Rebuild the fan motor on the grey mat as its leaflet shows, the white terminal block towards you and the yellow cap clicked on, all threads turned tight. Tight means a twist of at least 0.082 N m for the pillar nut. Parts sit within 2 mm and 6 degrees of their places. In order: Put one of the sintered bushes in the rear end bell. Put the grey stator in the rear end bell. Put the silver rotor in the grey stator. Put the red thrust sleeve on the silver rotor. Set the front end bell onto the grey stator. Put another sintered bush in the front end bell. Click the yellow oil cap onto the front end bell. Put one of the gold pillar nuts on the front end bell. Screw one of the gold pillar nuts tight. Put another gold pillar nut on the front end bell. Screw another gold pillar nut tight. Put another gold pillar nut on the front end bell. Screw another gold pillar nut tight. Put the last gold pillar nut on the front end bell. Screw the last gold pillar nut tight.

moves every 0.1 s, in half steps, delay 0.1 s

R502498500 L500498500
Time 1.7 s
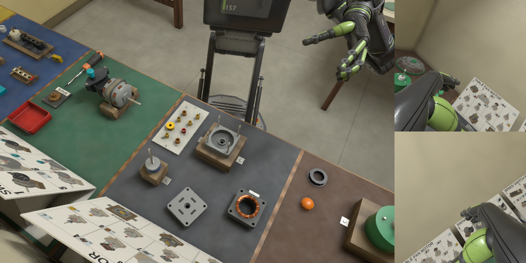C556 R454571403524533409405489471096t515488623i521606624m504606625r487607622l472604602e423583510 L572606376412528461464513592096t515512623i521394624m504394625r487393622l472396602e655655428

B500503495
B502512483
L504500501 B504524466
B506535451
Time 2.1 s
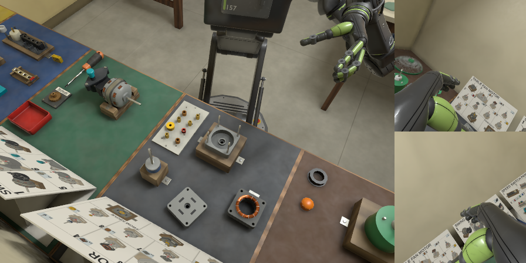C556 R453571407520533408403490476096t515488623i521606624m504606625r487607622l472604602e430582515 L569606373410528466469514594096t515512623i521394624m504394625r487393622l472396602e656655420

R515496495 B507542441
B508546435
B509547432
B509544436
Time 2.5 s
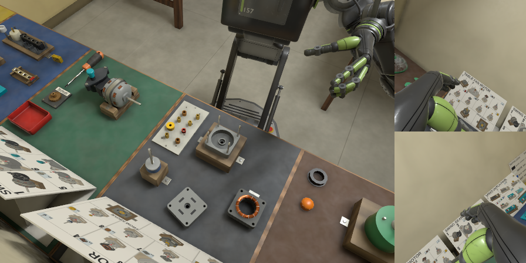C556 R459570418501533406401489495096t515488623i521606624m504606625r487607622l472604602e454583530 L567606363405528484487513598096t515512623i521394624m504394625r487393622l472396602e659655394

B507539444
B505530456
B503519472
B501508489
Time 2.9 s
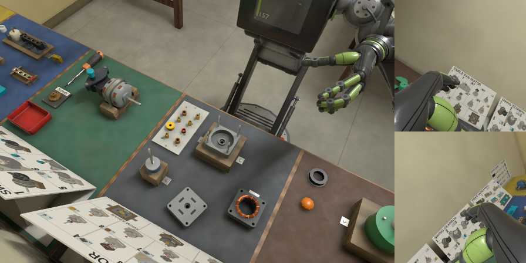C556 R463571425488534407401489508096t515488623i521606624m504606625r487607622l472604602e473583537 L562606356404528497500513599096t515512623i521394624m504394625r487393622l472396602e657654374

hold
hold
hold
hold
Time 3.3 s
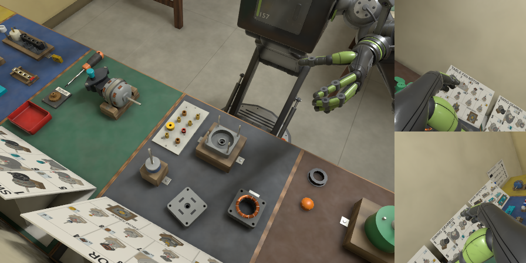C556 R461571426488533406401490509096t515488623i521606624m504606625r487607622l472604602e473583537 L561606357404528497501514599096t515512623i521394624m504394625r487393622l472396602e657655374

hold
hold
hold
hold
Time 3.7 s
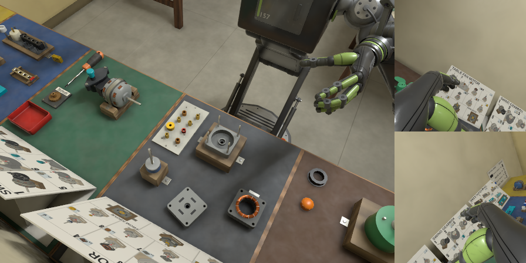C556 R462571426488533406401489509096t515488623i521606624m504606625r487607622l472604602e473583537 L562606356404528497501513599096t515512623i521394624m504394625r487393622l472396602e657655374

hold
Ri499500500m500493500r500499500
Ri497500500m500467494r500480501l501492504
Ri495500500m501444473r501448487l503463506
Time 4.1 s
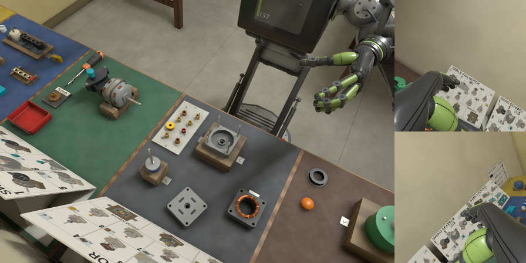C556 R462571426488533406401489509096t515488623i520606624m504595625r487602622l472603603e473583537 L561606357404528497501513599096t515512623i521394624m504394625r487393622l472396602e657655374

Ri495500500m502448457r502437457l507439486
Rm501471460r502457447l507445457
Rm501491478r502485460l504473453
Rm501497492r501498486l501496471
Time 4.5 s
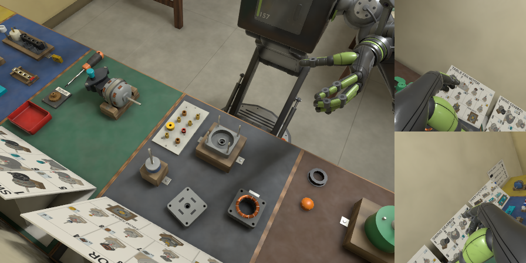C556 R462571426488533406401489509072t515488623i515605624m506544580r490540572l479538570e473583537 L561606357404528497501513599096t515512623i521394624m504394625r487393622l472396602e657655374

Rm500500494r500500498l500501493
Rr500500497l500500497
Rm500501497r500500498l500500498
Rr500500498
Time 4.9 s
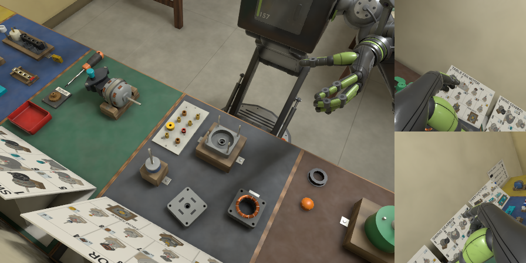C556 R462571426488533406401489509072t515488623i515605624m506544574r490540567l479539560e473583537 L561606357404528497501513599096t515512623i521394624m504394625r487393622l472396602e657655374

Rr500500499
hold
Rt500502501i500496501
R504506499503496503500t500512502i500483502 L498512491499502496500
R507518496506492508500t500512501i500483501 L491530477498508489500
R511532490511486513500t500513501i500487501 L483552459499514479500
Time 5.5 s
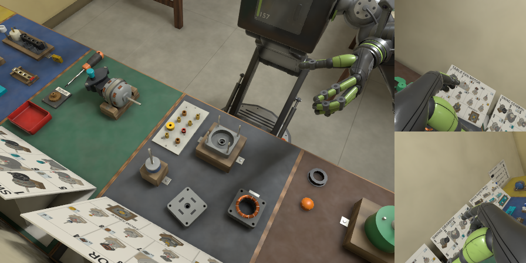C556 R463573425490535407401487505057t515495624i515591626m506544574r490540567l479539560e473585537 L560609354405532499504514599096t515512623i521394624m504394625r487393622l472396602e658655375

R513546487519482517500i500489500 L476570445497516470500
R516552485520478519500i500488500 L474580438495518468500
R516554485522476522500t500502498 L475584434497520468500
R518554486522476522500t500507499i500488500 L473584434497520468500
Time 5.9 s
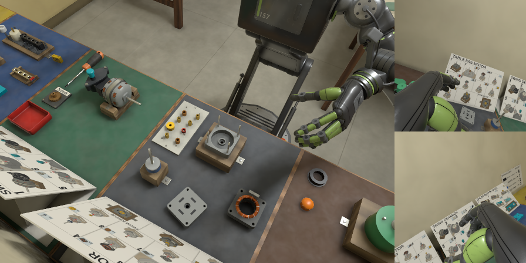C556 R466584422498548412405473487042t515504625i515578625m506544574r490540567l479539560e469592537 L555627342416552511521513597096t515512623i521394624m504394625r487393622l472396602e659654375

R518554486520478519500t500510500i500488500 L472584436496520466500
R518554486520478519500t500511500i500493500 L472584438496520466500
R518554486522478520500t500511500i500494500 L472584438496518466500
R518554486522476522500t500510500 L472586438496518466500
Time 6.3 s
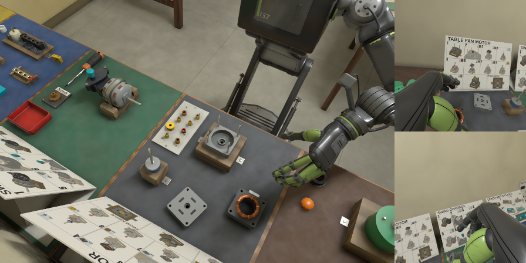C556 R470597419504561421414463467024t515516625i515568626m506544574r490540567l479539560e466597536 L549647328434572521538509592096t515512623i521394624m504394625r487393622l472396602e651653370

R520554486520476521500t500511500i500498500 L471584440495520468500
R520554486520478519500t500501499i500497499 L474582444495518470500
R520552486520478519500t500508498i501490497m500500498r500501498l500500499 L476580453496514474500
R520554486522476522500t500502500i500499500m500499500r500501499l501500500 L487570470498510483500
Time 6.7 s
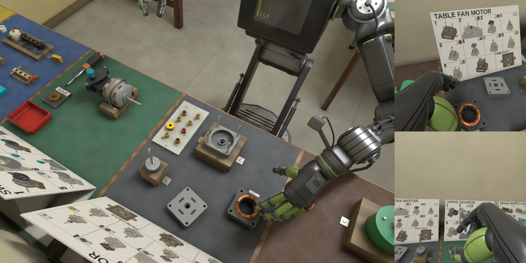C556 R474610416506574433428457446014t515524624i516562625m506544574r490540566l479539559e465596534 L544666316454585526551501586096t515512623i521394624m504394625r487393622l472396602e637652366

R522554487522476522500t500508499i500496499m500500499l500500499 L495556488498504491500
R522552487520478519500t501512497i501492497m500500497r500500497l500500498 L500534500
R522552485520478519500t499501501i499504501m500500501r500500501l500500501
R522554485520476521500m500500502l500500501
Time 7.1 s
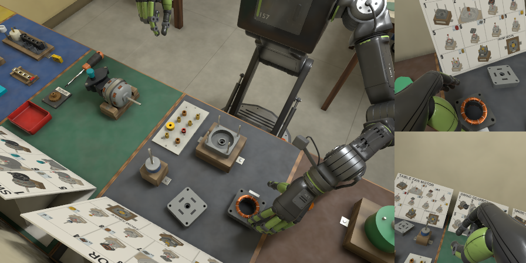C556 R478623413504584447445457428000t516534622i516556623m506543572r490540564l479539558e466588529 L543674314458587527553500585096t515512623i521394624m504394625r487393622l472396602e636654366

R520554484520476521500t499494502m500500502r500500502
R520554486520478519500m500500501
R522554487520478519500
R522554485520478521500
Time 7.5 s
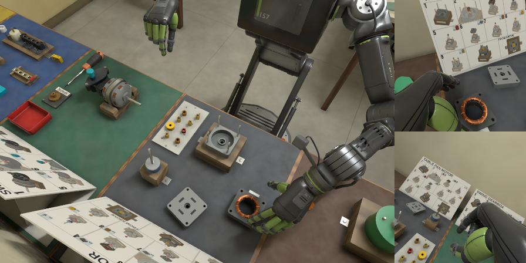C556 R482636410498592461466462414010t515529624i515565626m506543575r490540566l478539560e465579519 L543674314458587526553500585096t515512623i521394624m504394625r487393622l472396602e635654366

R522554485520476521500
R522556485520476519500 L502498500
R522556487520478519500
R522556487520478521500e498488423
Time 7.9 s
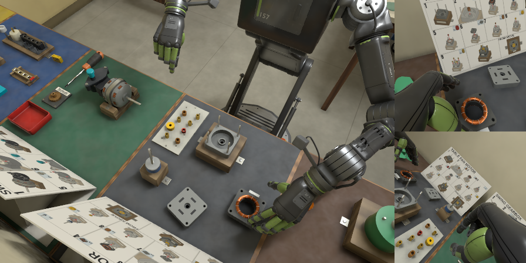C556 R486648406489596474487473405010t515529624i515565626m506543575r490540566l478539560e465573503 L543674314458587526553500585096t515512623i521394624m504394625r487393622l472396602e636654366

R522554487520476521500e493506424
R522554485520476519500e487518427
R522556487520478519500e489524425
R519556488518480519500e488534431
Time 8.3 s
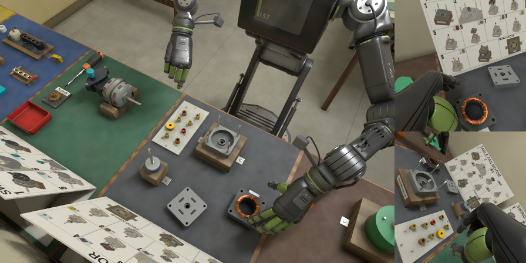C556 R490661403477596487507488401010t515528624i515565626m506543575r490540566l478539560e463575487 L543674314458587526553500585096t515512623i521394624m504394625r487393622l472396602e636654366

R516556492515482516500e488538439
R511552496508490510500e489536452
R504548499e487538468
R501532502500498500500e490528483
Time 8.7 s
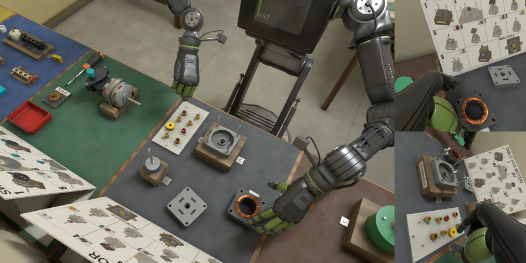C556 R492673402470595492516497401010t515528624i515565626m506543575r490540566l478539560e461583476 L544674314458587526553500585096t515512623i521394624m504394625r487393622l472396602e636654366

hold
hold
hold
hold
hold
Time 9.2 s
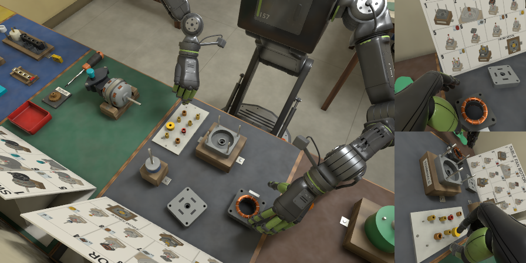C556 R492675402470595492516497401010t515528624i515565626m506543575r490540566l478539560e460585476 L544674314458587526553500585096t515512623i521394624m504394625r487393622l472396602e636654366

hold
L499494504
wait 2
L501498502
hold
R501502502
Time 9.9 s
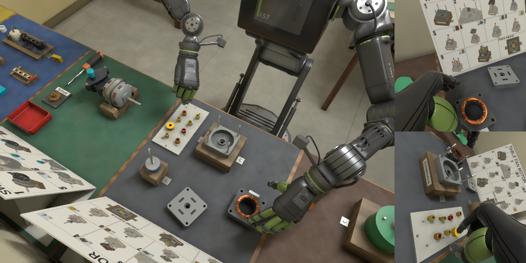C556 R492675402470595492516497401010t515528624i515565626m506543575r490540566l478539560e460585476 L543674314458587526553500585096t515512623i521394624m504394625r487393622l472396602e636654366

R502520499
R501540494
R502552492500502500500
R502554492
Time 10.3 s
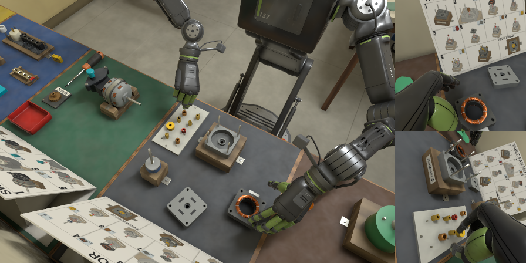C556 R492683401470595493516497401010t515528624i515565626m506543575r490540566l478539560e459591471 L543674314458587526553500585096t515512623i521394624m504394625r487393622l472396602e636654366

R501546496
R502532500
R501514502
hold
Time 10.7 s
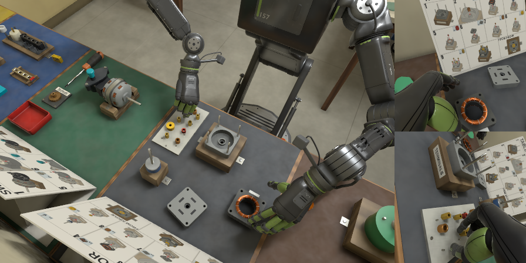C556 R492690400470595493515497401010t515528624i515565626m506543575r490540566l478539560e458597467 L543674314458587526553500585096t515512623i521394624m504394625r487393622l472396602e636654366

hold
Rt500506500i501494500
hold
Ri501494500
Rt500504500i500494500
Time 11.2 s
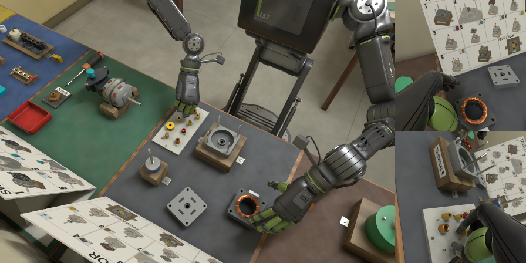C556 R492690400470595492515497401003t515533624i516560626m506543575r490540566l478539560e458597467 L543674314458587526553500585096t515512623i521394624m504394625r487393622l472396602e636654366

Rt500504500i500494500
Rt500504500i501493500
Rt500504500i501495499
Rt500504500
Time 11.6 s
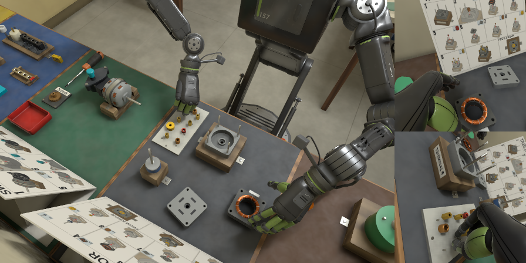C556 R492690400470595492515497401000t515538624i516553626m506543575r490540566l478539560e458597468 L543674314458587526553500585096t515512623i521394624m504394625r487393622l472396602e636654366

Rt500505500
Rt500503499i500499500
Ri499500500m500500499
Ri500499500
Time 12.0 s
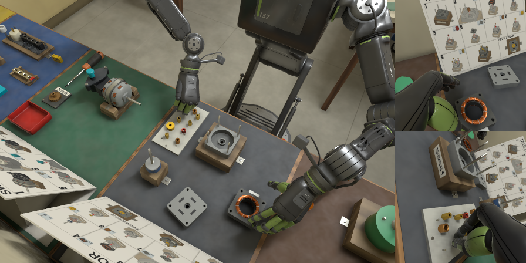C556 R492690400470595492515497401000t515539625i517550625m506543575r490540566l478539560e458597468 L543674314458587526553500585096t515512623i521394624m504394625r487393622l472396602e636654366

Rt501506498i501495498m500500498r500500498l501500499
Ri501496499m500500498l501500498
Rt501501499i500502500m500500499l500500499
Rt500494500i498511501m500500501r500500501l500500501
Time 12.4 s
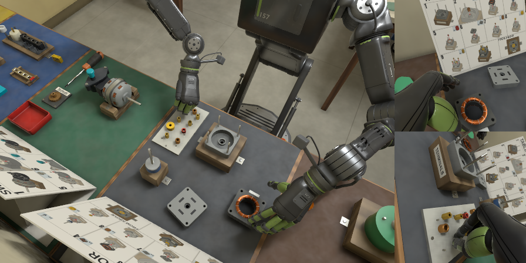C556 R492690400470595492515497401000t515539624i517550625m506543572r490540564l479539558e458597468 L543674314458587526553500585096t515512623i521394624m504394625r487393622l472396602e636654366

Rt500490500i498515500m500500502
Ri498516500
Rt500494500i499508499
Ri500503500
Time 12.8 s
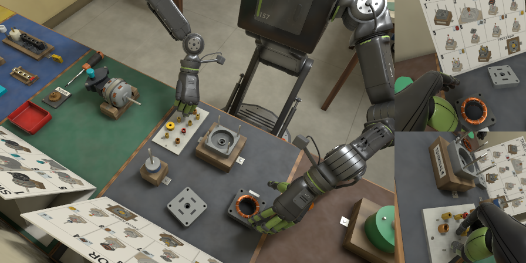C556 R492690400470595492515497401009t515530624i515565626m506543574r490540566l479539559e458597468 L543674314458587526553500585096t515512623i521394624m504394625r487393622l472396602e636654366

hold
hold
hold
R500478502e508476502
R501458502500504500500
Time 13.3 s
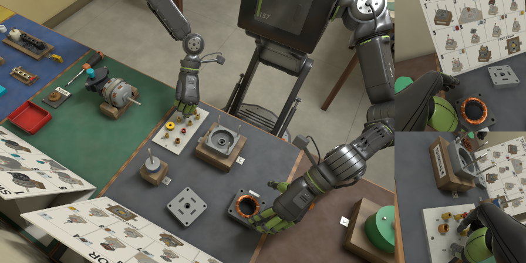C556 R492689400470595492515497401011t515528624i515565625m506543574r490540566l479539559e459595468 L543674314458587526553500585096t515512623i521394624m504394625r487393622l472396602e636654366

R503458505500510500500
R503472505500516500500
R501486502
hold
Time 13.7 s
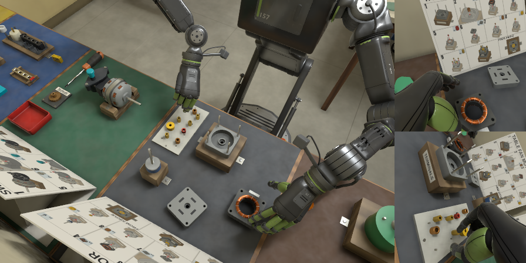C556 R492682400470595495507497400011t515528624i515565625m506543574r490540566l479539559e460590468 L544674314458587526553500585096t515512623i521394624m504394625r487393622l472396602e636654366

R500498502
hold
R501496502
R501482502
R500464502
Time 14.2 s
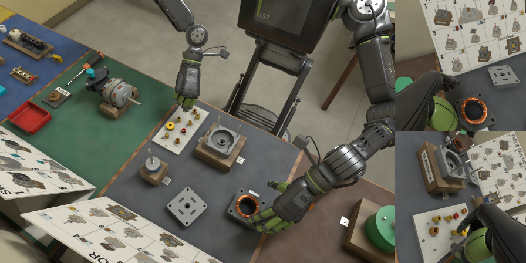C556 R492681400470595495507497400011t515528624i515565625m506543574r490540566l479539559e461589468 L543674314458587526553500585096t515512623i521394624m504394625r487393622l472396602e636654366

R500440502e505466530
R500420502e504466542
R500408502e512454544
R500408502500502500500e514458544
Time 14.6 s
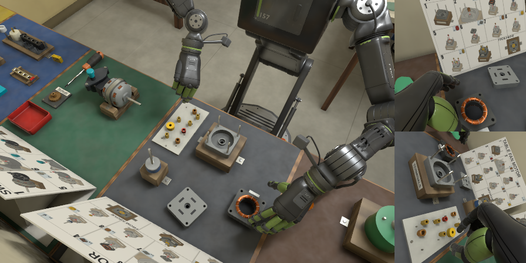C556 R492665400470595495507497400011t515528624i515565625m506543574r490540566l479539559e462580477 L543674314458587526553500585096t515512623i521394624m504394625r487393622l472396602e636654366

R500408500e510468544
R500416500e512470538
R500432500e514472528
R501454502
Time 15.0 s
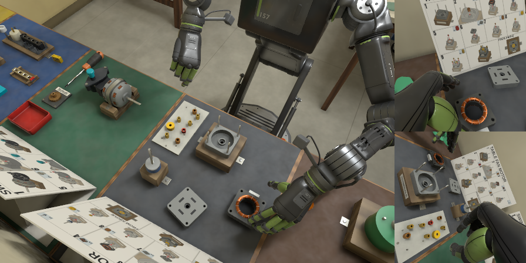C556 R492648400470595495506497400011t515528624i515565625m506543574r490540566l479539559e465573485 L543674314458587526553500585096t515512623i521394624m504394625r487393622l472396602e636654366

R501476502
R500490502
hold
hold
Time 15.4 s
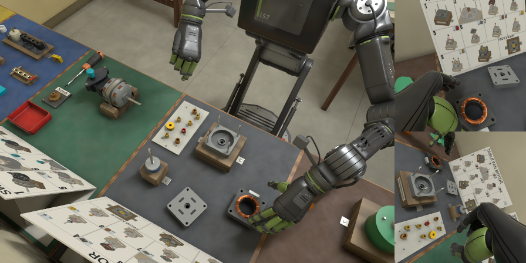C556 R492645400470595495506497400011t515528624i515565625m506543574r490540566l479539559e466572487 L543674314458587526553500585096t515512623i521394624m504394625r487393622l472396602e636654366

hold
R497498503
R488494505498504501500
R475490509498510501500
R461486515498514501500
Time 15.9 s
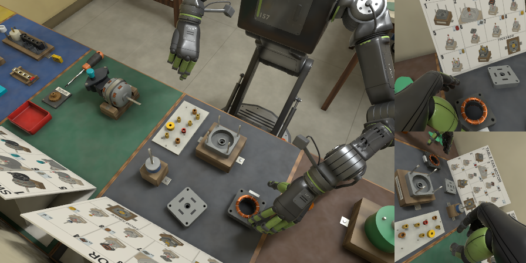C556 R490644401469595495503496400011t515528624i515565625m506543574r490540566l479539559e466572489 L543674314458587526553500585096t515512623i521394624m504394625r487393622l472396602e636654366

R450480521496520501500e499496537
R440478529494524501500e502496544
R432476535494528501500e502500554
R426474542492532498500e500508560
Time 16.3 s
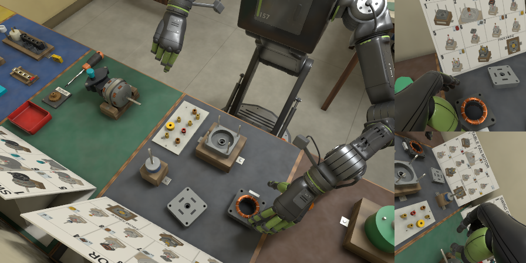C556 R477640407468595497486492401011t515528624i515565625m506543574r490540566l479539559e465572499 L543674314458587526553500585096t515512623i521394624m504394625r487393622l472396602e636654366

R423474547490536498500e501514564
R423478554491538496500e500520568
R424484562490540491500e500528570
R429488565488540489500e499536572
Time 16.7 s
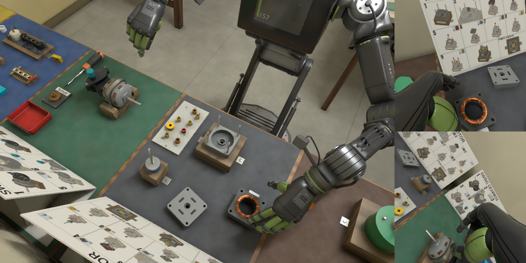C556 R460636418473596498458486410011t515528624i515565625m506543574r490540566l479539559e465577515 L543674314458587527553500585096t515512623i521394624m504394625r487393622l472396602e636654366

R437496565487538485500e500544568
R448506562488536481500e499552564
R458516556489536479500e496560552
R470524548489532477500e494570544
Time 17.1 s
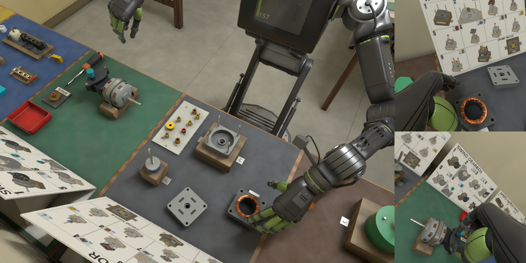C556 R449637431486599494434486427011t515528624i515565625m506543574r490540566l479539559e465590529 L543674314458587526553500585096t515512623i521394624m504394625r487393622l472396602e636654366

R483532537488528474500e494574535
R496538524488524472500e491578522
R508540510490518473500e488576507
R519538496492512473500e485574494
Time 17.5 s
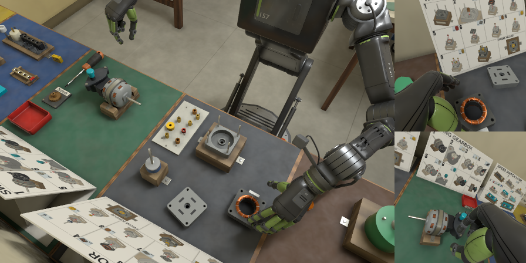C556 R448646436505599485420495440011t515528624i515565625m506543574r490540566l479539559e463607534 L543674314458587526553500585096t515512623i521394624m504394625r487393622l472396602e636654366

R531538483494508474500
R539534472496502474500e477578466
R546530464497498477500e478568456
R551520459498496481500e480556448
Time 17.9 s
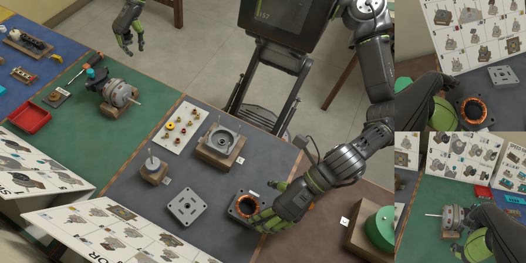C556 R456653429524595481419509442011t515528624i515565625m506543574r490540566l479539559e458622528 L543674314458587526553500585096t515512623i521394624m504394625r487393622l472396602e636654366

R556514456499492485500e480548444
R558510456501490488500e482536438
R555504458502490490500e483528441
R552500461504490493500e486518439
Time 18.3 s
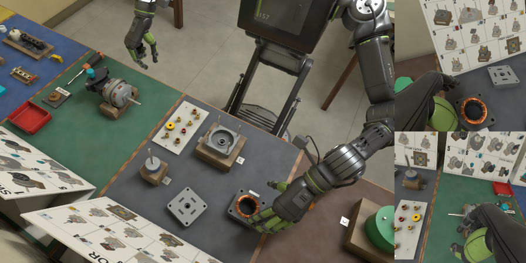C556 R468656420534593484424517437011t515528624i515565625m506543574r490540566l479539559e454631515 L543674314458587526553500585096t515512623i521394624m504394625r487393622l472396602e636655366

R549498466503490495500e489508444
R546496470502490499500e490502448
R541496475504490501500e491498453
R535494482504490501500e496502456
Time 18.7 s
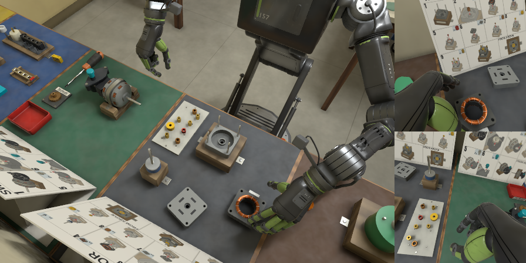C556 R478656413536593490430520432011t515528624i515565625m506543574r490540566l479539559e452631504 L543674314458587526553500585096t515512623i521394624m504394625r487393622l472396602e636655366

R528494486502492500500e498500467
R521496489e497496479
R514496493502498500500e498498481
Re498498491
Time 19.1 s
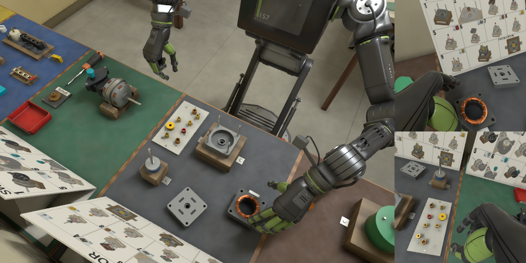C556 R483655410536593493432521429011t515528624i515565625m506543574r490540566l479539559e452631498 L543674314458587526553500585096t515512623i521394624m504394625r487393622l472396602e636654366

R504498501
hold
hold
hold
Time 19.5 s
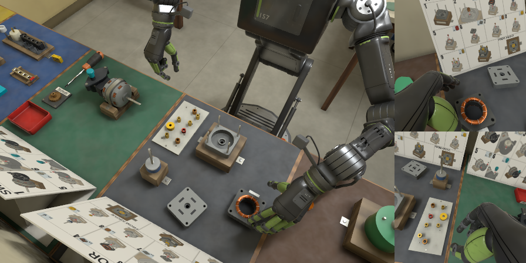C556 R483655410536593493432521429011t515528624i515565625m506543574r490540566l479539559e452631498 L543674314458587526553500585096t515512623i521394624m504394625r487393622l472396602e636655366

R507504498502498507500
R516508494505496514500
R528512488509496523500
R534518486511496529500
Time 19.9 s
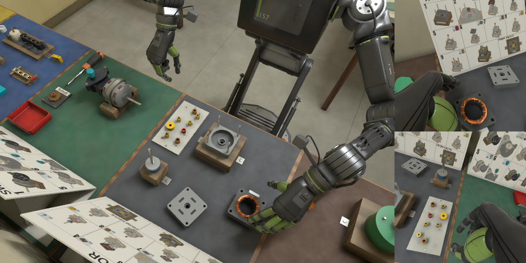C556 R486657409527596498432518429011t515528624i515565625m506543574r490540566l479539559e452632491 L543674314458587526553500585096t515512623i521394624m504394625r487393622l472396602e636655366

R539520485511494531500
R541522485513494532500e514496415
R541522485513494532500e519482412
R539522485512494534500e520474414
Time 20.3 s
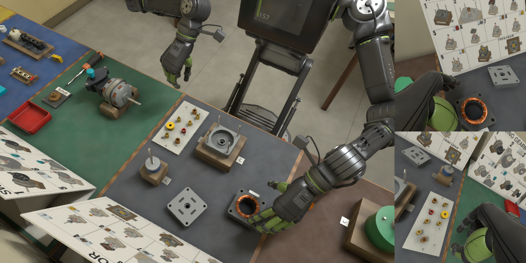C556 R493662405503600508432508427011t515528624i515565625m506543574r490540566l479539559e455631472 L543674314458587526553500585096t515512623i521394624m504394625r487393622l472396602e636654366

R539524485512494534500e527474414
R536524486513496532500e533470415
R531528489510496527500e536474426
R525534491507496520500e532482444
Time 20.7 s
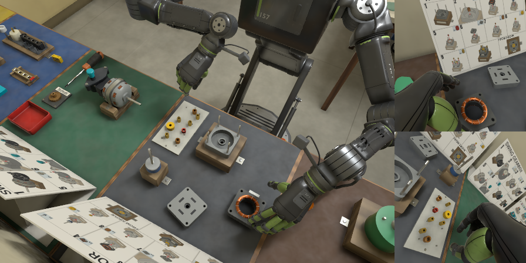C556 R500668402479597516434498425011t515528624i515565625m506543574r490540566l479539559e461625455 L544674314458587527553500585096t515512623i521394624m504394625r487393622l472396602e636654366

R513538497505498512500e518484467
R504540501e507492487
R501524502e503494495
Re500500500
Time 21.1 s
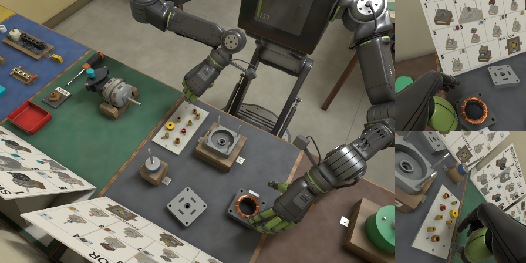C556 R502676401474595518435497424011t515528624i515565625m506543574r490540566l479539559e464622450 L543674314458587526553500585096t515512623i521394624m504394625r487393622l472396602e636654366

hold
hold
R499500504
hold
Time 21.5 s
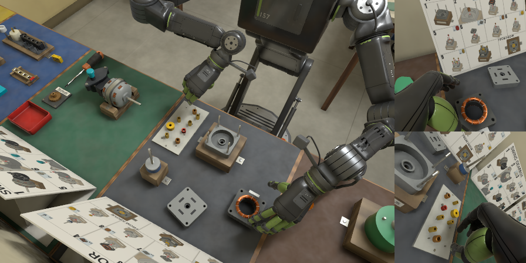C556 R502676401474595518435497424011t515528624i515565625m506543574r490540566l479539559e464623450 L544674314458587527553500585096t515512623i521394624m504394625r487393622l472396602e636654366

hold
R499498504
hold
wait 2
R501516502e501492496
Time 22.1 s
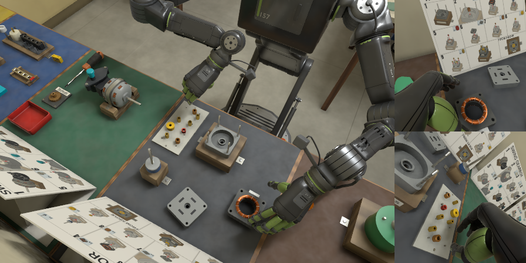C556 R501676402474595518435497424011t515528624i515565625m506543574r490540566l479539559e464623450 L544674314458587526553500585096t515512623i521394624m504394625r487393622l472396602e636654366

R502536500e504488491
R502548500e510488486
R502550500498502500500e510484484
R500542500e510486486
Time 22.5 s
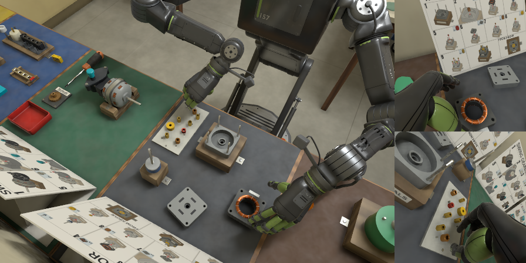C556 R502686401474595518434497425011t515528624i515565625m506543574r490540566l479539559e466620447 L544674314458587526553500585096t515512623i521394624m504394625r487393622l472396602e636654366

R500532502e506500491
R501516502
hold
hold
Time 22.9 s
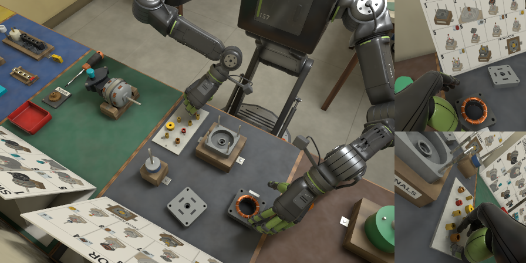C556 R502691401475595518434496425011t515528624i515565625m506543574r490540566l479539559e467620446 L543674314458587527553500585096t515512623i521394624m504394625r487393622l472396602e636654366

Rt500505500i500495500
hold
Rt500505500i500495500
Rt500504500i500495500
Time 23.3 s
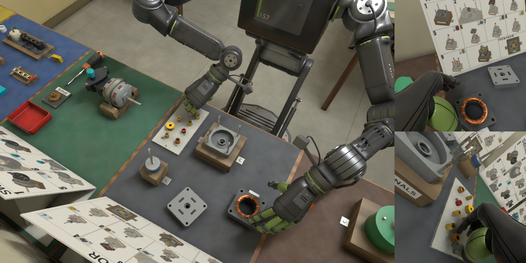C556 R502691401475595518434496425005t515532624i515561626m506543574r490540566l479539559e467620446 L544674314458587526553500585096t515512623i521394624m504394625r487393622l472396602e636654366

Rt500502499i500497499
Rt501507497i502492497m500500498r500500498l500500499
Rt501513496i502487495m500500497r500500497l501500497
Rt501514495i502487495
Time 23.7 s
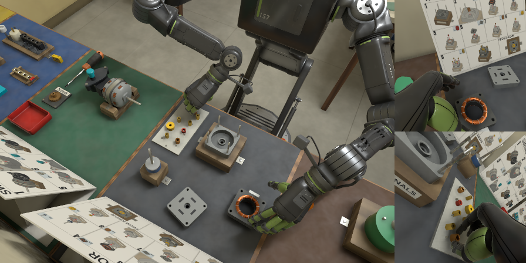C556 R502691401475595518434496425003t515533624i516559625m506543573r490540564l479539558e467620446 L544674314458587526553500585096t515512623i521394624m504394625r487393622l472396602e636654366

Rt501513496m500500497r500500497l501501497
Rm500500497r500500497l501500497
Rm500500497
Rm500500497r500500497l500500498
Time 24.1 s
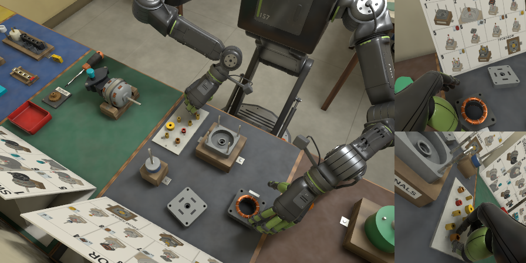C556 R502691401475595518434496425002t515534624i516559625m507544569r490540560l480539554e467620446 L544674314458587526553500585096t515512623i521394624m504394625r487393622l472396602e636654366

hold
R500494502m500500497r500501497l500501498
R500476500500498500500
R503454495500494500500i502488496m500500497l500501498
R513434480500482500500m500500497r499501499
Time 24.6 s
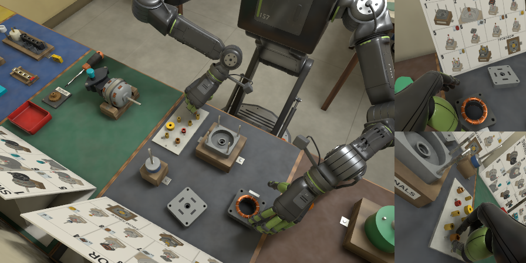C556 R502687401474595518435497424002t515534624i516559625m507544566r491541558l479540552e466617447 L543674314458587527553500585096t515512623i521394624m504394625r487393622l472396602e636654366

R522422466500470500500
R528414459498464500500
R529414457498462500500m500501499r500501499l500501499
R528422453500462500500
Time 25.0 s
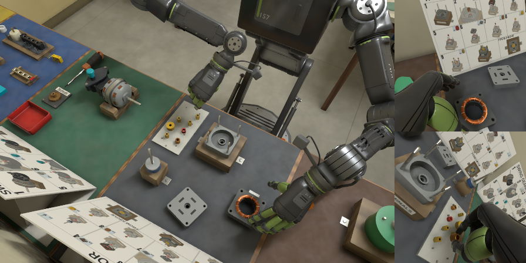C556 R507670393471595511454496412002t515534624i516559625m507544563r490542557l479541551e467605447 L544674314458587527553500585096t515512623i521394624m504394625r487393622l472396602e636654366

R531434450500462498500
R533452446500462498500
R537470441498460500500
R540492436498460500500
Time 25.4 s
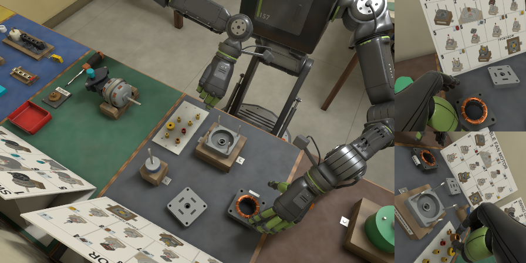C556 R514658381469595503481497402003t515534624i516559625m507545563r490542556l478542551e470600445 L544674314458587526553500585096t515512623i521394624m504394625r487393622l472396602e636654366

R541508434498464500500
R534518444498470500500
R524518460498478500500
R513510480
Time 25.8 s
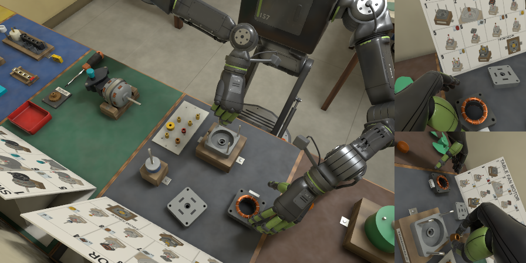C556 R522660367469595495506497400003t515534624i516559625m507545563r490542556l478542551e474603439 L544674314458587527553500585096t515512623i521394624m504394625r487393622l472396602e636654366

R503502497
hold
hold
R497518503
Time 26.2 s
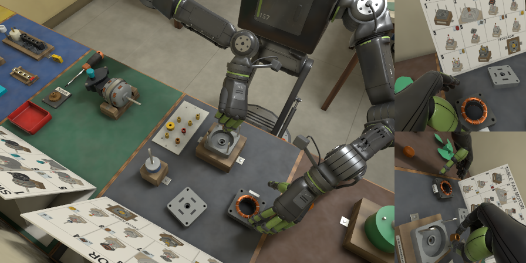C556 R523661365469595494509496400003t515534624i516559625m507545563r490542556l478542551e474604439 L544674314458587526553500585096t515512623i521394624m504394625r487393622l472396602e636654366

R497538503
R497552503
R499554504500498500500
R499552504
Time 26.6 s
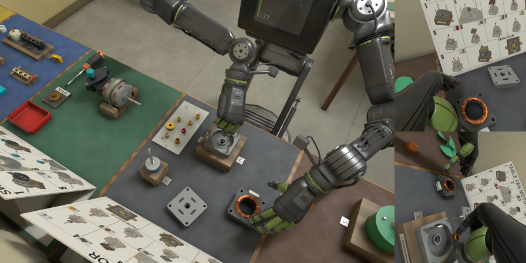C556 R523670365469595494509497400003t515534624i516559625m507545563r490542556l478542551e474610438 L544674314458587527553500585096t515512623i521394624m504394625r487393622l472396602e636654366

R499544504
R501524502
hold
hold
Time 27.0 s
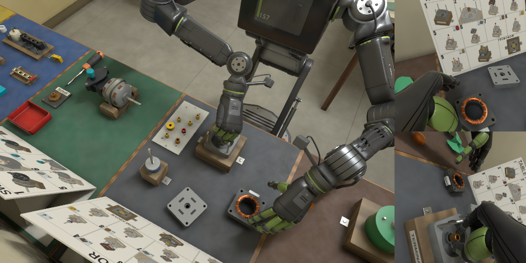C556 R523678365469595494509496400003t515534624i516559625m507545563r490542556l478542551e474613437 L544674314458587527553500585096t515512623i521394624m504394625r487393622l472396602e636654366

hold
R497498503
R497500503
R499504504
R500506502
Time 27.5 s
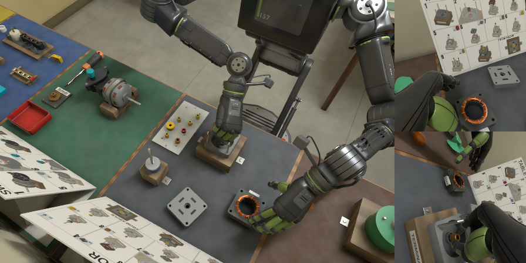C556 R523678365469595494509496400003t515534624i516559625m507545563r490542556l478542551e474614437 L544674314458587526553500585096t515512623i521394624m504394625r487393622l472396602e636654366

R500506502
R500504502
R499502504
R499500504
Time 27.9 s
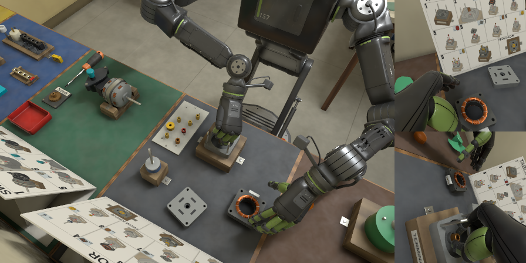C556 R523680365469595494509496400003t515534624i516559625m507545563r490542556l478542551e474615437 L544674314458587527553500585096t515512623i521394624m504394625r487393622l472396602e636654366

hold
hold
Rt500506498i501494498
Rt500499500i500499500
Rt500498500i500502500
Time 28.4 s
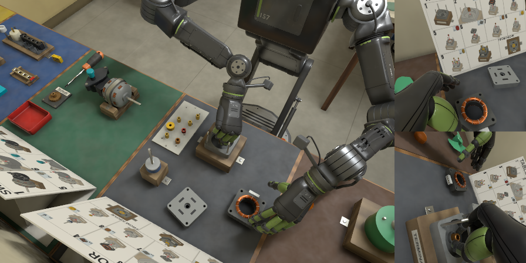C556 R523680365469595494509496400004t515533624i516560625m507545563r490542556l478542551e474615437 L544674314458587527553500585096t515512623i521394624m504394625r487393622l472396602e636654366

Rt500497500i500503500
hold
hold
Rt500499500i499502500m500499504r500500503l500499503
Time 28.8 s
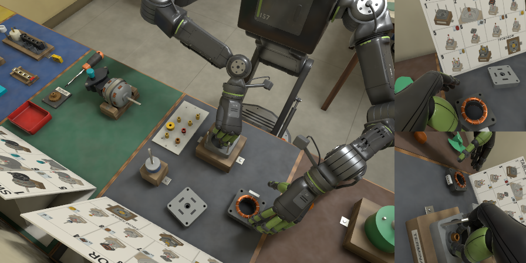C556 R522680365469595494509496400008t515531624i516563625m507545563r490542556l478542551e474615437 L544674314458587527553500585096t515512623i521394624m504394625r487393622l472396602e636654366

Rt500499500r500499504
Rm500499508r500497504l501498506
Rt500499500r500499505l500499503
Rt500499501
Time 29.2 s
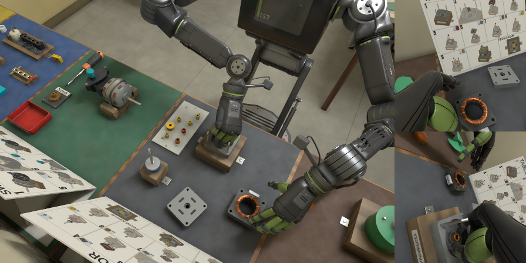C556 R522680365469595494509496400009t515530624i515564625m507543570r490540561l478540556e474615437 L544674314458587527553500585096t515512623i521394624m504394625r487393622l472396602e636654366

Rm499500502r500500504l500500502 Le503488495
Rm499500502r500500502 Le515472489
Rr500500502 Le520460486
Rm500500502r500500502l500500502 L500496502e520456486
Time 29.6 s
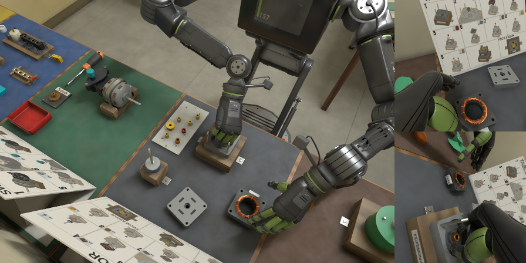C556 R522680365469595494509496400010t515529625i515564625m506543572r490540565l478540558e474615437 L544674314458587527553500585096t515512623i521394624m504394625r487393622l472396602e639649365

Le515458487
Rl501500501 Le513458489
R500498502l501500501 L499496504e511456488
L500496502500500502500e511456490
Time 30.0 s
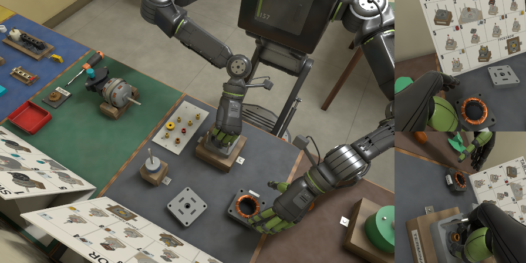C556 R522680365469595494509496400010t515529625i515564625m506543574r490540566l479539559e474615437 L544674314458587527553500585096t515512623i521394624m504394625r487393622l472396602e642639362

L499496504e506460491
Le504462493
Le500460492
Le499460494
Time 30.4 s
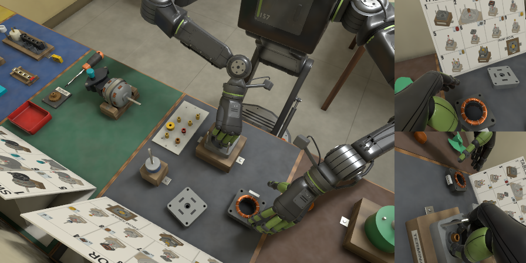C556 R523680365469595494509496400010t515529625i515564625m506543574r490540566l479539560e474615437 L543674314457586527553500585096t515512623i521394624m504394625r487393622l472396602e644631360

Le494460492
Le495460495
Le491468494
hold
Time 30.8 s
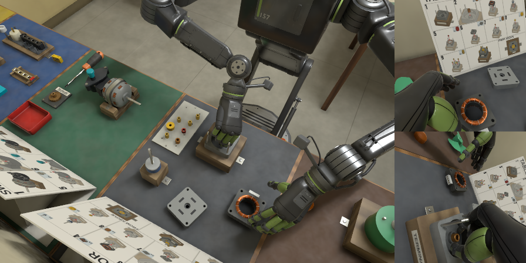C556 R523680365469595494509496400010t515529625i515564625m506543574r490540566l479539560e474615437 L544674314457586527553500585096t515512623i521394624m504394625r487393622l472396602e644622359

hold
hold
hold
R499478504 L492512508
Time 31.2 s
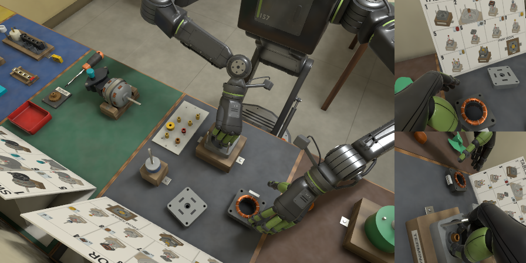C556 R523680365469595494509496400010t515529625i515564625m506543574r490540566l479539560e474615437 L544674314457586527553500585096t515512623i521394624m504394625r487393622l472396602e644622359

R499456504 L483528512498502500500
R500436502 L477542517
R498428501 L475550519
R490426498500502498500 L480548516
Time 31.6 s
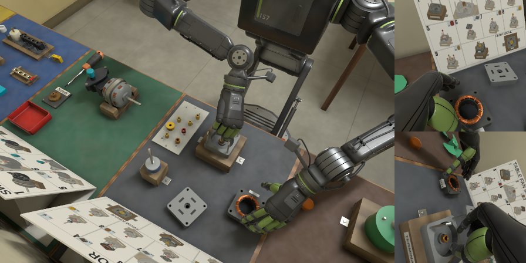C556 R522668365469595494509496400010t515529625i515564625m506543574r490540566l479539560e474608439 L539683317458587527554500584096t515512623i521394624m504394625r487393622l472396602e640625359

R477430494499506494500 L487540509500500500500
R450436486497512485500 L494532507
R425444478495520478500t500502500 L497526505t500496501i500505501m500505500r500505500l500503502e488508499
R409456474494524474500t501506498i501496499m500500499r500500498l500500499 L499516504
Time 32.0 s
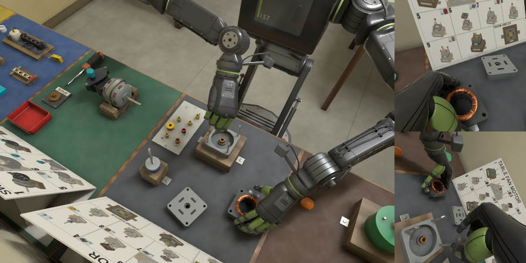C556 R513654361478597494500494400009t515529625i515564625m506543574r490540566l479539560e469603445 L538691318458587527554500584096t515511623i521396625m504395625r487394622l472396603e637629358

R406472473494524474500t500501500i500499500m500501501r500500499l500499500 L500502502i500507501m500505500r500505500l500503502
R400484470494524474500 Lt500493500i500501500m500505500r500505500l500504502
R400492470494524474500r500500501 Lt500495500m500505500r500505500
R400498472494524474500 Lt500498500i500502500m500501500r500506500l500505502
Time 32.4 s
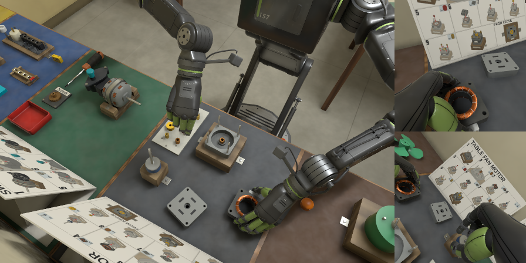C556 R492650354498600493480492402008t515531625i515563625m506544574r490540566l479539560e464607452 L537692318458587527554500584092t515506624i521398625m504400625r488400621l472401605e637629358

R400498472494526474500 Lt500487503i500510502m500504501r500502500
R402500472494526474500 Lt500473503i499517502m500507500r500504501
R409506474495522476500 Lt501462501i499520502m500510500r500505501
R440516484496518483500 Lr500506501
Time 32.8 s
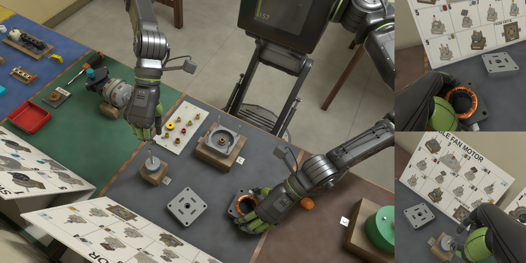C556 R471651347516598488461495408008t515530625i515563625m506544574r490540566l479539560e462612453 L538692318458587527554500584089t516505625i521401625m504400625r487401621l472404606e637629358

R473524494495514486500 Li500520502m500511500l501502501
R492516500 Lt500464500
hold
R501498502
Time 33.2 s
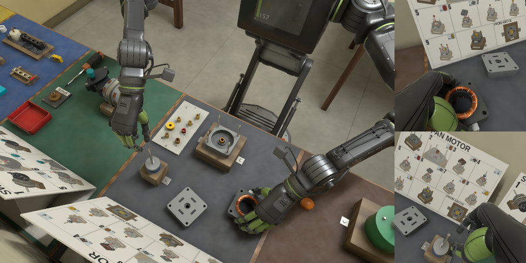C556 R468655346521597485456496411008t515530625i515563625m506544574r490540566l479538560e462615453 L538692318458587527554500584089t516504625i521401625m504401625r487401621l472404607e637629358

R501498502500500500500
hold
L499494504
L499478504
L501458506
L497432520
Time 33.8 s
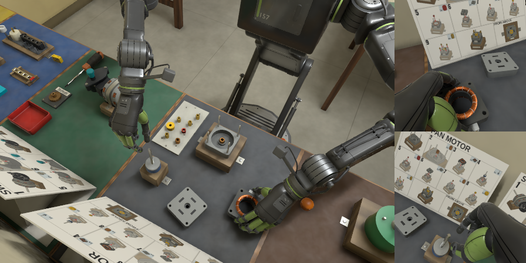C556 R468655346521597485456496411008t515530625i515563625m506544574r490540566l479538560e462615453 L538690318458587527554499584089t515505625i521401625m504401625r487401621l472404607e638627358

L499414539
L497408549
L498408553e520458503
L494414558e514462503
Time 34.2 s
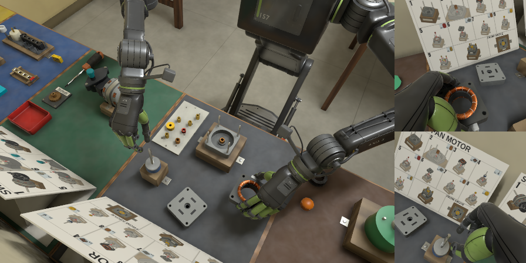C556 R468654346521597485456496411008t515530625i515563625m506544574r490540566l479538560e462614453 L537673326458587527553500585089t515505625i521401625m504401625r487401621l472404607e643619359

L495420563500498500500e511464505
Re502500499 L495434575e507470504
L496450587
L492468593
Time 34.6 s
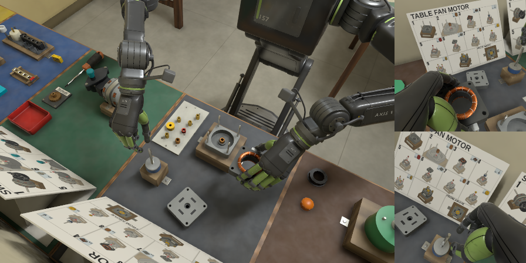C556 R468654346521597485456496410008t515530625i515563625m506544574r490540566l479538560e462614453 L536659340458587526552500585088t515505625i521401625m504401625r487401621l472404607e646612360

L495496591500500500500
L495504573
L496504550502500500500
L498500526
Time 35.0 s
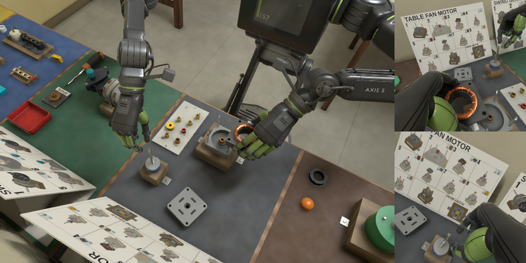C556 R468655346521597485456496411008t515530625i515563625m506544574r490540566l479538560e462614453 L535658357458587525552500585089t515505625i521401625m504401625r487401621l472404607e645613360

hold
L501496502
hold
L499494504
L487496511
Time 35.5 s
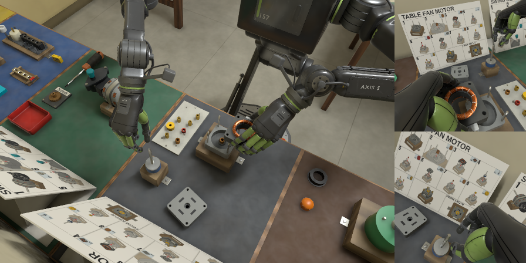C556 R468655346521597485456496411008t515530625i515563625m506544574r490540566l479538560e462614453 L535659360458587526552500585089t515505625i521401625m504401625r487401621l472404607e645614360

L475498521498502500500e467494492
L460500530e453494489
L453500534500502500500e445500489
L460506530500502500500e450504492
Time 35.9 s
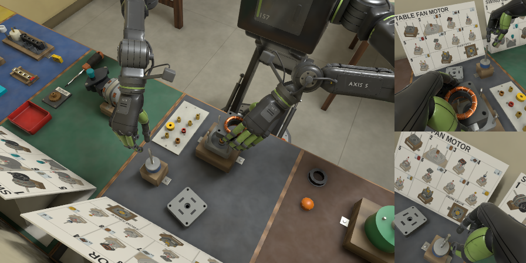C556 R468655346521597485456496411008t515530625i515563625m506544574r490540566l479538560e462614453 L527660365458587527553500585089t515505625i521401625m504401625r487401621l472404607e636613358

R501498504 L475508521
L489502512
hold
hold
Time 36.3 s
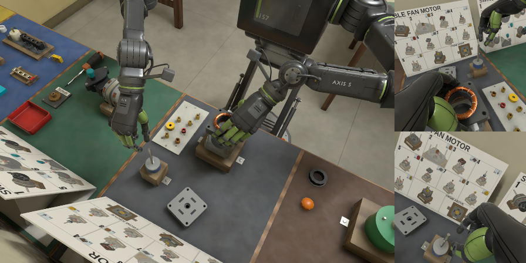C556 R468655346521597485456496411008t515530625i515563625m506544574r490540566l479538560e462614453 L523662368458587527553500585089t515505625i521401625m504401625r487401621l472404607e631614357

Lt501465500r501506501l500501501
L502496500
L502498500l500499500
L502502500l500502501
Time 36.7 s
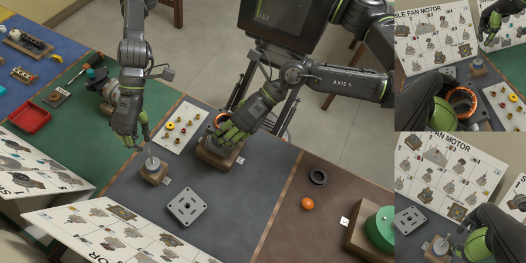C556 R468655346521597485456496411008t515530625i515563625m506544574r490540566l479538560e462614453 L523662367458587527553500584089t515505625i521401625m504401625r487401622l471404607e631614357

L501504502
L501504502l500501500
L501504502l501502501
L501504502
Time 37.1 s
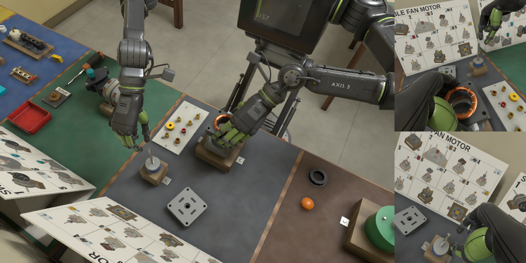C556 R468655346521597485456496411008t515530625i515563625m506544574r490540566l479538560e462614453 L523664367458587527553500585089t515505625i521401625m504401625r487401622l471405607e631616357

Li499520502l501499500
L502496500500500500500
Ll501501500
hold
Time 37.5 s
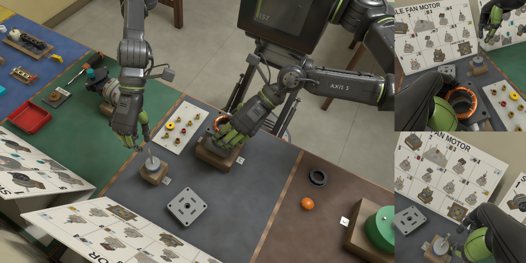C556 R468655346521597485456496411008t515530625i515563625m506544574r490540566l479538560e462614453 L523665367458587527553499584089t515505625i520401625m504401625r487401622l471405607e631616357

L503494503
Lt500465500l501498499
L501500502
L501514502
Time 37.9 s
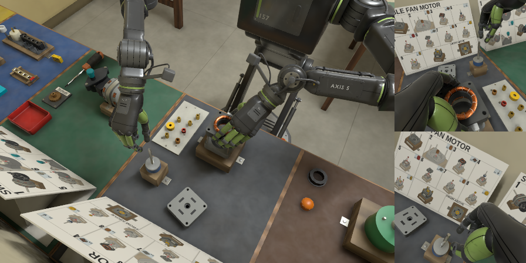C556 R468655346521597485456496411008t515530625i515563625m506544574r490540566l479538560e462614453 L523665367458587527553500585089t515505625i520401625m504401625r487401622l471405607e631616357

L501530502
L501542502
L501542502
L503532503e496516501
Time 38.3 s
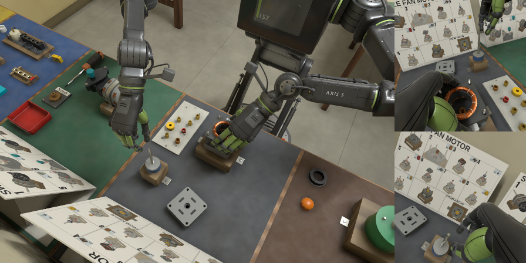C556 R468655346521597485456496411008t515530625i515563625m506544574r490540566l479538560e462614453 L523674367459587527554499584088t515505625i520401625m504401625r487401622l471405607e631622357

L504516501
hold
L501498502
hold
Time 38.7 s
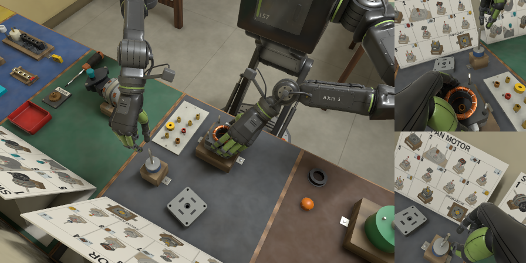C556 R468655346521597485456496411008t515530625i515563625m506544574r490540566l479538560e462614453 L523677367458587527554500584088t515505625i521401625m504401625r488401622l471405607e630623357

hold
L501498504t500482502i500510502m500505501r500503500l501500500
Lt501500500i500501500m500501500r500501500l500500501
Lt500502500i500498500m500498500r500498500l500498499
Lt500504500i500500501m500496500r500496500l500497499
Lt500504499i500496500m500494500r500494500l501493497
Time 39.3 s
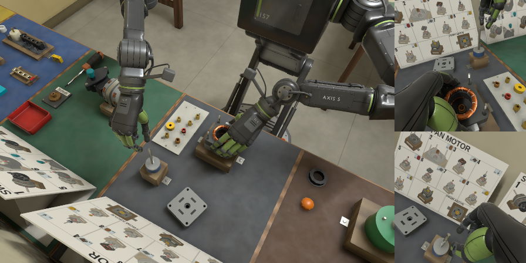C556 R468655346521597485456496411008t515530625i515563625m506544574r490540566l479538560e462614453 L523677367458587527554500584095t515508624i521398625m504398625r487399622l471403606e630623357

Lt500504499i500496499m500494500l501492496
Lt500502500l501495497
L502500500t500501500m501498500
L502500500
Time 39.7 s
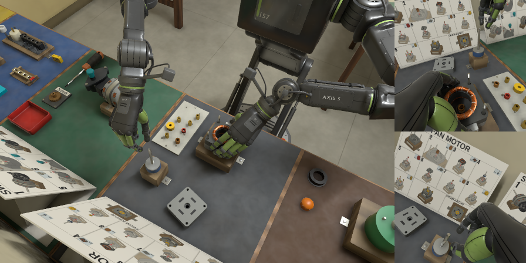C556 R468655346521597485456496411008t515530625i515563625m506544574r490540566l479538560e462614453 L523677368458587527554500584096t515512623i521394624m504392625r487394622l472398604e630623357

Lm501500500
Li500501500m500501500
hold
Lm500502500
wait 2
R512506495 L501478502
R522518487500502500500 L502454500m499501500
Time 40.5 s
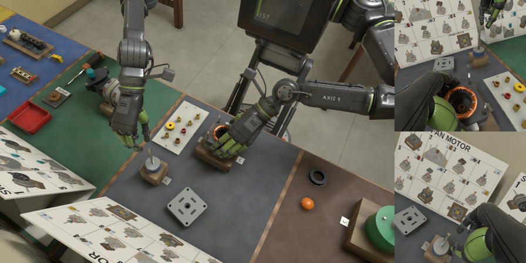C556 R468655346521597485455496411008t515530625i515563625m506544574r490540566l479538560e463614452 L523677367459587527553499584096t515512623i521395624m504394625r487394622l473398604e630622357

R521526489 L505428497501504502500
R511524496t500506500i500496500 L514414493503508503500e526450504
R506516501 L540426477503510505500e555456511
Rt500506500i501496500 L567450459503512505500
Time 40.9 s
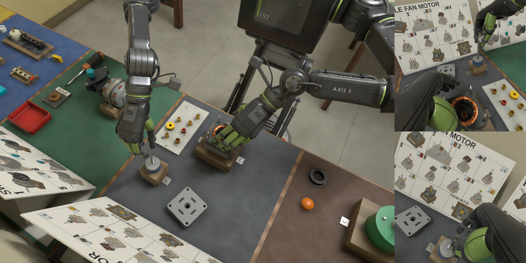C556 R471660344521597485455496411005t515533625i515562625m506544574r490540566l479538560e464617450 L525661366458586530557499582096t515512623i521395624m504395625r487394622l473398604e638613358

Rt500506499i501495500 L585466446503512505500
Rt500505499 L588474443503510505500
Rt500505500i500495500 L588478443505510505500
Rt500503499i500497499l500501500 L588478443505510505500
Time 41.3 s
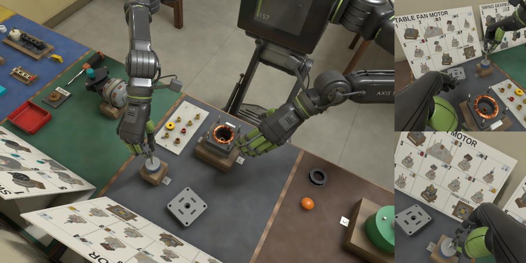C556 R471660344521597485455496411000t515538625i516558626m506544574r490540566l479538560e464617450 L543654354457583535563499578096t515512623i521395624m504395625r487394622l473398604e658613365

Rt501507497i501492497m500500498r500500498l500501498 L587478447503510503500
Rt502512495i502488495m500500497r500500497l501500497 L587478447503510503500
Rt502513495l501500497 L585478446503510505500e541506528
Ri502488496m500500497r500500497l501501497 L582478448503510505500e530504522
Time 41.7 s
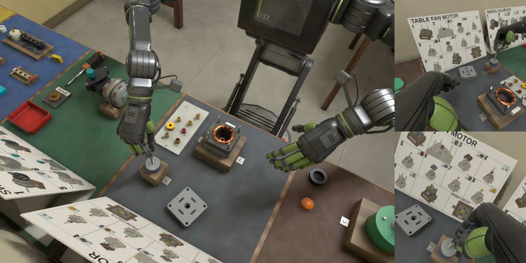C556 R471661344521597485455496411000t515538624i516556625m506544572r490540564l479539558e464617450 L562650342457580541568499573096t515512623i521395624m504395625r487394622l473398604e670616372

Rm500500497r500500497l501500497 L565482460501510502500e519502515
Rm500500497r500500497l500500498 L545488474
Rm500500497r500500497l500500498 L521490489500504500500
hold
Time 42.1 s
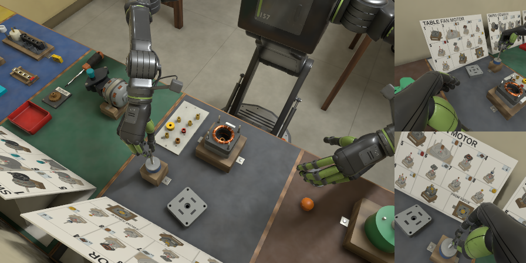C556 R472661344521597485455496411000t515539624i516556625m506544569r490540561l479539554e464617450 L575646333457579544572500569096t515512623i521395624m504395625r487394622l473398604e673616375

Rm500500497r500501497l500501498 L499498504
hold
R500496502m500500497l500501498
R500494502m500500497r499501499
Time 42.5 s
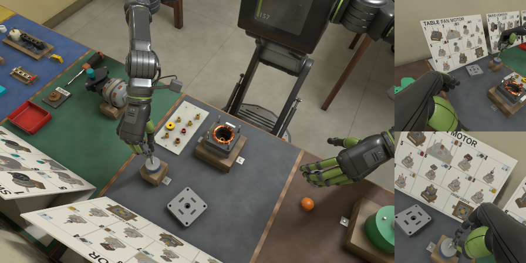C556 R471661344521597485455496411000t515539624i516556625m506544566r491541558l479540552e464617450 L575646333458579545573500569096t515512623i521395624m504395625r487394622l473398604e673616375

R500488502
R499480504
R499468504m500501499r500501499l500501499
R501456504
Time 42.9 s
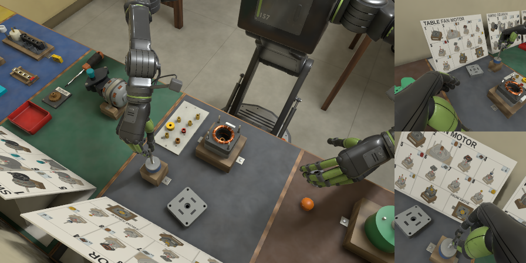C556 R471658344521597485455496411000t515539624i516556625m507545563r490541557l478541551e464615450 L575646333458579545573500569096t515512623i521395624m504395625r487394622l473398604e673616375

R505444505
R511434507
R516428510
R527426515
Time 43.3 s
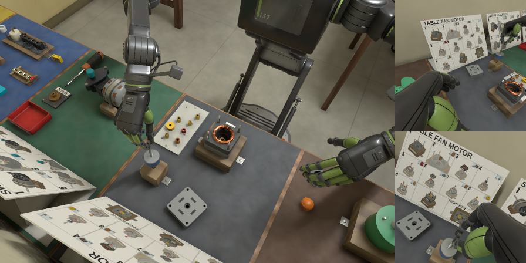C556 R473646344521597485455496411000t515539624i516556625m507546563r490542556l478542551e464609450 L575646333458579545573500569096t515512623i521395624m504395625r487394622l473398604e673616375

R540428520
R554434525
R567442530
R578452535500498498500
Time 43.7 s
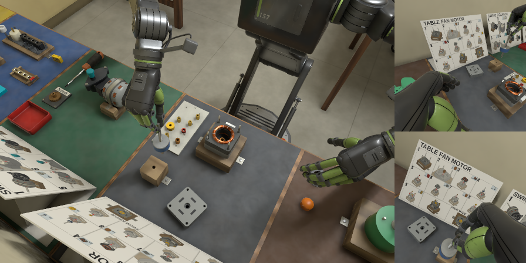C556 R483632348521597485455496411000t515539624i516556625m507546563r490542556l478542551e465601452 L575646333458579545573500569096t515512623i521395624m504395625r487394622l473398604e673616375

R585464539
R589478540
R591490540
R585504539
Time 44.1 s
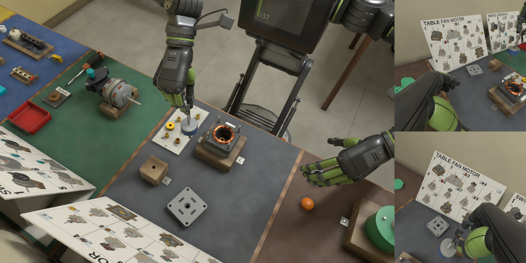C556 R502626356522596485455496411000t515539624i516556625m507546563r490542556l478542551e466597453 L575646333458579545573500569096t515512623i521395624m504395625r487394622l473398604e673616374

R578518537502498500500
R565528530
R552536525
R535542519
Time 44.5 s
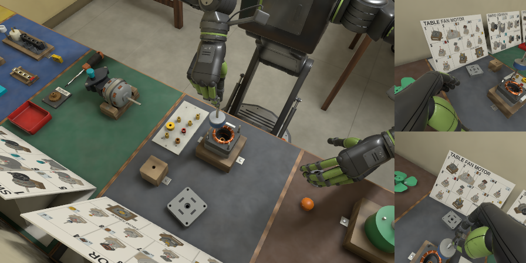C556 R518632363521597486456496410000t515539624i516556625m507546563r490542556l478542551e467597450 L575646333458579545573500569096t515512623i521395624m504395625r487394622l473398604e673616374

R521540513
R512534509
R505524505
R501514504
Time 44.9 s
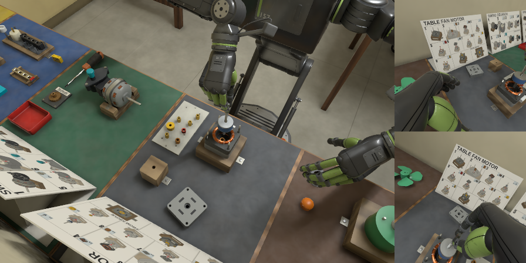C556 R522641365521597486456497410000t515539624i516556625m507546563r490542556l478542551e467600449 L575646333458579545573500569096t515512623i521395624m504395625r487394622l473398604e673616374

R501506504
R499500504
hold
hold
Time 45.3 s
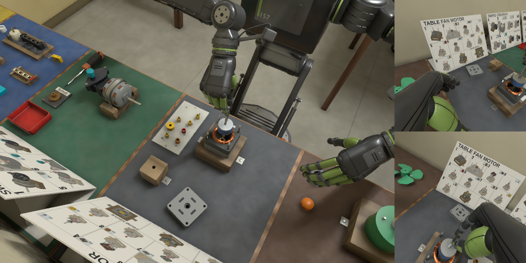C556 R523643365521597486456497410000t515539624i516556625m507546563r490542556l478542551e467601449 L575646333458579545573500569096t515512623i521395624m504395625r487394622l473398604e673616374

R500498502
R500500502
R499502504
R497504503
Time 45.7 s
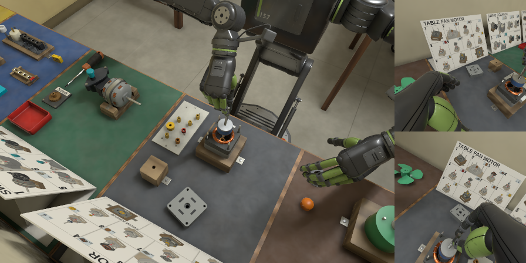C556 R523643365521597486456497410000t515539624i516556625m507546563r490542556l478542551e467601449 L575646333458579545573500569096t515512623i521395624m504395625r487394622l473398604e673616374

R497504503
R497504503
R499502506
R499502504
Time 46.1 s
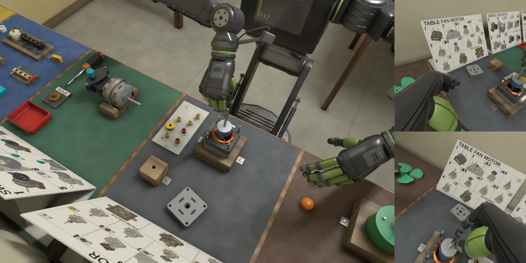C556 R522645365521597486456497410000t515539624i516556625m507546563r490542556l478542551e467602449 L575646333458579545573500569096t515512623i521395624m504395625r487394622l473398604e673616374

hold
hold
hold
hold
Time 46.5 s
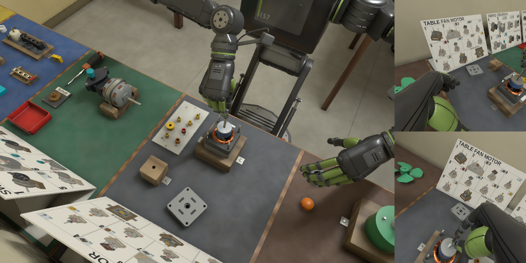C556 R522645365521597486456497410000t515539624i516556625m507546563r490542556l478542551e467602449 L575646333458579545573500569096t515512623i521395624m504395625r487394622l473398604e673616374

hold
R499496504
hold
R499498504
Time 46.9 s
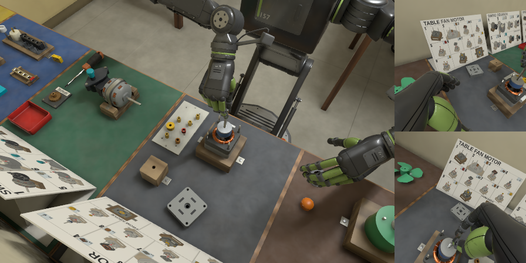C556 R522645365521597486456497410000t515539624i516556625m507546563r490542556l478542551e467602449 L575646333458579545573500569096t515512623i521395624m504395625r487394622l473398604e673616374

hold
R499498504
R497498503
R497500503
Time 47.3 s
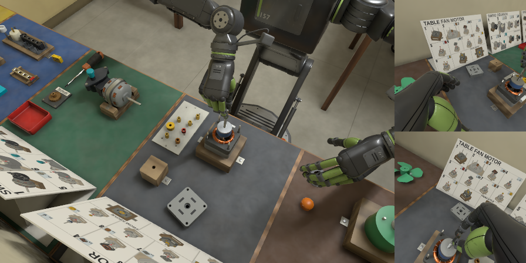C556 R522646365521597486456497410000t515539624i516556625m507546563r490542556l478542551e467603449 L575646333458579545573500569096t515512623i521395624m504395625r487394622l473398604e673616374

R499504504
R501506504
R501506504
R499504504
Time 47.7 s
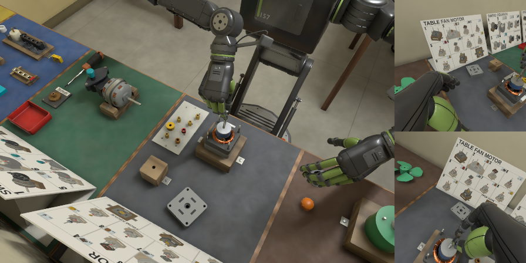C556 R522647365521597486456497410000t515539624i516556625m507546563r490542556l478542551e466604449 L575646333458579545573500569096t515512623i521395624m504395625r487394622l473398604e673616374

R499504504
R499502504
R501500504
hold
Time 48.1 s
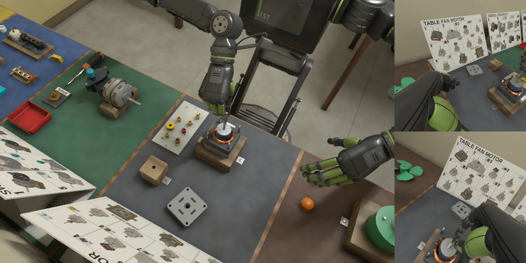C556 R522649365521597486456497410000t515539624i516556625m507546563r490542556l478542551e466604449 L575646333458579545573500569096t515512623i521395624m504395625r487394622l473398604e673616374

R499496504
hold
R499504504
R499520504
R499532504t503512496i502487495r500501500
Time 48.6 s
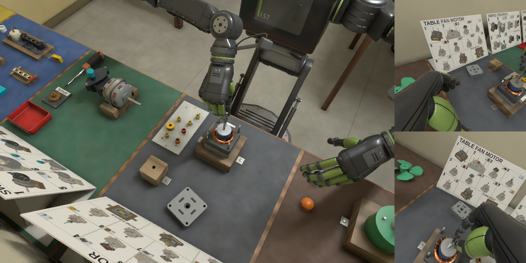C556 R522650365521597486456497410000t515539624i516556625m507546563r490542556l478542551e466605448 L575646333458579545573500569096t515512623i521395624m504395625r487394622l473398604e673616374

R499532504
R501522504
R499508504
hold
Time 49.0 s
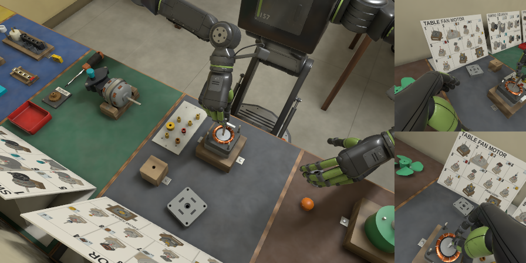C556 R522657365522597486456497410000t516538624i516556625m507546563r490543556l478542551e466608448 L575646333458579545573500569096t515512623i521395624m504395625r487394622l473398604e673616374

hold
R500498502t501506498i501494498
Rt500501500i500499500
Rt500498500i500502500
Rt500496500i499504500
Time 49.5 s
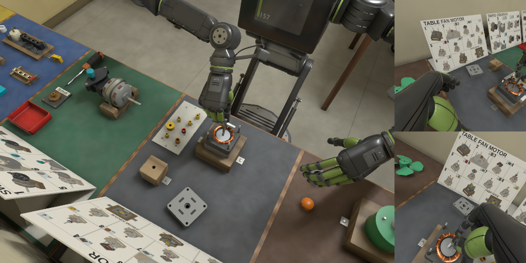C556 R522657365521597486456497410000t515537625i516557626m507546563r490543556l478542551e466609448 L575646333458579545573500569096t515512623i521395624m504395625r487394622l473398604e673616374

R499498504t500494500i499507500m500500502r500499502l500499501
Rt500494500i499506500m500498507r500498504l501498505
Ri500503500m500499505r500499503l500499504
Rm500499507r500499506l501498504
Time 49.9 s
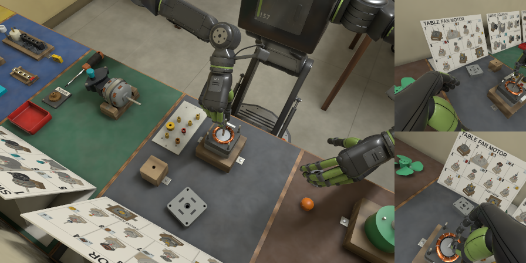C556 R522657365521597486456497410008t515531624i515563625m507544568r490541559l478540554e466608448 L575646333458579545573500569096t515512623i521395624m504395625r487394622l473398604e673616374

Rm500500505l500499504
Rm500500505r500499505l501499504
Rr500500502
Rr500500502l500500502
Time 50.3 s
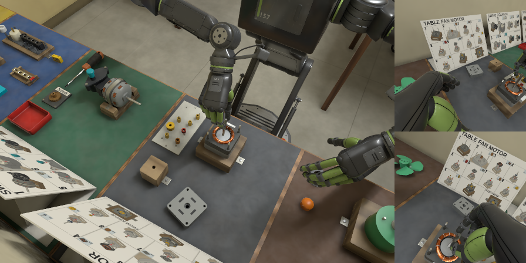C556 R522657365521597486456497410009t515530624i516563625m507544574r490541565l479539559e466608448 L575646333458579545573500569096t515512623i521395624m504395625r487394622l473398604e673616374

Rl500500501
R492492506
R481482512
R464494522498498500500
R447526533497494497500
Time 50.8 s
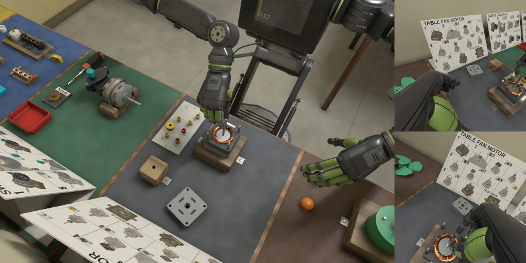C556 R520655367522597486456497410009t515530624i516563625m507544574r490541566l479539559e463608452 L575646333458579545573500569096t515512623i521395624m504395625r487394622l473398604e673616374

R435550540495490495500t500498500i500502500
R433558541495490495500
R433562540497490495500e467532577
R435564538497490497500
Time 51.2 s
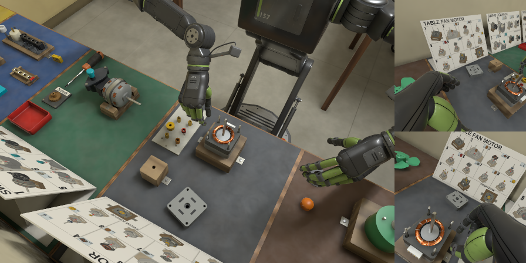C556 R506666374525595485462495408011t515528624i516565625m507544574r490541566l479539559e455616469 L575646333458579545573500569096t515512623i521395624m504395625r487394622l473398604e673616374

R436562536495492497500
R438566537495492495500
R447558533497494495500
R461542524499494498500
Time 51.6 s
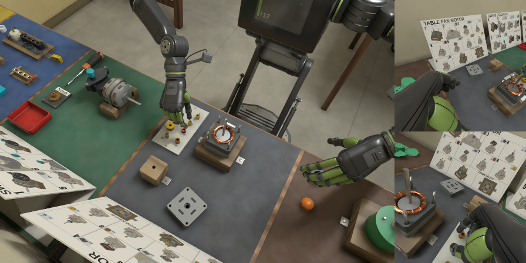C556 R492680382530594484468494405011t515528624i516565625m507544574r490541566l479539559e452623482 L575646333458579545573500569096t515512623i521395624m504395625r487394622l473398604e673616374

R478524515498496500500
R492510508
hold
hold
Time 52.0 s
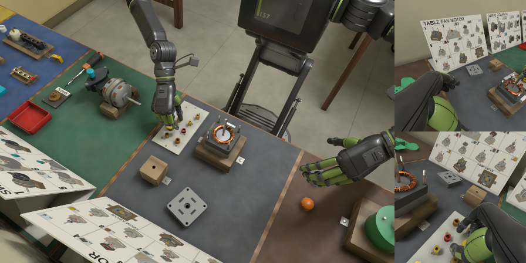C556 R488685384530594484470493405011t515528624i516565625m507544574r490541566l479539559e451624485 L575646333458579545573500569096t515512623i521395624m504395625r487394622l473398604e673615374

hold
hold
hold
R500498500
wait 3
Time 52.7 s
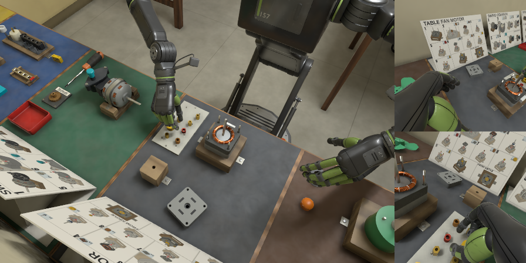C556 R488685384530594484470493405011t515528624i516565625m507544574r490541566l479539559e451624485 L575646333458579545573500569096t515512623i521395624m504395625r487394622l473398604e673615374

R514508495
R524518487
R521526489500502498500
R511528496
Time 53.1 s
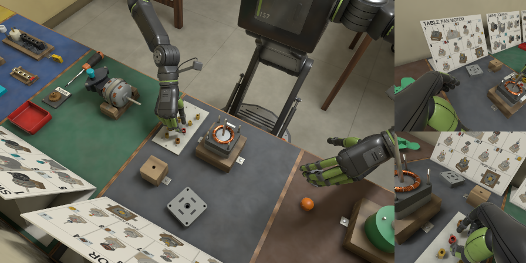C556 R491689382531594484470493405011t515528624i516565625m507544574r490541566l479539559e452627481 L575646333458579545573500569096t515512623i521395624m504395625r487394622l473398604e673615374

R504518501500500500500
hold
Ri499500500
Rt499506500i500495500
Rt499505500
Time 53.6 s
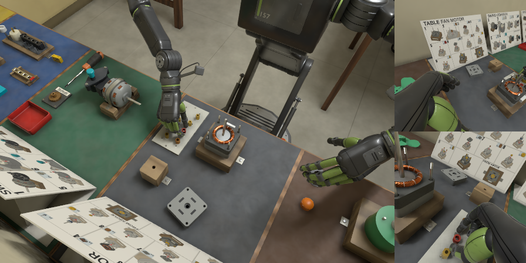C556 R492691381531594484470493405011t516528624i515565625m507544574r490541566l479539559e452628480 L575646333458579545573500569096t515512623i521395624m504395625r487394622l473398604e673615374

Rt499505500i500494500
Rt499505500i500499500
Rt499505500
Rt500501499i501497499
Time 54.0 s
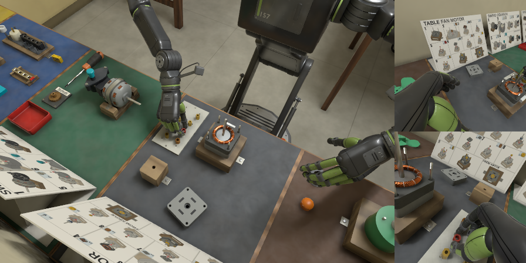C556 R492691381531594484470493405004t515533625i515561626m507544574r490541566l479539559e452628480 L575646333458579545573500569096t515512623i521395624m504395625r487394622l473398604e673615374

Rt500504498i501491498r500500499
Rt500509497i502486496m500500497r500500497l501500498
Rt501513496i502485495
Rt501512496i502488496m500500497r500500497l501500497
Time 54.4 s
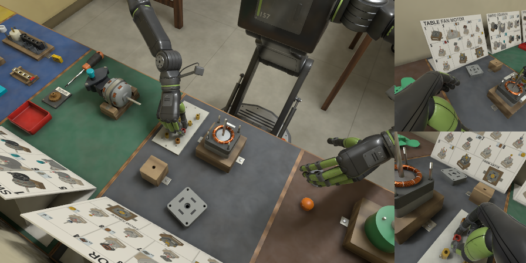C556 R492691381531594484470493405003t515533624i516559626m507544572r490541564l479539558e452628480 L575646333458579545573500569096t515512623i521395624m504395625r487394622l473398604e673615374

Rt501513496i502487496m500500497r500500497l501500497
Rt501511497i502489497m500500497
Rt500506499i501493498m500500497r500500497l500500498
R501496502t501508498i502491497m500500497r500500497l500500498
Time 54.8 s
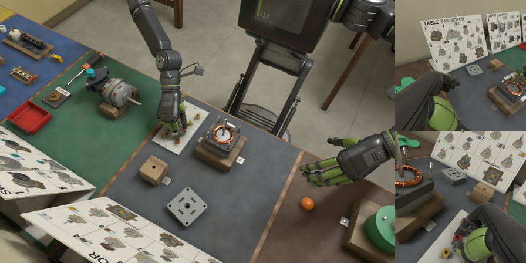C556 R492691381531594484470493405002t515534624i516559626m507544569r490540561l480539555e452628481 L575646333458579545573500569096t515512623i521395624m504395625r487394622l473398604e673615374

R504478501t501510497i502489496m500500497l500500498
R509458498500504500500t501509497i501491497m500500497r499501497l500501498
R525438490500518500500t501506498i500495498m500500497r499501499e500480482
R545426482500530500500m500500499r499502499e506480458
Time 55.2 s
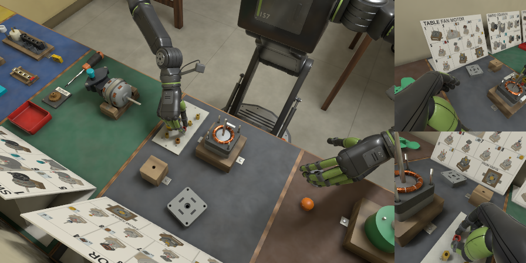C556 R493686381530594483467494406003t515533624i516558626m507544565r490541558l479540553e452625479 L575646333458579545573500569096t515512623i521395624m504395625r487394622l473398604e673616374

R555420478500536502500t501507498i501494498r500501500l500501500
R557420477500538502500t501508498i501492498r500501500
R557422475500538500500t501509497i501491497
R557422475500538500500t502510497i502490497m500500499r500501499l500501499
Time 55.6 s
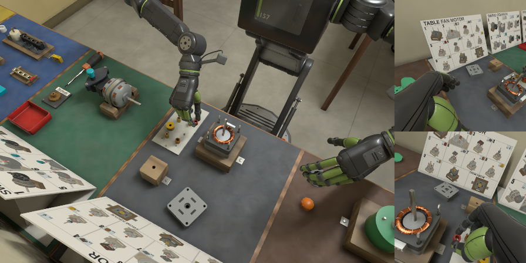C556 R505669376524594475443493418003t515534624i516559626m507544565r490542557l478541552e456621464 L575646333458579545573500569096t515512623i521395624m504395625r487394622l473398604e673616374

R557422477500538500500t502512496i502488496
R555424478500536500500t501513496i502488496
R545438484502530500500m500501499
R533456489502520500500r500500499
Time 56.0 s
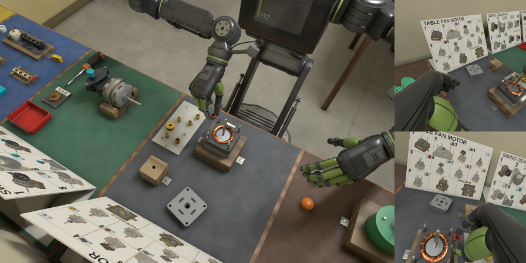C556 R517653370517594469423493437002t516534624i516559625m507545564r490543557l478542551e467612446 L575646333458579545573500569096t515512623i521395624m504395625r487394622l473398604e673616374

R515478495500510500500
Rt501508498i501491497l500500499
Rt501505499i501495498l501500500
Rm499499501r500500501l501500501
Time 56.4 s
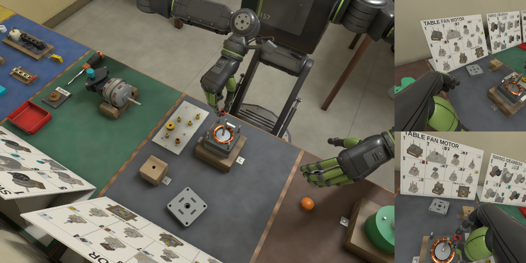C556 R520649369515594468418494443003t515534624i516559625m507546563r490543556l478542551e470610443 L575646333458579545573500569096t515512623i521395624m504395625r487394622l473398604e673616374

Rm499499502r500500502l501499502
hold
R501498502
R502498499
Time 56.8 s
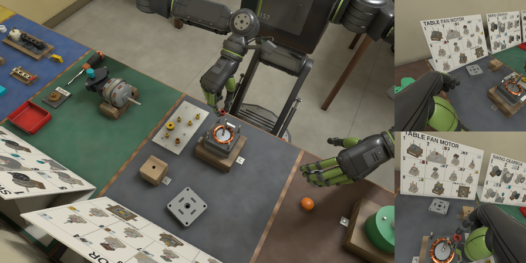C556 R520649369515594468418494443003t516533624i516559625m506545565r490542558l479541553e470610443 L575646333458579545573500569096t515512623i521395624m504395625r487394622l473398604e673616374

R505500495
R505500495
R505500495
R505500495
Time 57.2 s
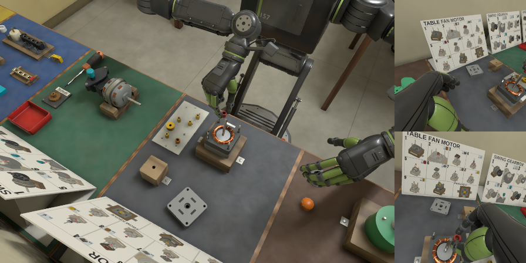C556 R521649367515594468418494443003t516533624i516559625m506545565r490542558l479541553e471610441 L575646333458579545573500569096t515512623i521395624m504395625r487394622l473398604e673616374

R507500496
R507500496
R504502499
R500504500
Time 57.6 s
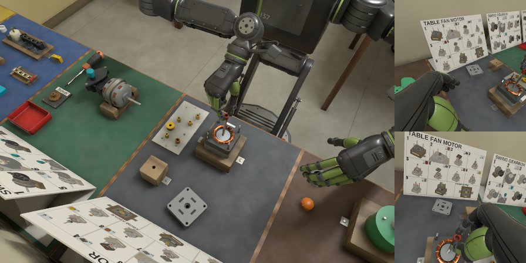C556 R523650366515594469418494443003t516533624i516559625m506545565r490542558l479541553e473611440 L575646333458579545573500569096t515512623i521395624m504395625r487394622l473398604e673616374

R500504502
R499506504
R499506504
R499506504
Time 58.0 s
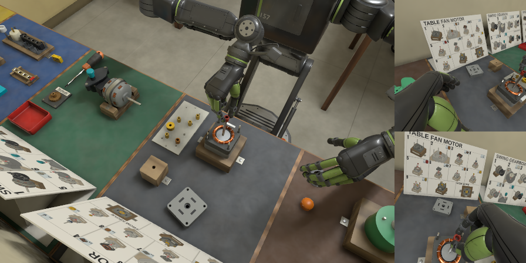C556 R523651366515594469418494443003t516533624i516559625m506545565r490542558l479541553e472612440 L575646333458579545573500569096t515512623i521395624m504395625r487394622l473398604e673616374

R500504502
hold
hold
hold
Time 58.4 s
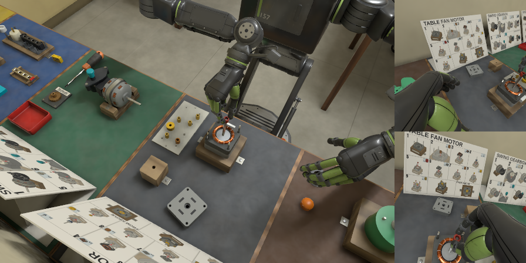C556 R523652365515594468418494443003t516533624i516559625m506545565r490542558l479541553e473612439 L575646333458579545573500569096t515512623i521395624m504395625r487394622l473398604e673616374

hold
R499498504t502506498i500495499m500500501r500499501
hold
hold
R499510504
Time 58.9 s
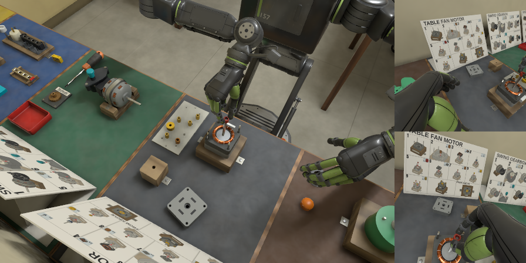C556 R523652365515594468418494443003t517534624i515560626m506544566r490541559l479541553e472612439 L575646333458579545573500569096t515512623i521395624m504395625r487394622l473398604e673616374

R499526504
R499540504
R499550504
R499554504
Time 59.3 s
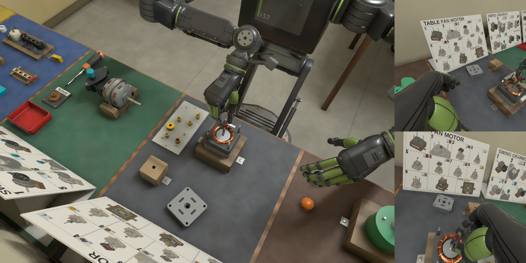C556 R523661366515594468418494443003t517534624i515560626m506544566r490541559l479541553e472616439 L575646333458579545573500569096t515512623i521395624m504395625r487394622l473398604e673616374

R499552504t499505499i501493498
R501540504
R499524504
R500510502
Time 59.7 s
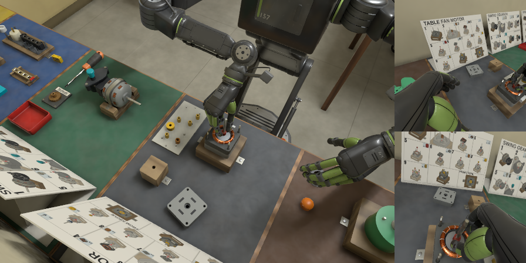C556 R523670366515594468418494443003t516534624i516560626m506544566r490541559l479541553e472621439 L575646333458579545573500569096t515512623i521395624m504395625r487394622l473398604e673616374

R500502502
hold
hold
Rt500503499i500497499
Rt500499500i500499500
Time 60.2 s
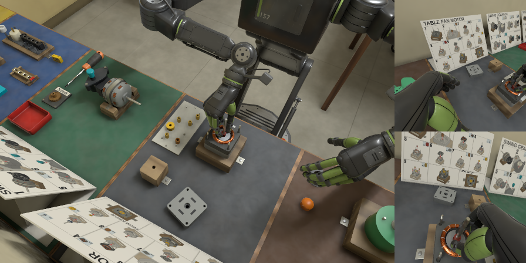C556 R523670366515594468418494443003t516534624i516560626m506544566r490541559l479541553e472622439 L575646333458579545573500569096t515512623i521395624m504395625r487394622l473398604e673616374

Rt500498500i500502500
Rt500496500i500504500
hold
hold
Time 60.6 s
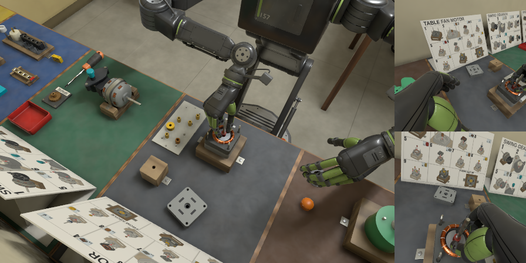C556 R523670366515594468418494443007t516531624i516563626m506545566r490541559l479541553e472622439 L575646333458579545573500569096t515512623i521395624m504395625r487394622l473398604e673616374

Rt500497500
hold
hold
Rt499496501
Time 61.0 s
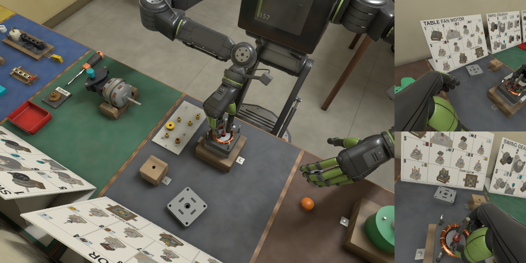C556 R522670366515594468418494443008t516531624i516564626m506545566r490541559l479541553e472622439 L575646333458579545573500569096t515512623i521395624m504395625r487394622l473398604e673616374

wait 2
R501478504t499496501 L480508497499500498500t500499500i500501501m500501500r500501500l499499499
R499458506t499495501 L455518491497500497500
R489446514t499498501i499501500m500500501r500500501l500500501 L428532485493500494500
R475446527t500502500m500498504r500499504l500498502 L408542480492498492500
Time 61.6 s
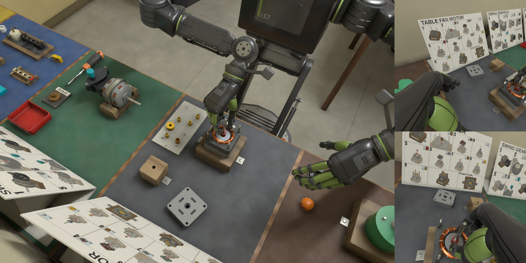C556 R522663367515594468418494443013t515527625i516564626m506545566r490541559l479541553e471618440 L566651331460581543573500569096t515510623i521396625m504395625r487395622l472400605e666616369

R449462531497500497500m500499505r500499505l501498503 L400546478492498492500
R427486532491498494500m500501504r500499505l501498503 L400546480492500492500e407500457
R419520528488498491500i500499500m500501504r500500502l500500502 L400546480490500491500e400496462
R420548524488498491500t499499500i500500499m500500502r500500502l500500502 L398544478489498493500
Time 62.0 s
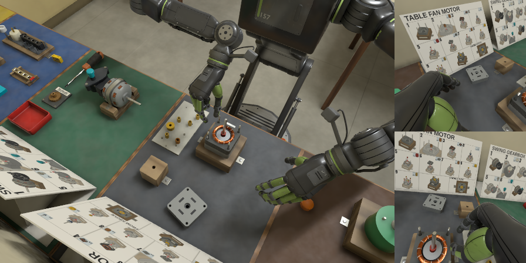C556 R508661372519591463418494442010t516529625i515565626m506544571r490540564l479538557e461618455 L545661325465586538573499569096t515511623i521396625m504395625r487395622l472400605e646616360

R425566521488496491500m500499503 L401546476489498493500
R430574518486496490500i500501500m500500502l500500502 L403548477490498491500
R434576517486498490500r500500501 L403546477490498491500
R436572518488498491500 L403548477490498491500
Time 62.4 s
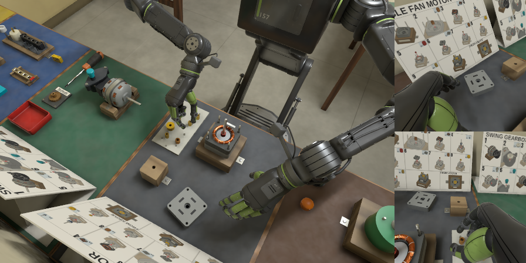C556 R492676376526586456420494441011t515528625i515566625m506544574r490540566l479539559e454628473 L523672319470590532572499569096t515511623i521396625m504395625r487395622l472400605e622620356

R449556515489498493500 L403546477490498491500
R464540512493500496500l500500501 L407544478491498494500
R482520506 L424536482491500494500
R495504503498500500500 L447528487
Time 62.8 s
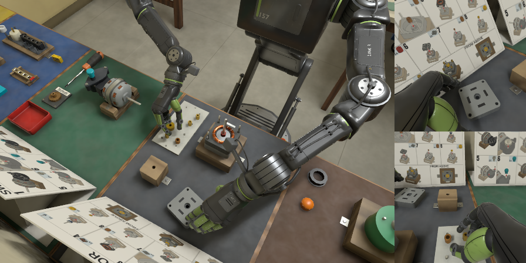C556 R484686378530582451420494440012t515528625i515566626m506544574r490540566l478539560e453633482 L503682314476593526572499569096t515511623i521396625m504395625r487395622l472400605e595627362

L477512494496498499500
hold
R506496499 L504496501
hold
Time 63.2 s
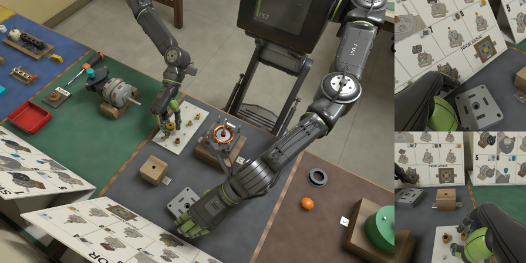C556 R484686378530582451420494440012t515528625i515566626m506544574r490540566l478539560e453633482 L500684313476594524572500570096t515511623i521396625m504395625r487395622l472400605e588629365

hold
hold
R502498499 L505498503
hold
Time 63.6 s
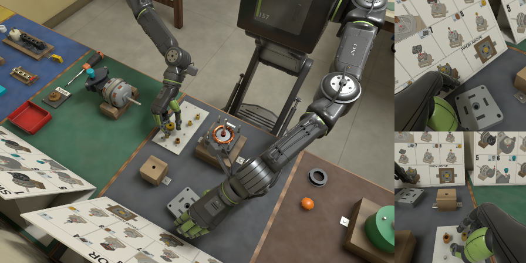C556 R484686377530582451420494440012t515528625i515566626m506544574r490540566l478539560e453633482 L500684313476594524572500570096t515511623i521396625m504395625r487395622l472400605e588629365

hold
hold
L492500515500502500500
L481508526
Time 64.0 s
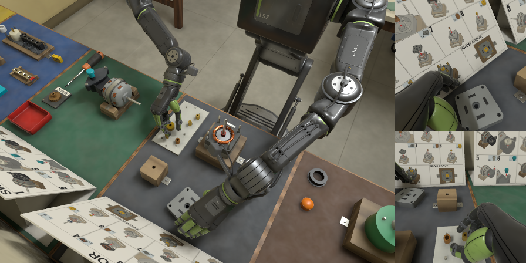C556 R484686377530582451420494440012t515528625i515566626m506544574r490540566l478539560e453633482 L499684314476594525572500570096t515511623i521396625m504395625r487395622l472400605e588629365

R502498500 L478518530500502500500
L484524523
L493526513
L499526506
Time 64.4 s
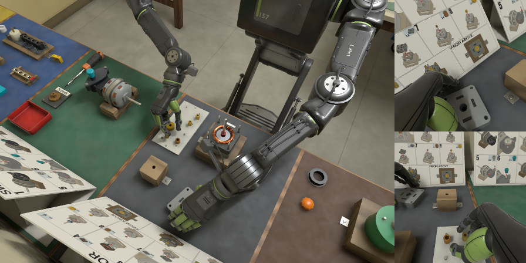C556 R484686377530582451420494440012t515528625i515566626m506544574r490540566l478539560e453633482 L495690319477594525573500569096t515511623i521396625m504395625r487395622l472400604e585632368

L503514503
hold
hold
Lt500491501i500504500m500505500r500505500l500505503
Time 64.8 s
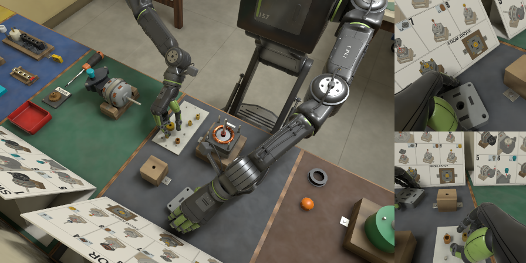C556 R484686377530582451420494440012t515528625i515566626m506544574r490540566l478539560e453633482 L495692319477594525572500569096t515511623i521396625m504395625r487395622l472399604e584633368

hold
Lt500492501i500505500m500505500r500505500
Lt500494500i501505500m500505500r500505500l500502501
Lt500495500i501506500m500505500r500505500
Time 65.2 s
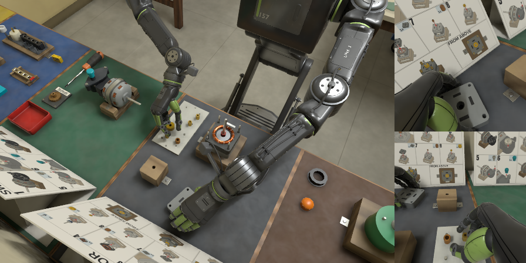C556 R484686377530582451420494440012t515528625i515566626m506544574r490540566l478539560e453633482 L495692319477594525572500569084t515501624i521403625m504402625r488401622l472405607e584633368

Lt499500500i500505500m500505500r500505500l500502501
Lt500501500i500500501m500501500r500505500l500504501
Lt500487501i500506501m500502500r500505500l500503501
Lt501473500i500511501m500504500r500502500
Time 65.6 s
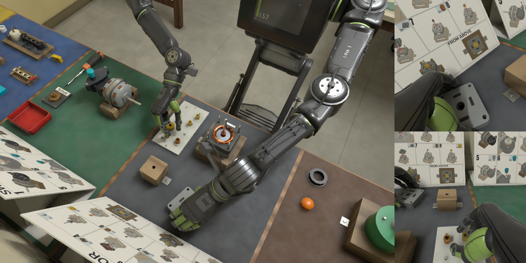C556 R484686377530582451420494440012t515528625i515566626m506544574r490540566l478539560e453633482 L495692319477594525572500569082t515502624i521405626m504405625r487406621l472408608e584633368

Lt502465498i499517500m500508500r500505501
Lt501467498
Lt501469498l501502501
Li500517501m501508500
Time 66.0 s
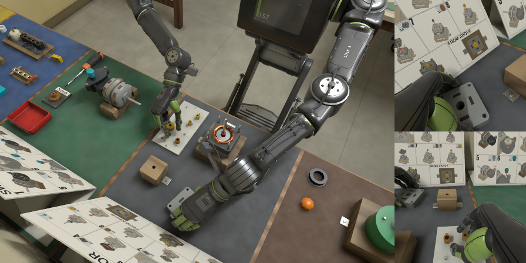C556 R484686377530582451420494440012t515528625i515566626m506544574r490540566l478539560e453633482 L495692319477594525573500569078t516499625i521406625m503405625r487406622l472408608e584633368

Lr501505500
Lt500469498
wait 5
L505474503
L508450508e525464479
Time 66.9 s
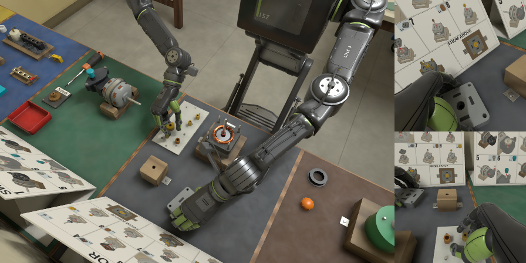C556 R484686377530582451420494440012t515528625i515566626m506544574r490540566l478539560e453633482 L495692319477594525572500569078t516499625i521406625m504405625r488406622l472408608e585632368

L519430517500498500500
L530424528500494500500
L537416534500492502500
L542408541500492502500e569418479
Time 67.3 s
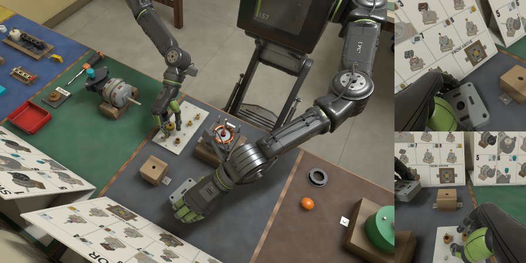C556 R484686377530582451420494440012t515528625i515566626m506544574r490540566l478539560e453633482 L499678323476594524570500571078t516499625i521406625m504405625r488406622l472409608e599618360

L543402543500490500500
L543402543500490498500
L545406546502490500500t499469498m500508500
L551412551502490500500e558434508
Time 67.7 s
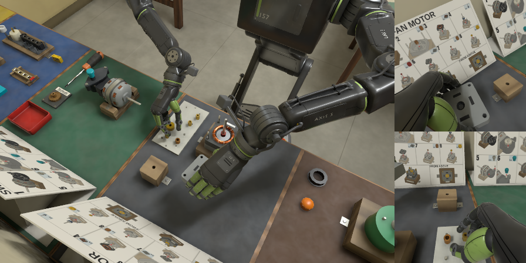C556 R484686377530582451420494440012t515528625i515566626m506544574r490540566l478539560e453633482 L508658332474594522565500576078t516499625i521406625m504405625r488406622l472409608e613601359

L560428560500490500500
L568448570500490500500
L575474575500490498500
L576498576500490498500e567480512
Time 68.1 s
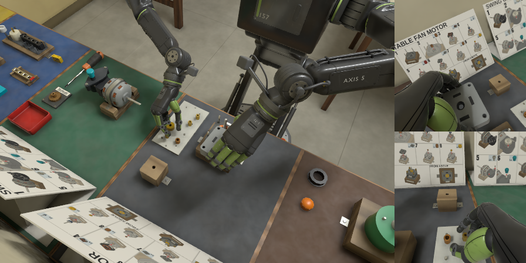C556 R484686377530582451420494440012t515528625i515566626m506544574r490540566l478539560e453633482 L521645345472594519558501581078t515499625i521406625m504405625r488406622l472408608e628590362

L566510567500492500500e555488511
L551510551502494500500
L531506532
L513500513
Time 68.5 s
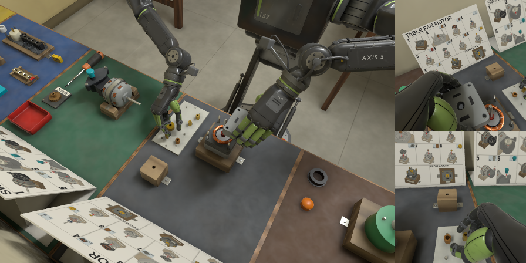C556 R484686377530582451420494440012t515528625i515566626m506544574r490540566l478539560e453633482 L535648358470594518553500585078t515499625i521406625m504405625r488406622l472409608e638589363

hold
hold
hold
hold
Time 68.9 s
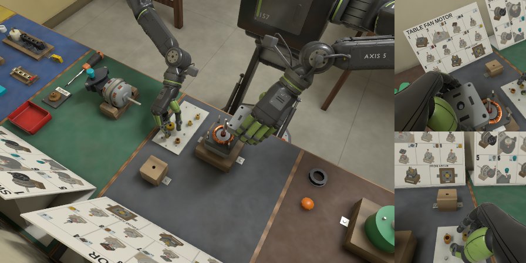C556 R484686377530582451420494440012t515528625i515566626m506544574r490540566l478539560e453633482 L535648359471594519553500585078t515499625i521406625m504405625r488406622l472408608e638589363

L500498502
hold
L500498500
hold
hold
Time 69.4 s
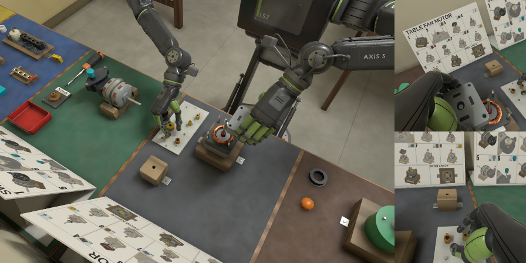C556 R484686377530582451420494440012t515528625i515566626m506544574r490540566l478539560e453633482 L535648359471594519553500585078t515499625i521406625m504405625r488406622l472409608e638590363

L482498514
L463498526499500498500
L449498533e434482499
L444502536500502498500e432486500
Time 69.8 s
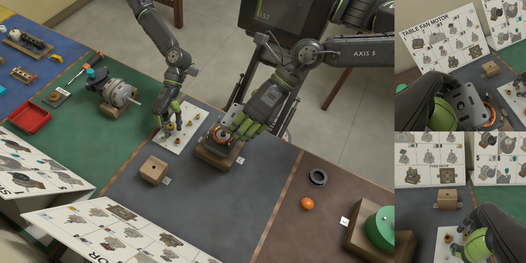C556 R484686377530582451420494440012t515528625i515566626m506544574r490540566l478539560e453633482 L528648363472594518553499585078t515499625i521406625m504405625r488406622l472408608e629587363

L461512528e451498499
L485524513
L499530504500500500500
L504534501
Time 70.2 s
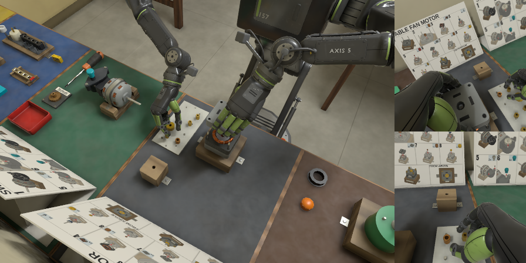C556 R484686377530582451420494440012t515528625i515566626m506544574r490540566l478539560e453633482 L522653367473594519554499584078t515499625i521406625m504405625r488406622l472408608e622589362

L504534501
L501530502
L501516502
hold
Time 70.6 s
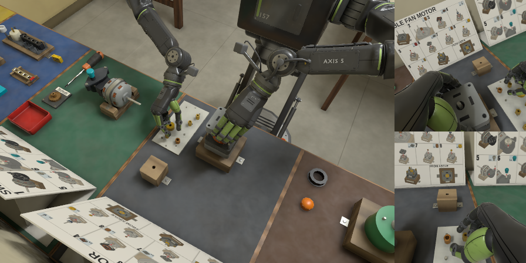C556 R484686377530582451420494440012t515528625i515566626m506544574r490540566l478539560e453633482 L522660367473595519554498584078t515499625i521406625m504405625r488406622l472408608e621593361

hold
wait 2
L502496499
hold
Lt498469498i500518501
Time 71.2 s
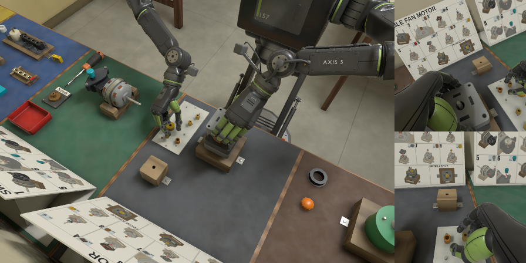C556 R484686377530582451420494440012t515528625i515566626m506544574r490540566l478539560e453633482 L522660366473594519554499584078t515499625i521406625m504405625r488406622l472408608e621593361

hold
hold
L504500501
L504504501
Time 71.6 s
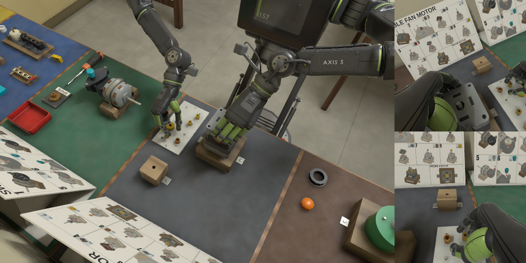C556 R484686377530582451420494440012t515528625i515566626m506544574r490540566l478539560e453633482 L522660366473594519554499584078t514499625i521406626m504405625r488405621l472408608e621593361

L501506502t500469498
L501506502
L502506500
L504506501e496500501
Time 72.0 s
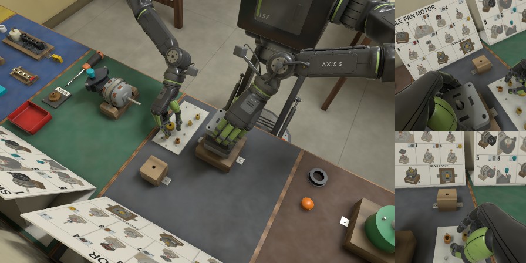C556 R484686377530582451420494440012t515528625i515566626m506544574r490540566l478539560e453633482 L522662366473594519554499584078t514499625i521406626m504405625r488405621l472408608e621594360

L504506501
hold
Lt501469498
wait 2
L501512502
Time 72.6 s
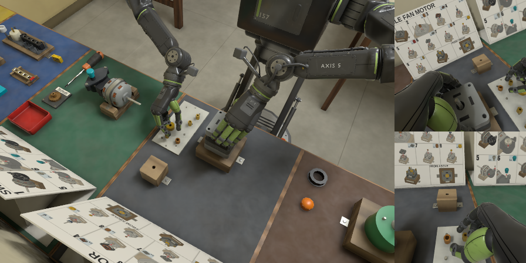C556 R484686377530582451420494440012t515528625i515566626m506544574r490540566l478539560e453633482 L522663366473594519554499584078t515499625i521406626m504405625r488405621l472408608e620594360

L501526502
L502530500
L502526500
L503514503
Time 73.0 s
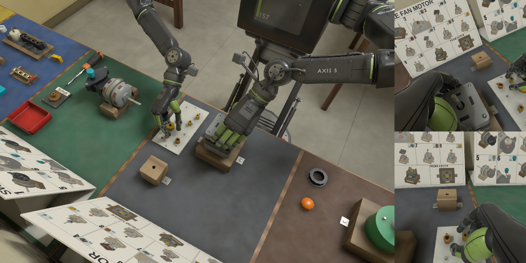C556 R484686377530582451420494440012t515528625i515566626m506544574r490540566l478539560e453633482 L522669366473594519554498584078t515499625i521406626m504405625r488405621l472408608e619598359

L503502503
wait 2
L502500500t500484500i500509501m500504500r500503500
Lt500499500i500500501m500500501r500500501l500499500
Lt500502500i500498500m500498500r500498500l500498499
Lt500504500i500496500m500496500r500496500l500496499
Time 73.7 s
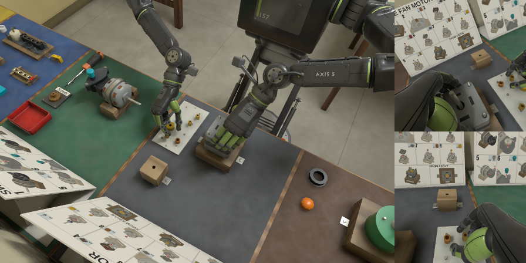C556 R484686377530582451420494440012t515528625i515566626m506544574r490540566l478539560e453633482 L522670366473594519554499584082t515501624i522404626m504404626r488404622l472408608e619599359

Lt500506500m500493499r500493500l501493497
Lt500506500i500495500m500495500l501493497
Lr500497500l500493497
Li499499500
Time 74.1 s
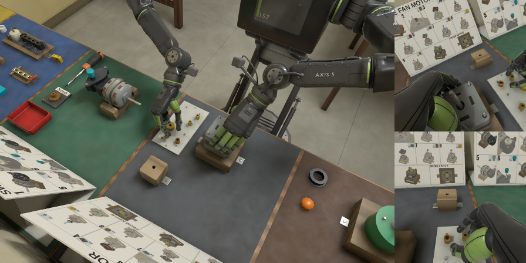C556 R484686377530582451420494440012t515528625i515566626m506544574r490540566l478539560e453633482 L522670366473594519554498584095t515508624i522398626m504398625r488398622l473401605e619599359

Ll499498499
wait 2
R512502484 L509478498
R519510472500502498500 L518460492501502502500e530476505
R519518474 L546452472504506507500e570480507
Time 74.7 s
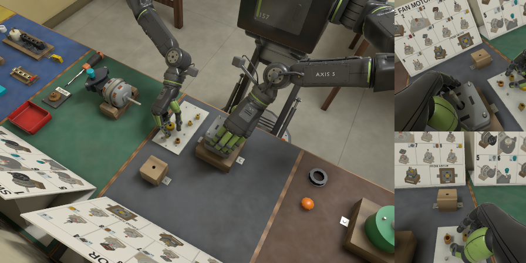C556 R485687375530582451420494440012t515528625i515566626m506544574r490540566l478539560e454635478 L523667366473594519554499584094t515508624i521399626m504398625r488398622l472400605e622596360

R511522486t500506500i500494500 L572454456508508510500e606490511
R507516496 L589458447509510513500e621504519
Rt500506500i500494500 L591462448509512513500e620516524
Rt500505500i501493500 L589466445509512513500e608522530
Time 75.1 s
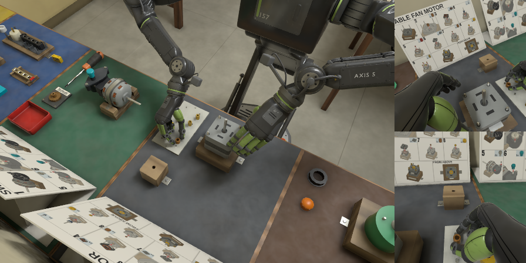C556 R487691372530582451419495441005t515533625i515561626m506544574r490540566l478539560e455637476 L538658356467591526560498580094t515508624i521399626m504398625r488398622l472400605e647596363

Rt501503499i501496499 L590470443509512513500
Rt501508497i502491497m500500498r500500498l501501498 L589474445510512511500
Rt501514495i502487494m500500497r500500497 L589474445508512510500
Rt501516495i502486495l501501497 L591476446508512510500
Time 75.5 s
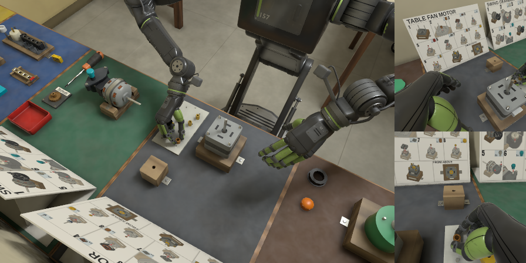C556 R487691372530582451419495441003t515533625i516559626m506544573r490540565l479539559e455637476 L557651344461585536566499575094t515508624i521399626m504398625r488398622l472400605e666605371

Ri502486495m500500497r500500497l501500497 L586476449510510511500
Rt502515495m500500497r500500497 L569480461508510510500
Rm500500497l500500498 L545484474504508507500
Rm500500497r500500497l500500498 L521492489
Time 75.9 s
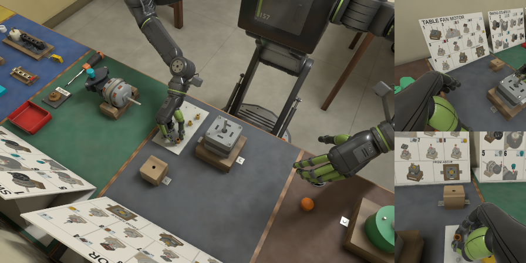C556 R488691372530582451419494441002t515535624i516559625m506544570r491540561l479539555e455637475 L574647334458579544572500570094t515508624i521399626m504398625r488398622l472400605e673611375

L506496499
Rm500500497r500500497l500501498
hold
Rm500500497r499501498l500501498
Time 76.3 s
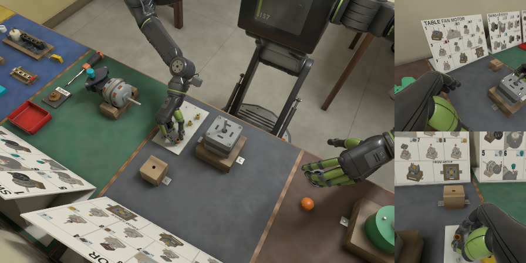C556 R487691372530582451419494441002t515535624i516559626m507544566r491540558l479540553e455637475 L576646333458579545572500569094t515508624i521399626m504398625r488398622l472400605e674611375

hold
Rm500501497l500501499 L497498503
R499498504r500501499l500501499
L497500503
hold
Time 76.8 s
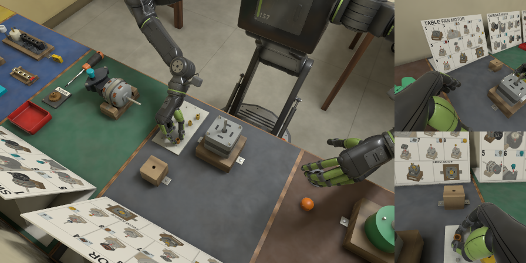C556 R487691372530582451419494441002t515535624i516559626m507545563r490541556l478542551e455637476 L575647333458579545572500569094t515508624i521399626m504398625r488398622l472400605e673611375

Rr500502499 L499498504
hold
R500488502e499490498
R501470502e497480497
R516448500500498500500e496474493
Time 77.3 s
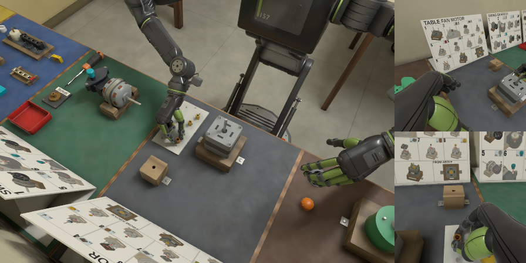C556 R487689372530582451419494441002t515535624i516559626m507545563r490543556l478542551e455635476 L575647333458579545572500569094t515508624i521399626m504398625r488398622l472400605e673611375

R540432497500494500500e498468481
R557424495500492500500
R563420493500492500500
R565420493500490500500
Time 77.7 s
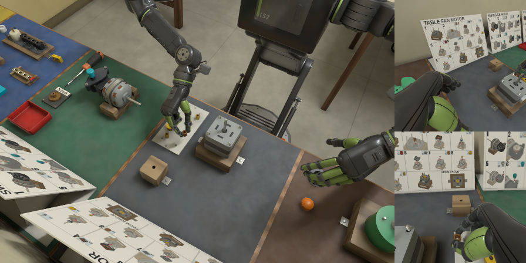C556 R497675371532582452422494438002t515535624i516559626m507545563r490543556l478542551e455628470 L575647333458579545572500569094t515508624i521399626m504398625r488398622l472400605e673611375

R565420493500490500500
R565422495498490500500
R565422495498490500500
R556430497500492500500
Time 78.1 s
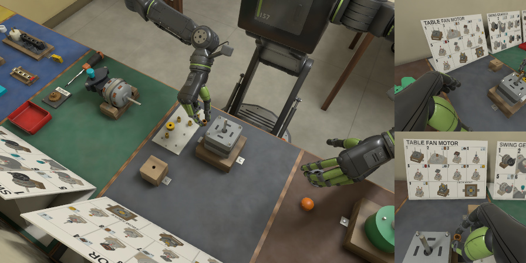C556 R511658369535582454427494432002t515535624i516559626m507545563r490543556l478542551e458620461 L575647333458579545572500569094t515508624i521399626m504398625r488398622l472400605e673611375

R542448498500494500500
R525468500
R508486502
hold
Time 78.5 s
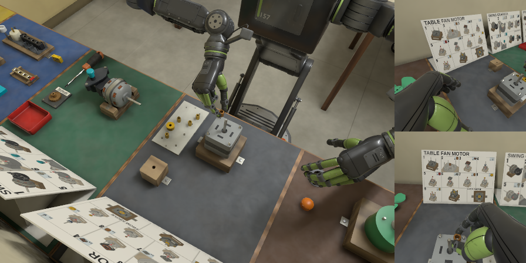C556 R519648369537582456429494430002t515535624i516559626m507545563r490543556l478542551e460616457 L575647333458579545572500569094t515508624i521399626m504398625r488398622l472400605e673611375

hold
R500498502
R502498500
R504498499
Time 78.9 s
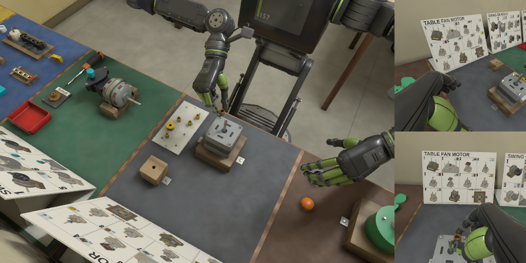C556 R519648369537582456429494430002t515535624i516559626m507545563r490543556l478542551e460616457 L575647333458579545572500569094t515508624i521399626m504398625r488398622l472400605e673611375

R505500497
R507500496
R507500498t503514495
R507500498
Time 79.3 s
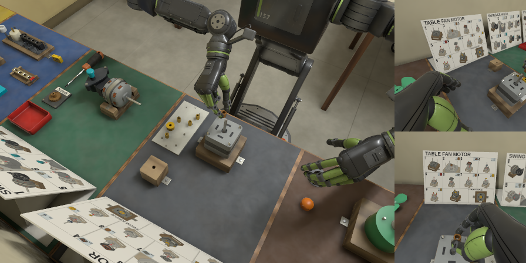C556 R521649367537582456429494430002t515535624i516559626m507545563r490543556l478542551e461616455 L575647333458579545572500569094t515508624i521399626m504398625r488398622l472400605e673611375

R505500497
R505498497
R505500497
R502502500
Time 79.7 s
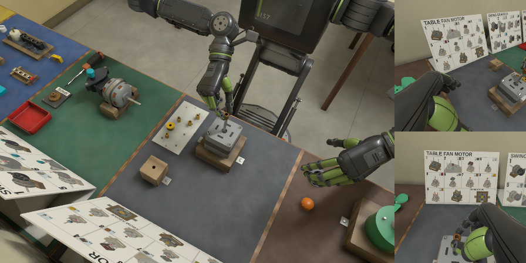C556 R522649366537582456429494430002t516535624i516559625m507545563r490543556l478542551e462616453 L575647333458579545572500569094t515508624i521399626m504398625r488398622l472400605e673611375

R500506502
R499506504
R501506504
R501506504e498498501
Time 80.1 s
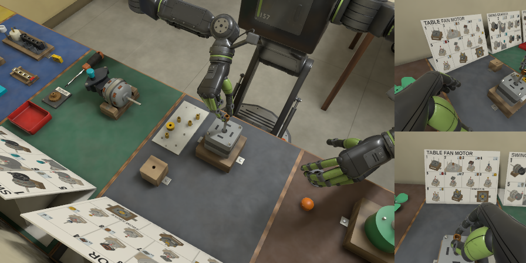C556 R522651366537582456429494430002t516535624i516559625m507545563r490543556l478542551e462617453 L575647333458579545572500569094t515508624i521399626m504398625r488398622l472400605e673611375

R500506502
hold
hold
hold
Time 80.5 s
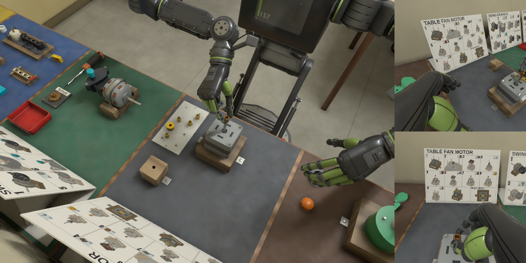C556 R522652366537582456429494430002t516535624i516559625m507545563r490543556l478542551e462617453 L575647333458579545572500569094t515508624i521399626m504398625r488398622l472400605e673610375

R501510504
R499528504
R499544504
R499550504
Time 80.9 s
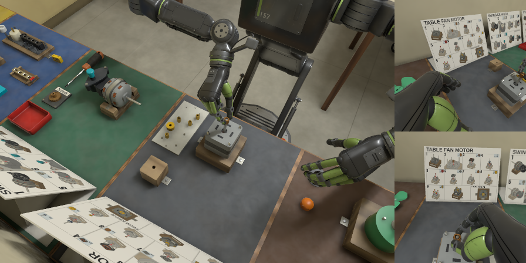C556 R523656366537582456429494430002t516535624i516559626m507545563r490543556l478542551e462621453 L575647333458579545572500569094t515508624i521399626m504398625r488398622l472400605e673610375

R499544504
R501530504
R499514504
hold
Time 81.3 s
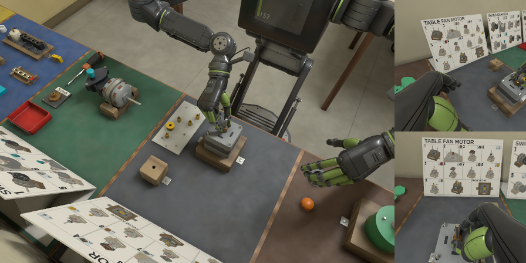C556 R523665366537582455429494430002t516535624i516559626m507545563r490543556l478542551e462625453 L575647333458579545572500569094t515508624i521399626m504398625r488398622l472400605e673610375

Rt500514496i502485495
hold
Rt500510497i502488496
Rt500503499i501496499
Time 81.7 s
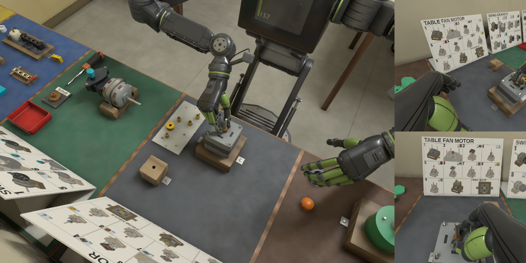C556 R522665366537582455429494430002t516535624i516560626m507545562r490543556l478542551e462625453 L575647333458579545572500569094t515508624i521399626m504398625r488398622l472400605e673610375

Rt500499500i500501500
Rt500497500i499503500
Rt500495500i499504500
Rt499493500i499505499m500499505r500498504l500498504
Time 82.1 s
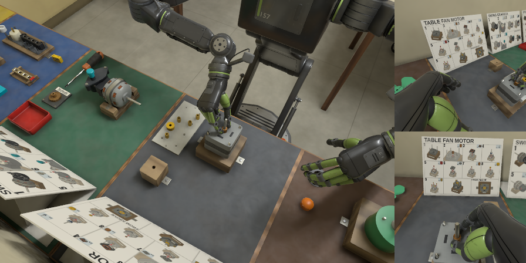C556 R522665366537582456429494430005t517533624i515562626m507545562r490543556l478542551e462625453 L575647333458579545572500569094t515508624i521399626m504398625r488398622l472400605e673610375

Rt499493500i500503499m500499504l500499503
Rt498494500m500499508r500498507l501498506
Rt498495500m500500504r500500504
Rm500501504r500500504l500500503
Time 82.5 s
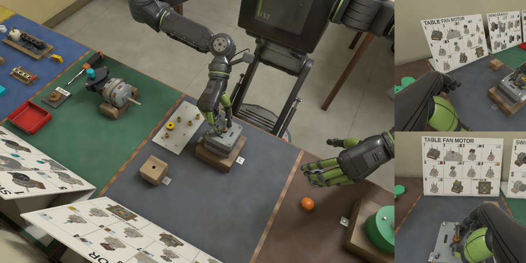C556 R522665366537582456429494430012t516528624i515566625m507544569r490541561l479540556e462625453 L575647333458579545572500569094t515508624i521399626m504398625r488398622l472400605e673610375

Rt498497501m500500502l500500502
Rm499500502r500500502l500500502
Rt497498501m499500502r500500502
R500498502m500500502
R497482505t497499500m500500502r500499501
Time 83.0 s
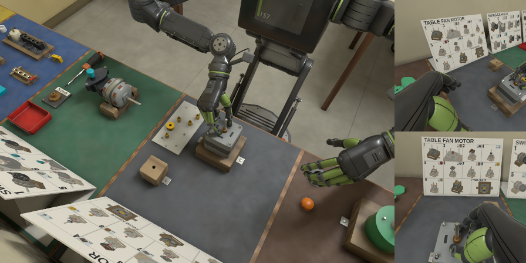C556 R522665366537582456429494430014t515526625i515566625m506544572r490541565l479539559e462625453 L575647333458579545572500569094t515508624i521399626m504398625r488398622l472400605e673610375

R491466512
R471462526502498500500t500502500m500500501
R452472538503496503500t502503500
R433496541506492508500
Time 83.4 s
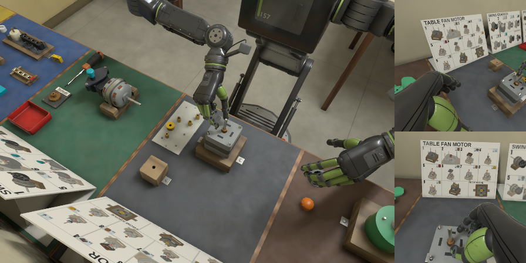C556 R517658371537583457430494429013t514527625i515566625m506544574r490540566l479539559e458621460 L575647333458579545572500569094t515508624i521399626m504398625r488398622l472400605e673610375

R421522539512490511500t501494500i500507500
R419538538514488511500
R419546536515486514500
R422552535515486514500
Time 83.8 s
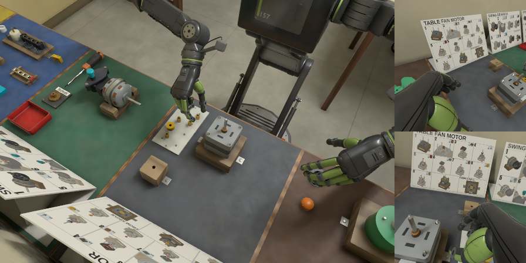C556 R499666379532590469437495422021t515522625i515572625m506544574r490540566l479539559e453620475 L575647333458579545572500569094t515508624i521399626m504398625r488398622l472400605e673610375

R424554535515486514500e491498547
R428558534515488514500e493498539
R433556531513488513500e495500532
R446548526512490511500 Le498494500
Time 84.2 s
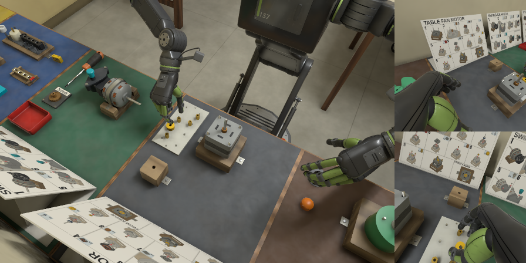C556 R483679386525595482446498416022t515521625i515573625m506544574r490540566l479539559e451620485 L575647333458579545572500569094t515508624i521399626m504398625r488398622l472400605e673611375

R463532518508494508500
R482516508
hold
hold
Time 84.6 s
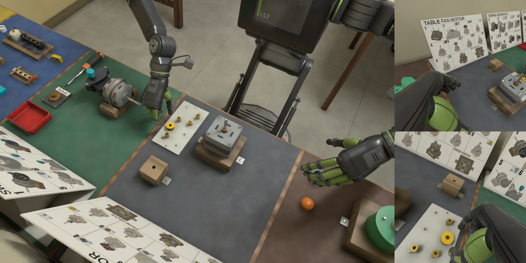C556 R478684388522597486448500415022t515521625i515573625m506544574r490540566l479539559e451620486 L575647333458579545572500569094t515508624i521399626m504398625r488398622l472400605e673610375

R501496502
R501496502500498500500
hold
R505506497
R514518491
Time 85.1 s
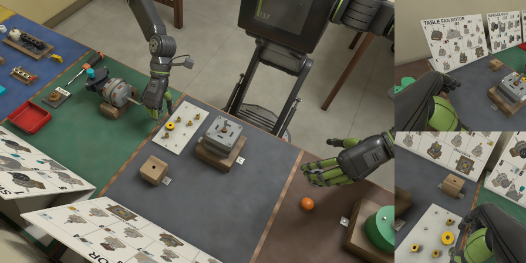C556 R478684388522597487449500414022t515521625i515573625m506544574r490540566l479539559e451620485 L575647333458579545572500569094t515508624i521399626m504398625r488398622l472400605e673610375

R517526490
R512530493
R507522498
hold
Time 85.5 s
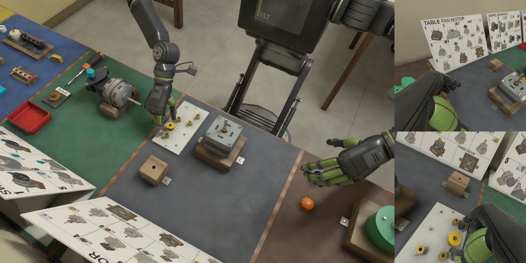C556 R481690386522597487449500414022t515521625i515573625m506544574r490540566l479539559e452623482 L575647333458579545572500569094t515508624i521399626m504398625r488398622l472400605e673610375

hold
R500498502
Rt501506500i500496500
hold
Rt500506500
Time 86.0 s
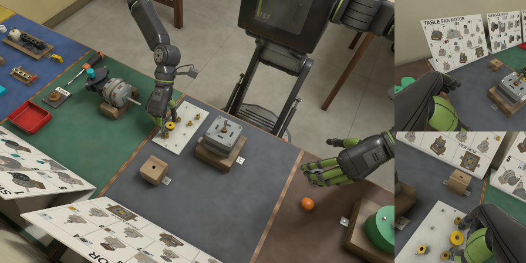C556 R481691386522597487449500414019t515524625i515571625m506544574r490540566l479539559e452624482 L575647333458579545572500569094t515508624i521399626m504398625r488398622l472400605e673610375

Rt500505500i500496500
Rt500504500
Rt500502500i500496500
Rt501508497i501493498m500500499r500500499
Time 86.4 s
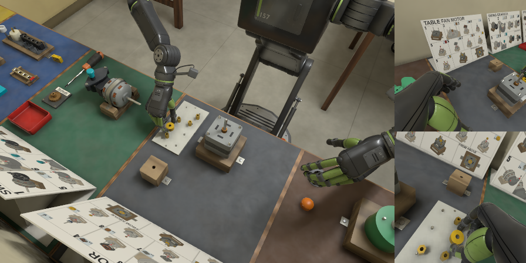C556 R481691386522597487449500414013t515528625i515569625m506544574r490540566l479539559e452624482 L575647333458579545572500569094t515508624i521399626m504398625r488398622l472400605e673610375

Rt501518494i502483495m500500497r500500497l500500497
Rt502525491i503476492l501500497
Rm500500497r500500497
Rt502524492i504476492m500500497r500500497l501501498
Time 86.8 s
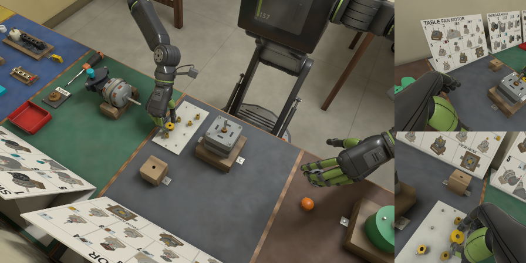C556 R481691386522597487449500414010t515530624i515567625m507544571r490540563l479539557e452624482 L575647333458579545572500569094t515508624i521399626m504398625r488398622l472400605e673610375

Rt502524491i504477492m500500497l500500498
Rm500500497r500500497l500500498
Rm500500497r500500497l500500498
hold
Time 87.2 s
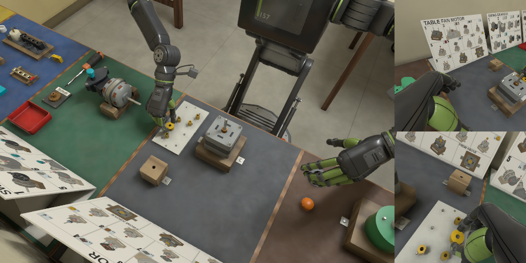C556 R481691386522597487449500414010t515530624i515567625m507544568r490540560l479540554e452624482 L575647333458579545572500569094t515508624i521399626m504398625r488398622l472400605e673610375

R501486502m500500497r500501498l500501498
R506466501
R523444491500504500500
R550432479500510500500m500501498r499501499l500501499
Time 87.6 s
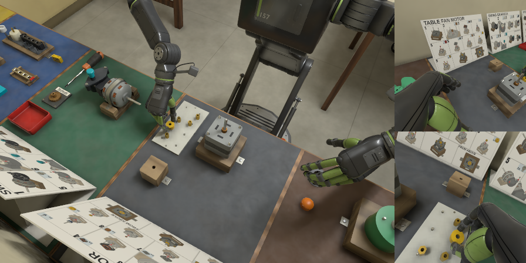C556 R482686386522597487448500415010t515530624i515567625m507544564r491541558l479541552e452621481 L575647333458579545572500569094t515508624i521399626m504398625r488398622l472400605e673610375

R571424470500514500500
R576424467500514500500
R578422467500514500500r500501499
R576422467500514500500
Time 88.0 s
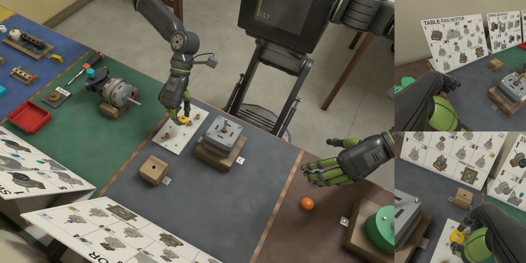C556 R497670379521597484440500420010t515530624i515567625m507545563r490542557l478542552e456615466 L575647333458579545572500569094t515508624i521399626m504398625r488398622l472400605e673610375

R575422469500514500500
R575424469500514500500
R568432473500512500500
R552448480500508500500
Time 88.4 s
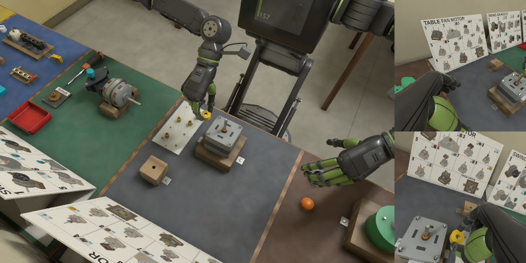C556 R513654371519597482432500427010t515530624i515567625m507545563r490542556l478542551e465606450 L575647333458579545572500569094t515508624i521399626m504398625r488398622l472400605e673610375

R529466489500506500500
R511484498
hold
hold
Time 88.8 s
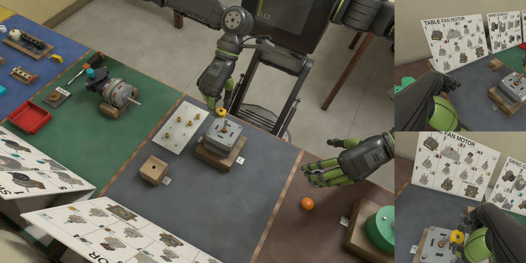C556 R519648369518597482429500430010t515530624i515567625m507545563r490542556l478542551e468603446 L575647333458579545572500569094t515508624i521399626m504398625r488398622l472400605e673610375

R500498502
R502498500
R505500497
R505500497
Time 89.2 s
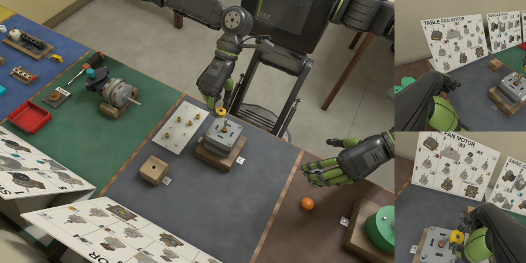C556 R519648369518597482429500430010t515530624i515567625m507545563r490542556l478542551e469603445 L575647333458579545572500569094t515508624i521399626m504398625r488398622l472400605e673610375

R505500497
R507500498
R507500498
R507500498
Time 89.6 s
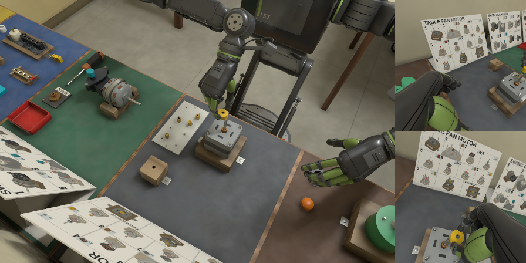C556 R521649367518597482429500430010t515530624i515567625m507545563r490542556l478542551e470603444 L575647333458579545572500569094t515508624i521399626m504398625r488398622l472400605e673610375

R507500498t501523492r500501499
R507500498
R507500498
R504502499
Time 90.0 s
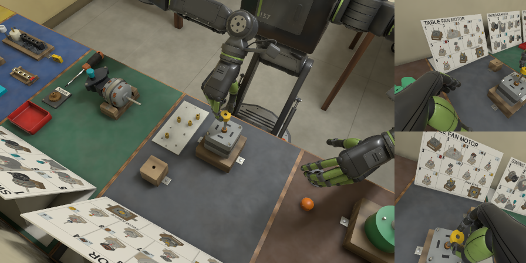C556 R523649366518597482429500429010t515530624i515567625m507545563r490543556l478542551e472603442 L575647333458579545572500569094t515508624i521399626m504398625r488398622l472400605e673610375

R502504500
R500506502
R499506504
R499506504
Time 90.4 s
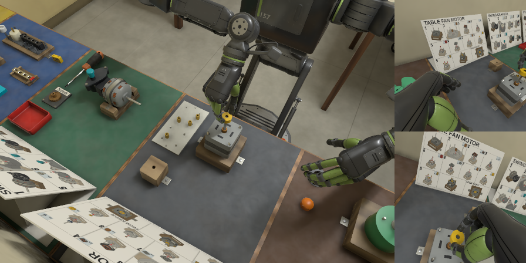C556 R523651366518597482429500429011t514530624i515567625m507545563r490543556l478542551e472604442 L575647333458579545572500569094t515508624i521399626m504398625r488398622l472400605e673610375

R500506502
R500504502
hold
R499498504
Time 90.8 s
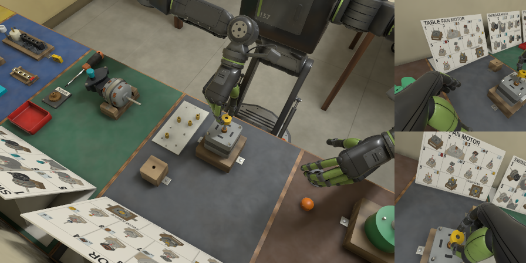C556 R523652365518597482429500429011t514530624i515567625m507545563r490543556l478542551e472605441 L575647333458579545572500569094t515508624i521399626m504398625r488398622l472400605e673610375

hold
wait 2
R500510502
R500524502e500506498
R501538504
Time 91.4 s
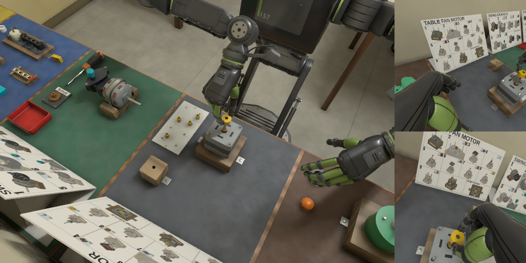C556 R523654365518597482429500430011t514530624i515567625m507545563r490543556l478542551e472606441 L575647333458579545572500569094t515508624i521399626m504398625r488398622l472400605e673610375

R501544504
R499538504
R499526504
R499512504
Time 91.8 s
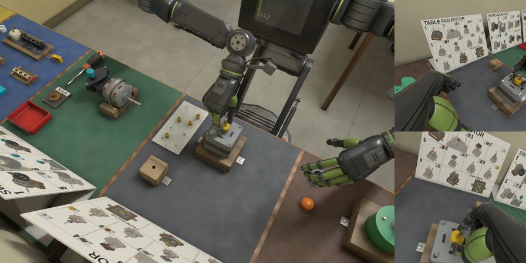C556 R523662366518597482429500429011t514530624i515567625m507545563r490543556l478542551e472610441 L575647333458579545572500569094t515508624i521399626m504398625r488398622l472400605e673610375

hold
hold
R500498502
R500502502
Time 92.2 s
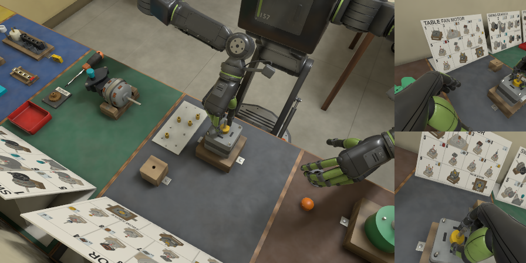C556 R523664366518597482429500429011t514530624i515567625m507545563r490543556l478542551e472610441 L575647333458579545572500569094t515508624i521399626m504398625r488398622l472400605e673610375

R499504504
R499504504
R499508504
R499510504
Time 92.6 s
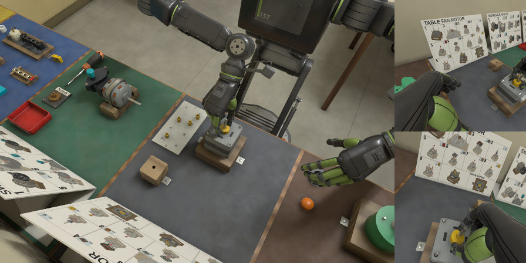C556 R523664366518597481429500429011t514530624i515567625m507545563r490543556l478542551e471611441 L575647333458579545572500569094t515508624i521399626m504398625r488398622l472400605e673610375

R499510504
R499514504
hold
hold
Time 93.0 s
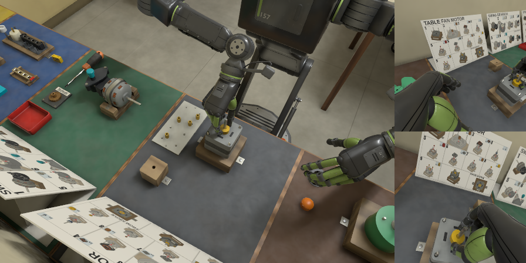C556 R523665366518596481429499430010t514530624i515567625m507545563r490543556l478542551e471611441 L575647333458579545572500569094t515508624i521399626m504398625r488398622l472400605e673610375

hold
R499510504t503528489i505472489
R499508504t503522492i504478492
Rt501508498i501492498
Rt499499500i498501500
Rt499497500i499504500
Rt499495500i499505500
Rt500491500i500507500m500499505r500498504l500499502
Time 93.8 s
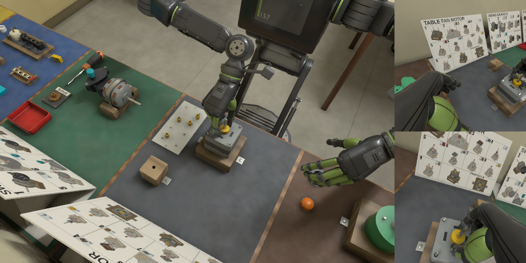C556 R523665366518597481429500430014t515528624i515570625m507545563r490543556l478542551e471611441 L575647333458579545572500569094t515508624i521399626m504398625r488398622l472400605e673610375

Rt500489501i500507501m500499506r500499504l501498506
Rt500489501i500507501m500500506r500498507l500499504
Rt500491501i500507501m500500506
Rt500493500m500500505r500500503l500500502
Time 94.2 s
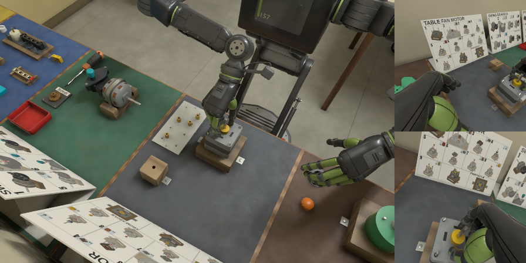C556 R523665366518597481429499430025t515519624i515575625m507544570r490541562l478540556e471611441 L575647333458579545572500569094t515508624i521399626m504398625r488398622l472400605e673610375

Rr500500502
Rt500502500i500499500m499500502r500500503l501499503
Rt500511499i500492499m500499500r500499501l501499501
R499502504t500514498i500489498m500500497r500500498l501500499
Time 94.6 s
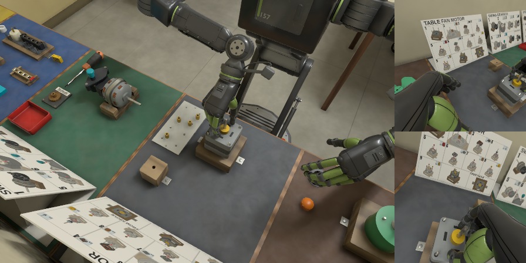C556 R523665366518597481429499430026t516518624i515575625m506544574r490540565l479539559e471611441 L575647333458579545572500569094t515508624i521399626m504398625r488398622l472400605e673610375

R494488509t500513498i501489498m500500497l500500497
R483470519t500509498i501491498m500500497r500500497
R465464537502500500500t500504500i501495500m500500497r500500497l500500498
R446474553503502503500t499491502i499507502m500500497l501501498
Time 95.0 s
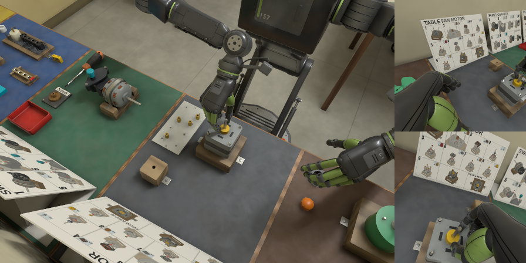C556 R519661369518597482429500430007t516532622i516563623m506544569r490540562l479539556e468608445 L575647333458579545572500569094t515508624i521399626m504398625r488398622l472400605e673610375

R432502562508504508500m500501503r500500502l500500504
R422528561512504511500t500499502i499499501m500500506r500500505
R420544561514506511500t500508499i500492498m500500505
R424554560514506511500t500506500i500495500m500500503
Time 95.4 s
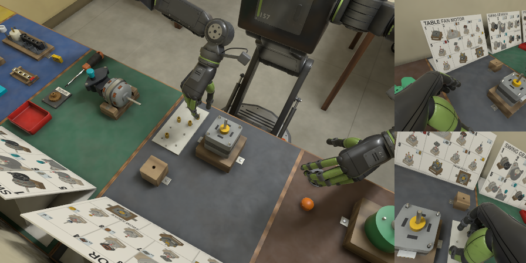C556 R503665382510599489427500432013t515527624i515566625m506544573r490540565l478539559e460609458 L575647333458579545572500569094t515508624i521399626m504398625r488398622l472400605e673610375

R431564556513506513500t501509498i501493498m499500500
R441570550513506513500t501515496i502486496m500500497r500500497l501500497
R456562537512504511500t500501500i500498500m499500500r499500500l501500500
R471546526509504506500t500505499i500495499m500500499r500500499l500500499
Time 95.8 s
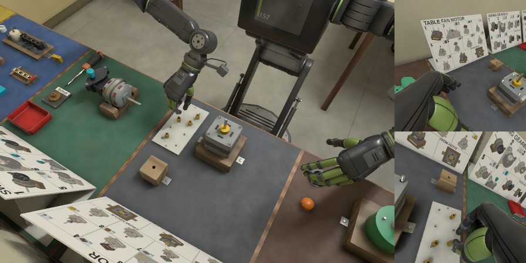C556 R489680393501600498424500435000t516539622i517555623m506544572r490540564l479539558e456615465 L575647333458579545572500569094t515508624i521399626m504398625r488398622l472400605e673610375

R485524513503502503500t499490503i498509503m500500502r500500502l500500502
hold
hold
hold
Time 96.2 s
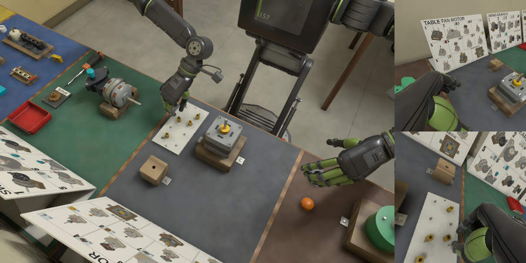C556 R487683394500600500423500436008t515530624i515563625m506544574r490540566l479539560e456616466 L575647333458579545572500569094t515508624i521399626m504398625r488398622l472400605e673610375

R503512497i500501500
R504528493
R503534495500502500500
R502528499
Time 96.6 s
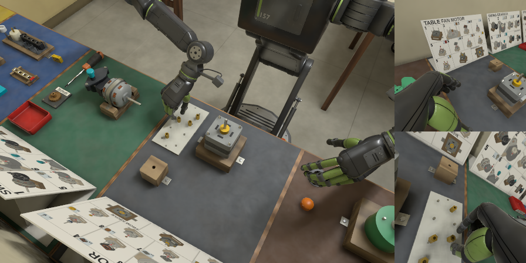C556 R488688393500600500423500436009t515529625i515564625m506544574r490540566l479539560e456619464 L575647333458579545572500569094t515508624i521399626m504398625r488398622l472400605e673610375

R500516500
hold
hold
Rt500506500i500495500
hold
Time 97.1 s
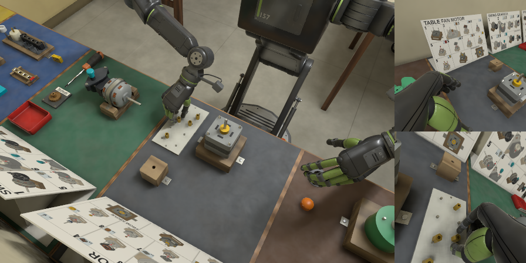C556 R488690392500600500423500436009t515529625i515564625m506544574r490540566l479539560e457620463 L575647333458579545572500569094t515508624i521399626m504398625r488398622l472400605e673610375

Rt500506500
Rt500506500i501495500
Rt500502500i500499500
Rt501505498i501495498r500500499l500500499
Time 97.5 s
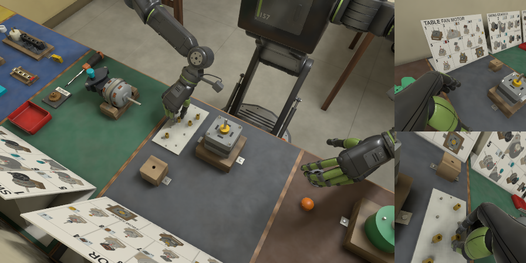C556 R488690392500600500423500436001t515535625i516559626m506544574r490540566l479539560e457620463 L575647333458579545572500569094t515508624i521399626m504398625r488398622l472400605e673610375

Rt501509496i501491496m500500497r500500497l500500497
Rt501512496i502488496l501500497
Rm500500497r500500497
Ri502490497m500500497r500500497l501501498
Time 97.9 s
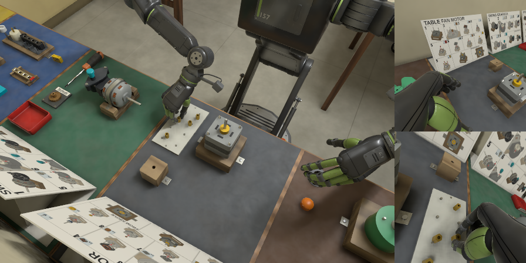C556 R488690392500600500423500436000t515536624i516558625m506544571r490540563l479539557e457620463 L575647333458579545572500569094t515508624i521399626m504398625r488398622l472400605e673610375

Rm500500497l500500498
Rm500500497r500500497l500500498
Rm500500497r500500497l500500498
R500496502
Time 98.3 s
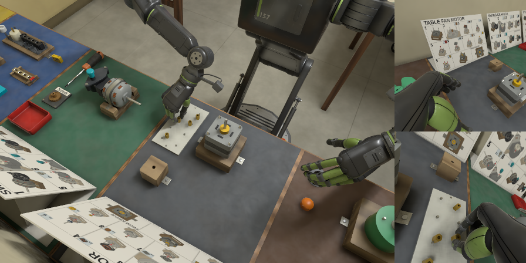C556 R488690392500600500423500436000t515536624i516558625m506544568r490540560l479540555e457620463 L575647333458579545572500569094t515508624i521399626m504398625r488398622l472400605e673610375

R501480502t502511496m500500497r500501497l500501498
R506462499500498500500
R525448490500494500500m500500497l500501498
R546438478500488500500e516460467
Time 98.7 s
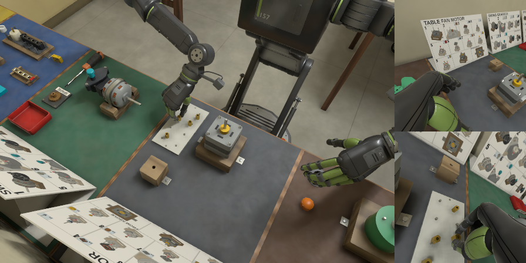C556 R489685392500600500424500436000t515536624i516558625m506544565r491541557l479541552e457617462 L575647333458579545572500569094t515508624i521399626m504398625r488398622l472400605e673610375

R560434471500484500500m500501498r499501499l500501499e522458458
R563432470500482500500
R565432470500482500500
R565430470500484500500
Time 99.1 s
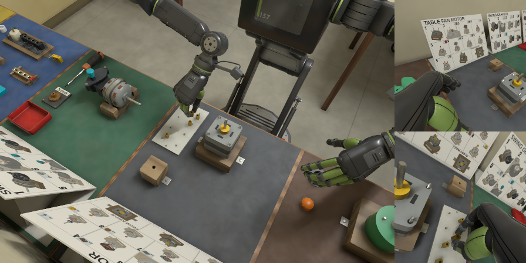C556 R502671385500600500432500427000t515536624i516558625m506545563r490542556l478542551e463608453 L575647333458579545572500569094t515508624i521399626m504398625r488398622l472400605e673610375

R563432470500484500500
R560438471500482500500
R553458476498486500500
R539480483499492498500
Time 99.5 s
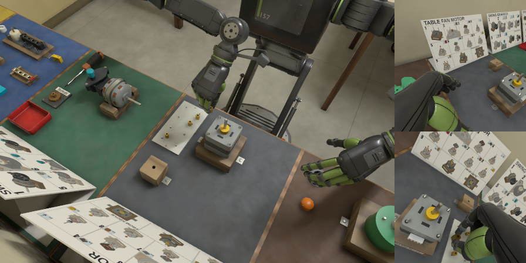C556 R516657378499600500442500419000t515536624i516558625m506545563r490542556l478542551e470601445 L575647333458579545572500569094t515508624i521399626m504398625r488398622l472400605e673610375

R520494493500496498500
hold
R499498504
hold
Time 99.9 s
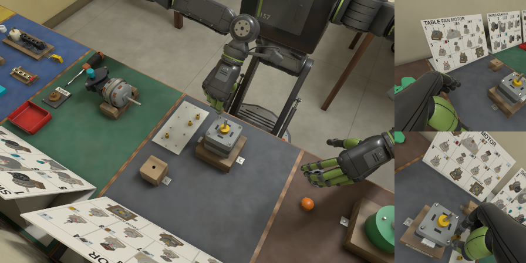C556 R520656377500600500444500417000t515536624i516558625m506545563r490542556l478542551e471601443 L575647333458579545572500569094t515508624i521399626m504398625r488398622l472400605e673610375

hold
R500502502498500501500
R499506504
R499506504498500501500
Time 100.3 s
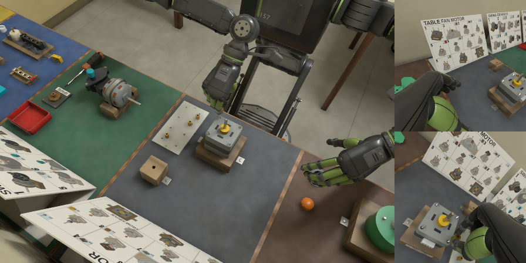C556 R520657377499600499444499417000t515536624i516558625m506545563r490542556l478542551e471602443 L575647333458579545572500569094t515508624i521399626m504398625r488398622l472400605e673610375

R497506503495500503500
R499508506
R499508506498500501500
R499508504498500501500
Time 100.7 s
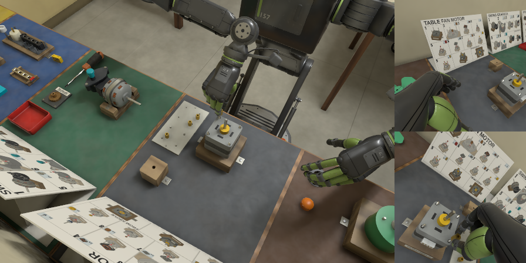C556 R520659377498600497444496417000t515536624i516558625m506545563r490542556l478542551e471602443 L575647333458579545572500569094t515508624i521399626m504398625r488398622l472400605e673610375

R497506503498500501500
R499506504
R499508504
R500508502
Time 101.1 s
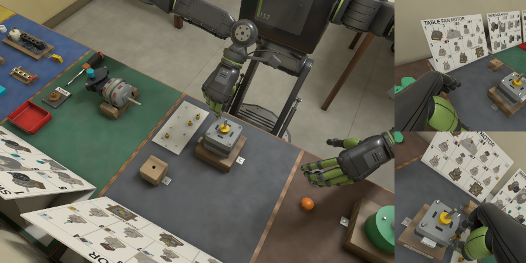C556 R520661377497600496444495417000t515536624i516558625m506545563r490542556l478542551e471604443 L575647333458579545572500569094t515508624i521399626m504398625r488398622l472400605e673610375

R500506502
R499506504t503510497i501489496r500501500
R499508504
hold
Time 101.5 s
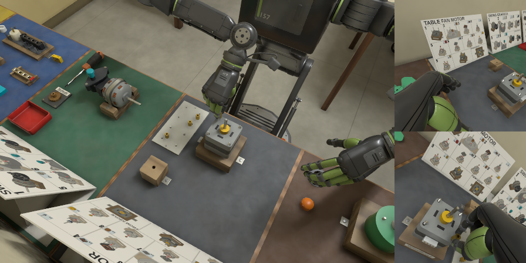C556 R520663377497600496444495417001t516536624i516558625m506545563r490542556l478542551e471605442 L575647333458579545572500569094t515508624i521399626m504398625r488398622l472400605e673610375

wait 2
Rt501505498i501495498
Rt499500500i500499500
Rt500498500i500502500
Rt500497500i499503500
Ri500502500
hold
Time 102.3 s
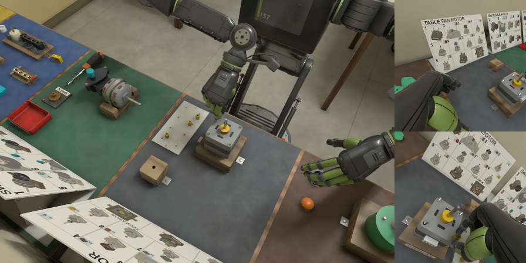C556 R520663377497600496444495417005t516533624i515561625m506545563r490543556l478542551e471605442 L575647333458579545572500569094t515508624i521399626m504398625r488398622l472400605e673610375

R505498497502504499500t500498500m500499503r500499502l500499501
R513498489505512495500m500498504r500497503l501497503
R519498490505518495500t499499500m500499508r500498506l501498505
R520496501502522499500m500501505r500499504l500499503
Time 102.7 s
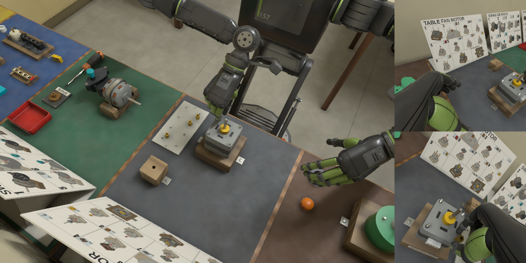C556 R522664375499600500437499422006t516532624i516562626m507543567r490540560l479539554e474605439 L575647333458579545572500569094t515508624i521399626m504398625r488398622l472400605e673610375

R506496520500522500500i499501500m500500504r500500503l500500502
R479496538500520500500m500500502r500500502l500500502
R458498531500520500500m500500502r500500502
R449502508502522500500m500500502r500500502
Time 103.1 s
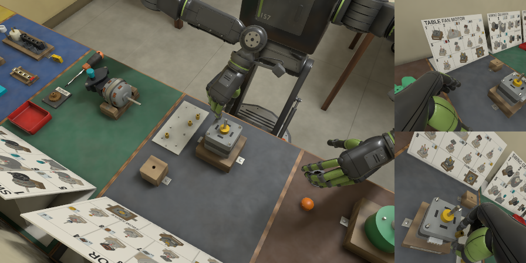C556 R520663380499600500426499433008t515531624i515565626m507544571r490540563l478539557e474605439 L576647333458579545572500569094t515508624i521399626m504398625r488398622l472400605e673610375

R475498477500518500500i500496499m500500502r500500502l501500502
R513498456i500499499r500500502
R539498466i500499500m500500502r500500502
R548496495l500500501
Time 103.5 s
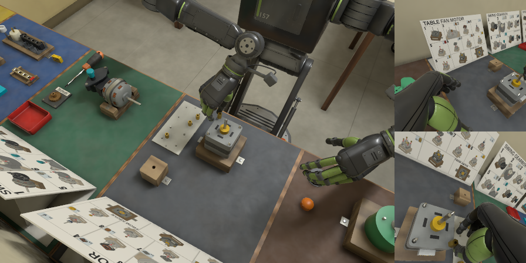C556 R520664374500600501421500439011t508527624i515562625m507544573r490540565l479539559e478605435 L575647334458579545572500569094t515508624i521399626m504398625r488398622l472400605e673610375

R527498525t509506500
R488498549t502502500
R460498540
R450500513
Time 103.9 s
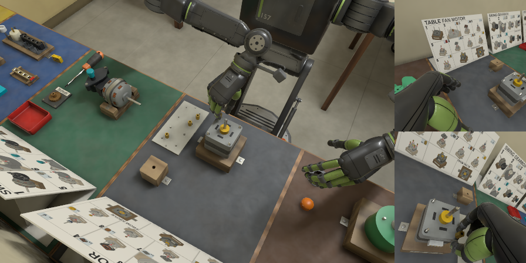C556 R520664379499600500421499439007t516532624i515565626m507544575r490540566l479539560e475605438 L576647333458579545572500569094t515508624i521399626m504398625r488398622l472400605e673610375

R475496477t499499500i500497499
R511498455
R537500466
R548498497t507502500i500501500
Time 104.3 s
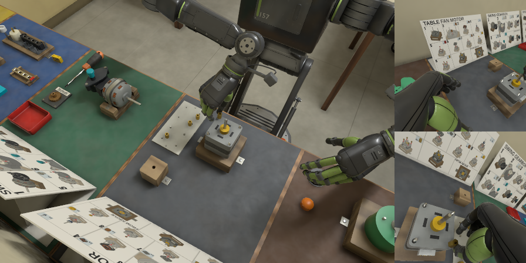C556 R520664374500600501421500439011t508526625i515562625m507544575r490540566l479539560e478605435 L575647334458579545572500569094t515508624i521399626m504398625r488398622l472400605e673610375

R526496527t509506499
R490498549t502502500
R460498540
R450500513i499496499
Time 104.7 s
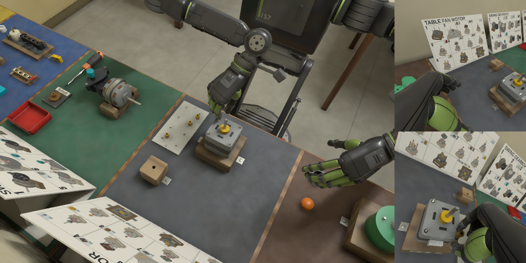C556 R520664379499600500421499439008t516531624i515565626m507544575r490540566l479539560e475605438 L575647333458579545572500569094t515508624i521399626m504398625r488398622l472400605e673610375

R473496477t499500500
R511498453
R539500466
R548498497t507502500
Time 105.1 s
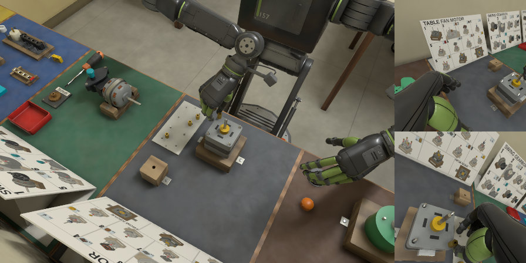C556 R520664374500600501421500439012t508526625i515562625m507544575r490540566l479539560e478605435 L575647334458579545572500569094t515508624i521399626m504398625r488398622l472400605e673610375

R526498527t509506499
R490498549t502502500
R460498540
R450500513
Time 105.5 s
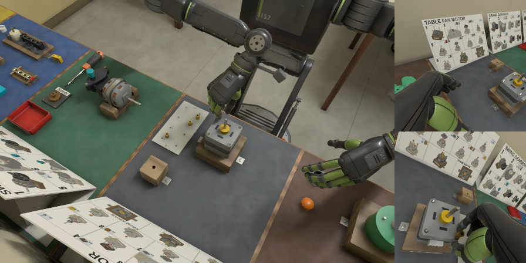C556 R520664379499600500421499439008t516532624i515565626m507544575r490540566l479539560e475605438 L575647333458579545572500569094t515508624i521399626m504398625r488398622l472400605e673610375

R475498477
R511498455
R537500466
R548498495
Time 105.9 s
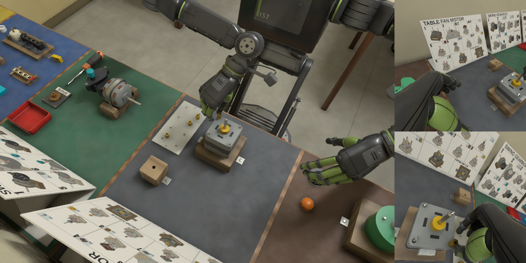C556 R519664374500600501421500439012t508526625i515562625m507544575r490540566l479539560e478605435 L575647334458579545572500569094t515508624i521399626m504398625r488398622l472400605e673610375

R526496527t509506499
R488496551t502502499
R462496540
R452502513t499499500
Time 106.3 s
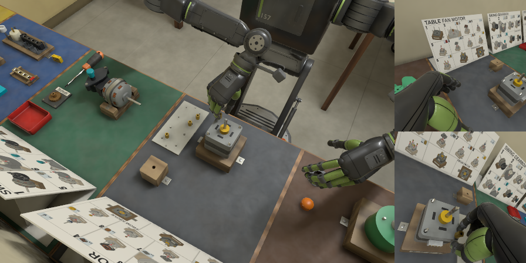C556 R520664380499600500421499439007t516532624i515565626m507544575r490540566l479539560e475604438 L575647333458579545572500569094t515508624i521399626m504398625r488398622l472400605e673610375

R473498477
R511498453
R539500464
R548498495
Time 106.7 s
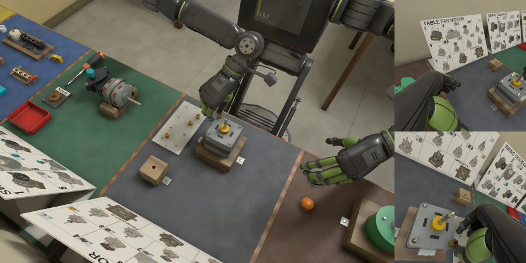C556 R520664374500600500421500439012t509526625i515562625m507544575r490540566l479539560e478605435 L575647333458579545572500569094t515508624i521399626m504398625r488398622l472400605e673610375

R524498528t507506500
R488496551t502502500
R462496540t500501500
R452500511
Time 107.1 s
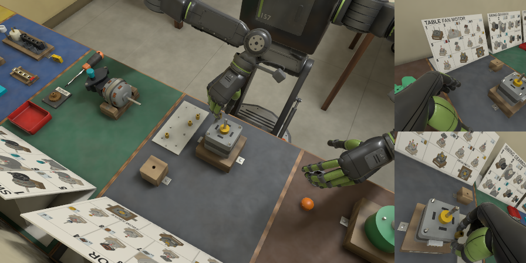C556 R520664380499600500421499439007t516532624i515565626m507544575r490540566l479539560e475604438 L575647333458579545572500569094t515508624i521399626m504398625r488398622l472400605e673610375

R473498477
R511498455
R539500466
R548498495t507502500
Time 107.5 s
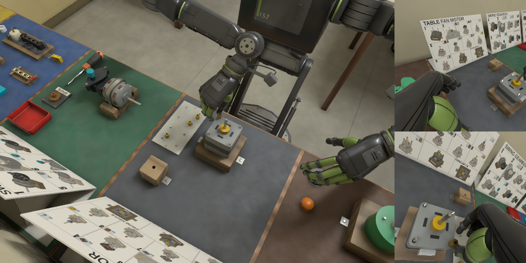C556 R520664374500600500421500439011t509526625i515562625m507544575r490540566l479539560e478605435 L575647333458579545572500569094t515508624i521399626m504398625r488398622l472400605e673610375

R525498526t508506499
R488496551t502502500
R462496540
R452500513t499500500
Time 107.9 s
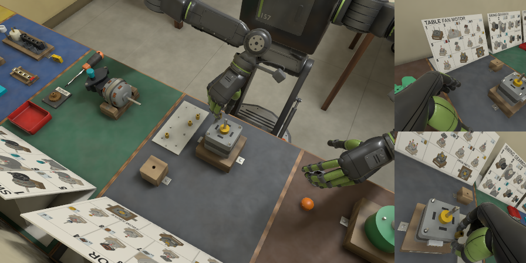C556 R520664379499600500421499439007t516532624i515565626m507544575r490540566l479539560e475604438 L575647333458579545572500569094t515508624i521399626m504398625r488398622l472400605e673610375

R473498477
R511498453
R529500457
R520498476t507502500
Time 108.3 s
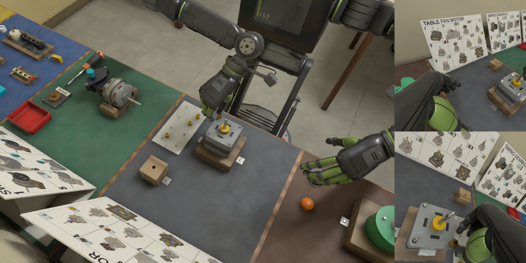C556 R519664374500600501421500439013t506525624i515562625m507544575r490540566l479539560e478605435 L575647334458579545572500569094t515508624i521399626m504398625r488398622l472400605e673610375

Rt511508500
hold
Rt501501500
Rt499500500
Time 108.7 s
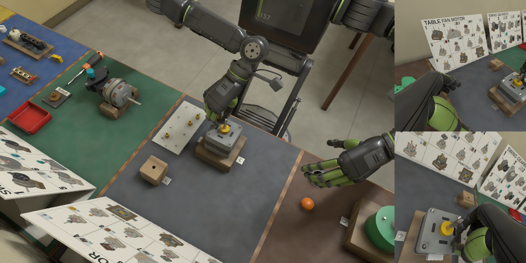C556 R520664372500600500421500439006t517532624i515562625m507544575r490540566l479539560e479605435 L575647333458579545572500569094t515508624i521399626m504398625r488398622l472400605e673610375

Rt498499500
R501496504
hold
hold
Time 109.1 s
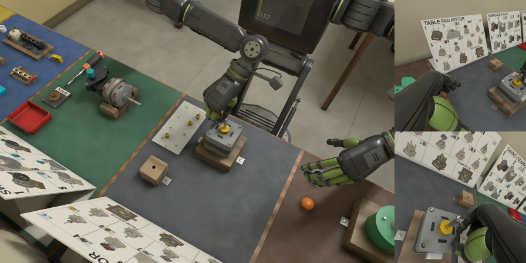C556 R520664372499600500421500439007t515531624i515562625m507544575r490540566l479539560e479605435 L575647333458579545572500569094t515508624i521399626m504398625r488398622l472400605e673610375

hold
R517498516
R529498532
R510498545
R476498548
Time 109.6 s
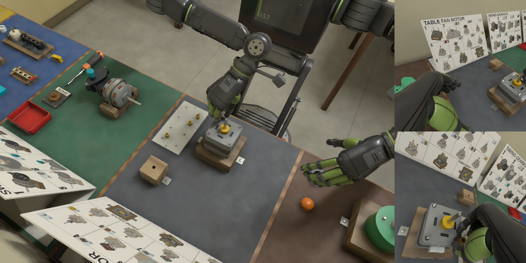C556 R523664376499600500421499439007t515531624i515563625m507544575r490540566l479539560e479604435 L575647333458579545572500569094t515508624i521399626m504398625r488398622l472400605e673610375

R455500526
R459498492i500494499
R490498465
R525500455
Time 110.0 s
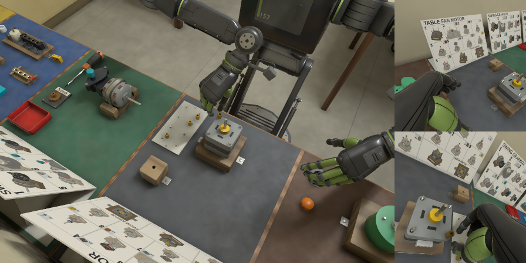C556 R516663378500600500421499439007t515531624i515562625m507544575r490540566l479539560e475605438 L575646334458579544572500569094t515508624i521399626m504398625r488398622l472400605e673610375

R544500480
R540496512t508505500
R508498543i500501500
R473498551t501501500
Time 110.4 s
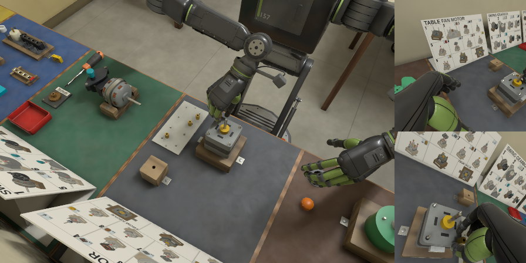C556 R524664376499600500421499439007t515531625i515562625m507544575r490540566l479539560e479604435 L576647333457579545572500569094t515508624i521399626m504398625r488398622l472400605e673610375

R452498528
R458498494i500494499
R492498463i500498500
R528500453
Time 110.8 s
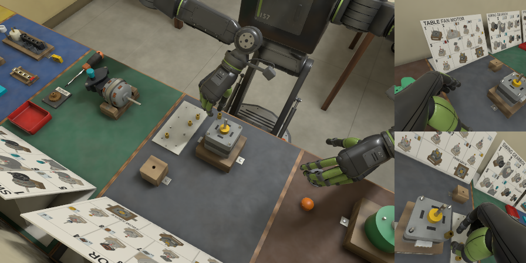C556 R515663378500600500421500439007t515531625i515563625m507544575r490540566l479539560e475605438 L575646334458579544572500569094t515508624i521399626m504398625r488398622l472400605e673610375

R544500480
R540496512
R508498543t503503499
R473496551
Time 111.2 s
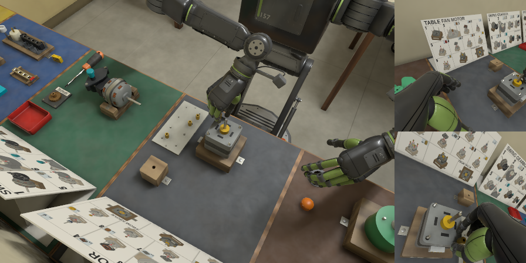C556 R524664376499600500421500439007t515531625i515562626m507544575r490540566l479539560e479604435 L576647333457579545572500569094t515508624i521399626m504398625r488398622l472400605e673610375

R452498528
R458500494t499500500
R492500463
R528500453
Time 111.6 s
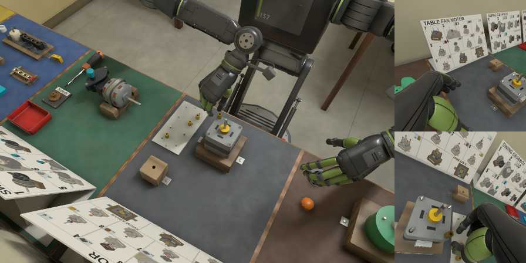C556 R515664378500600500421500439006t515531624i515562626m507544575r490540566l479539560e475605438 L575646334458579544572500569094t515508624i521399626m504398625r488398622l472400605e673610375

R544498480t501500500
R542496512t509504500
R508498543t504503500
R471496551t501501500
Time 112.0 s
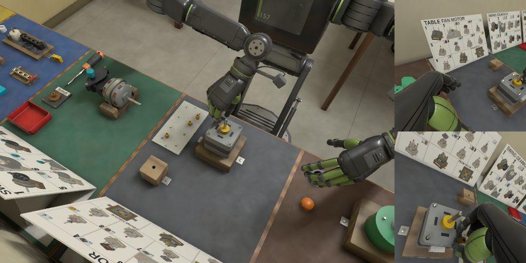C556 R524664376499600500421500439007t515531624i515562626m507544575r490540566l479539560e479604435 L576647333457579545572500569094t515508624i521399626m504398625r488398622l472400605e673610375

R452498528
R460500495
R492498463
R526498453
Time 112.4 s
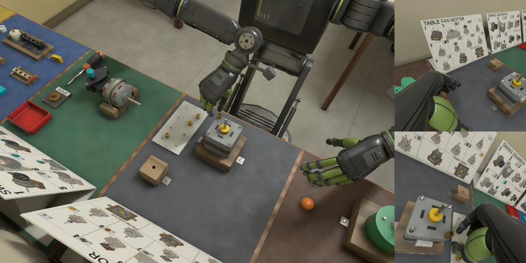C556 R516664378500600500421500439007t515531624i515562626m507544575r490540566l479539560e475604438 L575646334458579544572500569094t515508624i521399626m504398625r488398622l472400605e673610375

R544498480
R542496512t509505500
R508498543
R471498551t501501500e464508530
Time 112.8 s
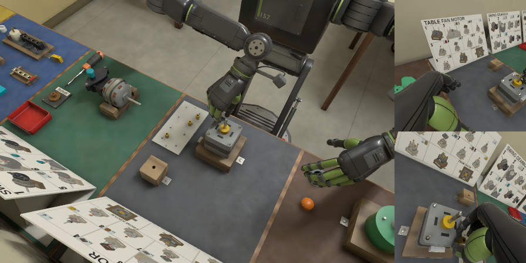C556 R524664376499600500421500439007t515531624i515562626m507544575r490540566l479539560e479604435 L576647333457579545572500569094t515508624i521399626m504398625r488398622l472400605e673610375

R452498528t499500500e466506531
R460498495e484504515
R492498463
R528500453
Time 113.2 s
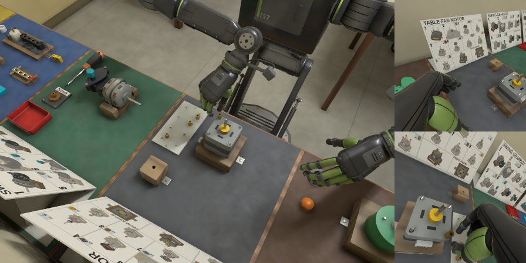C556 R515664378500600500421499439006t515531624i515562626m507544575r490540566l479539560e475605438 L575646334458579544572500569094t515508624i521399626m504398625r488398622l472400605e673610375

R544498480
R540496512t509505500
R508498543
R473498551t501501500
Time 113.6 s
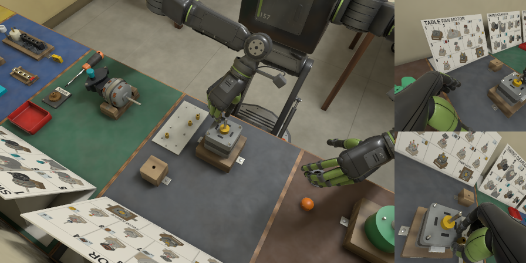C556 R524664376499600500421500439007t515531625i515562626m507544575r490540566l479539560e478605435 L576647333457579545572500569094t515508624i521399626m504398625r488398622l472400605e673610375

R452498528
R458500496
R492498465
R525498455t500498500i500502500
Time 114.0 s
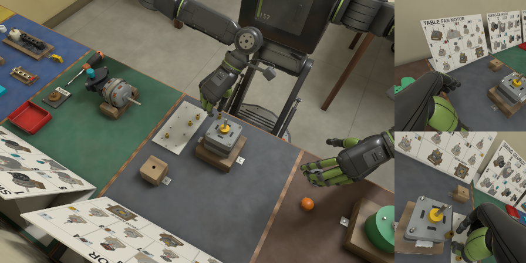C556 R515664378500600500421499439006t516532625i515562626m507544575r490540566l479539560e475605438 L575646334458579544572500569094t515508624i521399626m504398625r488398622l472400605e673610375

R535498475t501498500
R527498500498498500500t510500500
R506498518500486500500
R492496525498474500500t501501500
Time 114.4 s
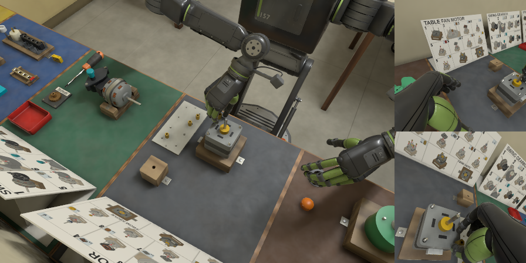C556 R522664374499600500422500437010t515529624i516564626m507544575r490540566l479539560e478605436 L576647333457579545572500569094t515508624i521399626m504398625r488398622l472400605e673610375

R487496520498468500500
R493498511500466500500
R499498504500466500500
R501498502500468500500
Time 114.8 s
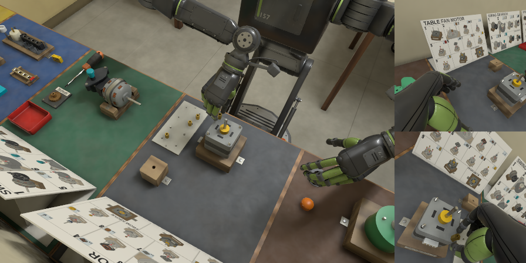C556 R520664377499600500440499420009t516529625i516564626m507544575r490540566l479539560e471605442 L575647333458579544572500569094t515508624i521399626m504398625r488398622l472400605e673610375

R500498502500468498500
R497498503500468498500
R497498503498468500500
R500498502498468500500
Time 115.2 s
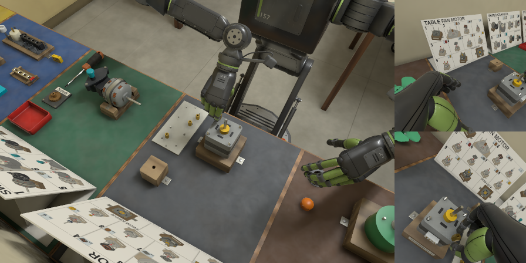C556 R520664377499600500461500408009t516530625i516564626m507544575r490540566l479539560e467606447 L575647333458579545572500569094t515508624i521399626m504398625r488398622l472400605e673610375

R500500502500480500500
hold
R499498504
hold
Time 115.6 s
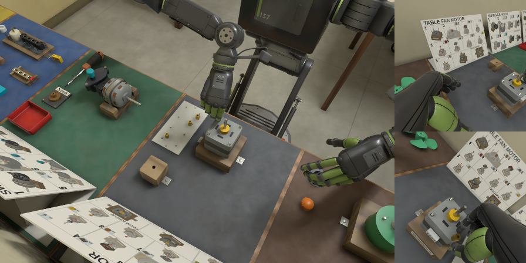C556 R520664377499600500472500404009t516530625i516564626m507544575r490540566l479539560e466606449 L575647333458579545572500569094t515508624i521399626m504398625r488398622l472400605e673610375

R499498504500498498500
R500498502500488498500
R500498502499478498500
R500498502498472500500
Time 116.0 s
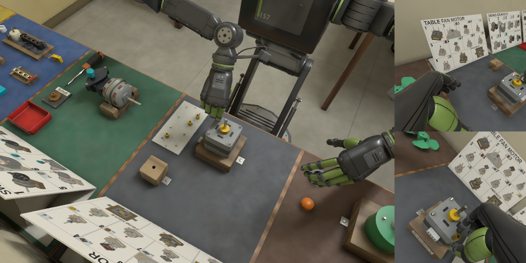C556 R520664377500600500478500402009t516530625i516564626m507544575r490540566l479539560e464607451 L575647333458579545572500569094t515508624i521399626m504398625r488398622l472400605e673610375

R500500502500474500500
R500500502500484498500
hold
hold
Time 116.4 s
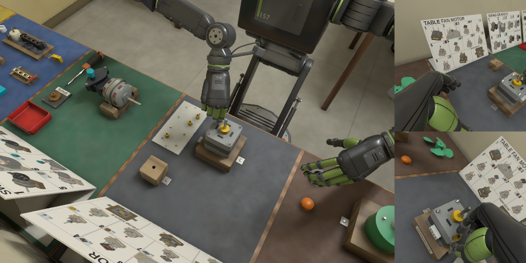C556 R520664377501600500493500400009t516530625i516564626m507544575r490540566l479539560e463608453 L575647333458579545572500569094t515508624i521399626m504398625r488398622l472400605e673610375

Rt499505500i500494500
hold
Rt500505500i501494500
R500498502t500505500i501494500
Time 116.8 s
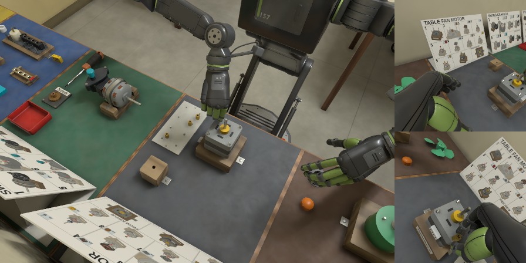C556 R520664377501600500493500400003t515533625i515560626m507544575r490540566l479539560e463608453 L575647333458579545572500569094t515508624i521399626m504398625r488398622l472400605e673610375

Rt500505500i500499500
Rt501506498i501492498m500500499
Rt502518493i503481492m500500497r500500498l500500498
Rt504529486i506470485r500500497l501500497
Rt504531485i507468483m500500497
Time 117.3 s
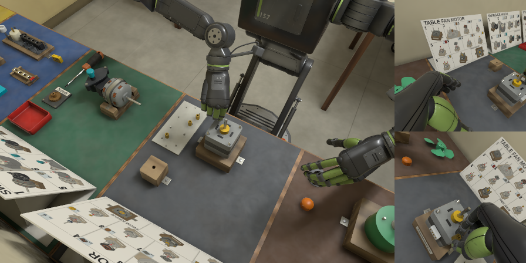C556 R520664377501600500493500400000t515536624i516557626m507544572r490540564l479539557e463608453 L575647333458579545572500569094t515508624i521399626m504398625r488398622l472400605e673610375

Rt504532485i507468483m500500497r500500497l501501497
Rm500500497r500500497
Rm500500497l500500498
Rm500500497r500500497l500500498
hold
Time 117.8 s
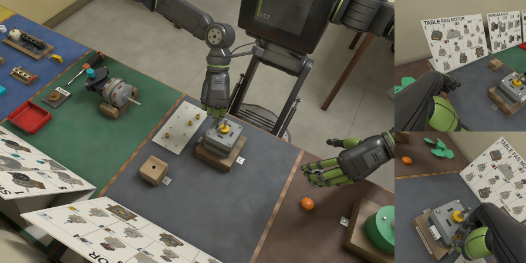C556 R520664377501600500493500400000t515536624i516557626m507544567r490540560l479540554e463608453 L575647333458579545572500569094t515508624i521399626m504398625r488398622l472400605e673610375

Rm500500497r500501497l500501498
hold
R500498502m500500497r500501498l500501498
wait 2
R501498502500516500500m500501498r499501499l500501499
R501498502500530500500
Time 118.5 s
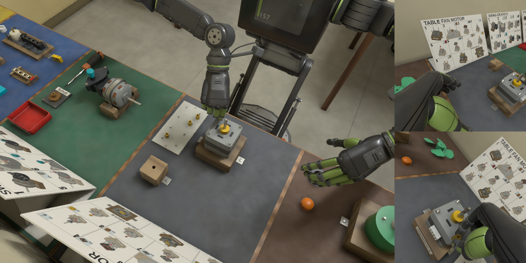C556 R520664376501600500492500400000t515536624i516556626m507544564r490541557l478541551e463608452 L575647333458579545572500569094t515508624i521399626m504398625r488398622l472400605e673610375

R500498502500536502500
R500498502501538502500r500502499
R499498504502538500500
R497498503500536500500
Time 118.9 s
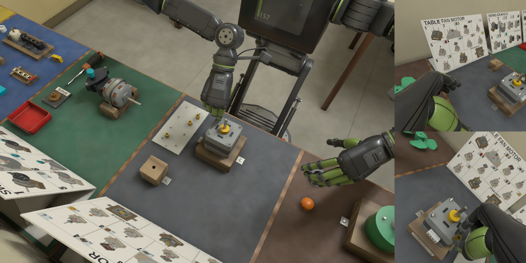C556 R520664376500600500465500406000t511536624i516556626m507545562r490543556l478542551e467607446 L575647333458579545572500569094t515508624i521399626m504398625r488398622l472400605e673610375

R497498503500536500500t509532485
R497498503500538500500
R497498503501538502500t511532485i506470484
R497498503501536502500
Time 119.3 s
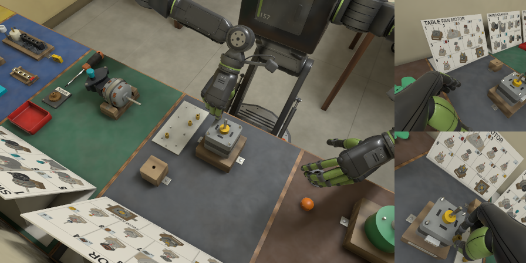C556 R520664376501600500440500420000t510536624i516556625m507545562r490543556l478542551e472606441 L575647333458579545572500569094t515508624i521399626m504398625r488398622l472400605e673610375

R499498506500536500500
R499498506500538500500t512532484
R499498504502536500500
R499498504502536500500
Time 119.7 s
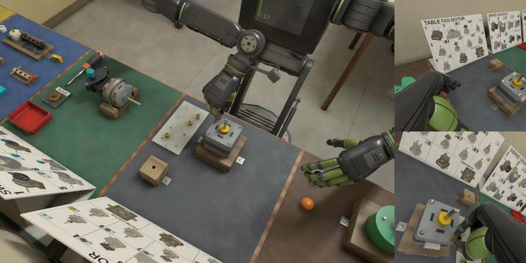C556 R520664376500600500420500440000t510537624i517556625m507545562r490543556l478542551e477606436 L575647333458579545572500569094t515508624i521399626m504398625r488398622l472400605e673610375

R499498504500536500500t513532485e528492478
R499498504500534500500e529480480
R499498504500522500500
Rt515532484
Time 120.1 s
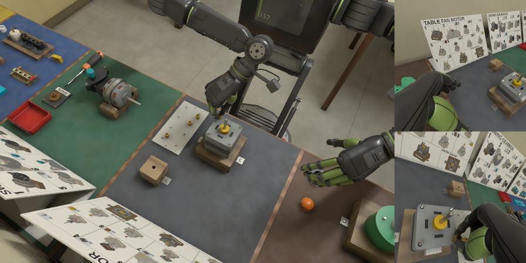C556 R520664376500600500408500461000t510537624i517556625m507545562r490543556l478542551e482604432 L575647333458579545572500569094t515508624i521399626m504398625r488398622l472400605e673610375

hold
hold
Rt509517494i502484493
Rt499500500i500499500
Rt500498500i500502500
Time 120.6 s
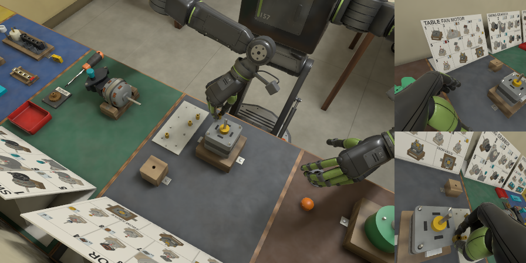C556 R520664376501600500407500462000t509536624i517556626m507545562r490543556l478542551e482604432 L575647333458579545572500569094t515508624i521399626m504398625r488398622l472400605e673610375

Rt500496500i499504500
Rt503494500i499506500m500500502r500499502l500499501
Rt505495500i499506499m500497504r500496504l501497503
Rt505497500i499504499m500500506r500499505l500499504
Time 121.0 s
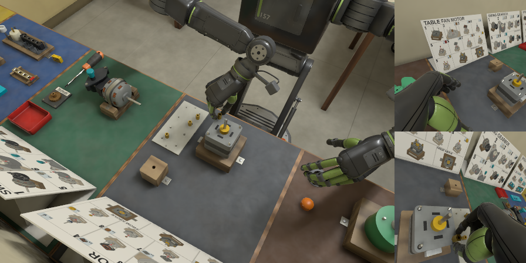C556 R520664377501600500407501463008t511530624i516562626m507544564r490542557l478541552e482604432 L575647333458579545572500569094t515508624i521399626m504398625r488398622l472400605e673610375

Rt503500501i499501500m500498505r500499503l500499503
Rm499500506r500501505l501499506
Rt501501500m499500505
Rm499501505
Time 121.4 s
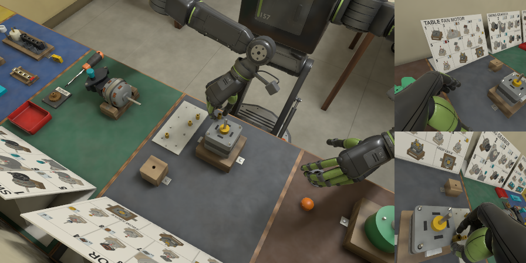C556 R520664376501600500407501463008t514530625i515564626m506543571r490541563l479539558e482604432 L575647333458579545572500569094t515508624i521399626m504398625r488398622l472400605e673610375

Rm500500502r500500502
Rm500500502
R499488504r500499501
R495472505501498502500r500499501
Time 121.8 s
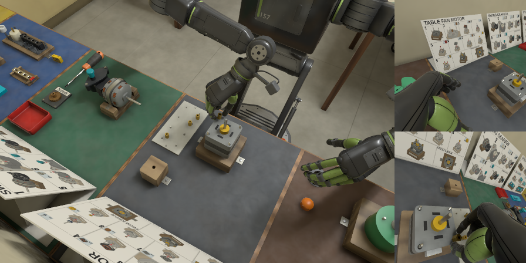C556 R520664377501600500407501463008t515530624i515563626m506543574r490541565l479539559e482604432 L575647333458579545572500569094t515508624i521399626m504398625r488398622l472400605e673610375

R487468511503488503500
R475476517503474505500
R466488523504466507500t500499501i500501500
R461494526504464509500
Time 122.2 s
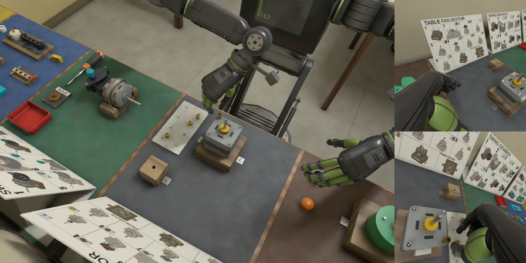C556 R515659379496600503415498448008t515530624i515563626m506543574r490540566l479539559e477600438 L575647333458579545572500569094t515508624i521399626m504398625r488398622l472400605e673610375

R463500524504464507500t500499500
R466504523506464508500
R468510521506464510500
R473516518504464509500
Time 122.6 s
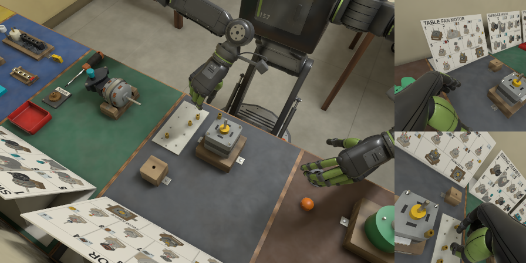C556 R507660384488599505432496426009t515529624i516564626m506543574r490540566l479539559e469599447 L575647333458579545572500569094t515508624i521399626m504398625r488398622l472400605e673610375

R479522518504464507500
R482530514506464508500
R485536511506464508500
R489540512504464507500
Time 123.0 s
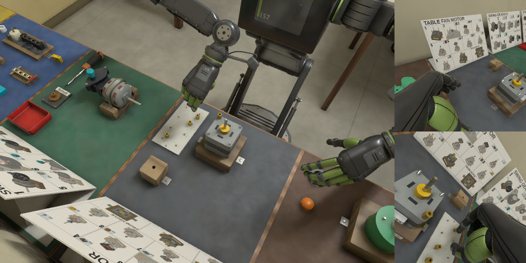C556 R503667386481598505455496411010t515529624i516564626m506543574r490540566l479539559e464602453 L575647333458579545572500569094t515508624i521399626m504398625r488398622l472400605e673610375

R489542512504464507500e487512520
R489542512504464507500
R489540510504466507500
R491542510504466507500
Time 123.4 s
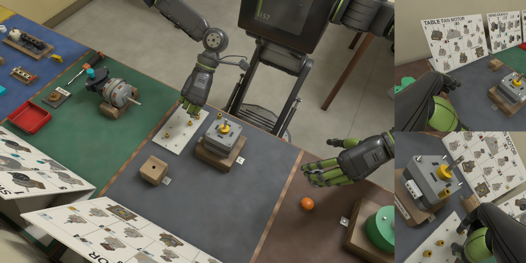C556 R500676388474596503481498402010t515529624i516564626m506543574r490540566l479539559e460605458 L575647333458579545572500569094t515508624i521399626m504398625r488398622l472400605e673610375

R491536510504468507500
R492526508503476505500
R494516507501486502500
R499506504
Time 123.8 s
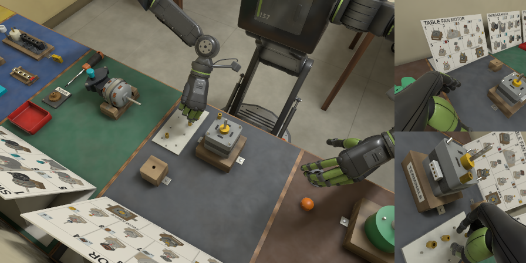C556 R498683389469595500500500400010t515529624i516564626m506543574r490540566l479539559e459607461 L575647333458579545572500569094t515508624i521399626m504398625r488398622l472400605e673610375

hold
hold
hold
hold
R496514501
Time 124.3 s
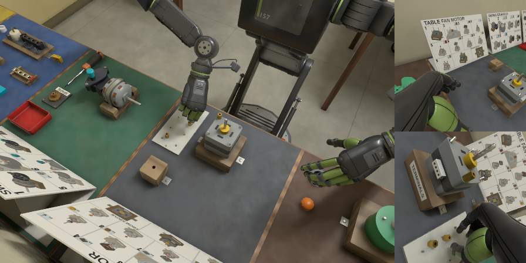C556 R499683389469595500500500400010t515529624i516564626m506543574r490540566l479539559e459608461 L575647333458579545572500569094t515508624i521399626m504398625r488398622l472400605e673610375

R494530499
R496536499
R498530500
R498516501
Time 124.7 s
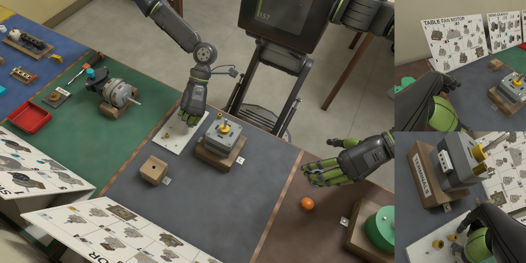C556 R498690388469595500500500400010t515529624i516564626m506543574r490540566l479539559e459612459 L575647333458579545572500569094t515508624i521399626m504398625r488398622l472400605e673610375

R497504503498500501500
hold
Rt500505500i500494500
R500498502
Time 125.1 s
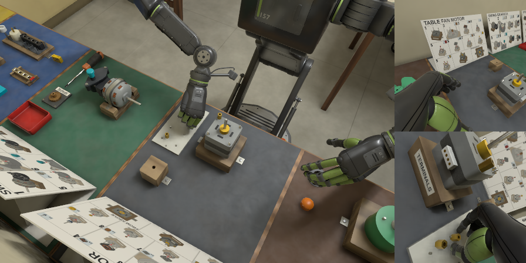C556 R498691388469595500500499400008t515530624i515563626m506543574r490540566l479539559e459613459 L575647333458579545572500569094t515508624i521399626m504398625r488398622l472400605e673610375

Ri500494500
Rt500504500i501494500
Rt500502500i500497500
Rt501504499i501495498m500500499
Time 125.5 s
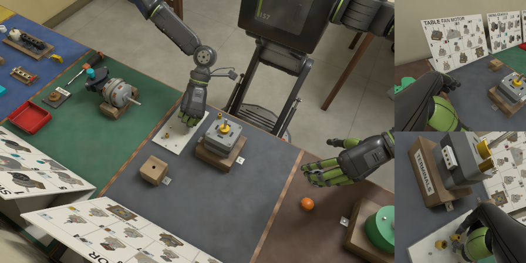C556 R498691388469595500500499400002t515534625i516558627m506543574r490540566l479539559e459613459 L575647333458579545572500569094t515508624i521399626m504398625r488398622l472400605e673610375

Rt501508497i501491496m500500497r500500497l500501498
Rt501511496i502488495l501500497
Ri502489496m500500497r500500497l501500497
Rt501511496i502489496m500500497r500500497l501500497
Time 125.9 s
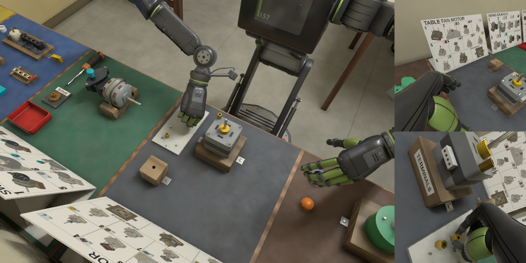C556 R498691388469595500500499400001t515535624i516557625m506544572r490540563l479539557e459613459 L575647333458579545572500569094t515508624i521399626m504398625r488398622l472400605e673610375

Rt501511497m500500497r500500497
Rm500500497r500500497l500500498
Rm500500497r500500497l500500498
R500494502
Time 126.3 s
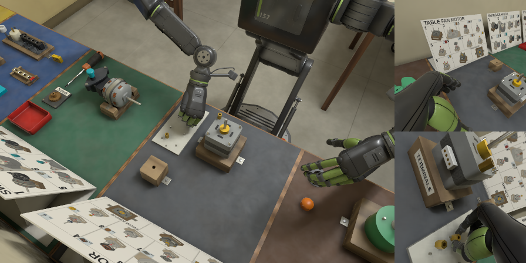C556 R498691388469595500500499400001t515535624i516557625m506544568r490540560l479539554e459613459 L575647333458579545572500569094t515508624i521399626m504398625r488398622l472400605e673610375

R501476502m500500497r500501497l500501498
R502452499500502500500
R509424490500510500500m500500497
R517404479500520500500
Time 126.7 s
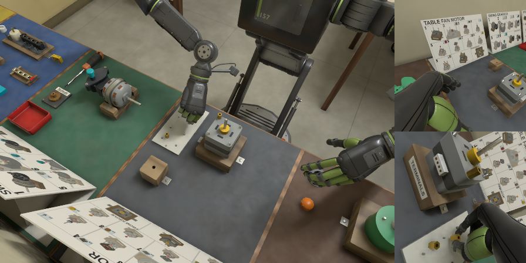C556 R498681387469595500497499400001t515535624i516557625m506544565r490541557l479540552e459607459 L575647333458579545572500569094t515508624i521399626m504398625r488398622l472400605e673610375

R523396473500524500500m500501498r499501499l500501499
R523394471500526500500e537434466
R524394467500526500500
R530402462500526500500r500502499l500501500
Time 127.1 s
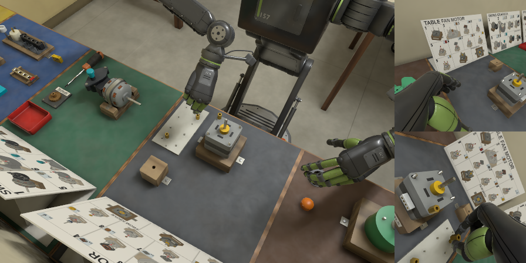C556 R504658381470595506478499403001t515535624i516557625m506545563r490542556l478541551e467594452 L575647333458579545572500569094t515508624i521399626m504398625r488398622l472400605e673610375

R542422446502528500500
R554444429502530500500
R565472419500528500500
R567494417498526501500
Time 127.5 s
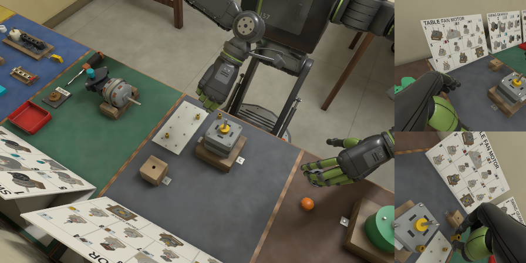C556 R515646366472595514457501410001t515535624i516557625m506545563r490543556l478542551e484588436 L575647333458579545572500569094t515508624i521399626m504398625r488398622l472400605e673610375

R558524428498524501500e592538425
R544546445498522501500e571570437
R522556470e535580457
R506550491498504500500e509562480
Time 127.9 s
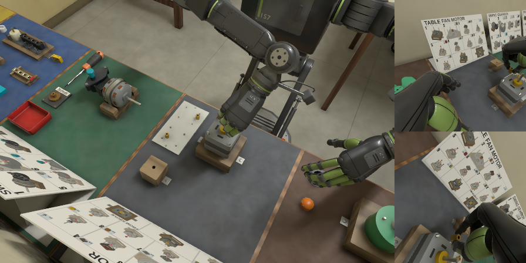C556 R526655353474595518444500417001t515535624i516557625m506545563r490543556l478542551e499600423 L576647333458579545572500569094t515508624i521399626m504398625r488398622l472400605e673610375

R498528501t502511496e502532490
hold
hold
hold
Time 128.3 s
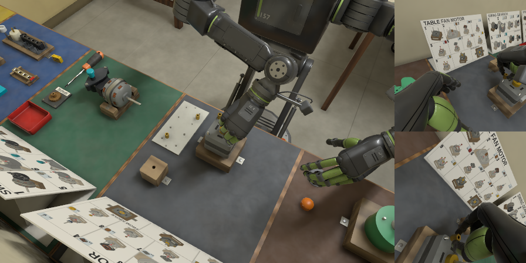C556 R526658353474595517444500417001t515535624i516557625m506545563r490543556l478542551e499604422 L575647333458579545572500569094t515508624i521399626m504398625r488398622l472400605e673610375

hold
R498502501
R497506503496500499500e497520497
R497508505e492524500
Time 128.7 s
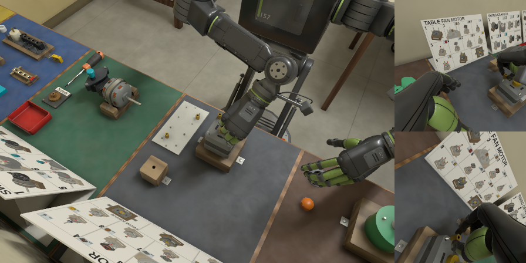C556 R526659353474595516444499417001t515535624i516557625m506545563r490543556l478542551e498606422 L575647333458579545572500569094t515508624i521399626m504398625r488398622l472400605e673610375

R499506504497500497500e491520502
R499506504495500497500e494514501
R499506504e493512502
R499508504498500500500e498514500
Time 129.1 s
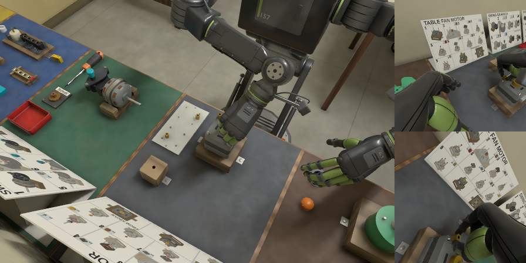C556 R526661353476596513444498417001t515535624i516557625m506545563r490543556l478542551e496609423 L575647333458579545572500569094t515508624i521399626m504398625r488398622l472400605e673610375

R500508502e500518498
R499508504e500518498
R499506504e503518497
R500504502e500514500
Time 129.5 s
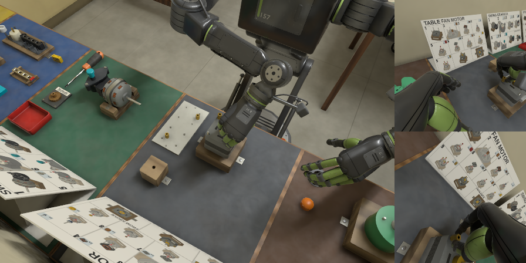C556 R525663353476596513444497417001t515535624i516557625m506545563r490543556l478542551e496613423 L575647333458579545572500569094t515508624i521399626m504398625r488398622l472400605e673610375

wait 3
Rt502506499i501495499
Rt500501500i500501500
Rt500498500i500502500
Rt500497500i499503500
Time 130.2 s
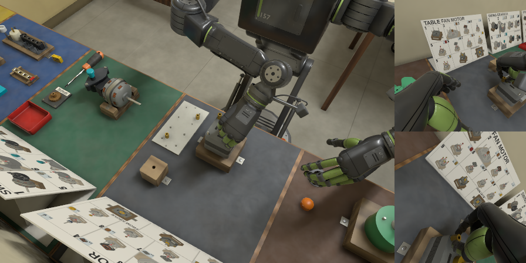C556 R526663353476596513444497417003t515534624i516558626m506545563r490543556l478542551e496613422 L575647333458579545572500569094t515508624i521399626m504398625r488398622l472400605e673610375

hold
Ri500501500
R504496499501504502500t500501500i500502500m500499503r500498502l500499502 L499496504
R514496491507514504500m500498504r500499504l501498503
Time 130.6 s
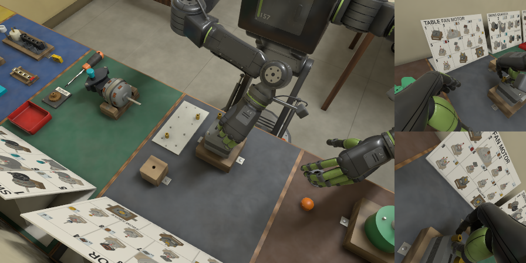C556 R526664353476596513444497417006t515531624i516560626m506545563r490543556l478542551e497613422 L575647333458579545572500569094t515508624i521399626m504398625r488398622l472400605e673610375

R523496491508520502500t501500500i499502500m500499508r500498507l501498506
R524496502504520501500
R505496522502520500500t500499500r500500503l500500503
R474496539500520500500m500500502r500500502l500500502
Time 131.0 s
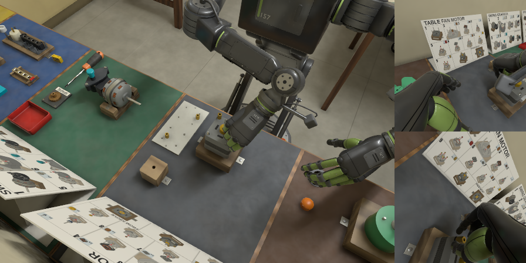C556 R530663352477595521433500426006t515532624i515562626m506543571r490541563l479540557e505613419 L576647333458579545572500569094t515508624i521399626m504398625r488398622l472400605e673610375

R456498531500522500500m500500502r500500502l500500502
R451500509502522500500m500500502
R475498476500516500500r500500502
R513498454r500499501
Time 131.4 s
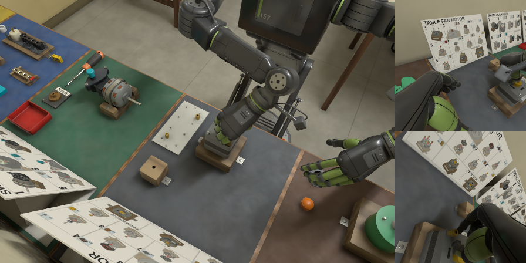C556 R522663355481595524422500437007t515531624i515563626m506544573r490541565l478540559e503613419 L575646333458579544572500569094t515508624i521399626m504398625r488398622l472400605e673610375

R539498466m500500501r500499501
R548496497t507505500
R524498530t505506500
R486498550t501502500
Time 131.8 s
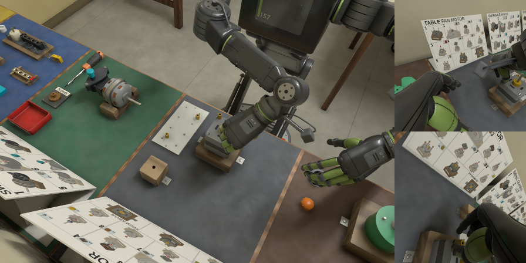C556 R530664351481595525421500438007t515531624i515562626m507543574r490540566l478540559e510613417 L576647333457579545572500569094t515508624i521399626m504398625r488398622l472400605e673610375

R460496540
R450500513t499499500
R475498477
R511498455
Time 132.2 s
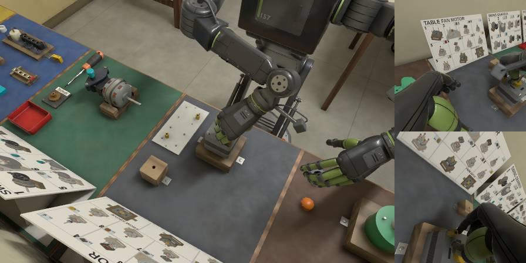C556 R522664355481595524421500439006t515532624i515562626m507544574r490540566l478540559e504613419 L575646333458579544572500569094t515508624i521399626m504398625r488398622l472400605e673610375

R539498466
R548496497t507505500e535508490
R524496528t505506499
R488498551t501502500
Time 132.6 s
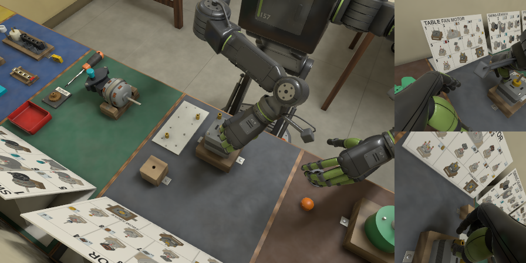C556 R530663351481595525421500438007t515531625i515562626m507544574r490540566l478540559e510614417 L576647333457579545572500569094t515508624i521399626m504398625r488398622l472400605e673610375

R460498540
R449500515
R475498477
R511496455
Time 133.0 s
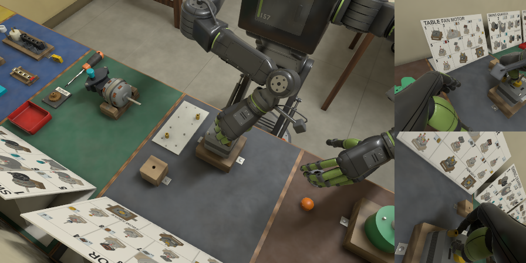C556 R522664355481595524421500439006t515532625i515562626m507544574r490540566l478540559e503614419 L575646333458579544572500569094t515508624i521399626m504398625r488398622l472400605e673610375

R539498466
R548498497
R524498528t505506499
R486496550t501501499
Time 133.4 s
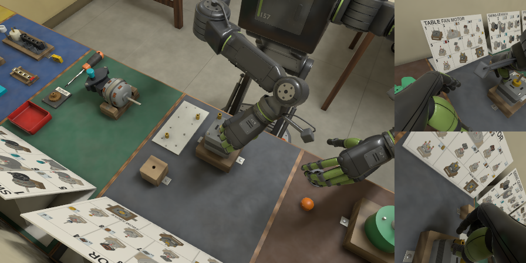C556 R530664351481595525421500438007t515531625i515562626m507544574r490540566l478540559e510614417 L576647333457579545572500569094t515508624i521399626m504398625r488398622l472400605e673610375

R460496540
R452500513
R476498478
R513498456
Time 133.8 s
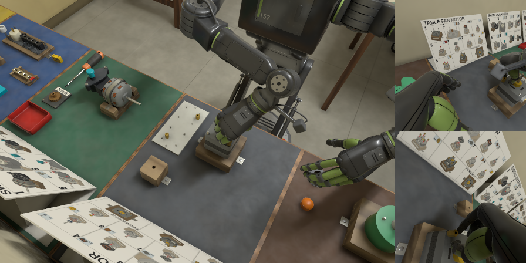C556 R522664355481595524421500439007t515531624i515562626m507544574r490540566l478540559e504613419 L575646333458579544572500569094t515508624i521399626m504398625r488398622l472400605e673610375

R539498466
R548498497t506505500e538508488
R524498530t504506500e491506502
R486498550t501502500e454504512
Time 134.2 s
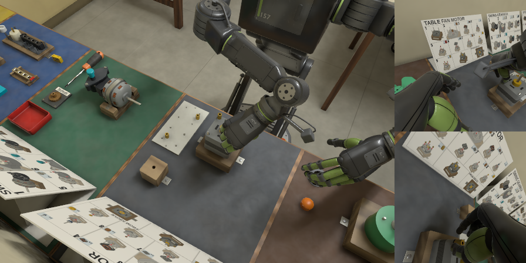C556 R530664351481595525421500438007t515531624i515562626m507544574r490540566l478540559e510614417 L576647333457579545572500569094t515508624i521399626m504398625r488398622l472400605e673610375

R458496539
R452498513t500499500
R476498478
R513496454
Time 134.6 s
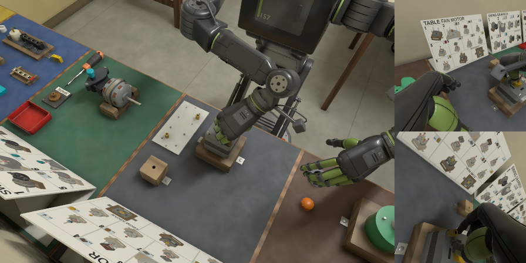C556 R522664355481595524421500439006t515532624i515562626m507544574r490540566l478540559e503614419 L575646333458579544572500569094t515508624i521399626m504398625r488398622l472400605e673610375

R539498466
R546496497
R522498530t503505499
R486498552
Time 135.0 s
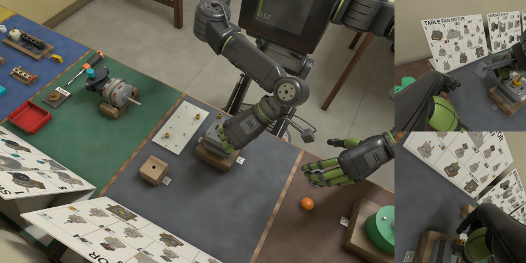C556 R530664351481595525421500438008t515530625i515562626m507544574r490540566l478540559e510614417 L576647333457579545572500569094t515508624i521399626m504398625r488398622l472400605e673610375

R460498540t500501500
R450500513
R476498478
R513496456
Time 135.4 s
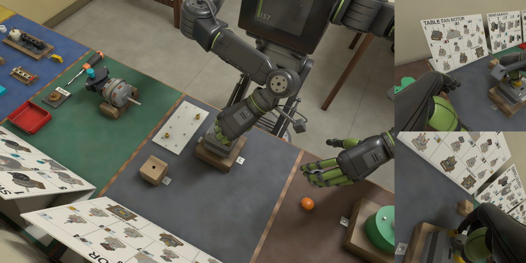C556 R522664355481595524421500439006t515532624i515562626m507544574r490540566l478540559e503613419 L575646333458579544572500569094t515508624i521399626m504398625r488398622l472400605e673610375

R539498466
R546498497
R522498528t504506499
R488496551t501501500e454508512
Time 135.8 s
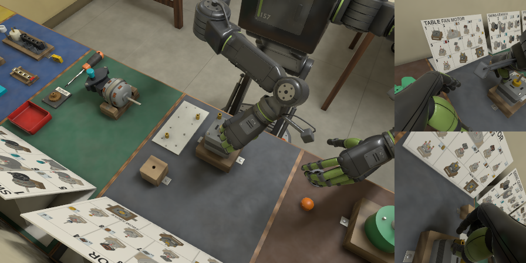C556 R530664351481595525421500438007t515531625i515562626m507544574r490540566l478540559e510613417 L576647333457579545572500569094t515508624i521399626m504398625r488398622l472400605e673610375

R462496540e452506513
R450500513
R475496477
R513496456
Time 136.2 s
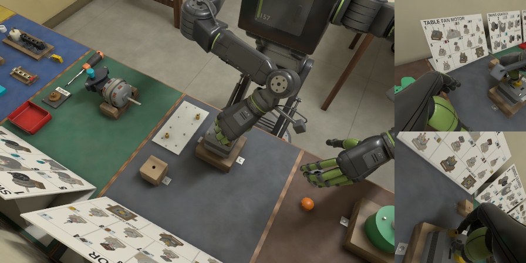C556 R522664355481595524421500439007t515531625i515562626m507544574r490540566l478540559e503614419 L575646333458579544572500569094t515508624i521399626m504398625r488398622l472400605e673610375

R530500460
R520498476
Rt505508499
Rt501502499
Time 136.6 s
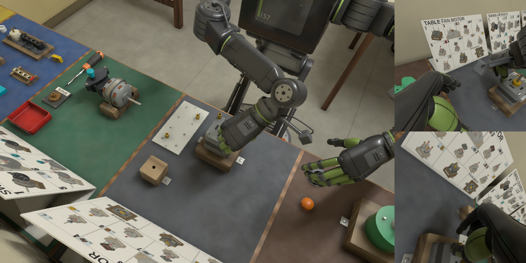C556 R526664348481595525421500438008t515530625i515562626m507544574r490540566l478540559e512614417 L576647333457579545572500569094t515508624i521399626m504398625r488398622l472400605e673610375

hold
hold
hold
R503498503
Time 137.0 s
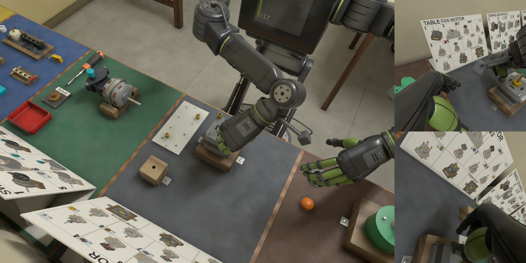C556 R525664348481595524421500438006t516532624i515562626m507544574r490540566l478540559e511614417 L575647333458579545572500569094t515508624i521399626m504398625r488398622l472400605e673610375

hold
hold
hold
R518498519
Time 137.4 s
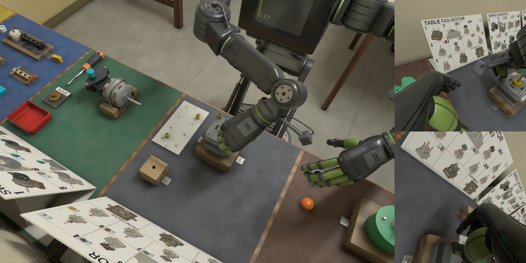C556 R526664348481595525421500438006t516531624i515562626m507544574r490540566l478540559e511614417 L575647333458579545572500569094t515508624i521399626m504398625r488398622l472400605e673610375

R531498534
R508496545
R474496547
R453500526502502500500
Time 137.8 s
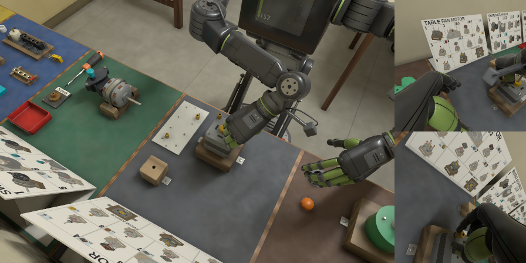C556 R527664355481595524421499438009t516531624i515568627m507544574r490540566l478540559e505613419 L576647333457579545572500569094t515508624i521399626m504398625r488398622l472400605e673610375

R459500492i500493498
R490498463i500498499
R527498457
R545498482i500501500
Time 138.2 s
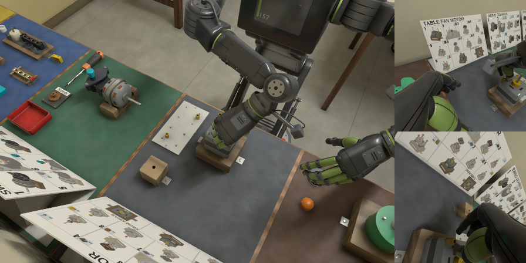C556 R524664351481595525421500439012t509525625i515561625m507544574r490540566l478540559e509614418 L575646334458579545572500569094t515508624i521399626m504398625r488398622l472400605e673610375

R540496514t507507500
R507498541t502503500e469506509
R472498549t500501500
R452498528t499500500i499499500
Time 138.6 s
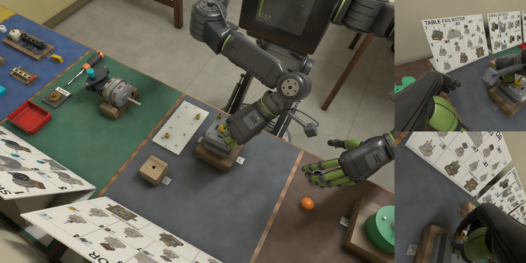C556 R527664355480595524421499438009t516532624i516568626m507544574r490540566l478540559e505614419 L576647332457579545572500569094t515508624i521399626m504398625r488398622l472400605e673610375

R460498495i499494499
R492496463i500498500
R529498456
R545498482
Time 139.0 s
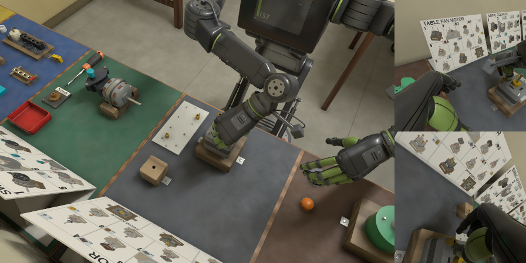C556 R525664351481595525421501439012t509525625i515562625m507544574r490540566l478540559e509614417 L575646334458579545572500569094t515508624i521399626m504398625r488398622l472400605e673610375

R538498515t507507499
R504498542
R471498551t501500500
R452498528i499499500
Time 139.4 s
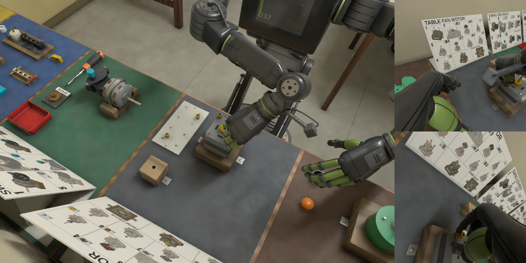C556 R527664355480595524421499438009t516532624i516567626m507544574r490540566l478540559e505614419 L575647332458579545572500569094t515508624i521399626m504398625r488398622l472400605e673610375

R461498493i500494499
R492496463
R529498456i500499500
R545500482i500501500
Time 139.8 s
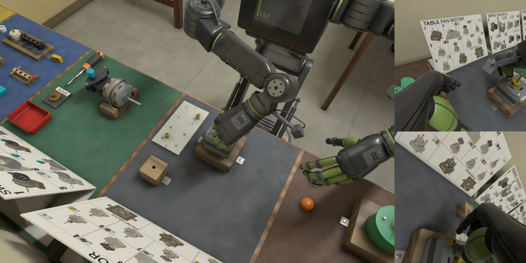C556 R525664351481595525421500439013t510525625i516562626m507544574r490540566l478540559e509614417 L575646334458579545572500569094t515508624i521399626m504398625r488398622l472400605e673610375

R539498516t506507499i500501500e513508497
R504498542
R469498550t500501500
R453498526
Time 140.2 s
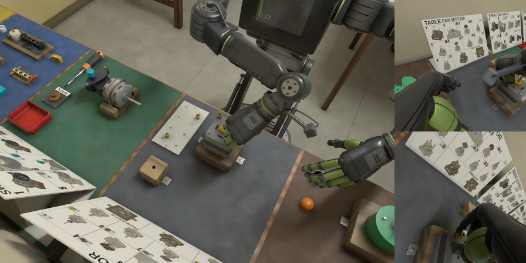C556 R527664355480595524421499438009t516532624i516568626m507544574r490540566l478540559e505614419 L575647333458579545572500569094t515508624i521399626m504398625r488398622l472400605e673610375

R461498493i499494499
R494496464
R529498457i500499500
R545498482
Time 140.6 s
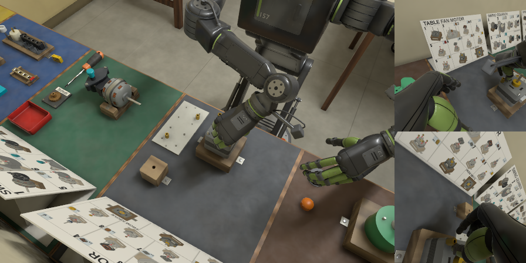C556 R525664351481595525421501439012t510526625i515562626m507544574r490540566l478540559e509614417 L575646333458579545572500569094t515508624i521399626m504398625r488398622l472400605e673610375

R538496513t506507499
R504498542t502503499
R471498551t501501500
R452498528t499499500
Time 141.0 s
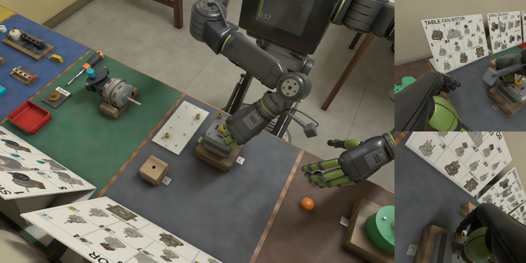C556 R527664355480595524421499438008t516532624i516567627m507544574r490540566l478540559e505614419 L575647333458579545572500569094t515508624i521399626m504398625r488398622l472400605e673610375

R460498495t499499500
R492498463
R529498456
R545498482t503501500
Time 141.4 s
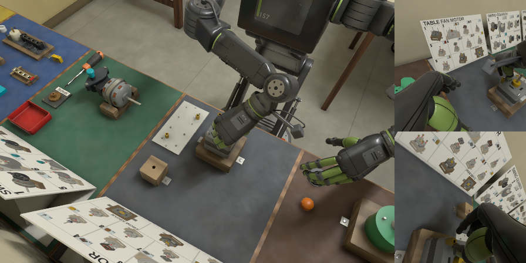C556 R525664351481595525421500439012t509525625i516562626m507544574r490540566l478540559e509614417 L575646333458579545572500569094t515508624i521399626m504398625r488398622l472400605e673610375

R540498514t508507500e515510495
R506498543t503503500
R471498551t501501500
R450496527t499500500
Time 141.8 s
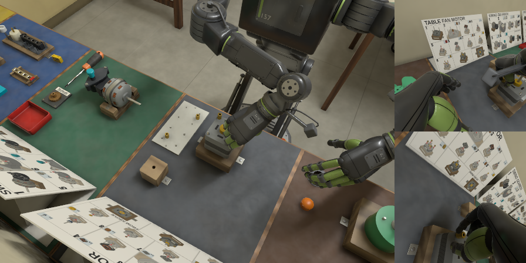C556 R527664355480595524421499438009t516532625i516568627m507544574r490540566l478540559e505614419 L576647332458579545572500569094t515508624i521399626m504398625r488398622l472400605e673610375

R458498496i499493498
R492496465i500499500
R527498455t500498500i500502500
R537498476
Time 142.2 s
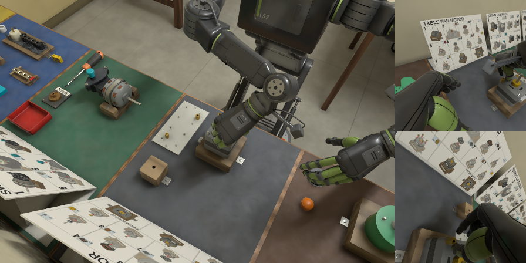C556 R524664351481595525421501439013t508525625i515563626m507544574r490540566l478540559e509614418 L575646334458579544572500569094t515508624i521399626m504398625r488398622l472400605e673610375

R524498502498498501500t508505499
R504498519500486500500t502502499
R490498526500474500500
R489498522498468500500
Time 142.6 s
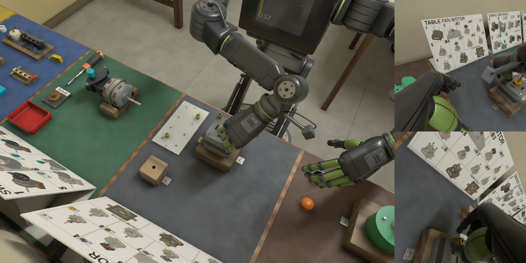C556 R527664352478595522428500431009t516530624i516564626m507544574r490540566l478540559e505614419 L575647333458579545572500569094t515508624i521399626m504398625r488398622l472400605e673610375

R497498514500468498500
R501498504500468498500
R501498502500466500500
R501498504500466500500
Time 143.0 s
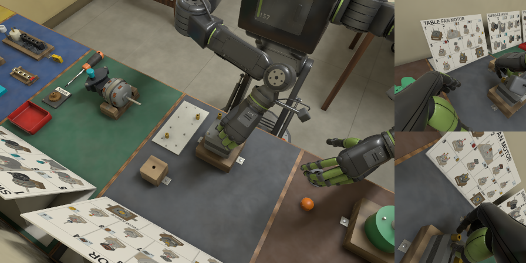C556 R526664353473595516447500415009t515530624i516564626m507544574r490540566l478540559e497612422 L575647333458579545572500569094t515508624i521399626m504398625r488398622l472400605e673610375

R499496506500468500500e470504515
R499496506499468498500
R501498504499470498500
R501498504500482500500
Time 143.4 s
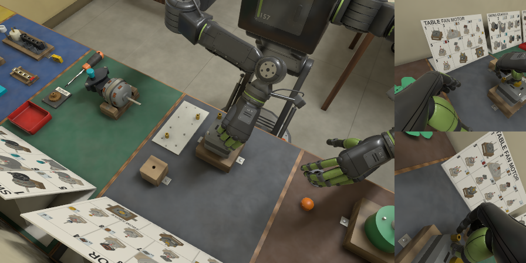C556 R526664353471595509469500405009t515530624i516564626m507544574r490540566l478540559e490613425 L575647333458579545572500569094t515508624i521399626m504398625r488398622l472400605e673610375

hold
R500498502500498500500
hold
hold
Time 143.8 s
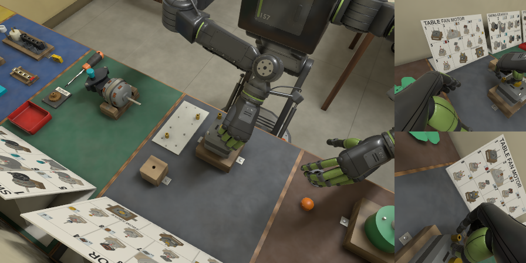C556 R526664353470595508473500404009t515530624i516564626m507544574r490540566l478540559e490613426 L575647333458579545572500569094t515508624i521399626m504398625r488398622l472400605e673610375

hold
hold
hold
R498500501
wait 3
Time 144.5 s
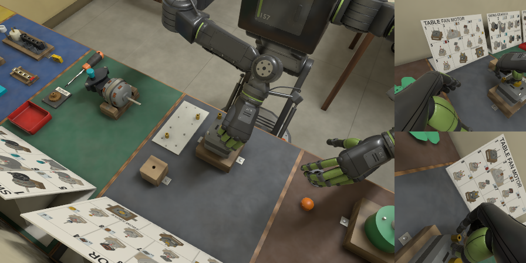C556 R526664353470595508472500404009t515530624i516564626m507544574r490540566l478540559e490613426 L575647333458579545572500569094t515508624i521399626m504398625r488398622l472400605e673610375

R500496502500514500500
R498496501500530500500
R500498502500534500500
R500498502500532500500
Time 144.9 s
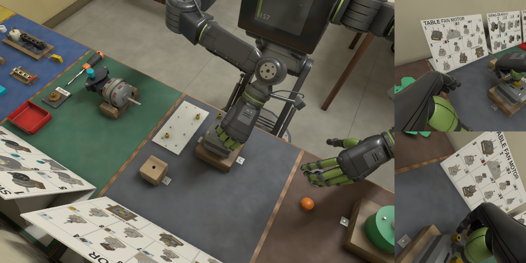C556 R526664353472595514456500410009t515530624i516564626m507544574r490540566l478540559e494613423 L575647333458579545572500569094t515508624i521399626m504398625r488398622l472400605e673610375

R500498502500520500500
hold
hold
Rt499504500i500495500
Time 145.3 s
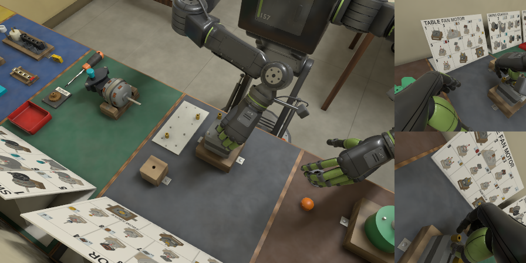C556 R526664353474595516448500414009t515530624i516564626m507544574r490540566l478540559e496613422 L575647333458579545572500569094t515508624i521399626m504398625r488398622l472400605e673610375

hold
Ri500494500
Rt500503500i500494500
Rt501503500i501494500
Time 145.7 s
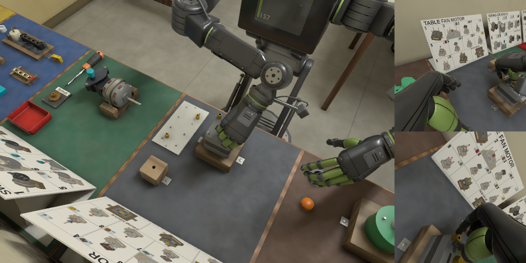C556 R526664353474595516449500414003t515533624i516559626m507544574r490540566l478540559e496613422 L575647333458579545572500569094t515508624i521399626m504398625r488398622l472400605e673610375

Rt500499500i500498499
R499498504t501511497i502487495m500500498r500500499l501500499
Rt503523491i505476489m500500497r500500497l501500498
Rt504531486i507469483m500500497
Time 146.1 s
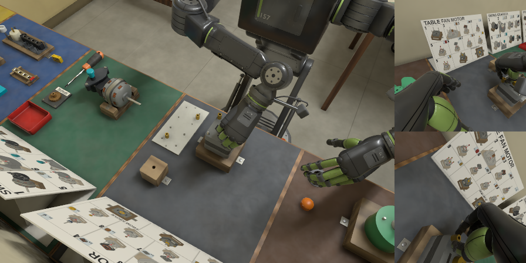C556 R526664353474595516449500414000t515535624i516556626m507544573r490540565l479540558e496613422 L575647333458579545572500569094t515508624i521399626m504398625r488398622l472400605e673610375

Rm500500497r500500497l500500497
Ri507469483m500500497r500500497
Ri506469484m500500497l500500498
Rm500500497r500500497l501501498
R499496504500502500500
R500498502500512500500i506469483m500500497r500501497l500501498
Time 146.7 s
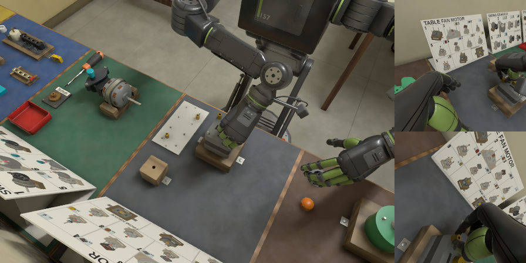C556 R526664353474595516448500414000t515536624i516556626m507544568r490540560l479540554e496613422 L575647333458579545572500569094t515508624i521399626m504398625r488398622l472400605e673610375

R500498502500526500500
R500498502500532500500t504530486m500500497r500501498l500500498
R498498501500532500500
R498496501500532500500
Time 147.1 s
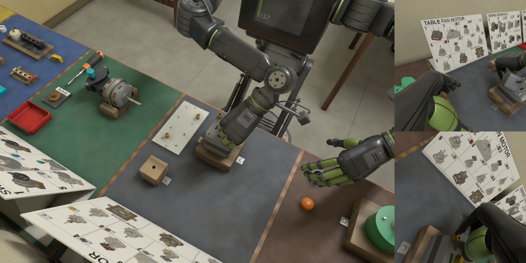C556 R526664353477595521433500425000t513535624i517556625m507544565r490541558l479541552e502613420 L575647333458579545572500569094t515508624i521399626m504398625r488398622l472400605e673610375

R497496503500532500500m500501498r499501499l500501499
R497496503500532500500
R497496503500532500500
R497496503500532500500t507530486i506470484r500501499
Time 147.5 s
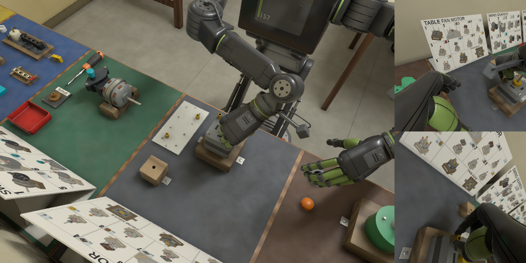C556 R526664353483595526417500444000t513535624i517555625m507545563r490542557l478542551e509614417 L575647333458579545572500569094t515508624i521399626m504398625r488398622l472400605e673610375

R499496504500530500500
R499496504500518500500
R499496504500506500500
hold
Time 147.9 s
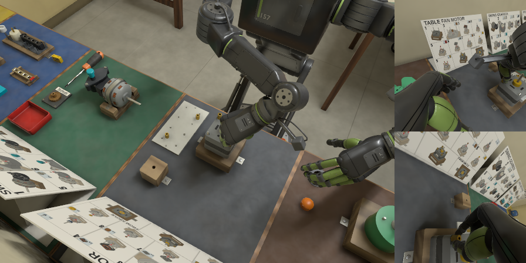C556 R526664353488595528409500459000t513535624i516555625m507545563r490542556l478542551e514615416 L575647333458579545572500569094t515508624i521399626m504398625r488398622l472400605e673610375

hold
Rt504516495i503484494
Rt499500500i500499500
Rt500498500i500502500
Rt500496500i499504500
Rt501495499i499506499m500500502r500499502l500499501
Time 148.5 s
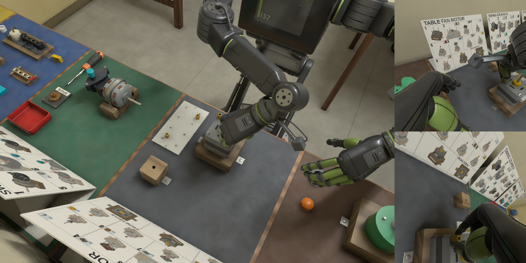C556 R526664353488595528409500459004t513532624i516558626m507545563r490542556l478542551e514615416 L575647333458579545572500569094t515508624i521399626m504398625r488398622l472400605e673610375

Rt502496500i499506499m500497504r500497503l501497503
Rt502499500m500500505r500499506l501498505
Ri499502500m500498506r500499504l500499503
Rm499500507r500500503l500500502
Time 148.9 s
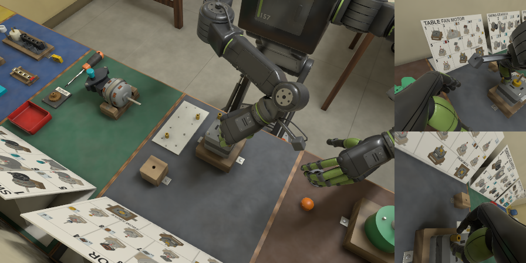C556 R526664353488595528409500459009t514529624i515564625m507544568r490540561l479539555e514615416 L575647333458579545572500569094t515508624i521399626m504398625r488398622l472400605e673610375

Rr500500502l500500502
Ri500499500m500501504r500500502
Rr500500502
Rr500500502l500500502
R499498504500492500500t500499500i500501500r500500502
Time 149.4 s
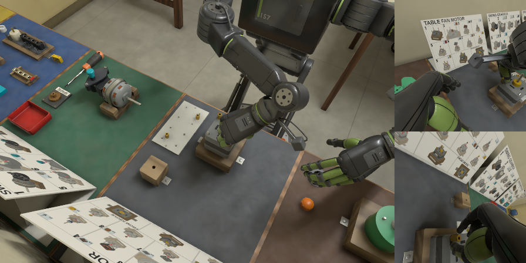C556 R526664353488595528409500459009t515530624i515564625m507543574r490540564l478539557e514615416 L575647333458579545572500569094t515508624i521399626m504398625r488398622l472400605e673610375

R501498504500476500500i500501500r500500502
R501498504500466500500l501500501e467504509
R501498504500464500500
R501498504500464500500
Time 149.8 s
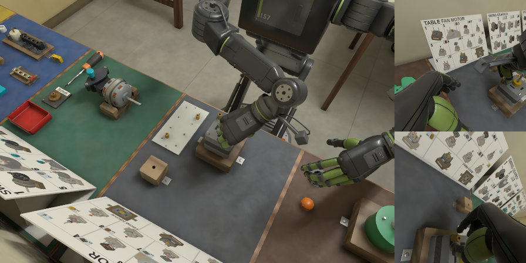C556 R526664353482595526418500443010t514529624i515565625m507544574r490540566l479539559e507615418 L575647333458579545572500569094t515508624i521399626m504398625r488398622l472400605e673610375

R501498504500462500500
R501498504498462500500
R501498506499462498500
R501498506500464498500
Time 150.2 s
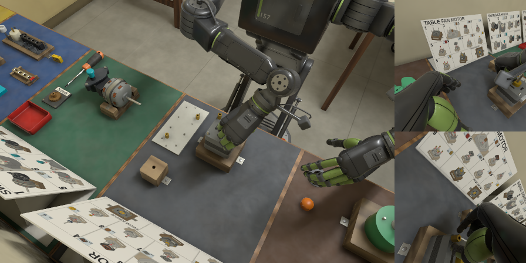C556 R526664353475595519438500422010t514529624i515565625m507544574r490540566l479539559e499613421 L575647333458579545572500569094t515508624i521399626m504398625r488398622l472400605e673610375

R501498506500464500500
R501498504500464500500
R501498504500464500500
R501498504500462500500
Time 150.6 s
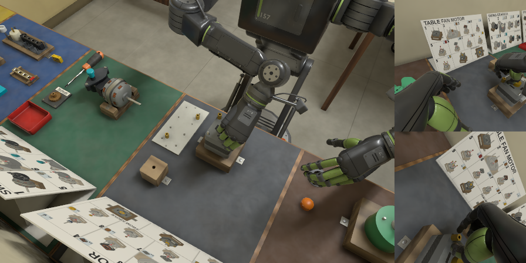C556 R526664353471595512462500408010t514529624i515565625m507544574r490540566l479539559e492612424 L575647333458579545572500569094t515508624i521399626m504398625r488398622l472400605e673610375

R501498506499462498500
R499496506499464498500
R499498506500464500500
R501498504500462500500
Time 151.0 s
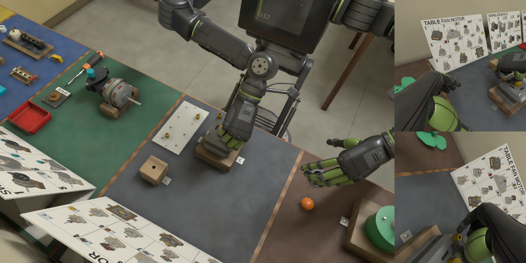C556 R526664353469595503489500401010t514529624i515565625m507544574r490540566l479539559e485612429 L575647333458579545572500569094t515508624i521399626m504398625r488398622l472400605e673610375

R501498504500462498500
R499498504500472498500
R499498504498488500500
R499498504
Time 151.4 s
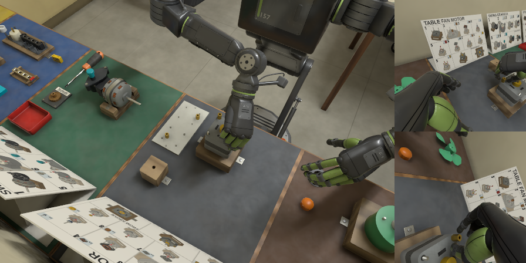C556 R526664353469595496512500401010t514529624i515565625m507544574r490540566l479539559e480613432 L575647333458579545572500569094t515508624i521399626m504398625r488398622l472400605e673610375

R499498504500500500500
hold
hold
R498498501
Rt500504500i500496500
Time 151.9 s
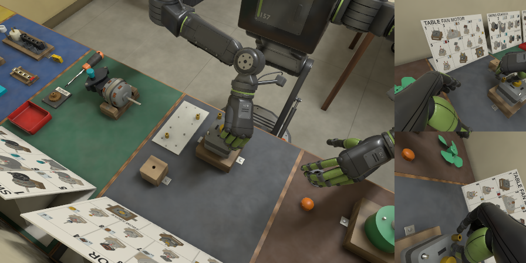C556 R526664353469595496513500401010t514529624i515565625m507544574r490540566l479539559e480613432 L575647333458579545572500569094t515508624i521399626m504398625r488398622l472400605e673610375

R498498501
Ri500496500
Rt500503500i500496500
Rt500503500i500496500
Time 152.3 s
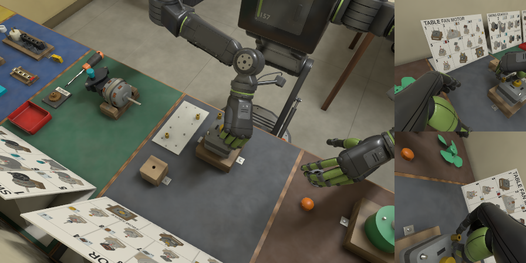C556 R526664353469595496513500401004t515533624i516560625m507544574r490540566l479539559e480613432 L575647333458579545572500569094t515508624i521399626m504398625r488398622l472400605e673610375

Rt500503500i500496500
Rt500499500i500498500
Rt501511497i502489496m500500499r500500499l500500499
Rt503522491i504478490m500500497r500500497l500500497
Rt504531486i506470484
Rm500500497r500500497
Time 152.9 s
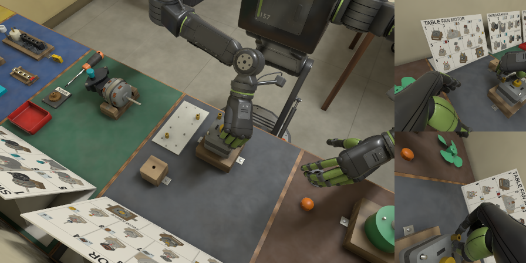C556 R526664353469595496513500401000t515535624i518557625m507544572r490540564l479539557e480613432 L575647333458579545572500569094t515508624i521399626m504398625r488398622l472400605e673610375

Rm500500497r500500497l501501498
Rm500500497l501501498
Rm500500497r500500497l501501498
Rm500500497r500500497l500500498
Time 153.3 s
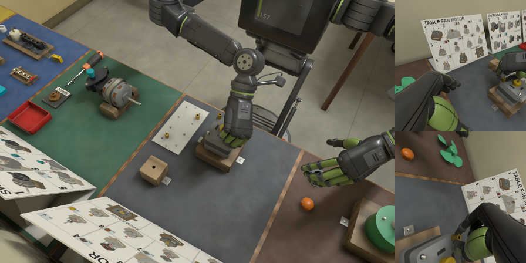C556 R526664353469595496513500401000t514536624i516556625m507544568r490540561l479540555e480613432 L575647333458579545572500569094t515508624i521399626m504398625r488398622l472400605e673610375

R500496502500502498500
R500496502500514500500t505529486m500500497r500501497l500500498
R500496502500526500500
R500496502500532500500e525504481
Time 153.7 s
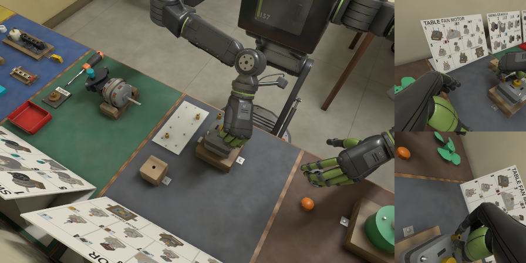C556 R526664353469595499503500400000t514536624i517556625m507544565r490541557l479540552e482612431 L575647333458579545572500569094t515508624i521399626m504398625r488398622l472400605e673610375

R500496500500534500500m500501498r499501499l500501499
R500496502500534502500
R500496502500534502500
R498496501500534500500t509530486r500502499l500501499
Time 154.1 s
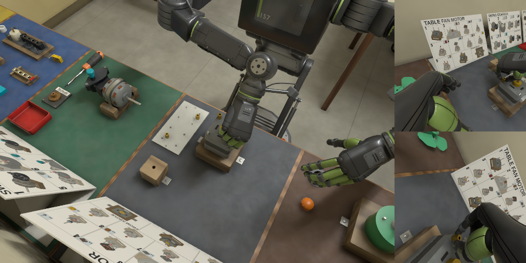C556 R526664353470595507477500403000t511536623i517556625m507545563r490541557l478541551e488613427 L575647333458579545572500569094t515508624i521399626m504398625r488398622l472400605e673610375

R498496501500534500500
R498496501502534500500
R500496502502532500500
R500496502500534502500
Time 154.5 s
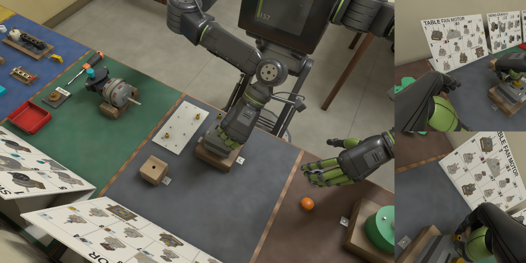C556 R526664353473595515454501411000t512536624i517556625m507545563r490543556l478542551e495613423 L575647333458579545572500569094t515508624i521399626m504398625r488398622l472400605e673610375

R498496501500534502500
R498496501500534500500t511531485i505473486
R498496501500534500500
R500496502500532500500
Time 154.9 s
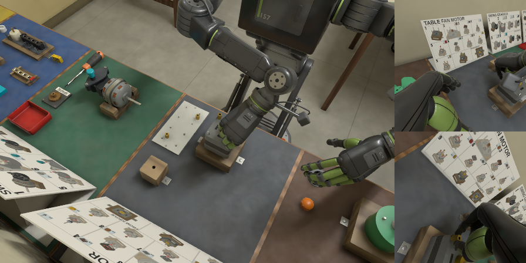C556 R526664353477595521433500426000t512535624i517555625m507545563r490543556l478542551e502613420 L575647333458579545572500569094t515508624i521399626m504398625r488398622l472400605e673610375

R498496501500532500500
R498496501500534500500
R498496501500534500500
R500496502502534500500
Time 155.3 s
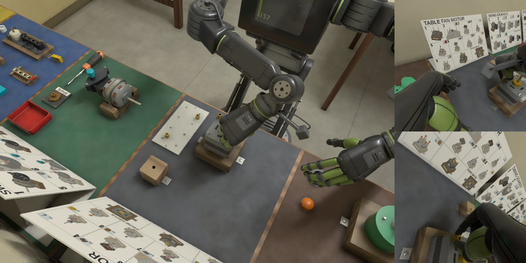C556 R526664353484595526416500445000t511535624i517555624m507545563r490543556l478542551e509614417 L575647333458579545572500569094t515508624i521399626m504398625r488398622l472400605e673610375

R499496504502532500500
R499494504500520502500t514531485i505474487
hold
hold
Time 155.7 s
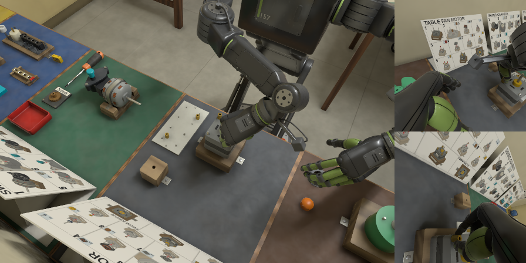C556 R526664353487595528409500458000t511536624i517556625m507545563r490543556l478542551e514615416 L575647333458579545572500569094t515508624i521399626m504398625r488398622l472400605e673610375

Rt511524491i503480491
Rt504509498i501493498
Rt499499500i499501500
Rt499497500i498503500
Rt500496499i499504499
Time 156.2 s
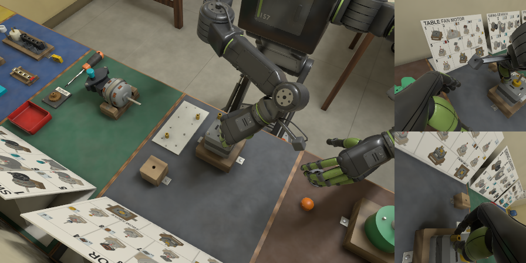C556 R526664353487595528409500458002t511534624i517557625m507545563r490543556l478542551e514615416 L575647333458579545572500569094t515508624i521399626m504398625r488398622l472400605e673610375

Ri499503499
hold
Rt501498500m500500502r500499502l500499501
Rt502499501i499502501m500500504r500497503l501497503
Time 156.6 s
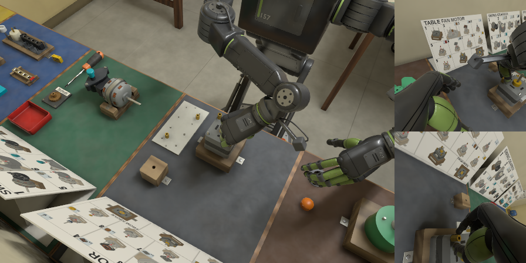C556 R526664353487595528409500458007t511531623i516561624m507545563r490543556l478542551e514615416 L575647333458579545572500569094t515508624i521399626m504398625r488398622l472400605e673610375

Rt503500501m500499504r500499505l500499504
Rm499499507r500499503l500499503
Rm499500505r500501505l501499506
Rt501500500r500499505
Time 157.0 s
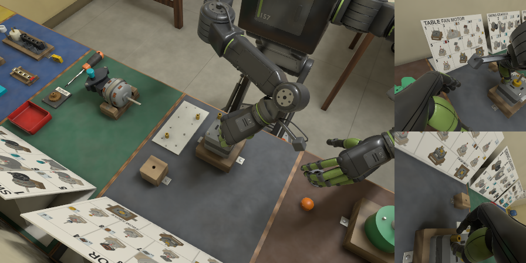C556 R526664353487595528409500458008t514530624i515563625m506544569r490541560l478540555e514615416 L575647333458579545572500569094t515508624i521399626m504398625r488398622l472400605e673610375

R499494504m500500502r500499505
R499476504m500500502
R495454505499498498500m500500502
R480436514493490494500i500501500m500500502
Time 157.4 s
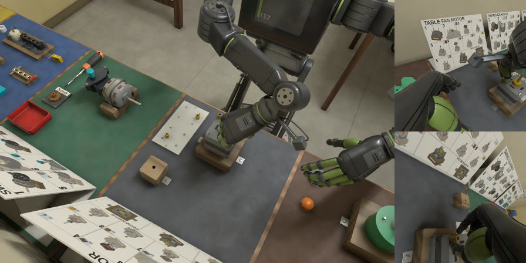C556 R526661353487595528409500458008t515530624i515563625m506544572r490540566l479539559e513612416 L575647333458579545572500569094t515508624i521399626m504398625r488398622l472400605e673610375

R459432525489484493500t501499500e421450529
R429454541490482491500e395454545
R409484552492484492500t500499500e387456561
R402502557492484492500e388466574
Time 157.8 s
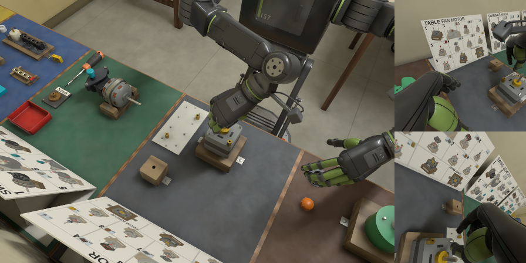C556 R514650358489597520415501448009t515529624i515564625m506544574r490540566l479539559e491602427 L575647333458579545572500569094t515508624i521399626m504398625r488398622l472400605e673610375

R405510555490484491500e394486582
R411528553490482491500
R417546548490482491500
R429568541490482491500
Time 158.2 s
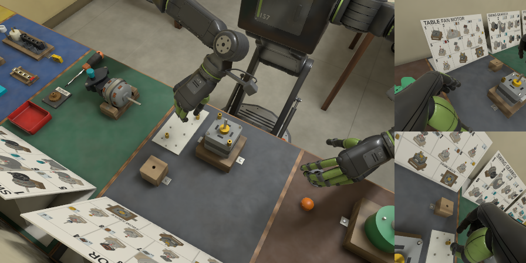C556 R494655369493599511422501437010t515529624i515564625m506544574r490540566l479539559e469603445 L575647333458579545572500569094t515508624i521399626m504398625r488398622l472400605e673610375

R440584535490482491500
R451590532491482494500
R457588527491484494500
R466574523493488494500
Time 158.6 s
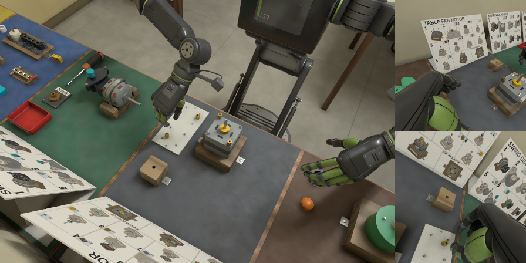C556 R482673376497600504432501427010t515529624i515564625m506544574r490540566l479539559e459614459 L575647333458579545572500569094t515508624i521399626m504398625r488398622l472400605e673610375

R475552517493492496500
R487526509
R497506505
R500498502500500500500
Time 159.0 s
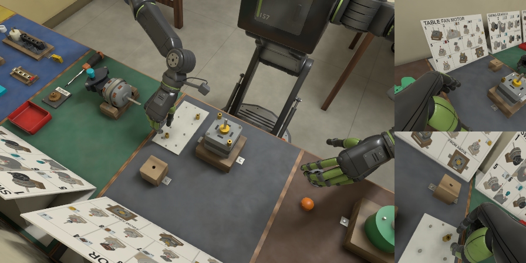C556 R477683378500600500436500424010t515529624i515564625m506544574r490540566l479539559e456618464 L575647333458579545572500569094t515508624i521399626m504398625r488398622l472400605e673610375

hold
R500500500
R503512497
R506526493
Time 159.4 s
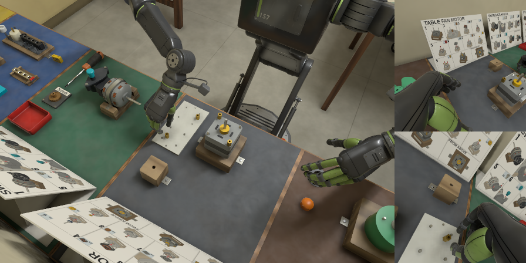C556 R478684378500600500436500424010t515529624i515564625m506544574r490540566l479539559e457619463 L575647333458579545572500569094t515508624i521399626m504398625r488398622l472400605e673610375

R505532495
R504530499
R502516500
R500504502
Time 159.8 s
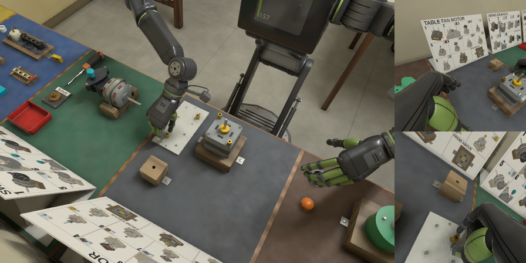C556 R479690376500600500436500424010t515529624i515564625m506544574r490540566l479539559e458622461 L575647333458579545572500569094t515508624i521399626m504398625r488398622l472400605e673610375

hold
Rt500505500i500495500
hold
Ri500495500
Rt500504500i501495500
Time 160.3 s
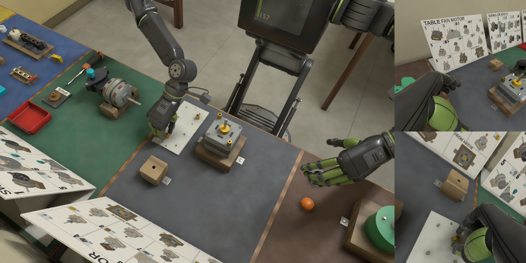C556 R479691376500600500436500424004t515533624i516560625m506544574r490540566l479539559e458622461 L575647333458579545572500569094t515508624i521399626m504398625r488398622l472400605e673610375

Rt500504500i501495500
Rt500501499i500498499
Rt501505498i501494497m500500499r500500499l500501499
Rt501510497i501490496m500500497r500500497l500500498
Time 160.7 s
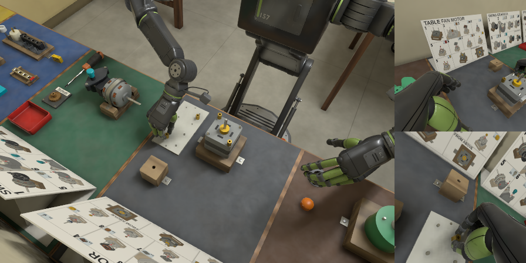C556 R479690376500600500436500424002t515534624i516558626m506544574r490540566l479539559e458622461 L575647333458579545572500569094t515508624i521399626m504398625r488398622l472400605e673610375

Rt501511497l501500497
Rm500500497r500500497l501500497
Ri502490497m500500497r500500497
Rm500500497r500500497l500500498
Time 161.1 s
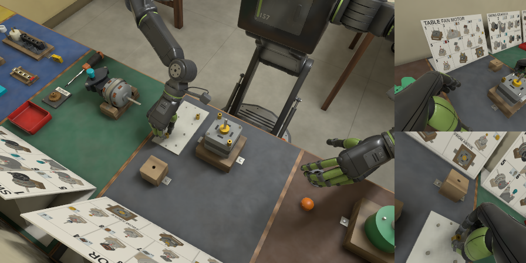C556 R479691376500600500436500424001t515535624i516557625m506544571r490540562l479539556e458622461 L575647333458579545572500569094t515508624i521399626m504398625r488398622l472400605e673610375

Rm500500497r500500497l500500498
R500494502
R501478502m500500497r500501497l500501498
R506458499500496500500
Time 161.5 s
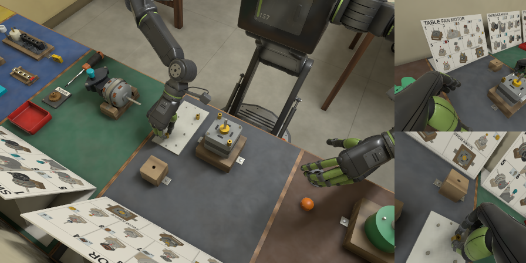C556 R479690376500600500436500424001t515535624i517557625m506544567r490540559l479539554e458621461 L575647333458579545572500569094t515508624i521399626m504398625r488398622l472400605e673610375

R520452493500484498500
R534452488500470498500m500500497r500501498l500501499
R543454484500464500500
R543454482498462500500
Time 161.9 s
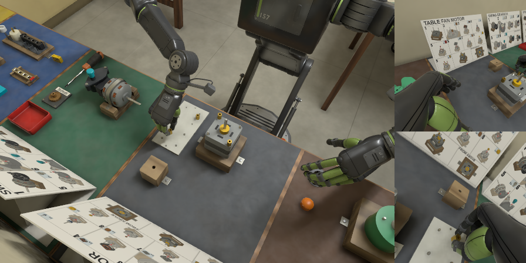C556 R484680374500600500448500415001t515535624i517557625m506544564r490541557l479541552e458616461 L575647333458579545572500569094t515508624i521399626m504398625r488398622l472400605e673610375

R543456482498462500500t502511496m500501499r499502499l500501499
R543454484500462500500
R543454484500462498500
R543452484499462498500
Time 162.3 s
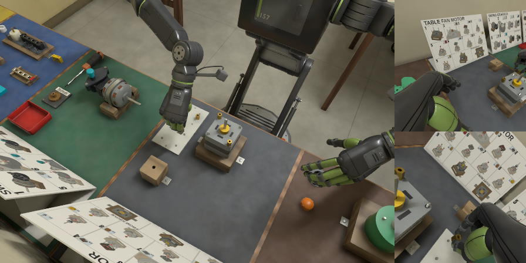C556 R494670369500600500475500403001t515535624i517557626m506545563r490543556l478542551e459612458 L575647333458579545572500569094t515508624i521399626m504398625r488398622l472400605e673610375

R543452484498462500500
R543452484500462500500
R545456482500462498500
R543462482498462500500
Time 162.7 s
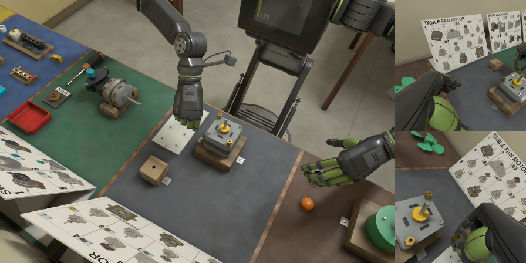C556 R504661365500600500503501400001t515535624i517557626m506545563r490543556l478542551e462608454 L575647333458579545572500569094t515508624i521399626m504398625r488398622l472400605e673610375

R538476486498470500500t502510497
R529490492500480500500
R515496497500490500500
hold
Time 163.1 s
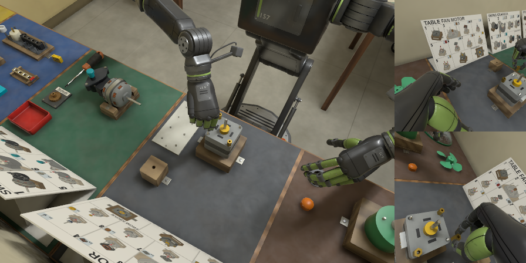C556 R511657362500600500523500403001t516535624i517557626m506545563r490543556l478542551e464608451 L575647333458579545572500569094t515508624i521399626m504398625r488398622l472400605e673610375

hold
hold
R499500504499500498500
R499504504
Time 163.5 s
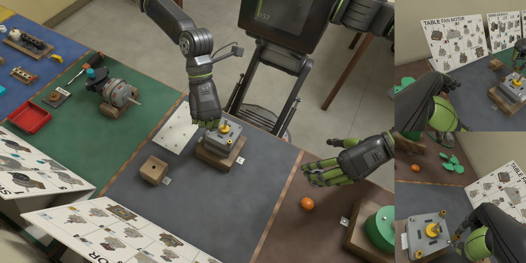C556 R511657362500600500524500403001t516535624i517557626m506545563r490543556l478542551e464608451 L575647333458579545572500569094t515508624i521399626m504398625r488398622l472400605e673610375

R499506504496500499500
R499508506494500501500
R499508506
R499506506496500499500e497500505
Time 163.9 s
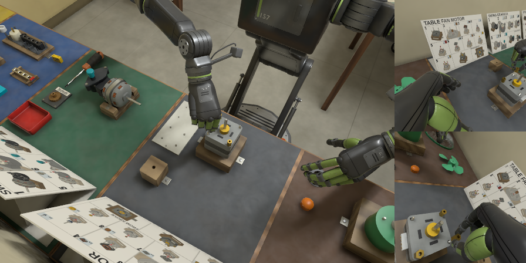C556 R511658362500600497524497403001t516535624i517557626m506545563r490543556l478542551e463610452 L575647333458579545572500569094t515508624i521399626m504398625r488398622l472400605e673610375

R497506505494500499500
R497506505494500499500
R499508504
R499508504
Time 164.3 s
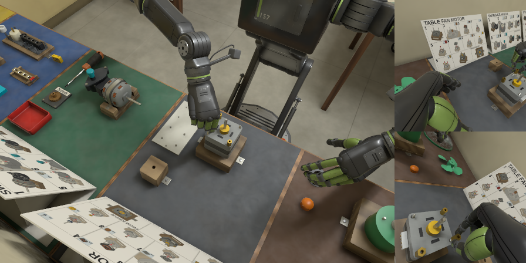C556 R511660363501600494524494403001t516535624i517557626m506545563r490543556l478542551e462610454 L575647333458579545572500569094t515508624i521399626m504398625r488398622l472400605e673610375

R500508502
R500508502
R499510504
R500498502
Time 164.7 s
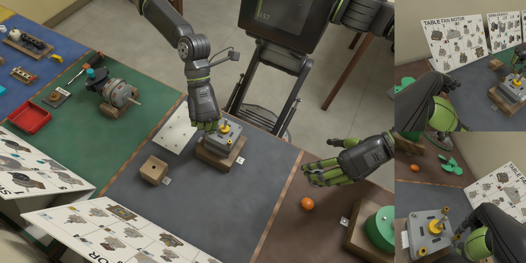C556 R511662363501600493524493403001t516535624i517557625m506545563r490543556l478542551e462611454 L575647333458579545572500569094t515508624i521399626m504398625r488398622l472400605e673610375

hold
hold
R499496504
hold
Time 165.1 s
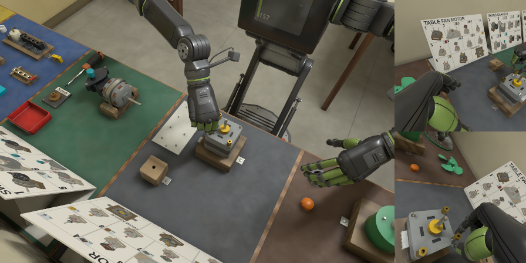C556 R511662362501600494524494403001t516535624i517557626m506545563r490543556l478542551e462611454 L575647333458579545572500569094t515508624i521399626m504398625r488398622l472400605e673610375

hold
R500478502
R500464502
R502472500506500501500
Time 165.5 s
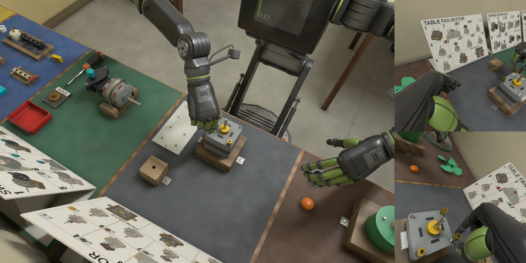C556 R511658362501600494524493403001t516535624i517557626m506545563r490543556l478542551e462609454 L575647333458579545572500569094t515508624i521399626m504398625r488398622l472400605e673610375

R502488499512500503500
R502494499510500502500
hold
hold
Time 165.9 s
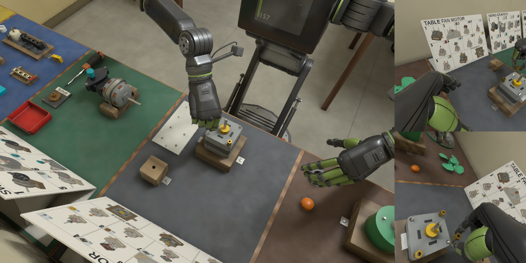C556 R512656362500600500524500403001t516535624i517557626m506545563r490543556l478542551e464607451 L575647333458579545572500569094t515508624i521399626m504398625r488398622l472400605e673610375

hold
R497500503499500498500
R497506503499500494500t502509498i501489496
R497510503500500492500
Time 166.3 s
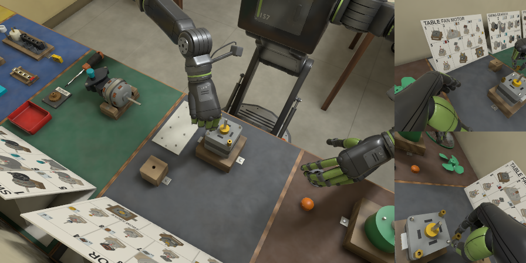C556 R511657362502600500524499403001t516535624i516557625m506545563r490543556l478542551e464608452 L575647333458579545572500569094t515508624i521399626m504398625r488398622l472400605e673610375

R497508505500500492500
R497508505498500491500
R497510505498500489500
R497510505500500490500
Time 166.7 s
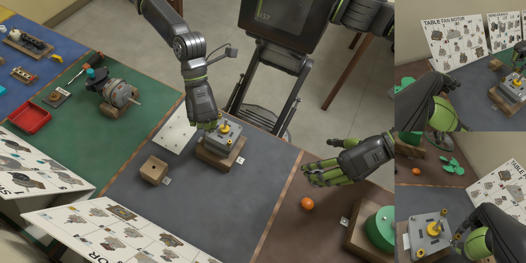C556 R511660363509600499524497403001t517535624i516557625m506545563r490543556l478542551e462612453 L575647333458579545572500569094t515508624i521399626m504398625r488398622l472400605e673610375

R497508503500500492500
R497508503499500494500
R499508504
R499508504
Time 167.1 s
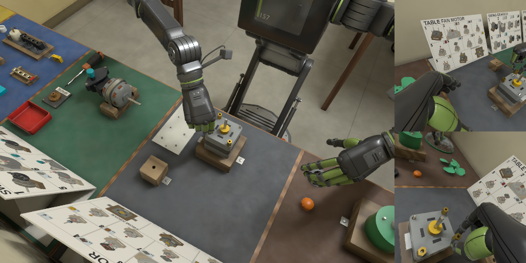C556 R511662363513599499524496403001t517535624i516557625m506545563r490543556l478542551e461614454 L575647333458579545572500569094t515508624i521399626m504398625r488398622l472400605e673610375

R500508502t500510497
R500508502
R500498502
hold
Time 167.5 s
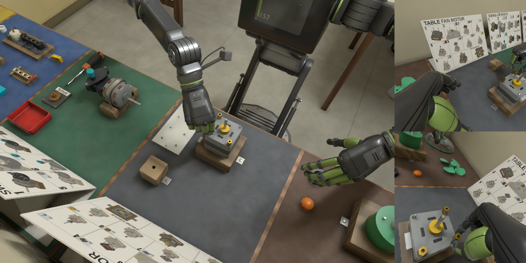C556 R511662363513599499524496403001t517534624i516556625m506545563r490543556l478542551e461614454 L575647333458579545572500569094t515508624i521399626m504398625r488398622l472400605e673610375

hold
R499498504
hold
hold
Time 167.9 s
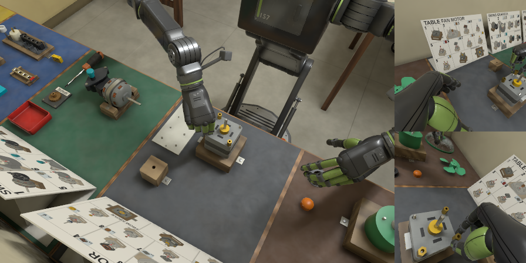C556 R511662363513599499524496403001t516534624i516557625m506545563r490543556l478542551e461614454 L575647333458579545572500569094t515508624i521399626m504398625r488398622l472400605e673610375

R499482504
R500468502
R502468500500500508500
R506480501501500515500
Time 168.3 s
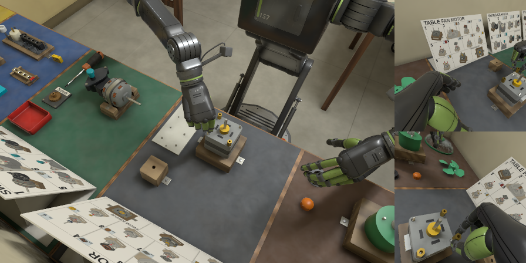C556 R511658362511599499524497403001t516534624i516557625m506545563r490543556l478542551e462612454 L575647333458579545572500569094t515508624i521399626m504398625r488398622l472400605e673610375

R506488499502500517500
R506494499502500517500
hold
hold
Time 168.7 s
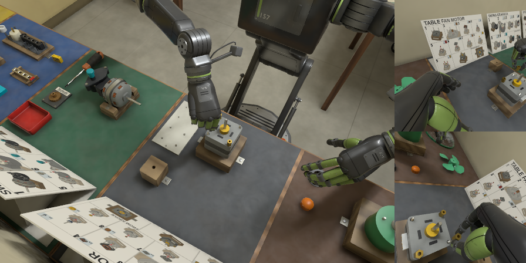C556 R512657362500600501524500403001t516534624i516557625m506545563r490543556l478542551e464608451 L575647333458579545572500569094t515508624i521399626m504398625r488398622l472400605e673610375

Rt500511496
hold
R499498504
R499502504499500498500
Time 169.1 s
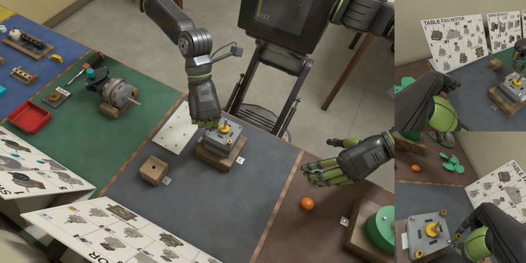C556 R511657362501600501524500403001t516535624i516557625m506545563r490543556l478542551e464608451 L575647333458579545572500569094t515508624i521399626m504398625r488398622l472400605e673610375

R497506503499500494500
R497508503500500492500
R495510503500500492500
R497510503502500492500
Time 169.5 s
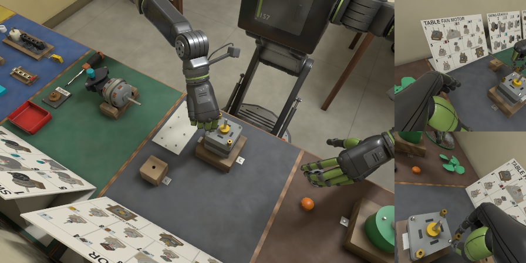C556 R511659362506600500524499403001t516535624i516557625m506545563r490543556l478542551e463611452 L575647333458579545572500569094t515508624i521399626m504398625r488398622l472400605e673610375

R497508503502500492500
R497508503500500492500
R497508503500502490500
R497508503500502490500
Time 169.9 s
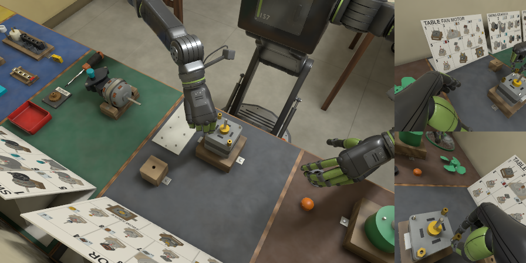C556 R511661362512599502523499403001t516535624i516557625m506545563r490543556l478542551e462613453 L575647333458579545572500569094t515508624i521399626m504398625r488398622l472400605e673610375

R497508503500500492500
R499508504
R500508502
R500510502
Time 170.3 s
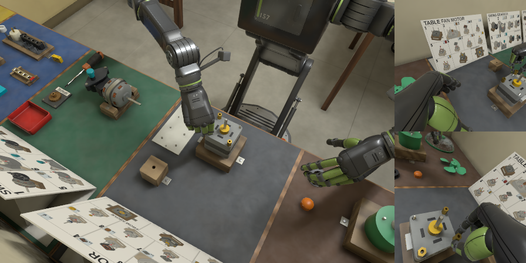C556 R511663362516599501523498403001t516534624i516556625m506545563r490543556l478542551e462615454 L575647333458579545572500569094t515508624i521399626m504398625r488398622l472400605e673610375

R500498502t500510497
R499496504
hold
hold
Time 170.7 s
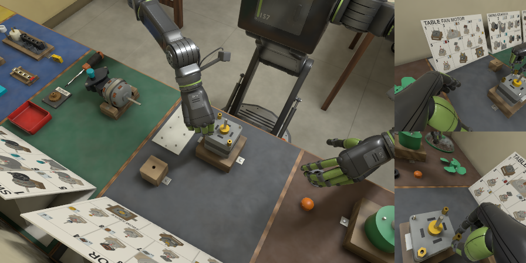C556 R511663362516599502523498403001t515534624i516556625m506545563r490543556l478542551e462615454 L575647333458579545572500569094t515508624i521399626m504398625r488398622l472400605e673610375

hold
hold
R500480502
R500464502500500502500
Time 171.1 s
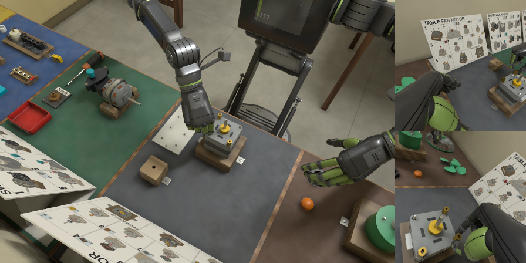C556 R511661362516599502523498403001t515534624i516556625m506545563r490543556l478542551e462615454 L575647333458579545572500569094t515508624i521399626m504398625r488398622l472400605e673610375

R504466501498500510500
R508480502498500518500
R506490501499498520500
R504496501500500518500
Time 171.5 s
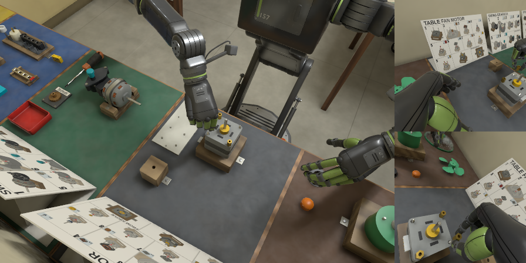C556 R511657362505600501524500403001t515534624i516556625m506545563r490543556l478542551e463609452 L575647333458579545572500569094t515508624i521399626m504398625r488398622l472400605e673610375

R501498502499500512500
hold
hold
hold
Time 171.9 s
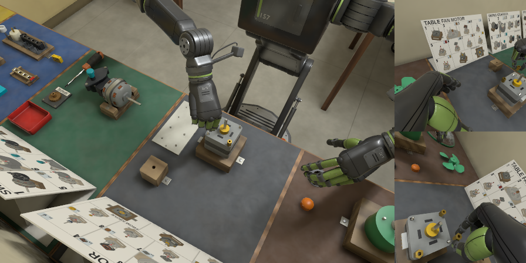C556 R511657362499600501524501403001t515534624i516556625m506545563r490543556l478542551e464608451 L575647333458579545572500569094t515508624i521399626m504398625r488398622l472400605e673610375

R500500502499500496500
R498504501500500492500
R495508503500500490500
R495510503501500488500
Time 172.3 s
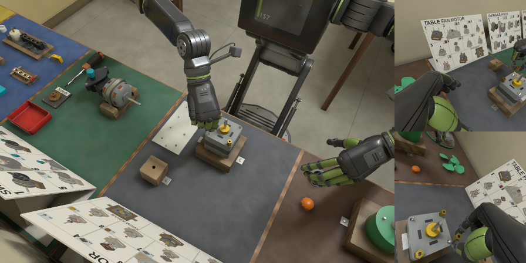C556 R511658362504600501524500403001t515534624i516556625m506545563r490543556l478542551e463610452 L575647333458579545572500569094t515508624i521399626m504398625r488398622l472400605e673610375

R496510501501500488500
R496508501499500487500
R497510503499500487500
R495510503501500488500
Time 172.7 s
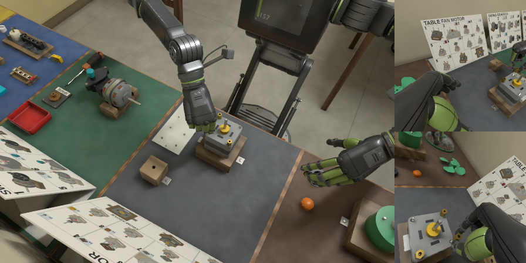C556 R511660362514599501524498403001t515534624i516556625m506545563r490543556l478542551e462614453 L575647333458579545572500569094t515508624i521399626m504398625r488398622l472400605e673610375

R498510501500500492500
R500508502499500496500
R499506504
R499506504
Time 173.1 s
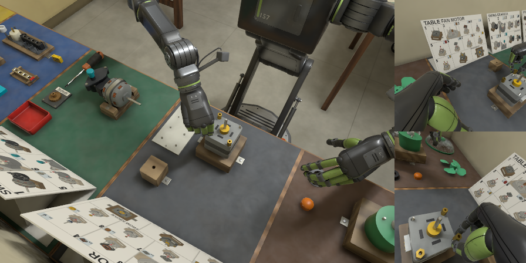C556 R511663362518598501524497403001t515534624i516556625m506545563r490543556l478542551e462616454 L575647333458579545572500569094t515508624i521399626m504398625r488398622l472400605e673610375

R499508504
R500508502
R500504502
hold
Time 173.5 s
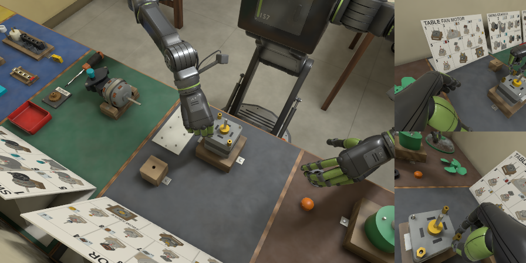C556 R511665362518598501524497403001t515534624i516557625m506545563r490543556l478542551e462617454 L575647333458579545572500569094t515508624i521399626m504398625r488398622l472400605e673610375

R499500504
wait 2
Rt501505499i501495499
Rt500499500i500499500
Rt500498500i500502500
Rt500497500i500502500
hold
Rt500499500
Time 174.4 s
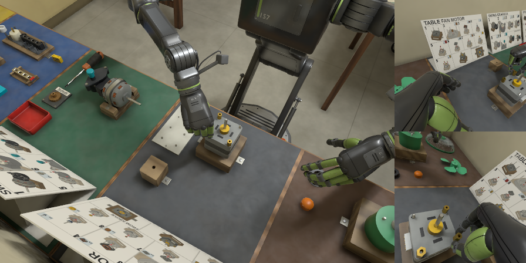C556 R511665362518598501524497403005t515532624i516559626m506545563r490543556l478542551e462618454 L575647333458579545572500569094t515508624i521399626m504398625r488398622l472400605e673610375

Rt500501500
hold
R503496503501502506500
R511492505501506515500
R519490507499510522500
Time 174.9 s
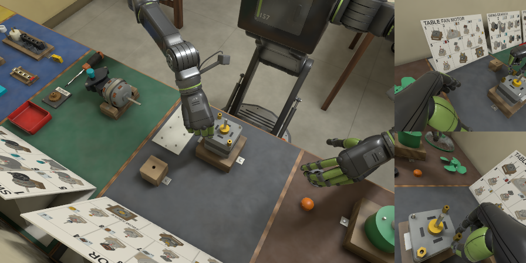C556 R511664362513599501522498402005t515532624i516559626m506545563r490543556l478542551e462615453 L575647333458579545572500569094t515508624i521399626m504398625r488398622l472400605e673610375

R519490507498510524500i499502500m500500502r500499502l500499501
R514492510500512518500t500499500m500498504r500498504l501498503
R510496519500518508500m500497505r500499503l501497504
R489498520500520502500i500502500m500500505r500499506l501499505
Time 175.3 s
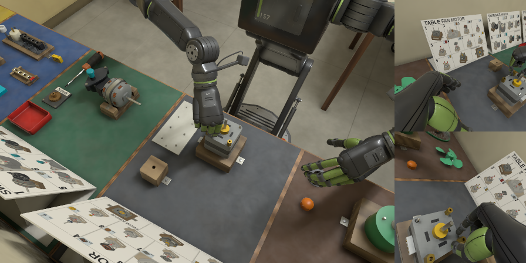C556 R514663364500600500511500401005t515532624i515561626m507543566r490541559l478540554e464610450 L575647333458579545572500569094t515508624i521399626m504398625r488398622l472400605e673610375

R458498513500520500500m500500503r500499505
R452498493500520500500m500500502r500500504l500500502e496492507
R460500470501524502500i499496499m500500502r500500502l500500502
R502500466500516500500i500496499m500500502r500500502
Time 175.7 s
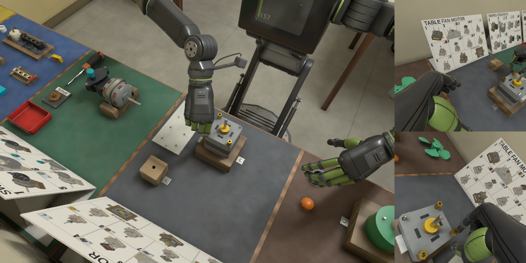C556 R507663362500600500496500400007t515532624i516563626m507543570r490541564l478539557e464609450 L575647333458579544572500569094t515508624i521399626m504398625r488398622l472400605e673610375

R544498480500508500500m500500502l500500502
R552496506m500500502
R539496534m500500502l501500501
R503496540t509505500m500500502
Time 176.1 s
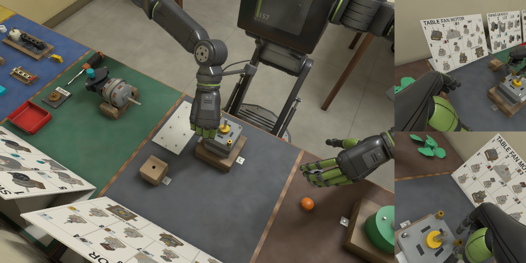C556 R515663362500600500492500400008t513530624i516562625m507543572r490541565l478539559e467608446 L575647333458579545572500569094t515508624i521399626m504398625r488398622l472400605e673610375

R459498527t503502500m500500502
R449498500t501500500
R457502473t499500500i499497499
R500500467i500497499
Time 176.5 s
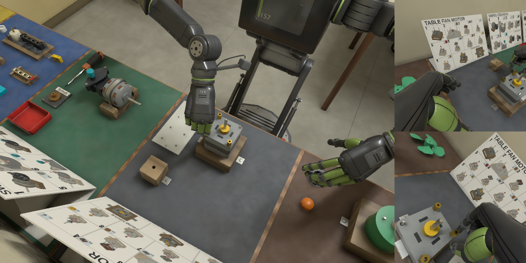C556 R507663362500600500492500400006t516531624i516563625m507543574r490541566l479539559e465609450 L575647333458579545572500569094t515508624i521399626m504398625r488398622l472400605e673610375

R542498477
R552496504
R537496535
R501496539t509506500
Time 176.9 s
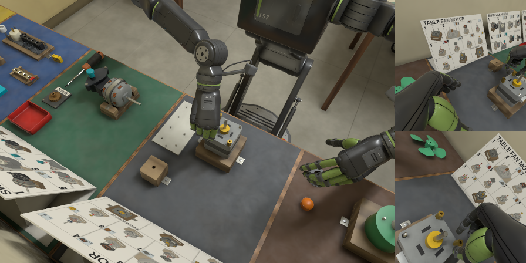C556 R515663362500600500492500400008t514530624i516562625m507543574r490541566l479539559e467608447 L575647333458579545572500569094t515508624i521399626m504398625r488398622l472400605e673610375

R457498527t502502500r500500501
R449498500
R459502474t499500500
R502500466
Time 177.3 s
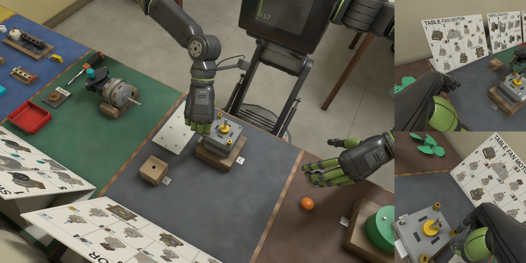C556 R507664362500600500492500400006t516532624i516563625m507543574r490541566l479539559e464609450 L575647333458579545572500569094t515508624i521399626m504398625r488398622l472400605e673610375

R542498477
R552496506
R539496536
R503496540t510506499
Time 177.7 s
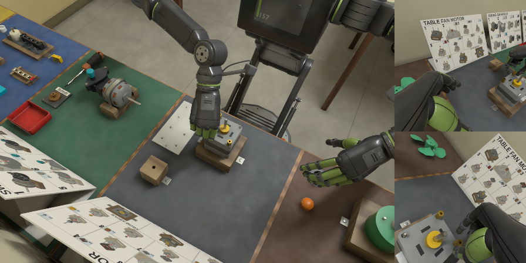C556 R515663362500600500492500400008t514530625i516562625m507543574r490541566l479539559e467608446 L575647333458579545572500569094t515508624i521399626m504398625r488398622l472400605e673610375

R457498527t502502499
R449498500
R459502474t499499500
R502500467e522496470
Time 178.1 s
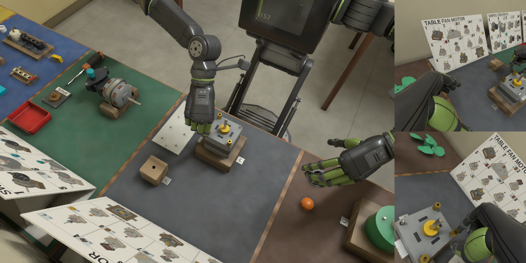C556 R507664362500600500492500400006t516532624i516563625m507543574r490541566l479539559e464609450 L575647333458579545572500569094t515508624i521399626m504398625r488398622l472400605e673610375

R542498479
R552496504
R537496534
R499496539t507506500
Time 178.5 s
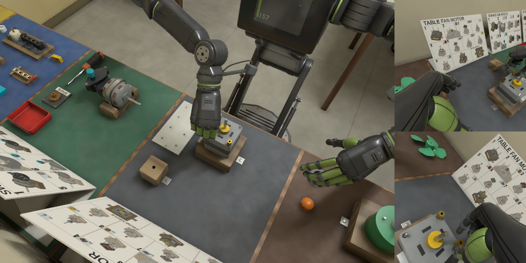C556 R515664362500600500492500400008t514530624i516562625m507543574r490541566l479539559e467608446 L575647333458579545572500569094t515508624i521399626m504398625r488398622l472400605e673610375

R457498527t501502500
R448500502
R459502474
R502500466
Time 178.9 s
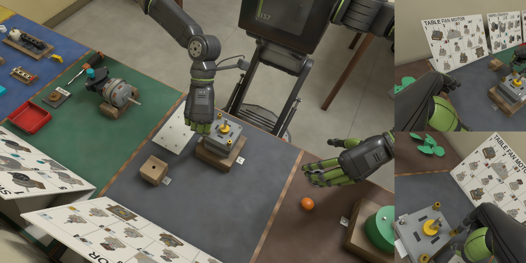C556 R507664362500600500492500400006t515532624i516563625m507543574r490541566l479539559e465608450 L575647333458579545572500569094t515508624i521399626m504398625r488398622l472400605e673610375

R544496478
R552496504
R539496534
R502494542t509506500
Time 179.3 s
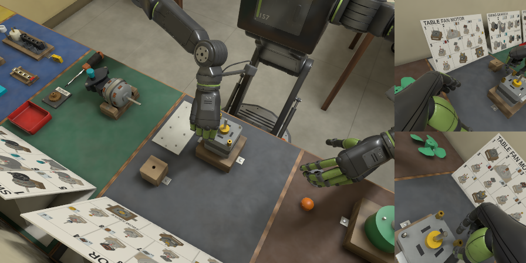C556 R515664362500600500492500400008t513530624i516562625m507543574r490541566l479539559e467608446 L575647333458579545572500569094t515508624i521399626m504398625r488398622l472400605e673610375

R456496529t503502500
R447500500t501500500
R457502471t499500500
R502500466
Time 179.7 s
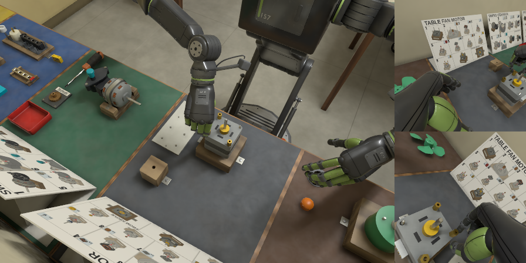C556 R507664362500600500492500400006t516532624i516563625m507543574r490541566l479539559e465609450 L575647333458579545572500569094t515508624i521399626m504398625r488398622l472400605e673610375

R542498479t499500500
R552496506
R539496534t506502500
R503496540t509505499
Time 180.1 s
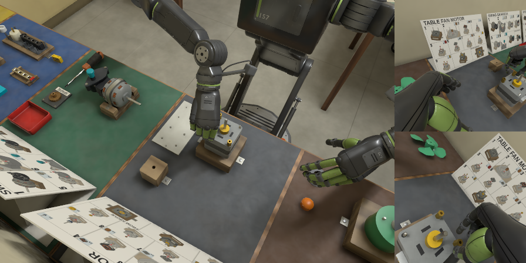C556 R515664362500600500492500400008t513530625i516562625m507543574r490541566l479539559e467608446 L575647333458579545572500569094t515508624i521399626m504398625r488398622l472400605e673610375

R457498527t503502500
R449498500t500501500e487498520
R459502474t499500500
R485500468
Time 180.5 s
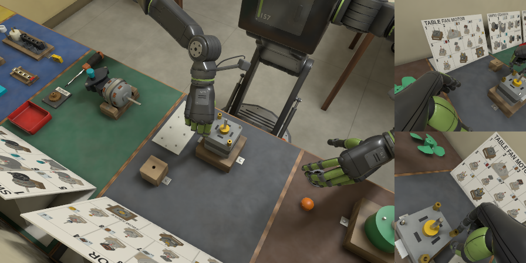C556 R507664362500600500492500400006t515532624i516563625m507543574r490541566l479539559e465608450 L575647333458579545572500569094t515508624i521399626m504398625r488398622l472400605e673610375

R500498482
hold
hold
hold
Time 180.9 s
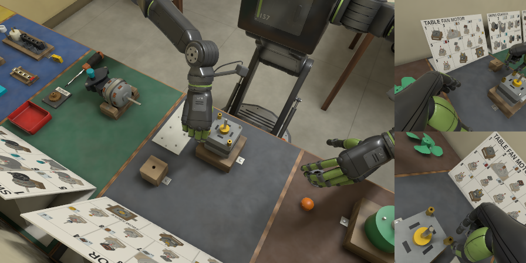C556 R507664359500600500492500400006t515532624i516562625m507543574r490541566l479539559e466608448 L575647333458579545572500569094t515508624i521399626m504398625r488398622l472400605e673610375

R524498502
R551498502
R546498521
R525496541t509503500
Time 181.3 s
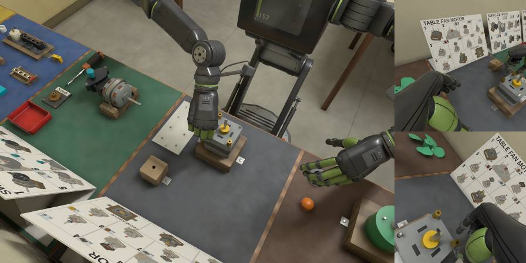C556 R514664361500600500492500400009t512529624i516562625m507543574r490541566l479539559e468608446 L575647333458579545572500569094t515508624i521399626m504398625r488398622l472400605e673610375

R480498534
R449500515t501501500
R452500486i499500500
R475502467i499495499
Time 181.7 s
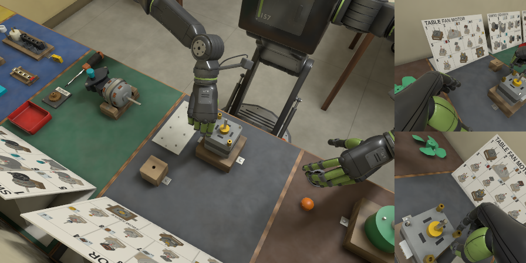C556 R508664363500600500492500400007t516531624i515564625m507543574r490541566l479539559e464608451 L576647333458579545572500569094t515508624i521399626m504398625r488398622l472400605e673610375

R524498469
R552496488
R547496519
R525496543t509504500
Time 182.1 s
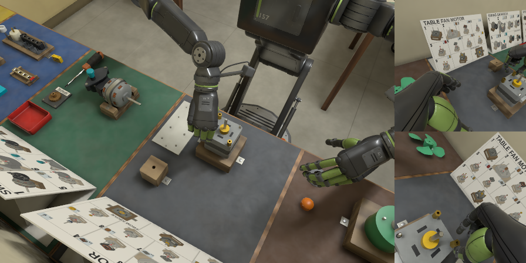C556 R514664361500600501492501400009t512528625i515562625m507543574r490541566l479539559e468608446 L575647333458579545572500569094t515508624i521399626m504398625r488398622l472400605e673610375

R477496536
R447498516t501501500
R452500486
R477502466
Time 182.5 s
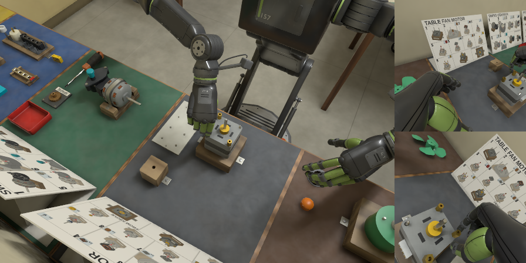C556 R508664363500600500492500400007t516531624i515563625m507543574r490541566l479539559e464608451 L575647333458579545572500569094t515508624i521399626m504398625r488398622l472400605e673610375

R524498469
R554496490
R546496521t502501500e508488492
R525496543t509504500
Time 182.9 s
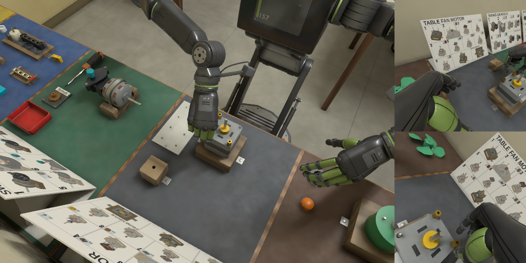C556 R514664361500600500492500400009t512528625i515562625m507543574r490541566l479539559e468607446 L575647333458579545572500569094t515508624i521399626m504398625r488398622l472400605e673610375

R477496536
R447498514t501501500
R450500484
R475502467
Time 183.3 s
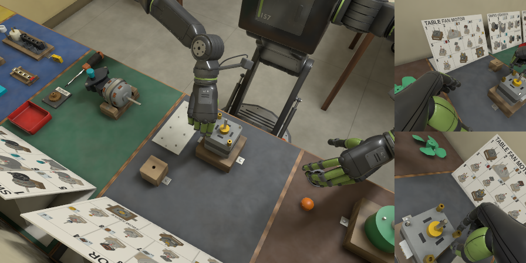C556 R508664363500600500492500400007t516531624i515563625m507543574r490541566l479539559e464608451 L575647333458579545572500569094t515508624i521399626m504398625r488398622l472400605e673610375

R523498471t499500500
R554498490
R546496521
R523496542t510504500
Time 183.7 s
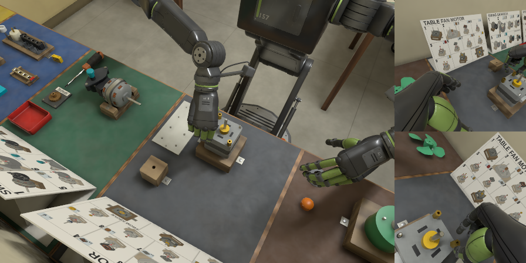C556 R514664361500600500492500400009t511528625i515562625m507543574r490541566l479539559e468607446 L575647333458579545572500569094t515508624i521399626m504398625r488398622l472400605e673610375

R477498536
R447500514t501501500
R452500485i500499500
R477502468
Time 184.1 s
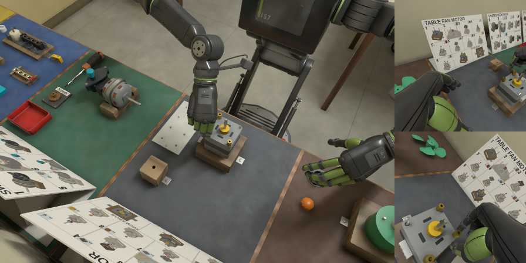C556 R508664363500600500492500400007t515531625i515563625m507543574r490541566l479539559e464608451 L575647333458579545572500569094t515508624i521399626m504398625r488398622l472400605e673610375

R523498471
R552496490
R544494521
R525496543t510504500
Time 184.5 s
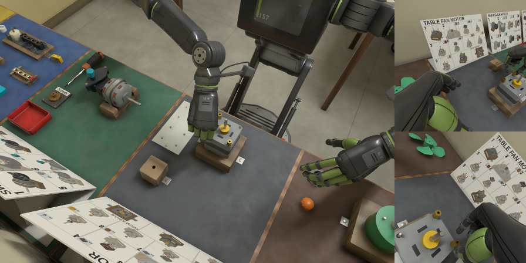C556 R514664361500600500492500400009t512528625i515562625m507543574r490541566l479539559e468608446 L575647333458579545572500569094t515508624i521399626m504398625r488398622l472400605e673610375

R477498536
R447498514t501501500
R452500485t499500500
R475502465
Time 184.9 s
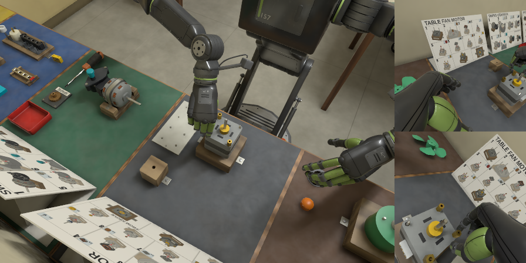C556 R508664363500600500492500400007t516531625i515564626m507543574r490541566l479539559e464608451 L575647333458579545572500569094t515508624i521399626m504398625r488398622l472400605e673610375

R523498471e527492463
R552496490
R546494521
R525496543t510504500
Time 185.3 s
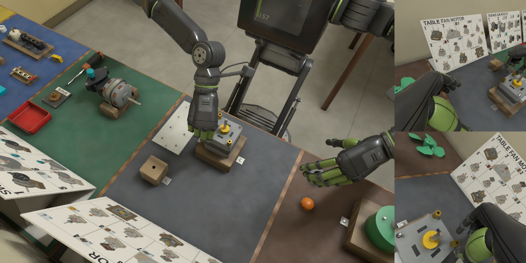C556 R514664361500600501492501400010t511528625i516562626m507543574r490541566l479539559e468607446 L575647333458579545572500569094t515508624i521399626m504398625r488398622l472400605e673610375

R477496536
R447498514t501501500
R452500485
R475502465t499500500
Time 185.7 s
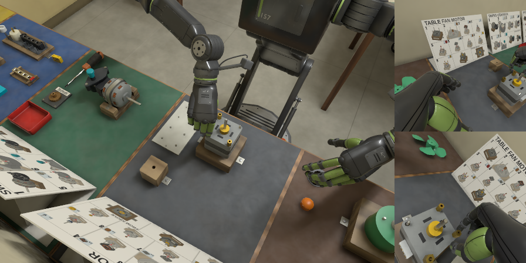C556 R508664363500600500492500400007t516531625i515564626m507543574r490541566l479539559e464607451 L575647333458579545572500569094t515508624i521399626m504398625r488398622l472400605e673610375

R523498471
R552496490t499498500i499501500
R543496510t502499500
R522496522498500500500t510501500
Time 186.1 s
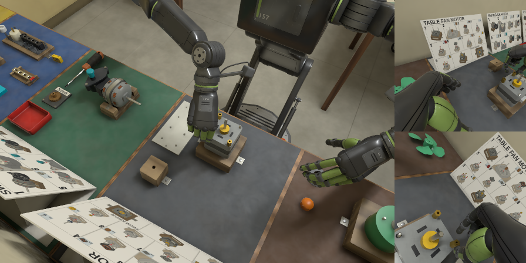C556 R513664360500600501492501400012t510526625i515563626m507543574r490541566l479539559e468607446 L575647333458579545572500569094t515508624i521399626m504398625r488398622l472400605e673610375

R493496519500514500500t507504499i500501500
R479498511500528500500t501501500
R481498504500534500500
R491498504500534500500
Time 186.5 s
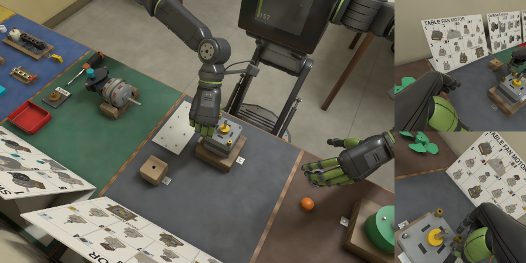C556 R511664362500600500476500403009t516529625i515564626m507543574r490541566l479539559e468606446 L575647333458579545572500569094t515508624i521399626m504398625r488398622l472400605e673610375

R499498504500534500500
R501498502500530502500
R500498502500518502500
R499498504500506500500
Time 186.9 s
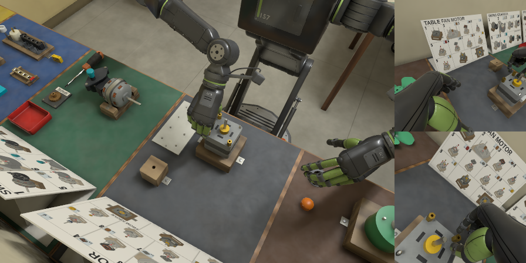C556 R511664362500600500456500410009t515529625i515564626m507543574r490541566l479539559e471605443 L575647333458579545572500569094t515508624i521399626m504398625r488398622l472400605e673610375

hold
hold
R499498504500502500500
R499500504500504500500t500506500i501494500
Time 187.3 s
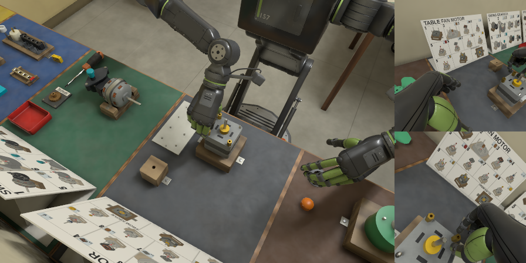C556 R511664362500600500455500411009t515529625i515564626m507543574r490541566l479539559e471605443 L575647333458579545572500569094t515508624i521399626m504398625r488398622l472400605e673610375

hold
Rt500506500i501494500
Rt499506500i500494500
Rt500507498i501493498r500500499
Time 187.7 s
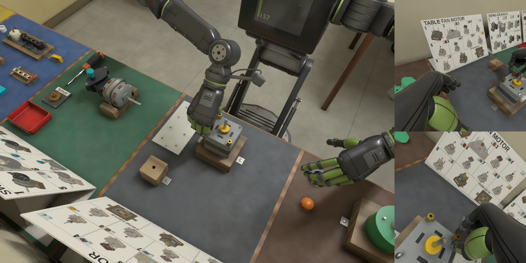C556 R511664362500600500454500411001t515534625i516559626m507543574r490541566l479539559e471605443 L575647333458579545572500569094t515508624i521399626m504398625r488398622l472400605e673610375

Rt502519493i503482492m500500497r500500497l500500498
Rt504529486i506471485
Rt504531484i506470483m500500497r500500497l501500497
Rt504532485i506469484m500500497r500500497
R500496502m500500497l501501498
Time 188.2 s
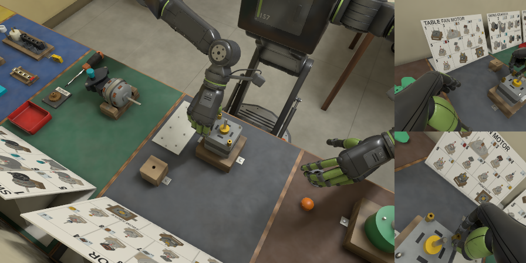C556 R511664362500600500454500411000t515536624i516557625m507543571r490540563l479539557e471605443 L575647333458579545572500569094t515508624i521399626m504398625r488398622l472400605e673610375

Rm500500497r500500497l500500498
Rt504532485m500500497l500500498
hold
Rm500500497r500501497l500501498
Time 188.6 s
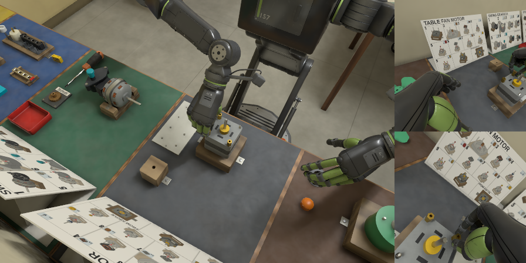C556 R511664362500600500454500411000t515536624i516557625m507544567r490540560l479540554e471605442 L575647333458579545572500569094t515508624i521399626m504398625r488398622l472400605e673610375

hold
Rm500500497l500501498
hold
R500494502m500501498r500501498l500501498
hold
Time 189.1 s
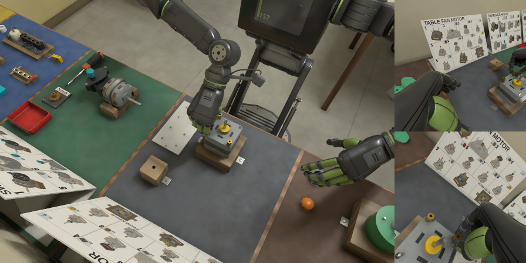C556 R511664362500600500454500411000t515536624i516557625m507544564r490541557l478541552e471605442 L575647333458579545572500569094t515508624i521399626m504398625r488398622l472400605e673610375

hold
R500496502500516500500
R500496502500532500500
R500496502500536500500
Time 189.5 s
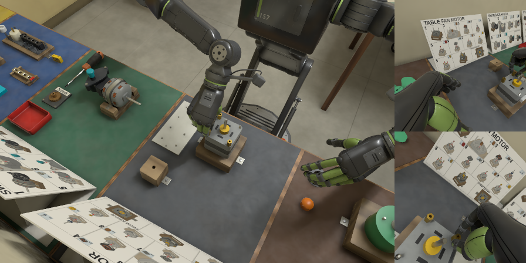C556 R511664362500600500447500415000t515536624i516556625m507545563r490542556l478542551e473605440 L575647333458579545572500569094t515508624i521399626m504398625r488398622l472400605e673610375

R500496502500536500500
R499496504500538502500
R499496504500538502500t508532485r499501500
R499496504500538500500
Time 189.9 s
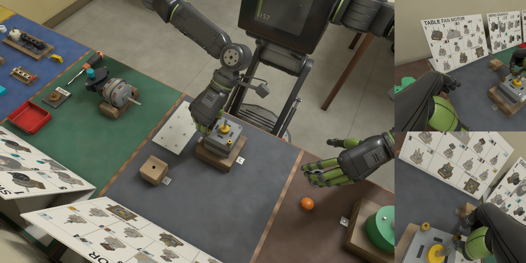C556 R511664362500600500426500433000t511537624i517556625m507545563r490542556l478542551e478605435 L575647333458579545572500569094t515508624i521399626m504398625r488398622l472400605e673610375

R497494503500536500500
R499494504500536500500t511532485
R499496504502538500500
R499496504502538500500
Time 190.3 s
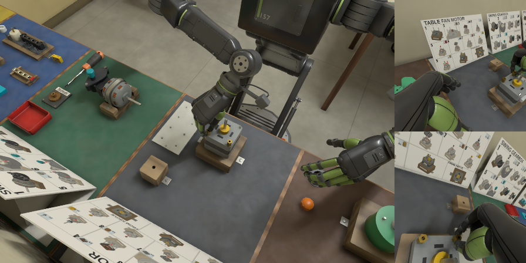C556 R511664362500600500410500457000t510536624i517556625m507545563r490543556l478542551e484605431 L575647333458579545572500569094t515508624i521399626m504398625r488398622l472400605e673610375

R499494504500534500500
R499494504500520500500t513532484i505471484
hold
hold
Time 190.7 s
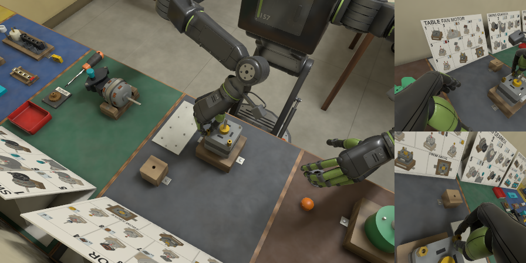C556 R511664362500600500403500475000t510537624i517556625m507545563r490543556l478542551e487606428 L575647333458579545572500569094t515508624i521399626m504398625r488398622l472400605e673610375

hold
Rt514532484i505471485
Rt508517494i502485494
Rt499500500i500499500
Rt500498500i500502500
R499496504t500496500i499504500
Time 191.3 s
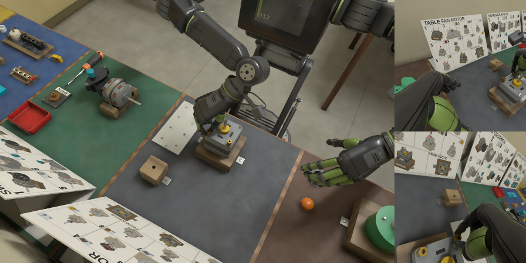C556 R511664362500600500403500475001t510535624i517557626m507545563r490543556l478542551e487606428 L575647333458579545572500569094t515508624i521399626m504398625r488398622l472400605e673610375

Rt502495500i499506500m500500502r500499502l500499501
Rt504495500i498506499m500497504r501497503l501498505
Rt504498500i499503499m500499507r500498506l500499504
Ri499501500m500500504r500499504l501498504
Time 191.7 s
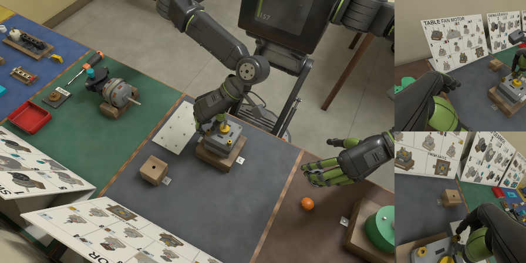C556 R511664362500600500403500475008t512530624i516563625m507543566r490541558l478540553e487606428 L575647333458579545572500569094t515508624i521399626m504398625r488398622l472400605e673610375

Rt502501500m499500503r500500503l500499504
Rm499500502r500500502l501499504
Rr500500502
Rm500500502r500500502
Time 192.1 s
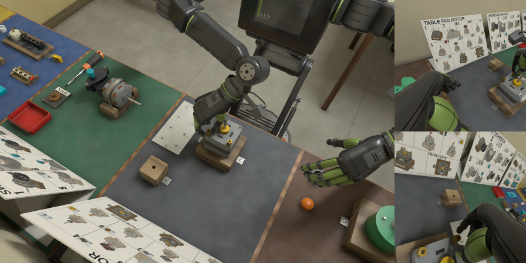C556 R511664362500600501403500475008t515530624i515564626m506543570r490540563l479539559e487606428 L575647333458579545572500569094t515508624i521399626m504398625r488398622l472400605e673610375

Rm500500502r500500502l500500501
Rm500500502r500500502
Rm500500502
Rr500500501
Rm500501502
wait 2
R499498504500488500500t500499500i500501500
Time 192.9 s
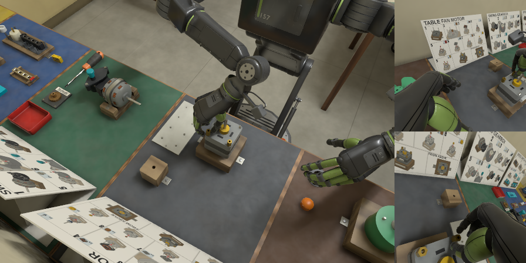C556 R511664362500600501403500475008t515530624i515564626m506543574r490540566l478539559e487606428 L575647333458579545572500569094t515508624i521399626m504398625r488398622l472400605e673610375

R499500504498474500500
R499498504498468500500
R499498504500468500500
R500498502500468500500
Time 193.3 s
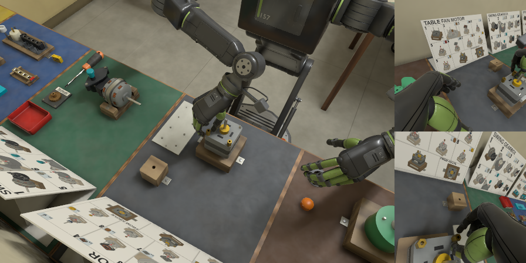C556 R511664362500600500411500455010t515529624i515564626m506544574r490540566l478539559e483605432 L575647333458579545572500569094t515508624i521399626m504398625r488398622l472400605e673610375

R501498502498468500500
R501498504498468500500
R499498504500470500500
R499498504500482500500
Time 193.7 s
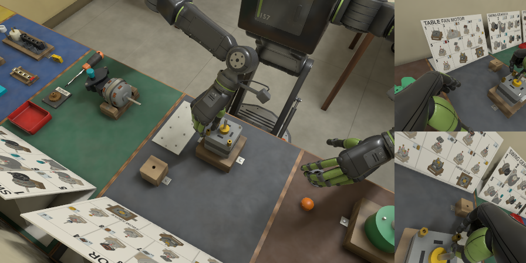C556 R511664362500600500424500435010t515529624i515564626m506544574r490540566l478539559e478604436 L575647333458579545572500569094t515508624i521399626m504398625r488398622l472400605e673610375

R500498502
hold
hold
hold
Rt500504500i500495500
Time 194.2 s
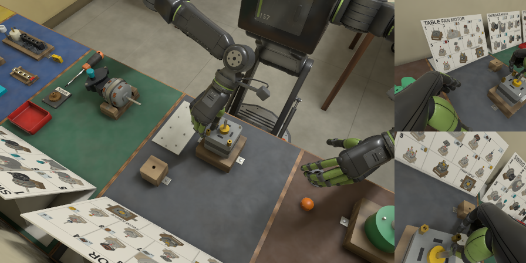C556 R511664362500600500426500433010t515529624i515564626m506544574r490540566l478539559e477604436 L575647333458579545572500569094t515508624i521399626m504398625r488398622l472400605e673610375

hold
R500498502t500504500i500494500
Rt500504500i500494500
Ri501494500
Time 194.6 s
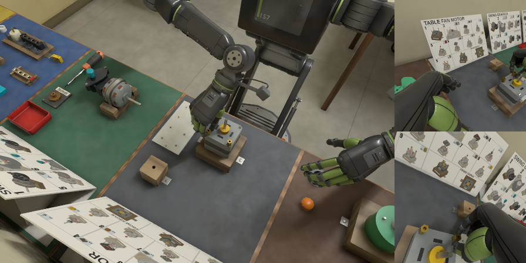C556 R511664362500600500426500433003t515533624i516559626m506544574r490540566l478539559e477604436 L575647333458579545572500569094t515508624i521399626m504398625r488398622l472400605e673610375

Rt500499500i500498499
Rt501511496i502487495m500500499r500500499l500501499
Rt503523491i505476489m500500497r500500497l501500497
Rt504531486i506469484
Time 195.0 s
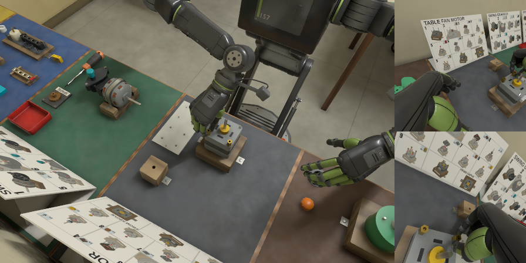C556 R511664362500600500426500433000t515535624i516557625m506544573r490540565l478539558e477604436 L575647333458579545572500569094t515508624i521399626m504398625r488398622l472400605e673610375

Rm500500497r500500497l501501497
Ri506470484m500500497r500500497l501501497
Rm500500497
Rm500500497r500500497l500500498
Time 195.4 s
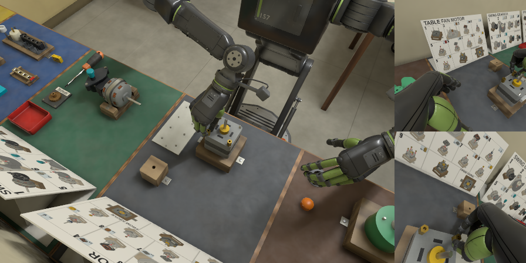C556 R511664362500600500426500433000t515536624i516556625m506544569r490540561l479540554e478604436 L575647333458579545572500569094t515508624i521399626m504398625r488398622l472400605e673610375

hold
Rm500500497r500501497l500500498
hold
R501496502
Rm500500497r499501499l500501499
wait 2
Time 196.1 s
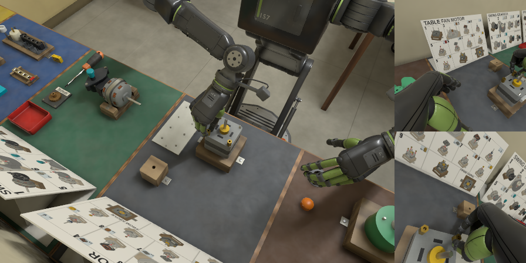C556 R511664362500600500426500433000t515536624i516556625m506544565r490541557l479540552e478604436 L575647333458579545572500569094t515508624i521399626m504398625r488398622l472400605e673610375

R501496502500512500500m500501499r500501499l500501499
R501496504500526500500
R501496502498532500500
R501496502500532500500
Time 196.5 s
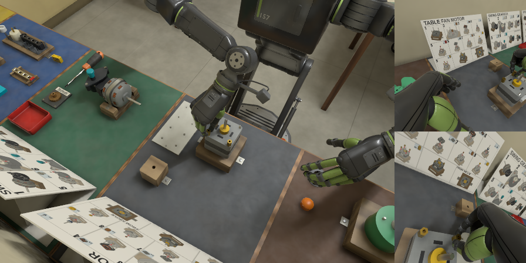C556 R511664362500600500418500443000t514536623i516556625m506545563r490542556l478542551e481604433 L575647333458579545572500569094t515508624i521399626m504398625r488398622l472400605e673610375

R501496504500532498500
R501496504500532500500t508529487r500501499
R501496504500532500500
R501496504500532500500
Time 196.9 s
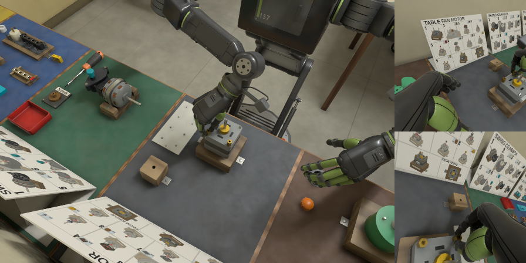C556 R511664362500600500407500464000t511536623i517556625m506545563r490543556l478542551e485605430 L575647333458579545572500569094t515508624i521399626m504398625r488398622l472400605e673610375

R501496504500532500500
R501496506502532500500t511529487
R501496506502532500500
R501496506500530500500t513529486e526496486
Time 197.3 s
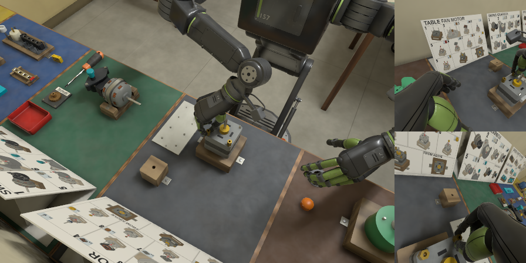C556 R511664362500600500401500487000t509537623i517556625m506545563r490543556l478542551e490606426 L575647333458579545572500569094t515508624i521399626m504398625r488398622l472400605e673610375

R501496506500518500500
Rt514529486
hold
R501496506500502498500t515529486
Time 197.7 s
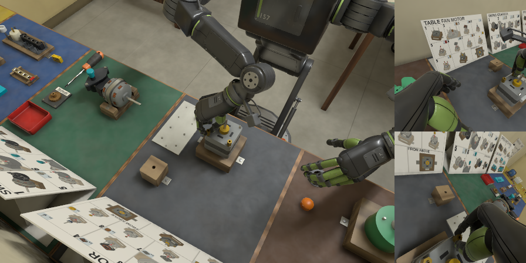C556 R511664362500600500400500497000t509537623i517556625m506545563r490543556l478542551e492606425 L575647333458579545572500569094t515508624i521399626m504398625r488398622l472400605e673610375

hold
R499498504500500500500
Rt516529486
hold
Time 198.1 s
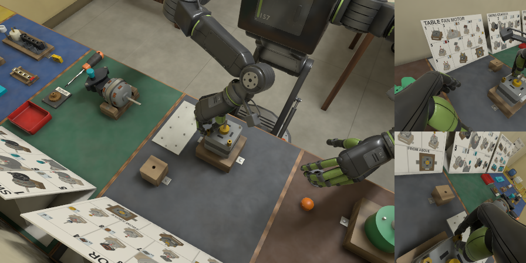C556 R511664362500600500400500497000t510537623i517556625m506545563r490543556l478542551e492606425 L575647333458579545572500569094t515508624i521399626m504398625r488398622l472400605e673610375

R499498504500500500500t517530485
hold
hold
R500498502t517530485
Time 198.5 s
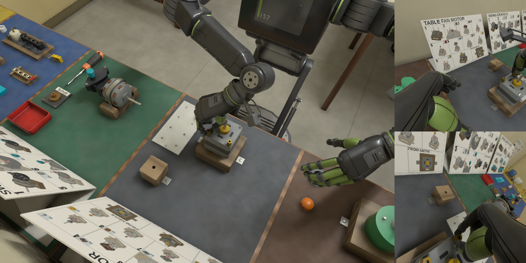C556 R511664362500600500400500497000t511536623i517556625m506545563r490543556l478542551e492606425 L575647333458579545572500569094t515508624i521399626m504398625r488398622l472400605e673610375

hold
Rt516530486i504472485
Rt509515495i501486494
Rt499500500i500501500
Rt500498500i500502500
Rt501496500i501504500
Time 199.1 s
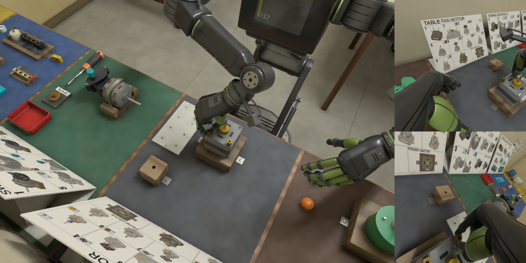C556 R511664362500600500400500497001t509535623i517557626m506545563r490543556l478542551e492606425 L575647333458579545572500569094t515508624i521399626m504398625r488398622l472400605e673610375

Rt503495500i499506500m500499503r500498502l500499502
Rt505495501i498506500r500499503l500499503
Rt504498501i498503500m500500506r500498507l501497504
Rm500498505l501499505
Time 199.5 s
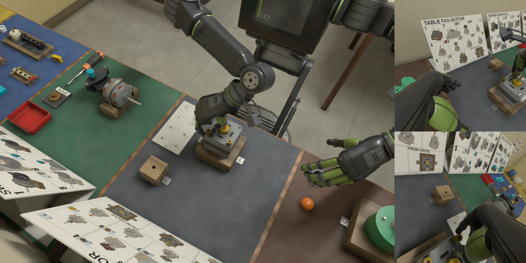C556 R511664362500600500400500497009t513530624i516563626m506544566r490541558l478541553e492606425 L575647333458579545572500569094t515508624i521399626m504398625r488398622l472400605e673610375

Rm500498505r500499503
Rm500499504r500500502l500500503
Rr500500502
Rl500500502
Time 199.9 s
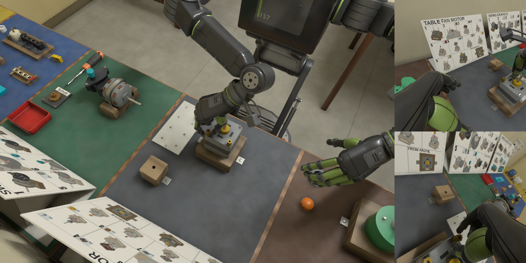C556 R511664362500600500400500497008t514530624i515564625m507542572r490540563l478539558e492606425 L575647333458579545572500569094t515508624i521399626m504398625r488398622l472400605e673610375

Rm500501502r500500502
R499486504r500500502
R501468506500498500500
R501460504501488502500e504460507
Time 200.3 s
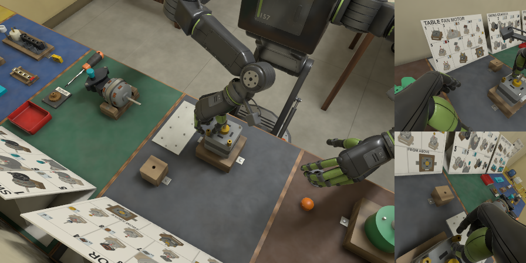C556 R511661362500600500400500497008t514530624i515563625m507543574r490540566l478540559e492604426 L575647333458579545572500569094t515508624i521399626m504398625r488398622l472400605e673610375

R501462504502476507500t501499500i500501500e504454509
R501468506502468509500
R500474510502466509500
R498480516502464509500
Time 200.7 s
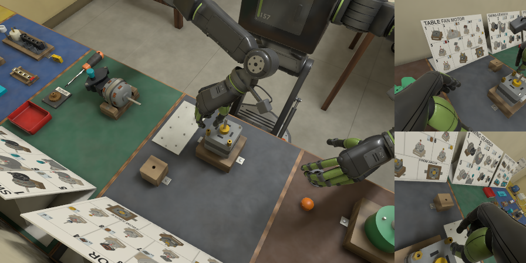C556 R511655363494600501403494475010t515529624i516564625m507544574r490540566l478540559e491596429 L575647333458579545572500569094t515508624i521399626m504398625r488398622l472400605e673610375

R497486522502464507500
R495492528502464507500
R496496532502464509500
R496498534502466509500
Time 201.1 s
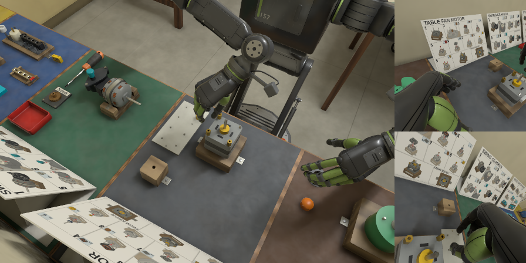C556 R510653368487599500414489450010t515529624i516564625m507544574r490540566l478540559e484592435 L575647333458579545572500569094t515508624i521399626m504398625r488398622l472400605e673610375

R496498534502466509500
R496498534502464509500
R496498534502464509500
R496500534502466507500
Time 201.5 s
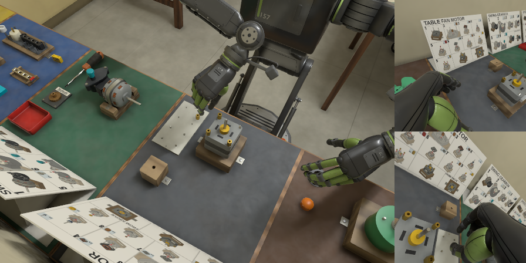C556 R509653375480598497432484428010t515529624i516564625m507544574r490540566l478540559e477590442 L575647333458579545572500569094t515508624i521399626m504398625r488398622l472400605e673610375

R496500532502466507500
R496504532502464509500
R495506530502464509500
R495508530502464509500
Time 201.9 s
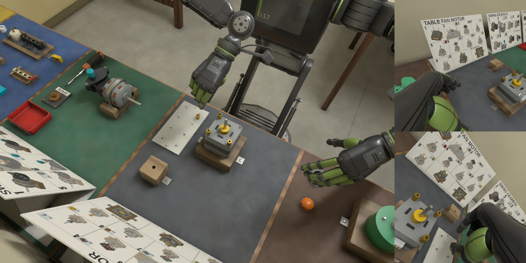C556 R508654381475597493455482413010t515529624i516564625m507544574r490540566l478540559e471589450 L575647333458579545572500569094t515508624i521399626m504398625r488398622l472400605e673610375

R495508528502464509500
R496510526502466509500
R498512524502466507500
R498516524502464507500
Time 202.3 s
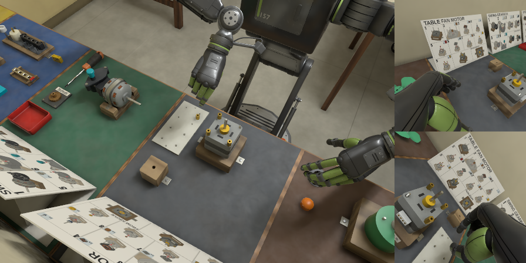C556 R507657386471595488481482404010t515529624i516564625m507544574r490540566l478540559e465590457 L575647333458579545572500569094t515508624i521399626m504398625r488398622l472400605e673610375

R497518522502464509500
R497520520502464509500
R497522520502466509500
R497524520502466507500
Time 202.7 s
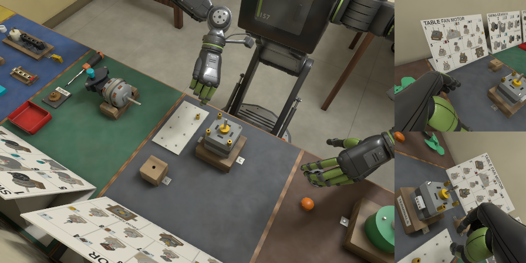C556 R507661390469593481508483402010t515529624i516564625m507544574r490540566l478540559e460593465 L575647333458579545572500569094t515508624i521399626m504398625r488398622l472400605e673610375

R496526516502464507500e484510533
R496528516502464509500
R498526516502464509500
R498528516502464507500e480534534
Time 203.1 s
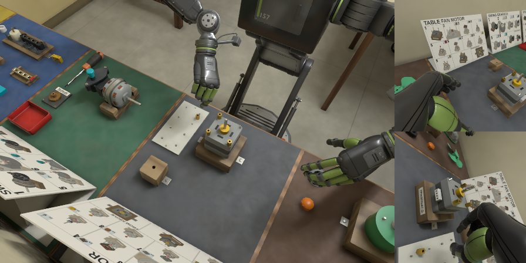C556 R506667392468591475536487408010t515529624i516564625m507544574r490540566l478540559e457596472 L575647333458579545572500569094t515508624i521399626m504398625r488398622l472400605e673610375

R497528514502464507500e477548536
R497528514500466508500e485536527
R497526514500466508500e493514519
R499528514502464509500
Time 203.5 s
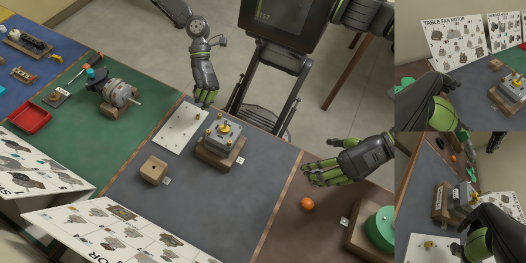C556 R506674394470590468560491420010t515529624i516564625m507544574r490540566l478540559e454603478 L575647333458579545572500569094t515508624i521399626m504398625r488398622l472400605e673610375

R497528514502464509500
R497528514502466509500
R497526514502466507500
R499522512502470507500
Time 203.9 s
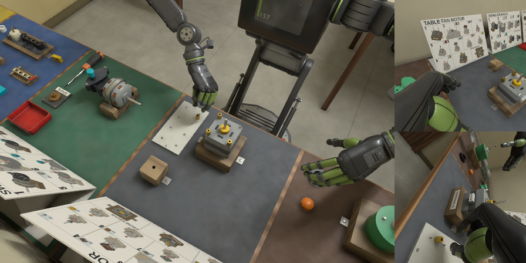C556 R505680397474589462579497439010t515529624i516564625m507544574r490540566l478540559e454600478 L575647333458579545572500569094t515508624i521399626m504398625r488398622l472400605e673610375

R498516510501478504500
R500510508501486502500e510478486
Re506486491
hold
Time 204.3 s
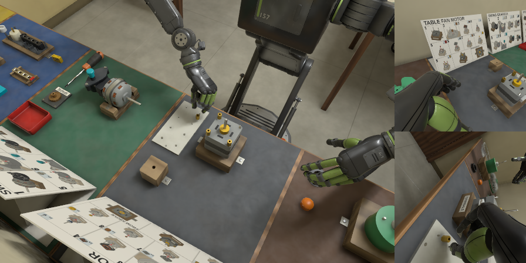C556 R505683398476588460586500448010t515529624i516564625m507544574r490540566l478540559e456596476 L575647333458579545572500569094t515508624i521399626m504398625r488398622l472400605e673610375

R500498502
hold
hold
R497514495
R494530490500498502500
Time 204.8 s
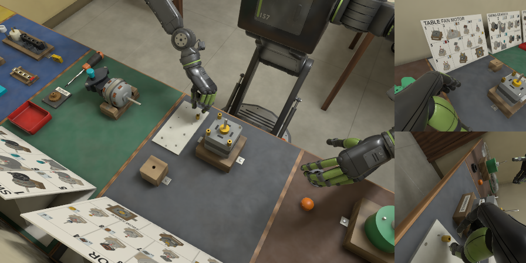C556 R505684397476588460586500448010t515529624i516564625m507544574r490540566l478540559e456597475 L575647333458579545572500569094t515508624i521399626m504398625r488398622l472400605e673610375

R494536492
R497530497
R498516501
R499504504
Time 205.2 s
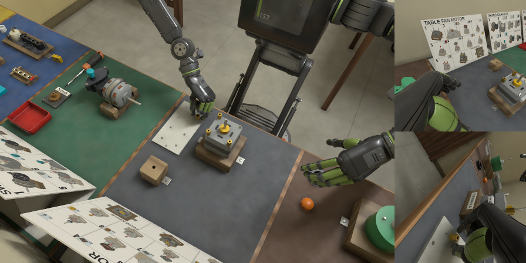C556 R504691396476588460586501449010t515529624i516564625m507544574r490540566l478540559e455603473 L575647333458579545572500569094t515508624i521399626m504398625r488398622l472400605e673610375

hold
Rt500505500i500495500
hold
Rt500505500i500495500
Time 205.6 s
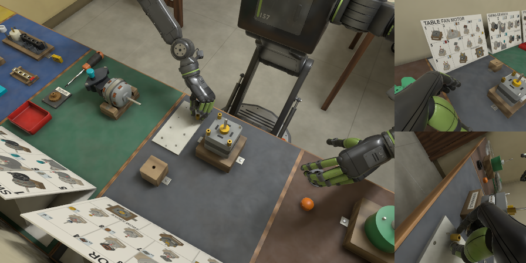C556 R504691396476588460586501449005t515532624i516561626m507544574r490540566l478540559e455603473 L575647333458579545572500569094t515508624i521399626m504398625r488398622l472400605e673610375

Rt500505500i501495500
Rt500505500i501495500
Rt500501499i501498499
Rt500505498i500494498m500500499r500500499l501500499
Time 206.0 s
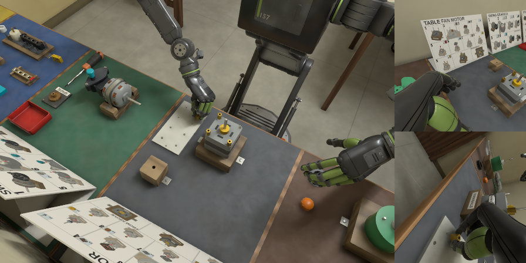C556 R504691396476588460586501449001t515535625i516559626m507544574r490540566l478540559e455603473 L575647333458579545572500569094t515508624i521399626m504398625r488398622l472400605e673610375

Rt501510496i501490496m500500497r500500497l501500497
Rt501512496i501489496
Ri502489496m500500497r500500497
Rm500500497r500500497l500500498
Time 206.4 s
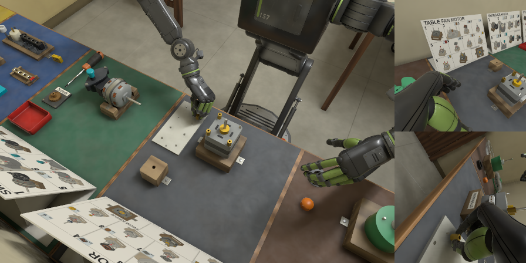C556 R504691396476588460586501449000t515535624i516557625m507544570r490540562l479540556e455603473 L575647333458579545572500569094t515508624i521399626m504398625r488398622l472400605e673610375

Rm500500497l500500498
Rm500500497r500500497l500501498
R500494502
R501476502m500500497r500501497l500501498
R504454499500502500500
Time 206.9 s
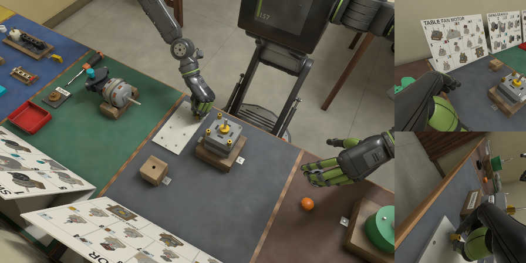C556 R504689396476588460586500449000t515535624i516557625m507544567r490540559l479541554e455601474 L575647333458579545572500569094t515508624i521399626m504398625r488398622l472400605e673610375

R515430487500512500500
R526412477500524500500m500500497r500501498l500501498
R534402471500528500500e529438480
R537402468500530500500e540432470
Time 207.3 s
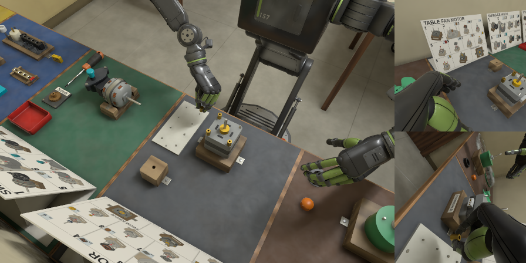C556 R509671391470588464578500437000t515536624i516557625m507544564r490542557l478542551e460589471 L575647333458579545572500569094t515508624i521399626m504398625r488398622l472400605e673610375

R547412460500530500500m500501499r499501499e548436454
R557424450500532500500e558444436
R566442440500532500500e571456418
R573462433500530502500e581470408
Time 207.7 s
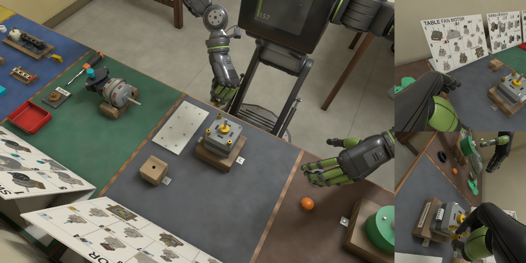C556 R521655381463588472560501420001t515536624i516557625m507545563r490542556l478542551e472577458 L575647333458579545572500569094t515508624i521399626m504398625r488398622l472400605e673610375

R577484434498528501500e586488405
R569502442498526500500
R543522465498516500500
R515534487
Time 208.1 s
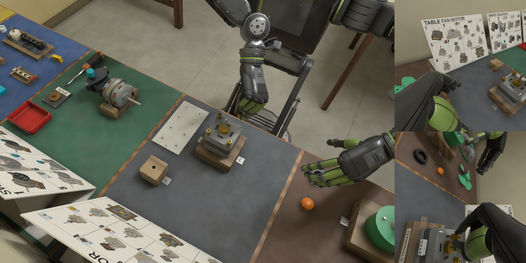C556 R535656368458588479545501411001t515536624i516557625m507545563r490542556l478542551e488577441 L576647333458579545572500569094t515508624i521399626m504398625r488398622l472400605e673610375

R500526500
hold
hold
hold
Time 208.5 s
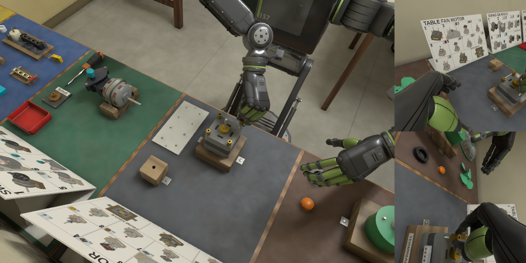C556 R535659368458588479545500411001t515536624i516557625m507545563r490542556l478542551e489579439 L575647333458579545572500569094t515508624i521399626m504398625r488398622l472400605e673610375

hold
R497502503499500498500
R495506505497500497500e482522498
R495510505495500497500e476532496
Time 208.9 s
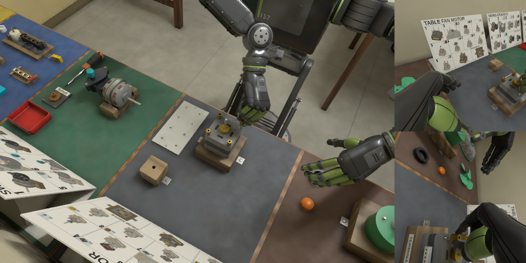C556 R535660368459588478545498411001t515536624i516557625m507545563r490542556l478542551e487581439 L575647333458579545572500569094t515508624i521399626m504398625r488398622l472400605e673610375

R495510503493500494500t502511497r500501500e480530497
R498510501e488522497
R500508502e495514495
R501508504
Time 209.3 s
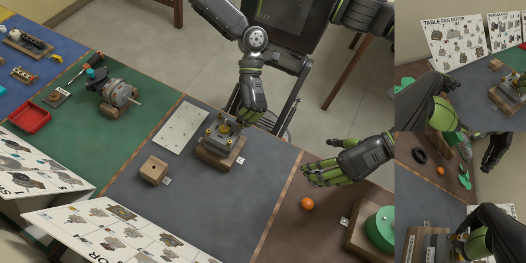C556 R535663368461589475545495411001t516535624i516557625m507545563r490543556l478542551e483586438 L575647333458579545572500569094t515508624i521399626m504398625r488398622l472400605e673610375

R499506504
R499504504
hold
hold
R500500502t501506498i501494498
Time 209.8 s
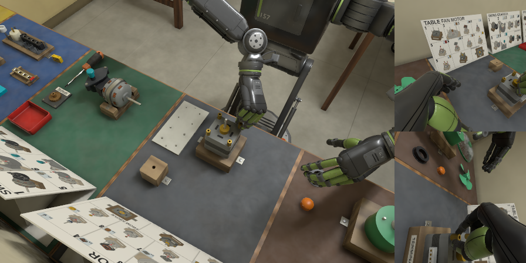C556 R535663368461589475545495411001t515535624i516558626m507545563r490543556l478542551e483587438 L575647333458579545572500569094t515508624i521399626m504398625r488398622l472400605e673610375

Rt500501500i500499500
Rt500498500i500502500
Rt500497500i499503500
Ri500503500
Ri500502500
Rt500499500m500499503r500499502l500499502
Rm500498504r500497504l501498503
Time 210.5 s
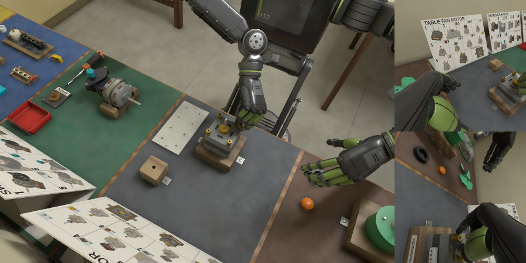C556 R535664368461589475545495411006t515532624i516562626m507545563r490543556l478542551e483587438 L575647333458579545572500569094t515508624i521399626m504398625r488398622l472400605e673610375

R505498505501504502500t500499500m499499508r500498506l501498506
R517496506507512506500r500499504l500499503
R522496511507518506500i499500500
R514496520503522503500m500500502r500500502l500500502
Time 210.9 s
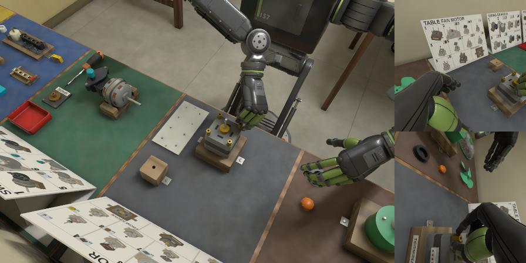C556 R537664369458588480540499408006t515532624i516562626m506544571r490541562l478540556e489585435 L575647333458579545572500569094t515508624i521399626m504398625r488398622l472400605e673610375

R490498518502522500500m500500502
R460498503500520500500m500500502r500500502
R453498481500520500500m500500502r500500502l500500502
R464500461501524502500m500500502r500500502
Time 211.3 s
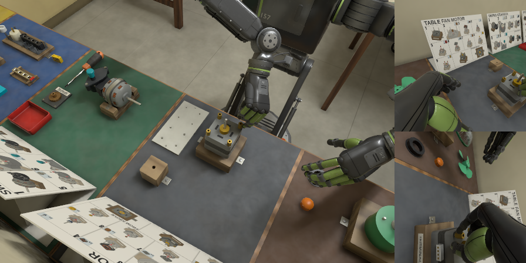C556 R535663370455589488526499403009t515532624i515567627m506544573r490541564l478540558e489585434 L576647333457579545572500569094t515508624i521399626m504398625r488398622l472400605e673610375

R506500466500518500500l501500501
R544498488r500500501
R550498514500502502500e526516477
R532496538e498516493
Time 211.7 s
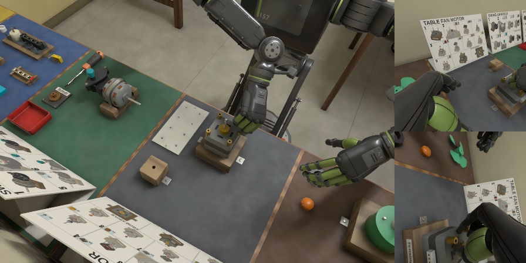C556 R536664365454588493515500401012t511525625i515562626m506543574r490541566l479540559e496587429 L575647333458579545572500569094t515508624i521399626m504398625r488398622l472400605e673610375

R493496539t504507499e477506511
R454498520t501502500
R448500492
R464500469
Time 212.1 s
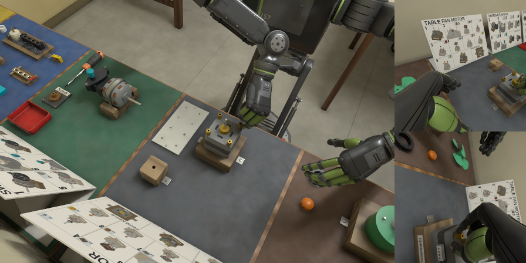C556 R534663370453588492516500401008t516532624i515567627m506544575r490540566l479540559e490588433 L576647333457579545572500569094t515508624i521399626m504398625r488398622l472400605e673610375

R506500466t499499500
R544498486
R553496513
R532494537
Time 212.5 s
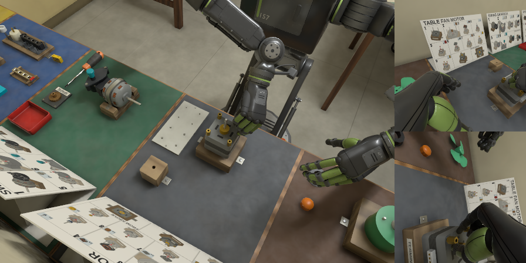C556 R536664365453588494515501401013t511525625i515562626m506544575r490540566l479540559e495589429 L575647333458579545572500569094t515508624i521399626m504398625r488398622l472400605e673610375

R491496539t504507499
R454498522t501502500
R448500494
R462500468
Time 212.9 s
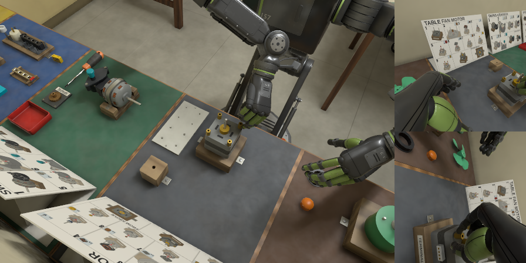C556 R534663370454588492516500401008t515532624i515567627m506544575r490540566l479540559e490588433 L576647333457579545572500569094t515508624i521399626m504398625r488398622l472400605e673610375

R506500465
R546498486
R552496514
R532494538
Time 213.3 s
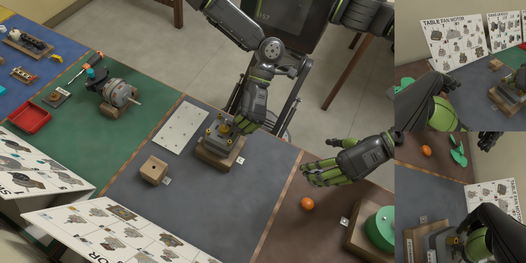C556 R536664365453588494515501401012t511525625i515562626m506544575r490540566l479540559e495589429 L575647333458579545572500569094t515508624i521399626m504398625r488398622l472400605e673610375

R491496539t503506499
R454498520t501501500
R447500491
R462500468
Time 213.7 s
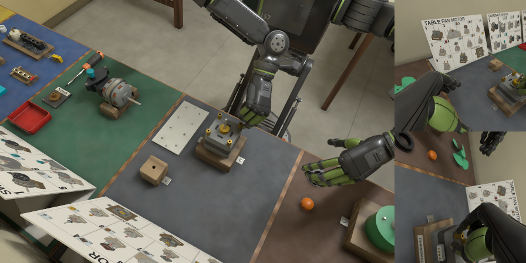C556 R534663370454588492516500401009t515532625i515567627m506544575r490540566l479540559e490588433 L576647333457579545572500569094t515508624i521399626m504398625r488398622l472400605e673610375

R506500466
R546498486
R553496513
R532494538
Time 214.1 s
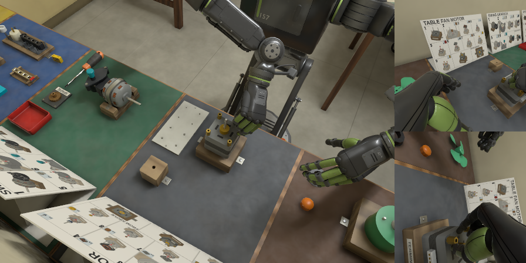C556 R536664365453588494515501401013t511525626i515562626m506544575r490540566l479540559e495589429 L575647333458579545572500569094t515508624i521399626m504398625r488398622l472400605e673610375

R491496539t503506499
R452498519t501502499
R448500492
R464500469
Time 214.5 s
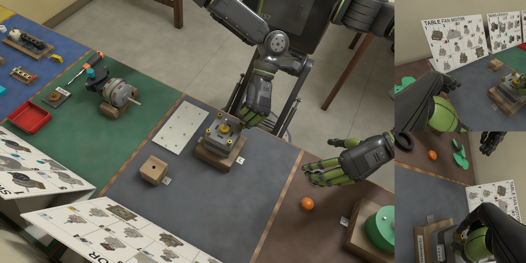C556 R534663370453588492516500401008t516532624i515567627m506544575r490540566l479540559e490588433 L576647333457579545572500569094t515508624i521399626m504398625r488398622l472400605e673610375

R506500466t499499500
R544498486
R552496514
R532494538t504505500
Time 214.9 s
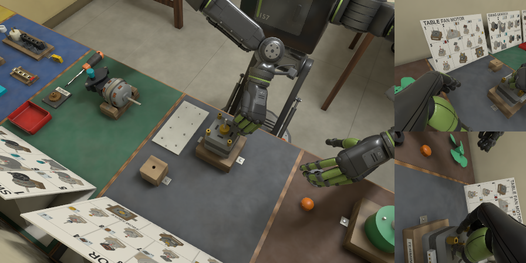C556 R536664365453588494515501401013t511525625i515562626m506544575r490540566l479540559e495589429 L575647333458579545572500569094t515508624i521399626m504398625r488398622l472400605e673610375

R491496539
R454498520t501502500
R448500492
R462502468
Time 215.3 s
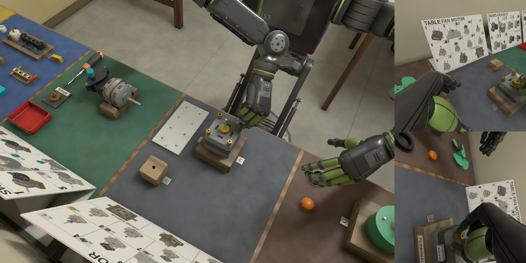C556 R534663370454588492516500401008t515532625i515567627m506544575r490540566l479540559e490588433 L576647333457579545572500569094t515508624i521399626m504398625r488398622l472400605e673610375

R506500466
R544496486
R552496514
R532494538
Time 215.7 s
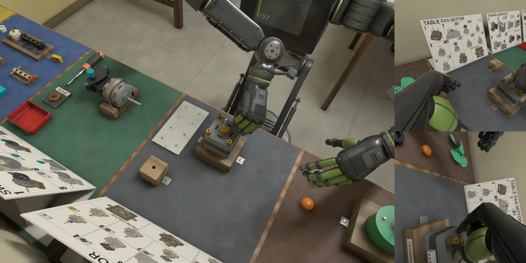C556 R536664365453588494515501401012t511525625i515562626m506544575r490540566l479540559e495589429 L575647333458579545572500569094t515508624i521399626m504398625r488398622l472400605e673610375

R493496539t504506499
R455498518t501501500
R447500491
R462500468
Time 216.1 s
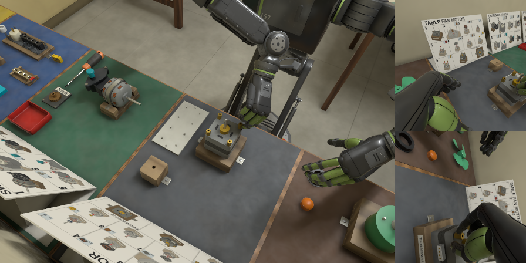C556 R535663370454588492516500401008t516532625i515567626m506544575r490540566l479540559e489588433 L576647333457579545572500569094t515508624i521399626m504398625r488398622l472400605e673610375

R506500466
R546498486
R553496502
R535494506
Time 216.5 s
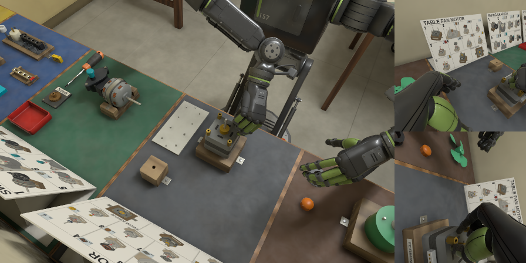C556 R536664365453588494515501401013t511525626i515562626m506544575r490540566l479540559e495590429 L575647333458579545572500569094t515508624i521399626m504398625r488398622l472400605e673610375

R510496502t503508498
Rt501503499
hold
Rt500499500
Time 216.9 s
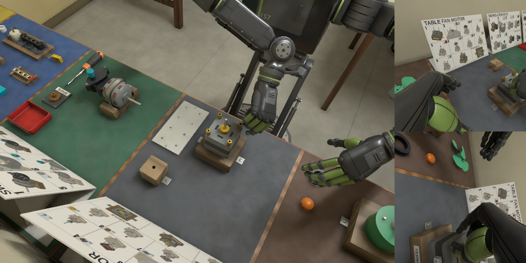C556 R539664365453588493515500401006t515532624i515562626m506544575r490540566l479540559e496590428 L575647333458579545572500569094t515508624i521399626m504398625r488398622l472400605e673610375

hold
hold
hold
hold
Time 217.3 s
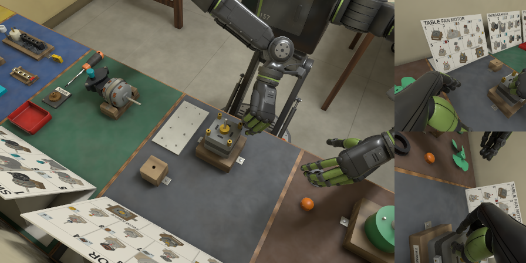C556 R539664365453588493515500401007t515531624i515562626m506544575r490540566l479540559e496590428 L575647333458579545572500569094t515508624i521399626m504398625r488398622l472400605e673610375

hold
R496498526
R487498544
R465498533
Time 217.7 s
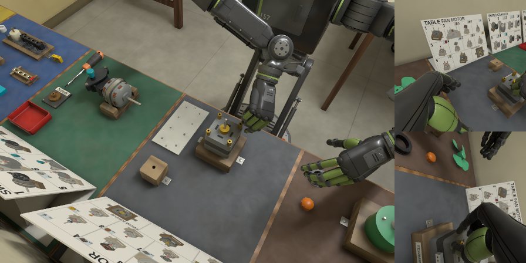C556 R538664370453588493515500401007t515531624i515562626m506544575r490540566l479540559e494588430 L575647333458579545572500569094t515508624i521399626m504398625r488398622l472400605e673610375

R448498504
R457500475
R488502464
R530498476
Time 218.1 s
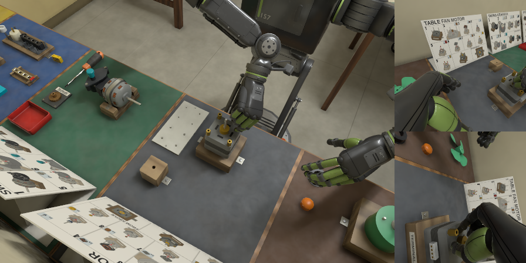C556 R531664366454588493515500401007t515531624i515562626m506544575r490540566l479540559e490589432 L575647333458579545572500569094t515508624i521399626m504398625r488398622l472400605e673610375

R555496501
R542496531
R510496544t504507499
R466498529
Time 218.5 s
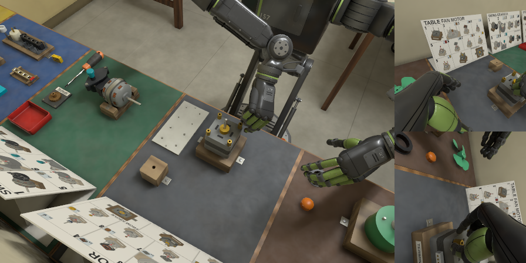C556 R539664370453588493515500401007t515530624i515562626m506544575r490540566l479540559e494588430 L576647333457579545572500569094t515508624i521399626m504398625r488398622l472400605e673610375

R444498503t500501500
R456500477
R486502464
R530498476
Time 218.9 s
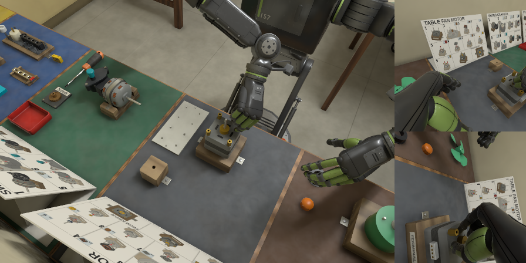C556 R531664366454588493515500401007t515531624i515562626m506544575r490540566l479540559e490589432 L575647333458579545572500569094t515508624i521399626m504398625r488398622l472400605e673610375

R555496503
R542496531
R510494544t505506499
R466498529t501503500
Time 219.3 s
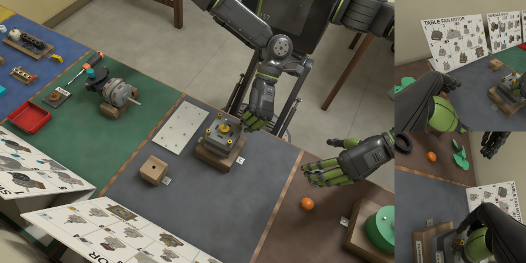C556 R539664370453588493515500401007t515531624i515562626m506544575r490540566l479540559e494588430 L576647333457579545572500569094t515508624i521399626m504398625r488398622l472400605e673610375

R444500503t500501500
R457500475
R486502464
R530498476
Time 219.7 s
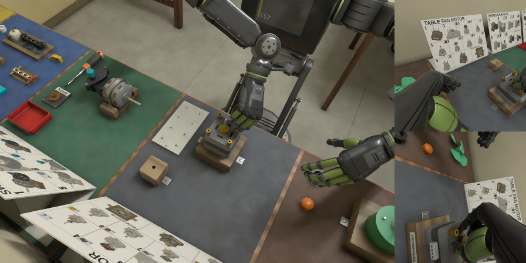C556 R531664366454588493515500401006t515532624i515562626m506544575r490540566l479540559e490590432 L575647333458579545572500569094t515508624i521399626m504398625r488398622l472400605e673610375

R555496503
R542496531t502501500
R510496544t505506499
R467498527
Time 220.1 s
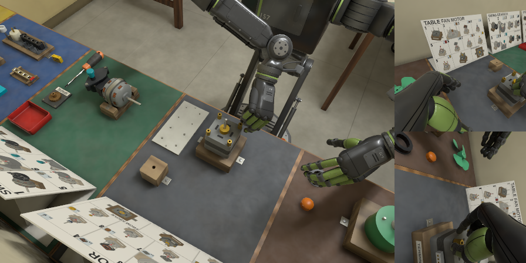C556 R539664370453588493515500401007t515531625i515562626m506544575r490540566l479540559e494589430 L576647333457579545572500569094t515508624i521399626m504398625r488398622l472400605e673610375

R444498503t500501500
R456500477
R486502464
R530498476
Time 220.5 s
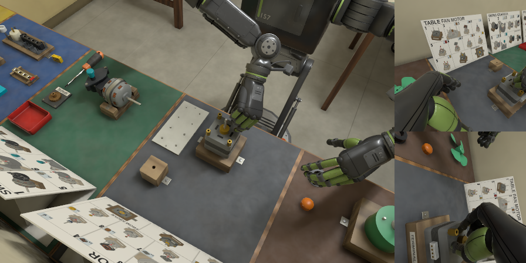C556 R531664366454588493515500401006t515532625i515562626m506544575r490540566l479540559e490590432 L575647333458579545572500569094t515508624i521399626m504398625r488398622l472400605e673610375

R555496501
R542496531
R510494544t505506499
R466498529
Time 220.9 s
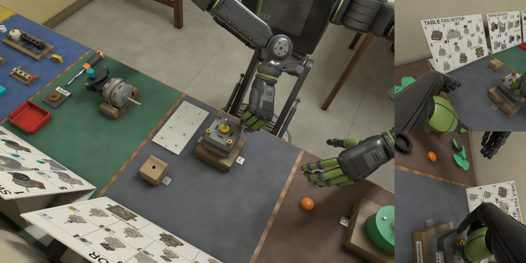C556 R539664370453588493515500401007t515531625i515562626m506544575r490540566l479540559e494589430 L576647333457579545572500569094t515508624i521399626m504398625r488398622l472400605e673610375

R444500503
R456500477
R486502464
R530498476
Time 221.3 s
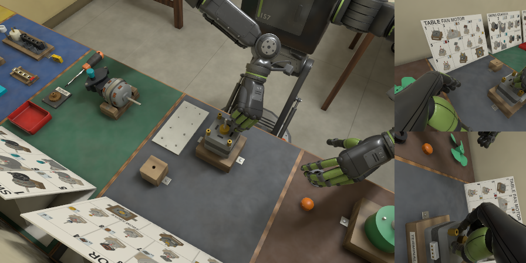C556 R531664366454588493515500401006t515532624i515562626m506544575r490540566l479540559e490590432 L575647333458579545572500569094t515508624i521399626m504398625r488398622l472400605e673610375

R555496503e545494476
R542496531t501501500
R510494544t504506499
R468498529
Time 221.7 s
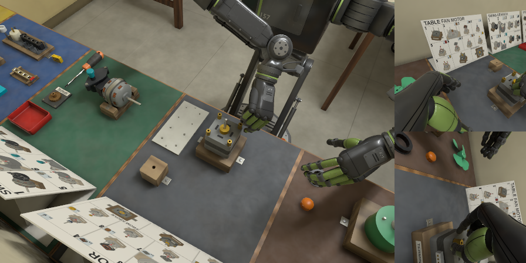C556 R539664370453588493515500401007t515531625i515562626m506544575r490540566l479540559e494588430 L576647333457579545572500569094t515508624i521399626m504398625r488398622l472400605e673610375

R444500503
R457500475
R484502463
R530498476
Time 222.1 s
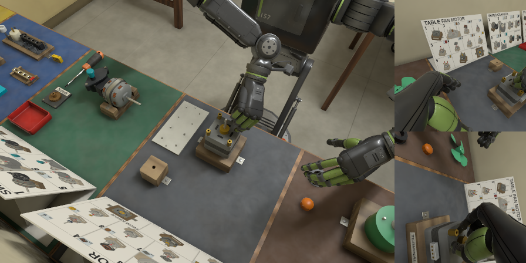C556 R531664366454588493515500401006t515532624i515562626m506544575r490540566l479540559e491589432 L575647333458579545572500569094t515508624i521399626m504398625r488398622l472400605e673610375

R553496500t500498500i500502500
R541496518
R515494524498502500500
R486496515498514500500
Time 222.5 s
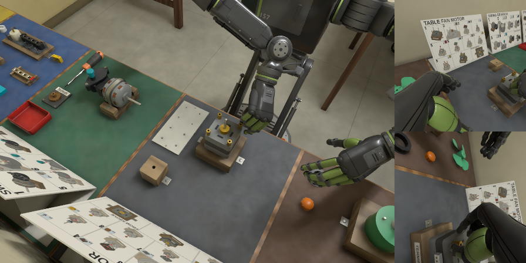C556 R539664368453588493514500401010t515529624i515564626m506544575r490540566l479540559e495588429 L576647333457579545572500569094t515508624i521399626m504398625r488398622l472400605e673610375

R475498502500526500500
R482500498500532500500e514520485
R492500498500534500500e515534479
R498498500500534500500e516540477
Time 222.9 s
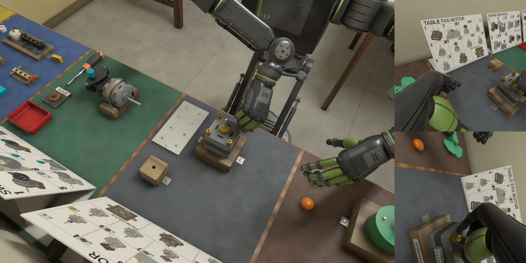C556 R535664368453588504492500400009t515529624i515564626m506544575r490540566l479540559e497592427 L575647333458579545572500569094t515508624i521399626m504398625r488398622l472400605e673610375

R500496502500532500500e515538479
R499498504500520500500
hold
hold
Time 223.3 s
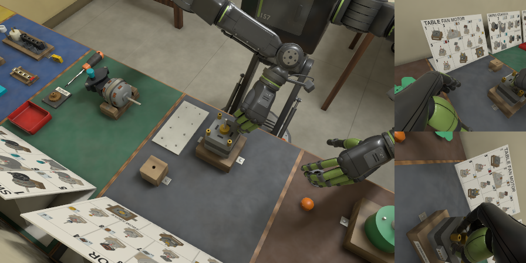C556 R535664368455589511477500403009t515529624i515564626m506544575r490540566l479540559e498597424 L575647333458579545572500569094t515508624i521399626m504398625r488398622l472400605e673610375

R498498501500500502500e501512496
R500498500500502502500t500505500i501494500e501518494
hold
R500498502t500505500i501494500
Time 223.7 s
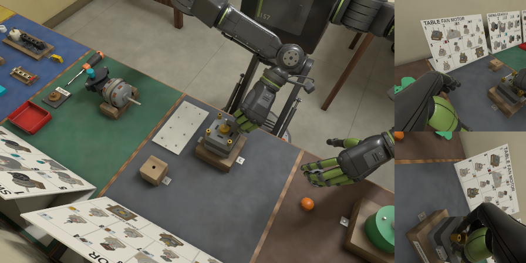C556 R535664367454588511476500403004t515533624i516560626m506544575r490540566l479540559e498599424 L575647333458579545572500569094t515508624i521399626m504398625r488398622l472400605e673610375

Rt500504500i500494500
Rt500499500
Rt501511496i502488495m500500498r500500499
Rt502523491i504477489m500500497r500500497l500500497
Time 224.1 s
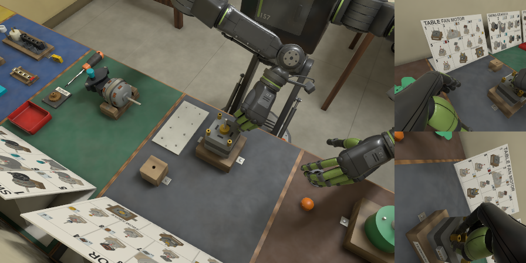C556 R535664367454588511476500403001t515534624i516557626m506544574r490540566l479540559e498599424 L575647333458579545572500569094t515508624i521399626m504398625r488398622l472400605e673610375

Rt503532485i506469482m500500497
Ri505471484m500500497r500500497
Rt503531486i504470484m500500497r500500497l501501498
Rm500500497l501501498
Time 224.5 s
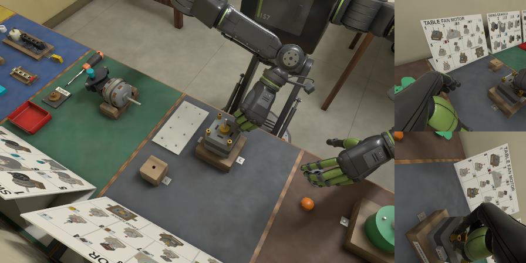C556 R535664367454588511476500403000t515535624i517556625m506544570r490540562l479540556e498599424 L575647333458579545572500569094t515508624i521399626m504398625r488398622l472400605e673610375

Rm500500497r500500497l501501498
Rm500500497l500500498
R499496504500502500500m500500497r500501497l500500498
R500496502500514500500e511520490
R500496502500526500500t504530486m500500497r500501498l500501498e516534485
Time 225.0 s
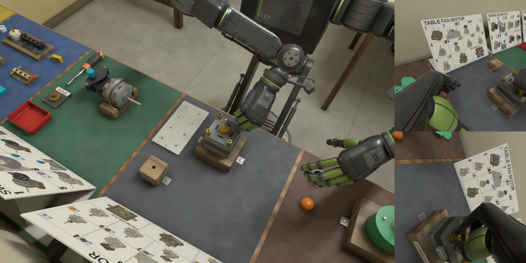C556 R535664367455588513472500404000t515536624i517556625m506544566r490541558l479541553e499600423 L575647333458579545572500569094t515508624i521399626m504398625r488398622l472400605e673610375

R498498501500532500500e521540482
R498498500500534500500e525536483
R498496501500534500500m500501498r499501499
R498496501500532502500
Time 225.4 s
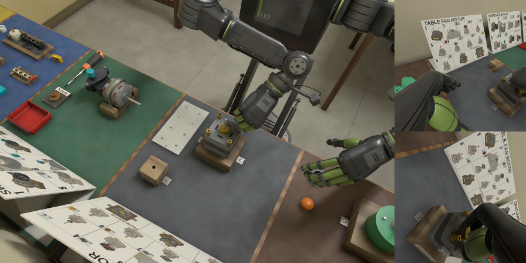C556 R535664367460588524449500414000t514535624i517556625m506544563r490542557l478542552e503607420 L575647333458579545572500569094t515508624i521399626m504398625r488398622l472400605e673610375

R498498501500532502500
R498496501500534500500e529518489
R498496501500534500500t507531485r500501499l500500499
R498496501500532500500
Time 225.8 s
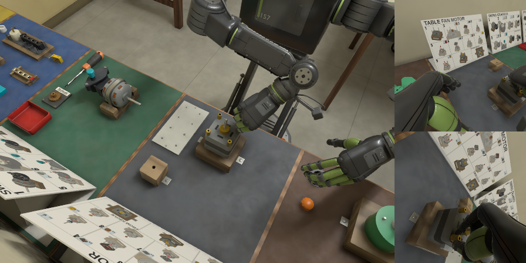C556 R535664367467588533429500430000t513535624i517555625m506545562r490542556l478542551e509610418 L575647333458579545572500569094t515508624i521399626m504398625r488398622l472400605e673610375

R498496501500532500500
R498496501500532500500e535496492
R498496501500534500500e539488493
R495496503500534500500e538482495
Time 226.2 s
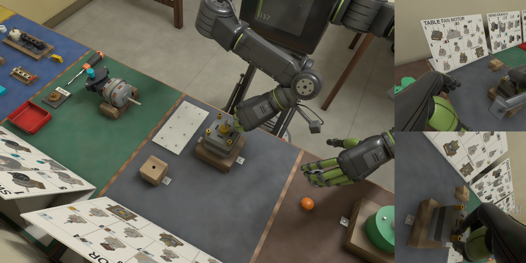C556 R535664367476588540414499449000t512535624i517555625m506545562r490543556l478542551e515610416 L575647333458579545572500569094t515508624i521399626m504398625r488398622l472400605e673610375

R495496503500532500500e538486495
R497496503500530500500t510531485i505472484e538490495
R499496504500520500500
R499496504
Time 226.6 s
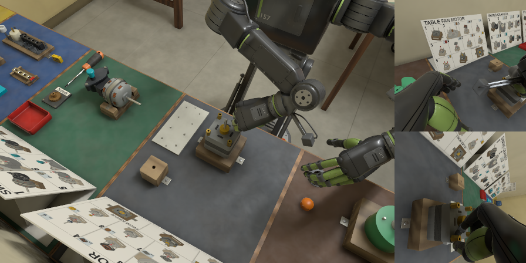C556 R534665367484588544405499468000t512534624i517554625m506545562r490543556l478542551e521607416 L575647333458579545572500569094t515508624i521399626m504398625r488398622l472400605e673610375

Rt511532485i505473486
hold
Rt509525491i503480491
Rt503509498i501493497
Rt500499500i500501500
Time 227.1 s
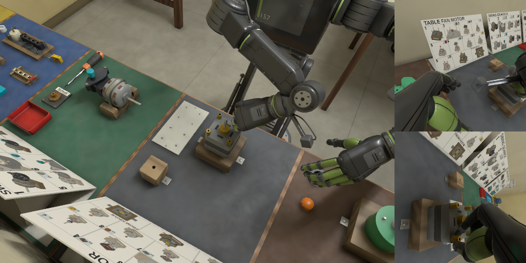C556 R534664367484588544405499468001t512534624i517555625m506545562r490543556l478542551e521607416 L575647333458579545572500569094t515508624i521399626m504398625r488398622l472400605e673610375

Rt500497500i500502500
Rt500495500i500504500
Rt502496500i499505500m500499505r500498504l500499504
Rt503498500i498506500m500499504r500499504l500499503
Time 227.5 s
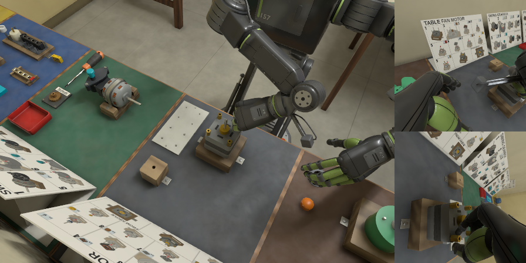C556 R534664367484588544405499468008t512529624i517559625m506545563r490542556l478541551e521607416 L575647333458579545572500569094t515508624i521399626m504398625r488398622l472400605e673610375

Rt503501500m500499508r500498507l501498506
Ri499502500m500500504l500500503
Rr500500504l500501503
Rm500500502r500500502l500500502
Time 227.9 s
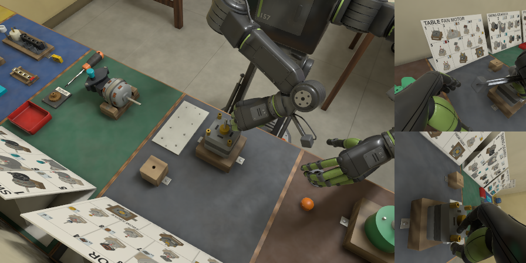C556 R534664367485588545405499468009t514530624i515564625m506544570r490541564l478541557e521607416 L575647333458579545572500569094t515508624i521399626m504398625r488398622l472400605e673610375

Rm500500502r500500502
Rm500500502
R499494504m500500502r500500502l501500501
R499476504499498498500m500500502l501500501
R499456504497496495500m500500502
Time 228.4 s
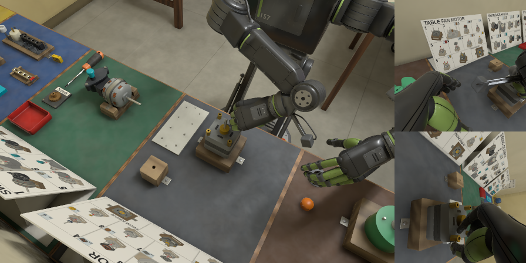C556 R534662367485588544405500468008t514530624i515564625m507543572r490541566l479540559e521606416 L575647333458579545572500569094t515508624i521399626m504398625r488398622l472400605e673610375

R499440504492488490500m500500502l500499501
R497428505485478484500t501494500i500506500e448456519
R496422507482474481500t501482500i500518500
R494424509482474479500t501480500i500520500
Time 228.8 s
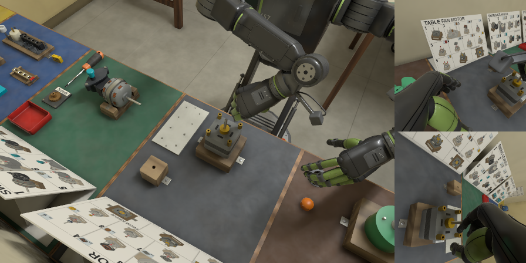C556 R534648367489593534411506454017t515524625i515570626m507543574r490541566l478539560e510596420 L575647333458579545572500569094t515508624i521399626m504398625r488398622l472400605e673610375

R489432514482474479500t500485500i500514500
R479442518482474479500e430460543
R470454524482474479500e422462553
R462466532482474479500e414478560
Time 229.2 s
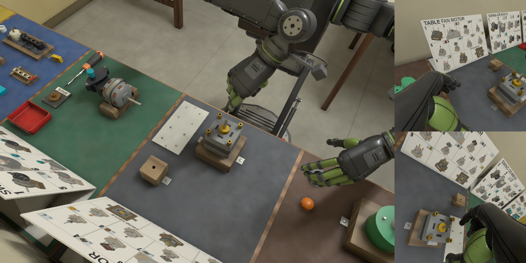C556 R531636370498598519424511436039t515509625i515584625m507543574r490541566l478539560e494587430 L575647333458579545572500569094t515508624i521399626m504398625r488398622l472400605e673610375

R451478540484474480500
R444488544484474480500
R439494547482474479500
R437498549482474479500e404552590
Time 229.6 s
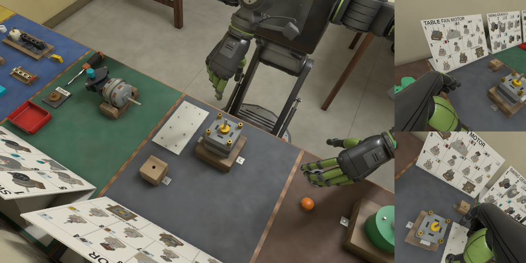C556 R519633378510599507440512421039t515509625i515584625m507543574r490541566l478539560e472590447 L575647333458579545572500569094t515508624i521399626m504398625r488398622l472400605e673610375

R435500548482474479500
R435500548482474479500
R440504545484474480500
R447512541484474480500
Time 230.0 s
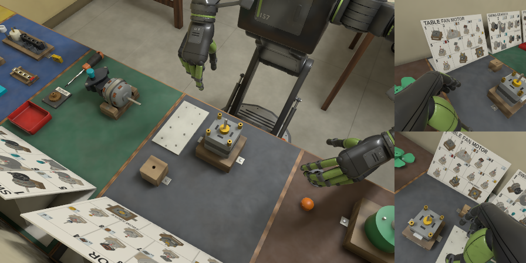C556 R506634387525597498459508409039t515509625i515584625m507543574r490541566l478539560e456602470 L575647333458579545572500569094t515508624i521399626m504398625r488398622l472400605e673610375

R457526533482474479500
R468538523482474481500
R482538514487480485500
R492532508490486489500
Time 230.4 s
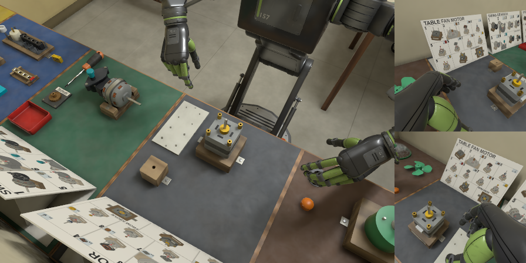C556 R499641392538592492477501403039t515509625i515584625m507543574r490541566l478539560e451614486 L575647333458579545572500569094t515508624i521399626m504398625r488398622l472400605e673610375

R497518503495492495500
R500504502499498498500
hold
hold
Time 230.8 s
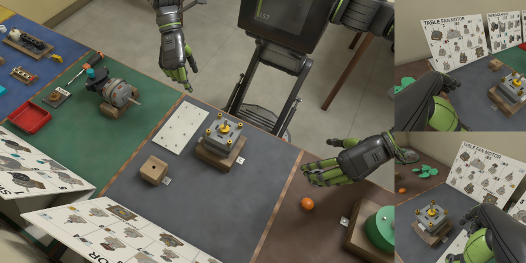C556 R499643392541591491480500402039t515509625i515584625m507543574r490541566l478539560e451616489 L575647333458579545572500569094t515508624i521399626m504398625r488398622l472400605e673610375

hold
hold
hold
hold
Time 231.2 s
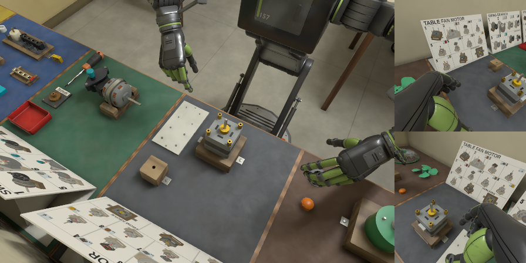C556 R499643392541591491480500402039t515509625i515584625m507543574r490541566l478539560e451616489 L575647333458579545572500569094t515508624i521399626m504398625r488398622l472400605e673610375

hold
hold
hold
hold
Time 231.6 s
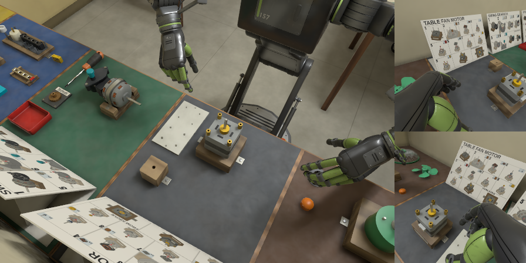C556 R499643392541591491480500402039t515509625i515584625m507543574r490541566l478539560e451616489 L575647333458579545572500569094t515508624i521399626m504398625r488398622l472400605e673610375

done
